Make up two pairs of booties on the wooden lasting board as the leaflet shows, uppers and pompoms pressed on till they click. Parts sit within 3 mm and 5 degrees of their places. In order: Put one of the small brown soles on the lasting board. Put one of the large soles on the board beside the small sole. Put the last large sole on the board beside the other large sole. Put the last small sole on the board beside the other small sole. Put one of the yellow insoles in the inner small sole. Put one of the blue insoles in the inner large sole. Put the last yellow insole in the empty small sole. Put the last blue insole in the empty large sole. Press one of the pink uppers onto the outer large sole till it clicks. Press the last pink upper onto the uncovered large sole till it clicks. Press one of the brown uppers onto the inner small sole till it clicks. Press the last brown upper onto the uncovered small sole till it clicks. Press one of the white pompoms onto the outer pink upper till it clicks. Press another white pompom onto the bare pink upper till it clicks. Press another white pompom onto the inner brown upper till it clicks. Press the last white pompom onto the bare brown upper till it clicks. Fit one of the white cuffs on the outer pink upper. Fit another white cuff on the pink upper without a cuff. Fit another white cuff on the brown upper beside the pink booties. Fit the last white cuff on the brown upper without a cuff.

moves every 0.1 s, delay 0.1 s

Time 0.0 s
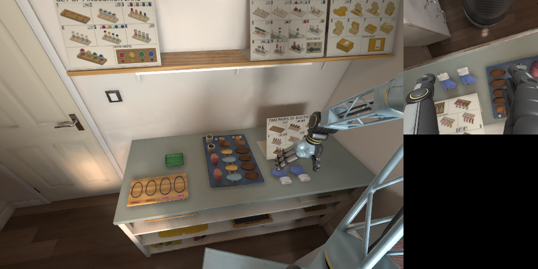C542 R621676382499600499402499518152t500408676i530590678m500590678r470590678e600527300

hold
B505500501
B517500505
B533500509
B546501513
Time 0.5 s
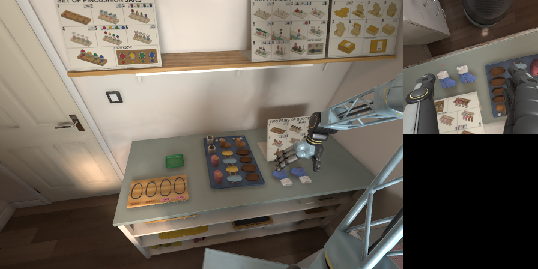C542 R621675382499600500402499518152t500408676i530590678m500590678r470590678e600527300

B553501516
B554501515
B549501513
B538500510
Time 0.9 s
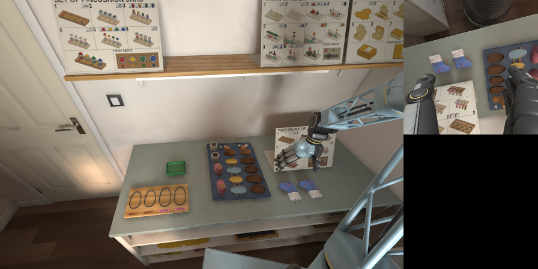C542 R621676382499600499402499518152t500408676i530590678m500590678r470590678e600527297

B522500505
hold
hold
hold
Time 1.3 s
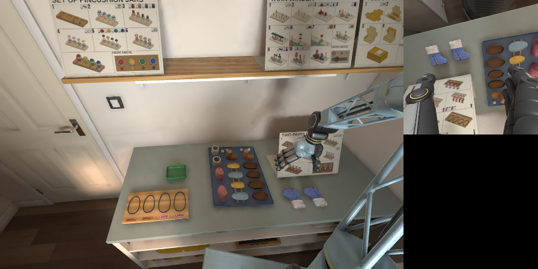C542 R621676382499600499402499518152t500408676i530590678m500590678r470590678e600527300

hold
hold
hold
hold
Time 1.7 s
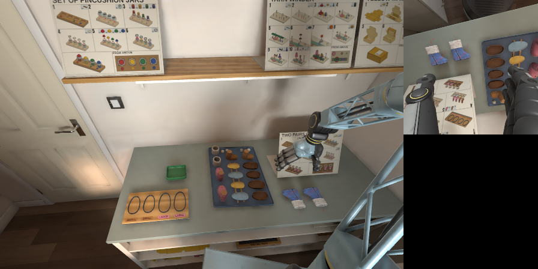C542 R621676382499600499402499518152t500408676i530590678m500590678r470590678e600527300

hold
R497501502500502500500t500503500i500497500m500497500r500497500
R494502505500505500500t500507500i500493500m500493500r500493500
R490503508500509500500t500510500i500490500m500490500r500490500
R488503510500512500500t500511500i500490500m500490500r500490500
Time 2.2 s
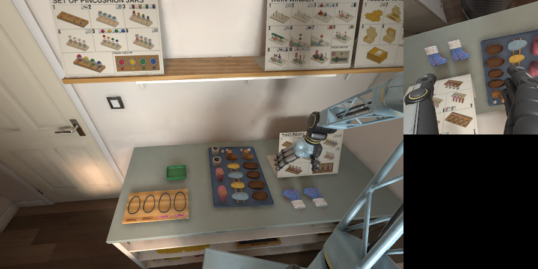C542 R620676383499600499402499521152t500411676i530587679m500587679r470587679e599527301

R486504511500515500500t500509499i500490499m500490499r500490499
R484505512500516500500t500508499i500490499m500490499r500490499
R483506513501517500500t500506500i500489500m500489500r500489500
R483506513501518500500t500506500i500489500m500489500r500489500
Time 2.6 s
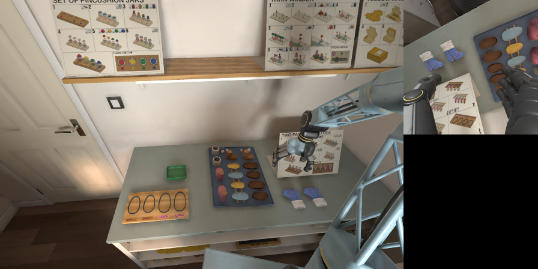C542 R614678387499600499409499540127t500422676i530573678m500573678r470573678e596528305

R483507513500518500500t500507500i500489500m500489500r500489500
R483507514500517500500t500508500i500489500m500489500r500489500
R483508514500517500500t500508499i500489500m500489500r500489500
R483507513501517500500t500509499i500488500m500488500r500488500
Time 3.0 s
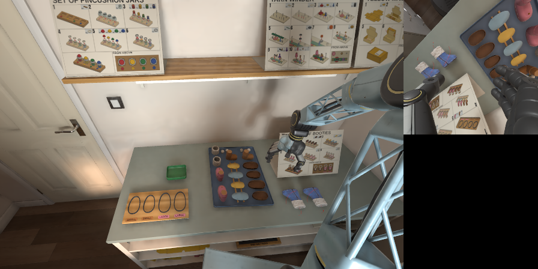C542 R607681393499600500422500563107t500430676i530560678m500560678r470560678e592530311

R483508513501517500500t500509500i500488500m500488500r500488500
R483509513500517500500t500510500i500488500m500488500r500488500
R483510513500517500500t500510500i500488500m500488500r500488500
R483510514500517500500t500511500i500488500m500488500r500488500
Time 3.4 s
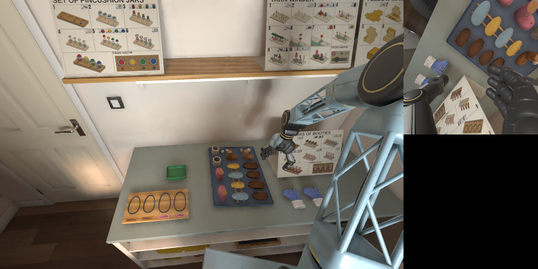C542 R600684398500600500441500580085t500439676i530547678m500547678r470547678e587532318

R483511513500517500500t500510500i500495500m500495500r500495500
R483512513501517500500t500511500i500495500m500495500r500495500
R484513513501517500500t500511500
R484514513501517500500t500512500
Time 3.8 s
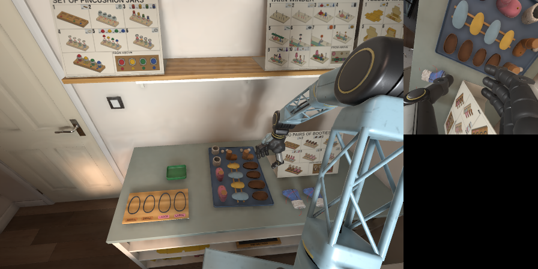C542 R593689404500600500463500593064t500450676i530537678m500537678r470537678e582535325

R484517513500517500500t500503500i500498500m500498500r500498500
R484519512500516500500t500512498i500492499m500492499r500492499
R486520510500513500500t500502500i500499500m500499500r500499500
R489520509501510500500t500502500i500499500m500499500r500499500
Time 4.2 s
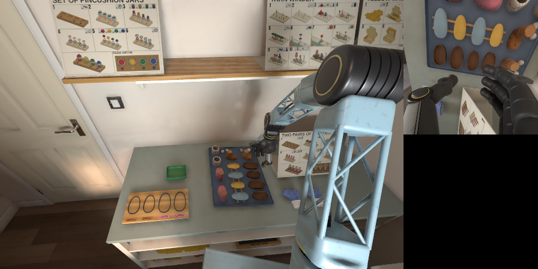C542 R586696409500600500487500599051t500459676i530534678m500534678r470534678e576540332

R493520506501506500500t500500501i500503500m500503500r500503500
R495518504
R497515502t500501500i500502500m500502500r500502500
R499511501500500500500
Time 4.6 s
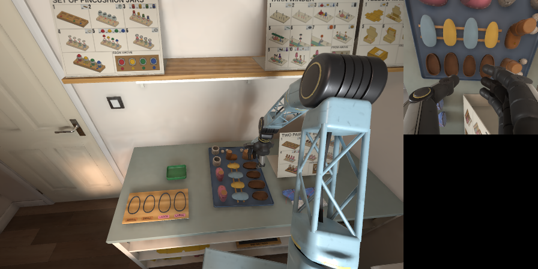C542 R583705412500600500497500600048t500462676i530534678m500534678r470534678e574546339

hold
R500502500
hold
hold
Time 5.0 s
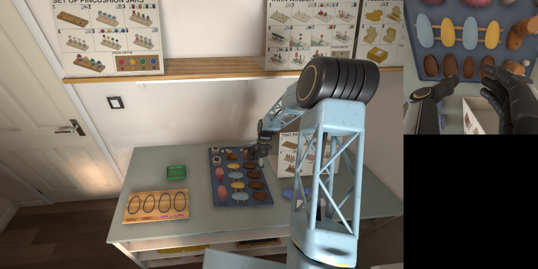C542 R583707412500600500497500600048t500463676i530534678m500534678r470534678e574547341

R500512498
R500527495
R500541495
R500545497
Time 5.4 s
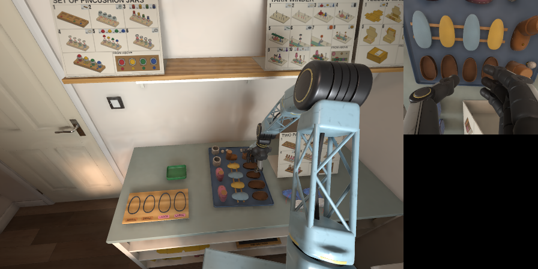C542 R583715411500600500497500600048t500463676i530534678m500534678r470534678e574549343

R500539499
R500528500
R500514500
hold
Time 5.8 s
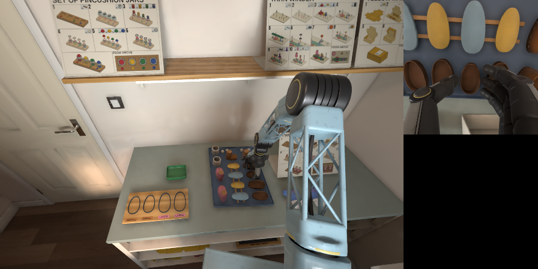C542 R583729410500600500497500600048t500463676i530534678m500534678r470534678e575559351

R500500500
hold
hold
R500503500
R500507500499500499500
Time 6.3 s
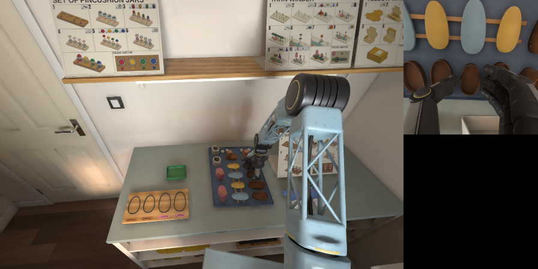C542 R583730411500600500497500600048t500463676i530534678m500534678r470534678e575561352

R500510500
R499509500
R500507499
R500505499
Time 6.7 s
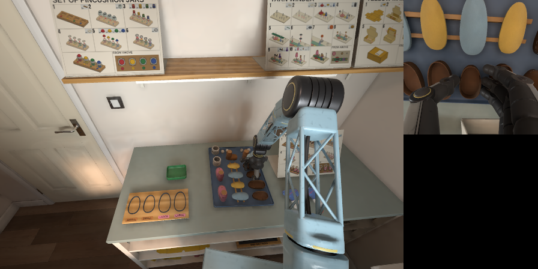C542 R583733411501600499497501600048t500463676i530534678m500534678r470535678e575563354

R500504500
R500503500
hold
hold
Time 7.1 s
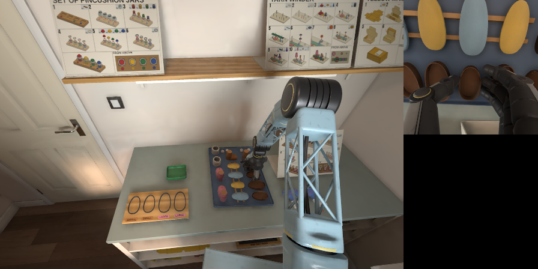C542 R583734411501600499497501600048t500463676i530534678m500534678r470534678e574564354

Rr500500501
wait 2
Ri500499500m500499500
Ri500495500m500496500
hold
Rm500496500
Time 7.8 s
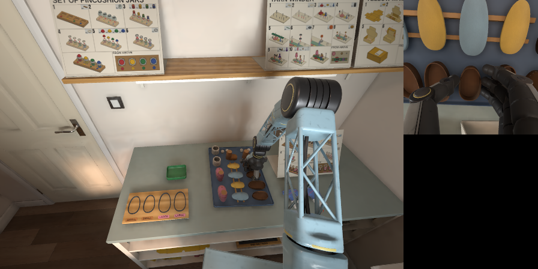C542 R582735411501600499497501600047t500463676i530532678m500533678r470535679e574564355

Rt500505499i500500499m500499500r500496499
Rt500510498i500499499m500497499r500494498
Rt500515497i500497499m500495499r500492498
R500496500t500513497m500494499
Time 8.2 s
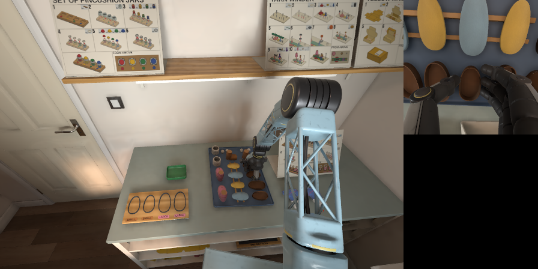C542 R582735411501600499497501600044t500465675i530530677m500532678r470533678e574564355

R500491500t500513497i500496500m500492499r500491499
R500483500i500496499m500490498r500490498
R500478499r500490498
R500478500t500511497i500497500m500490498r500490498
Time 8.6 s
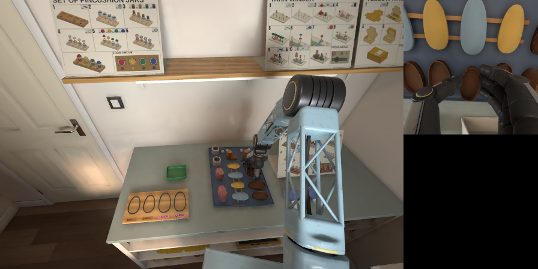C542 R582730411501600499497501600039t500469675i530525676m500532678r470532678e574561353

R501481500
R501489500t500507499i500501501m500493499r500494499
R500496500t500505499
Rt500504500i500502501m500495499r500496500
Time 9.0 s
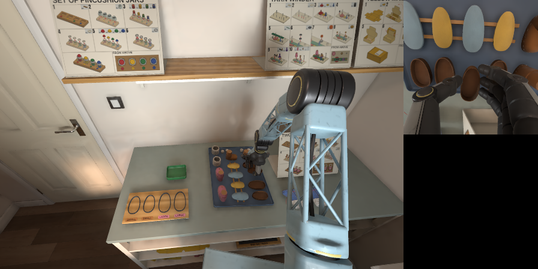C542 R583724411501600499497501600037t500470675i530524677m500530678r470530678e574556349

Rt500503499i500502500m500497499r500497499
R498498499500501500500t500501500i500503501m500498500r500498500
R490490497500503500500t500501500r500499500
R477482493500505500500t500501500
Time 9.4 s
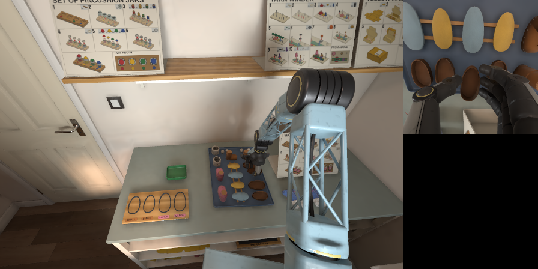C542 R582723410501600499498501600038t500468676i530527677m500530678r470530678e573556349

R459479487500509500500m500497499
R445482483500514500500i500501500m500498499
R436486481500517501500t500501499
R434490481500518501500
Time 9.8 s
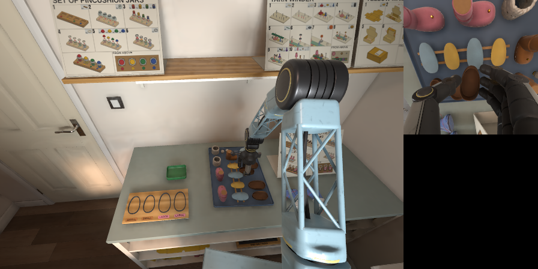C542 R564715405501600500514500599039t500467676i530528678m500530678r470530679e562549344

R435492480500518500500t500503499m500497499
R434494480500518500500t500506499i500498500m500496499r500497499
R435495481500518500500t500510498i500497499m500494499r500495499
R438496481499517501500t500512497i500495499m500493498r500493498
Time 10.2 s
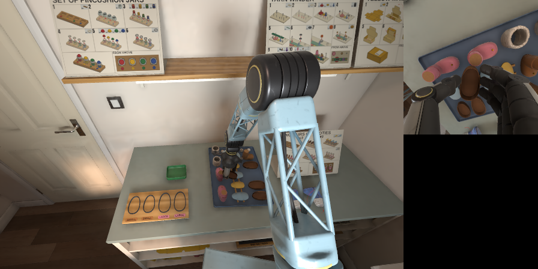C542 R533712396501600500543500590039t500467676i530527678m500530678r470530678e537543336

R438497482500516501500t500511497i500497499r500494498
R437498482500517500500t500508498m500494499r500494499
R436499481500517500500t500505499i500501500m500495499r500496499
R437499481500517500500t500502500i500502501m500496500r500497500
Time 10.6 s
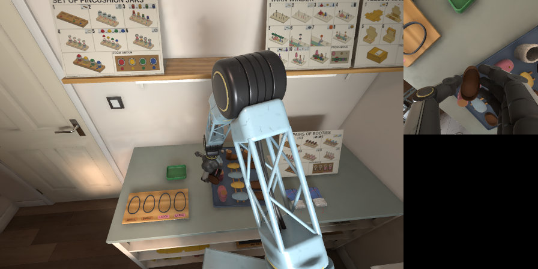C542 R507711388501600500564500577037t500469675i530524677m500530678r470530678e518542329

R439500481500517500500t500501500i500503501m500497500r500498500
R438501481500517501500t500501500
R436502480500517501500i500502500m500498499
R436503480501517500500t500501500
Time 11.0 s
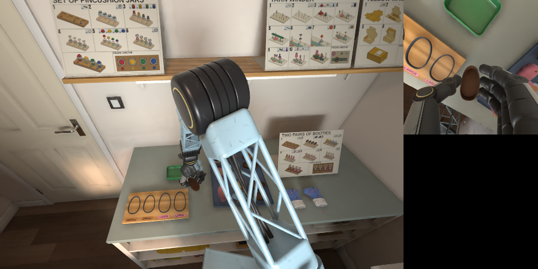C542 R484711381500600500579500561039t500468676i530527678m500530679r470530679e504544322

R434503480501517500500r500499499
R434505480500518500500i500501500
R435506481500518500500
R436508480500518500500t500504499m500497500r500498500
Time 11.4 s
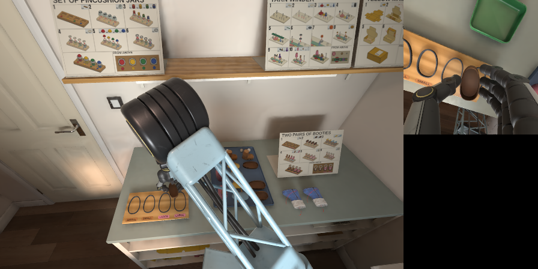C542 R457713373501600500592499539040t500467676i530528678m500530678r470530678e485549311

R438510481501517500500t500506499i500499500r500496500
R442513483501515500500t500507498i500498499m500495499
R454515486500510501500t500506498i500498500r500496499
R469517491500505501500t500504499i500499500m500496499
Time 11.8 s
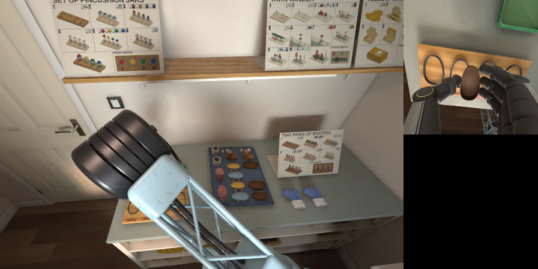C542 R430718365502600501599498515039t500468676i530527677m500530678r470530679e466561299

R485513496t500503499i500501500m500497499r500497499
R494506498t500502499i500501500
Rr500498499
hold
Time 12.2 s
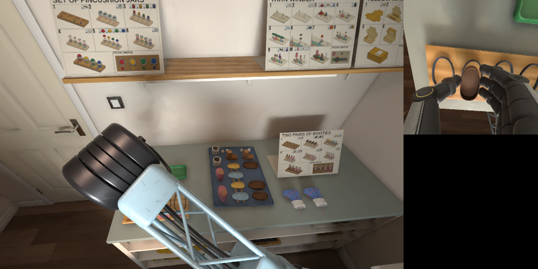C542 R425722364502600501599498514039t500467676i530527677m500530678r470530678e463564299

Rt500506499i500499500m500496499r500497499
Rt500509498i500498500m500495499r500496499
R501499500
Rt500507499
Rt500506499
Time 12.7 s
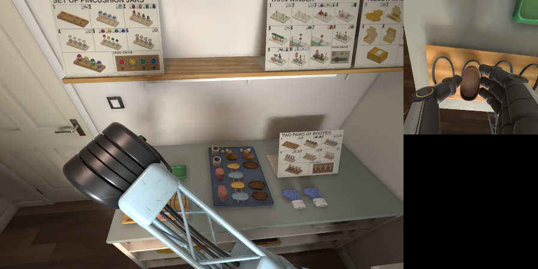C542 R425722364501600501599499514038t500468676i530525677m500530678r470530678e463564299

R501500500t500504499i500501500m500496499r500497500
Rt500503499i500502500m500497499
Rt500502499r500498500
R501501500
R501507501t500502500
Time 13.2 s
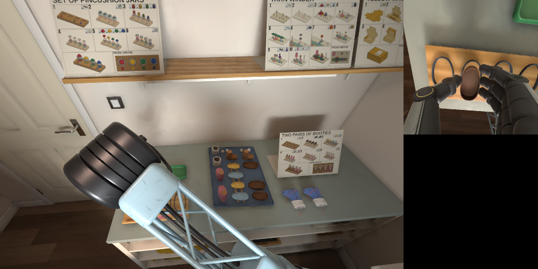C542 R425722364501600501599499514039t500468676i530527677m500530678r470530679e463564299

R502514501500501500500t500502500m500498500r500499500
R502516501t500501500m500499500
R501513501t500501500m500501500r500501500
R500509500500500500500t500500499i500501500
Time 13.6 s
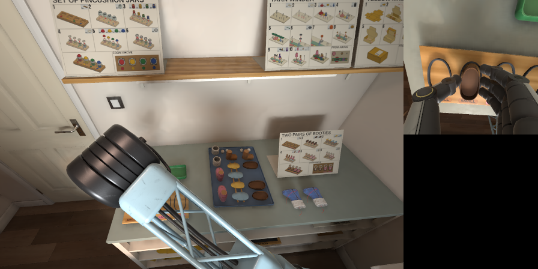C542 R426727364502600501599498513040t500467676i530527677m500530678r470530679e462567301

R500506500t500499500m500501500r500501500
Ri500502500m500501500r500501500
Rt500496500i500504500m500504500r500503500
Rt500492499i500509500m500508500r500508499
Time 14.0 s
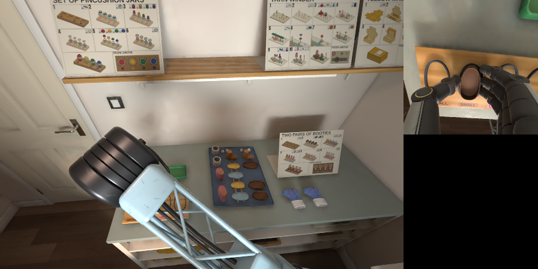C542 R426729365502600501599498513042t500466676i530528678m500531678r470532679e461569302

Rt500490499i500510500m500511500
Rt500494500m500507500
Rt500498500m500502500
hold
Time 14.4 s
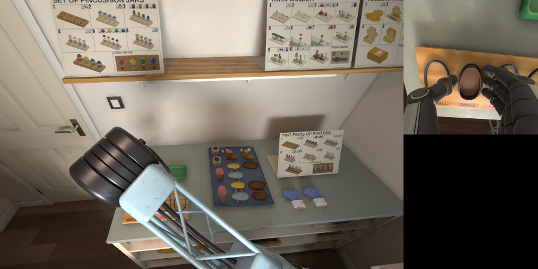C542 R426729364502600501599498513059t500458676i530538678m500540678r470539678e461569302

hold
hold
R503486500
R509472501500499500500t500499500i500502500m500501500r500501500
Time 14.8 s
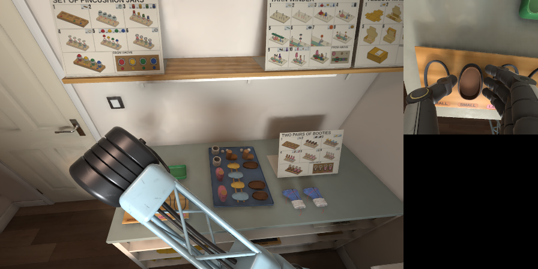C542 R426729364502600500599498513059t500458676i530539678m500540678r470540678e462567301

R526464504500494500500
R544467508500489500500
R556474512500485500500
R561481511499483500500
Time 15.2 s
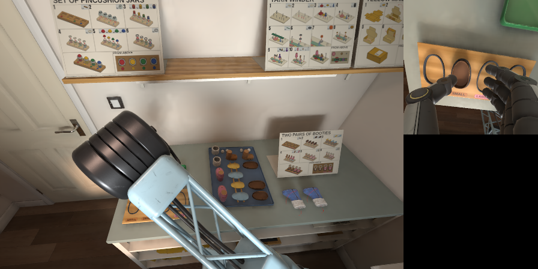C542 R436717366501600501598499521060t500457676i530540678m500540678r470540678e470557301

R563488511499483499500
R563492512500483499500
R563494511500483500500
R564496511499482500500
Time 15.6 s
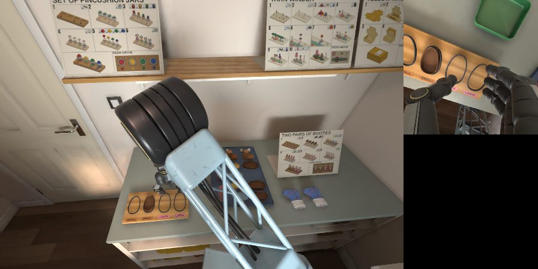C542 R462711371501600501590499545060t500457676i530541678m500541678r470540678e487546309

R565498512499482499500
R564500512500483499500
R562500511500483500500
R562501511500483500500
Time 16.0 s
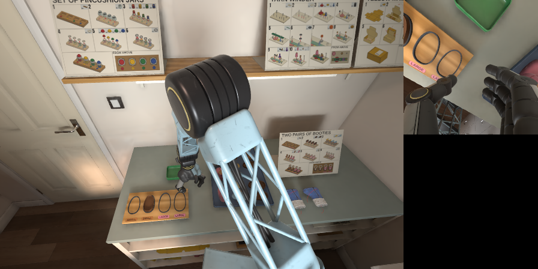C542 R492710376501600501573499568060t500457676i530541678m500541678r470540678e510540320

R560503512500484500500
R558504511500484499500
R558505511500484499500
R558505510499485500500
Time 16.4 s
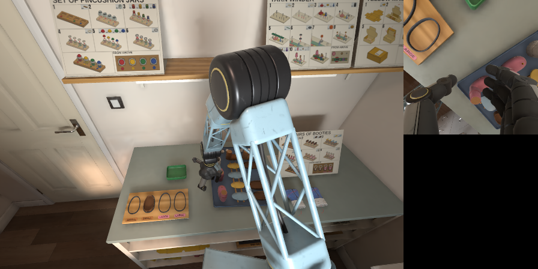C542 R516711381500600501554499584060t500457676i530541678m500541678r470540678e527539328

R558506510499485500500
R558507511500484500500
R558508511500484499500
R559510511500484499500
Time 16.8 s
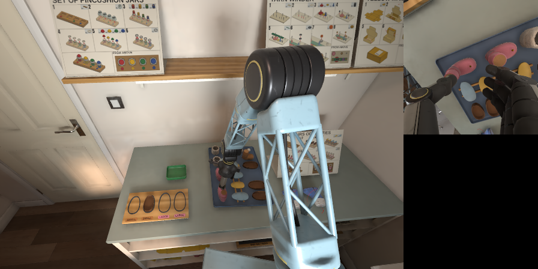C542 R537714385500600500536500593060t500457676i530541678m500541678r470540678e541540334

R560512510500484500500
R561514510500484500500
R561515511500484500500
R555519510500486500500
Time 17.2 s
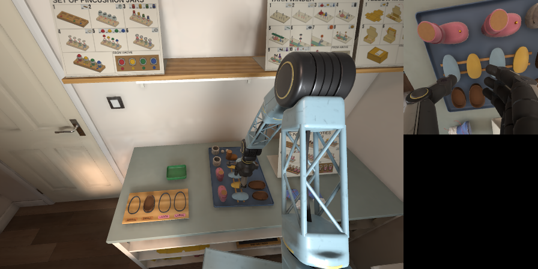C542 R562719389500600500513500599060t500457676i530541678m500541678r470540678e561544339

R547521509501490500500
R532521506501495499500
R518518503
R506510501
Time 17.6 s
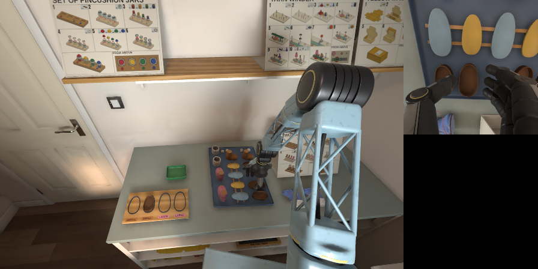C542 R582728393500600500497500600060t500457676i530541678m500541678r470540678e578553345

R502503500500500500500
R500499500
hold
hold
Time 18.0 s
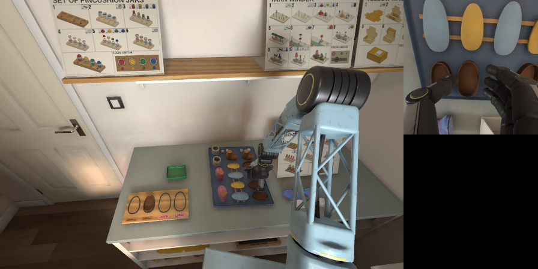C542 R583730393500600500497500600060t500457676i530541678m500541678r470540678e578554346

R500504499
R500507498499500499500
R500509499
R499509500499500500500
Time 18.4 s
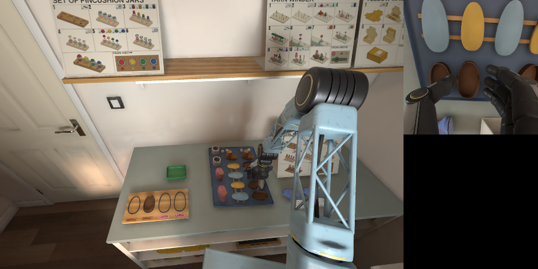C542 R583731393500600499497501600060t500457676i530541678m500541678r470540678e578555347

R500507499
R501505499
R500503500
R500502500
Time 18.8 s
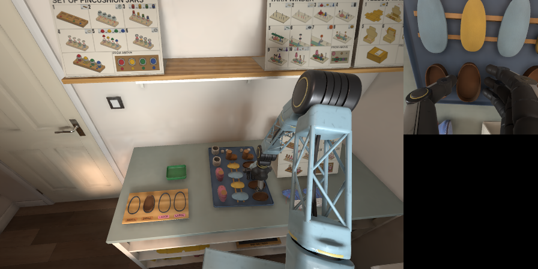C542 R583734392500600498497502600060t500457676i530541678m500541678r470540678e578558349

hold
hold
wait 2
R500500498t500501500i500499500m500499500r500499500
R500500497t500503500
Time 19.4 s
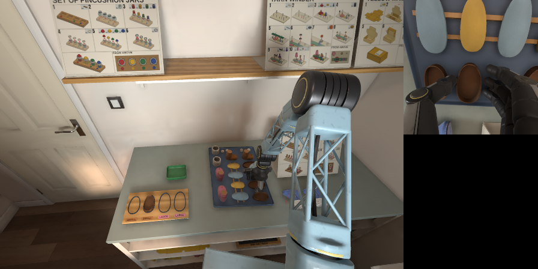C542 R583735392500600499497501600060t500457676i530541678m500541678r470540678e578558349

R500500497t500507499i500497500m500496500r500496500
Rt500512498i500494500m500494499r500494499
Rt500514497i500492499m500492499r500492499
Rt500513498i500492499m500492499r500492499
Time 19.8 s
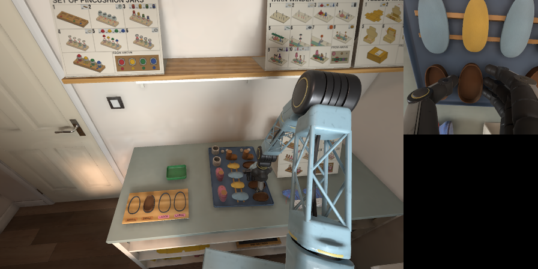C542 R583735391500600499497501600051t500463675i530537678m500537678r470538678e578557349

Ri500494499m500491499r500490499
R500499500i500496500m500490499r500490499
R500496500t500510498i500497500r500489499
R500491500t500511498i500497500m500490499
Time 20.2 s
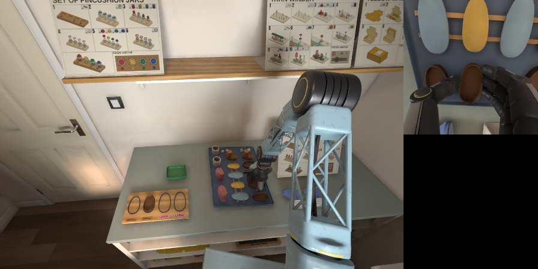C542 R583735391500600499497501600046t500466675i530530677m500536678r470536678e578557349

R500484500t500512497r500491498
R500478500i500497500m500491498r500491498
R500478500
R500481500t500508499i500498500r500493499
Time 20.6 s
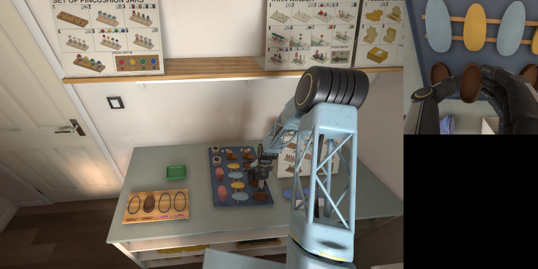C542 R583729391500600499497501600042t500468675i530528677m500533678r470533678e578553345

R500489500t500506499i500499500m500494499r500494499
Rt500504499i500501500m500496499r500496499
Rt500503500i500502501m500497500r500497500
Rt500501500i500503501m500498500r500498500
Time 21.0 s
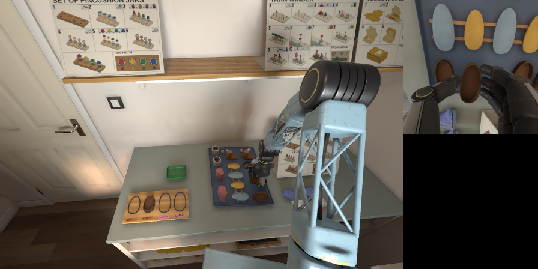C542 R583723392500600499497501600041t500468675i530528677m500532678r470532678e577549342

Rt500501500
Rt500501500i500502500m500498500r500499500
R495495498500501500500t500501500i500502500m500499500
R485486497500504500500t500501500
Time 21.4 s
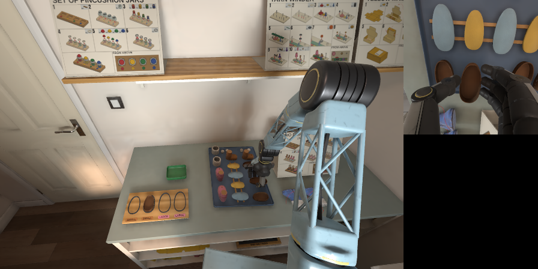C542 R583723391500600499497501600044t500466676i530531678m500533678r470533679e577549342

R470481494500508500500t500500499
R454482491500514500500i500501500
R443486489500518500500
R440489489500519500500t500505499i500499500m500497499r500498499
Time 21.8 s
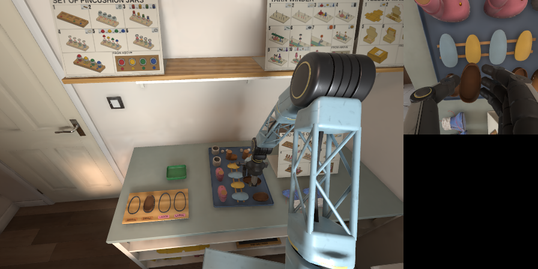C542 R569716389500600499512501599045t500465676i530532678m500533678r470533679e568544338

R440492489500519500500t500509499i500497500m500496499r500496499
R441494489500519500500t500514497i500494499m500493498r500493498
R440496488500519500500m500492498r500492498
R441497489500519500500t500511497
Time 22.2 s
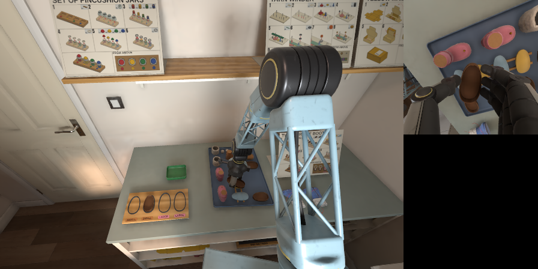C542 R544713384500600499539501592043t500467675i530529678m500533678r470533678e547540334

R443497490500518501500t500507499i500500499m500494499r500494499
R443498490500518501500t500504499i500501500m500496499r500496499
R443499489500518500500t500502500i500502501m500497500r500497500
R441501488500518500500t500501500i500502501r500498500
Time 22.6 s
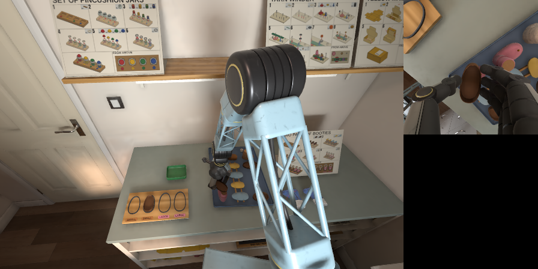C542 R520712380500600499563500578042t500468675i530528677m500533678r470532678e529539329

R441501489500519500500i500502501m500498500
R442502489500519500500t500501500
R440503488500519501500t500501500i500502500r500498500
R439504488500519501500t500501500
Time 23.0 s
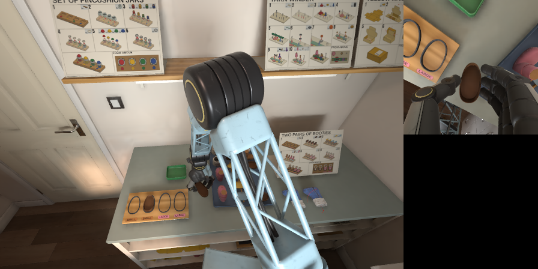C542 R495713375500600499582500558043t500466676i530530678m500533678r470533678e509541322

R439505489500520500500
R438507488500520500500
R438510488501520500500
R442512489500518500500r500498499
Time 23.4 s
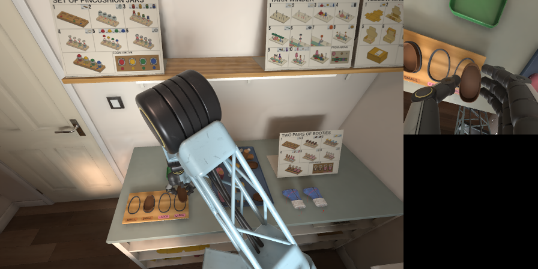C542 R466716370501600499596500528044t500465676i530532678m500533678r470533679e486548311

R447514490500516500500t500502499
R460517492500510500500m500499500
R474518495501504501500
R488513498t500504499i500499500m500498500
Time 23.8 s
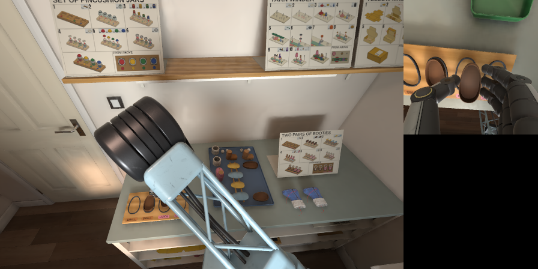C542 R449723366501600499599499512045t500464676i530532678m500533679r470533678e473557307

R497506500t500508498i500498499m500496499r500497499
Rt500509498i500497499m500495499r500496499
hold
Rt500507499r500495499
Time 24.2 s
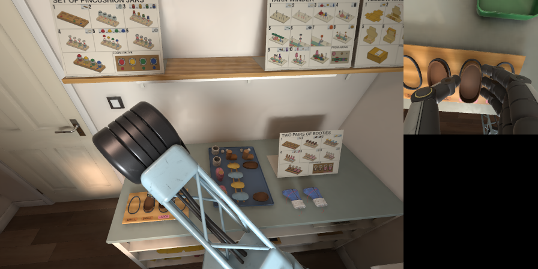C542 R448725366500600500599500513044t500466676i530530677m500533679r470533678e472558307

R501503499t500505499
R501508498500501500500t500504499i500500501m500496499r500496499
R501510498t500502500i500501500m500498500r500498500
R500509499t500499500i500501500m500501500r500501500
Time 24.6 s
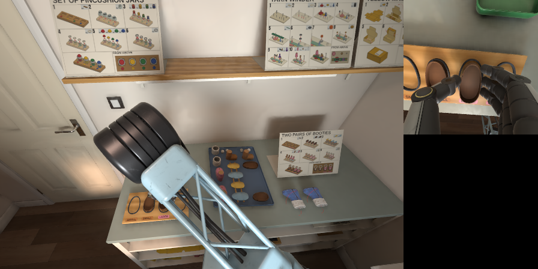C542 R448727366500600500599500512043t500466676i530529678m500533679r470533678e472559308

R500506500
R500505500t500499500i500501500m500501500r500501500
Rt500499500i500502500m500501500r500501500
Rt500498500i500503500m500503500r500502500
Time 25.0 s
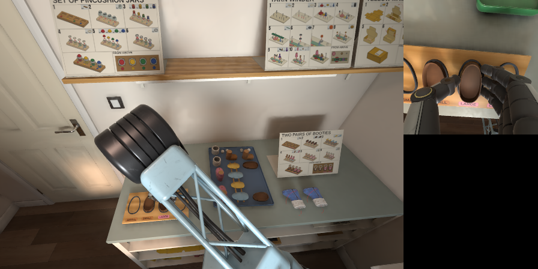C542 R448729366501600500599499512046t500465676i530530677m500534678r470534678e471561309

Rt500494500i500507500m500507500r500506500
Rt500490499i500510500m500511500r500509499
R501501500t500492500m500512501r500506500
Rt500495500i500506501m500504500
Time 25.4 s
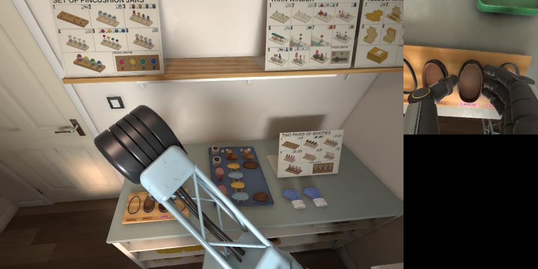C542 R448730366501600500599499512060t500458676i530538677m500541678r470541678e471561309

Rt500499500m500499500
hold
R503490501
R508477503500501500500t500499500i500501500
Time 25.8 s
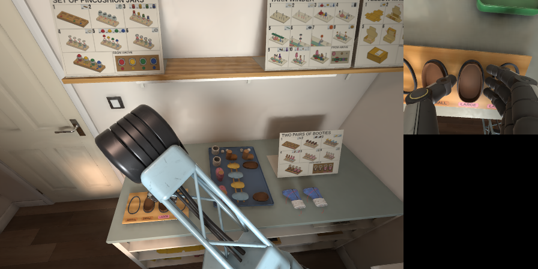C542 R448729366500600500599500512064t500456676i530542678m500543678r470542678e471561309

R524470509500506500500m500501500r500501500
R542472515500513500500m500501500
R556479521499518500500
R561485523499521500500
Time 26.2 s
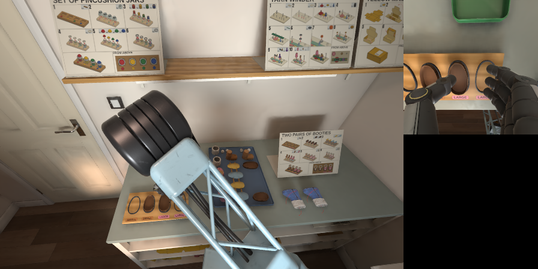C542 R460718370500600500600500499064t500455676i530543678m500543678r470543678e478553308

R563490524500522500500
R562492523500521500500
R563494524500521500500
R563497524500521499500
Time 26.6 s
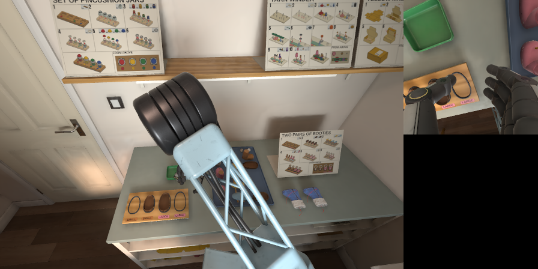C542 R486714380499600500595501469065t500455676i530543678m500543678r470543678e489548315

R562499525500521499500
R562499524500521500500
R563500525500522500500
R563501525500522500500
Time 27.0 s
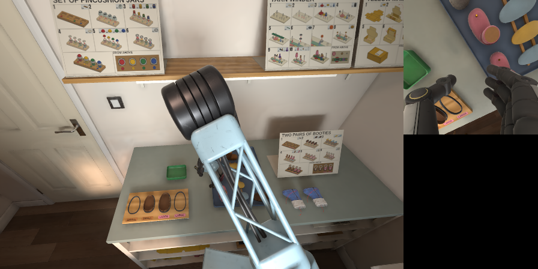C542 R515713392499600500578501437065t500455676i530543678m500543678r470543678e501549326

R562503526500521499500
R561504525500521499500
R562505525500521500500
R561505526500521500500
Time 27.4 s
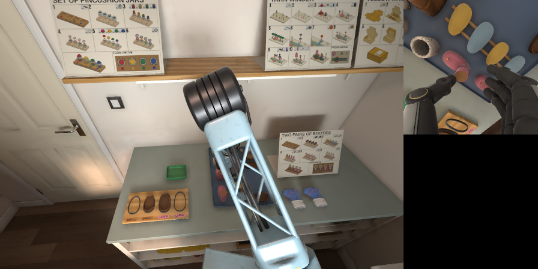C542 R541715402500600500555500417065t500455676i530543678m500543678r470543678e510554338

R562507527500521500500
R560509527500521500500
R560511528500521499500
R559513529501521499500e521532530
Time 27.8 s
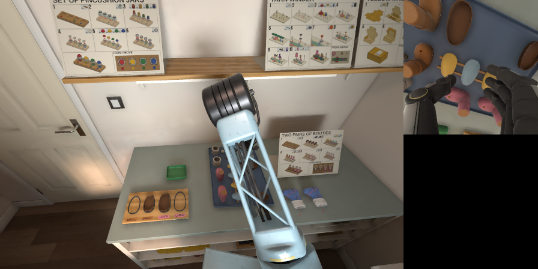C542 R566718414500600499527499404065t500455676i530543678m500543678r470543678e520564350

R554515530501519500500
R548518531501517500500
R536520527501511500500
R520521520
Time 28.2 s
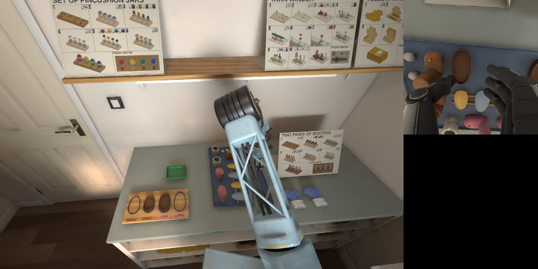C542 R585725425500600499504499400065t500455676i530543678m500543678r470543678e527575359

R508514511
R502506504501500499500
hold
hold
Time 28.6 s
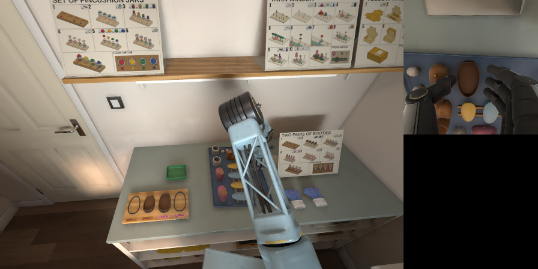C542 R589730429500600500503500400065t500455676i530543678m500543678r470543678e532583364

hold
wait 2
R499500499
hold
hold
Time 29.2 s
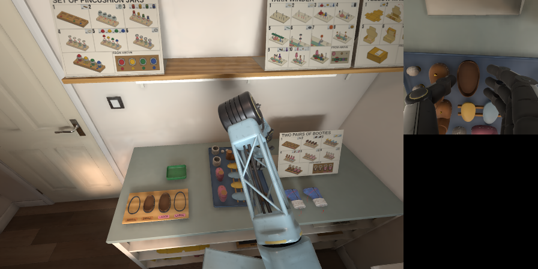C542 R588730429500600500503500400065t500455676i530543678m500543678r470543678e531582364

hold
R500504502500500501500t500501500i500499500m500499500r500499500
R500509504500501502500m500498500
R500511503
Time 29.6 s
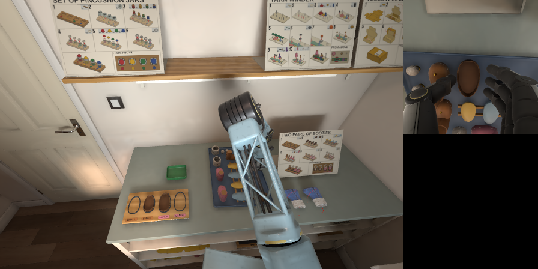C542 R588731430499600500502500400064t500456676i530543678m500543678r470543678e533584365

R500510502m500499500
R500507501
R500506500
R500504500
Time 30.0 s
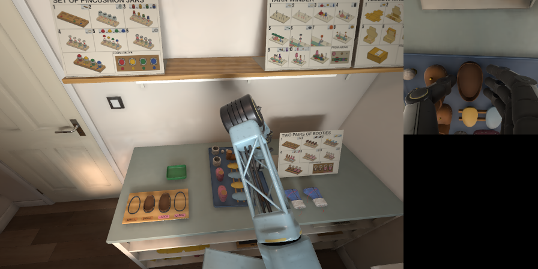C542 R588735430498600500502500400063t500456676i530542678m500542678r470542678e533586366

R500503500
R500503500
hold
hold
R500503501
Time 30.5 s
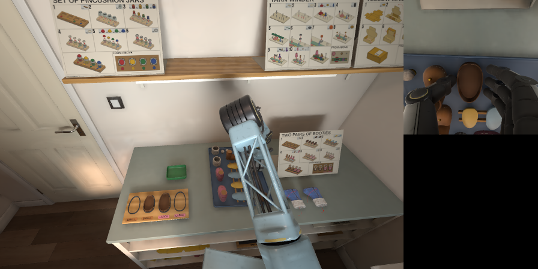C542 R588735430499600499502499400063t500456676i530542678m500542678r470542678e533587366

R500503502t500504500i500498500m500498500r500498500
R500503502t500508499i500496500m500495499r500496499
Rt500513498i500492499m500493499r500493499
Rt500514497i500490499m500491499r500492499
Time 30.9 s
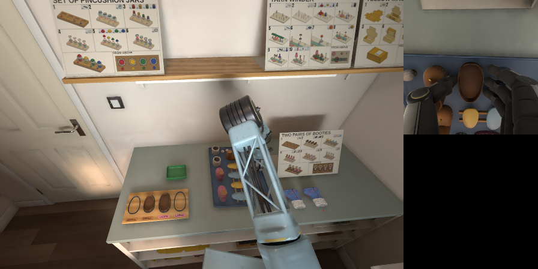C542 R588735431499600499502499400055t500461675i530542678m500540678r470539678e533587367

R500502500t500512497i500489499m500491499r500493499
R500498500t500511498m500489499r500492499
R500493500i500495500m500488499
R500484500t500511498i500495500r500492499
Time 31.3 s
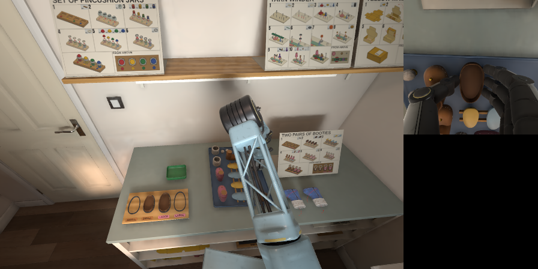C542 R588734431499600500502500400050t500465675i530534677m500538678r470536677e533587366

R500478499t500511498m500489498
R500477500t500512497i500495499r500493499
R501481500
R500489500t500509498i500497499r500495499
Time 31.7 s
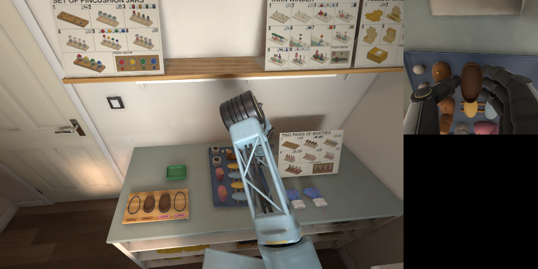C542 R588726431498600500502500400045t500467675i530531677m500535678r470533677e533581364

Rt500507499i500498500m500494499r500496500
Rt500504500i500500501m500495500r500498500
Rt500502500m500496500r500499500
R500498499t500500501i500501500m500497500r500499500
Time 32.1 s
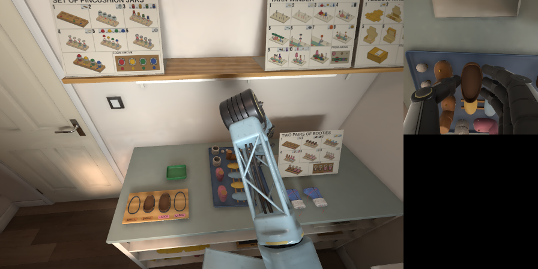C542 R588724431498600500502500400044t500467675i530531678m500535678r470533678e532580363

R495489497500496500500i500501500m500498500r500501500
R489480494500491500500t500499500
R481478489500481500500i500502500r500501500
R476482485500472500500e490475483
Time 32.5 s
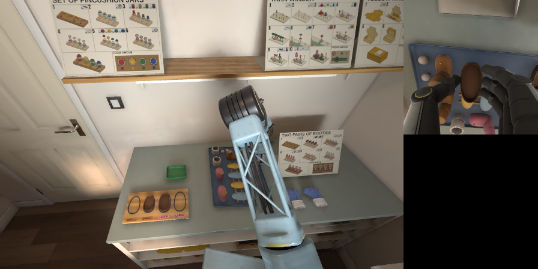C542 R584718428498600500516500401047t500464676i530532678m500535678r470534678e531573359

R472486484499467500500m500498499e490476483
R471489484499466499500r500499500
R472491483500466499500t500505499i500498500m500497499r500498500
R472493483500466500500t500507498m500495499r500497499
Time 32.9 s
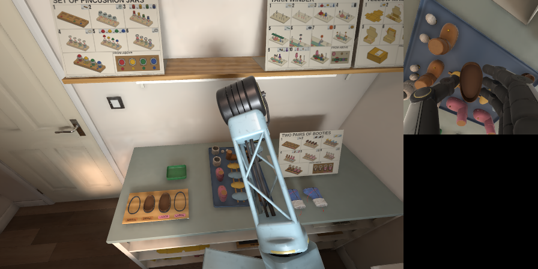C542 R572713421500600499561500420048t500464676i530534678m500535678r470534678e528563352

R471494483500466500500t500508498i500497499r500497499
R471496483500466500500
R471496483500466500500t500506499
R472496483500466500500t500505499i500499500
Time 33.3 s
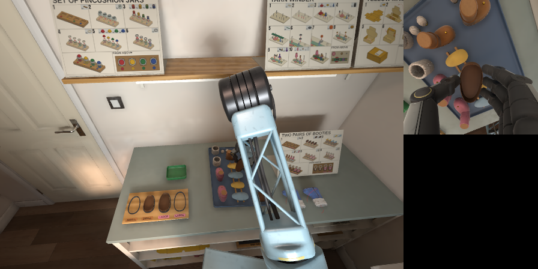C542 R560711414500600500591500459047t500465675i530532677m500535678r470533678e528555345

R472497484499466500500
R472498483499466500500t500504499r500498500
R472498484500467500500i500500501
R472498483500467500500t500503499m500496499
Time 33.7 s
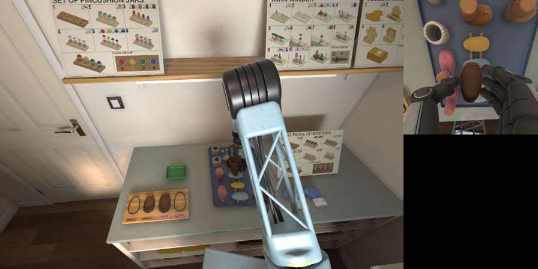C542 R550711408500600499600500502046t500465675i530532677m500535678r470533678e528550341

R471499483500466500500t500503500r500499500
R471499483500466500500t500502500
R472499483500466501500t500501500i500501500m500497500
R472500483500466501500
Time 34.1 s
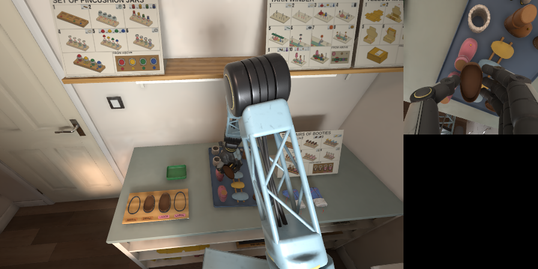C542 R538710401501600500587499550047t500465676i530532678m500535678r470533678e528545336

R472501483500466501500t500501500m500498500r500501500
R471501483500466500500
R471501483500466500500
R471501483500466501500t500502500r500499500
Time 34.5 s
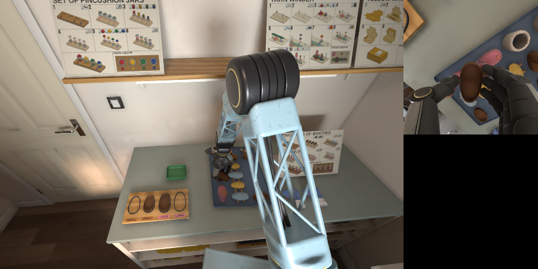C542 R526710394500600500552500586048t500464676i530533678m500535678r470534678e529542333

R472501484500466501500t500503499m500497499
R472501483500466501500t500504499i500499499r500498500
R471502483500466500500
R472503483500467500500
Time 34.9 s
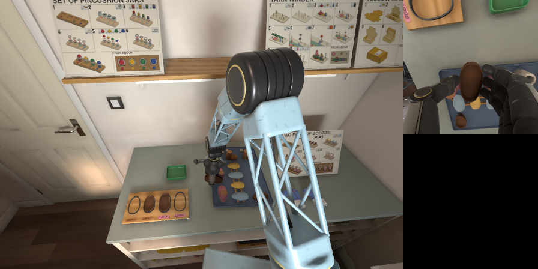C542 R514711387499600500504500600048t500464676i530532678m500536678r470534678e530540332

R472503483500466501500t500504499m500495499
R472503483500466501500t500505499i500499500
R472503484500466500500r500498499
R471504484500466500500
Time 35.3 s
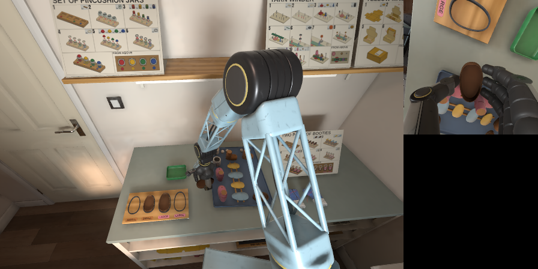C542 R502712380499600500456499590048t500464676i530532678m500535678r470534678e529540331

R471505483499466500500
R472505483499467501500
R471506483500466501500
R472506483500466500500
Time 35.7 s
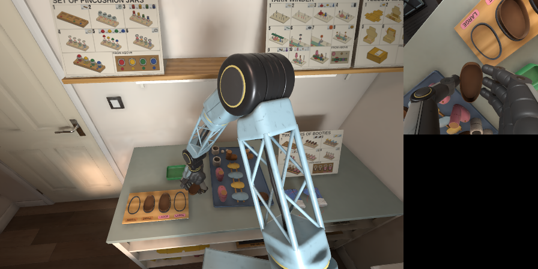C542 R488715372498600499415499552047t500464676i530532678m500535678r470533678e526543333

R471507483500466500500
R472508484500467500500
R474510485500469500500t500504499r500499500
R475511486500473500500
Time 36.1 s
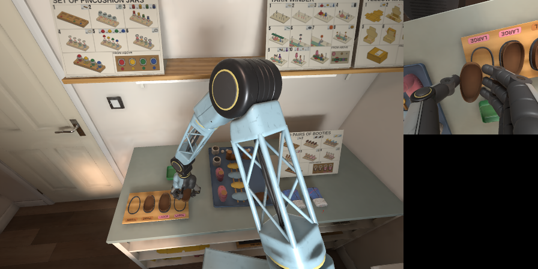C542 R478718366499600498401500512047t500465676i530532678m500535678r470533678e523545334

R479515487500484501500
R484516490500494501500
R492511494
hold
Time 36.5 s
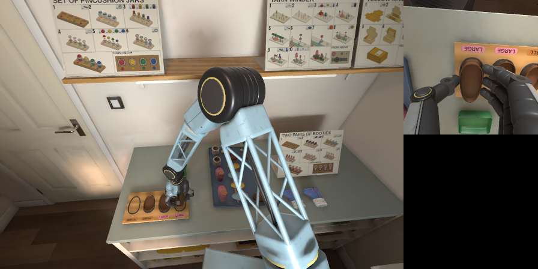C542 R470724361499600498400499491047t500465676i530532678m500535678r470533678e517550337

hold
hold
R500505501
R501510501t500502500m500497500
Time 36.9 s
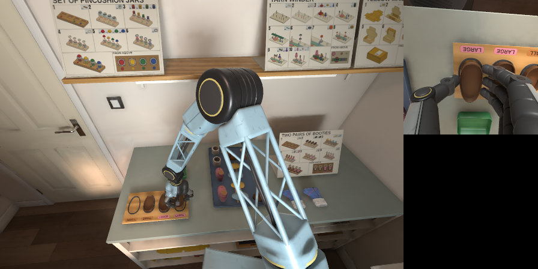C542 R470724361499600498400499491047t500465676i530532678m500535678r470533678e516551337

R502511501499500499500t500501500m500499500r500499500
R501509500t500499500i500501500m500501500r500501500
R500506500500500500500
R500504500t500499500i500502500m500501500r500502500
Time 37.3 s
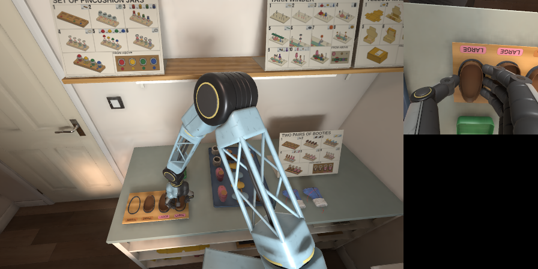C542 R470729361500600497400500491049t500464676i530532678m500536678r470534678e514554339

Rt500499500i500502500m500501500
Rt500497500i500504500m500503500r500503500
Rt500492500i500508500m500507500r500507500
Rr500506500
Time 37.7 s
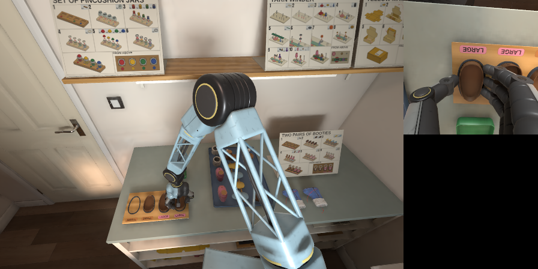C542 R470729361500600497400500491055t500461676i530536678m500539678r470537678e513554339

Rt500495500m500504500
Ri500503500m500501500
R501497500m500499500
R503486500
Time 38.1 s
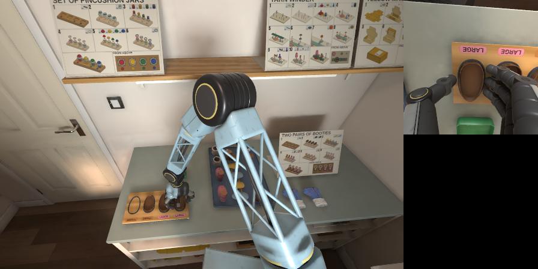C542 R470729361500600497400500491063t500456676i530541678m500543678r470541678e514554339

R510474501500503500500t500502500i500499500m500498500r500499500
R527469503500510500500t500504500i500496500m500495500r500496500
R544472505500518500500t500503500i500499500m500499500r500499500
R555479507500524500500t500507499i500497500m500496499r500497500
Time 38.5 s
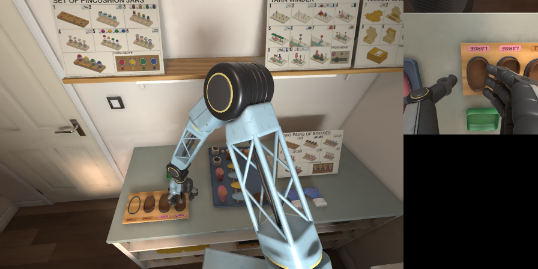C542 R481718363499600498400499505058t500459676i530540678m500540678r470539678e524544334

R558485507500526500500t500502500m500498500
R560491507500526500500t500504500m500497500
R560494507500526500500t500508499i500495500m500495500r500495500
R561497507500526499500t500499500i500499500m500499500r500499500
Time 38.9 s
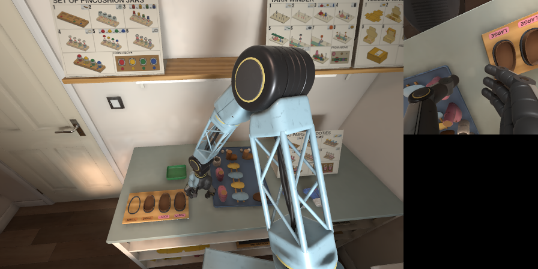C542 R502713365498600499407499537052t500462676i530538678m500538678r470538678e534539331

R560499507500526499500
R560500508500526499500
R560502507500526499500
R560504507500526499500
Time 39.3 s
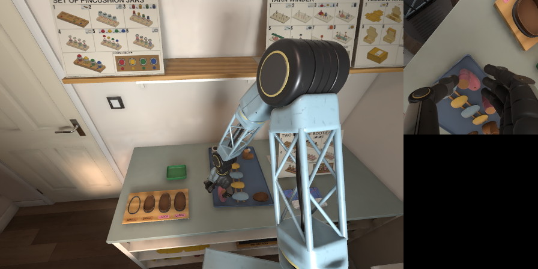C542 R527713368499600499428499569052t500461675i530537678m500537678r470537678e545536329

R560505508500526499500
R560507508500525500500
R560509507500525500500
R559511507500526499500
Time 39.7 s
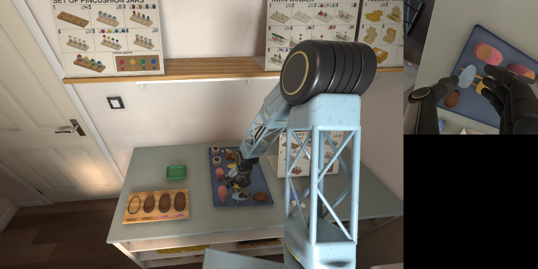C542 R552715372499600500459500591053t500461676i530537678m500537678r470537678e558537331

R558514508500525499500
R554519507500521499500
R547523506500517499500
R529525503500510499500
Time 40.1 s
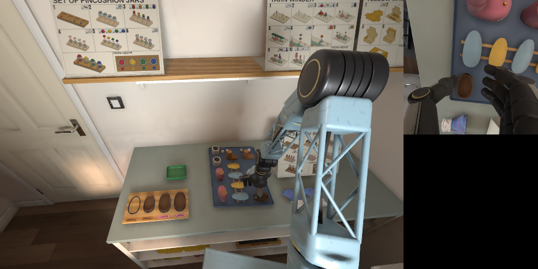C542 R575722375499600500491500600053t500461676i530537678m500537678r470537678e570542336

R513523501
R504514500
hold
hold
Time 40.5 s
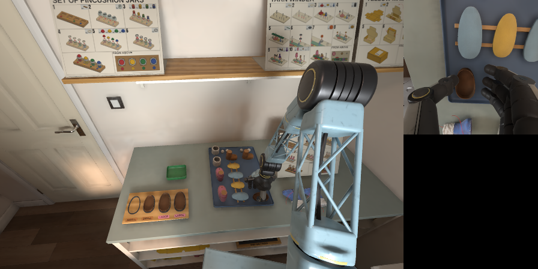C542 R581730375500600499497501600053t500461676i530537678m500537678r470537678e576549342

R499500500
hold
hold
R501501497500498500500
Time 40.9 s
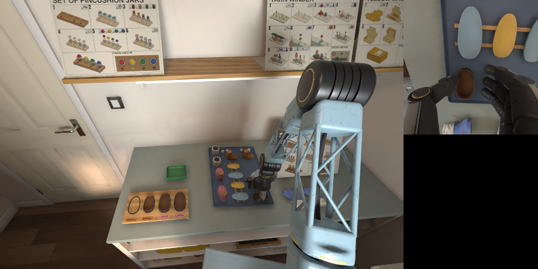C542 R581730375500600500497500600053t500461676i530537678m500537678r470537678e575549342

R503503494499496500500
R503505494498497500500
R501507497
R500507499
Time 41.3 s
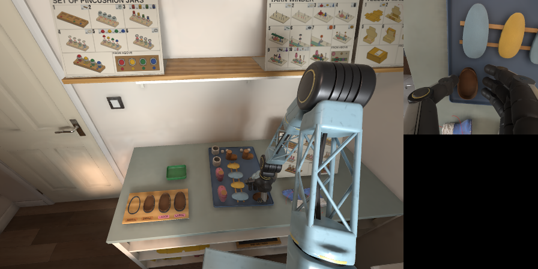C542 R582732373500600498493502600053t500461676i530537678m500537678r470537678e576550343

R500507500
R501505500500499500500
R500504500
R500503500
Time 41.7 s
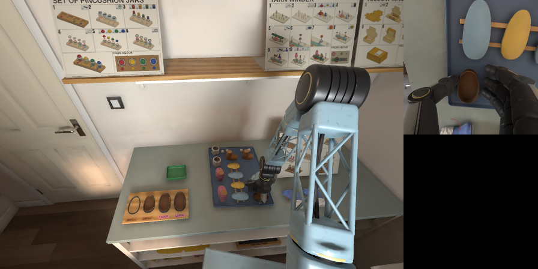C542 R582734373500600498492502600053t500461676i530537678m500537678r470537678e577552345

hold
hold
hold
R500500498
R500500496t500501500i500499500m500499500r500499500
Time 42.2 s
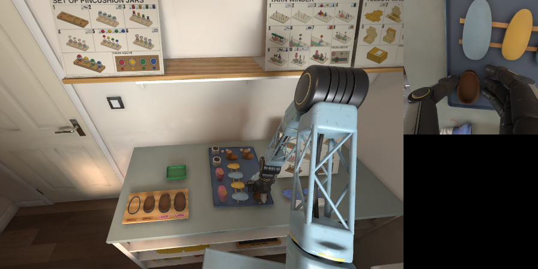C542 R582735373500600498492502600053t500461676i530537678m500537678r470537678e577553346

Rt500505500i500495500m500495500r500495500
R500500498t500508500i500492500m500492500r500492500
Rt500504500i500496500m500495500r500495500
Rt500499500i500496500m500495500r500501500
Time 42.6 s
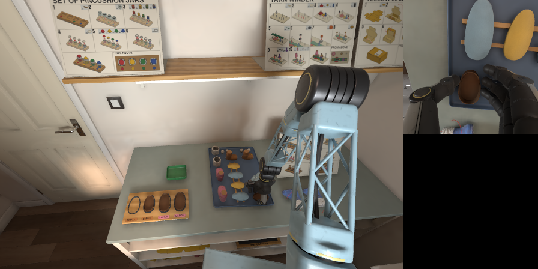C542 R582735372500600498492502600046t500464676i530534678m500533678r470534678e577553345

Ri500496500m500501500
Rt500505499i500498500m500498500r500497500
Rt500511498i500497499m500496499r500494499
Rt500515496i500496498m500493498r500491498
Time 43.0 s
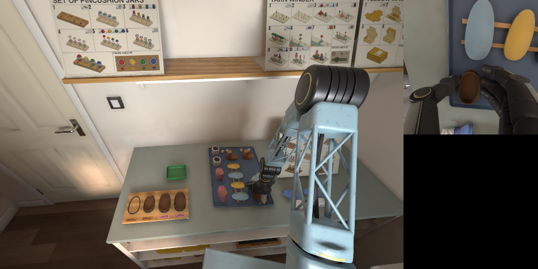C542 R582735372500600498492502600044t500464676i530529678m500531678r470534678e577553345

R500496500t500513497i500496499m500493498
R500491500t500512497i500496500m500491498r500491498
R500483499r500491498
R500479499i500498500m500490498r500490498
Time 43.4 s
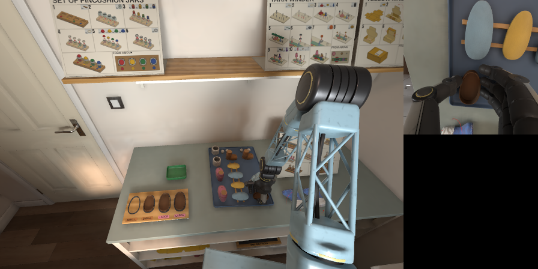C542 R582733372500600498492502600037t500470675i530525676m500530678r470532678e577551344

R501478500t500510497m500490498r500490498
R501481500
R500489500
Rt500511497i500498499
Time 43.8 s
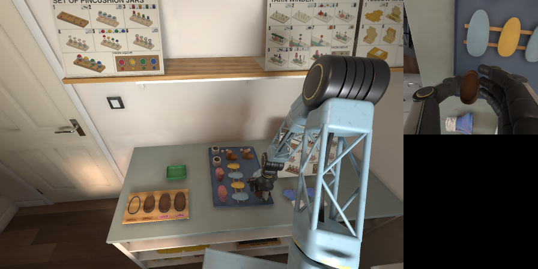C542 R582725372500600498492502600034t500471675i530524677m500528678r470530678e576545338

R500500500
hold
hold
Rt500510498m500491498
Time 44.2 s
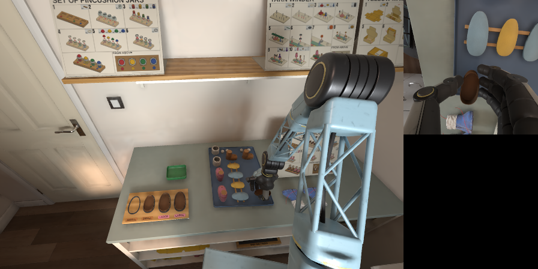C542 R582724372500600498492502600032t500472674i530522676m500528678r470529678e576544337

R495494500500501500500
R485483499500503500500
R470476499500506500500i500499501m500490498r500492499
R453477498500511500500t500508498m500491498
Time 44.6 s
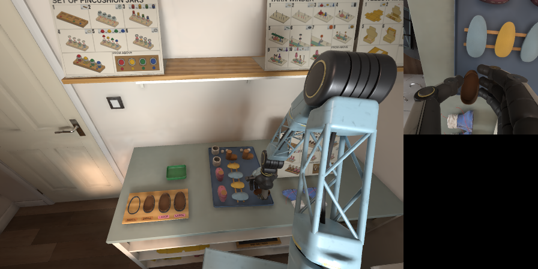C542 R578719372500600498495502600032t500473675i530522676m500528678r470529678e570539333

R441482498500515500500t500506498i500501501m500492498r500493499
R436487498500516500500t500504499i500502501m500495499r500496499e462490489
R435490498500516500500t500502500i500504501m500497499r500497499e472493491
R436492497500516501500t500501500r500498499e476496493
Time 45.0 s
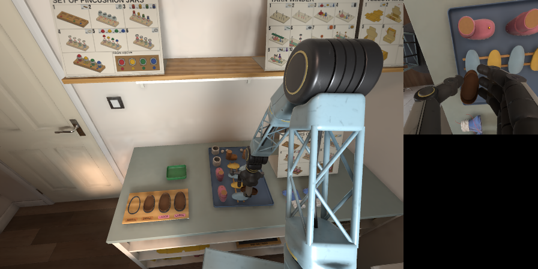C542 R557712371500600498513502599032t500472675i530522677m500527678r470528678e557535329

R435494497500516501500t500501500i500503500m500498499e476497496
R434496497500517501500t500501500e477500498
R435497498501517501500t500503499m500496499e476502500
R437498498501516501500t500506498i500499500m500495499r500496499e470503499
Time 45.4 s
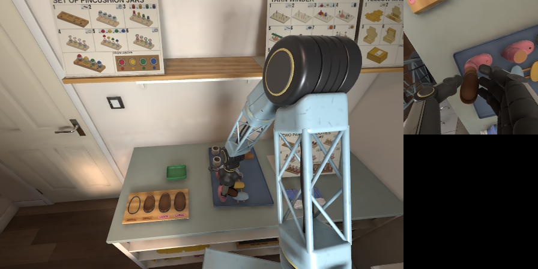C542 R530710370500600499536501593035t500470676i530525677m500528678r470529678e546534327

R439499497500515500500t500509498i500497500m500494499r500495499e463504497
R439500497500515500500t500510497m500493499r500494499
R439500497500516501500
R438501497500516501500t500508498
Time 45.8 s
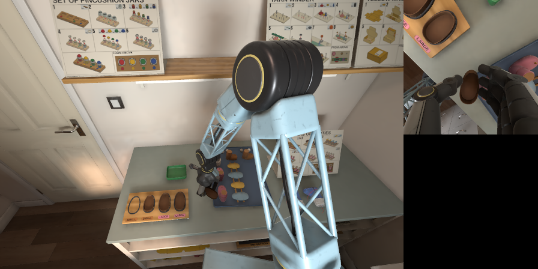C542 R504709369500600499557501582034t500470676i530524677m500528678r470529678e530536326

R436502498501516501500t500506499m500495499r500495499
R434503498501516501500t500503499i500502500m500496499r500496499
R433503497500517500500t500502499m500497499r500497499
R432504497500517500500i500503500
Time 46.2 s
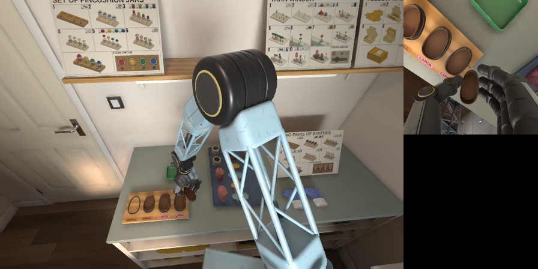C542 R474710368500600500577501564034t500470676i530524677m500527678r470529678e507541321

R431505497501517500500t500502499r500498499
R432506497501517500500t500505499i500500501m500496499r500497499e456521488
R432507497501517501500t500509498i500498500m500494499r500495499
R433509498501517501500t500513497i500495499m500492498r500493499
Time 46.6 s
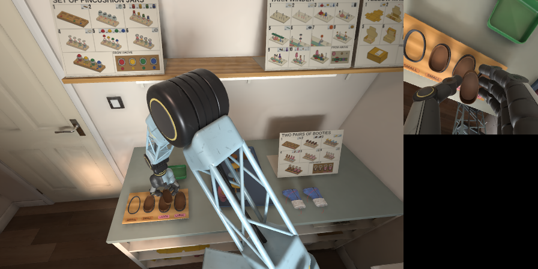C542 R445713367501600500590500543035t500469676i530526678m500527678r470529678e488550316

R433511497500517500500
R435513497500516500500t500510497i500498499
R440516497501514501500t500506498i500501500m500494498r500494498
R452518498501510501500t500504499i500503501m500496499r500496499
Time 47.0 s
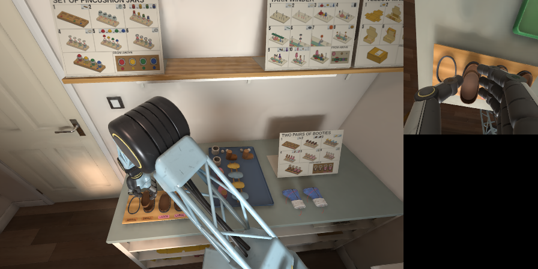C542 R418718366501600500598499520033t500472676i530522677m500528678r470529678e470564311

R468519499t500502499r500497499
R483515500t500502500i500503501m500497500
R494507500t500501500r500498500
Rm500496499
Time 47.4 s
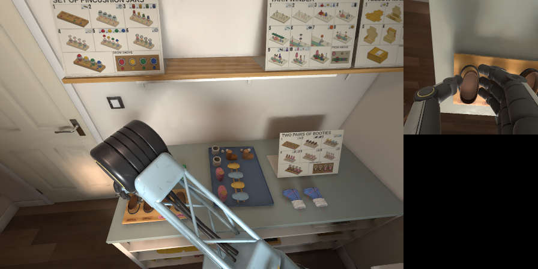C542 R405725365501600500599499513034t500470676i530524677m500527678r470528678e464571310

Rt500503499m500497499
Rt500503499i500501500m500498499r500498499
Rt500503499
Rm500497499
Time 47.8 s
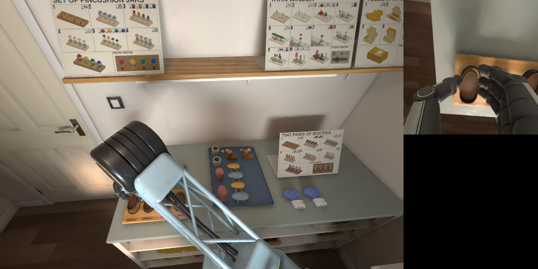C542 R405725365501600501599499514035t500469676i530525678m500528678r470529678e464571310

R501499500t500505499i500499500m500495499r500496499
Rt500508498i500498500m500494499r500495499
R501500500t500509498
R501500500r500495499
Rt500507498m500495499
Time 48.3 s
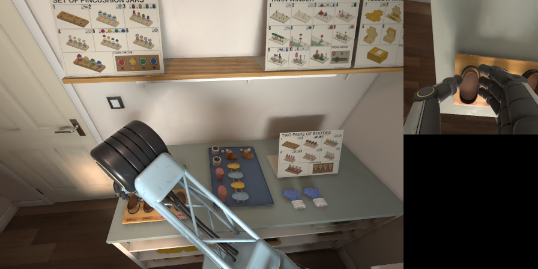C542 R405725365500600501599500514034t500470676i530524678m500528679r470529678e464571310

R500500500t500504499i500501500m500496499r500496499
R500505499t500503499m500497499r500497499
R500510498499500499500t500502499m500498499r500498499
R500511497t500501500m500499500r500499500
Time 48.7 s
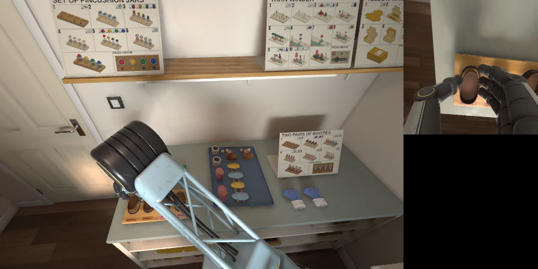C542 R405726365501600500599499514035t500470676i530525678m500528679r470529678e463573311

R499508499t500501500i500499500m500501500r500501500
R500506500t500499500i500501500
R500504500m500501500r500501500
Rt500499500i500502500m500501500r500501500
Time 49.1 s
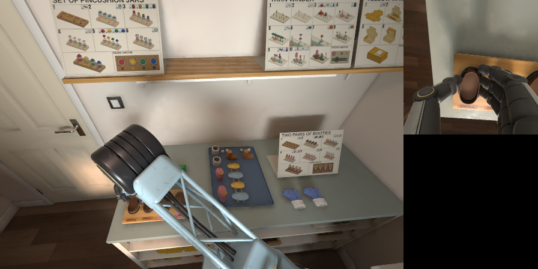C542 R405729365501600500599499514037t500468676i530525678m500529678r470530678e462575311

Rt500498499i500503500m500504500r500503500
Rt500494499i500509500m500508500r500507500
R501502500t500489499i500512500m500513500r500512500
Ri500511500m500514500r500514500
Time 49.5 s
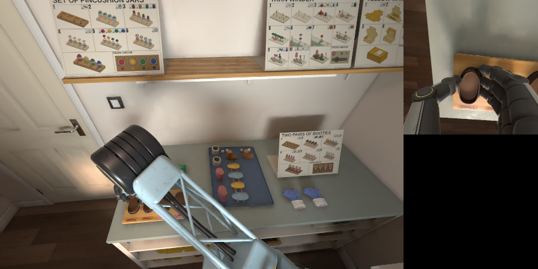C542 R405729365502600500599498514041t500466676i530528678m500531678r470532678e462575311

Rt500495500m500507500r500509500
R501497500m500501500r500501500
R504486500m500497500r500496500
R510474501500498500500t500501500i500498500m500499500r500499500
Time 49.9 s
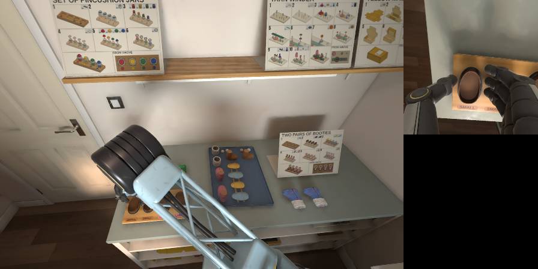C542 R405730365501600500599499514061t500458675i530539678m500542678r470544678e462575311

R528468503500493500500t500504500i500497500m500496500r500496500
R545469505500488500500m500495500r500495500e535461507
R557475507500485500500i500498500
R561480507500483500500t500501500m500499500r500499500
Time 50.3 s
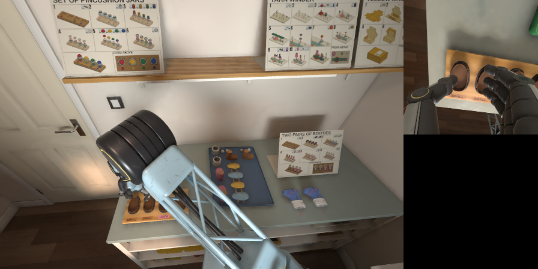C542 R419717366501600500597499526054t500461676i530537678m500538678r470538678e476559313

R563485507500482499500t500506500i500497500m500498500r500498500
R563487507500482499500t500501500i500499500m500499500r500499500
R564489508499482499500t500506499i500497500m500496500r500496500
R564491508499482500500t500499500i500501500m500499500r500499500
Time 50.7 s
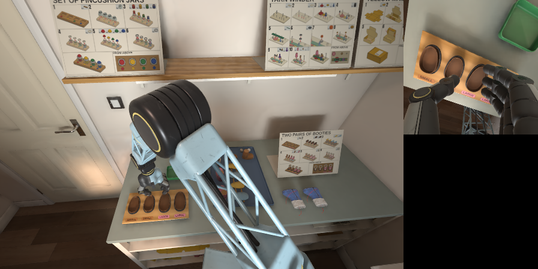C542 R441711369501600501588499547049t500464676i530535678m500536678r470537678e488549316

R564493509499482500500
R564495508500482499500m500501500
R564496508500482499500
R563497509500483499500e546489514
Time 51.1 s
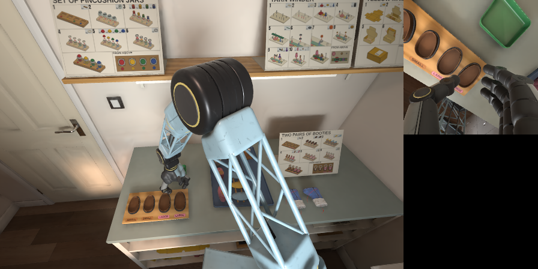C542 R468708372500600501573499569048t500464675i530535678m500535678r470535678e506541321

R564499510499483499500e547492514
R564500510499482500500
R563502509499482500500
R561502510500483499500
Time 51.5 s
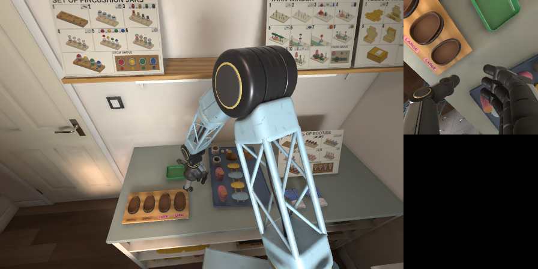C542 R498707376500600500549500587048t500463676i530535678m500535678r470535678e531537328

R560504511500483499500
R560506510500483499500
R562508511500483500500
R562510512500483500500
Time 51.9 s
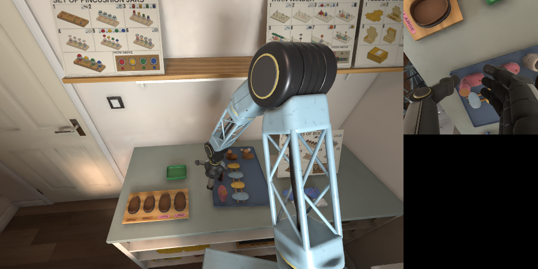C542 R520709380500600500529500596049t500463676i530535678m500535678r470535678e544537331

R561515514500483500500
R558520516500483499500
R551526518500487499500
R540532518500492500500
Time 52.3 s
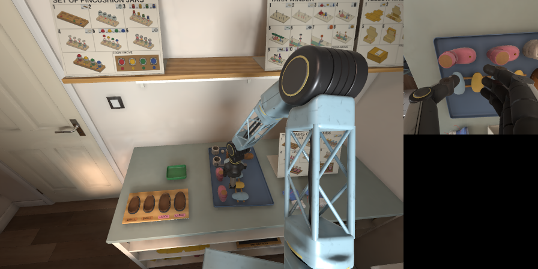C542 R545715386500600500504500600049t500463676i530535678m500535678r470535678e562542337

R524532514
R510528508e504522520
R501517502e497512512
Re496504505
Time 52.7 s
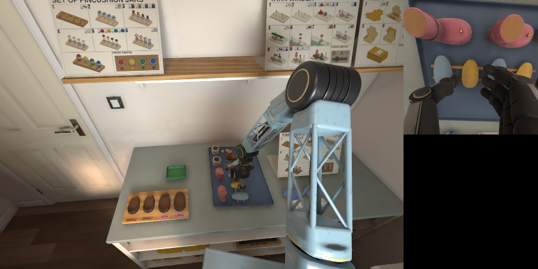C542 R556728392499600500497500600049t500463676i530535678m500535678r470536678e571552346

hold
R500499500
hold
hold
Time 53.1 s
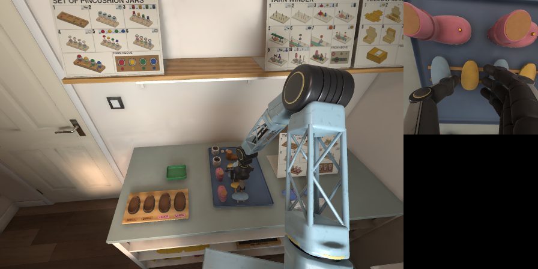C542 R557730392500600500497500600049t500463676i530535678m500535678r470536678e571554347

hold
R499500500
hold
hold
hold
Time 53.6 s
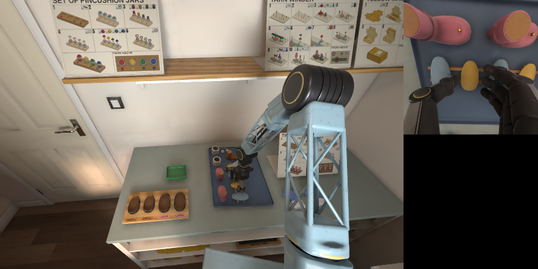C542 R556730392500600500497500600049t500463676i530535678m500535678r470536678e570554347

R501503499
R501507499
R501510499499499499500
R500509499
R500507499500500500500
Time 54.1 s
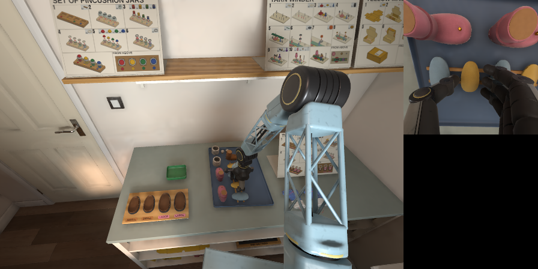C542 R557732391500600500496500600049t500463676i530535678m500535678r470536678e569555349

R501504500
R501503500
R500502500
hold
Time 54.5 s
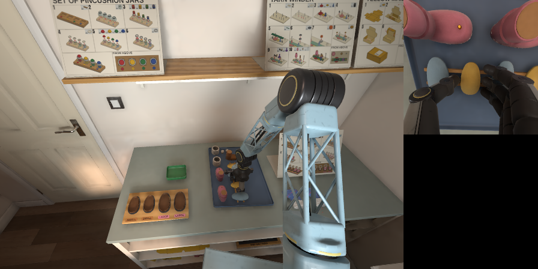C542 R557735391500600500496500600049t500463676i530535678m500535678r470536678e569557350

R500500500
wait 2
Rt500501500i500499500m500498500r500498500
Rt500504500i500495500m500495500r500495500
hold
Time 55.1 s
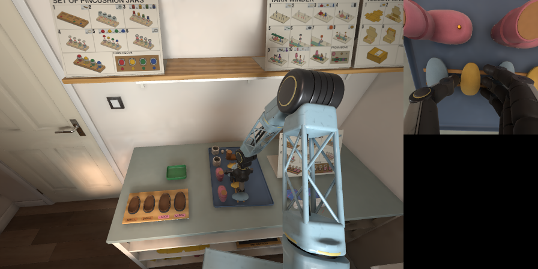C542 R557735391500600500496500600046t500464676i530534678m500533678r470534678e569557351

Rt500504500m500495500r500495500
Rt500499500i500496500m500500499r500496500
Rt500503500i500499500m500498500r500499500
Rt500508498i500498499m500495499r500498499
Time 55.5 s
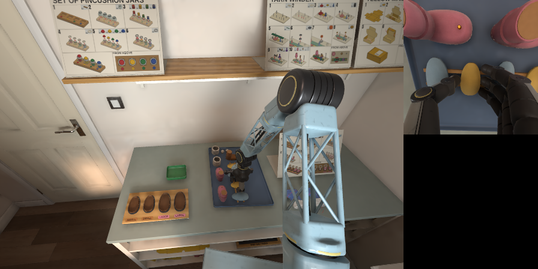C542 R557735391500600500496500600044t500465676i530530678m500532678r470529678e569557351

Rt500513497i500496499m500493499r500495499
Rt500513496m500492498r500494498
R500496500t500513497i500495499m500490498r500493498
R500490500m500489497r500493498
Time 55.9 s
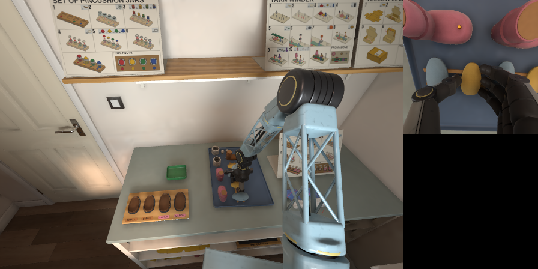C542 R557735391500600500496500600040t500468675i530527677m500532678r470529678e569557350

R500483500
R501479500
R501479499m500489498
R500481499
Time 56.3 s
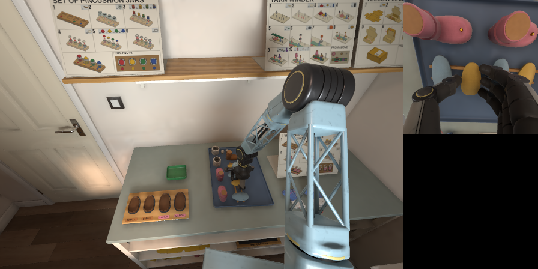C542 R557728391500600500497500600040t500468675i530526677m500532678r470528677e570553347

R499489499
R500496500
hold
hold
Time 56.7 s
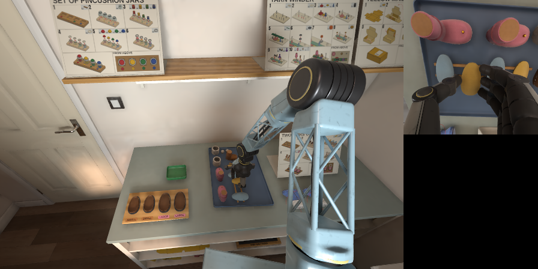C542 R557724391500600500496500600040t500468675i530526677m500532678r470528677e571549343

R493488498500502500500
R483477496500504500500
R466473492500510500500
R451477489500516500500e466483485
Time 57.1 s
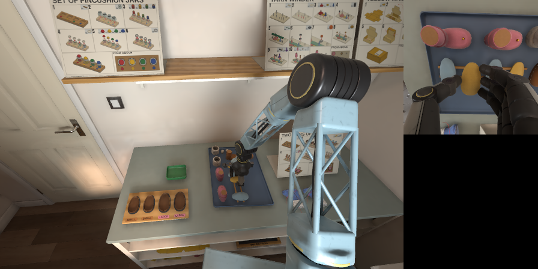C542 R549717390500600500504500600040t500468676i530526677m500532678r470528677e566544339

R442483487500519500500e459486487
R440488486499520500500e455490488
R439492486499520501500
R438494486500520501500
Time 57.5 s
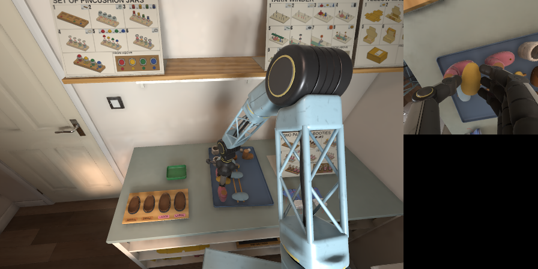C542 R528711385500600500529500596040t500468675i530526677m500532678r470528677e552539335

R440496486500520500500
R441497486500520500500
R441500487500519501500
R442500486500519501500
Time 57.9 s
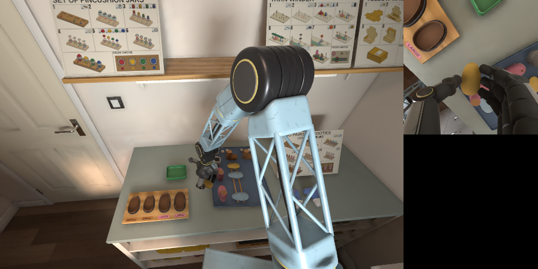C542 R503709379500600500555500583040t500468676i530526677m500532678r470528677e533538330

R441502485500520500500
R439502486500520500500
R438504486500520501500
R439505486500520501500e458511486
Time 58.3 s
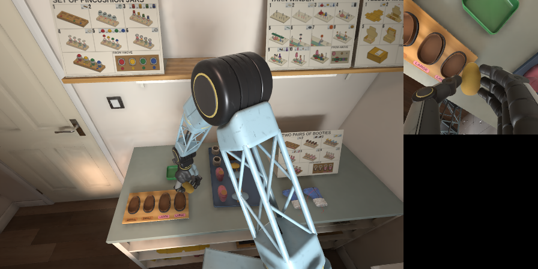C542 R475710373500600500579500561040t500468676i530526677m500532678r470528677e509541323

R440507485500520500500e457513485
R439508486501521500500e456515483
R439510486501521501500
R440511486500520501500
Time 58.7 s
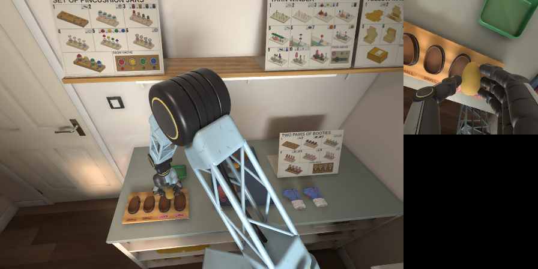C542 R453713367500600500593500538040t500468676i530526677m500532678r470528677e495546318

R445515487500518500500
R450518488500516500500
R463519491501510501500
R477518495
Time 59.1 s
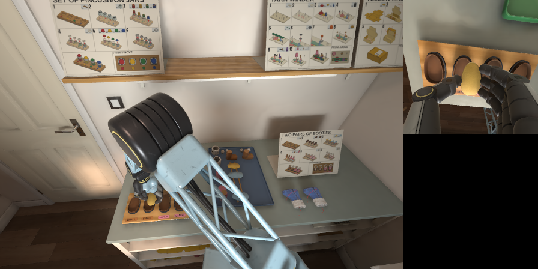C542 R429721362501600500599499512040t500468676i530526677m500532678r470528677e475558310

R490512497
R497505499
hold
hold
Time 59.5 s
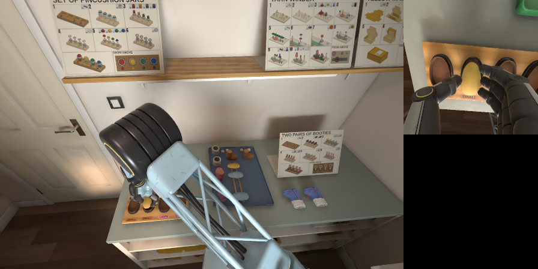C542 R426724361500600501599500512040t500468676i530526677m500532678r470528677e472561310

R501500500
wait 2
R501500500499501500500
hold
R501500500m500489497r500494499
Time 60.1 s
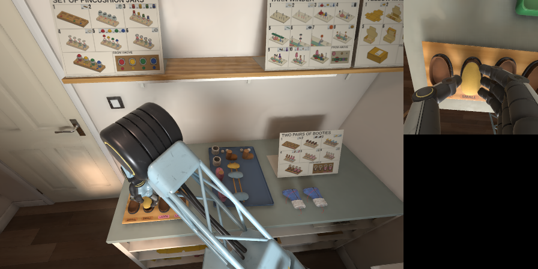C542 R426724361500600500599500512040t500468676i530526677m500532678r470528677e473561311

hold
hold
R500503500
R500507500501500499500t500511497m500491498r500495499
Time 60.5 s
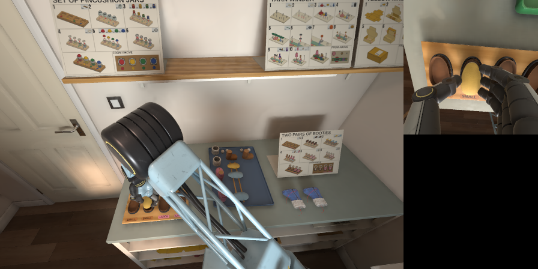C542 R426725361500600500599500511040t500468676i530526677m500531678r470528678e473561311

R500509499t500505499i500499500m500496499r500498500
R500508499500500500500t500499500i500501500m500501500r500501500
R500505500
R500503500t500499500i500501500m500501500r500501500
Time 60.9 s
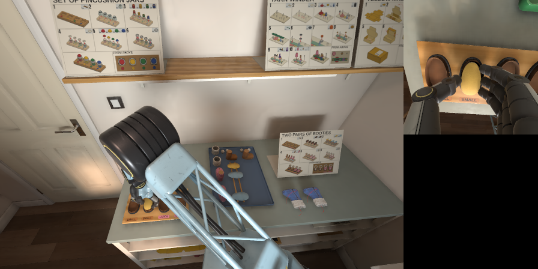C542 R426728361500600500599499511042t500467676i530527677m500532678r470529678e471563311

Ri500502500m500501500r500501500
R500500500t500498500i500503500m500503500r500503500
Rt500497500i500504500m500504501r500504500
Rt500496500m500505501r500505500
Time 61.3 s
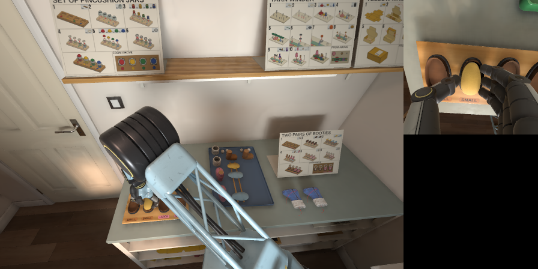C542 R426728361501600500599499511045t500465676i530529677m500534678r470531678e471563311

Rt500498500i500504500m500501500
R500499500
Ri500503501
Rm500499500
hold
R499499500
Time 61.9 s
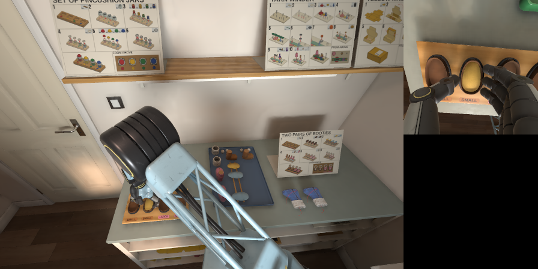C542 R426728361500600500599500511049t500463676i530535678m500536678r470535678e471563312

hold
hold
hold
R509486503500498500500t500497500i500503500m500502500r500503500
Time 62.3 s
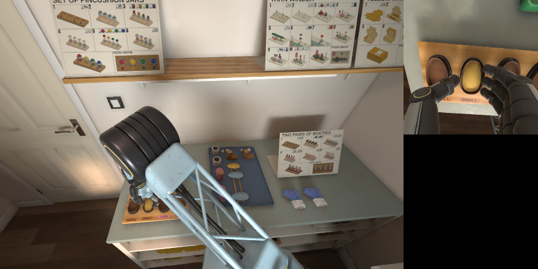C542 R426728361500600500599500511049t500463676i530535678m500536678r470535678e471563311

R519473506500496500500t500495500i500505500m500504500r500505500
R536468513500490500500r500504500
R550474518500484500500t500497500
R559480523500481500500
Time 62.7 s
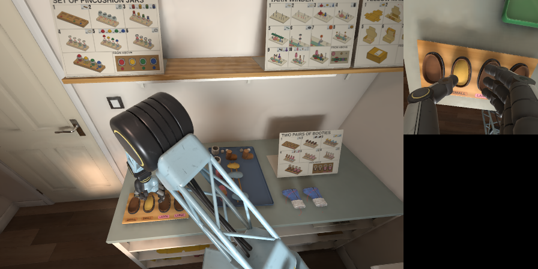C542 R439717366500600501597500525057t500459676i530539678m500539678r470539678e483553314

R562484523500480499500
R563489523500479499500
R562492523499479499500e548487525
R563494524499480499500
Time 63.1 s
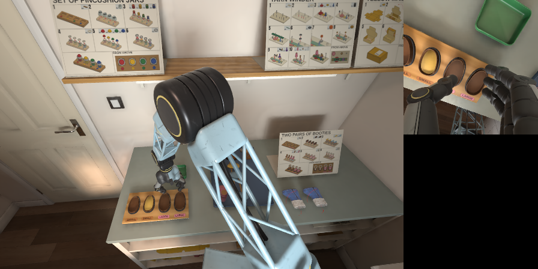C542 R462712374500600501587499550057t500459676i530539678m500539678r470539678e497546320

R563495524500480500500
R561497522500480500500
R561499522499480499500
R561501523500480499500
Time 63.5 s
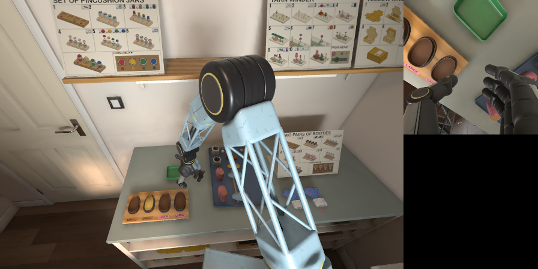C542 R490711385500600500566500576057t500459676i530539678m500539678r470539678e521543331

R562502523500480500500
R563503523500479500500
R564504524500479499500
R562507523500480499500
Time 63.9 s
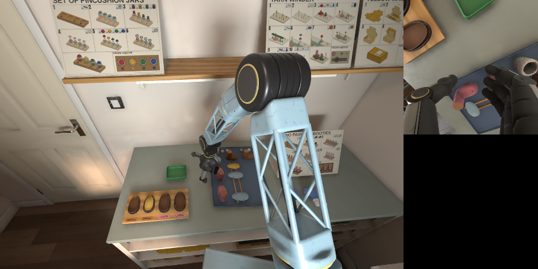C542 R516712395500600500540500592057t500459676i530539678m500539678r470539678e541544338

R561509523500480500500e551511516
R562512523500480500500e552515516
R562515523500480499500e550518515
R555522520500484499500e542522517
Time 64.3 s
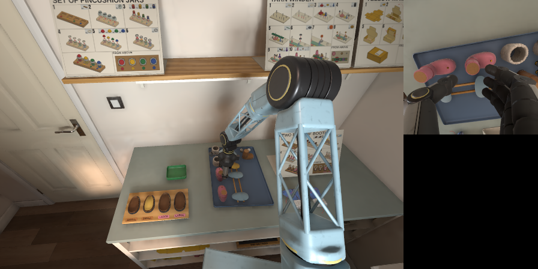C542 R539716403500600500515500599057t500459676i530539678m500539678r470539678e557547343

R547527517500488500500e534525518
R531529512501493500500e520523517
R514527506
R503517501
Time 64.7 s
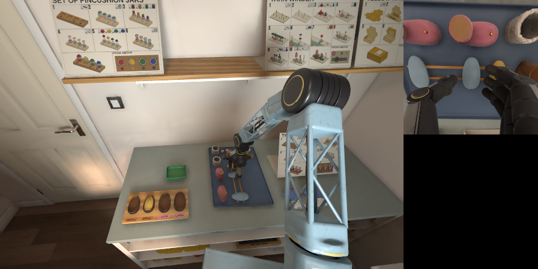C542 R556728410500600500499500600057t500459676i530539678m500539678r470539678e572559352

hold
hold
hold
hold
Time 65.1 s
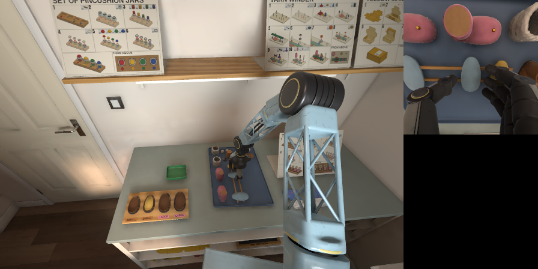C542 R556730410500600500499500600057t500459676i530539678m500539678r470539678e572560352

hold
R499504499499499500500
R499509498498498500500
R499511499
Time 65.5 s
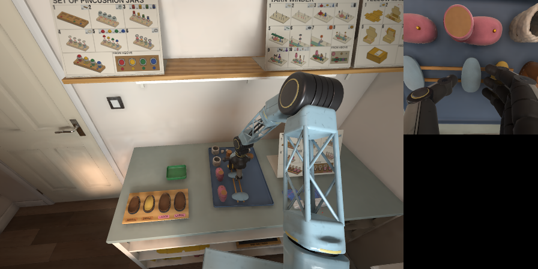C542 R556732409500600499498501600057t500459676i530539678m500539678r470539678e572562353

R500509499499499500500
R500506500
R500505500
hold
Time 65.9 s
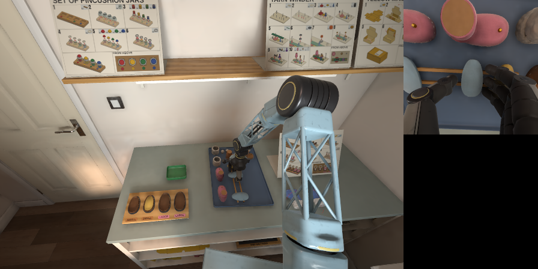C542 R556735409500600498497502600057t500459676i530539678m500539678r470539678e572564355

hold
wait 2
R500500501t500503500i500497500m500497500r500497500
R500500502i500499500m500498500r500499500
Rt500507499i500496500m500496500r500497500
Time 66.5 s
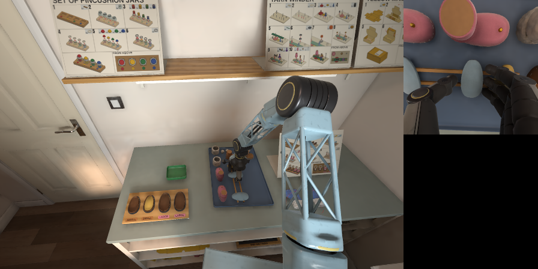C542 R556735409500600498497502600057t500459676i530539678m500539678r470539678e572564355

Rt500512498i500494499m500493499r500494499
Rt500514497i500492499m500492499r500492499
Rt500513497i500492499m500492498r500492499
Ri500494499m500490498r500493499
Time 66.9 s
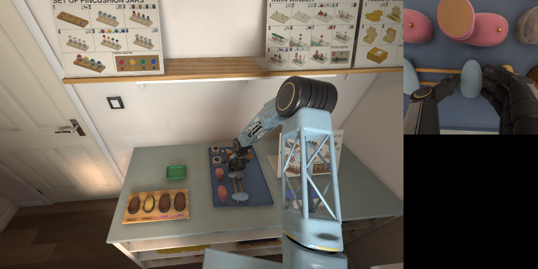C542 R556735409500600498497502600046t500466675i530533677m500536678r470534677e572565355

Rt500511497i500495499m500489498r500492499
R500496500
R500491500t500512497
R500484500
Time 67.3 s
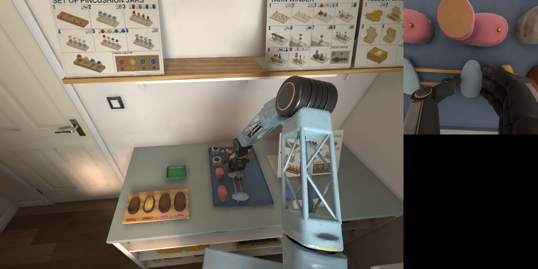C542 R556734409500600498497502600044t500467675i530530677m500535678r470533678e572564355

R500479500
R501477500
R501481499
R501489500
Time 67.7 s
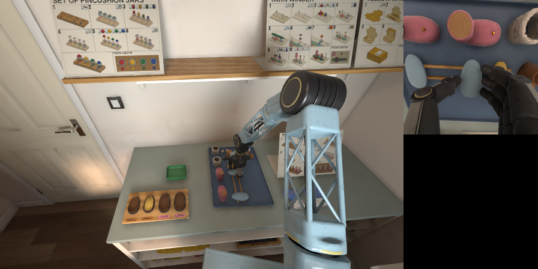C542 R556727410500600498497502600044t500467675i530530677m500534678r470533678e573559351

R500496500
hold
hold
R495489494500502500500
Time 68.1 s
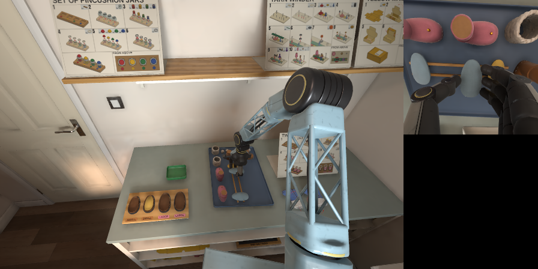C542 R556724409500600498497502600044t500467675i530530677m500534678r470533678e573557349

R489478486500504500500
R475472477501510500500
R462476471500517500500
R450483471499521500500
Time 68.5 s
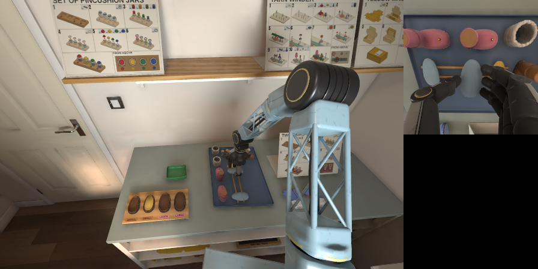C542 R548715403500600499508501600044t500467675i530530677m500534678r470533678e564547342

R446488473499522500500
R444492474500523500500
R443494475500523500500
R442496476499523500500
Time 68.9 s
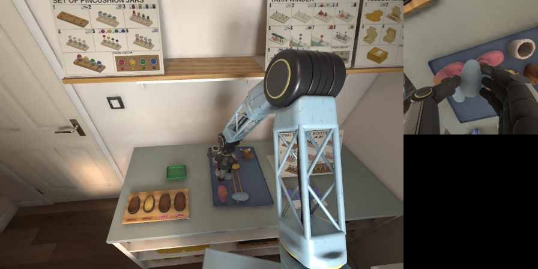C542 R529711393500600499536501593044t500467675i530530677m500534678r470533678e550542337

R443499477499523500500e457497488
R443501478499523500500e457499487
R442502478500523500500e456501486
R441503478500523500500
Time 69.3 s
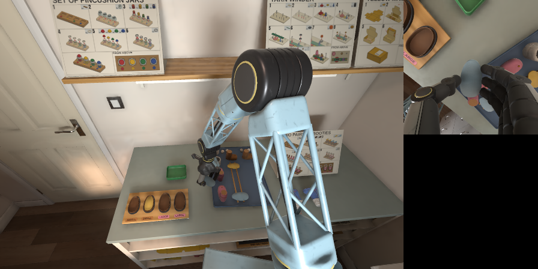C542 R505710383500600498565501576044t500467675i530530677m500534678r470533678e531540331

R442504478500523500500
R443506479500523501500
R442508480500522501500
R442511480500522500500
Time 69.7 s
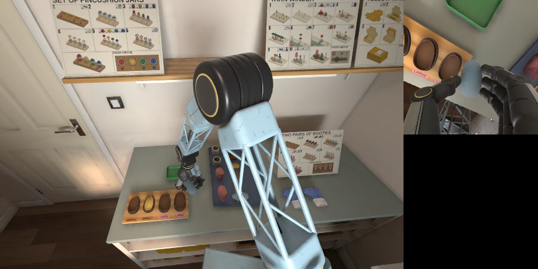C542 R478712373499600499589501546044t500467675i530530677m500534678r470533678e507543323

R443513480500522500500
R447516481500521500500
R454518485500517501500
R467520489500510501500
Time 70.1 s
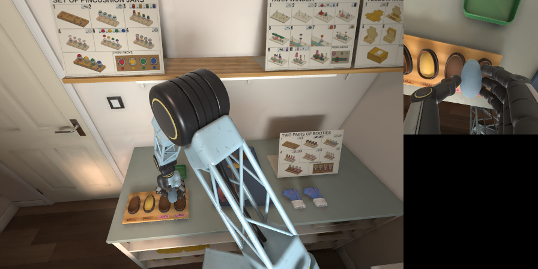C542 R458717366500600498598500520044t500467675i530530677m500534678r470533678e493548318

R482519493
R492511497
R498504499
R500500500
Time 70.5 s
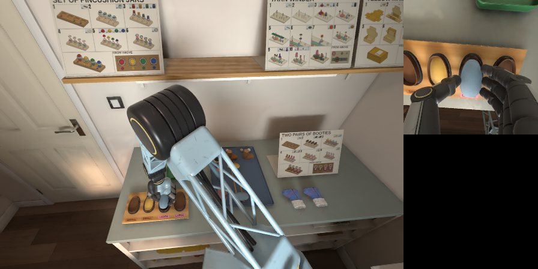C542 R448724363499600498599501511044t500467675i530530677m500534678r470533678e484554317

hold
hold
R501504500500501500500
R501508500t500509498i500498500m500493499r500495499
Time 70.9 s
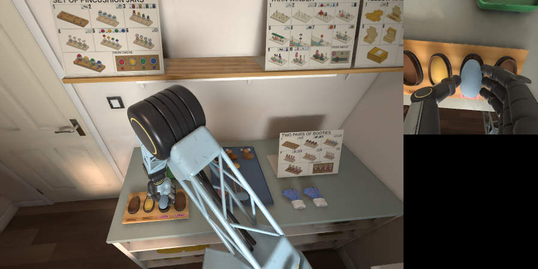C542 R448724363499600499599501511044t500467675i530530677m500534678r470533678e484554317

R500509500t500503500i500499500m500498500r500498500
R500507500t500499500i500501500m500501500r500501500
R500505500
Ri500501500m500501500r500501500
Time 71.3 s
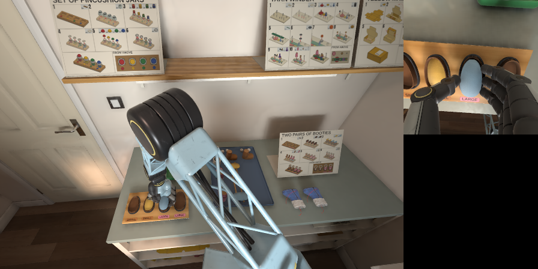C542 R448728363499600498599501510047t500465676i530530677m500535678r470533678e482557318

R500501500t500500499i500502500m500501500r500501500
R500499500499500501500t500497500i500504500m500504500r500504500
Ri500504500m500504500r500504500
Rt500497500m500504500r500504500
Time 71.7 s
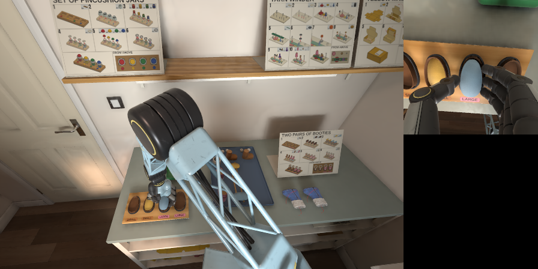C542 R448728363499600498599501510050t500464675i530533677m500537678r470535678e483557319

Ri500503500m500501500r500501500
Rm500499500
R502497500t500497500i500504501m500499500r500501500
R508486499500497500500t500494500i500507501m500503500r500505500
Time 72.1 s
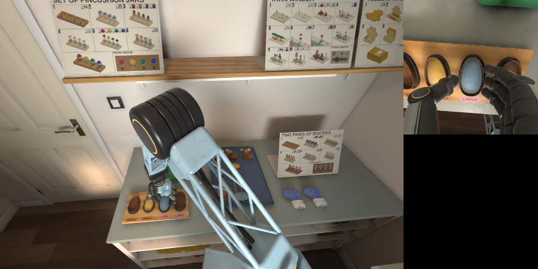C542 R448728363498600498599502510054t500461675i530536677m500539678r470538678e483557319

R517473500501493500500t500491500i500510500m500507500r500508500
R530468503501483500500t500488500i500512500m500511500r500511500
R539472508500474499500t500487500i500512500m500512500r500512500
R544478514500469499500t500487500i500512500m500512500r500512500e544480514
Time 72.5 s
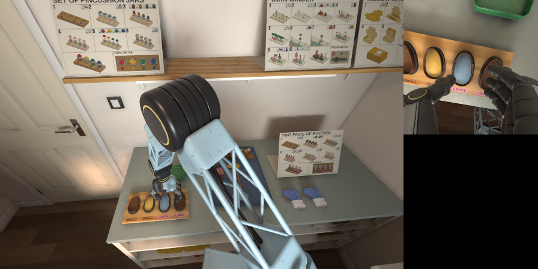C542 R457717364499600499596502527071t500452675i530547678m500546678r470546678e491549318

R544482518500467499500t500488500i500511500m500511500r500511500
R543485520500467500500
R542489520500467499500i500504500
R542490522500467499500
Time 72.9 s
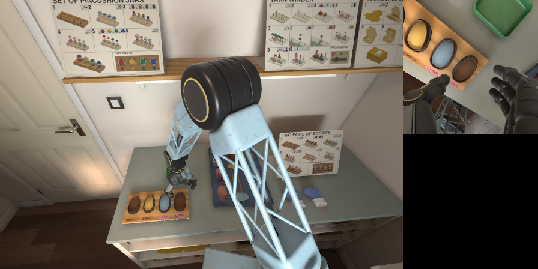C542 R474711371500600499573501569095t500440675i530558678m500558678r470558678e509542323

R542492522500466499500
R542493522500466500500
R541494522500467500500
R541495523500467500500
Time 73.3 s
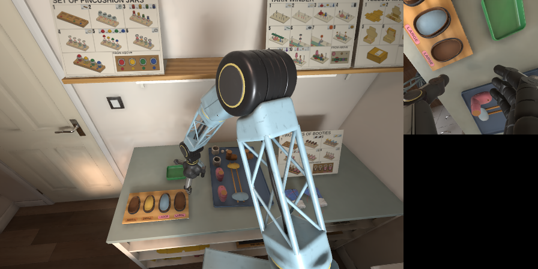C542 R494707381501600499525501597097t500439675i530559678m500559678r470559678e530540330

R541497524500467499500
R541498525500467499500
R540499525500467500500
R540500525500466500500
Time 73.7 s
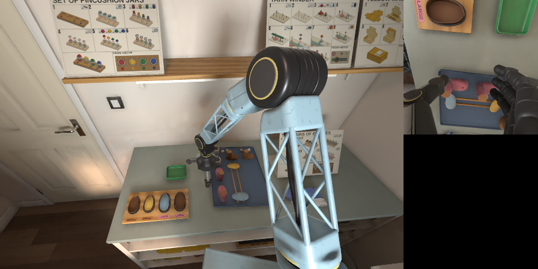C542 R509706390501600499483501598097t500439675i530559678m500559678r470559678e542540335

R541501525500466500500e545510512
R539501526500467500500e545512511
R540503526500467500500e544514511
R539505527501467500500e542516511
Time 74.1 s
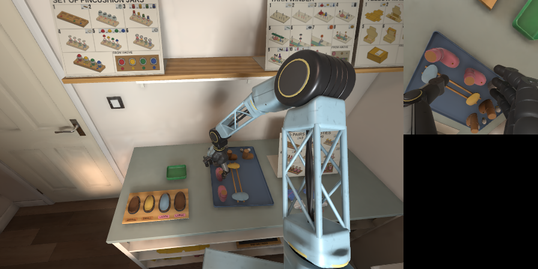C542 R525706401501600499438501578097t500439675i530559678m500559678r470559678e561544340

R538507527500466500500
R538509528500467500500
R538512529500467500500
R536516530501467500500
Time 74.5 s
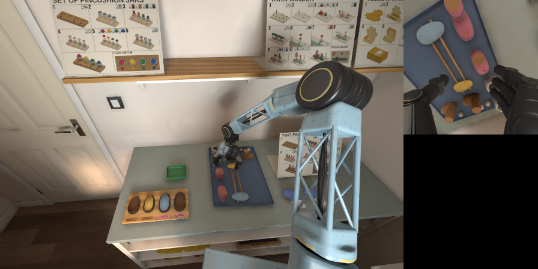C542 R541710412500600499408500540097t500439675i530559678m500559678r470559678e579553345

R533521531501469500500
R526530531500477499500
R519538528500487499500
R509537518501495500500
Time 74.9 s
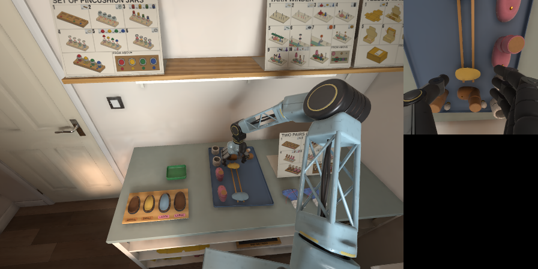C542 R554722426500600499400500500097t500439675i530559678m500559678r470559678e594571354

R503530507
R499516500
hold
hold
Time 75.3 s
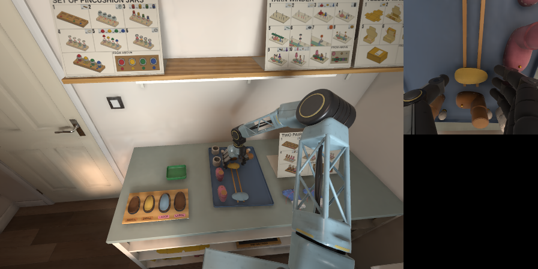C542 R555730428500600500400500499097t500439675i530559678m500559678r470559678e594577357

hold
R500504500499499499500
R500509500498498499500e502510505
R500510500
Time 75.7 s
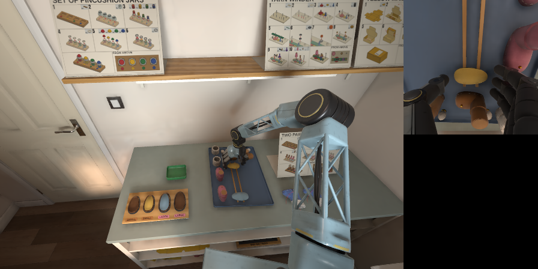C542 R555731428500600499400500498097t500439675i530559678m500559678r470559678e593577358

R501508501
R500506500
R499505500
hold
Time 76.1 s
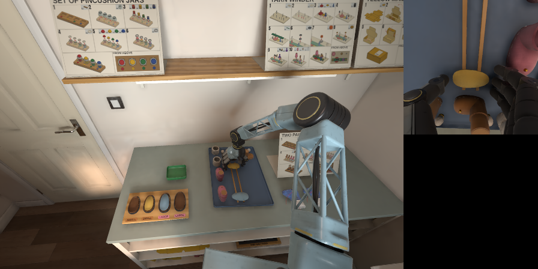C542 R555735428501600498400501497097t500439675i530559678m500559678r470559678e594581359

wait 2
Rt500504500i500498500m500498500r500498500
Rt500507500i500494500m500495500r500494500
R500500499t500507500i500491500m500491500r500491500
Rt500509500i500495500m500490500r500495500
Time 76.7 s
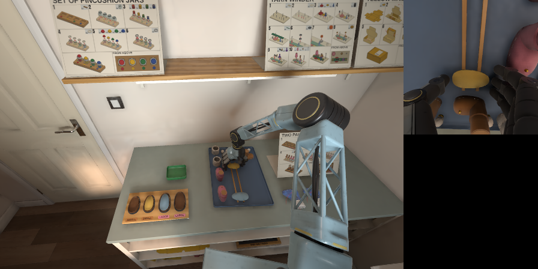C542 R555735428501600498400501497093t500441675i530557678m500557678r470557678e593581360

Ri500495500m500495500r500495500
Ri500495500m500499500r500495500
Ri500497500m500497500r500497500
Rt500508500i500496500m500494500r500496500
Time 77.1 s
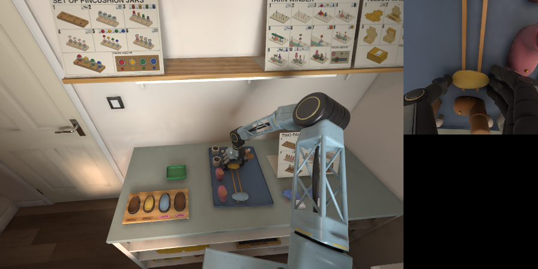C542 R555735428501600498400501497081t500447675i530550678m500552678r470550678e593581360

Rt500513500i500495500m500491500r500495500
R500496500
R500491500t500514498i500493499m500486499r500493499
R500484500
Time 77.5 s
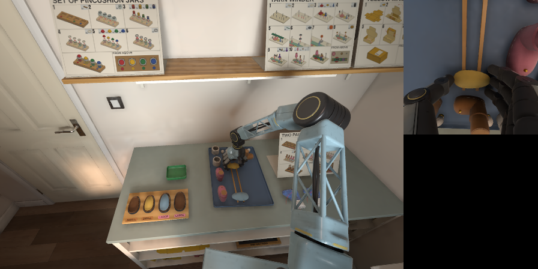C542 R555734428501600498400501497079t500451676i530545678m500554678r470544678e593581359

R500479500t500508499i500497500m500487499r500497500
R500477500t500505499i500501500m500488499r500501500
R500481500t500503500i500503501m500489500r500503501
R501489500t500502500m500490500
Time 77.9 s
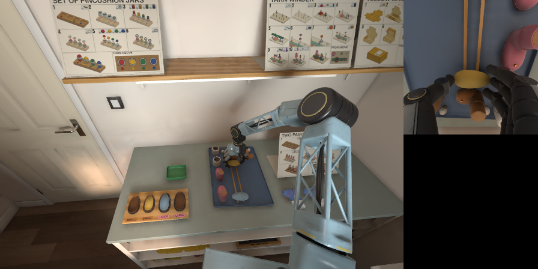C542 R555726428501600499400501497079t500451676i530541677m500554678r470541677e594575356

Rt500502500i500503500r500503500
Ri500502500m500492499r500502500
Rt500503500
R498498499t500506500i500499500m500490499r500499500
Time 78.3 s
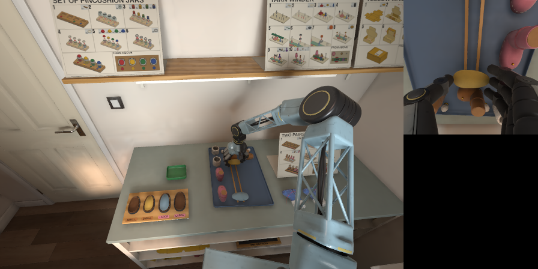C542 R555724428501600498400501497080t500449676i530544678m500552678r470544678e594574355

R492489496500501500500t500509499i500498500m500489499r500498500
R483479492500503500500t500511499i500497500m500489499r500497500
R467476485500508500500
R453478479500513500500t500508499i500499500m500490500r500499500
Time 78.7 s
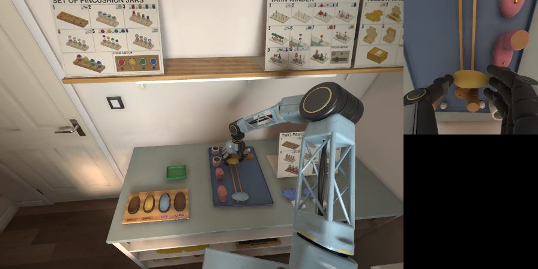C542 R550718426500600499400500501079t500450676i530543678m500552678r470542678e592570354

R444484474499516500500t500506500i500501500m500491500r500501500e465478494
R443487473499517501500t500504500i500502500m500492500r500502500
R443491473500518501500t500503500i500503500r500503500
R442493473500518501500t500503500m500493500
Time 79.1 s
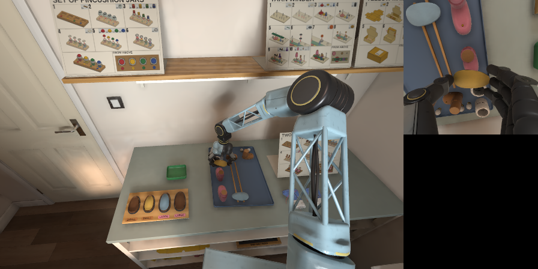C542 R528712416500600498403500524079t500450676i530543678m500552678r470543678e578560351

R440496472499517501500
R442497473499517500500t500505499i500499500m500490499r500499500
R442497473500517500500t500508499i500498500m500489499r500498500
R441498472500517501500t500510499i500497500m500488499r500497500
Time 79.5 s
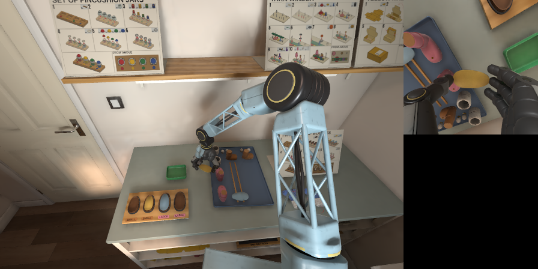C542 R503710404500600498412500548079t500449676i530544678m500552678r470544678e559554349

R441500472500517501500e458496494
R442500474500517501500t500508500i500499500m500491500r500499500
R441501473500517501500t500505500i500501500m500492500r500501500
R441501472500517501500t500504500i500502500r500502500
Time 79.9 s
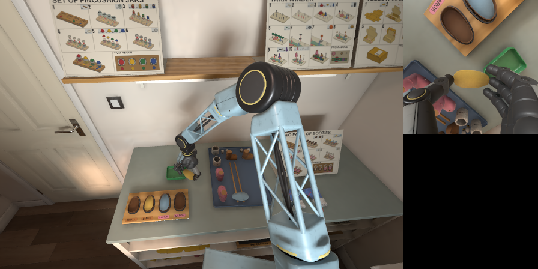C542 R479710393499600499427500569079t500450676i530542678m500552678r470542678e540552346

R442503472500518501500t500503499i500503500m500492499
R442503473500518501500r500502500
R442504473500517501500
R442505473500517500500t500506500i500499500m500491500
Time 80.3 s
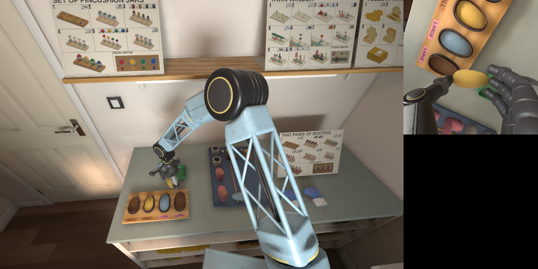C542 R454711381498600499448500585079t500449676i530545678m500551678r470544678e520553341

R442507472500517500500t500509500i500498500m500490500r500498500
R442508472500517501500t500510500i500497500
R443509473500517501500t500510499e456513483
R444510473501517501500t500507499i500499500m500491499e457516482
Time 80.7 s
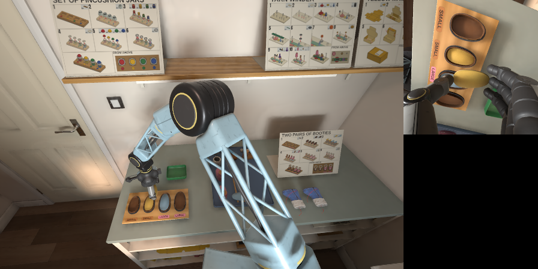C542 R430715370498600499471500596079t500450676i530543678m500552678r470543678e501557334

R447514475501515500500t500505499i500501500m500491499r500501500
R453516477500512501500t500503500i500502500m500492500
R467516484500507501500r500502500
R480515491t500503500i500502500m500493500r500502500
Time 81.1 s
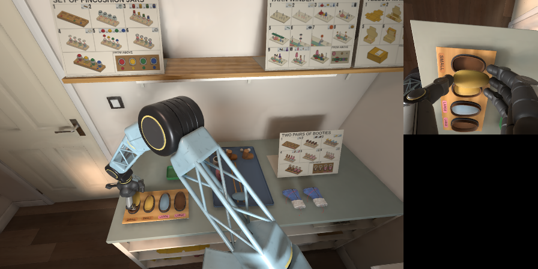C542 R408721360498600500492500600079t500449676i530543678m500552678r470543678e481566326

R491510496
Rt500506499i500499500m500491499r500500501
Rt500508499m500489499r500498500
Rt500509499i500498500
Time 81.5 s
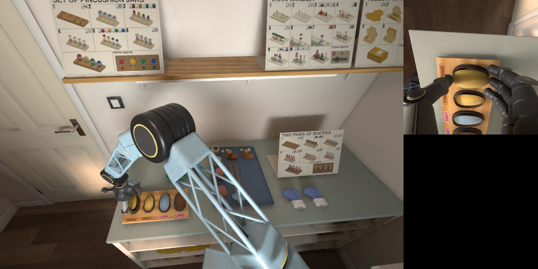C542 R405724359498600500492500600079t500449676i530544678m500551678r470544678e478569326

R500500500m500491500
R501504500t500506500i500499500m500492500
R503508499500500499500t500504500i500501500m500494500r500501500
R503510499t500501500m500497500
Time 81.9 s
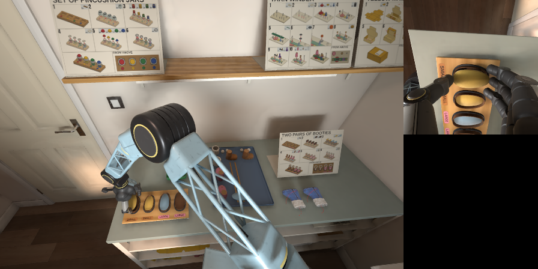C542 R406725359498600500492499600079t500450676i530543678m500552679r470543678e478569326

R501508499t500499500m500499500
R500505500m500501500
R500503500t500499500i500501500r500501500
R500501500t500499500i500502500m500501500r500502500
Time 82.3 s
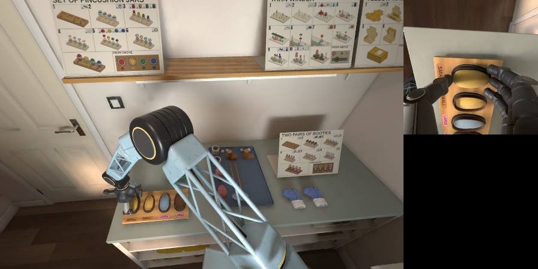C542 R406728359499600500492500600081t500448676i530544678m500553679r470543678e477571327

R500498499t500497500i500504500m500503500r500504500
Rt500493500i500509500m500507500r500509500
R500499500499500500500t500494500i500510500m500506499r500510500
Rt500497500m500502499
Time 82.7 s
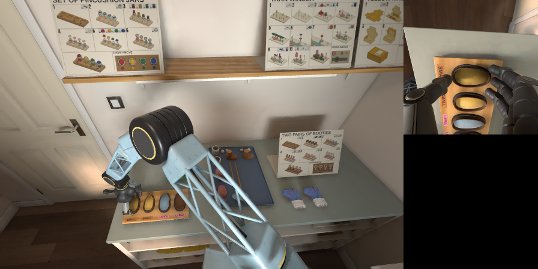C542 R406728358499600500492500600089t500445676i530549678m500557679r470549678e477571327

hold
R502497499t500498500i500503500m500499500r500503500
R508485500500498500500t500495500i500506500m500504500r500506500
R518472502500496500500t500492500i500509500m500508500r500509500
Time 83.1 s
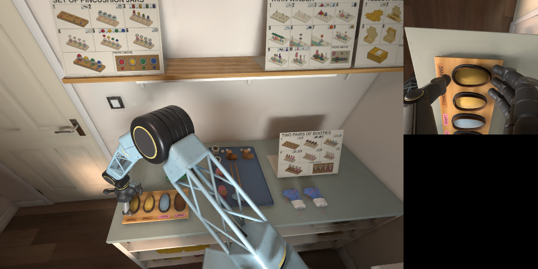C542 R407727358499600499491500600092t500442676i530555678m500558678r470555678e478571327

R535465504501491500500m500506500
R550466504500486499500t500495500m500503500
R559470506500483499500
R563475507500482499500
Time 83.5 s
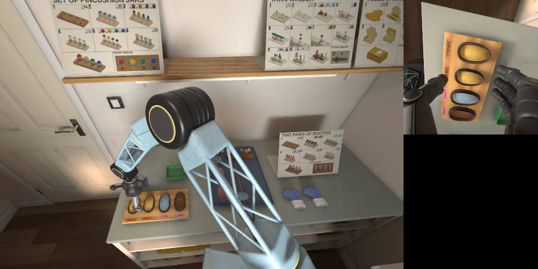C542 R425712360499600500473499596105t500435676i530563678m500564678r470563678e494554326

R565480506499481499500e553472508
R566482505499480499500e553476508
R566485507499480499500e552478505
R566486506500481499500e550480502
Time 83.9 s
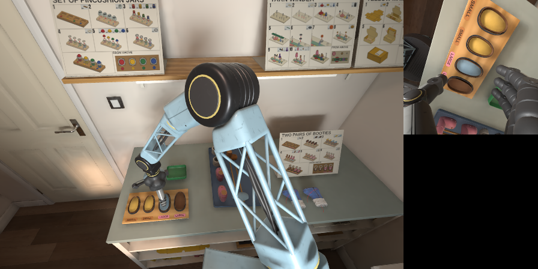C542 R449705362499600500450499587106t500435676i530563678m500564678r470563678e510545328

R565489506500481499500e549483501
R564490507499481499500
R563493506499482499500
R562494506500482499500
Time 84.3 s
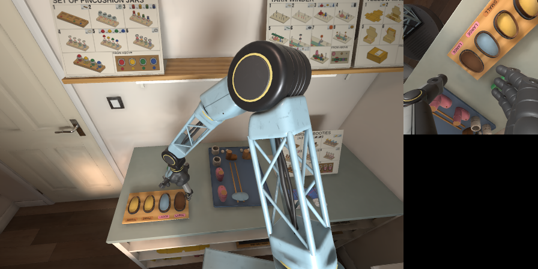C542 R479700365499600500426499567106t500435676i530563678m500564678r470563678e536536328

R561495506500482499500
R561496506500483498500
R561498506499483499500
R561500505499482499500e538496494
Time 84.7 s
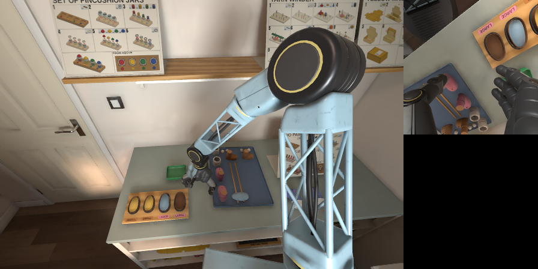C542 R501698367499600500412499548106t500435676i530563678m500564678r470563678e549533326

R562502506500482499500e533496493
R562505505500482499500e534498494
R563508506500482499500e538502498
R565513506500481499500e541507501
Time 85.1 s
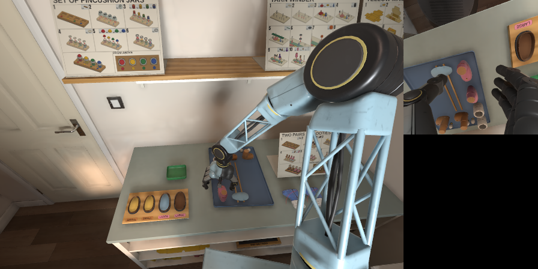C542 R527699370499600500403499523106t500435676i530563678m500564678r470563678e566531323

R563519506500482499500
R558530506500485499500
R548540505501490499500
R528549503501495499500
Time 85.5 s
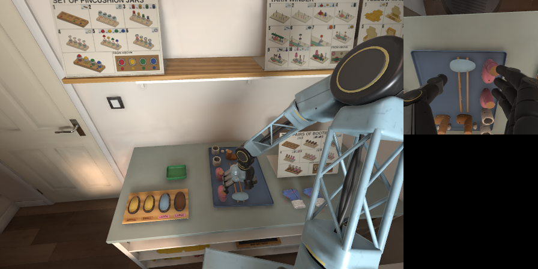C542 R552709372499600499400499499106t500435676i530563678m500564678r470563678e582536326

R510551501
R501543501500500499500
R500529500
R500513500
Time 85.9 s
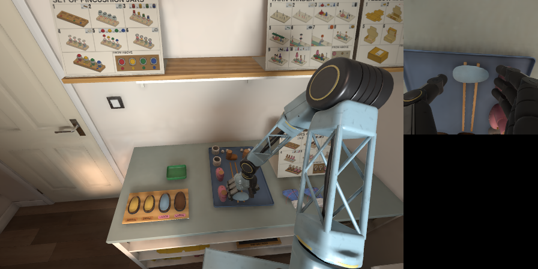C542 R558729372500600499400500496106t500435676i530563678m500564678r470563678e582548340

R499503500
hold
hold
R500503501t500499500r500501500
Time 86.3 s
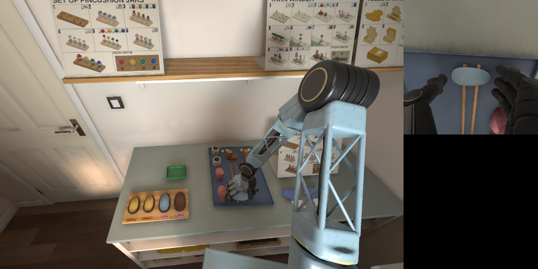C542 R558730372500600500400500496106t500435676i530563678m500564678r470563678e578551343

R500507501499500500500i500501500
R500508501
R501507500r500501500
R500505500t500499500
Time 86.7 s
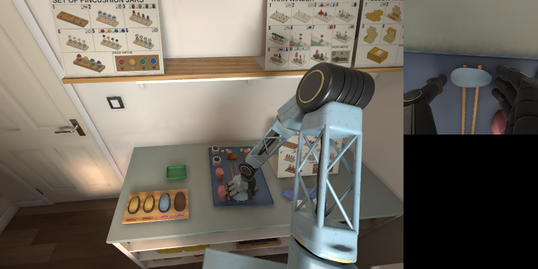C542 R558733373500600499400500496106t500434676i530564678m500564678r470564678e579553345

R499504500
R500502500
hold
hold
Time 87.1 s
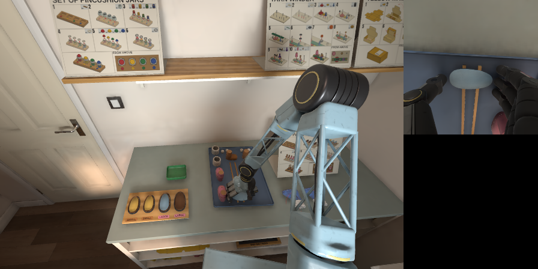C542 R558734373500600499400500496107t500434676i530564678m500564678r470564678e578554346

Rt500502500i500498500m500498500r500498500
Rt500505500i500495500m500495500r500494500
hold
Ri500495500m500495500r500494500
Ri500495500m500495500r500494500
Rt500502500i500495500m500495500
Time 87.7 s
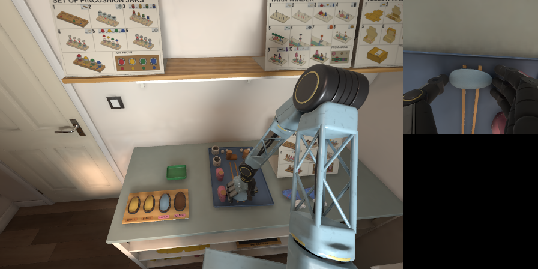C542 R558734373500600499400500496098t500438676i530559678m500560678r470559678e578554346

Rt500503500
Rt500502500i500499500m500499500
Rt500507500i500497500m500496500r500497500
Rt500513500i500495500m500493500r500494500
Rt500514500i500494500m500492500r500494500
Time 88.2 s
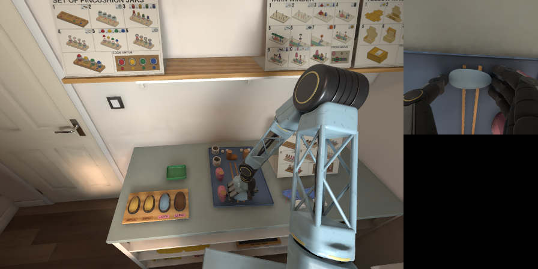C542 R558734373500600499400500496095t500439676i530555678m500557678r470554678e578554346

R500496500t500515499i500492500m500488500r500492500
R500491500m500486500r500494500
R500484500t500509500m500487500r500496500
R500479500t500505500i500499500m500488500r500499500
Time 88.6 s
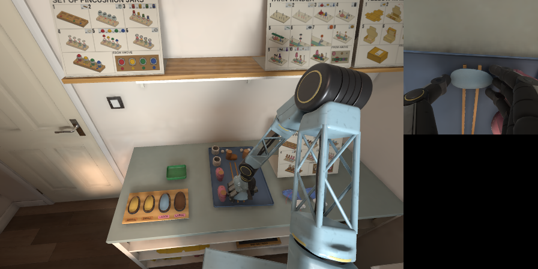C542 R558732373500600499400500496092t500444676i530546678m500560678r470545678e579551343

R500478500t500503500i500502500m500489500r500502500
R500481500t500502500i500503500m500490500r500503500
R500489500t500502500i500503500r500503500
Rt500502500i500503500m500491500r500503500
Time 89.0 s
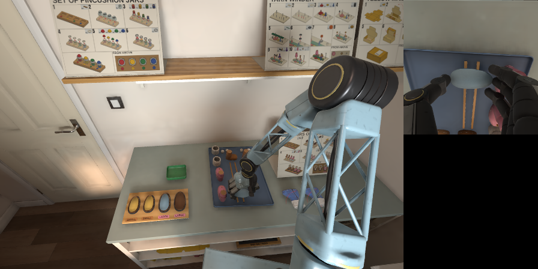C542 R558724373500600499400500496093t500442676i530548678m500559678r470547678e583546337

R500500500t500502500m500492500
Rm500493500
R500498500t500502500
R498486499
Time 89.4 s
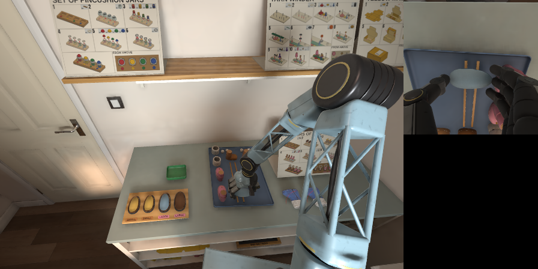C542 R558723373500600499400500496094t500441676i530550678m500558678r470549678e583546337

R493473499500502500500
R480463497500509500500t500503500
R466461496500517500500
R454469496500523501500
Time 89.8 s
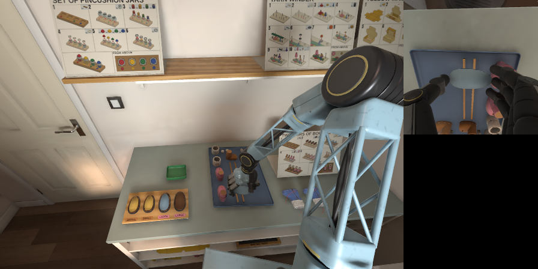C542 R552711372500600499400500505094t500440676i530550678m500557678r470549678e579537328

R449479495499526501500
R448489495499526501500
R447494495500526501500
R448499494500526501500e461499503
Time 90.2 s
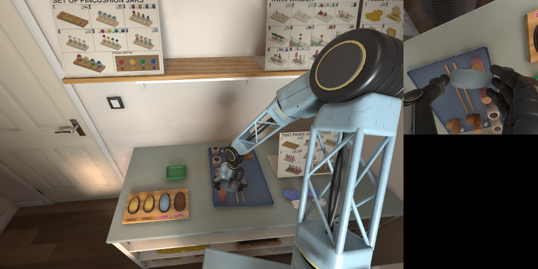C542 R531703370499600499409500541094t500440676i530550678m500557678r470549678e563532325

R450502495499525501500e462502505
R451505496499524501500e461504505
R451507495500524501500e459505504
R452509495500524501500e462507505
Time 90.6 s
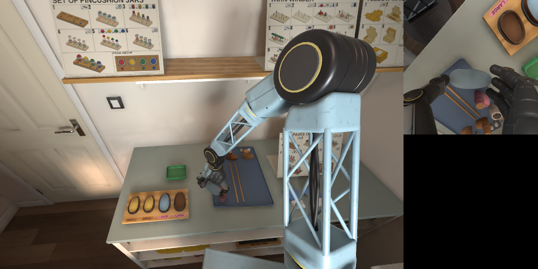C542 R510705368499600499430500571094t500440676i530550678m500557678r470549678e546534327

R454511495500524501500e462509505
R454513496500523500500e459511504
R453515494500523500500e455513503
R453518495501524501500e454515501
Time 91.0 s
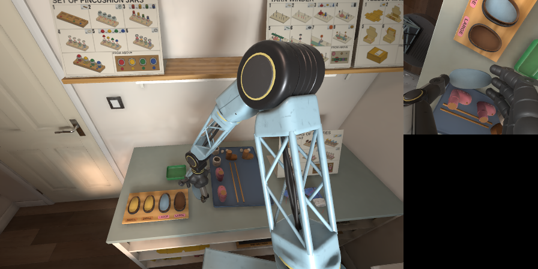C542 R491710366499600499459500591094t500440676i530550678m500557678r470549678e529539329

R456522495501523501500e454518502
R459525496500520501500
R470525497500512500500
R483522498
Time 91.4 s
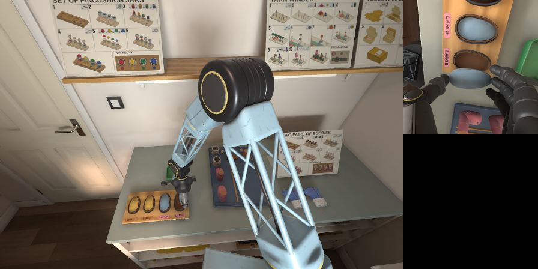C542 R473720364499600499489501599094t500440676i530550678m500557678r470549678e511547331

R493513499501500501500
hold
hold
hold
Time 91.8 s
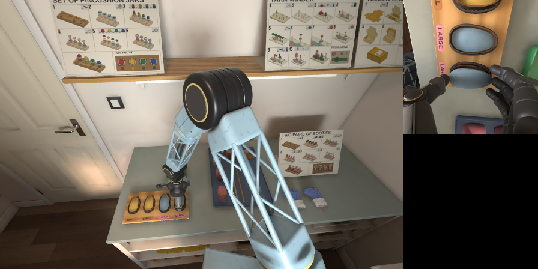C542 R470724364498600500490500599094t500440676i530550678m500557678r470549678e508550332

R501504500
R501508500500501499500t500502500m500495500
R501509500t500501500m500498500
R500507500t500499500m500501500
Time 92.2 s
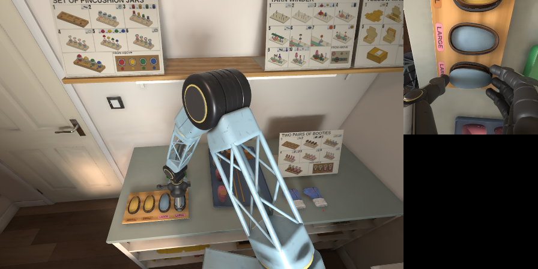C542 R470726364499600500490500600094t500440676i530550678m500557678r470549678e507551332

R500505500i500501500r500501500
R500503500t500499500i500502500m500501500r500502500
R500500500t500499500m500501500
R501498499t500496500i500504500m500503500r500504500
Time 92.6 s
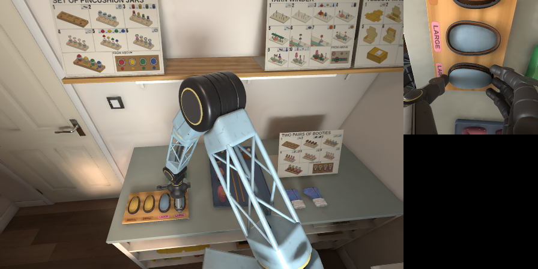C542 R470728364499600500491500600097t500439676i530551678m500559678r470550678e506552333

Rt500494500i500508500m500507500r500508500
R500499500t500496500i500510500m500505500r500511500
Rt500499500m500502500
Rt500501500m500498500
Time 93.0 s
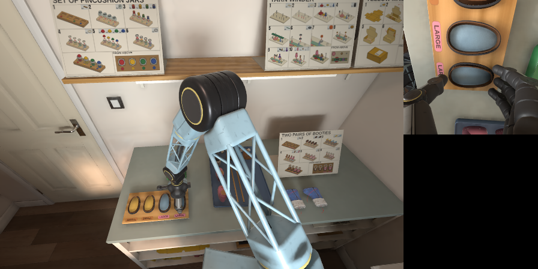C542 R470728364499600500491500600106t500435676i530559678m500564678r470558678e506552333

hold
R500497500t500501500m500498500
R500494500
R500491500
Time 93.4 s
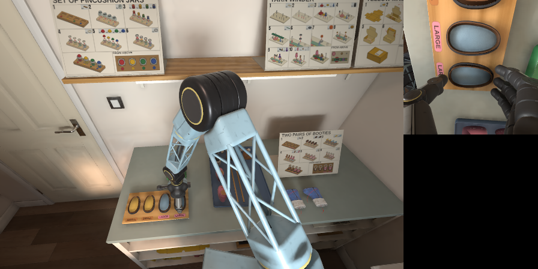C542 R470727364499600500491500600103t500436676i530561678m500562678r470561678e507551332

R500490500
R500491500
R501493500
hold
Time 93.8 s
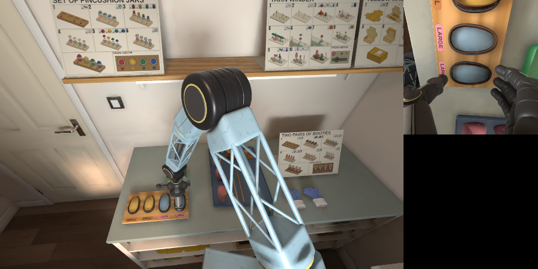C542 R470724364499600500491500600103t500436676i530561678m500562678r470561678e508549331

hold
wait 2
Rt500499501i500504500m500501501r500504500
Rt500491502i500514500m500508501r500514500
Rt500482503i500541493m500518502r500541493
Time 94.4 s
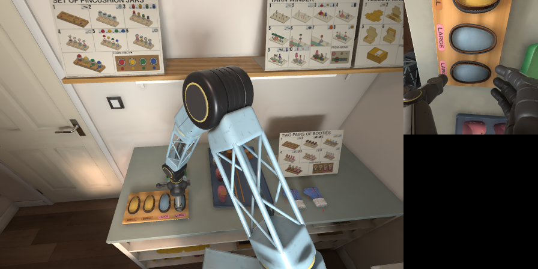C542 R470723364499600500491500600103t500436676i530562678m500562678r470562678e508548331

Rt500479501i500555482m500524500r500555482
Rt500481499i500541485m500520499r500541485
Ri500523487r500523487
Rt500491498i500510493m500504499r500509494
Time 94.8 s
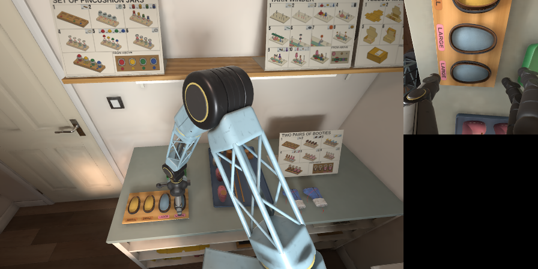C542 R470723364499600500491500600147t500416678i530613666m500586679r470613666e508548331

Rt500495499i500507494r500508494
Rt500497499
R501495500t500503500m500497500
R502489501t500508500m500493500
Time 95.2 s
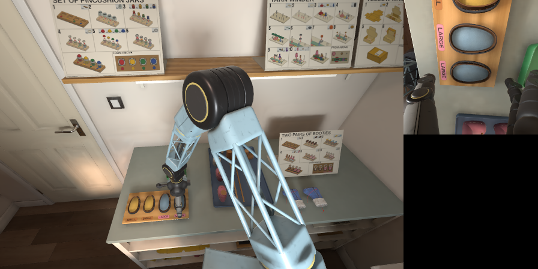C542 R470723364499600500491500600152t500407676i530622659m500590678r470624657e508548331

R506482504500503500500t500510500m500490500
R512479508500509500500t500510499m500490499
R518480511500514500500t500509499m500490499
R522482514500517500500t500508499m500490500
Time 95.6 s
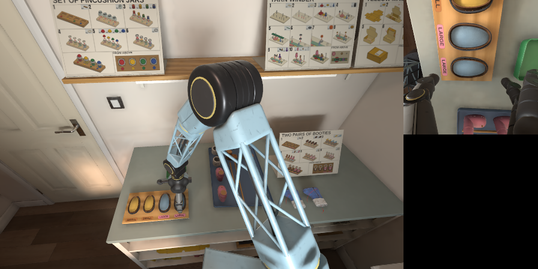C542 R473716366499600500496500600139t500417677i530620661m500580678r470624658e512544328

R525485516500519500500t500507499m500489500
R525488516499519500500t500507500m500489500
R525491516499520500500t500507500m500488500
R525492517500520500500t500507500m500489500
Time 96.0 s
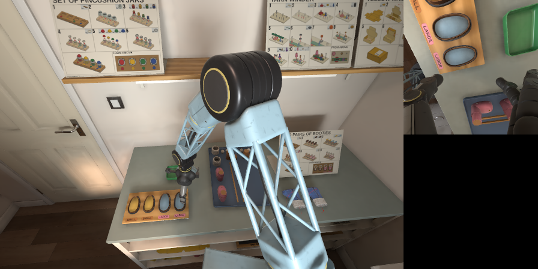C542 R482710372499600500523500597117t500426676i530620661m500567678r470624658e519540326

R525493516500520500500t500508500m500488500
R526495516500520500500t500508500m500488500
R526497517500520500500t500509500m500488500
R525497517500520499500t500509500m500488500
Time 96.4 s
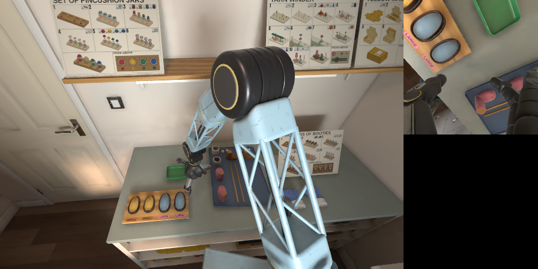C542 R494707380499600500554500584093t500435676i530620661m500551678r470624658e524538326

R525497516500520499500t500510500m500488500
R525498517500520500500t500510500m500495500
R526500517500520500500t500510500m500495500
R526500517500520500500t500509500
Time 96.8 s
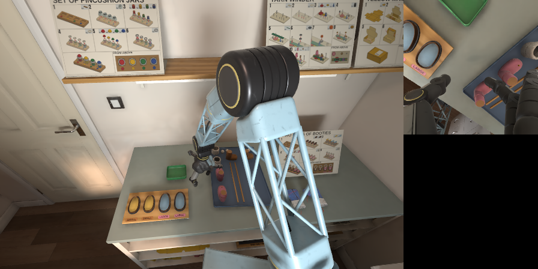C542 R503706386500600500574500568073t500444676i530620661m500540678r470624658e525538327

R525501516500520500500t500510500
R525501517500520500500t500511500e507505508
R526503517500520500500t500502500m500495500e507506509
R525504517500520500500t500505499i500501499m500489498r500498502e505507509
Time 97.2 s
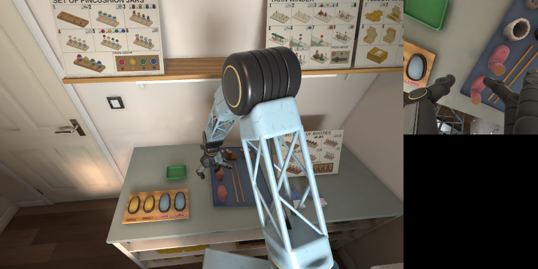C542 R515706394500600500592500540059t500456676i530620661m500538678r470624658e529541331

R524505516500519499500t500502500i500504496m500500501r500501499e503508510
R524506515500518499500m500501500r500501499e503508511
R521508513500516500500t500503500i500505496m500506501e503509511
R518510512500512500500
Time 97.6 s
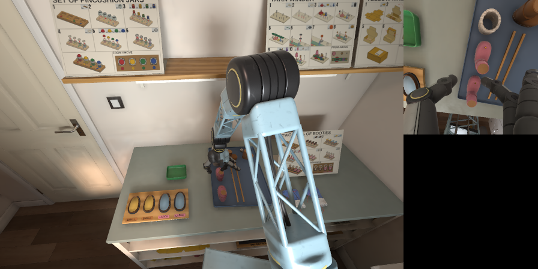C542 R524709400500600500599500516053t500458676i530619662m500534678r470623658e530543335

R513511509500508500500i500505496r500502498
R509511506i500504496
R505509503
hold
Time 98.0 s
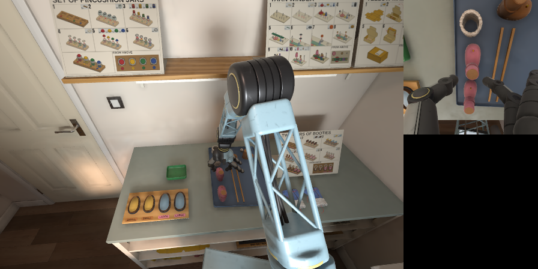C542 R530713404500600499600500503054t500460676i530623658m500537678r470623659e531547339

hold
hold
hold
R500509499
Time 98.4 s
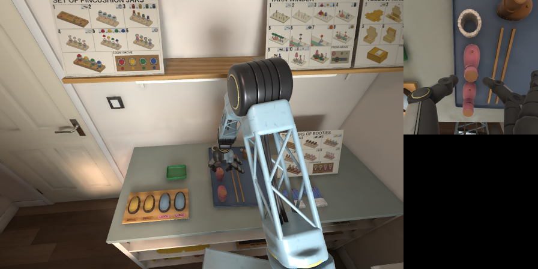C542 R530714404500600500600500504054t500460676i530625656m500537678r470623659e531548340

R500518499
R500521499
R500518500
R500513499
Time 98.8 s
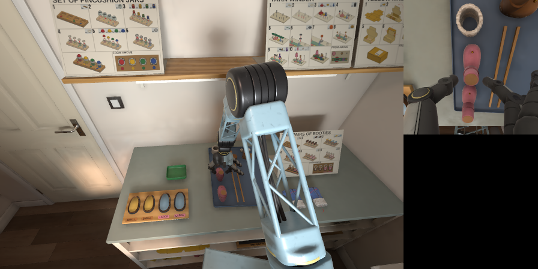C542 R530720404500600499600500504054t500460676i530625656m500537678r470623659e531551343

R500510500
R500506500
R500502500
hold
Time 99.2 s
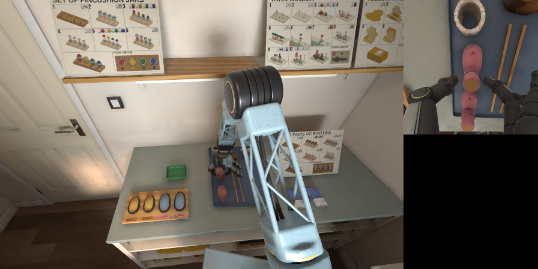C542 R530724404500600499600500504054t500460676i530625656m500537678r470623659e531554346

hold
R501500500t500503500m500496500r500502498
R502500500t500507500m500493500
Rt500510500m500490500
Rt500512500m500489500
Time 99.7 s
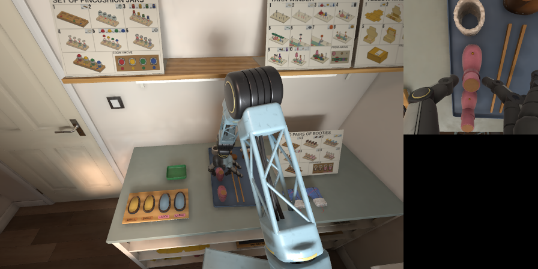C542 R531724404500600500600500504049t500462676i530625656m500534678r470622659e531554346

Rt500503500i500499501m500495499r500502498
Rt500509498i500495505m500485496r500499500
Rt500505498i500494505m500491497r500498501
R500499499i500493506
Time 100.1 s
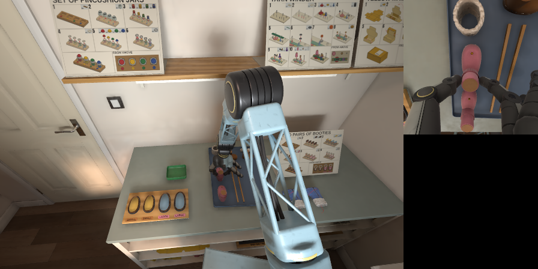C542 R531724404500600500600500504033t500469676i530623658m500526678r470619662e531554346

R500495499t500506498i500497502
R500490500i500497503m500492498r500504497
R500484500t500507498i500497502m500490497
R500479500t500508498i500496503m500489497r500504497
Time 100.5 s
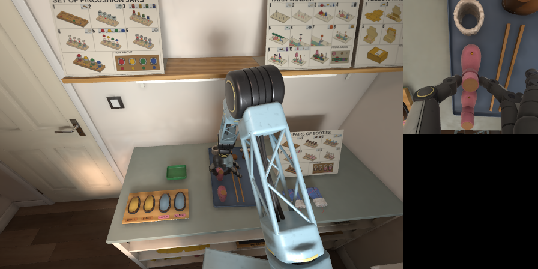C542 R531722404500600500600500504033t500470675i530618663m500526678r470616665e531552344

R500478500t500509498i500500499m500488496r500501499
R500480500i500504497m500486496
R501489500
Rt500511497i500505496m500484495r500498501
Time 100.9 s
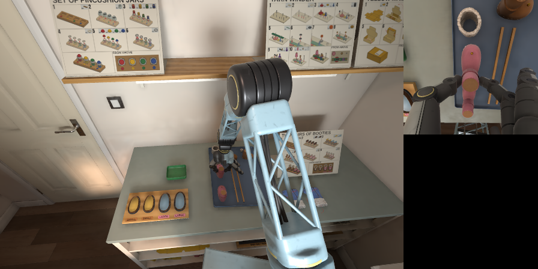C542 R531714404500600500600500504032t500470675i530612667m500526678r470618663e531548340

R500500500m500483495r500497502
Rt500512496i500501499m500482494r500496503
R499498500500499500500t500513496i500501499m500480493r500494504
R495492498500494500500
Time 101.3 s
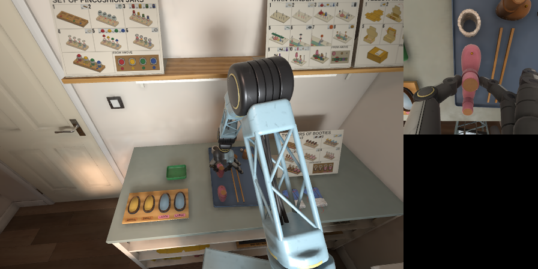C542 R531713404500600500600500504032t500470675i530614666m500526678r470615665e531547339

R490486495500487500500t500515495m500478492
R484485491500478499500i500503498m500477492r500496502
R480488489500470499500t500516495i500503498m500476491
R477492488500466500500t500517495i500502498m500475491r500497502
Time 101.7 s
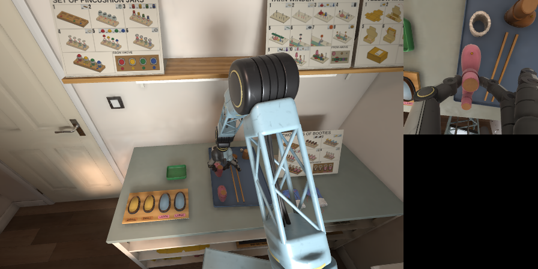C542 R527709402500600500598500522031t500471675i530612667m500525678r470610668e531544336

R477494488500465500500m500474490r500498502
R478495488500465500500t500518494m500473489r500498502
R477496487500465500500t500519494i500496503m500471489r500497502
R478497487500465500500t500519493i500493504m500470488
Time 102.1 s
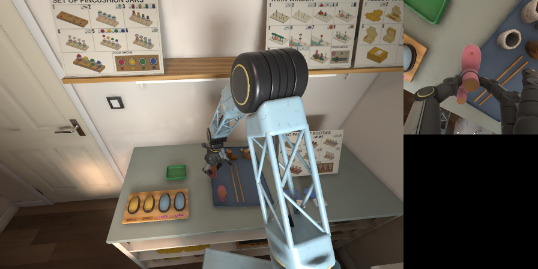C542 R517706397501600500575499566031t500471675i530614666m500525678r470607670e532541333

R478497488500465500500
R477497489500465501500t500521493m500468487r500498501
R477498488500465501500t500521492i500494503m500467486r500497501
R478499488500465501500e508499501
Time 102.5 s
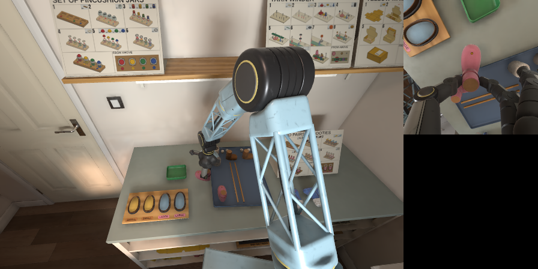C542 R508705392500600501532499595031t500471675i530607670m500525678r470604672e534539331

R478500488500465500500t500523492i500494503m500465485r500497501e507500503
R477500488500466500500e506501503
R477500488500466501500t500524491i500497502m500464483r500498501e505502504
R477501488500465501500t500525490i500497502m500463482r500498501e505503505
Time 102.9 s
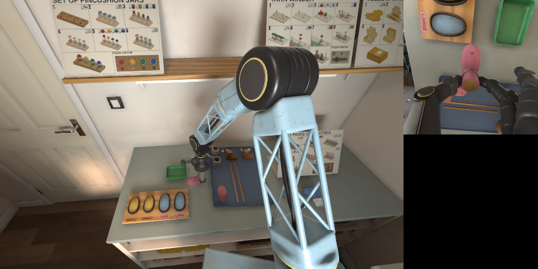C542 R498705387499600501481499598030t500471675i530601673m500525678r470600673e536539332

R478501488500465501500t500526490m500462482r500497502e504504506
R477502488500465500500i500497501m500461481e504505507
R477503488500465500500t500527489i500498501m500460480r500497502
R477504488500465501500
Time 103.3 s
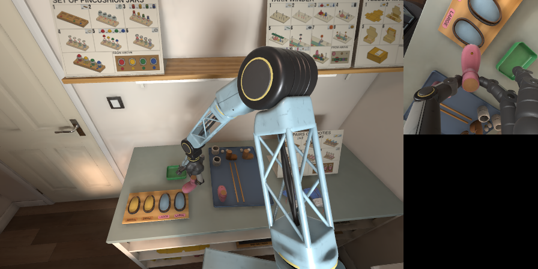C542 R489705382498600500435499576030t500472675i530598675m500525678r470598675e538541334

R477504488500465501500i500498501m500459480r500498501
R478504488500465500500
R478506488500466500500
R478508489500468501500
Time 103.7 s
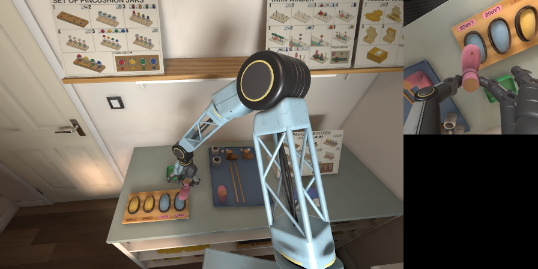C542 R478707376498600499404498527030t500472675i530595676m500525678r470596676e538545339

R480510490499471501500
R484513492500480500500
R488515493500491500500
R492510496500497500500
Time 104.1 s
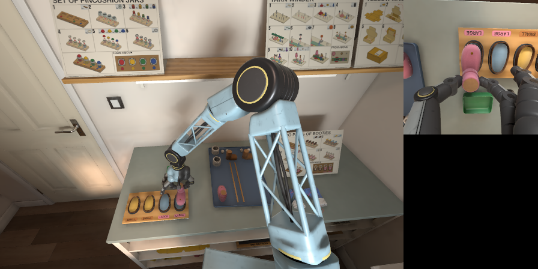C542 R471711372498600498400498493030t500472675i530595676m500525678r470596676e536550343

hold
R501500500
hold
hold
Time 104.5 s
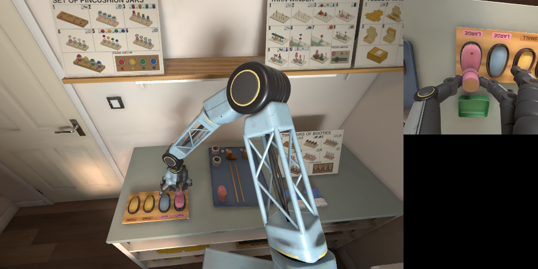C542 R469714371498600497401498490030t500472675i530595676m500525678r470596676e534552344

hold
R500504501
R500507502499500501500
R500508501
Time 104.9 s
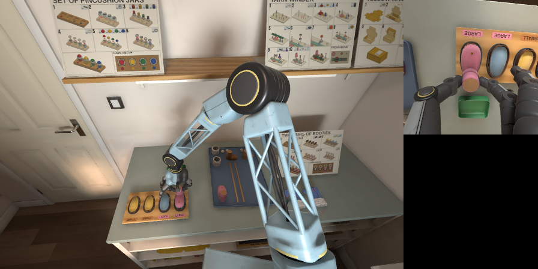C542 R469715372498600497401498490030t500472675i530595676m500525678r470596676e534552345

R501507501
R500507499
R500507500
R500508500
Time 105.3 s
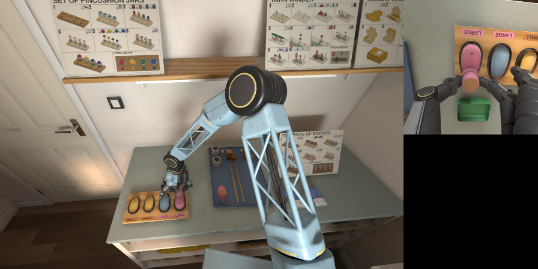C542 R469718372497600497401497490030t500472675i530595676m500525677r470596676e534555347

R500510499
R500513499
R501515499
hold
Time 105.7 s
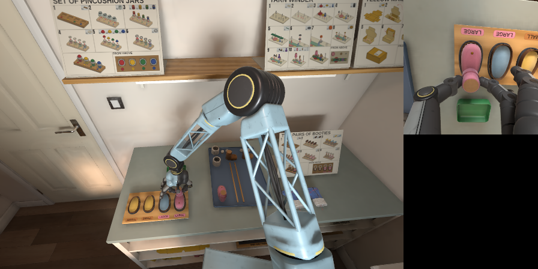C542 R468719372497600497401497490030t500472674i530595676m500525677r470596676e533555348

Rt500522492m500464484
Rt500518494i500502499m500469488r500502499
Rt500515496i500505498m500475491r500504498
Rt500511498i500508496m500480494r500507496
R501512499t500507499i500509495m500486497r500509495
R500506499t500503500i500510494m500492499r500510494
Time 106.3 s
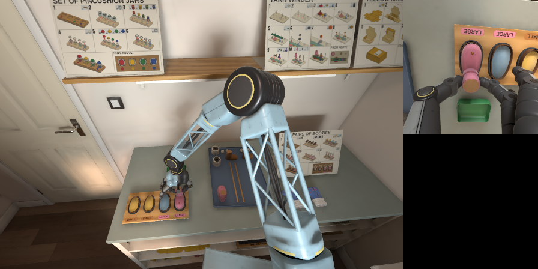C542 R468719372497600497401497490030t500472674i530599674m500526677r470599674e533555348

R500500499t500502500i500510494r500511494
R500496500t500503500i500509494m500492499r500510494
R501494500t500504500i500507496m500491499
R500494500t500506499m500490498
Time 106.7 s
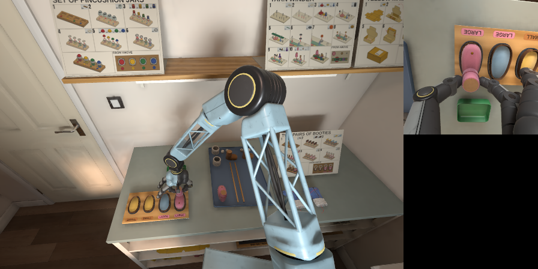C542 R469718372497600497401497490033t500470675i530612667m500526678r470613667e534554346

hold
Rt500508498i500499500m500489497
Rt500509498m500487496r500499500
Rt500510497i500498501m500486495r500499501
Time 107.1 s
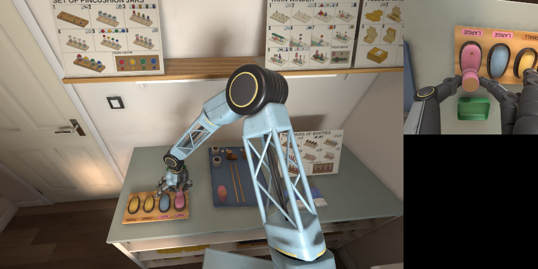C542 R469717372497600497401497490032t500470676i530615665m500526678r470614665e534554346

R501502499t500510497m500485495r500498501
R501505499t500511497i500498502m500483495r500498501
R500506499
R500505500t500509498m500486496r500499501
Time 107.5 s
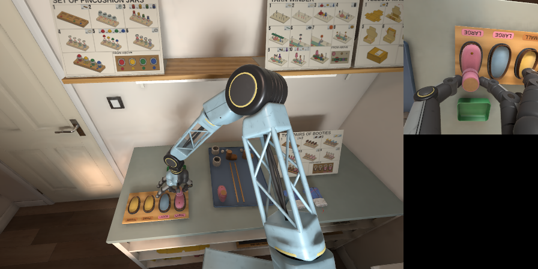C542 R469718372497600497401497490031t500471676i530613666m500526678r470612667e533555347

Rt500503499i500500499m500495499r500501500e502504503
R500502500t500499500i500501499m500501500
hold
Rt500499500m500501500
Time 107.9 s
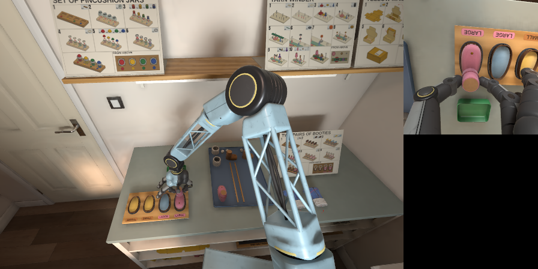C542 R469718372497600497401497490033t500470675i530612667m500526678r470612667e534555347

Rt500499500m500501500
Rt500496500m500503500
Rt500493500i500504497m500507500r500504497
Rt500492500i500508494m500508500r500508494
Ri500509493m500505500r500510492
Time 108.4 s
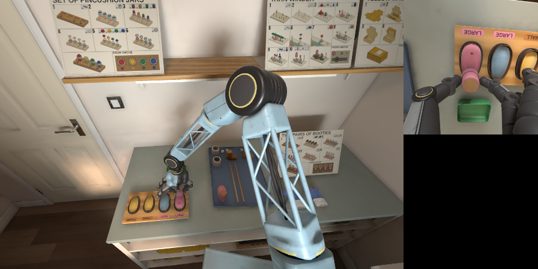C542 R469718372497600497401497490043t500465675i530614665m500532678r470614666e534555347

R500497500t500499500i500507494m500501500r500508493
R501486500i500505496
R502474500t500502500r500503497
R505471499500505500500
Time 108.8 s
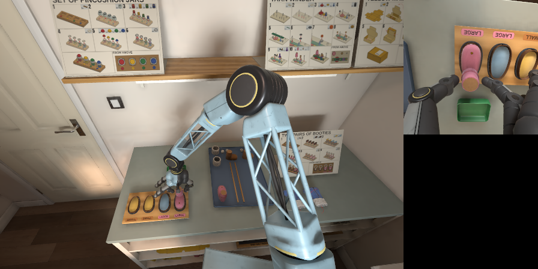C542 R469716371497600497401497490049t500462676i530623659m500535678r470622659e535554346

R510476499500512500500t500498500m500503500
R516484499500522500500
R521489499500530500500
R523492499500534500500
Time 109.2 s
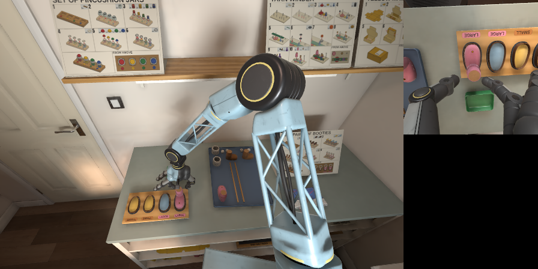C542 R473706371497600498400497507051t500462676i530624657m500536678r470624657e539545339

R523494499499535499500
R523496499499536499500
R524497499500536500500
R524497499500535500500
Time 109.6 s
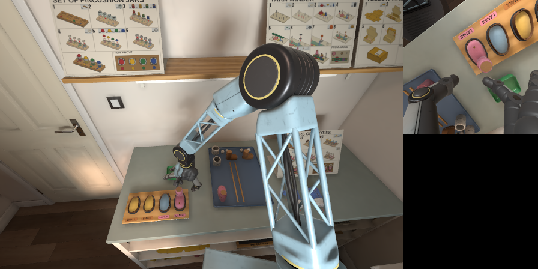C542 R482704371497600499417498555053t500461676i530624657m500537678r470624657e538539332

R523498498500535499500
R523499499500535499500
R523499499500535499500
R524499499500535500500
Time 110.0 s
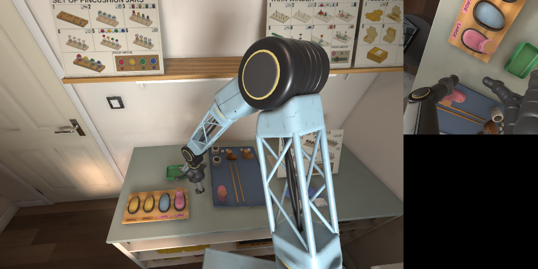C542 R492703371497600501456498590053t500461675i530624657m500537678r470624657e536534326

R523500499499535500500
R523501499499535500500
R523501500499535499500
R523502499500535499500
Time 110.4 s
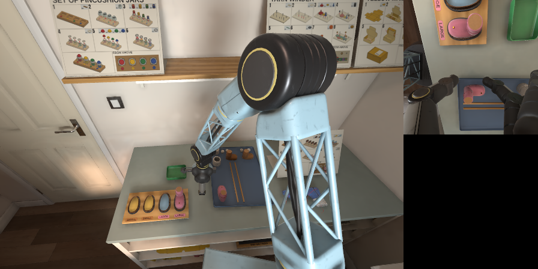C542 R503703370498600501513499599053t500461675i530624657m500537678r470624657e534532321

R523503499500535499500
R523503499500535500500
R523503499499535500500
R524504499499535500500
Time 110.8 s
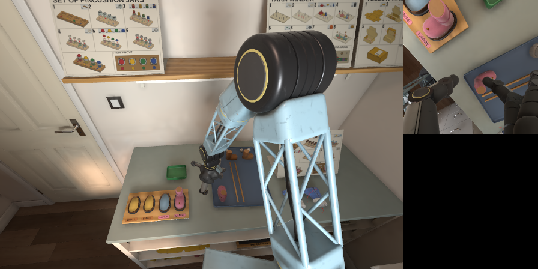C542 R513704370500600501561499579053t500461675i530624657m500537678r470624657e532531319

R523506499499535500500
R523507499500535500500e499503504
R523508499500534500500
R522510499500533500500
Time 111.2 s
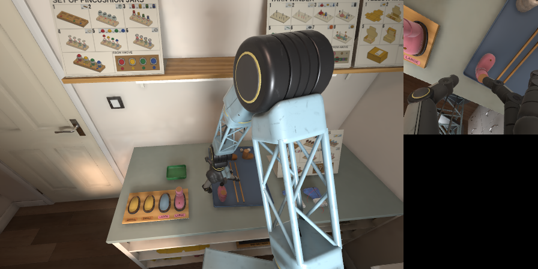C542 R523706370500600501592500539053t500461675i530624657m500537678r470624657e532532321

R520513499499529500500
R516516500500519500500
R513518500500508500500
R507512500500502500500
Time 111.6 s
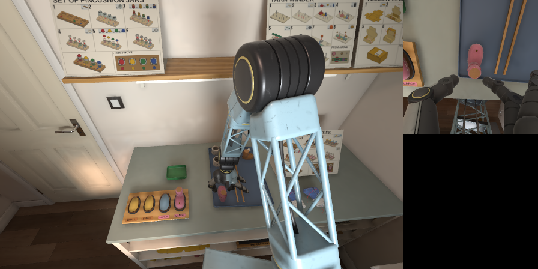C542 R530712369500600500600500504053t500461675i530624657m500537678r470624657e532536327

hold
hold
hold
R500509501500501499500
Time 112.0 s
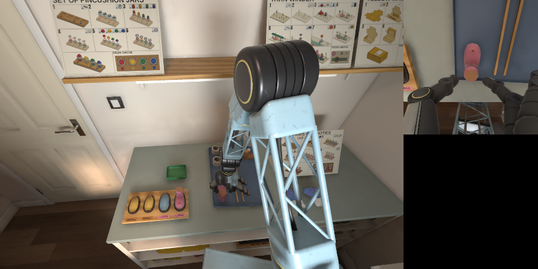C542 R531714370500600500600500503053t500461675i530624657m500537678r470624657e533537328

R499517502499502499500
R498520502499502499500
R499517501
R500512499
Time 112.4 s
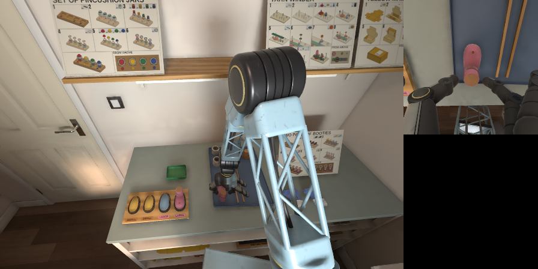C542 R531720370501600499600499501053t500461675i530624657m500537678r470624657e530541332

R500509500500500500500
R500505500
hold
hold
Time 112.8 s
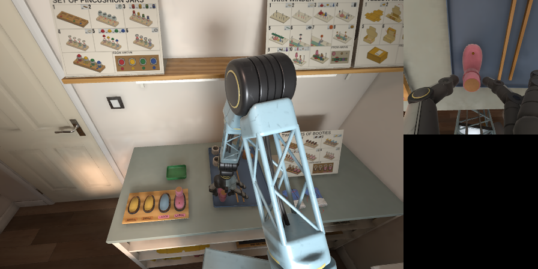C542 R531724370501600499600499501053t500461675i530624657m500537678r470624657e530544335

R501499500t500501500m500498500
R502500500t500505500m500495500
R502500500t500508500m500492500
Rt500511500m500489500
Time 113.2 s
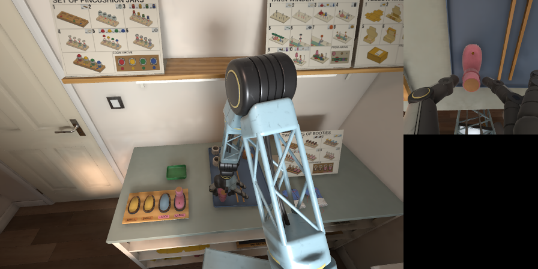C542 R531724370501600499600499501051t500462676i530624657m500536678r470624657e530544335

Rt500502500m500496499
Rt500511497i500497503m500483495r500496504
Rt500504499i500499500m500493498r500500501
Rt500515496i500497503m500479493r500495504
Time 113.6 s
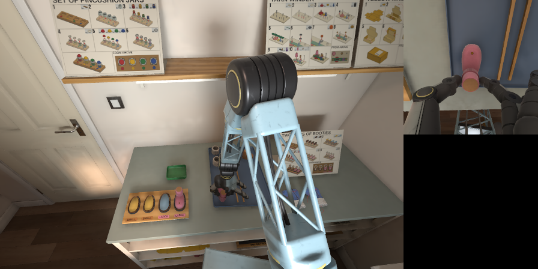C542 R531724370501600499600499501035t500469675i530624658m500527677r470624657e530544336

Rt500524491i500494505m500466485r500494505
R500499500t500527489i500492506m500461481r500491507
R500496500t500527489i500491507m500460481r500494505
R500491500i500493505r500496503
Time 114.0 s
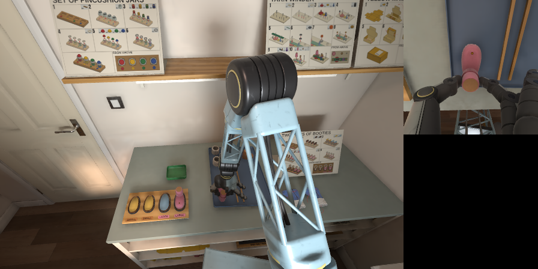C542 R531724370501600499600499501030t500472675i530617664m500525677r470614666e530544335

R500484499t500526490i500497502r500498501
R500478499r500498501
R501477500
R501481500i500502499r500495503
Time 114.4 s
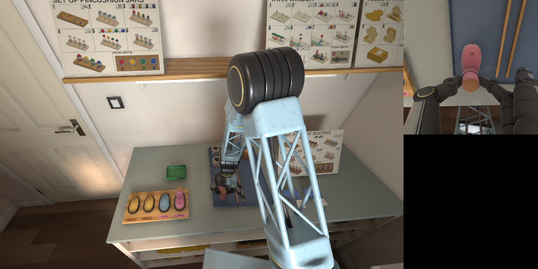C542 R531717370501600499600499501030t500472675i530606672m500525677r470609670e530538329

R500490500
R500496500r500494503
hold
Rr500496502
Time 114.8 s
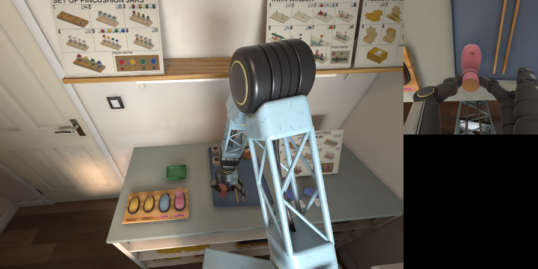C542 R531713370501600499600499501030t500472675i530608671m500525677r470602673e530536326

R499498499r500495502
R495488500500496500500
R490478500500491500500r500496502
R482473500500481500500r500496502
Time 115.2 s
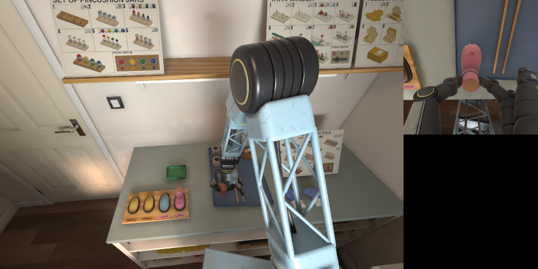C542 R530710370501600499600499505030t500472675i530608670m500525677r470598675e530535324

R475476499500472499500
R470481500500467499500
R470485500500466500500
R470487500500465500500
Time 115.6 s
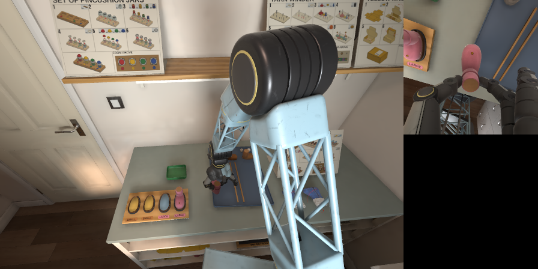C542 R520700370502600500590498544030t500472675i530608670m500525677r470595676e529529316

R471490500501465500500
R470492499501466500500e504498498
R470493499500466500500
R471493500500466500500
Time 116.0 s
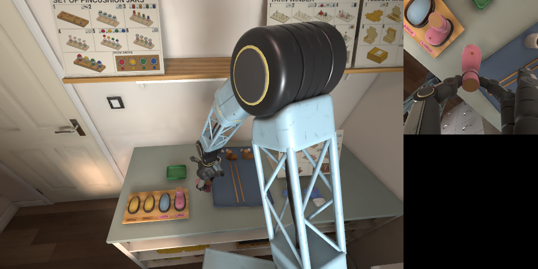C542 R507696370502600502557498582030t500472675i530608670m500525677r470595677e529528313

R470494500500466501500
R470496500500466501500
R471497500500466500500
R470498499500466500500
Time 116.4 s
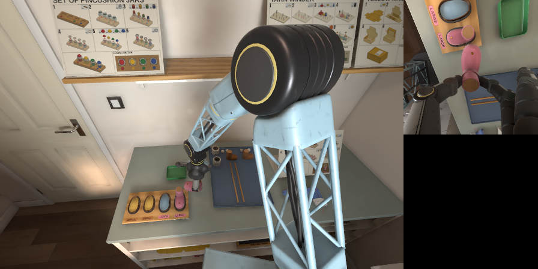C542 R494694370501600502510498599030t500472675i530608670m500525677r470595677e530528314

R469499499500466501500
R471500500500466501500
R471501500500466501500
R470501500500466500500
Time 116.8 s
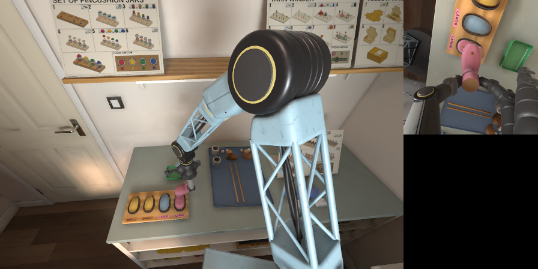C542 R482694370499600502461498592030t500472675i530608670m500525677r470595677e529530318

R471503500500466500500
R470504500500466501500
R470506500500466501500
R471507500500466501500
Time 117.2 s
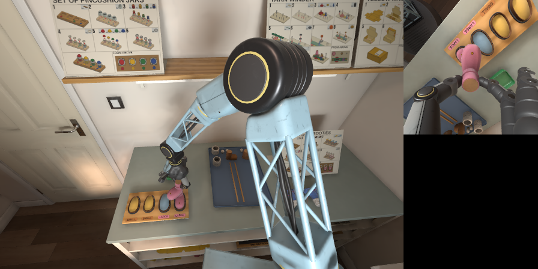C542 R469695370498600501421498561030t500472675i530608670m500525677r470595677e529535324

R470509500500465501500
R470512500500466501500
R471516500500467500500
R472522500500471500500
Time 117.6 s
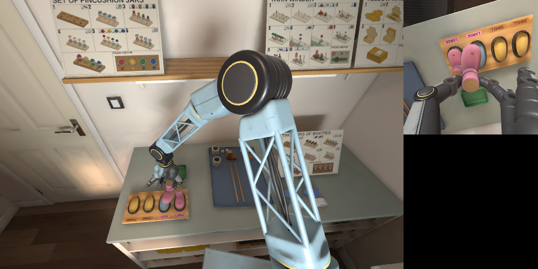C542 R456700370497600499401497515030t500472675i530608670m500525677r470595677e527542333

R475527500500477501500
R483529500500487501500
R491526500
R497515500e494509506
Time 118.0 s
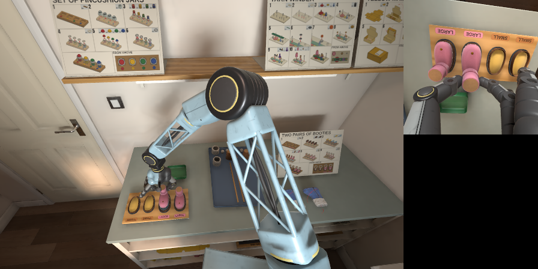C542 R447713369497600498401497487030t500472675i530608670m500525677r470595677e520555343

Re499503502
R501499500
hold
R500500500
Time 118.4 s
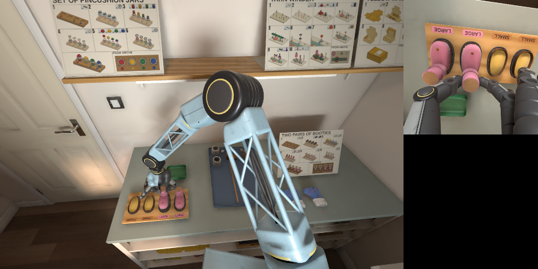C542 R447714369497600498401497487030t500472675i530608670m500525677r470595677e520556343

R500504500
R500508500
R500509500
R501507500
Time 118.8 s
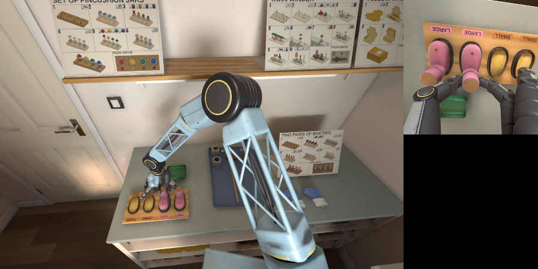C542 R447716369497600498401497487030t500472675i530608670m500525677r470595677e519557344

R501506500
R501507500
R500508500
R500511499
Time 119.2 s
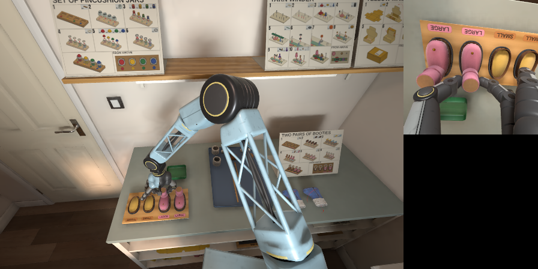C542 R447718370497600498401497487030t500472674i530608670m500525677r470595677e518558345

R500513499
R501515499
hold
hold
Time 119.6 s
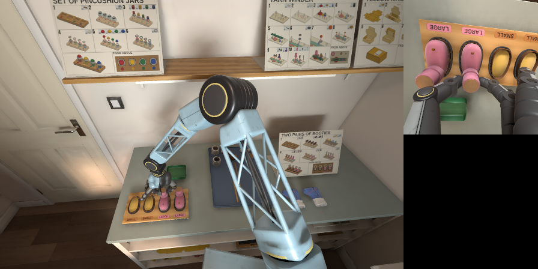C542 R447719370497600499401496487029t500473674i530608670m500525676r470595677e517559346

R500507499
R500500499
R500496499
R501494499
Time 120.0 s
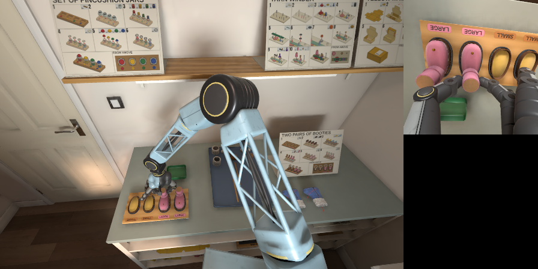C542 R447718369497600498401497487030t500472674i530608670m500525677r470595677e518558345

R501494500
hold
R500499500
hold
hold
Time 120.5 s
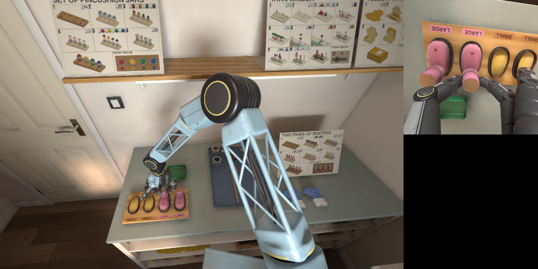C542 R447717369497600498401497487030t500472674i530608670m500525677r470595677e518557344

R500502500
R500505501
R500506501
R500505500t500520493m500469487
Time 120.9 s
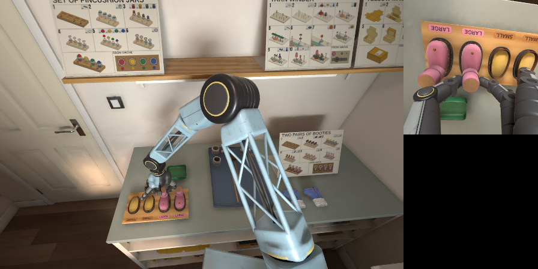C542 R447718370497600498401497487030t500472674i530608670m500525677r470595677e518558344

R500502500t500507498m500489497
R500501500t500499500m500500501
hold
Rt500499500m500501500
hold
Rt500497500m500502499
Rt500496500m500504500
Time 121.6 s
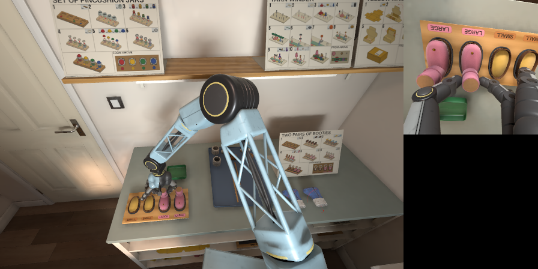C542 R447718370497600498401497487035t500470675i530608670m500528677r470595677e518558345

Rt500495500m500504500
R500498500
R500486500t500499500i500504497m500502500r500507497
R502474501t500500501i500508494m500502501r500517491
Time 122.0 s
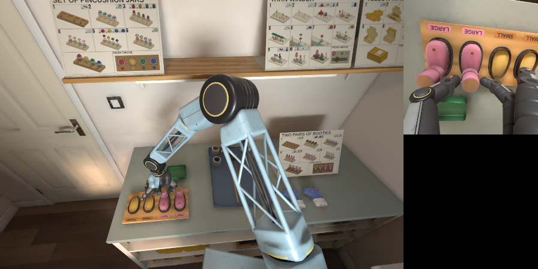C542 R447716370497600498401497487043t500465675i530608670m500532677r470595676e519557344

R508468505500498500500t500499501i500508494r500523486
R517471512500497500500t500497501i500510492m500504501r500520487
R531477523500494499500t500495500i500510492m500504500r500512491
R544482533500491499500t500496500i500508493m500504500r500508493e543495508
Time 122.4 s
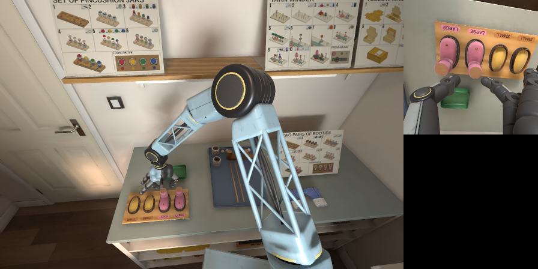C542 R452706373497600499401497484047t500464676i530617663m500534678r470618663e525552342

R552487539500489499500r500505495
R554491541500488499500i500502498r500504496
R553494540500488499500i500504496
R552496540500488499500
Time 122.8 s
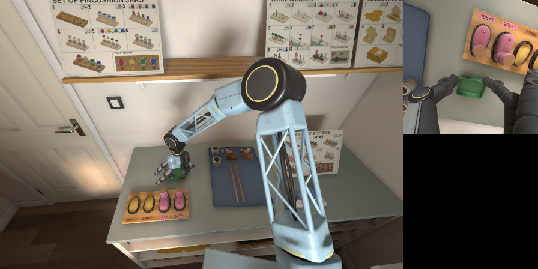C542 R475700391498600498406498466053t500461675i530621660m500537678r470624657e548551346

R554498541500489499500
R554498541501489499500
R553499541501488499500
R553501540501488499500
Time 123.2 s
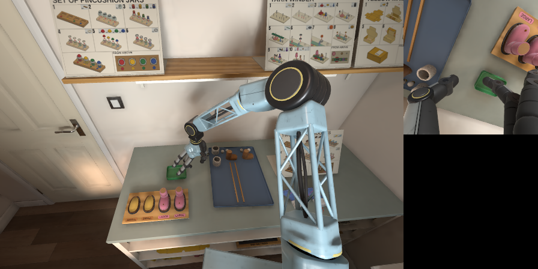C542 R495699406499600499412498452053t500461675i530622660m500537678r470624657e560553348

R553503540501488499500
R553504540501489499500
R553506540501489499500e535522509
R553508540501489499500e534525510
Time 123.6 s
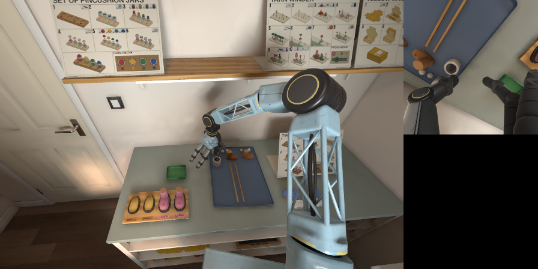C542 R517701423499600499422499437053t500461675i530622660m500537678r470624657e575560352

R553510540501488500500e531526509
R551512539501489500500e527527509
R548517536501490499500
R542521532501492499500
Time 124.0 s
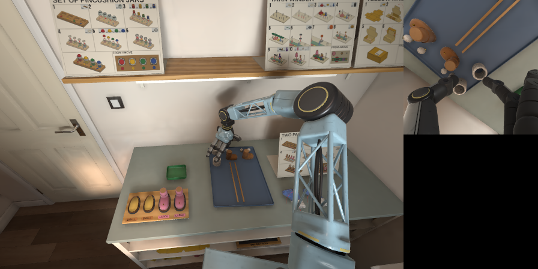C542 R541706441499600499435499424053t500461675i530622660m500537678r470624657e591575357

R529523521501495499500
R515521512
R505513505
hold
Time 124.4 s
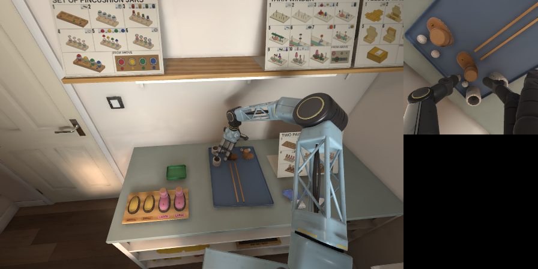C542 R550714448500600499439499421053t500461675i530622660m500537678r470624657e594582360

hold
hold
hold
hold
R499509499
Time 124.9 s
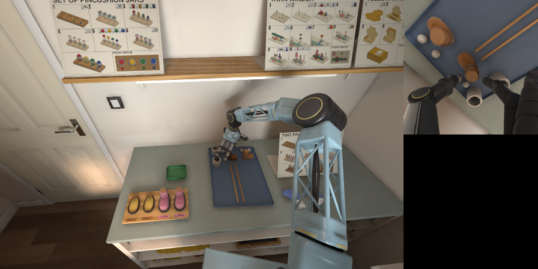C542 R550714448500600500439500421053t500461675i530622660m500537678r470624657e593582360

R497518499500500501500
R497522500
R499518501
R500514500500500500500
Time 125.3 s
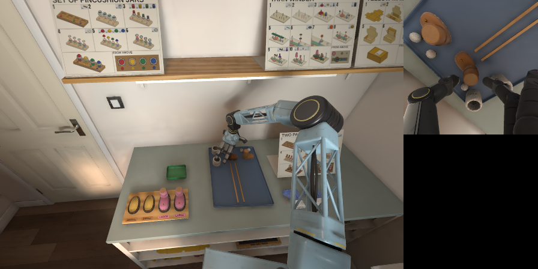C542 R549720448499600500439499421053t500461675i530622660m500537678r470624657e593586362

R500511499
hold
hold
hold
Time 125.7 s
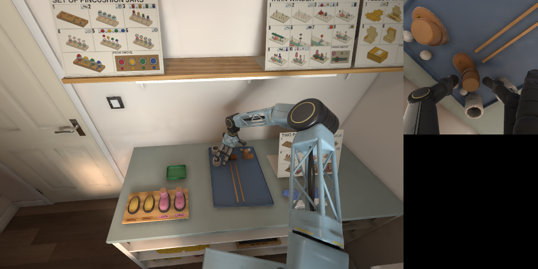C542 R548725448499600499439499421053t500461675i530622660m500537678r470624657e593589363

Rt500503500i500503497m500497500
Rt500506500m500493500
R500500500t500510500m500490500
Rt500511500m500489500
Rt500503500i500503497m500495499r500500501
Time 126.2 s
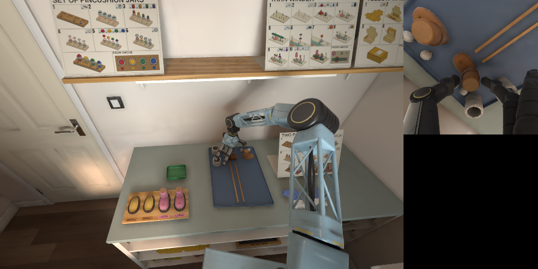C542 R549725448499600500439499421043t500465675i530621660m500532678r470624657e593589363

Rt500511497i500501499m500482494r500497503
Rt500520492i500498502m500468486r500493506
Rt500527489i500495504m500461481r500493506
R500498500i500493505m500463482r500492506
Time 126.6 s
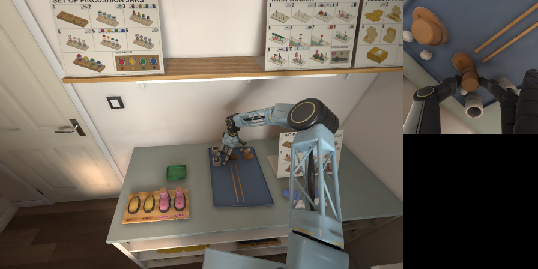C542 R548725448499600500439499421031t500470675i530619662m500525677r470622659e593589363

R500493500t500527490i500492506m500462482r500492506
R500487500i500492505r500492506
R501480500i500492505r500492505
R500478499i500495503m500461482r500492505
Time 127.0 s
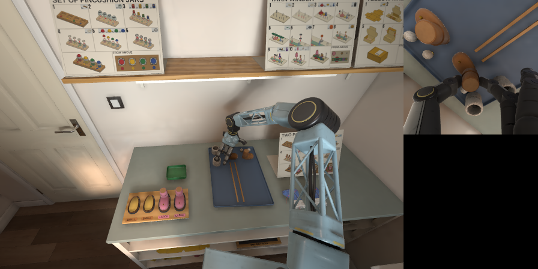C542 R548722448499600500439499421030t500472675i530611668m500525677r470613667e593587362

R500479499i500494503r500492505
R500485500i500494503r500492505
R500493500m500461481r500492504
Ri500494503
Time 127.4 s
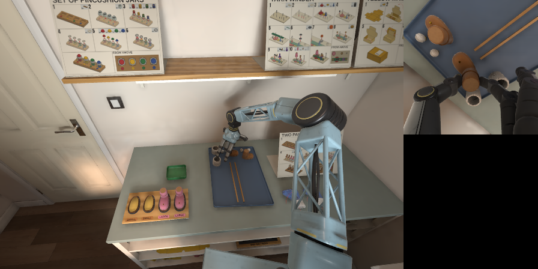C542 R549714448499600500439500421030t500472675i530603673m500525677r470603672e593582360

hold
Ri500495502r500496501
R494495503500501500500
R482488508500502500500e490502505
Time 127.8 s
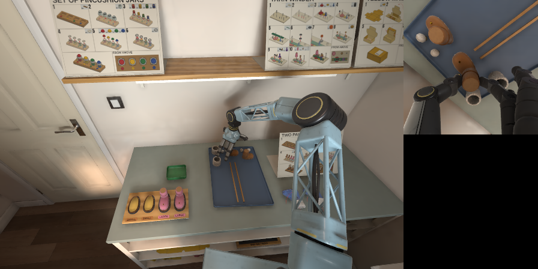C542 R548713448499600500438499421030t500472675i530596676m500525677r470595676e592582360

R466484510500505500500
R452485509500509500500
R442487501500514500500
R437488491500517500500
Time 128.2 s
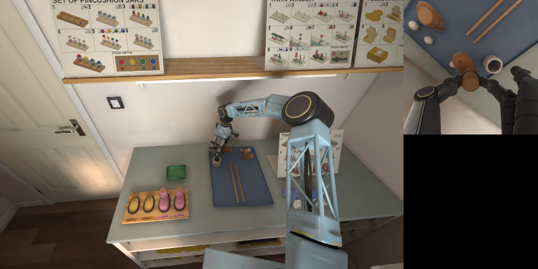C542 R533708451499600499431499428030t500472675i530595676m500525677r470594676e585582362

R437489482500518501500
R438491477500519501500
R439494473499520501500e464486497
R439496470499520501500e464487496
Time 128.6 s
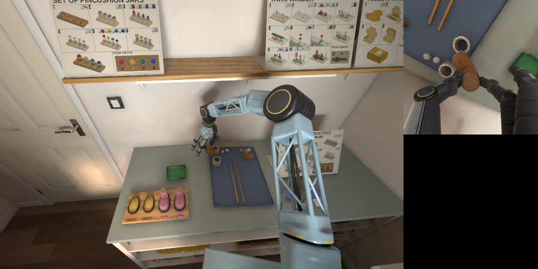C542 R507704444499600500414499449030t500472675i530595676m500525677r470594676e568576363

R440497468500520501500e463487494
R441497467500520501500
R442498464499520501500
R444498464499520501500
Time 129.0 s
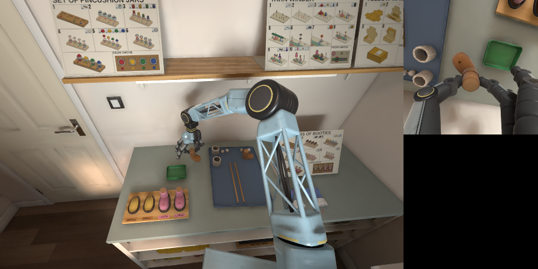C542 R482703430498600500403498477030t500472675i530595676m500525677r470594676e552570360

R445500461500519501500
R445501460500519501500
R446502458500520501500
R448503458500520501500
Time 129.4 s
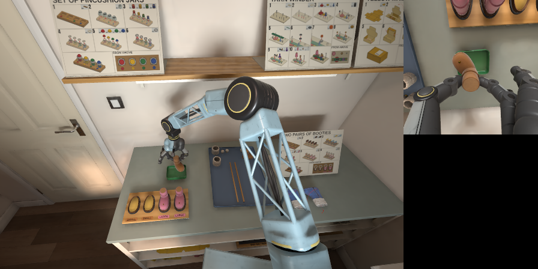C542 R456703412497600500400497509030t500472675i530595676m500525677r470594676e530564353

R450504455500520501500
R452505453500519501500
R454506451500519501500
R459508450500518501500
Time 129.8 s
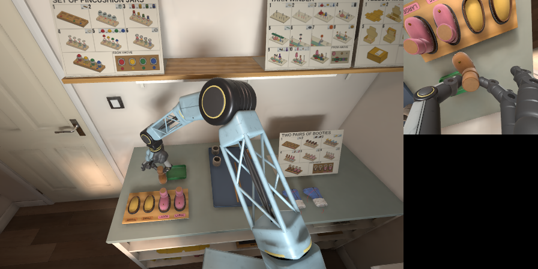C542 R436705393497600502407496538029t500472675i530595676m500525677r470594676e513560344

R469511448500515501500
R479513448500512501500
R489513454500508501500
R497514465e490497491
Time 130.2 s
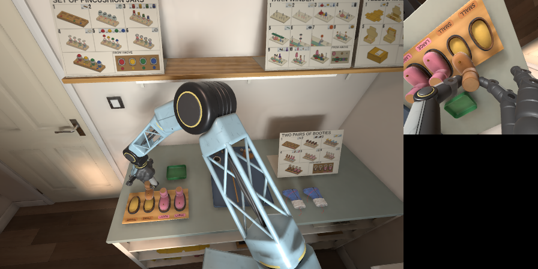C542 R426710374497600502416496553029t500472675i530595676m500525677r470594676e503558337

R501512479e496500498
R502506492e499501500
Re500501500
R500499499499500500500
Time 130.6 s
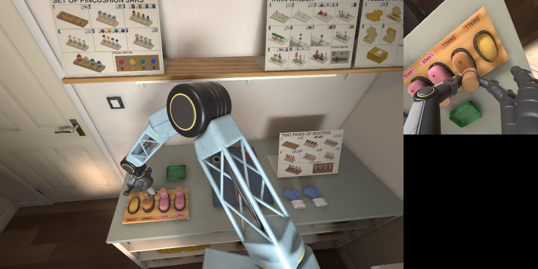C542 R426714366496600503416495554029t500472675i530595676m500525677r470594676e499557334

hold
hold
R501505501499500500500
R501509501498500499500
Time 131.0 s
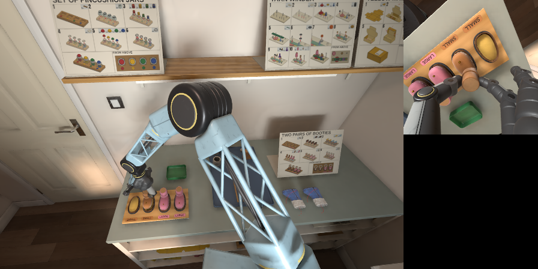C542 R426714366496600502416496555029t500472675i530595676m500525677r470594676e500557334

R501510501
R500507501
R501506500
R501507500
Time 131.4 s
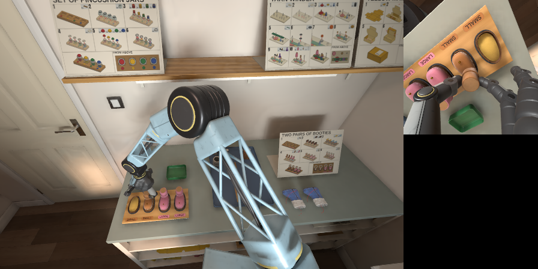C542 R426718367497600500416498555029t500472675i530595676m500525677r470594676e498561336

R500509499
R500511499
R500513499
R500515499
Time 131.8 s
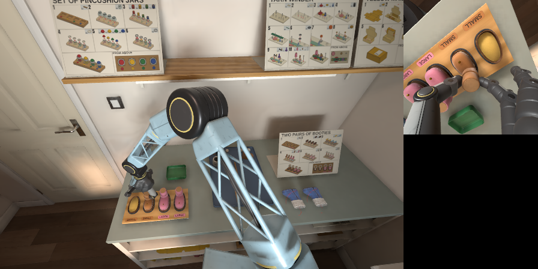C542 R426719367497600500416497555029t500472674i530595676m500525677r470594676e497562337

hold
Rt500524491i500499500m500462483
Rt500520493i500501500m500467486r500502500
Rt500517495i500503499m500472490r500504499
R501514499t500513497i500506497m500478493r500506498
R501507499t500510498i500507496m500483495r500507496
R501500499t500506500i500509495m500489498r500508495
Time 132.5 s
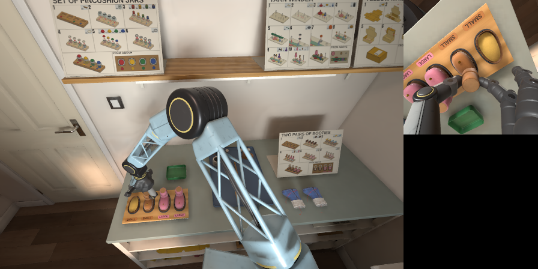C542 R426719367497600500416497555030t500472674i530598674m500525676r470599675e497562337

R500496499t500505500i500510495m500491499r500509494
R501493500t500506499i500509495m500490498r500509495
Rt500508498m500488496
R500497500t500510497m500486495r500504498
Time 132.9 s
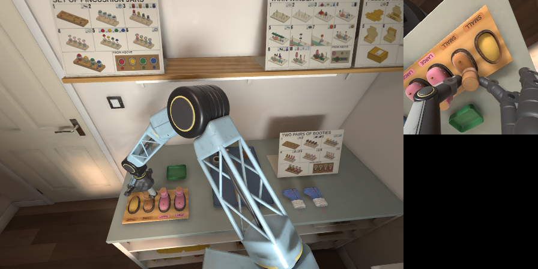C542 R426717367497600500416498555032t500471675i530610669m500526678r470609668e499560336

Rm500485495
Rt500511497m500484495
Rt500512497m500483495r500499501
R501500500t500513496i500499501m500482494
R501502500t500513496i500498501m500480493r500498501
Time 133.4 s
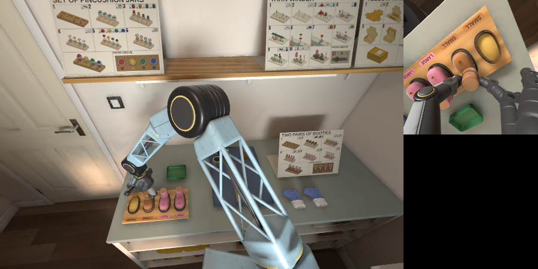C542 R426716367497600500416498555031t500471675i530611667m500525678r470611667e499560336

R501504500
R500506500t500515495i500498501m500478492r500498501
R500506500t500511496m500483494
Rt500504499m500494498
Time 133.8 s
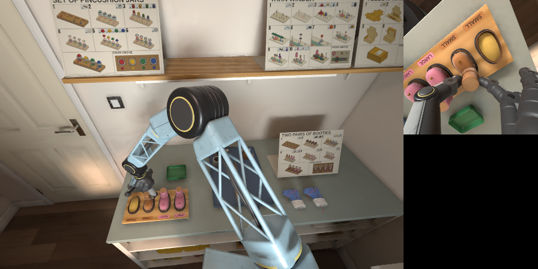C542 R426718367497600500416498555030t500471675i530609669m500525677r470609669e498561336

R501501500t500499500i500501500m500500501r500501500
Rm500501500
Rt500499500
Rt500499500m500501499
Rt500497500m500503500
Rt500493500i500504497m500507500r500504497
Rt500492500i500509493m500508500r500509493
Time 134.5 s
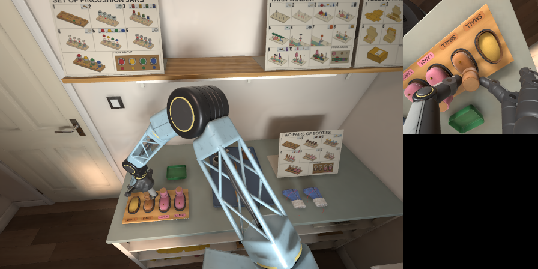C542 R426718367497600500416498555037t500468675i530610669m500529677r470610669e498561336

Rt500495500i500511491m500505500r500510492
R500498499t500499500i500510492m500501500r500510492
R500486499i500507494r500507494
R501474500500501500500
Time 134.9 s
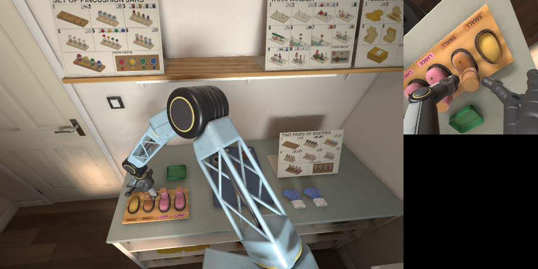C542 R426718366497600500416498555048t500463675i530621660m500535678r470621660e498561336

R508469504500503500500
R516474508500507500500t500497500i500501499m500503500
R527480515500517500500i500501499r500501499
R537485520499526500500
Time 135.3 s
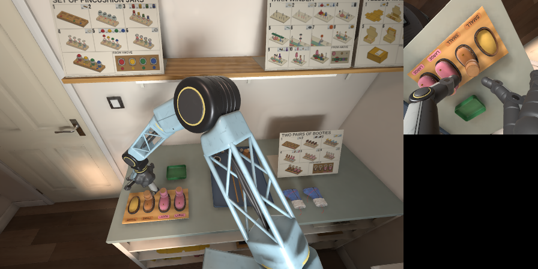C542 R430706369497600501421497561049t500463675i530624657m500535678r470624657e504553333

R543488523499531500500
R545492524499532499500
R544494523499532499500
R544495523500532500500
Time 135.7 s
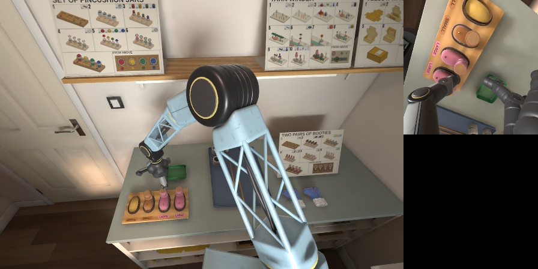C542 R450701380498600501461498592053t500461675i530625657m500537678r470625657e513546330

R545496523500532500500
R544496524500531500500
R544497524499531499500
R544498523499532499500
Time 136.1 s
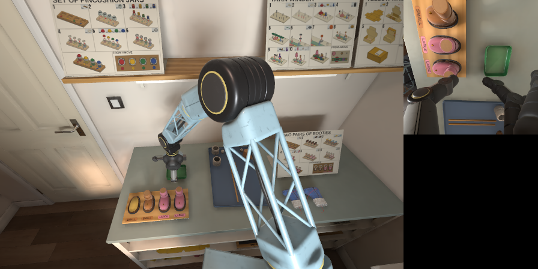C542 R469700390499600501506499600053t500461675i530625657m500537678r470625657e518543329

R544498523500532500500
R544498523500532500500
R545498524500531500500
R544499524500531499500
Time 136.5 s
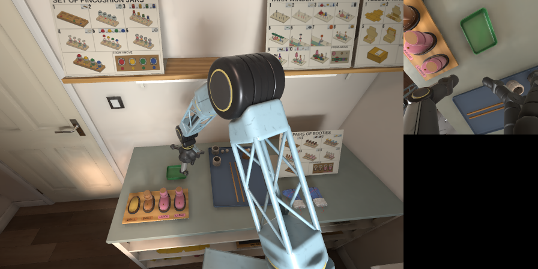C542 R485699398499600501546499589053t500461675i530625657m500537678r470625657e521542330

R544500524500532499500
R544500524500532500500
R545501524500532500500e512504510
R545501524500532500500
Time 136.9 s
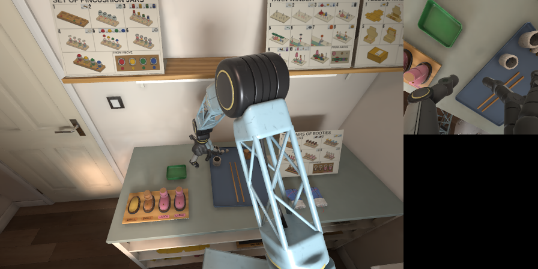C542 R506699409500600501585499553053t500461675i530625657m500537678r470625657e526543334

R544502523500532500500
R543502524500531500500
R545502524500531500500
R545503524500532500500
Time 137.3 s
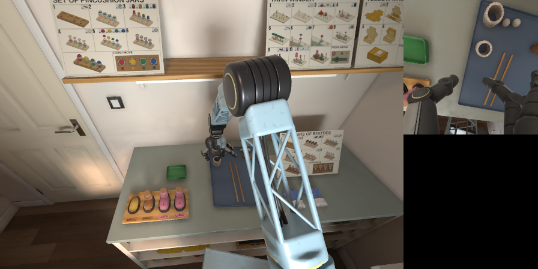C542 R524700419500600500600500509053t500461675i530625657m500537678r470625657e530547339

R545504523500532500500
R544503523500531500500
R545504524500531500500
R544505524500532500500
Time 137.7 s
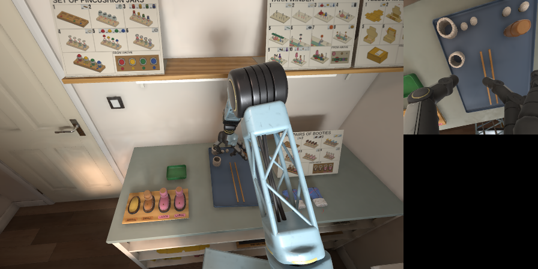C542 R541702428500600499595500469053t500461675i530625657m500537678r470625657e532551343

R544507523501532500500
R544508523501531500500
R544509523501531500500
R544511523500531500500
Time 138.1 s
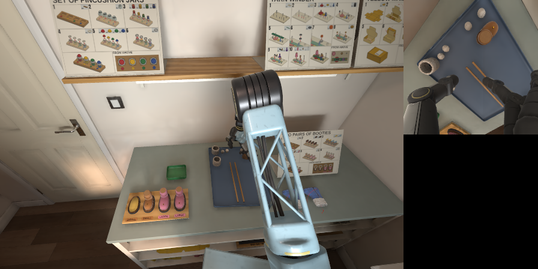C542 R559704438500600500571500429053t500461675i530625657m500537678r470625657e536559351

R542514523500528500500
R538516521501523500500
R528519515501513500500
R519519509
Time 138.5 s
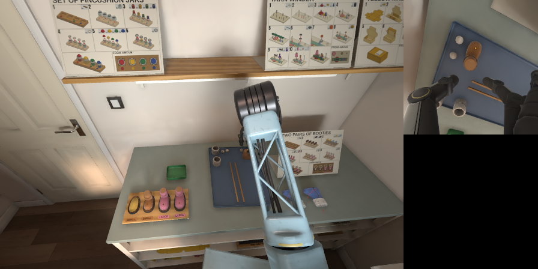C542 R577712448499600499538500408053t500461675i530625657m500537678r470625657e542573361

R508512504
R503504501
hold
hold
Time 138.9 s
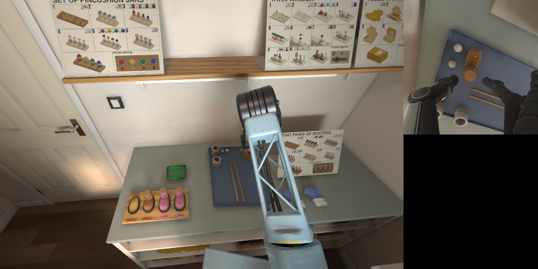C542 R579715449500600500539500408053t500461675i530625657m500537678r470625657e544576363

R500509502499497500500
R499517503499493500500
R499521502499494500500
R499518501500497500500
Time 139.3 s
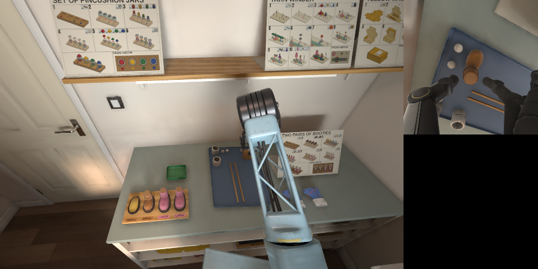C542 R579721449500600499544499410053t500461675i530625657m500537678r470625657e545580365

R499513500
R500510500
R500505500
hold
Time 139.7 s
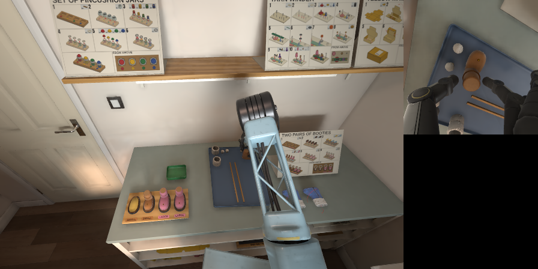C542 R579725449500600499545499411053t500461675i530625657m500537678r470625657e545583366

hold
hold
R502500500t500501500m500499500
Rt500504500m500496500
R502500499t500508500m500492500
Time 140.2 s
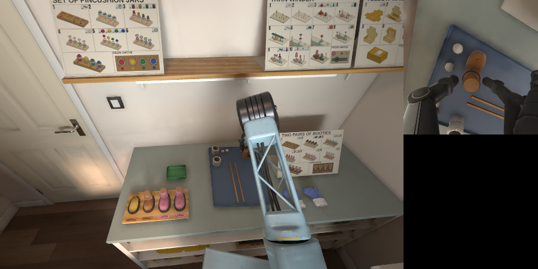C542 R579725449500600499545499411051t500461675i530625657m500536678r470625657e545583366

Rt500511500m500489500
Rt500511500m500490500
Rt500506499i500498502m500491498r500498502
Rt500503499i500496504m500494498r500495505
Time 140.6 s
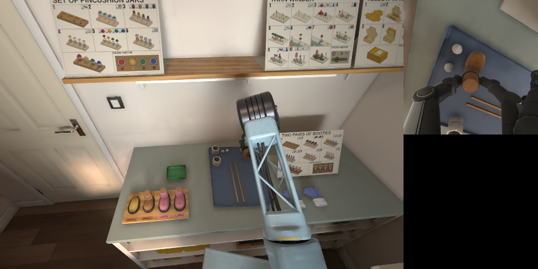C542 R579725449500600499545499411035t500469676i530625657m500528678r470625657e545583366

R500499500t500505499i500495504m500491498r500494505
R500496500i500494505
R500491500m500493499r500499501
R500484500t500506499m500492498r500498501
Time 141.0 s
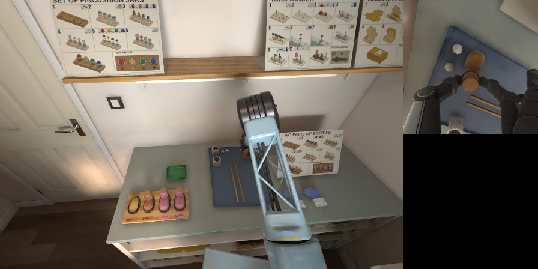C542 R579723449500600499545499411033t500470676i530618662m500526678r470619662e545581366

R500478500t500507498i500498502m500491497r500497502
R500478500t500508498i500497502m500489497r500498502
R500481500i500497502m500488497r500497502
R500489500t500509497i500497502m500487496r500497502
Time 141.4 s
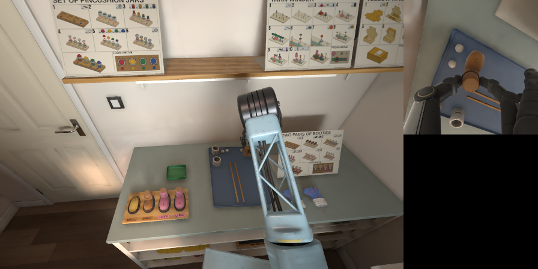C542 R579715449500600499545499411032t500471676i530616664m500526678r470618663e545577364

Rt500510497i500498501m500485495r500499500
hold
Rt500511497i500498502m500483495r500507495
R498498500500499500500t500512496i500498502m500482494
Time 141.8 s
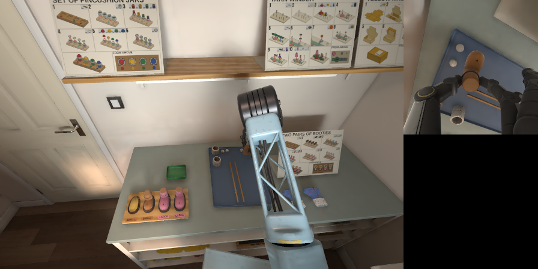C542 R579714449500600499545499411032t500471676i530613666m500526678r470611668e544576363

R489493505500497500500
R478487510500493500500t500513496i500497502m500480493r500502498
R464485511500484499500t500514496m500479493
R455487509500476499500t500515496i500498501m500477492r500499501
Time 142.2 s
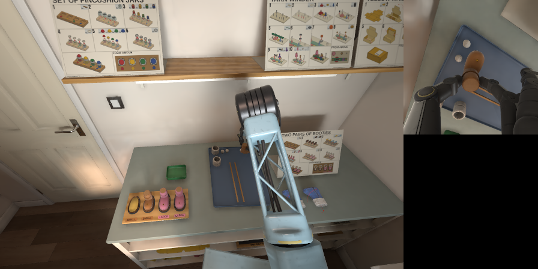C542 R573710452500600499552499414031t500471675i530611668m500526678r470616664e543575362

R450490504500471500500t500515495i500498501m500476491r500496503
R452492498500469500500t500516495i500497501m500475491r500495504
R453493493500468500500t500517494i500497502m500474490r500497502
R454493491500468500500
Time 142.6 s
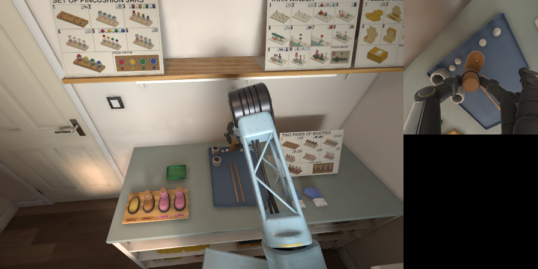C542 R553706453501600499583499444031t500472676i530608669m500526678r470613667e536572359

R455495489500468500500t500518494i500498502m500472489
R456496487500468500500t500519493i500497501m500471488r500498501
R456496486500468500500t500520493i500497501m500470488r500496502
R456497485500468500500i500498501m500469487r500495503
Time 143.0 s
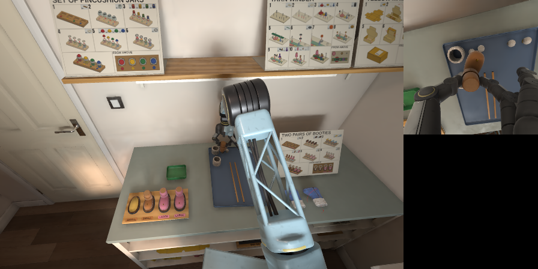C542 R534704448501600500599499488031t500472675i530605671m500526678r470611668e531567355

R457497485499468500500t500521492i500498501m500468486r500494503
R458497484499468500500t500522492m500467486r500494504
R458497484500468500500i500497501m500466485r500494503
R458498483500468500500t500523491i500498501m500465484r500495503
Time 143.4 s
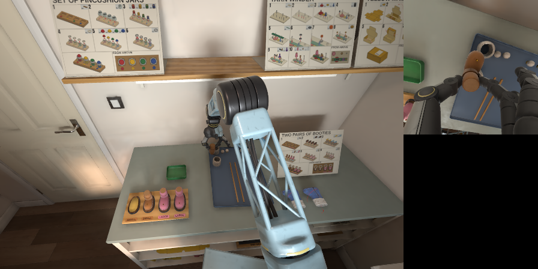C542 R514703441502600500592498540030t500472675i530602673m500526678r470604672e526562350

R458498482500468500500t500524491i500498501m500464484
R458499482500468500500i500498501m500463483r500497501
R458498482500468500500t500525490i500497502m500462482r500497501
R459498482500468500500t500526490m500461482r500497501
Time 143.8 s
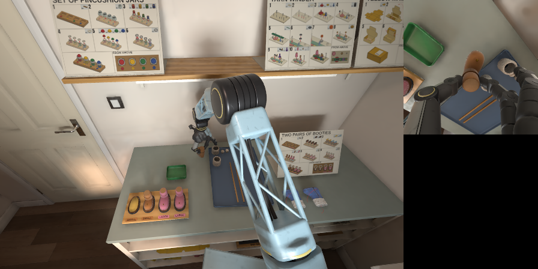C542 R498703434502600501567498574030t500472675i530600673m500526678r470599674e523560348

R459499481500468500500t500526489i500497502m500460480r500498501e497496496
R459500480500468500500
R459500479500468501500t500527489i500497501m500459480r500498501
R459500479500468501500
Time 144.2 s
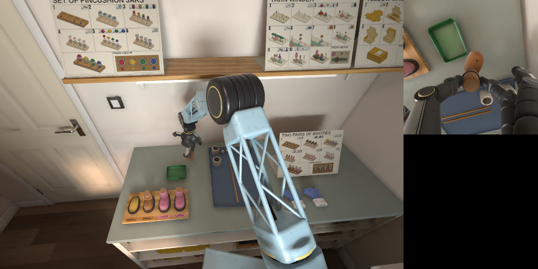C542 R481703426501600502526498596030t500472675i530597675m500526678r470597675e521558346

R460500479500468500500
R461500479500468500500r500498501
R461501478500468500500
R461501478500468500500
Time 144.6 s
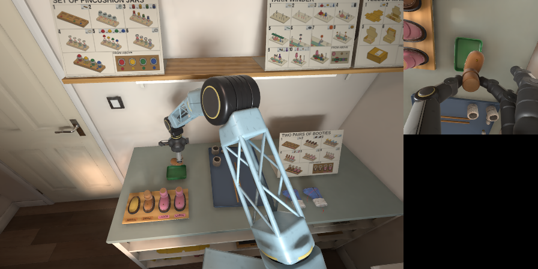C542 R464703418500600502479498598030t500472675i530595676m500526678r470596676e518558344

R460501477500468500500
R460501477500468500500
R461502476500468500500
R462502476500468501500
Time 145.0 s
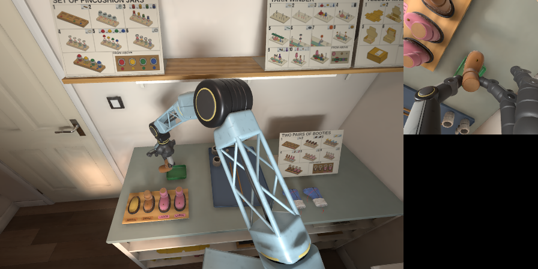C542 R447703408499600502437498577030t500472675i530595676m500526678r470595676e514560344

R462502476500468501500
R463503475500468500500
R463503473500468500500
R463504472500468500500
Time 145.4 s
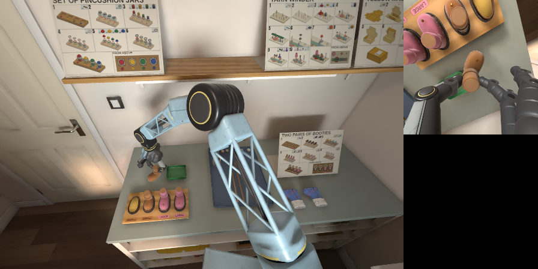C542 R431705397498600501408498540030t500472675i530595676m500526678r470595676e509563344

R464505472500469500500
R464505470500469500500
R466506467500468501500
R470508464500469501500
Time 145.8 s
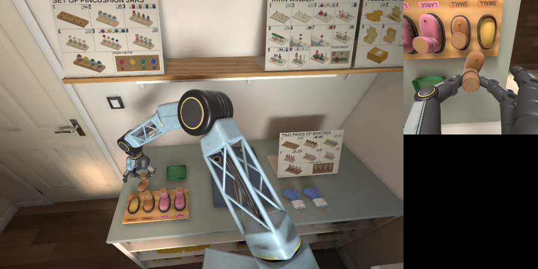C542 R416707385498600500400498494030t500472675i530595676m500526678r470595676e503568345

R474509461500475500500e487509498
R478511459500482500500
R487512466500490500500
R494512475
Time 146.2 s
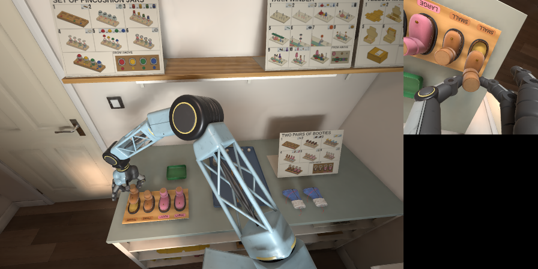C542 R406711369498600499408498461030t500472675i530595676m500526678r470595676e498571344

R498507487
hold
hold
R501500500
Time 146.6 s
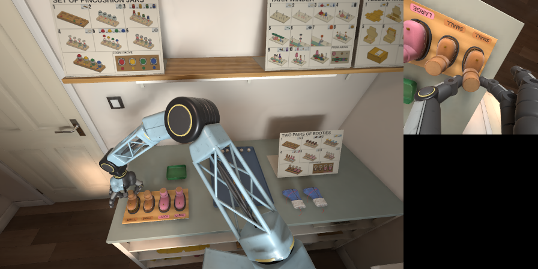C542 R405713364498600499408498460030t500472675i530595676m500526678r470595676e494571342

hold
hold
R501504500
R501508500499499500500
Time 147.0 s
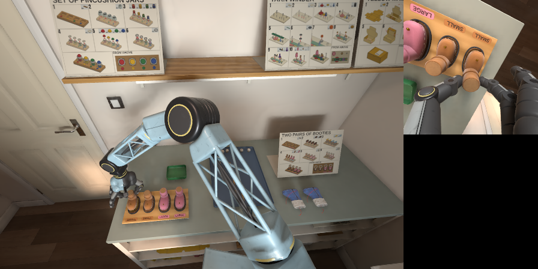C542 R405714364498600499408497461030t500472675i530595676m500526678r470595676e494572342

R500510500
R500508501
R500507500
R500506500
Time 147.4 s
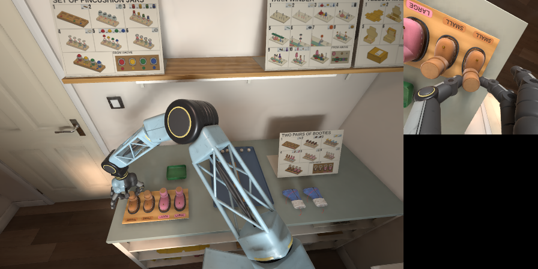C542 R405718364498600498409497460030t500472675i530595676m500525678r470595676e494574344

R500508500
R501511499
R501513499
R500515499
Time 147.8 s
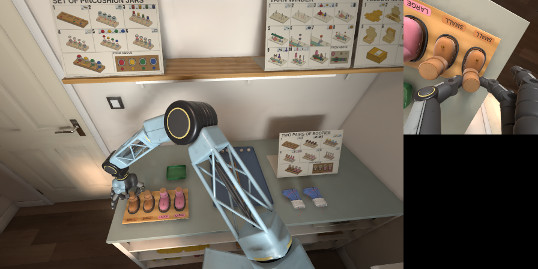C542 R405719365497600498409497460029t500473675i530595676m500525677r470595676e493575344

hold
hold
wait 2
R501507499
R501500499
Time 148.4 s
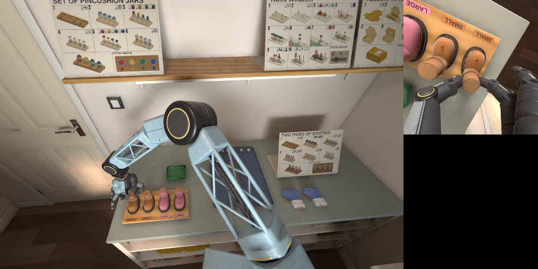C542 R405719365497600498409497460029t500472675i530595676m500525677r470595676e493575344

R501496499
R501493499
R501493500
hold
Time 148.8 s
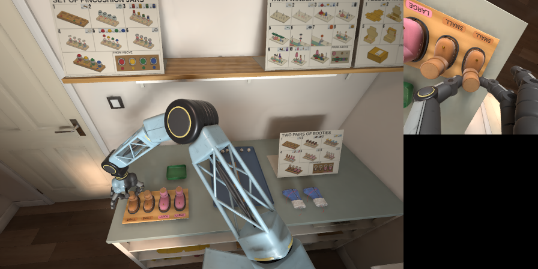C542 R405717364498600498408497460030t500472675i530595676m500525677r470595676e494574343

R500500500
hold
hold
hold
R500502500
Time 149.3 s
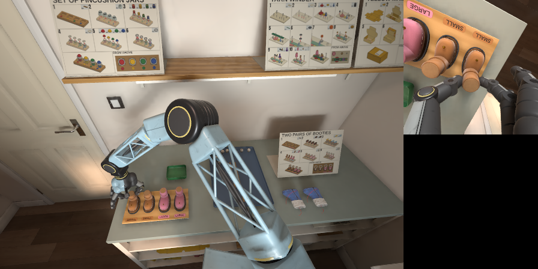C542 R405717364498600498409497460030t500472675i530595676m500525677r470595676e494573343

R500504500
R500506500
R500505500t500521493m500468487
Rt500507498m500489497
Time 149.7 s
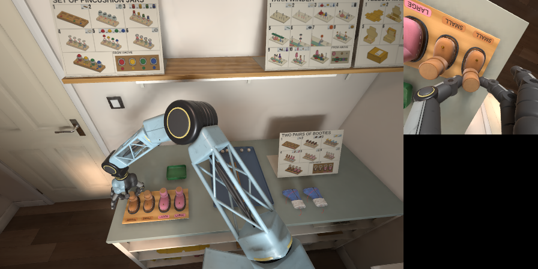C542 R405718364498600498409497460030t500472675i530595676m500525677r470595676e493574343

R500501500t500499500m500500501
Rm500501500
Rt500499500
Rm500501500
Rt500498500m500502500
Rt500494500i500510495m500507500r500510495
Rt500492500i500517491m500508500r500519489
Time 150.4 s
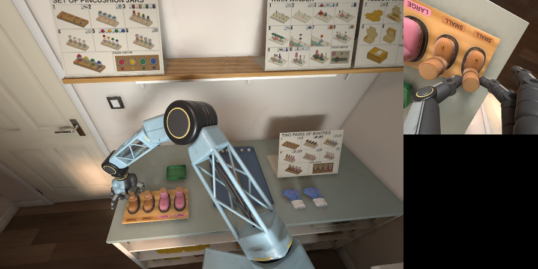C542 R405718364498600498409497460036t500469675i530595676m500528678r470595676e493575343

Rt500492500i500517491m500506500r500520488
R501497500t500497500i500516489m500502500r500519487
R501485500t500500501i500514489r500513490
R502474501i500511491
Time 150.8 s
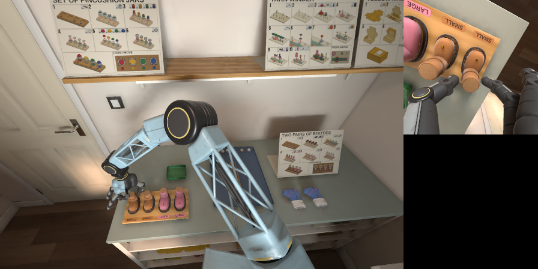C542 R405718364498600498409497460050t500462675i530615665m500535678r470617663e493575343

R508470504r500505496
R517474509t500501500i500504497m500499500r500503498
R533480519501499500500t500504500m500496500
R547484527502498501500t500505500
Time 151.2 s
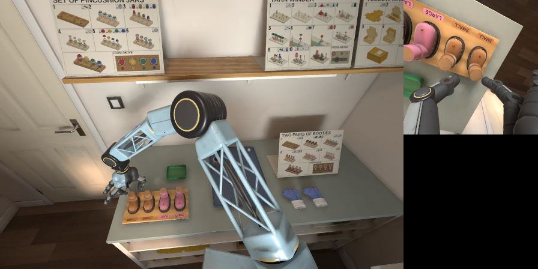C542 R412706368497600499409497459047t500463676i530625657m500534678r470625657e502565342

R556488532t500505500m500496500e545482510
R558491534501498500500t500501500m500499500
R558494535502498500500t500507498i500497503m500489497r500498501
R559496533502498500500t500502500i500499500m500499500r500500499
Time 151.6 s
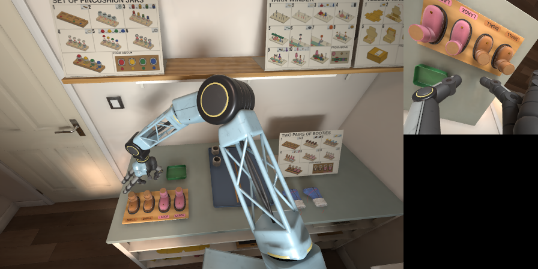C542 R432702380496600501410497456040t500467676i530625657m500531678r470625657e516559345

R559496533502498500500t500504499m500496499r500500499
R559497534502498500500t500512497i500497502m500485496r500496504
R558498535502498500500t500500501i500503497m500501501r500501500
R559499534502498500500t500498501i500503497m500504502
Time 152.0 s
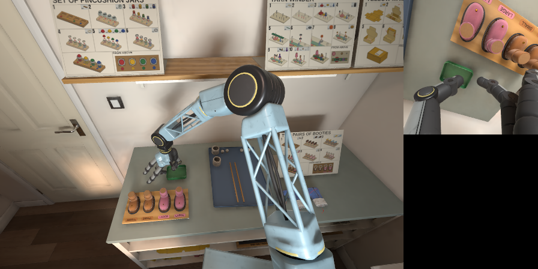C542 R457700395495600504411497454022t500475674i530618663m500520675r470623658e533555347

R559500534502498500500i500503497r500502498
R559501534502498501500i500503497
R559502534502498501500i500503497
R559503534503498500500i500505496e541505504
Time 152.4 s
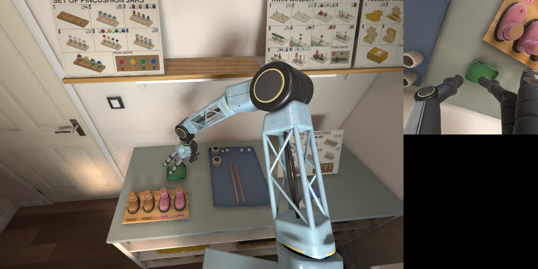C542 R482701409494600506413498451033t500471676i530616664m500527678r470624657e550554348

R558503534503498500500t500499500e540507504
R558503534502498501500
R559504534502498501500i500505496
R559506533503498500500i500505496
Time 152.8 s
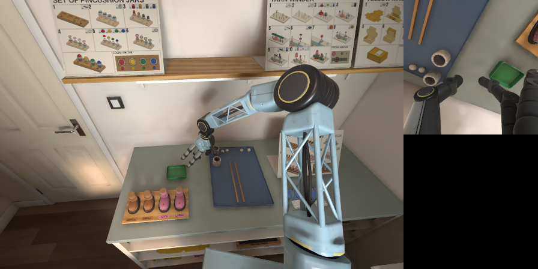C542 R506702423492599509415498448034t500470676i530620661m500528678r470625657e567557350

R558506534503498500500
R558507533502498501500
R559509534502498501500i500502498
R558511533503498501500
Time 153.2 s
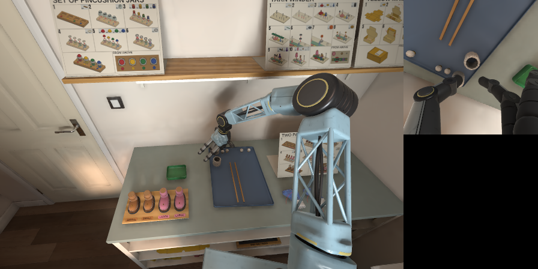C542 R533705439490599512417499445034t500470676i530623659m500528678r470625657e587565352

R557512533503498501500
R557514533503498500500i500503497
R557518533503498500500
R554521532502498501500
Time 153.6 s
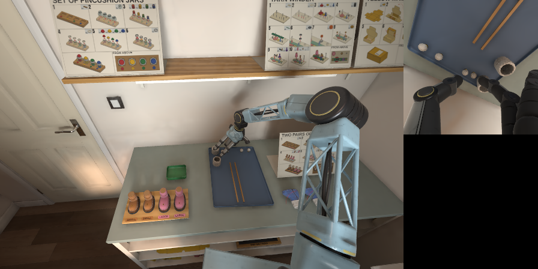C542 R554710452489598515419499442034t500470676i530623659m500528678r470625657e598574354

R550526528502499501500
R542529524
R527529516
R513525508
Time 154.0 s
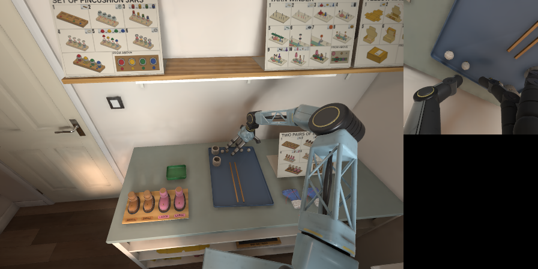C542 R574723463487598516419499441034t500470676i530622659m500528678r470625657e609593358

R504515503
hold
R499499500
hold
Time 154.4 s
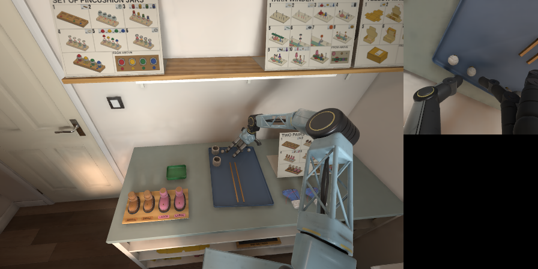C542 R575727464488598516419500441034t500470676i530622659m500528678r470625657e610595359

hold
hold
R500507500
R500514499e502509502
R500518499e502512503
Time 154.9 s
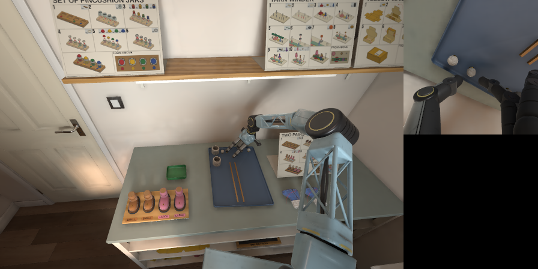C542 R575729464488598517419500441034t500470676i530622659m500528678r470625657e609596359

R500515500e501511503
R500512500
R500508500
R500504499
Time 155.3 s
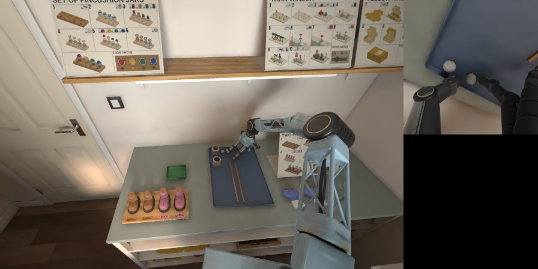C542 R575734464488598516419500441034t500470676i530622659m500528678r470625657e610600360

hold
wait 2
Rt500503500i500502498m500496500
Rt500507500m500493500
Rt500510500m500490500
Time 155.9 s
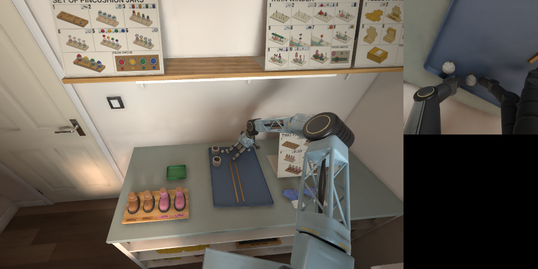C542 R575735464488598517419500441030t500472676i530622660m500525678r470625657e610601360

Rt500503500m500496499
Rt500510497i500500499m500485495r500495504
Rt500517493i500497502m500473488r500493506
Rt500523490i500494505m500466483r500493506
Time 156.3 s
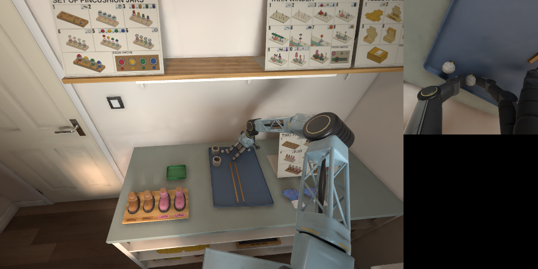C542 R575735464488598517419500441019t500477676i530620661m500519677r470623659e610601360

Ri500494505m500468484r500492506
R500497500t500522491i500495503m500467484r500492506
R500493500i500496503r500492506
R500487500i500497502r500492505
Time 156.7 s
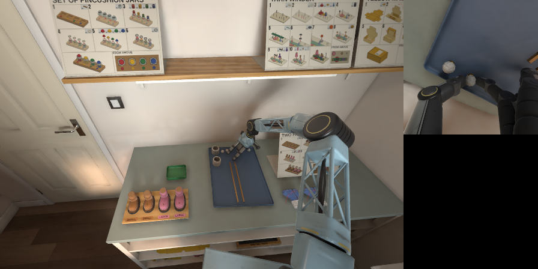C542 R575734464488598517419500441017t500478675i530611668m500518677r470613666e610600360

R500481500i500494504r500492505
R500478500i500497502r500492505
R500479500i500497501r500492505
R500484500i500499501r500492504
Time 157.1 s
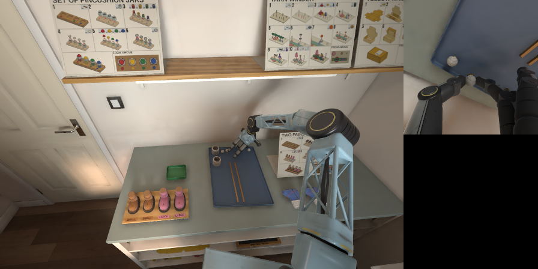C542 R575727464488598517419500441017t500478675i530607671m500518677r470604672e610596359

R500492500i500498501r500495502
Ri500496502r500497501
Ri500501499r500496501
hold
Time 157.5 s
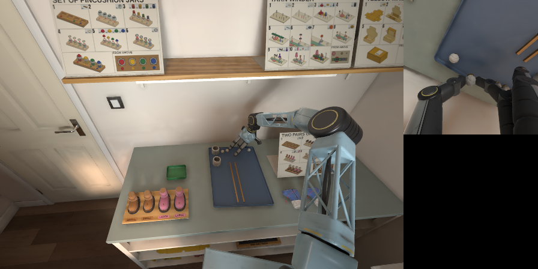C542 R575724464488598517419500441017t500478675i530600675m500518677r470597675e610593358

R497494496
R493483491
R483474481500501500500
R472471468500503500500
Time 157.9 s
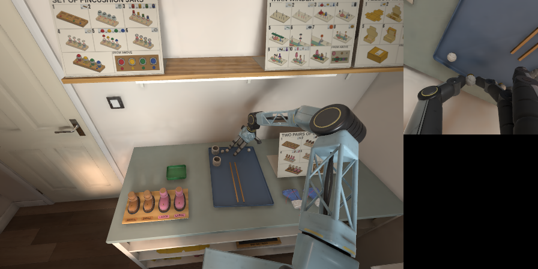C542 R573719461488598517419500441017t500478675i530603673m500518677r470594676e610590356

R463475458500504500500
R460479453499505500500
R458484452499505500500
R457487451499504500500
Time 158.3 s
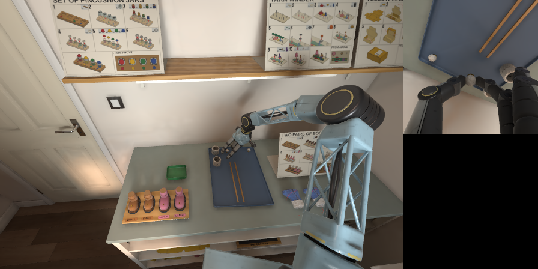C542 R556709442489598518415501447017t500478675i530603673m500518677r470594676e600566348

R456489451499504500500
R457491451498504500500
R456493451498505500500
R456494451499505501500
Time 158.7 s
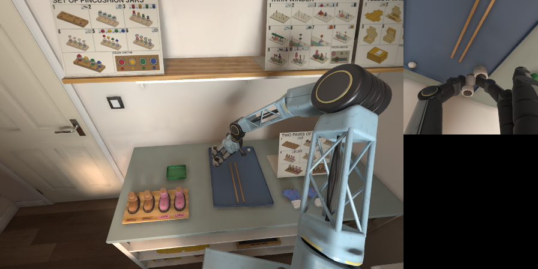C542 R540705424491598518412501452017t500478675i530603673m500518677r470594676e589554343

R456495451499504501500e462475486
R456496451499504500500e460478486
R456498453498504500500e456480486
R457499454498505500500e458484486
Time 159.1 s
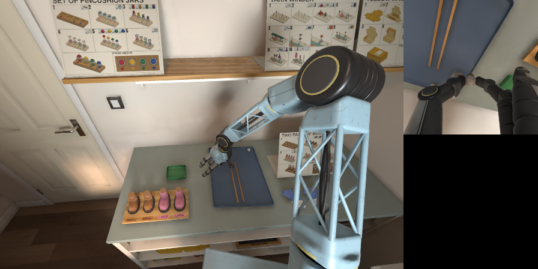C542 R520703401492598518409500459017t500478675i530603673m500518677r470594676e566540335

R458500456499505500500e463487487
R457501455499504500500e470491490
R455503453499504500500e477496495
R454505453499505500500e481500500
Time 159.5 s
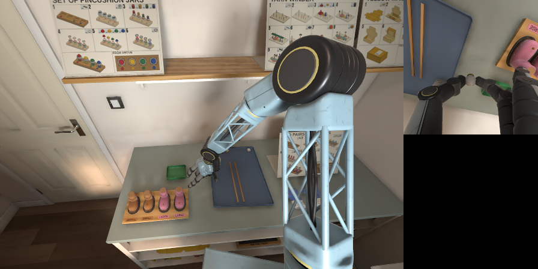C542 R504703384493598518406500465017t500478675i530603673m500518677r470594676e554536331

R454507455499505500500e484505506
R455509458499504501500e480508508
R456512461499504501500e469508506
R457516466499504501500e460511505
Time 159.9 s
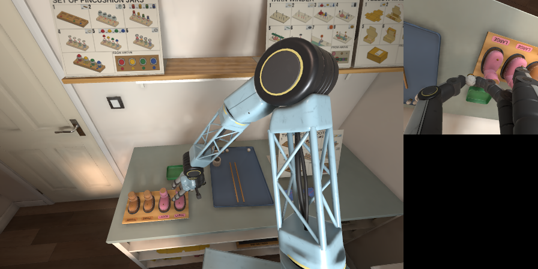C542 R485707366494598518404499471017t500478675i530603673m500518677r470594676e545538331

R460520474e459514507
R471522484e467517509
R484519493e477515509
R493511498e489509506
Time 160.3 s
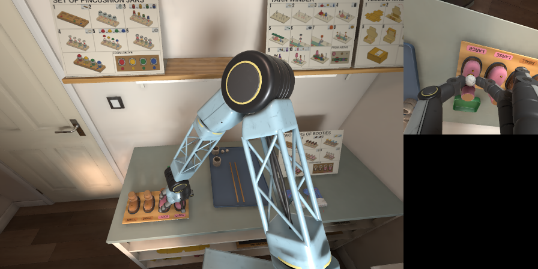C542 R471716356495598517403499474017t500478675i530603673m500518677r470594676e528544335

Re496503502
R501500500500501500500
hold
hold
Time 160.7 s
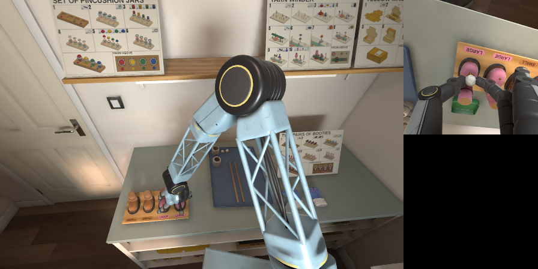C542 R470717356495598518403499475017t500478675i530603673m500518677r470594676e526545336

R500504502
R500508504499501501500
R500509503
R500507501
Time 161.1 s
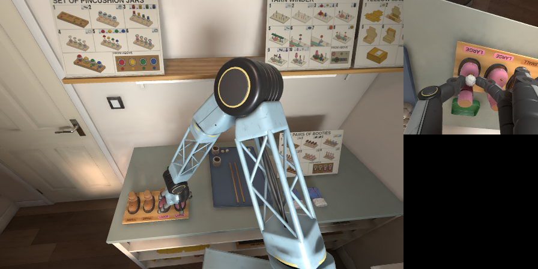C542 R470720357494598517403498476017t500478675i530603673m500518677r470594676e526547338

R500506499
R500506500
R501507500
R501509500
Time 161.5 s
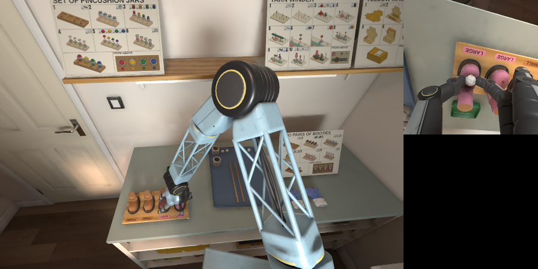C542 R470721357494598517403498476016t500479675i530603673m500518677r470594676e525548339

R500511500
R500511501
hold
hold
hold
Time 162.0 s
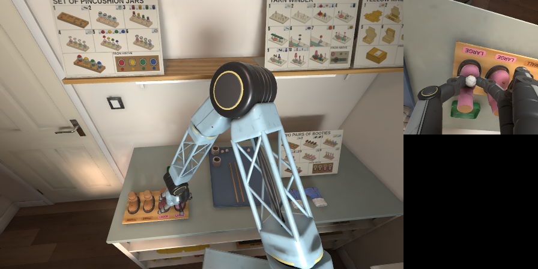C542 R470722358494598517403498476016t500479674i530603673m500519676r470594676e523549339

R501505500
R501501500
R501498501
R501495501
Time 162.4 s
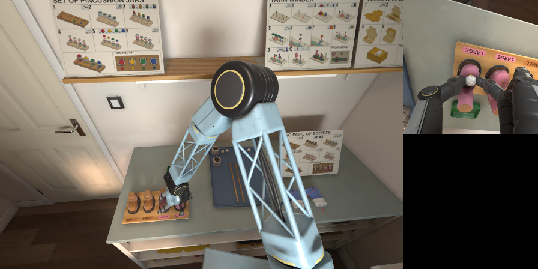C542 R470721357494598517403498476016t500479675i530603673m500519677r470594676e524548338

R500495500
hold
hold
hold
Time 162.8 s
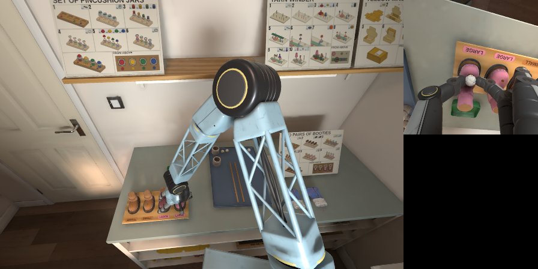C542 R470720357494598517403498476016t500479675i530603673m500518677r470594676e525548338

R500502500
R500504500
R500505500
R500505500t500517494i500504498m500474489
Rt500506498i500501499m500491497
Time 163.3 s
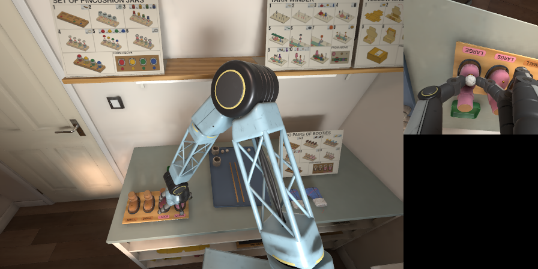C542 R470722357494598517403498476016t500479675i530603673m500518677r470594676e524549338

R500501501t500499500i500500499m500500501
Ri500499501m500501500
Rt500499500
Rt500499500i500501500m500500499
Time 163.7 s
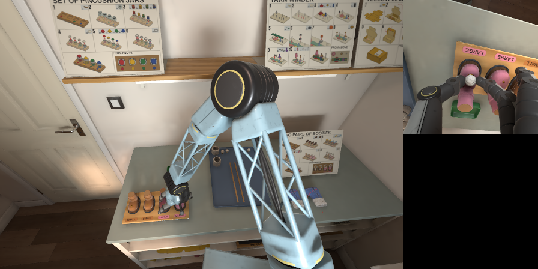C542 R470722357494598517403498476020t500477675i530603673m500520678r470594676e524549338

Rt500497500m500503500r500504498
Rt500495500i500502499m500505500
Rt500495500m500505500
R500498500t500497500i500508495r500511495
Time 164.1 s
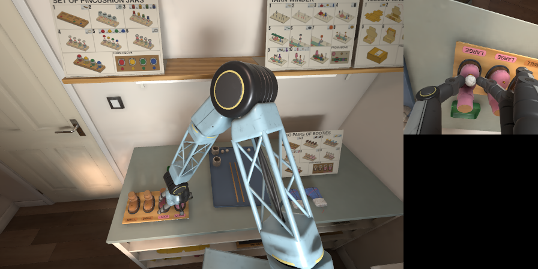C542 R470722357494598517403498476025t500475675i530605672m500523677r470596675e524549339

R501486500i500512491r500514492e513493497
R503474502t500499501i500510493m500501501r500520488e523485492
R514467511500499500500i500513489m500501501r500517488
R526468523500498499500i500511491r500513490
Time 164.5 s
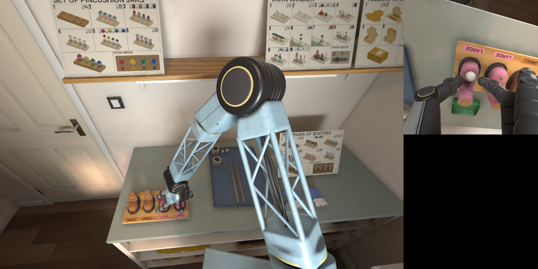C542 R470716358494598517403498476031t500472675i530612668m500526677r470610668e529545337

R539475534499497499500r500508494e537482488
R547482541499496500500i500509492e528484486
R549488544500496500500i500505496e523488489
R550491545501496500500i500505496e523494495
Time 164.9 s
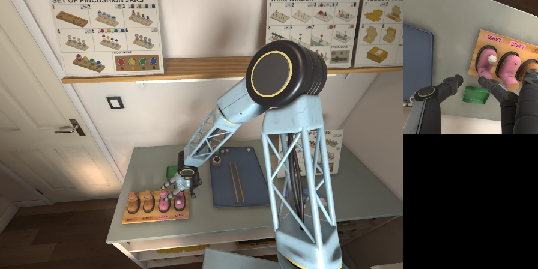C542 R487705373493598516404498471033t500471676i530620661m500527678r470625657e545537331

R551494546501495500500i500504496e523498500
R551496545501495499500i500502498e523501504
R550498545501495499500i500503498r500501499e522504507
R550499545501495500500i500504496e523507508
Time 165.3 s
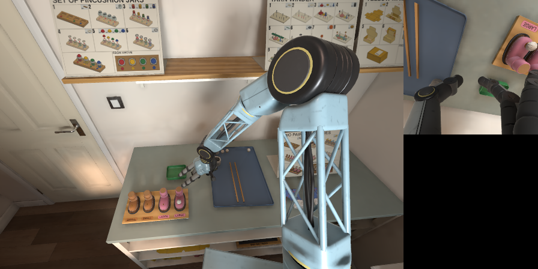C542 R508703391492598516407499464033t500471676i530622660m500527678r470624658e556537332

R551501545501495500500i500502498e531511511
R551502544501496499500i500501499e540516514
R551503545501496499500e544520515
R550504545501495500500e544522515
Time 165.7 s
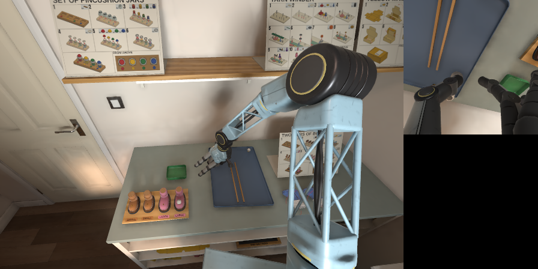C542 R526703408491598516409499459033t500471676i530625657m500527678r470623658e567541336

R549506545501495500500e543525515
R550507545501496500500
R550508544501496500500
R550509544502496500500
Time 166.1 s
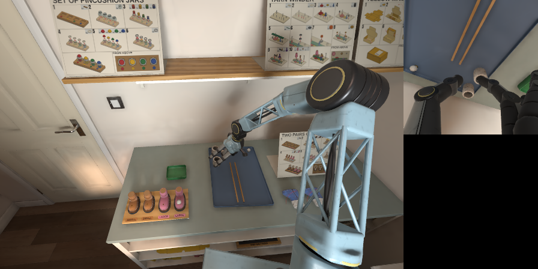C542 R547705427490598516412499452033t500471676i530625657m500527678r470623658e586552342

R550512544502496500500
R549514544501496500500
R548517543501496500500
R547520542502496500500
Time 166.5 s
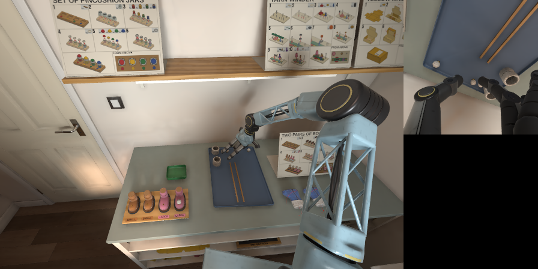C542 R568710445489598516415499447033t500471676i530625657m500527678r470623658e601568348

R543524538502496499500
R536528532
R523528522501499500500
R512524512
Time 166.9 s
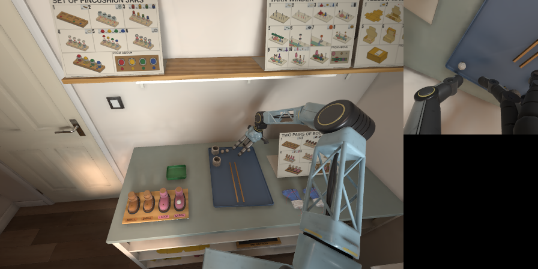C542 R585720461488598516419499442033t500471676i530625657m500527678r470623658e610587355

R504513505
R500504501
hold
hold
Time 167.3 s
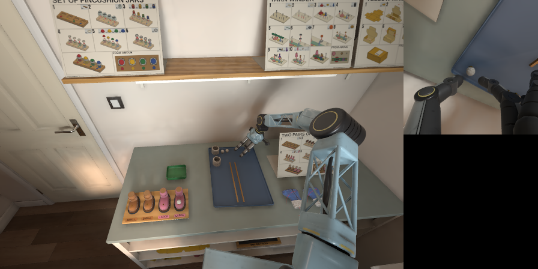C542 R589726464487598516419499442033t500471676i530625657m500527678r470623658e612594357

R500508500
R500515500
R500519500
R500516501
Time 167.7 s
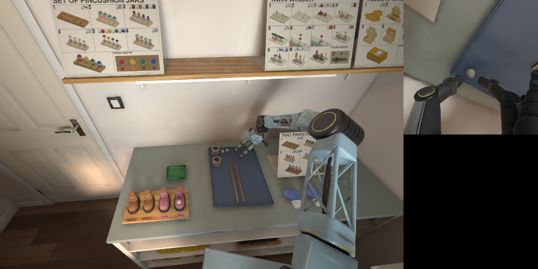C542 R589730464488598517419500442033t500471676i530625657m500527678r470623658e612596358

R500511500
R500508500
R500505500
hold
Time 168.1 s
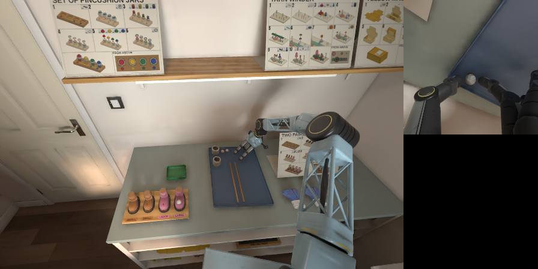C542 R589735464488598517419500442033t500471676i530625657m500527678r470623658e611600359

hold
Rt500504500m500496500
Rt500507500m500495500
Rt500505500m500495500
Rt500505500m500495500
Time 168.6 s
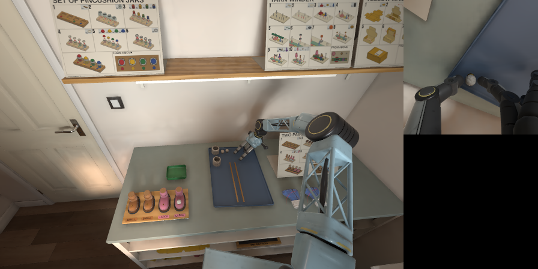C542 R589735464488598517419500442026t500474676i530625657m500524678r470623658e611600359

Rt500505500m500495500
Rt500505500m500495500
Rt500505498i500499501m500493497r500501499
Rt500513495i500494505m500480491r500498502
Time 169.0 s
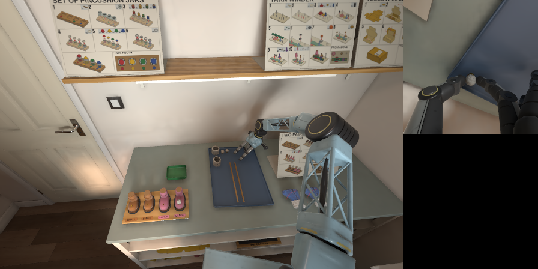C542 R589735465488598517419500442020t500477676i530625657m500521679r470623658e611599359

Rt500521491i500493506m500468484r500494505
Rt500523490i500493506m500466483r500491507
R500498499t500523490i500492506m500466483r500490507
R500494500i500492506r500493505
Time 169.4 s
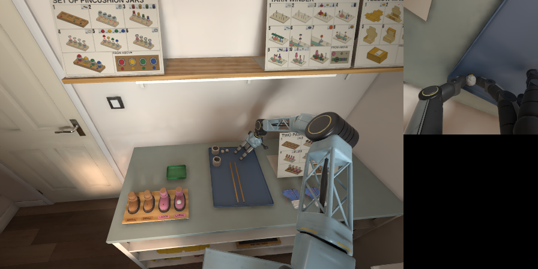C542 R589735464488598517419500442016t500479675i530618663m500519677r470614666e611599359

R500487500i500492506
R500480500i500492505r500501499
R500477500i500492505
R500478500i500493504r500502498
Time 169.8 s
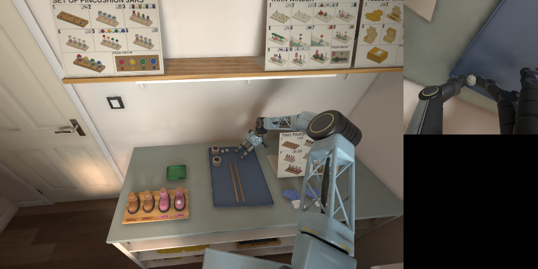C542 R589729464488598517419500442016t500479675i530608670m500519677r470605672e611595357

R500485500i500492504
R500493500
R500498500i500494503
Ri500494502
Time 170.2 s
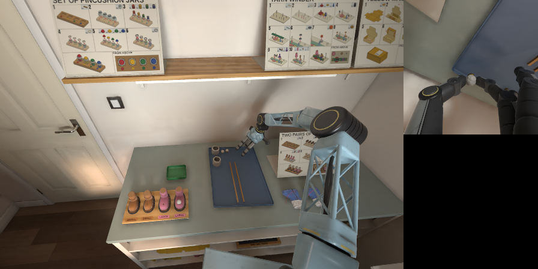C542 R589724464488598517419500442016t500479675i530600674m500519677r470602674e611592357

hold
R496494496
R489482490
R478473479500501500500
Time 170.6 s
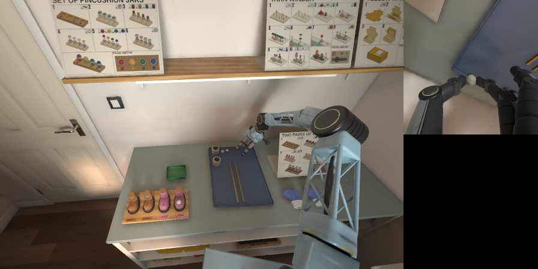C542 R588723463488598517419500442016t500479675i530594676m500519677r470602674e611591356

R465473466500503500500
R455478456500504500500
R451481452499504500500
R450484452499504500500
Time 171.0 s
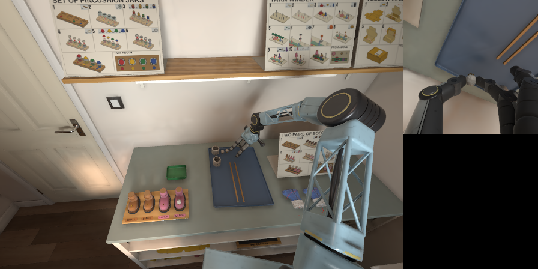C542 R573712449489598518416501446016t500479675i530594676m500519677r470602674e606573350

R449488452498503500500
R448490452498503500500
R449491452499504500500
R449492452499504500500
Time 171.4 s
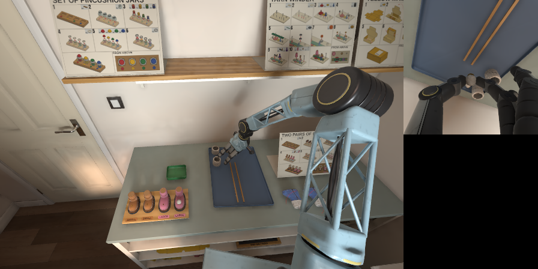C542 R549706426490598518413501451016t500479675i530594676m500519677r470602674e586552342

R447494453499504500500
R448495454499504500500
R449496454499504500500
R451497456499503500500
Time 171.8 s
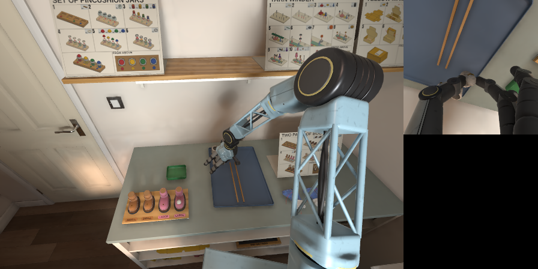C542 R530704409492598519410501456016t500479675i530594676m500519677r470602674e571543337

R454498460498503500500
R456499462498503500500e465489487
R453499460499503500500e467491488
R449500457499504500500e468493488
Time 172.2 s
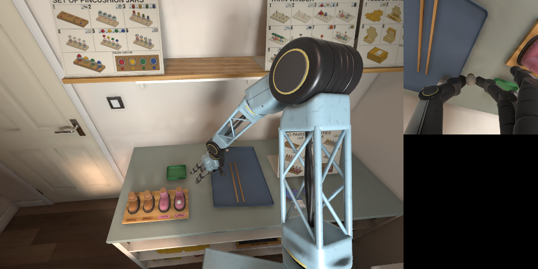C542 R511703392493598518408500461016t500479675i530594676m500519677r470602674e553536331

R445501456499504500500e470496491
R445503456499504500500e473500494
R447504459499504500500e476503499
R449505462499504501500e478506503
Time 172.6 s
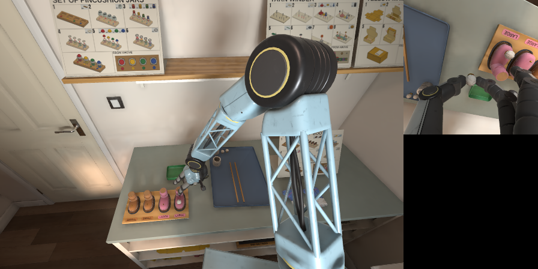C542 R486704372494598518406500467016t500479675i530594676m500519677r470602674e536535326

R450507466499503501500e471507502
R450510467499503501500e462509498
R447512471500503500500e458512497
R446516479500503500500e457518502
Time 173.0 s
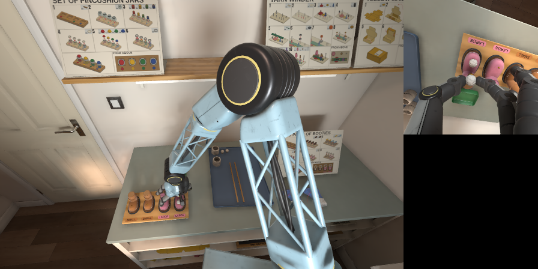C542 R467708359495598517404500471016t500479675i530594676m500519677r470602674e526537326

R452519487e461521506
R465521496500501501500e469521508
R480517500
R492509501500500501500
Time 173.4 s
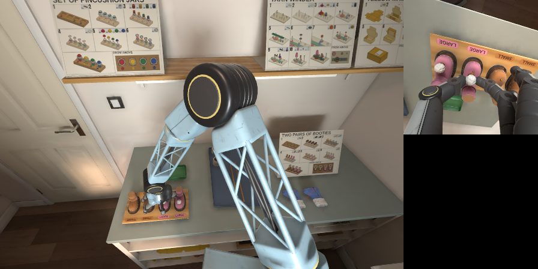C542 R450716355496598517404500474016t500479675i530594676m500519677r470602674e510545328

hold
hold
R501503501
R501507502
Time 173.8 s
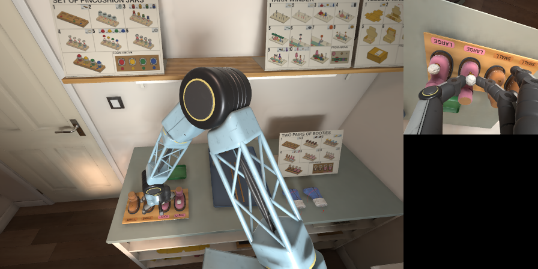C542 R449717355495598517404500474016t500479675i530594676m500519677r470602674e508547329

R501508502
R500507501499501500500
R500506500
R500506500500500500500
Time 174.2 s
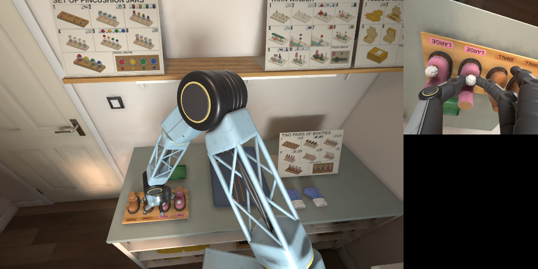C542 R449720356495599517403500474016t500479675i530594676m500519677r470602674e506549331

R500506499
R500508499
R500510500
R500511500
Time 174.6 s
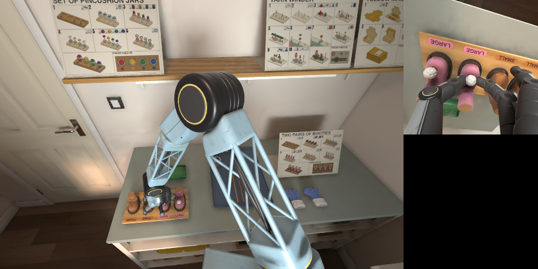C542 R448722356495598517403500474016t500480675i530594676m500519677r470602674e504550331

hold
hold
hold
hold
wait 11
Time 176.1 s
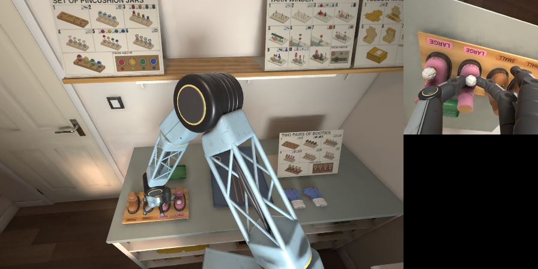C542 R448722356495598517403500474015t500480675i530594676m500518676r470602674e504551331

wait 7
R501504500
R501500500
R501497500
R501495500
hold
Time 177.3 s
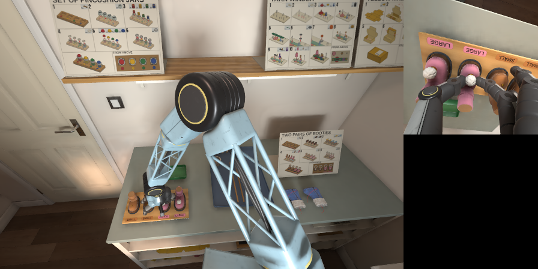C542 R449721356495598517403500474016t500479675i530594676m500518677r470602674e506550330

R500498500
hold
hold
hold
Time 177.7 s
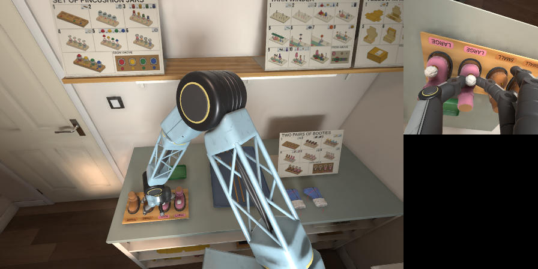C542 R449720356495598517403500474016t500479675i530594676m500518677r470602674e506550330

R500501500
R500503500
R500504499
R501505499t500517494m500474489r500505497
R501503500t500506498m500491497r500502499
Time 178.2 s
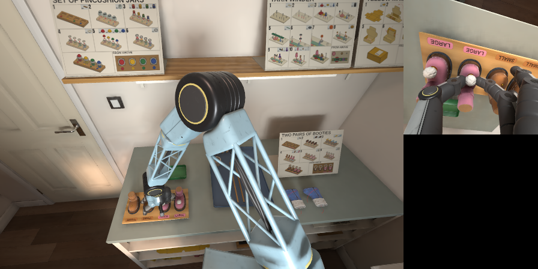C542 R449721355495598517403500474016t500479675i530594676m500518677r470602674e505550330

R500501500t500499500m500500501r500501500
R500501500m500501500r500499500
Rt500499500
Rm500501499r500498501
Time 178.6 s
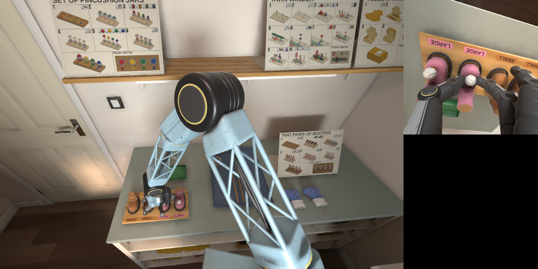C542 R449722355495598517403500474020t500477675i530594676m500520678r470601674e505550330

Rt500497500i500506498m500503500r500501500
Rt500494500i500513494m500506500r500508495
Rt500493500i500520489m500506501r500514491
Rt500496500i500519488r500514490
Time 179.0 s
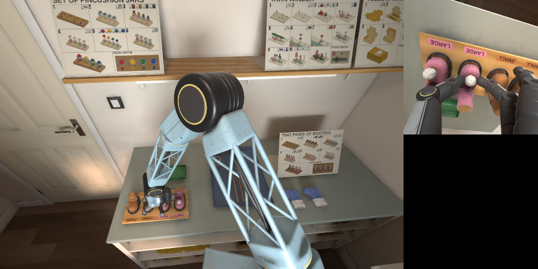C542 R449722355495598517403500474027t500474675i530602672m500524677r470605672e504550330

R501491500i500516489
R501477501i500511491r500513489
R505466506500505500500t500499500i500507494m500501500r500509492
R513463514500514500500r500509492
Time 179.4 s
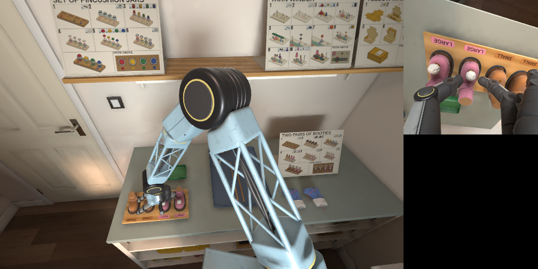C542 R449716356495598517403500474033t500471676i530621660m500527678r470617663e508548329

R518468522500524500500m500501500r500508493
R522476526500530500500i500501499r500505496
R523484527500533500500i500501499r500505496
R524489528500534500500r500501499
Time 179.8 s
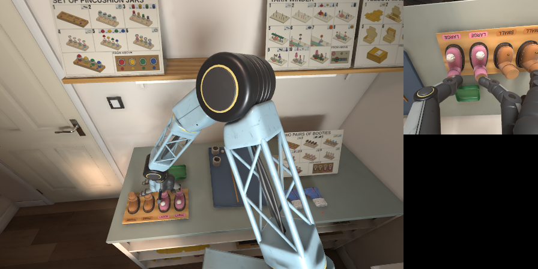C542 R457703365501598518400499510034t500470676i530624657m500528678r470624658e516540326

R523492529500535500500e506501505
R523494529500535499500r500501499
R523495529500534499500
R523496528500534500500
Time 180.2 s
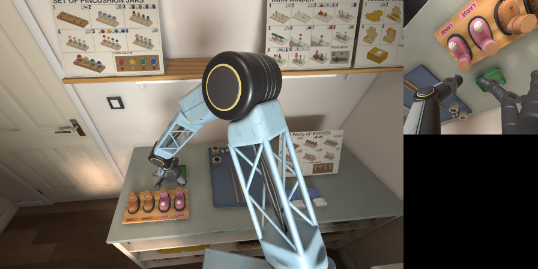C542 R466700377510598515418500557034t500470676i530624657m500528678r470623659e519540327

R524497528500534500500
R525499529500534500500
R524499529500534500500
R523499529500534500500
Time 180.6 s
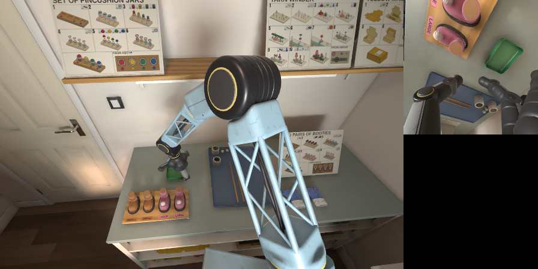C542 R478699390517598507462500592034t500470676i530624657m500528678r470623658e521543331

R524500528500534499500
R524502529500534499500
R524502529500534500500
R524502529500534500500
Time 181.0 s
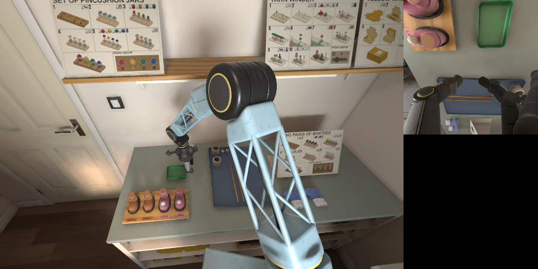C542 R487700401519598499505501600034t500470676i530625657m500528678r470623658e521547335

R525502529501534500500
R524503528500534500500e508515517
R524504529500534500500e510517518
R526505529500534500500e509518518
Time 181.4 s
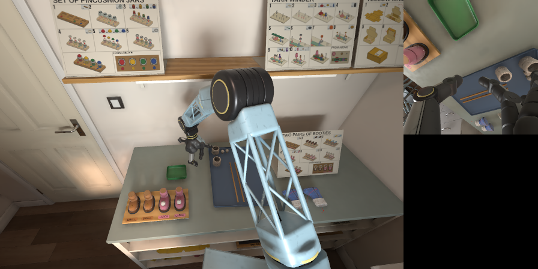C542 R498701414516598488558500581034t500470676i530625657m500528678r470623658e524555344

R525505528500533500500e508517517
R525505528500533500500e509517517
R525506529500534500500e510519517
R525507528500534500500e511519517
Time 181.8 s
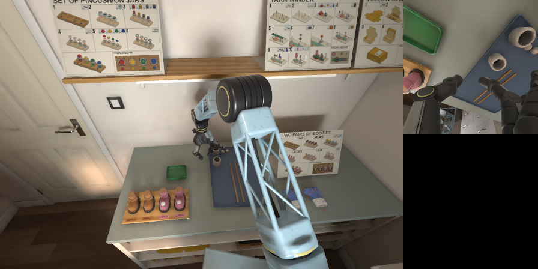C542 R508703426509598482590500544034t500470676i530625657m500528678r470623658e528562351

R525508528500534500500e512519516
R525508528501534500500
R525509528500534500500
R525510528500534501500
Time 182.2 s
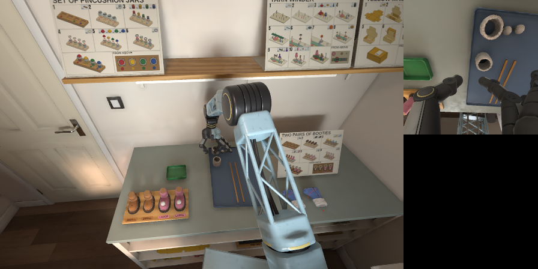C542 R517706436501598480600500501034t500470676i530625657m500528678r470623658e531569357

R525511528500534501500
R526512527501534500500
R524514527501534500500
R524516527501534501500
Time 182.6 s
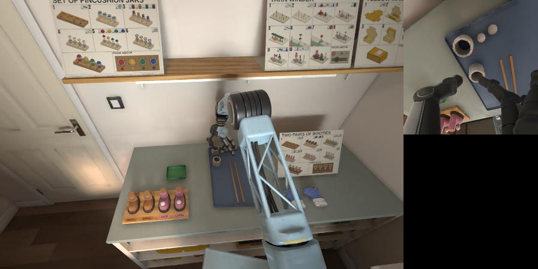C542 R528712449490598482585499447035t500470676i530625657m500528678r470623658e538580364

R525520527500531501500
R524524525500526501500
R519526521501518500500
R512526514
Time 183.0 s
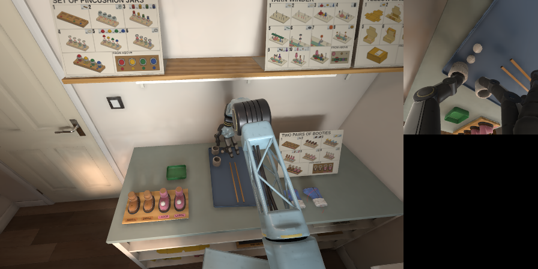C542 R537720459483598486561499420035t500470676i530625657m500528678r470623658e542589369

R506519507
R502510502
R500502500
hold
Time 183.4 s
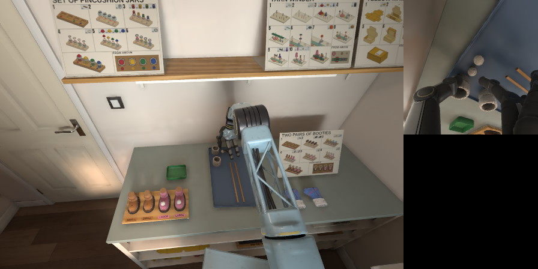C542 R539727462483598488558500418034t500470675i530625657m500528678r470623658e544597372

R500500500500500500500
R500500500
hold
R501503499
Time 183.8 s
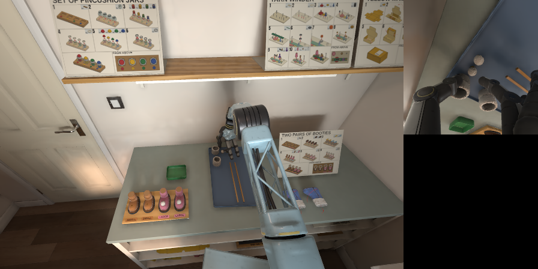C542 R539727462483598488558500418034t500470675i530625657m500528678r470623658e544597372

R502510499
R502516499
R501517500
R500514500500500501500
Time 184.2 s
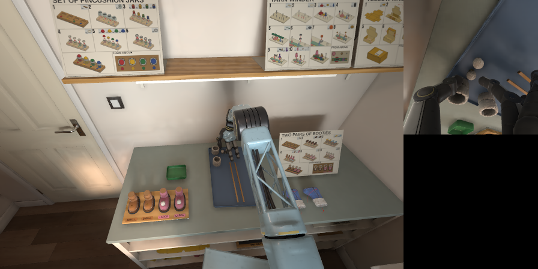C542 R539732461483598488558500418034t500470675i530625657m500528678r470623658e545600373

R500510500
R500505500
R500502500
hold
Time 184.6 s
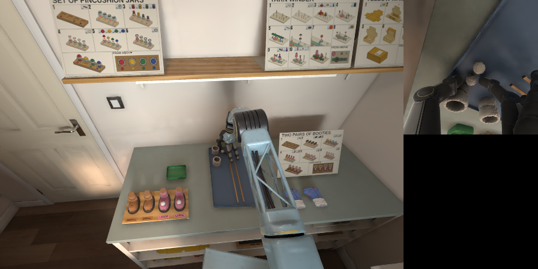C542 R539735461482598488558500418034t500470675i530625657m500528678r470623658e545603373

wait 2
Rt500503500m500497500
Rt500506500m500493500
Rt500509500m500490500
Rt500502500m500497499r500501499
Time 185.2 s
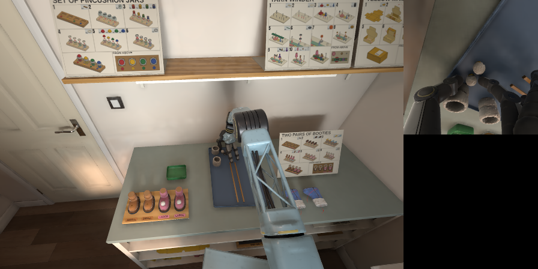C542 R539735461482598488558500418027t500473675i530625657m500524678r470623658e545603373

Rt500509497i500496504m500486495r500499501
Rt500504498i500499501m500492497r500501499
Rt500513496i500494505m500480493r500498502
Rt500519493i500492506m500471488r500494505
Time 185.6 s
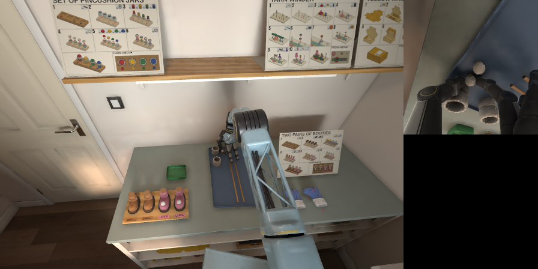C542 R539735461482598488558500418019t500477675i530623659m500519677r470622659e545603373

R500497500t500520492m500471487r500491507
R500493500t500520492i500492506m500470486r500491507
R500487500t500520492i500492505r500493505
R500481500i500492505m500469485r500497502
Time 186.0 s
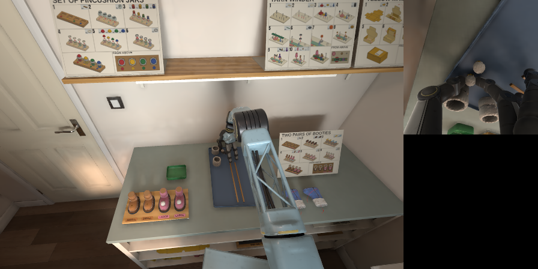C542 R539733461482598488558500418017t500478675i530614665m500518677r470611668e545601373

R500478500t500521491i500492505
R500479499i500492505m500468484r500501499
R500484499t500522491i500492505
Ri500492504
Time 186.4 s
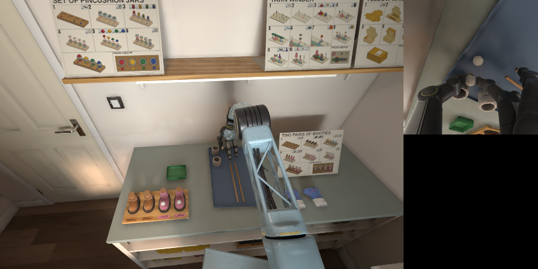C542 R539726461482598488558501418017t500478675i530605671m500518677r470606672e545596371

Ri500492504r500503498
hold
hold
R498489492500497500500
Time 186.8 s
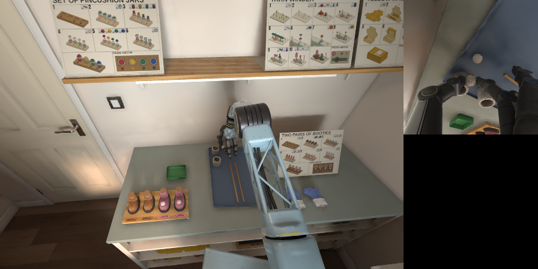C542 R539724461482598488558500418017t500478675i530596676m500518677r470604673e545595371

R496479483500492500500
R490474472500482499500
R486478465500472499500
R481483463500467499500
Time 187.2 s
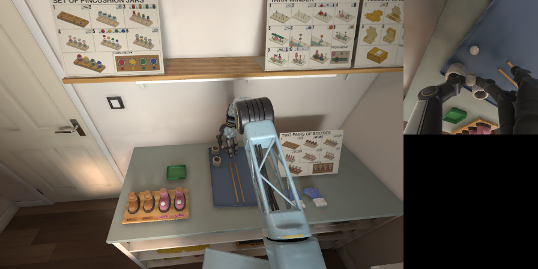C542 R536716453485598485572501430017t500478675i530595676m500518677r470604673e542582366

R479486464499466500500e491472484
R477488465499465500500e491476485
R477490466499465499500e489477485
R475491466499465499500
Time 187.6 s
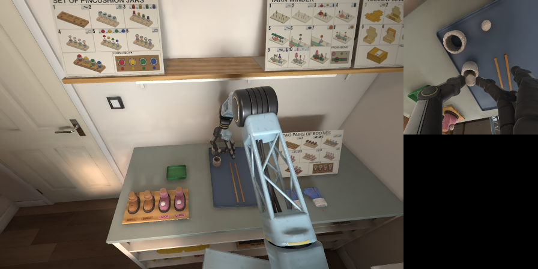C542 R528710438494598481596501473017t500478675i530595676m500518677r470604673e538570358

R474492467500466499500
R475494468500466500500
R474494467500465500500
R474494467499466500500
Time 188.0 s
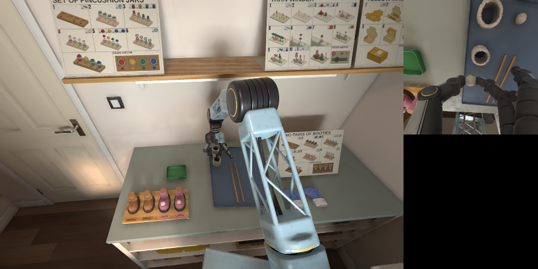C542 R519708426503598480599501517017t500478675i530595676m500518677r470604673e534563353

R473494468499466499500
R474495469500466499500
R474496468500466500500
R473496469500466500500
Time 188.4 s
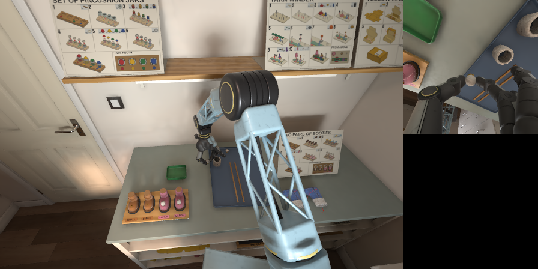C542 R508705412512598484578500562017t500478675i530595676m500518677r470604673e528555346

R473497469500466500500
R472497469499466500500
R473497469499466500500
R473498469500466500500e493488485
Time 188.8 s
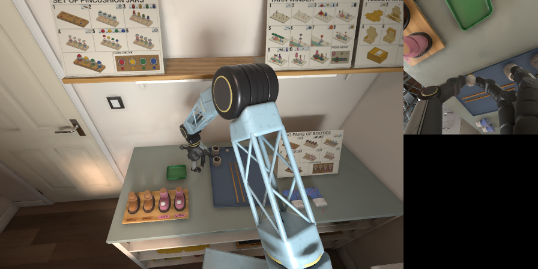C542 R497704400518598492538501592017t500478675i530595676m500518677r470605673e523549338

R472499469500466500500e494489485
R472499470500467500500
R472499471499467500500
R471499471499466500500
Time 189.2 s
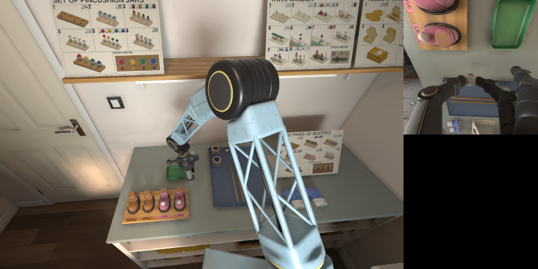C542 R484703386519598502483501599017t500478675i530595676m500518677r470605672e519543330

R472500471500466500500
R471501472500466500500
R470501472500466500500
R470502473499466501500
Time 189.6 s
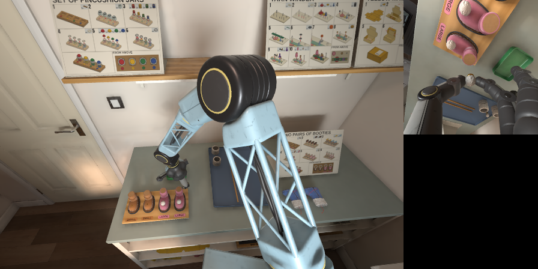C542 R474703376517598510443501582017t500478675i530595676m500518677r470605672e516541327

R470502474499466501500
R470503475500466500500
R468504475500466500500e493502499
R467506476500466500500e493505503
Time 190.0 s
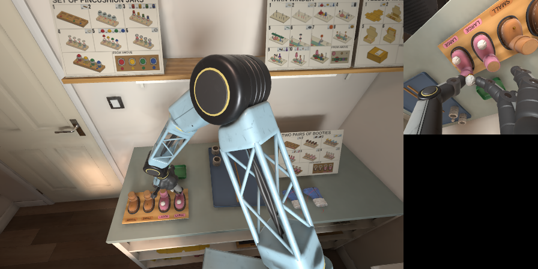C542 R459705363508598517408501538017t500478675i530595676m500518677r470605672e512541324

R467507480500466500500
R464508482500467500500
R461510486499468500500
R459514493499473500500
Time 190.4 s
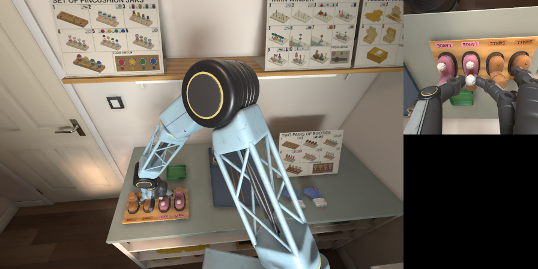C542 R446707356501598518400502496017t500478675i530595676m500518677r470605672e509543325

R459517500500481501500
R465518503500490501500
R476517505
R489511504
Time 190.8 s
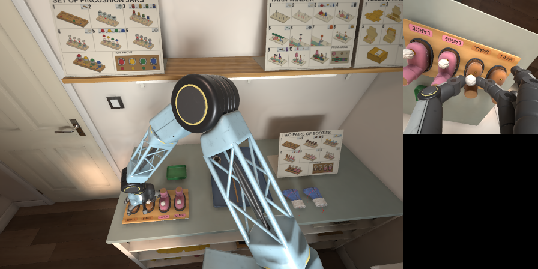C542 R429715355496599517406502466017t500478675i530595676m500518677r470605672e501555333

hold
hold
hold
hold
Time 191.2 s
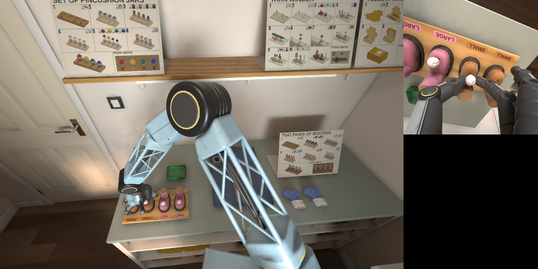C542 R426717355496598517406502466017t500478675i530595676m500518677r470605672e499556333

hold
R501504500501499500500
R502508500
R501509500
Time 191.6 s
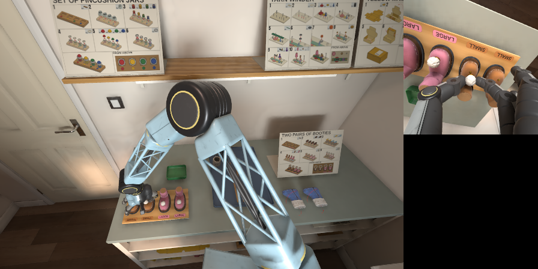C542 R427718355495598518406502466017t500478675i530595676m500518677r470605672e498557333

R501507500
R501506500
R500506499
R500507500
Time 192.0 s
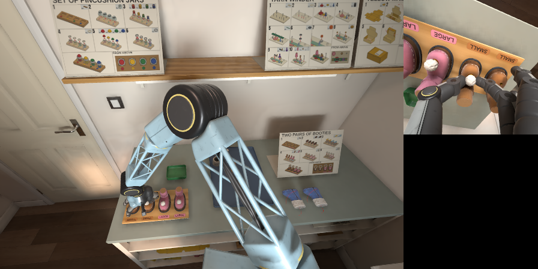C542 R427721355495598518406502466017t500478675i530595676m500518677r470605672e497558333

R500509500
R500510500
R500511500
hold
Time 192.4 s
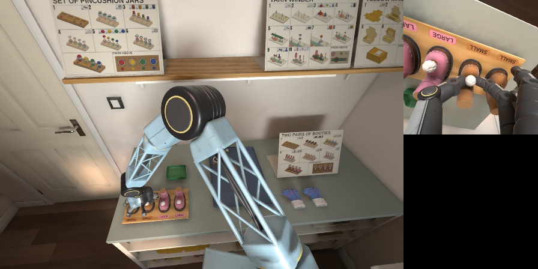C542 R426722356495598518406502465016t500479674i530595676m500518676r470605672e495559333

R500511500
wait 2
R500505500
R500500500e503501503
R500497500e504499502
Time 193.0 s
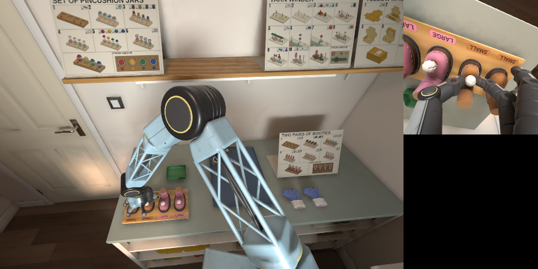C542 R427722355495598518406502465016t500478675i530595676m500518676r470605672e496558333

R501495500e504498501
R501495500
hold
hold
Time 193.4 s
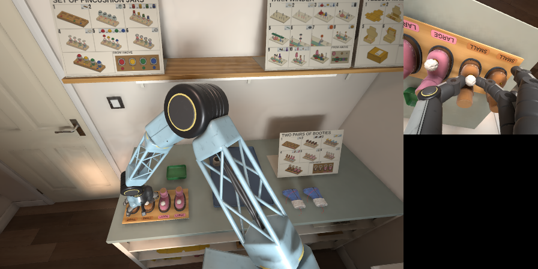C542 R427720355495598518406502466017t500478675i530595676m500518677r470605672e498558333

hold
R499501500
R499503500
R499505500
R500504500t500516494m500475489r500502499
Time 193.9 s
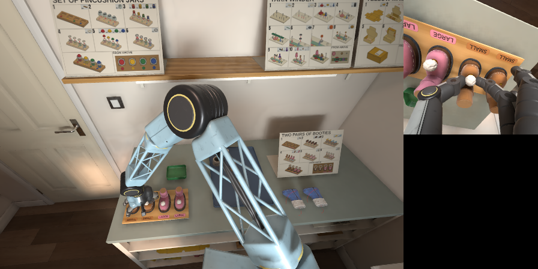C542 R427721355496598518406502466016t500478675i530595676m500518677r470605672e497559333

Rt500506498m500491497r500501500
R500501500t500499500m500500501
Rm500501500
hold
Rt500500499m500501500
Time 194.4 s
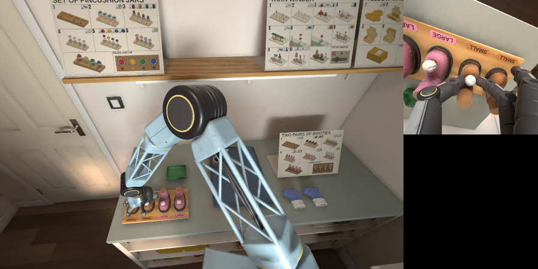C542 R427721355495598518406502466020t500476675i530595676m500520677r470605672e497558333

Rt500497500i500502499m500503500r500502499
Rt500496500m500505500
Rt500496500
R500497500t500498500i500509496r500506496
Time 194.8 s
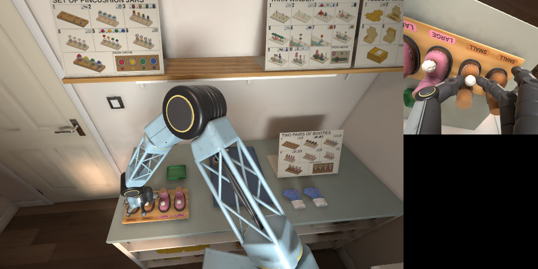C542 R427722355495598518406502466028t500473675i530597675m500524677r470606672e497559333

R501485500i500518490m500502501r500510493
R504471501500501500500t500498501i500519488m500503501r500513491
R517462506500507500500i500515490r500511492
R531462513499515500500i500512491r500509492
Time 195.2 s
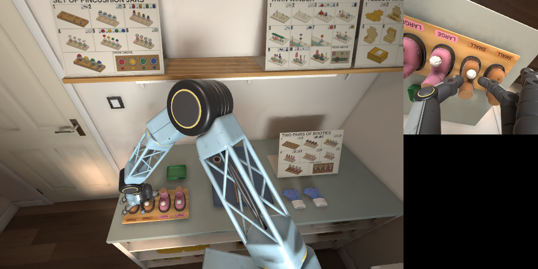C542 R428714356495598518406502467031t500472675i530614666m500526678r470616665e500555332

R541470522498522500500i500508493
R545479529497527499500t500499500i500505496r500505496
R545486535497529499500i500503497
R544490537498530500500i500503497
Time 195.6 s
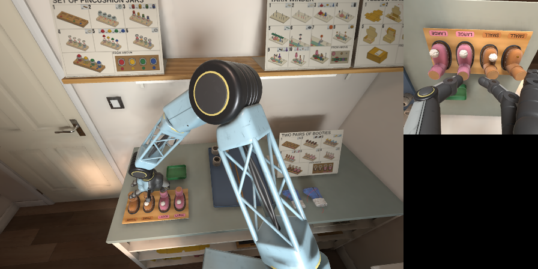C542 R444702365501599516400501499034t500470676i530621660m500527678r470624658e513545329

R544493538498530500500i500504496e524497509
R544495538498530500500i500505496
R543497539498530501500i500503497
R542498539498530501500i500504496
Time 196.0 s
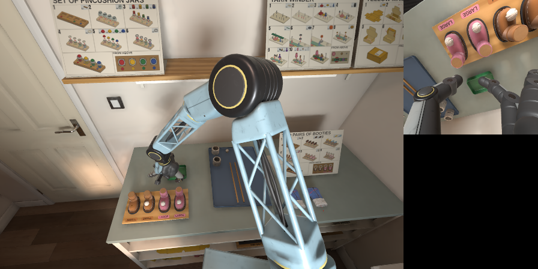C542 R463700381507599512409501542034t500470676i530623659m500527678r470624657e523543332

R542499538498530501500i500501499
R543501540499530501500
R542502539499529501500
R542503539499529502500
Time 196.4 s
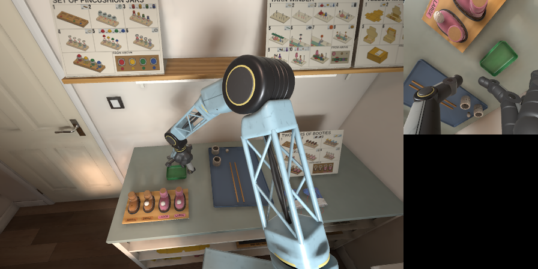C542 R480699397509599506436501577034t500470676i530625657m500527678r470624657e530545337

R542504540500529502500
R542505540500530502500
R541505539500530502500e518514517
R541507540500529502500e518516517
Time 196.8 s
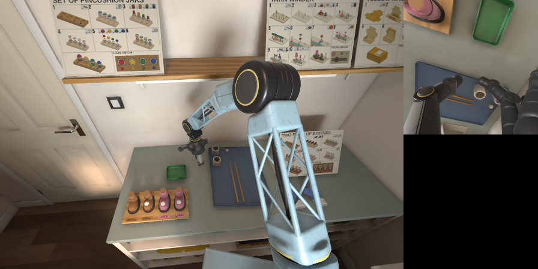C542 R498701414507600501474501597034t500470676i530625657m500527678r470624657e537550343

R542508540501529502500e516517517
R541509539501529502500
R541509540501529502500
R541511540501529502500
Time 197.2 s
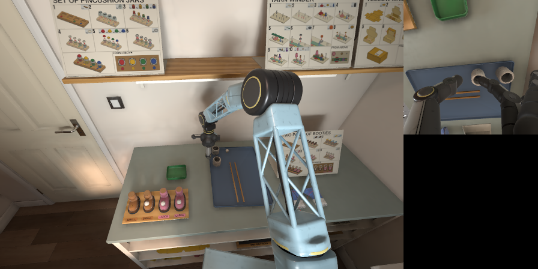C542 R515705430505600498517501599034t500470676i530625657m500527678r470624657e544557351

R540513539502529502500
R540515539502529501500
R540517539502529501500
R539521539502528501500
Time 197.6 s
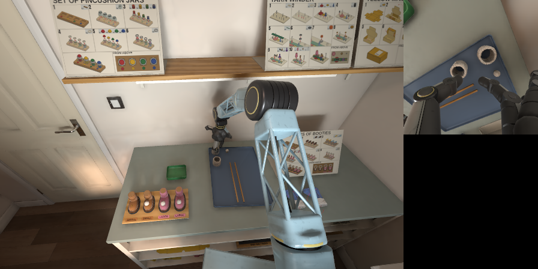C542 R533711449501600498561501579034t500470676i530625657m500527678r470624657e550571360

R536525535502524501500
R532527531502518501500
R522527522502510500500
R512524512
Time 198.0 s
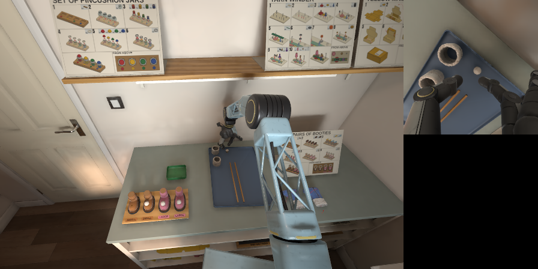C542 R546721461500600499580501560034t500470676i530625657m500527678r470624657e554582367

R504515504
R501505501
R500500500501500500500
hold
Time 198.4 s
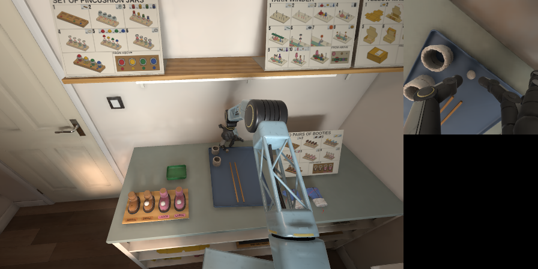C542 R548726463500600500580500559034t500470676i530625657m500527678r470624657e555589369

hold
hold
R501507498
R501515498500500501500
R501519498
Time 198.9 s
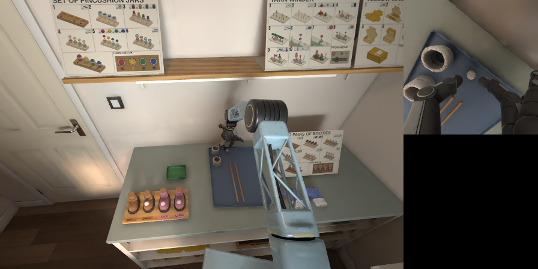C542 R548728463500600500580500559034t500470676i530625657m500527678r470624657e555590370

R501516500
R501511500
R500509500
hold
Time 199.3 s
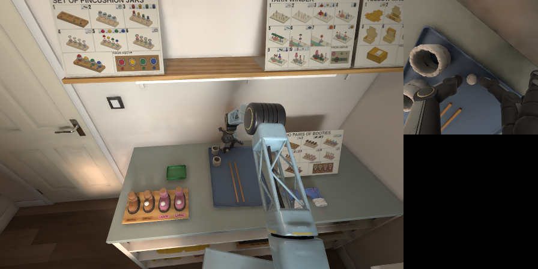C542 R548734463499600500581501559034t500470676i530625657m500527678r470624657e555593371

R500501499
hold
hold
R501500501t500501500m500498500
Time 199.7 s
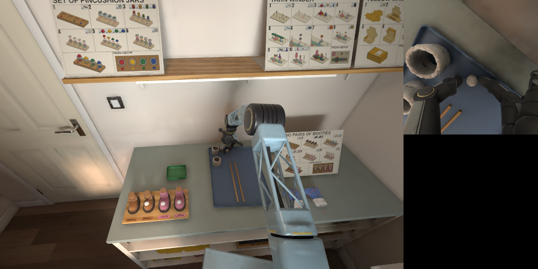C542 R548735462499600500581500559034t500470676i530625657m500527678r470624657e555594371

R502500501t500505500m500495500
Rt500508500m500492500
Rt500510500m500495500
Rt500505500m500495500
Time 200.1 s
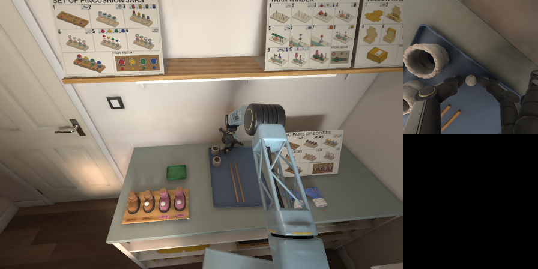C542 R548735463499600500581501559024t500475676i530625657m500522678r470624657e556594371

Rt500500499m500499500
Rt500507497i500497503m500486495r500499501
Rt500516493i500493506m500473488r500495504
Rt500523490i500493506m500465482r500492507
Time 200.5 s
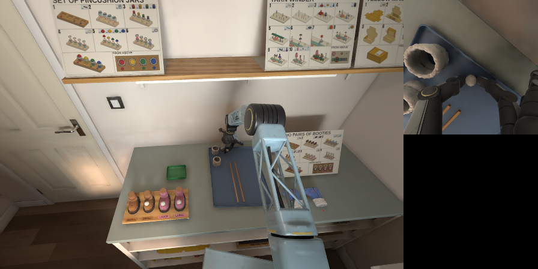C542 R548735463499600500581500559020t500477675i530624657m500521678r470624657e556594371

R500499500i500492506m500467483r500492506
R500495500i500492506r500492506
R500490500i500492506m500467483r500492506e504494498
R500484500i500492505r500492505
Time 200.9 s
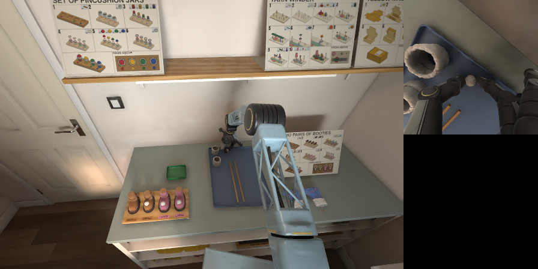C542 R548734463499600500581500559017t500479675i530614666m500519677r470614665e556593371

R501480500i500492505r500492505
R500478500i500492505r500492505
R500480500i500492505r500492505
R500489500
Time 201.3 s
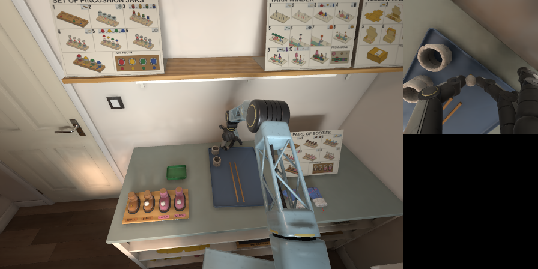C542 R549727463499600500581500559017t500479675i530606671m500519677r470606671e557588369

R500496500
hold
hold
R496489491500497500500
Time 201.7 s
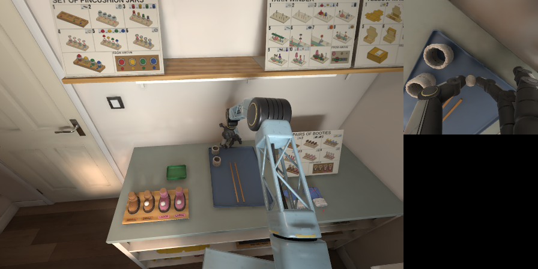C542 R548724463499600500581500559017t500479675i530600675m500519677r470600675e557587368

R491479481500494500500
R480473468500486500500
R471476458500479500500
R463481455500474500500
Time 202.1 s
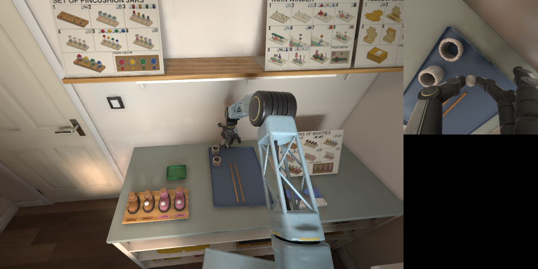C542 R543716453499600501571500570017t500479675i530600675m500519677r470600675e555572361

R461484455500473499500
R458487457499473500500
R456489458499473500500
R456491458499472500500e492480484
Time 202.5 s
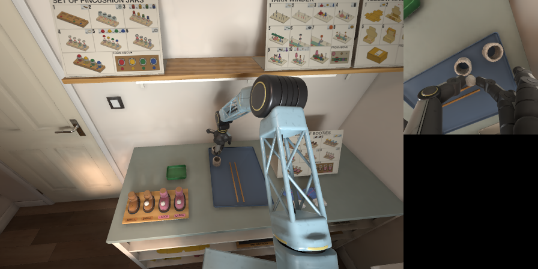C542 R526709435499600501539499592017t500479675i530600675m500519677r470600675e551559352

R455492458499472500500e492482485
R455493459499473500500e491485486
R455493460500473500500e489486487
R455495460500472500500
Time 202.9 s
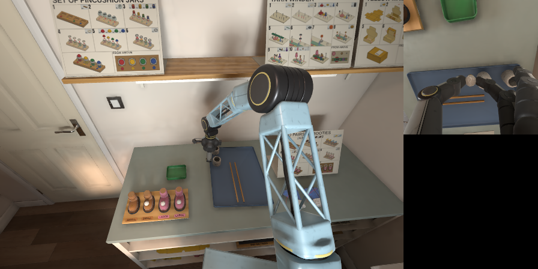C542 R507706418499600501500499600017t500479675i530600675m500519677r470600675e546551346

R454496460499472500500
R453496461499473501500
R453496462499473501500
R453498462499472500500
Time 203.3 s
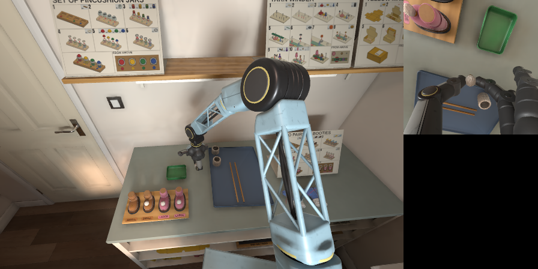C542 R490704403499600501465499594017t500479675i530600675m500519677r470600675e542548343

R453499462500472500500
R452500462500473500500
R452499463500473501500
R452500464499473501500
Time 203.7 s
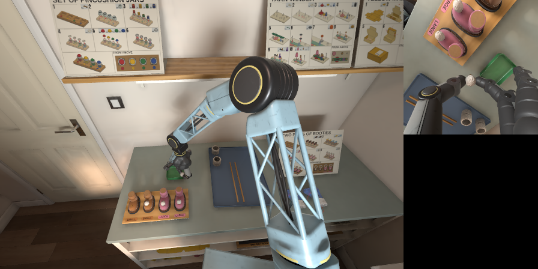C542 R468703385498600500427499568017t500479675i530600675m500519677r470600675e531548340

R451502464499472500500
R450503465500472500500e478512504
R450503466500473501500
R450504468499473501500
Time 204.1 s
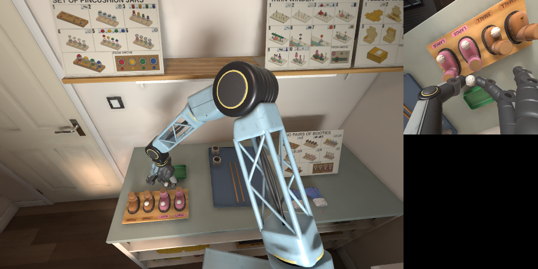C542 R450704372499600499408499538017t500479675i530600675m500519677r470600675e524550340

R449506468499473500500
R446509471500473501500
R446511474500474501500
R448515482500478501500
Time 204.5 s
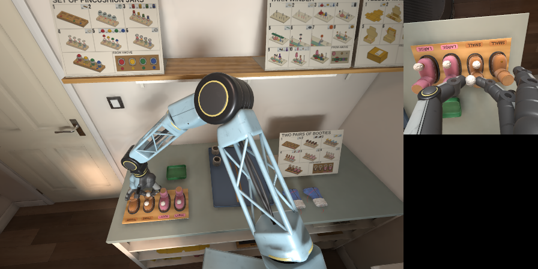C542 R428707359499600497400499499017t500479675i530600675m500519677r470600675e513558342

R450518489500484501500
R463520497500491501500
R477518501
R491511502
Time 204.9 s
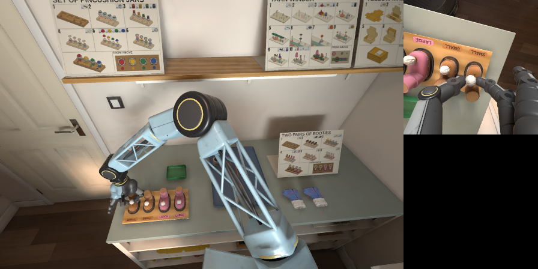C542 R409714353499600496403498474017t500479675i530600675m500519677r470600675e499571345

R498504501
hold
R501499500
R500500500501500500500
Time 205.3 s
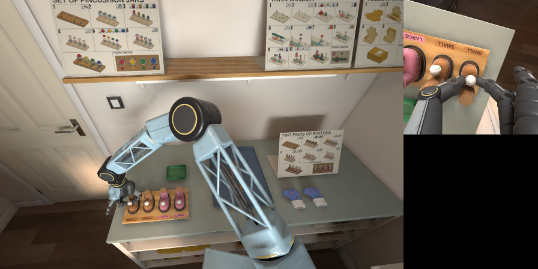C542 R406717354499600496403498474017t500479675i530600675m500519677r470600675e496574345

R500504500
R501508499500499499500
R501509499
R501508500
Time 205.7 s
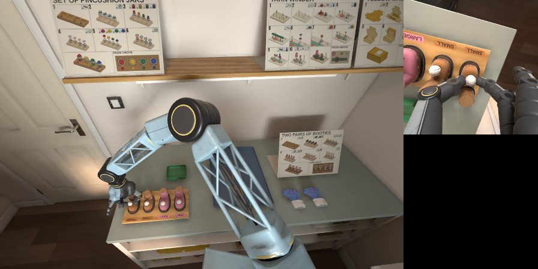C542 R406719354499600497403498474017t500479675i530600675m500519677r470600675e495575345

R501506500e500505503
R501506500e500505503
R500507500e499505502
R500509500e497506502
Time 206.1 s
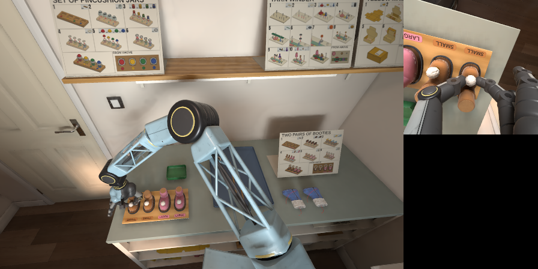C542 R406721354499600497404499473017t500479674i530600675m500519677r470600675e495577346

R500511500
R500512500
hold
hold
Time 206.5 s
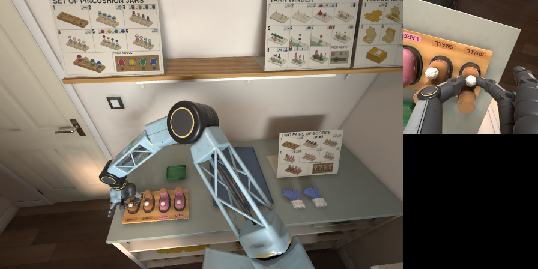C542 R406722354499600497404498474016t500479674i530600675m500519676r470600675e494578347

hold
R500505501
R500500501
R501497500
R501495500
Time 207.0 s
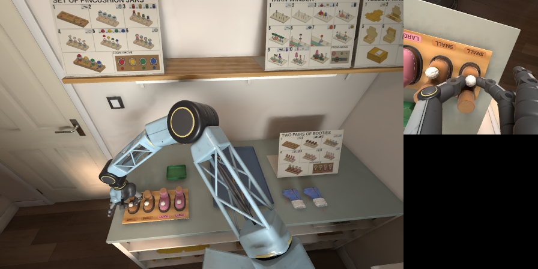C542 R406722354500600497404499473017t500479674i530600675m500519676r470600675e495577346

R500495500
hold
hold
hold
R501501499
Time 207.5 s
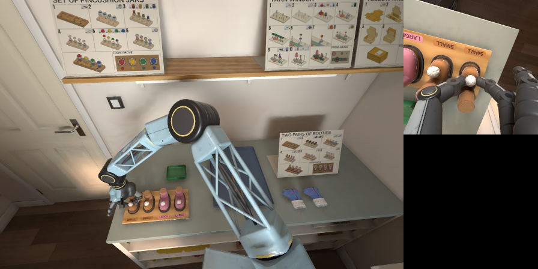C542 R406720354499600497404499474017t500479674i530600675m500519676r470600675e495576346

R501503499
R500505499
R500505500t500516494m500475489
R500502500t500506498m500491497
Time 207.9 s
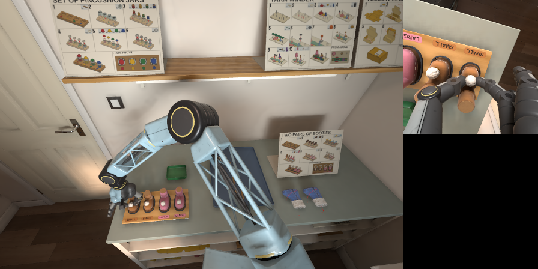C542 R406722353500600497404499474017t500479674i530600675m500519676r470600675e495577346

Rt500499500m500500501
Rm500501500
Rt500499500
Rt500499500
R500500500t500497500m500502500
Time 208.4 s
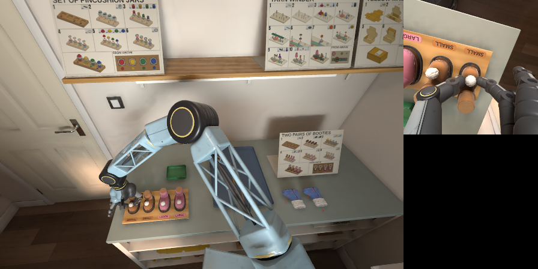C542 R406722354500600497404499474021t500476675i530600675m500521677r470600675e495577346

Rt500497500m500503500
R501497500t500497500
R501485500i500508495m500503500r500508495
R503471502t500498501i500514491m500503501r500514491
R514461509500502500500t500494501i500519487m500507501r500519487
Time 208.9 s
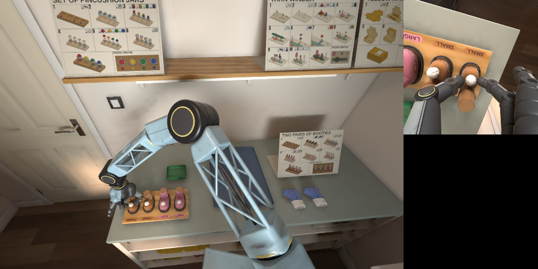C542 R406718354499600497404498474028t500473675i530603673m500524677r470603673e497573345

R528460518501505500500t500491501m500510501
R542467528500508500500t500488500i500512491m500512500r500512491e540472502
R550476533500510499500t500487500i500507494m500512500r500507494e543477505
R554485537500512499500t500487500i500505496m500512500r500505496
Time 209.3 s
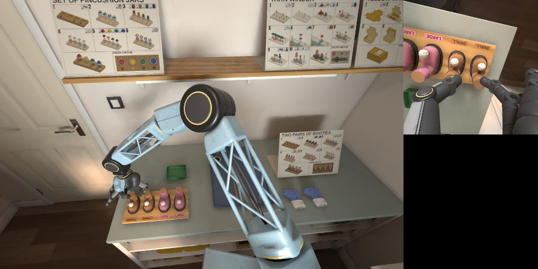C542 R416704360499600498402498480043t500466676i530619662m500533678r470619661e507564344

R555490537500512499500m500508500
R555493536500512500500
R556496537500512499500
R555499537500512499500
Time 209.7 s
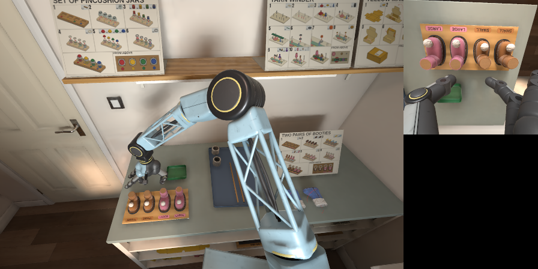C542 R439699375499600498400498497066t500454676i530625657m500544678r470625657e524556345

R555501537500512499500
R555502537500512500500
R556503537500511500500e533501506
R556505537500511499500e532503507
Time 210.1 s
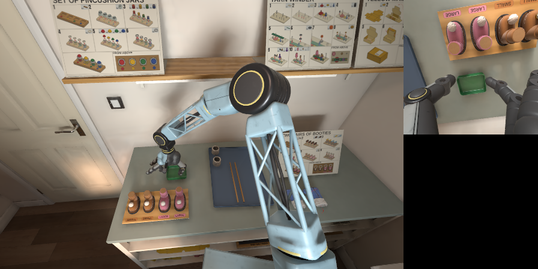C542 R465700393498600499401499516067t500454676i530624657m500544678r470624657e542554348

R555506537501512499500e529504507
R554508537501512499500e526505506
R554509536501511499500
R555511536500511499500
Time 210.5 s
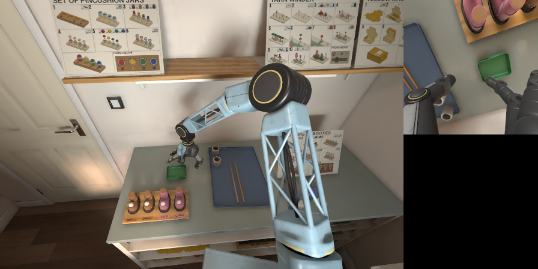C542 R485702406499600499405499531067t500454676i530624657m500544678r470624657e551555350

R554513536500512500500
R554516535501512500500
R552518535501511500500
R548521532501510499500
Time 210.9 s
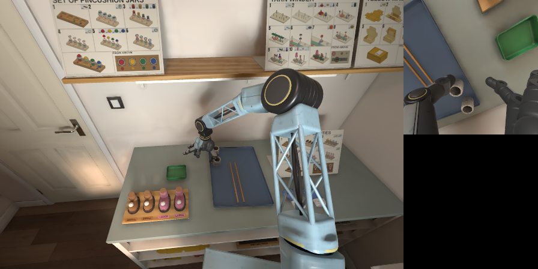C542 R507707421499600499411500546067t500454676i530624657m500544678r470624657e561560353

R541524528501508499500
R528524519
R516521510
R507513504
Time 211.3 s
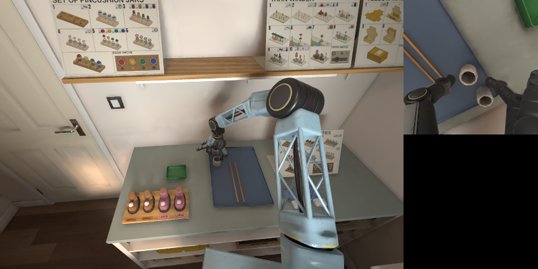C542 R524717433500600500417500556067t500454676i530624657m500544678r470624657e568569359

hold
hold
R499499500500500500500
hold
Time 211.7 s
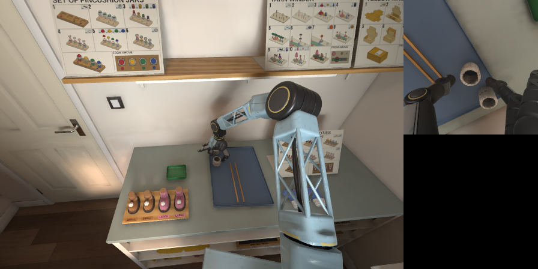C542 R526720434500600500417500556067t500454676i530624657m500544678r470624657e568571360

R500500500
R501501500
R502507501
R502513502499501500500e503512506
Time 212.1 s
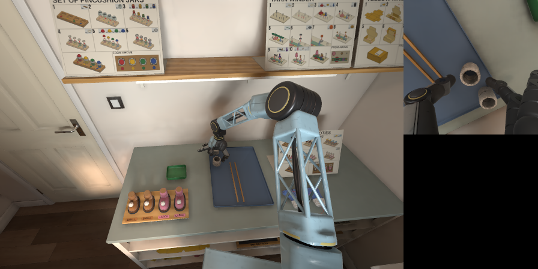C542 R526720434500600500417500556067t500454676i530624657m500544678r470624657e568572360

R502516502
R501515501
R500511500
R500507500
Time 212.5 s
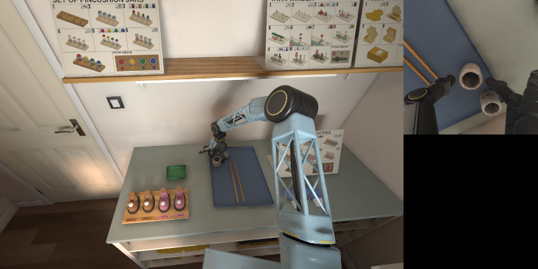C542 R527726435500600499417501556067t500454676i530624657m500544678r470624657e569576363

R501504500
hold
hold
hold
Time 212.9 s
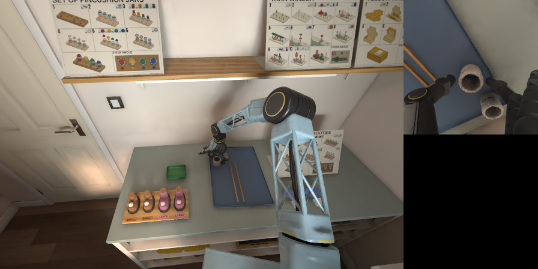C542 R527728435500600499417501556067t500454676i530624657m500544678r470624657e569578364

Rt500503500m500497500
Rt500507500m500493500
Rt500510500m500490500
Rt500502500m500498500
Rt500506499i500498501m500491498r500498502
Rt500501500i500500499m500498500r500500499
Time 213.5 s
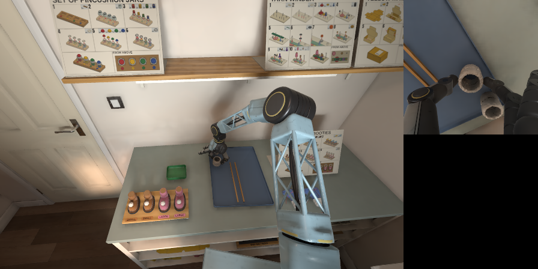C542 R527728435500600499417501556054t500460676i530624657m500537678r470624657e569577363

Rt500507499i500499501m500490498r500499501
Rt500512498i500494505m500483497r500495504
Rt500515497m500478494r500493506
Ri500492506r500491507
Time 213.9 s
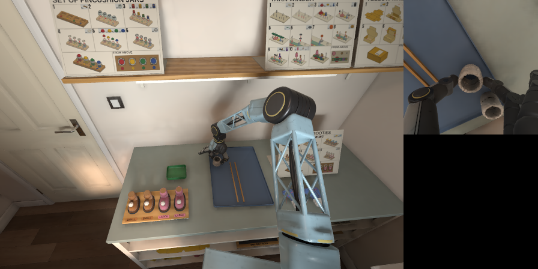C542 R527728435500600499417501556050t500461676i530623659m500535678r470621660e569577363

R500498500t500516496i500492506m500478494r500492506
R500493500i500492506r500493505
R500487500i500492505r500493505
R500481499i500492505r500493504
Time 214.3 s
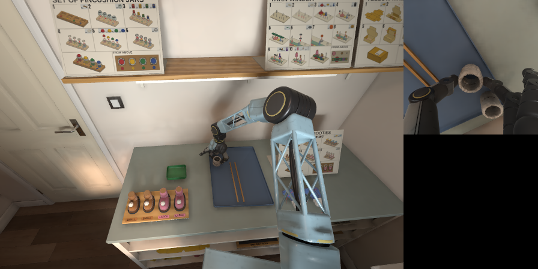C542 R527727435500600499417501556049t500462675i530612667m500534678r470612668e569577363

R500478500i500492505r500496503
R500478500i500492505
R500484500i500492504r500497501
Ri500495502r500501499
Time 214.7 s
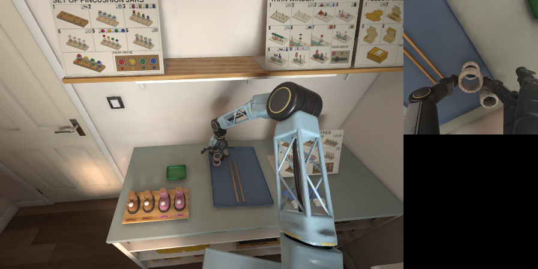C542 R527719435500600499417500556049t500462675i530603673m500534678r470607671e569571360

hold
Ri500496501
hold
R498492497
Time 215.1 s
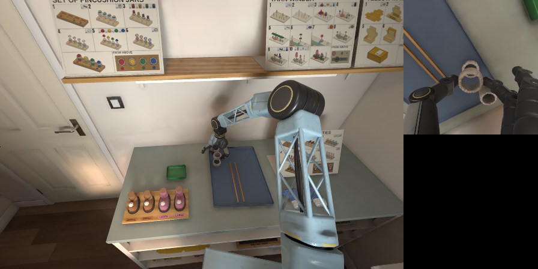C542 R527717435500600499417501556049t500462675i530597675m500534678r470602674e570570359

R495479493
R485469483500501500500
R473466470
R462470460499502500500e483467478
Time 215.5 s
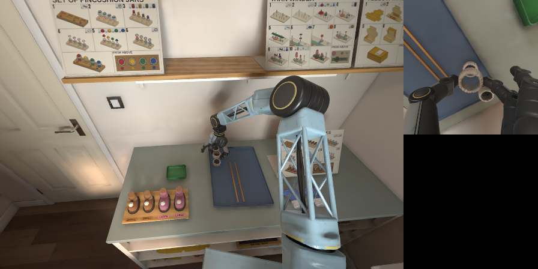C542 R524710432500600499418500557049t500462675i530594676m500534678r470602674e568564356

R458476454499503500500e480470479
R457484451499503500500e477474480
R455489450499502500500e474478482
R454493450499502500500e473482483
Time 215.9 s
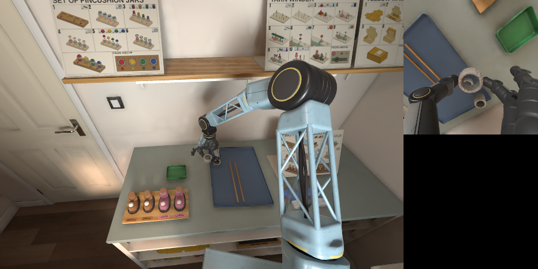C542 R505699411500600499420500560049t500462675i530594676m500534678r470602674e557549344

R454497450499503500500
R454501450
R454504450499502501500
R457509452499503501500
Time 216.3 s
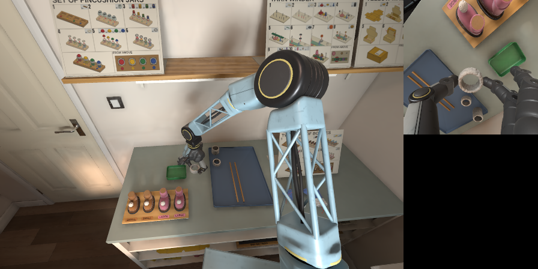C542 R486698390500600499422501563049t500462675i530594676m500534678r470602674e544543338

R461513456
R468517465499501501500
R479520478
R490516489
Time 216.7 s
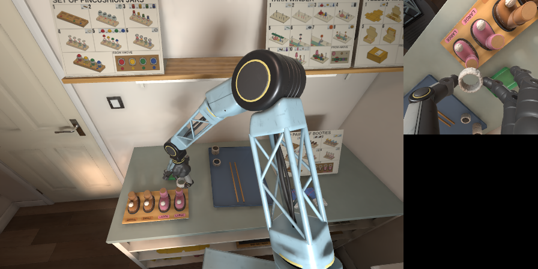C542 R472703375500600498424501565049t500462675i530594676m500534678r470602674e534543336

R497507496
R499501499500500500500
hold
hold
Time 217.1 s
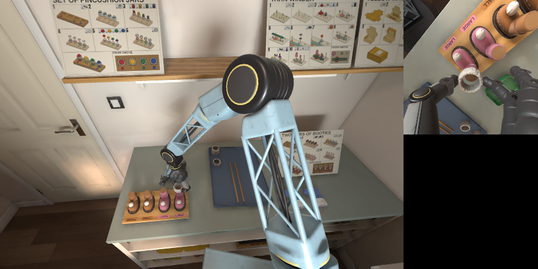C542 R469707372500600498424501565049t500462675i530594676m500534678r470602674e530545337

hold
R500503500
R500507500499500500500
R500511500
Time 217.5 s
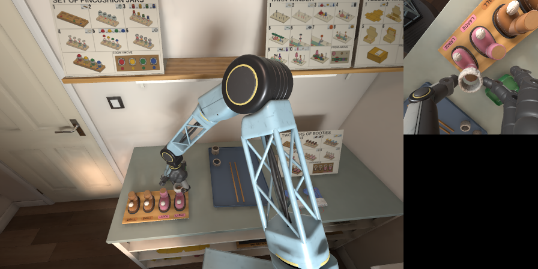C542 R469708372500600498424501565049t500462675i530594676m500534678r470602674e530546338

R500512501
R500514500
R501515499
R501513500
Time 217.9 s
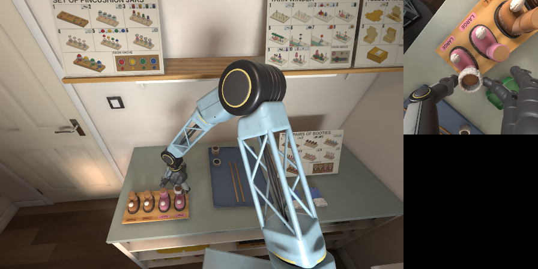C542 R469713372500600497424502565049t500462675i530594676m500534678r470602674e528549340

R500508500t500511498m500483496r500504497
Rt500504499m500494499r500502499
R500500499t500499500m500501500r500501500
hold
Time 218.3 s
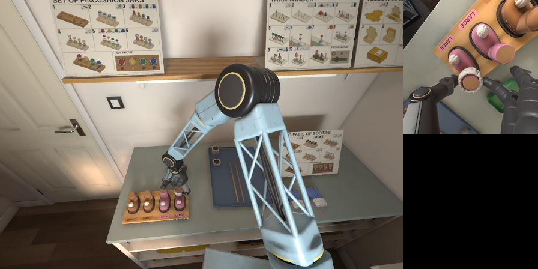C542 R469716372500600497424502565049t500462675i530594676m500535678r470602674e527551342

Rt500499500
R501500500t500499500m500501500r500499500
Rt500497500i500506498m500503500r500504498
R500499500t500496500m500505500r500503499
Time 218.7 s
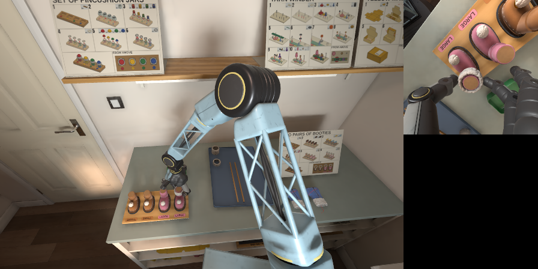C542 R469716372500600497424502565054t500460675i530595676m500537678r470602674e527551341

Rm500504500r500501500
R500497500t500498500i500512493m500502500r500510493
R501487500i500516490r500508494
R502474502t500498500i500516490m500502500r500515489
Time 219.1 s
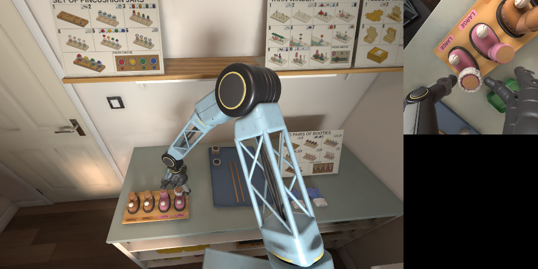C542 R469715372500600497424502565060t500457675i530604671m500541678r470608670e527551341

R509468513500499500500t500496500i500514490m500504500r500513490e524487494
R518471528500497500500i500510492r500511491
R528479544500496500500i500507494
R534485553500495500500
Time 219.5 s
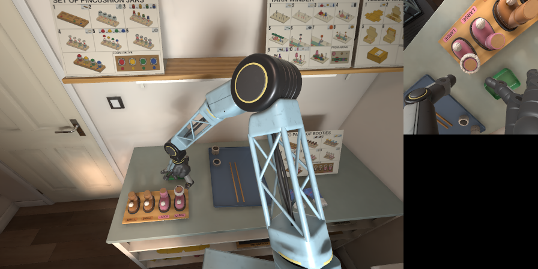C542 R474703379500600498422501563066t500454675i530621660m500544678r470622660e535546339

R537490557500495500500i500502498r500502498
R538494559500495500500
R538497559501495500500i500501499r500502498
R537500559501495499500r500503497
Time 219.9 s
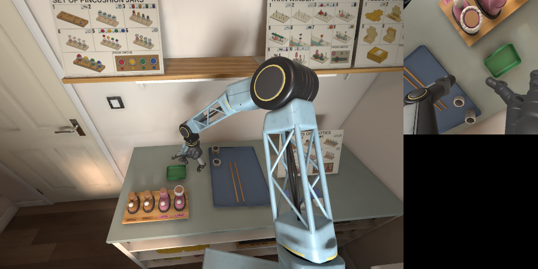C542 R491699406499600497417501556067t500454675i530624657m500544678r470622659e551552347

R537502558501495499500e524524521
R537505558502495500500
R538508558502495500500
R537511557502494500500
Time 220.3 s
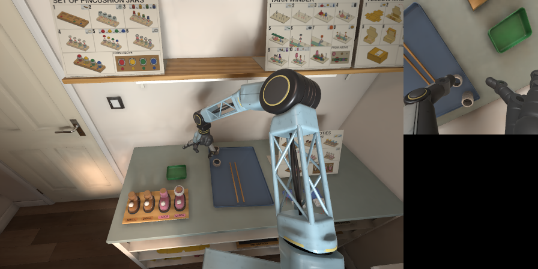C542 R506702431500600498413501549067t500454675i530624657m500544678r470622659e561563356

R535515557502494500500
R534519555502495500500
R531526549501496499500
R526531541501497499500
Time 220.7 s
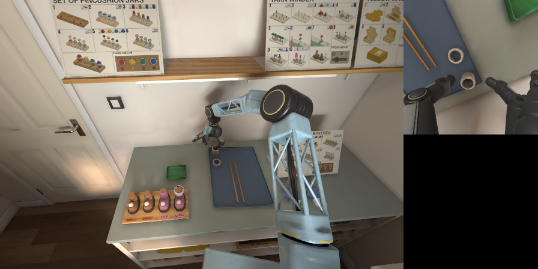C542 R519708451500600499410500543067t500454675i530624657m500544678r470622659e566576363

R516532527e504536514
R508526514
R502515504502500500500
hold
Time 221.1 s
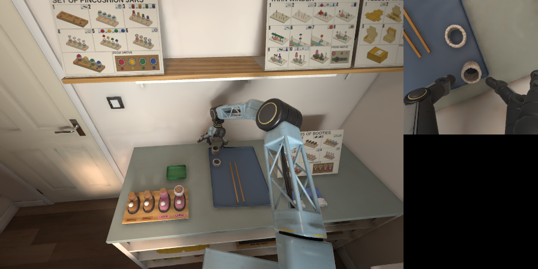C542 R526720461500600499409501541067t500454675i530624657m500544678r470622659e567592370

hold
hold
R499508500
R499515499500499499500
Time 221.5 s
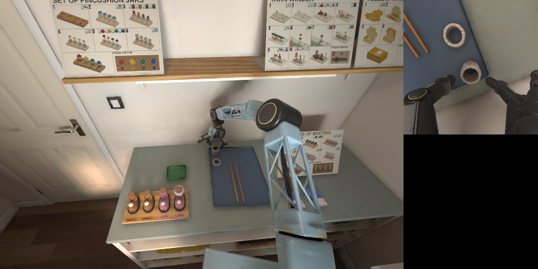C542 R526720461500600500409500541067t500454675i530624657m500544678r470622659e567592370

R500518499
R500514500
R500511500
R500508500
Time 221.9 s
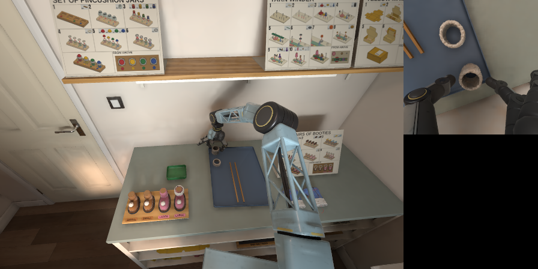C542 R526727461501600500409501540067t500454675i530624657m500544678r470622659e566596371

R500504500
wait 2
Rt500503500m500497500r500502498
Rt500507500m500493500
Rt500510500m500490500
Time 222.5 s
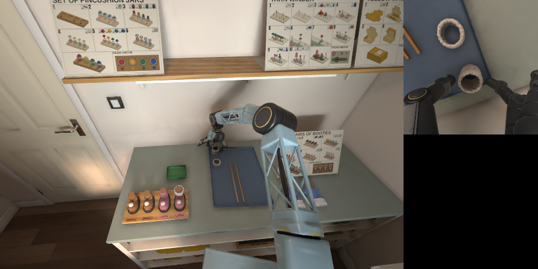C542 R526729461501600500409501540067t500454675i530624657m500544678r470622659e566597372

Rt500501500m500498500r500503497
Rt500506500i500497503m500491499r500501499
Rt500501500i500501500m500499500r500504497
Rt500504500m500496500
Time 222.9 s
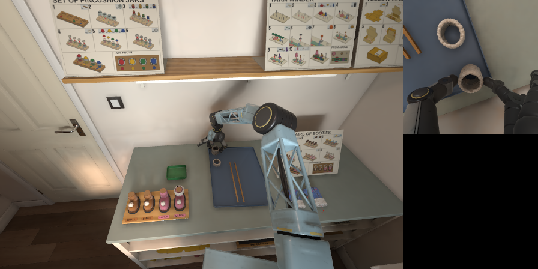C542 R526729461501600500409501540054t500460675i530624657m500537678r470621661e566597372

Ri500500499m500496500
Rt500508498i500496503m500486497r500498502
Rt500513497i500493506m500478494r500493506
R500498500t500514497i500493506
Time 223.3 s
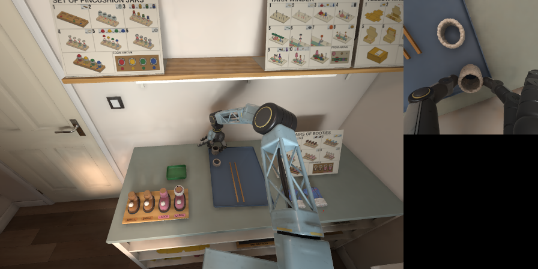C542 R526729461501600500409501540050t500461676i530621661m500535678r470624658e566597372

R500493499t500515497i500494505m500478494r500492506
R500487499i500494504r500492506
R500480500r500492506
R500478500i500497502r500492505
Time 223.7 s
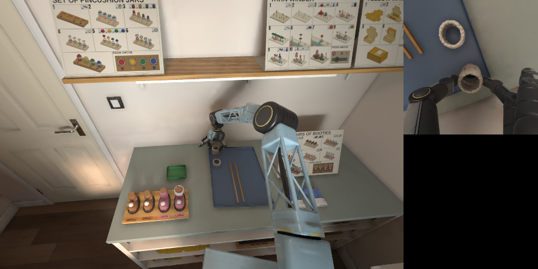C542 R526726461501600500409501540048t500462675i530611668m500534677r470615665e566595371

R500479500r500492505
R500485500
R500493500r500493504
hold
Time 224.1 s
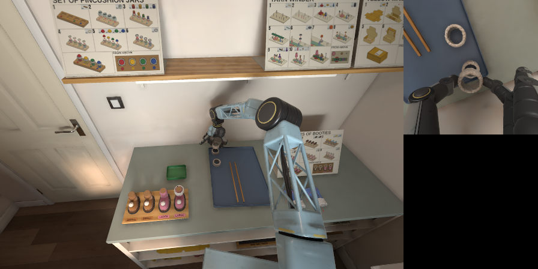C542 R526718461501600500409501540048t500462675i530605672m500534677r470605672e567590369

hold
R495486494r500497501
R489472486500501500500
R476465472500502500500m500478494r500497501e496464484
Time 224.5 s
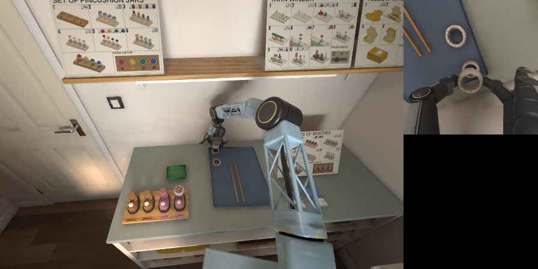C542 R524714459501600500409501541048t500462675i530605672m500534677r470599675e566584367

R466469460r500496501
R459476452499502500500
R455480449499503501500
R455486447499504501500
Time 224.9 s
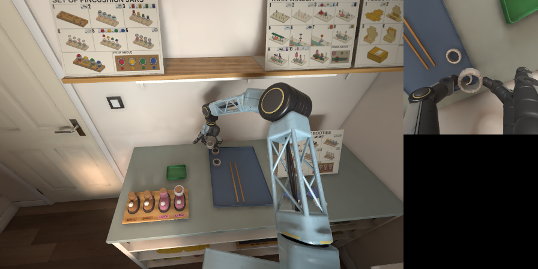C542 R512703445501600501410500543048t500462675i530605672m500534677r470595676e563571361

R454490447499504501500
R454493446499503500500e478476483
R454494446499503500500
R455496447499503501500
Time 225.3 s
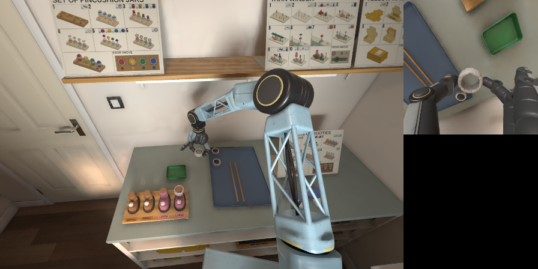C542 R493698423500600501412500548048t500462675i530605672m500534677r470595676e554558352

R454498447499503501500
R454500446499503501500
R453503446499503501500
R454505447499503501500
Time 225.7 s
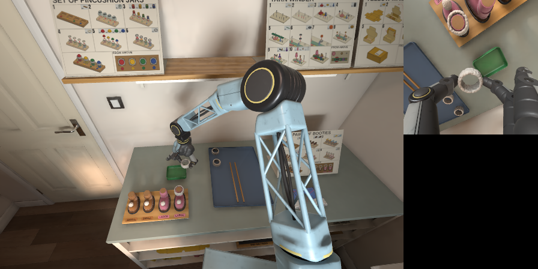C542 R474697401500600500415500552048t500462675i530606672m500534677r470595676e542551345

R455508448499503501500
R458511451499503501500e469499490
R462515455499503501500e470503493
R473518467e475507498
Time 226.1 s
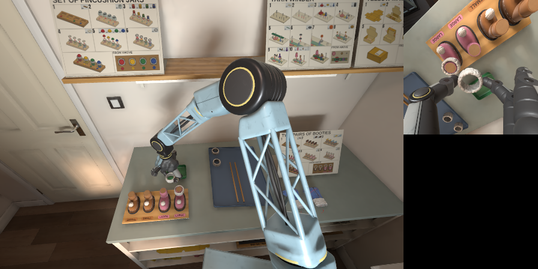C542 R456700379499600500417499556048t500462675i530606672m500534677r470595676e527548339

R483518480
R493511492
hold
hold
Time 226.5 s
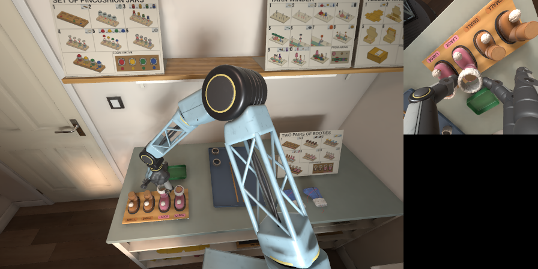C542 R447707369499600499418500557048t500462675i530606672m500534677r470595676e519551339

R501500500
hold
hold
R501503500
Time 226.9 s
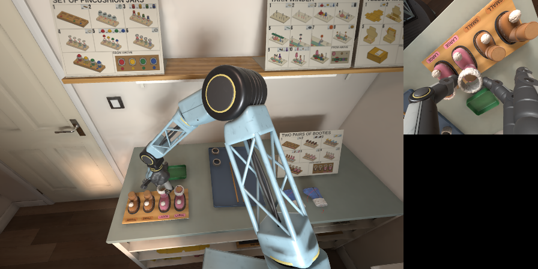C542 R447707369498600499418499557048t500462675i530606672m500534677r470595676e519551339

R501507500500500499500
R500511500
R500513500
R500514500
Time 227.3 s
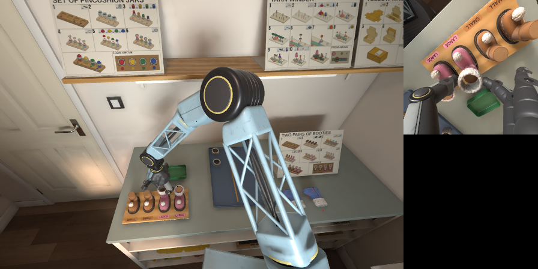C542 R447711369499600499418500557048t500462675i530606672m500534677r470595676e517553340

R501514500
R500513500
R500509500t500511498i500502499m500483496
Rt500504499i500501500m500494499
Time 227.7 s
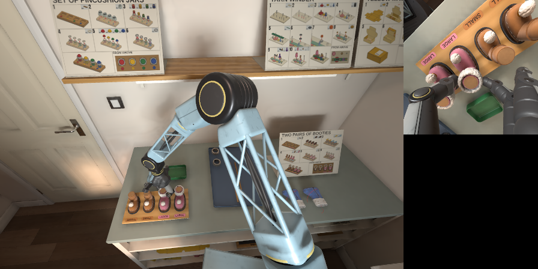C542 R448716369499600499418500557048t500462675i530606672m500534677r470595676e515556342

R501500500t500499500m500501500
R500500500
R500499500t500499500
Rt500499500m500501500
Rt500497500i500502499m500503500r500502499
Rt500495500m500504500
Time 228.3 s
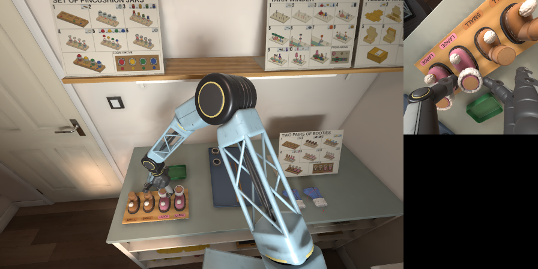C542 R447716369499600499418500557053t500460675i530605672m500537678r470595676e515556342

Rt500496500
R501497500t500498500i500509494r500512494
R501486500i500509493r500519489
R503474502t500499500i500509494m500503500
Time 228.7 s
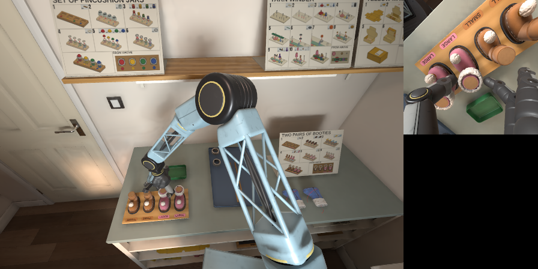C542 R448715369499600499418500557060t500457675i530610669m500540678r470601673e515556341

R513469510t500496500i500509493m500505500r500517488
R526471521499501500500i500510492r500512491
R540478533499502500500r500509493
R549485540500503500500i500504496
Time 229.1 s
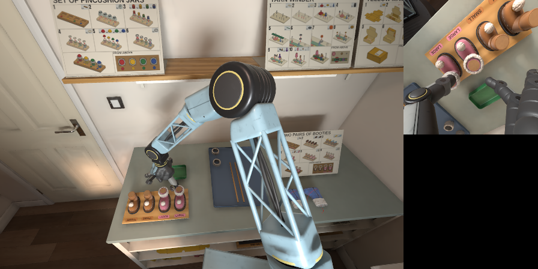C542 R455703375499600499418500558066t500454675i530622660m500544678r470621660e523549339

R553492543500504499500i500502498r500502498e539499510
R554496544500504499500
R554500544500503499500i500504496r500501499
R554502543500503500500
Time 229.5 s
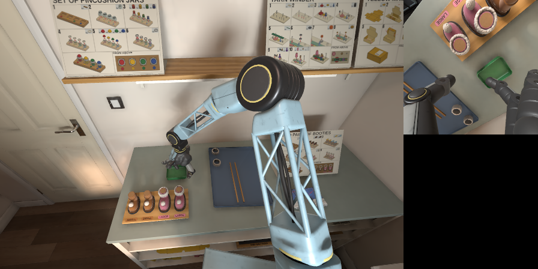C542 R477700393499600499421500562068t500453675i530622660m500544678r470624657e539548342

R553505543500504500500
R554508544501504499500
R553512543501503499500i500503497
R552516542501503500500
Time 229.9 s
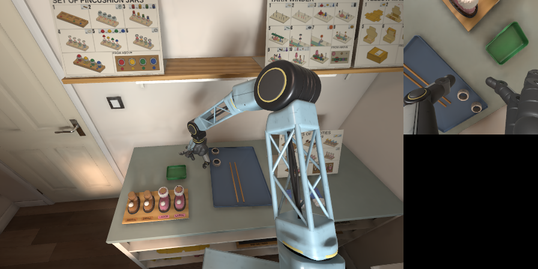C542 R501704414500600499425500566068t500453675i530622660m500544678r470624657e555554349

R551522541501503500500
R548527540501503499500
R540535534501503499500e519533521
R532539526
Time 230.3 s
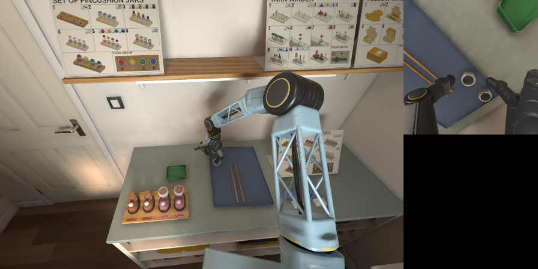C542 R519713429500600499427500569068t500453675i530621660m500544678r470624657e563562355

R520537516i500503497
R508528508
R501516501
Ri500503497
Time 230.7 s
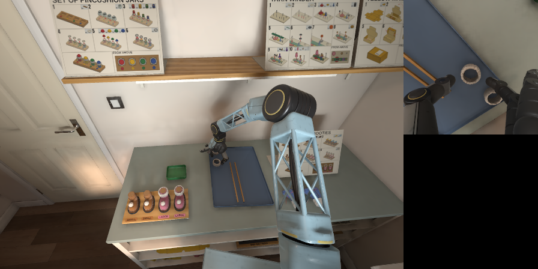C542 R527727434500600500428500569068t500453675i530620661m500544678r470624657e567575362

hold
R499499500
Ri500503497
hold
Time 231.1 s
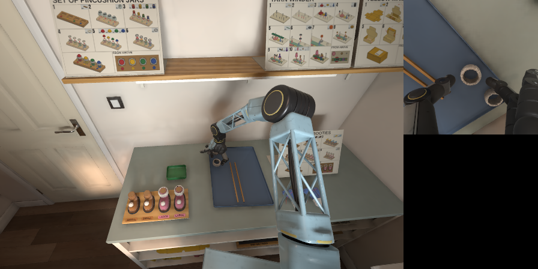C542 R527727434500600500428500569068t500453675i530619662m500544678r470624657e567575362

R500503500i500503497
R501510501499501500500i500507494
R501515501i500507494
R501516501499501500500
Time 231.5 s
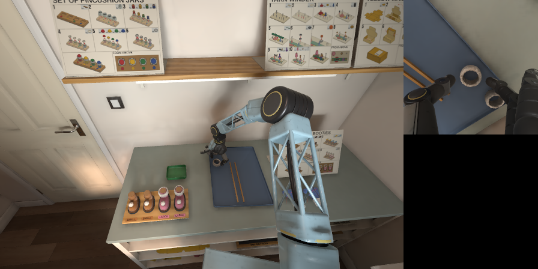C542 R527731435500600499429501570068t500453675i530622660m500544678r470624657e566578364

R500513500
R500509500
R500505500
hold
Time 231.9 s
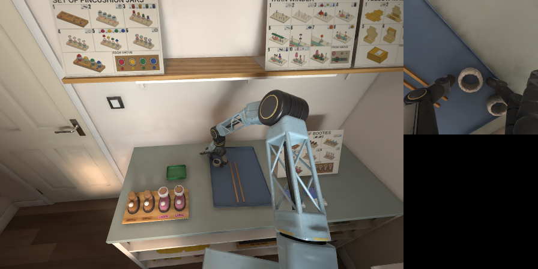C542 R527735435500600499429501570068t500453675i530625657m500544678r470624657e566581365

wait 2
Rt500503500m500497500
Rt500507500m500493500
Rt500510500m500490500
Rt500501500m500498500
Rt500506500i500498501m500491499r500498502
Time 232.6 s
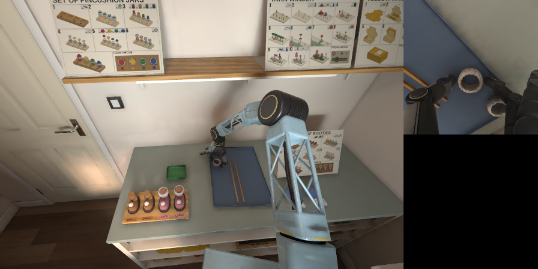C542 R527735435500600499429501570058t500458675i530625657m500539678r470624657e566581366

Rt500501500i500500499m500499500r500501500
Rt500504500i500501499m500496500
Rt500502500i500502499m500497500r500501500
Rt500507499i500497503m500488498r500496503
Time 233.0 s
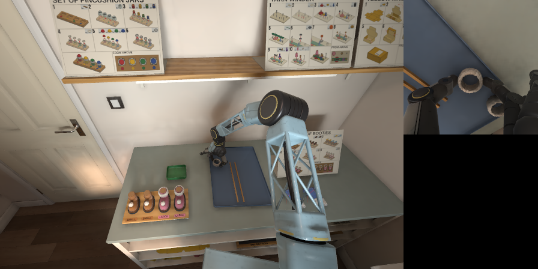C542 R527735435500600499429501570051t500461676i530624657m500536678r470625656e566581365

Rt500512498i500493506m500480495r500492507
R500498500t500514497i500490509m500478494r500493506
R500494500t500516496i500492506m500478493r500492506
R500487500i500494505r500492506
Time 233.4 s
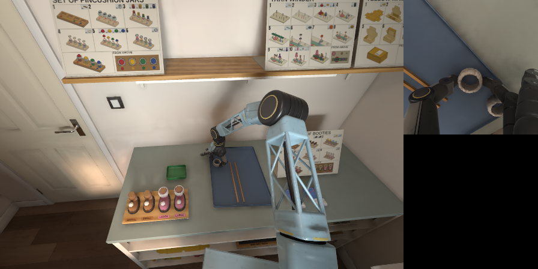C542 R527734435500600499429501570048t500462676i530615665m500533678r470619662e566580365

R501481499i500494504m500478494r500492506
R501478500i500494504r500492505
R500479500i500497502r500492505
R500485500r500492505
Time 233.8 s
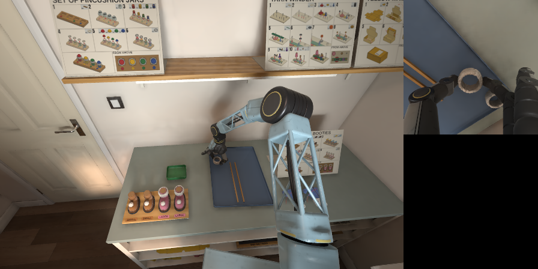C542 R527727435500600499429501570047t500463675i530605672m500533678r470609669e566575362

R500492500r500492505
hold
hold
hold
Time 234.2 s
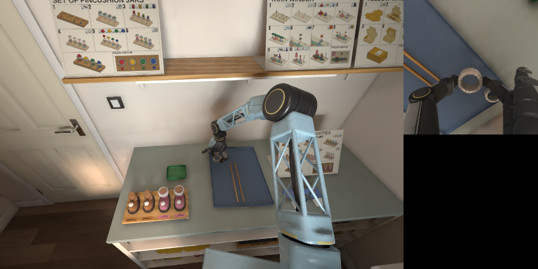C542 R527724435500600499429501570047t500463675i530606672m500533678r470601674e567574362

hold
R496486497
R490472493
R477462484500499500500
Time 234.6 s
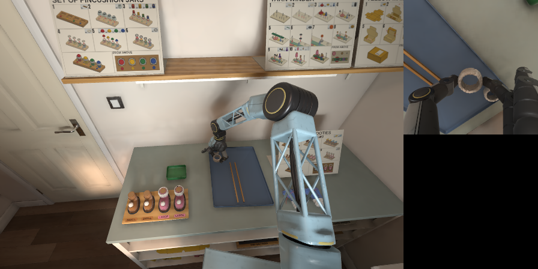C542 R525718434500600499429501570047t500463675i530606672m500533678r470599675e566570359

R465463475e487471482
R455468470
R451474467499499500500
R448480465499498500500
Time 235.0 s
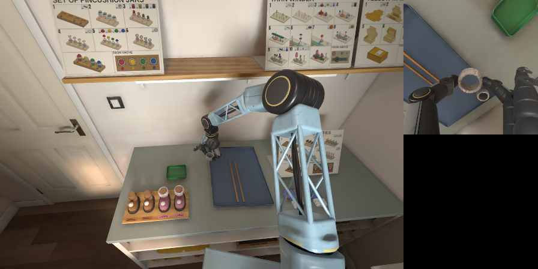C542 R510706424500600499428501570047t500463675i530606672m500533678r470599675e561560354

R447484464
R446488463500499501500
R446490463500499501500
R446492463499498501500
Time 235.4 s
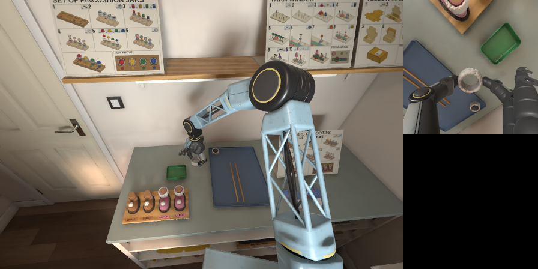C542 R488700409500600499427500568047t500463675i530606672m500533678r470599675e549552347

R445494463e472495492
R446497462e471497493
R446498463500499500500
R445500463500498501500
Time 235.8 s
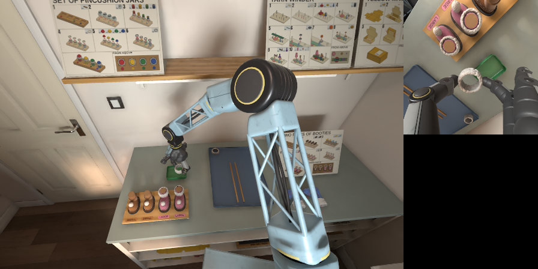C542 R463698391500600499426501567047t500463675i530606672m500533678r470599675e533550342

R445502463499498501500
R446505463499498501500
R447507463
R450511465
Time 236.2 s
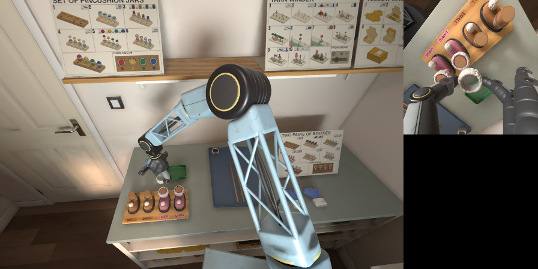C542 R443699378499600498424501565047t500463675i530606672m500533678r470599675e521551339

R457515470500499501500
R469517480
R482517487
R492510494
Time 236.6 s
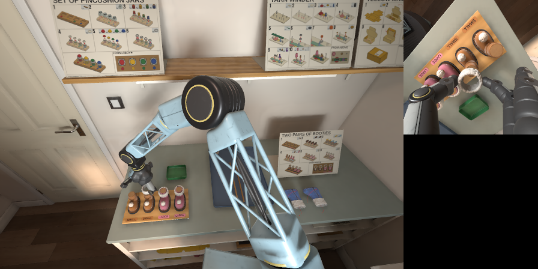C542 R427706367499600498423501564047t500463675i530606672m500533678r470599675e508556337

R498503498
hold
R501500500
hold
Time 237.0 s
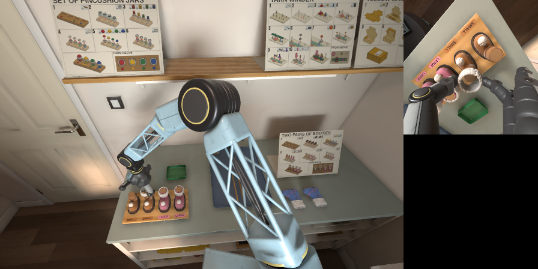C542 R425707366498600498423500564047t500463675i530606672m500533678r470599675e505557337

R501503501
R501507501499500499500
R501511501
R500513501
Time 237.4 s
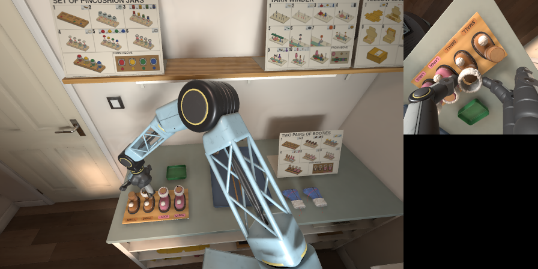C542 R426710366499600497423501564047t500463675i530606672m500533678r470599675e504559339

R501514500e498510506
R501515500
R501513500
R500508500t500511498i500502499m500483495
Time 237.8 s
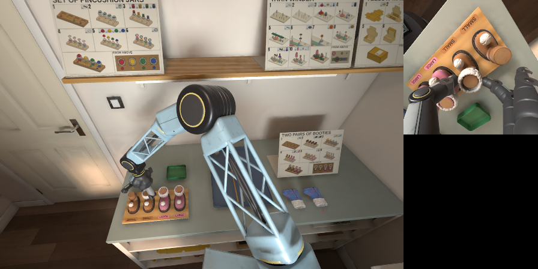C542 R426716366499600497423501564047t500463675i530606672m500533678r470599675e503563341

R500503499t500504500i500501500m500494499
R500500500t500499500m500500501
R500499500m500501500
Rt500499500i500499500
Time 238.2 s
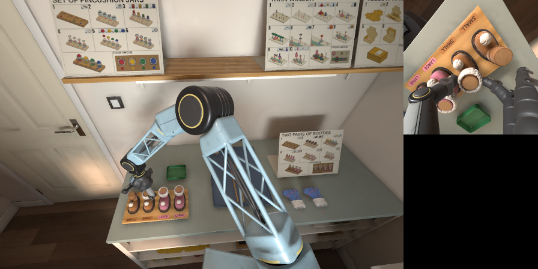C542 R426716366499600497423501564051t500461676i530606672m500535678r470599675e503563341

Rt500499500m500501500
Rt500497500m500503500
Rt500495500i500508495m500506500r500508495
Rt500495500i500512493r500514491
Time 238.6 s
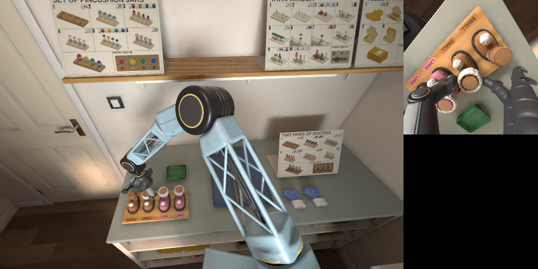C542 R426716366499600497423501564054t500459676i530600675m500536678r470599675e503563341

Rt500497500i500519487r500519487
R501497500t500499500i500512492r500515489
R501487500t500501500r500512490
R502476501i500506495r500508494
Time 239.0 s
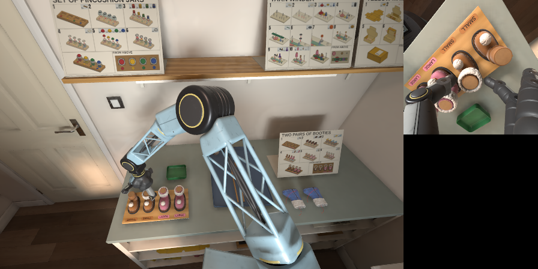C542 R426715366499600497423501564062t500456676i530616665m500541678r470618662e503563341

R509471508i500508493r500505496
R520474518501499499500t500498500i500507494m500502500
R533480531502499498500t500498500
R542485539503499497500i500502498
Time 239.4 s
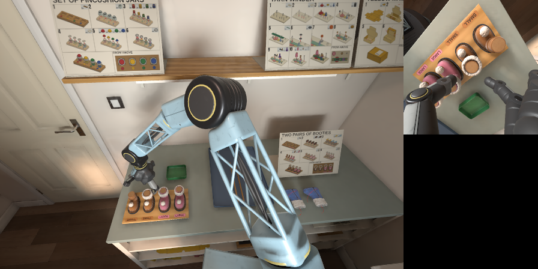C542 R431704371500600499423501564062t500456676i530623658m500542678r470624657e509556339

R547489544503499497500
R548493544503499497500
R548496545503499497500e527498510
R547497544503498497500
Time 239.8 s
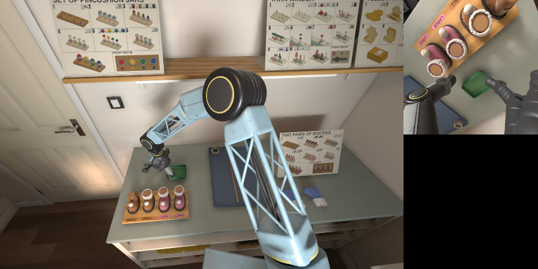C542 R453700392504600503422501562064t500455676i530624657m500543678r470624657e523553342

R548499545504498497500
R548500545504499498500
R547501544504499498500
R548503544504499497500
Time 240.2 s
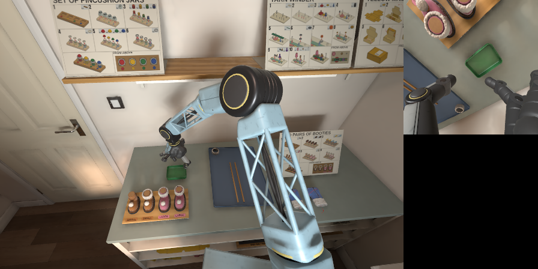C542 R471700409506600508420500561064t500455676i530624657m500543678r470624657e530553345

R548506544504499497500
R547507544504499497500
R548509544504499497500e521514514
R547510544504498498500e521516515
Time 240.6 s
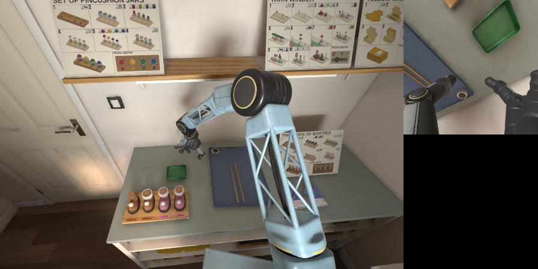C542 R491703427510599513420501559064t500455676i530624657m500543678r470624657e538557349

R547513544504499498500e519518515
R546515543504499498500
R545520541504499497500
R543525540504498498500
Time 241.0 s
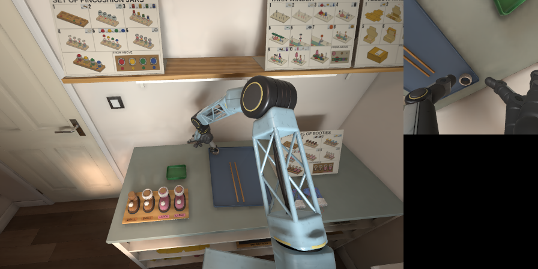C542 R513710448513598518418501558064t500455676i530624657m500543678r470624657e548567358

R536531535504499498500
R531534528
R518532517
R509526509
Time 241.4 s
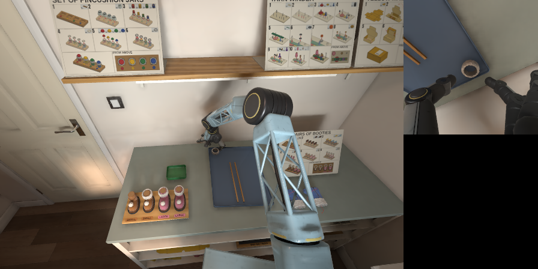C542 R525721459515597520418501557064t500455676i530624657m500543678r470624657e552577364

R502515503501499500500
hold
hold
hold
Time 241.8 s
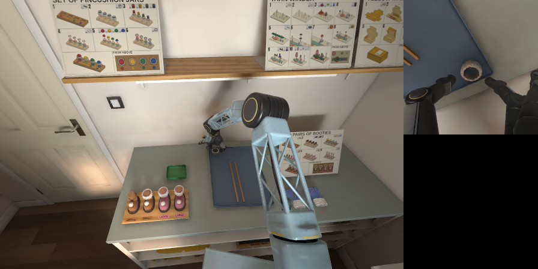C542 R526727461515597521417500556064t500455676i530624657m500543678r470624657e552582367

hold
hold
R500506499
R500512498
R500515499
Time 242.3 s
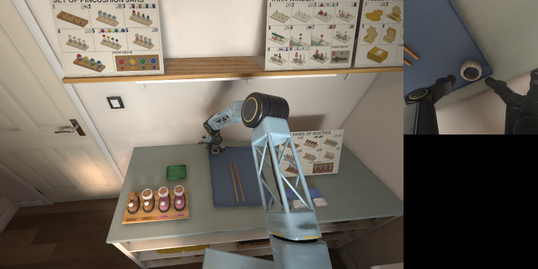C542 R526727460514597521417500556064t500455676i530624657m500543678r470624657e552583367

R500513499501500499500
R500511499
R500509500
R501505501
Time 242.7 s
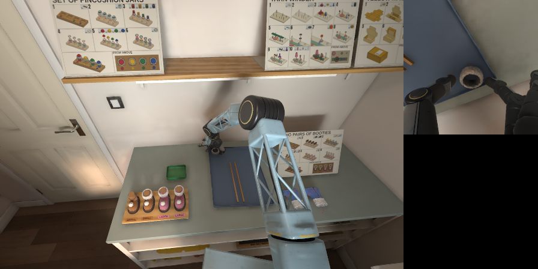C542 R526733460515596522417500556064t500455676i530624657m500543678r470624657e550586368

R501503500
hold
hold
hold
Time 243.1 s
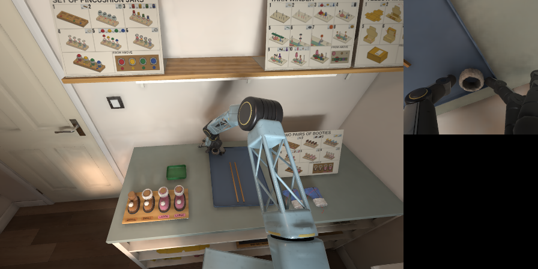C542 R526735460515596522417500556064t500455676i530624657m500543678r470624657e549587368

R500499501t500502500m500498500
Rt500505500m500495500
R500500501t500509500m500491500
Rt500505500m500495500
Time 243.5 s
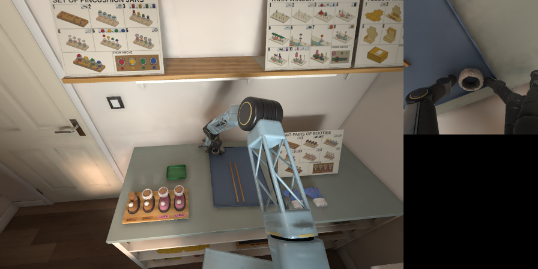C542 R526735460515596522417500556060t500457676i530624657m500540678r470624657e549587368

Rt500505500m500495500
Rt500501500m500499500
Rt500506499i500498502m500491498r500498502
Rt500511498i500493506m500482496r500493506
Rt500515496m500477493
R500499500i500492506r500492506
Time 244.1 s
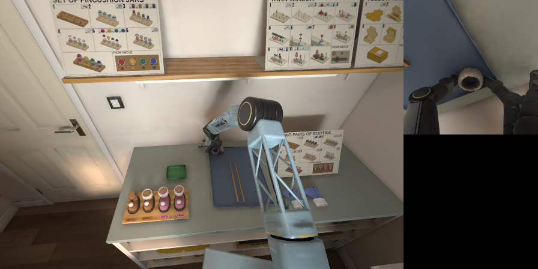C542 R526735460515596522417500556049t500462676i530623659m500535678r470622659e549587368

R500495500t500516496i500492506m500478494r500492506
R500490500i500492506r500492506e506495499
R500483500i500492505r500492505e507491497
R500479500i500492505r500492505e506487495
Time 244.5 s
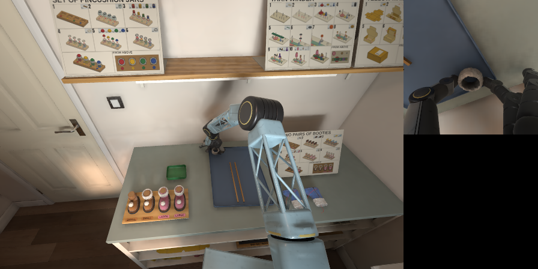C542 R526733460515596522417500556048t500463675i530613666m500534678r470613667e550586368

R499478500i500492505r500492505e504487494
R500481499i500492505r500492505e503488495
R501489500i500492505r500493504e502493497
Re501498499
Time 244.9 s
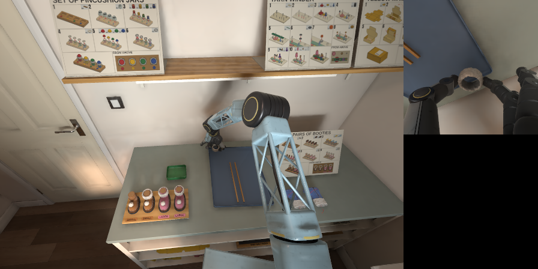C542 R526725460515596522417500556048t500463675i530604672m500534678r470603673e552581366

hold
hold
R496486496
R489473491
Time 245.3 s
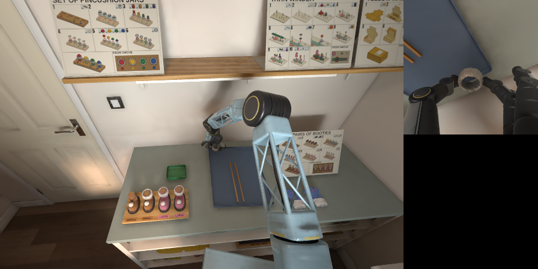C542 R526724461515596522417500556048t500463675i530598675m500534678r470599675e552580366

R476463480500498500500
R464465470499497500500
R454470464499496500500
R450476461499496500500
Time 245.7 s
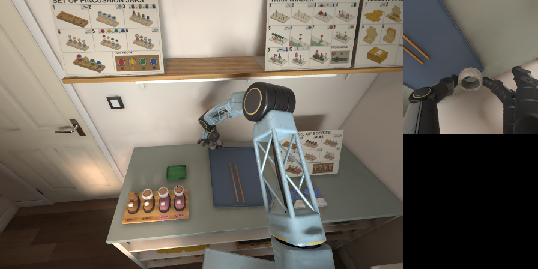C542 R517711453514596522416500554048t500463675i530598676m500534678r470599675e549569359

R449482459499496500500
R449485458499496500500
R448488458499496500500
R447490458499495500500e476486483
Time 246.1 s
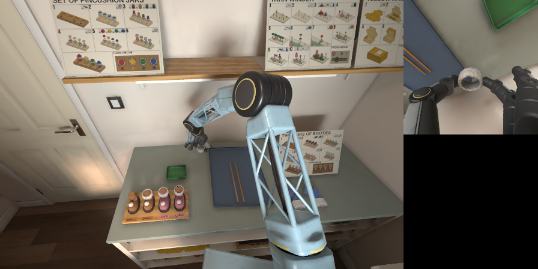C542 R496703436513596523413500549048t500463675i530598676m500534678r470599675e538558350

R448492458499495500500e476489485
R448493458500496500500e475490485
R448495458500496500500e474492485
R447496458499495500500e473495485
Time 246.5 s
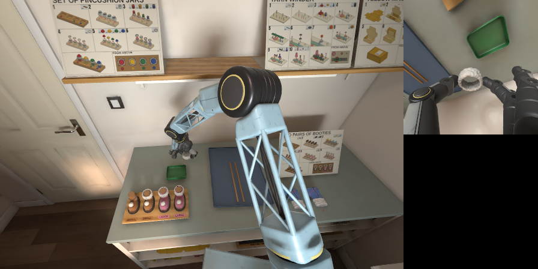C542 R471699417512596524410500543048t500463675i530598676m500534678r470599675e524552342

R448497458499495500500e472497485
R448498458499496500500e472499486
R448500457499496500500e471500487
R448501458499495501500e471502487
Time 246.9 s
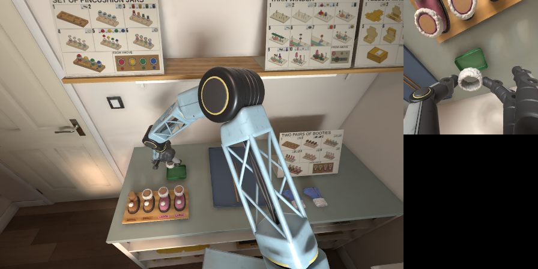C542 R452697401510597524407501538048t500463675i530598676m500534678r470599675e515551337

R448502458500495501500e470504487
R448504457500495500500e470507488
R448506457500495500500
R448508459500496501500
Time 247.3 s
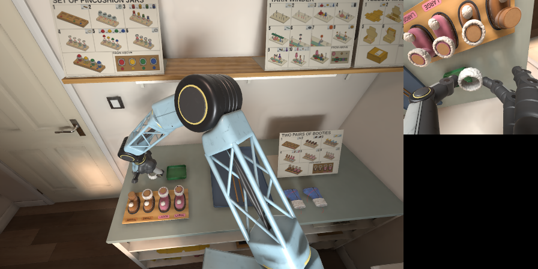C542 R427699381508597524405501530048t500463675i530598676m500534678r470599675e499554330

R452510462500496501500
R458513466500496500500
R470516475
R481516484
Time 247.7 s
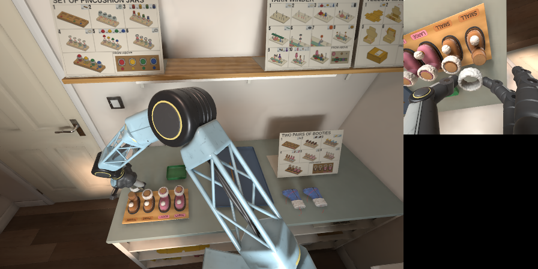C542 R408704366507597525403501525048t500463675i530598676m500534678r470599675e486560326

R492510493
hold
hold
hold
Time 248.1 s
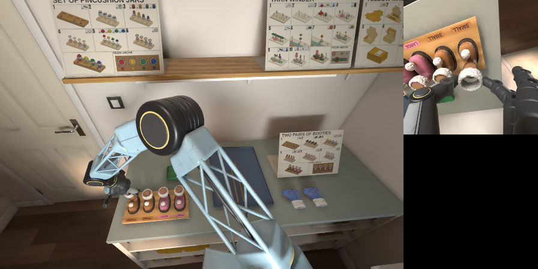C542 R405708363507597525403501525048t500463675i530598676m500534678r470599675e484562325

R500502501
R501506502
R501510502
R501513500
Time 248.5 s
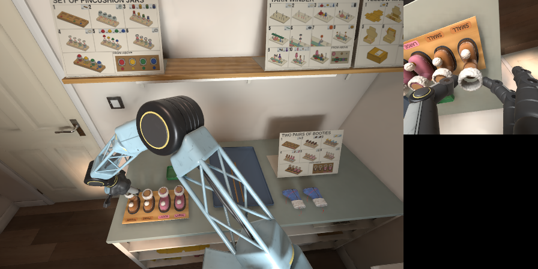C542 R405709364507597525403501525048t500463675i530598676m500534678r470599675e483563326

R500514499
R500515500
R501512501
R501509500t500512498m500483496r500499500
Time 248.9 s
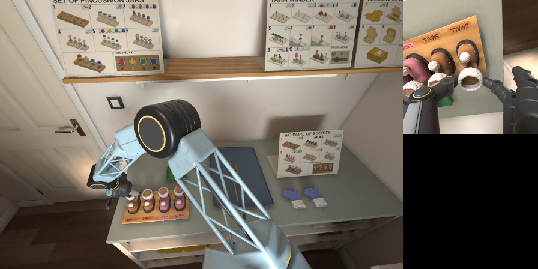C542 R405714364507597525403501525048t500463675i530598676m500534678r470599675e481566327

Rt500504499m500494499
R500499500t500499500m500501500r500501500
R500498500r500501500
Rt500499500
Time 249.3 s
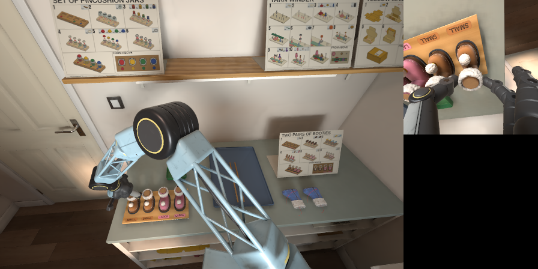C542 R405716364507597525403500525051t500462676i530598676m500536678r470599675e481567327

Rt500499500m500500499
Rt500497500m500502500
Rt500495500m500504500
hold
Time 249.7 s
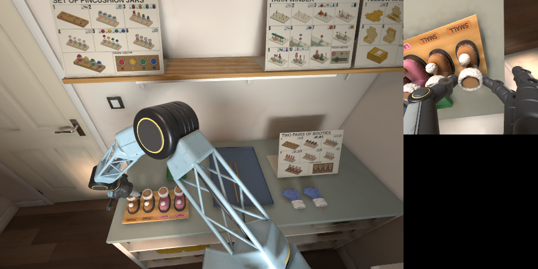C542 R405716364507597525403500525053t500460676i530598676m500537678r470599675e481567327

R501497500t500498500i500511494m500503500r500510494
R501487500i500518488r500518489e506494500
R501474499i500519487r500519487e511487498
R504458497i500516488r500516488e517476493
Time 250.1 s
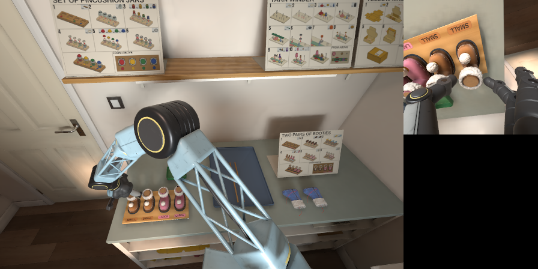C542 R406714364507597525403500525060t500457676i530606671m500540678r470607671e482565327

R509449493500501499500t500498500i500511491m500502500r500510492e522468489
R517447487t500495500i500507494m500506500r500506495
R525452482t500491500m500509500r500503497
R530461478t500489500i500502498m500511500r500501499
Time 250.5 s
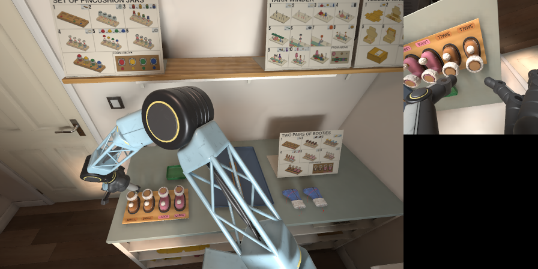C542 R410693360507597525403500525065t500455676i530623658m500543678r470624658e494549320

R531471477t500488500m500512500r500503497
R527482481t500487500m500512500
R520490486
R511496492
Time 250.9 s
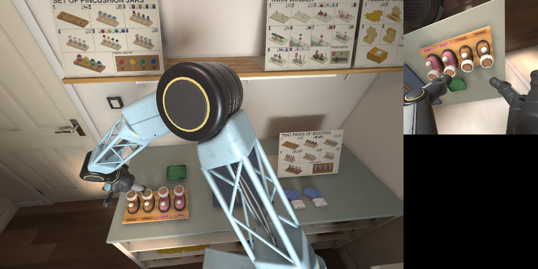C542 R421682353507596525403500525088t500444676i530624657m500555678r470622659e501539314

hold
hold
hold
hold
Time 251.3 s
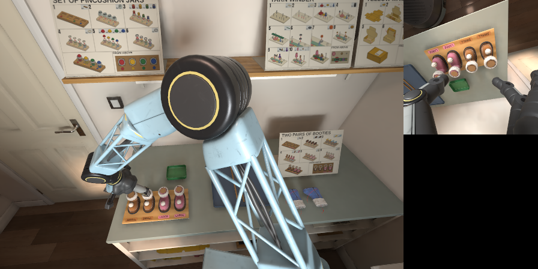C542 R424681350507597525403501526098t500438676i530624657m500560678r470622659e503537312

hold
hold
hold
hold
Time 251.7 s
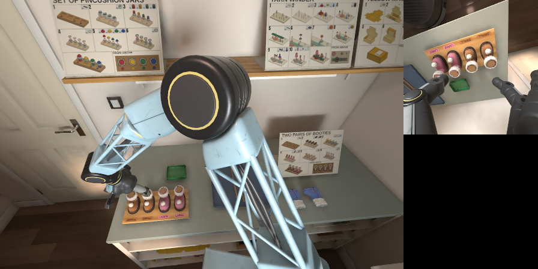C542 R423681351508597525403501526099t500438676i530624657m500560678r470622659e503537312

hold
hold
hold
hold
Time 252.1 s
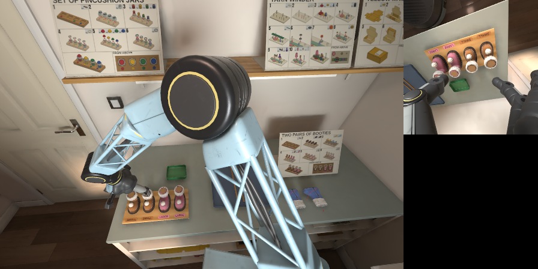C542 R423681351508597525403501526099t500438676i530624657m500560678r470622659e503537312

done
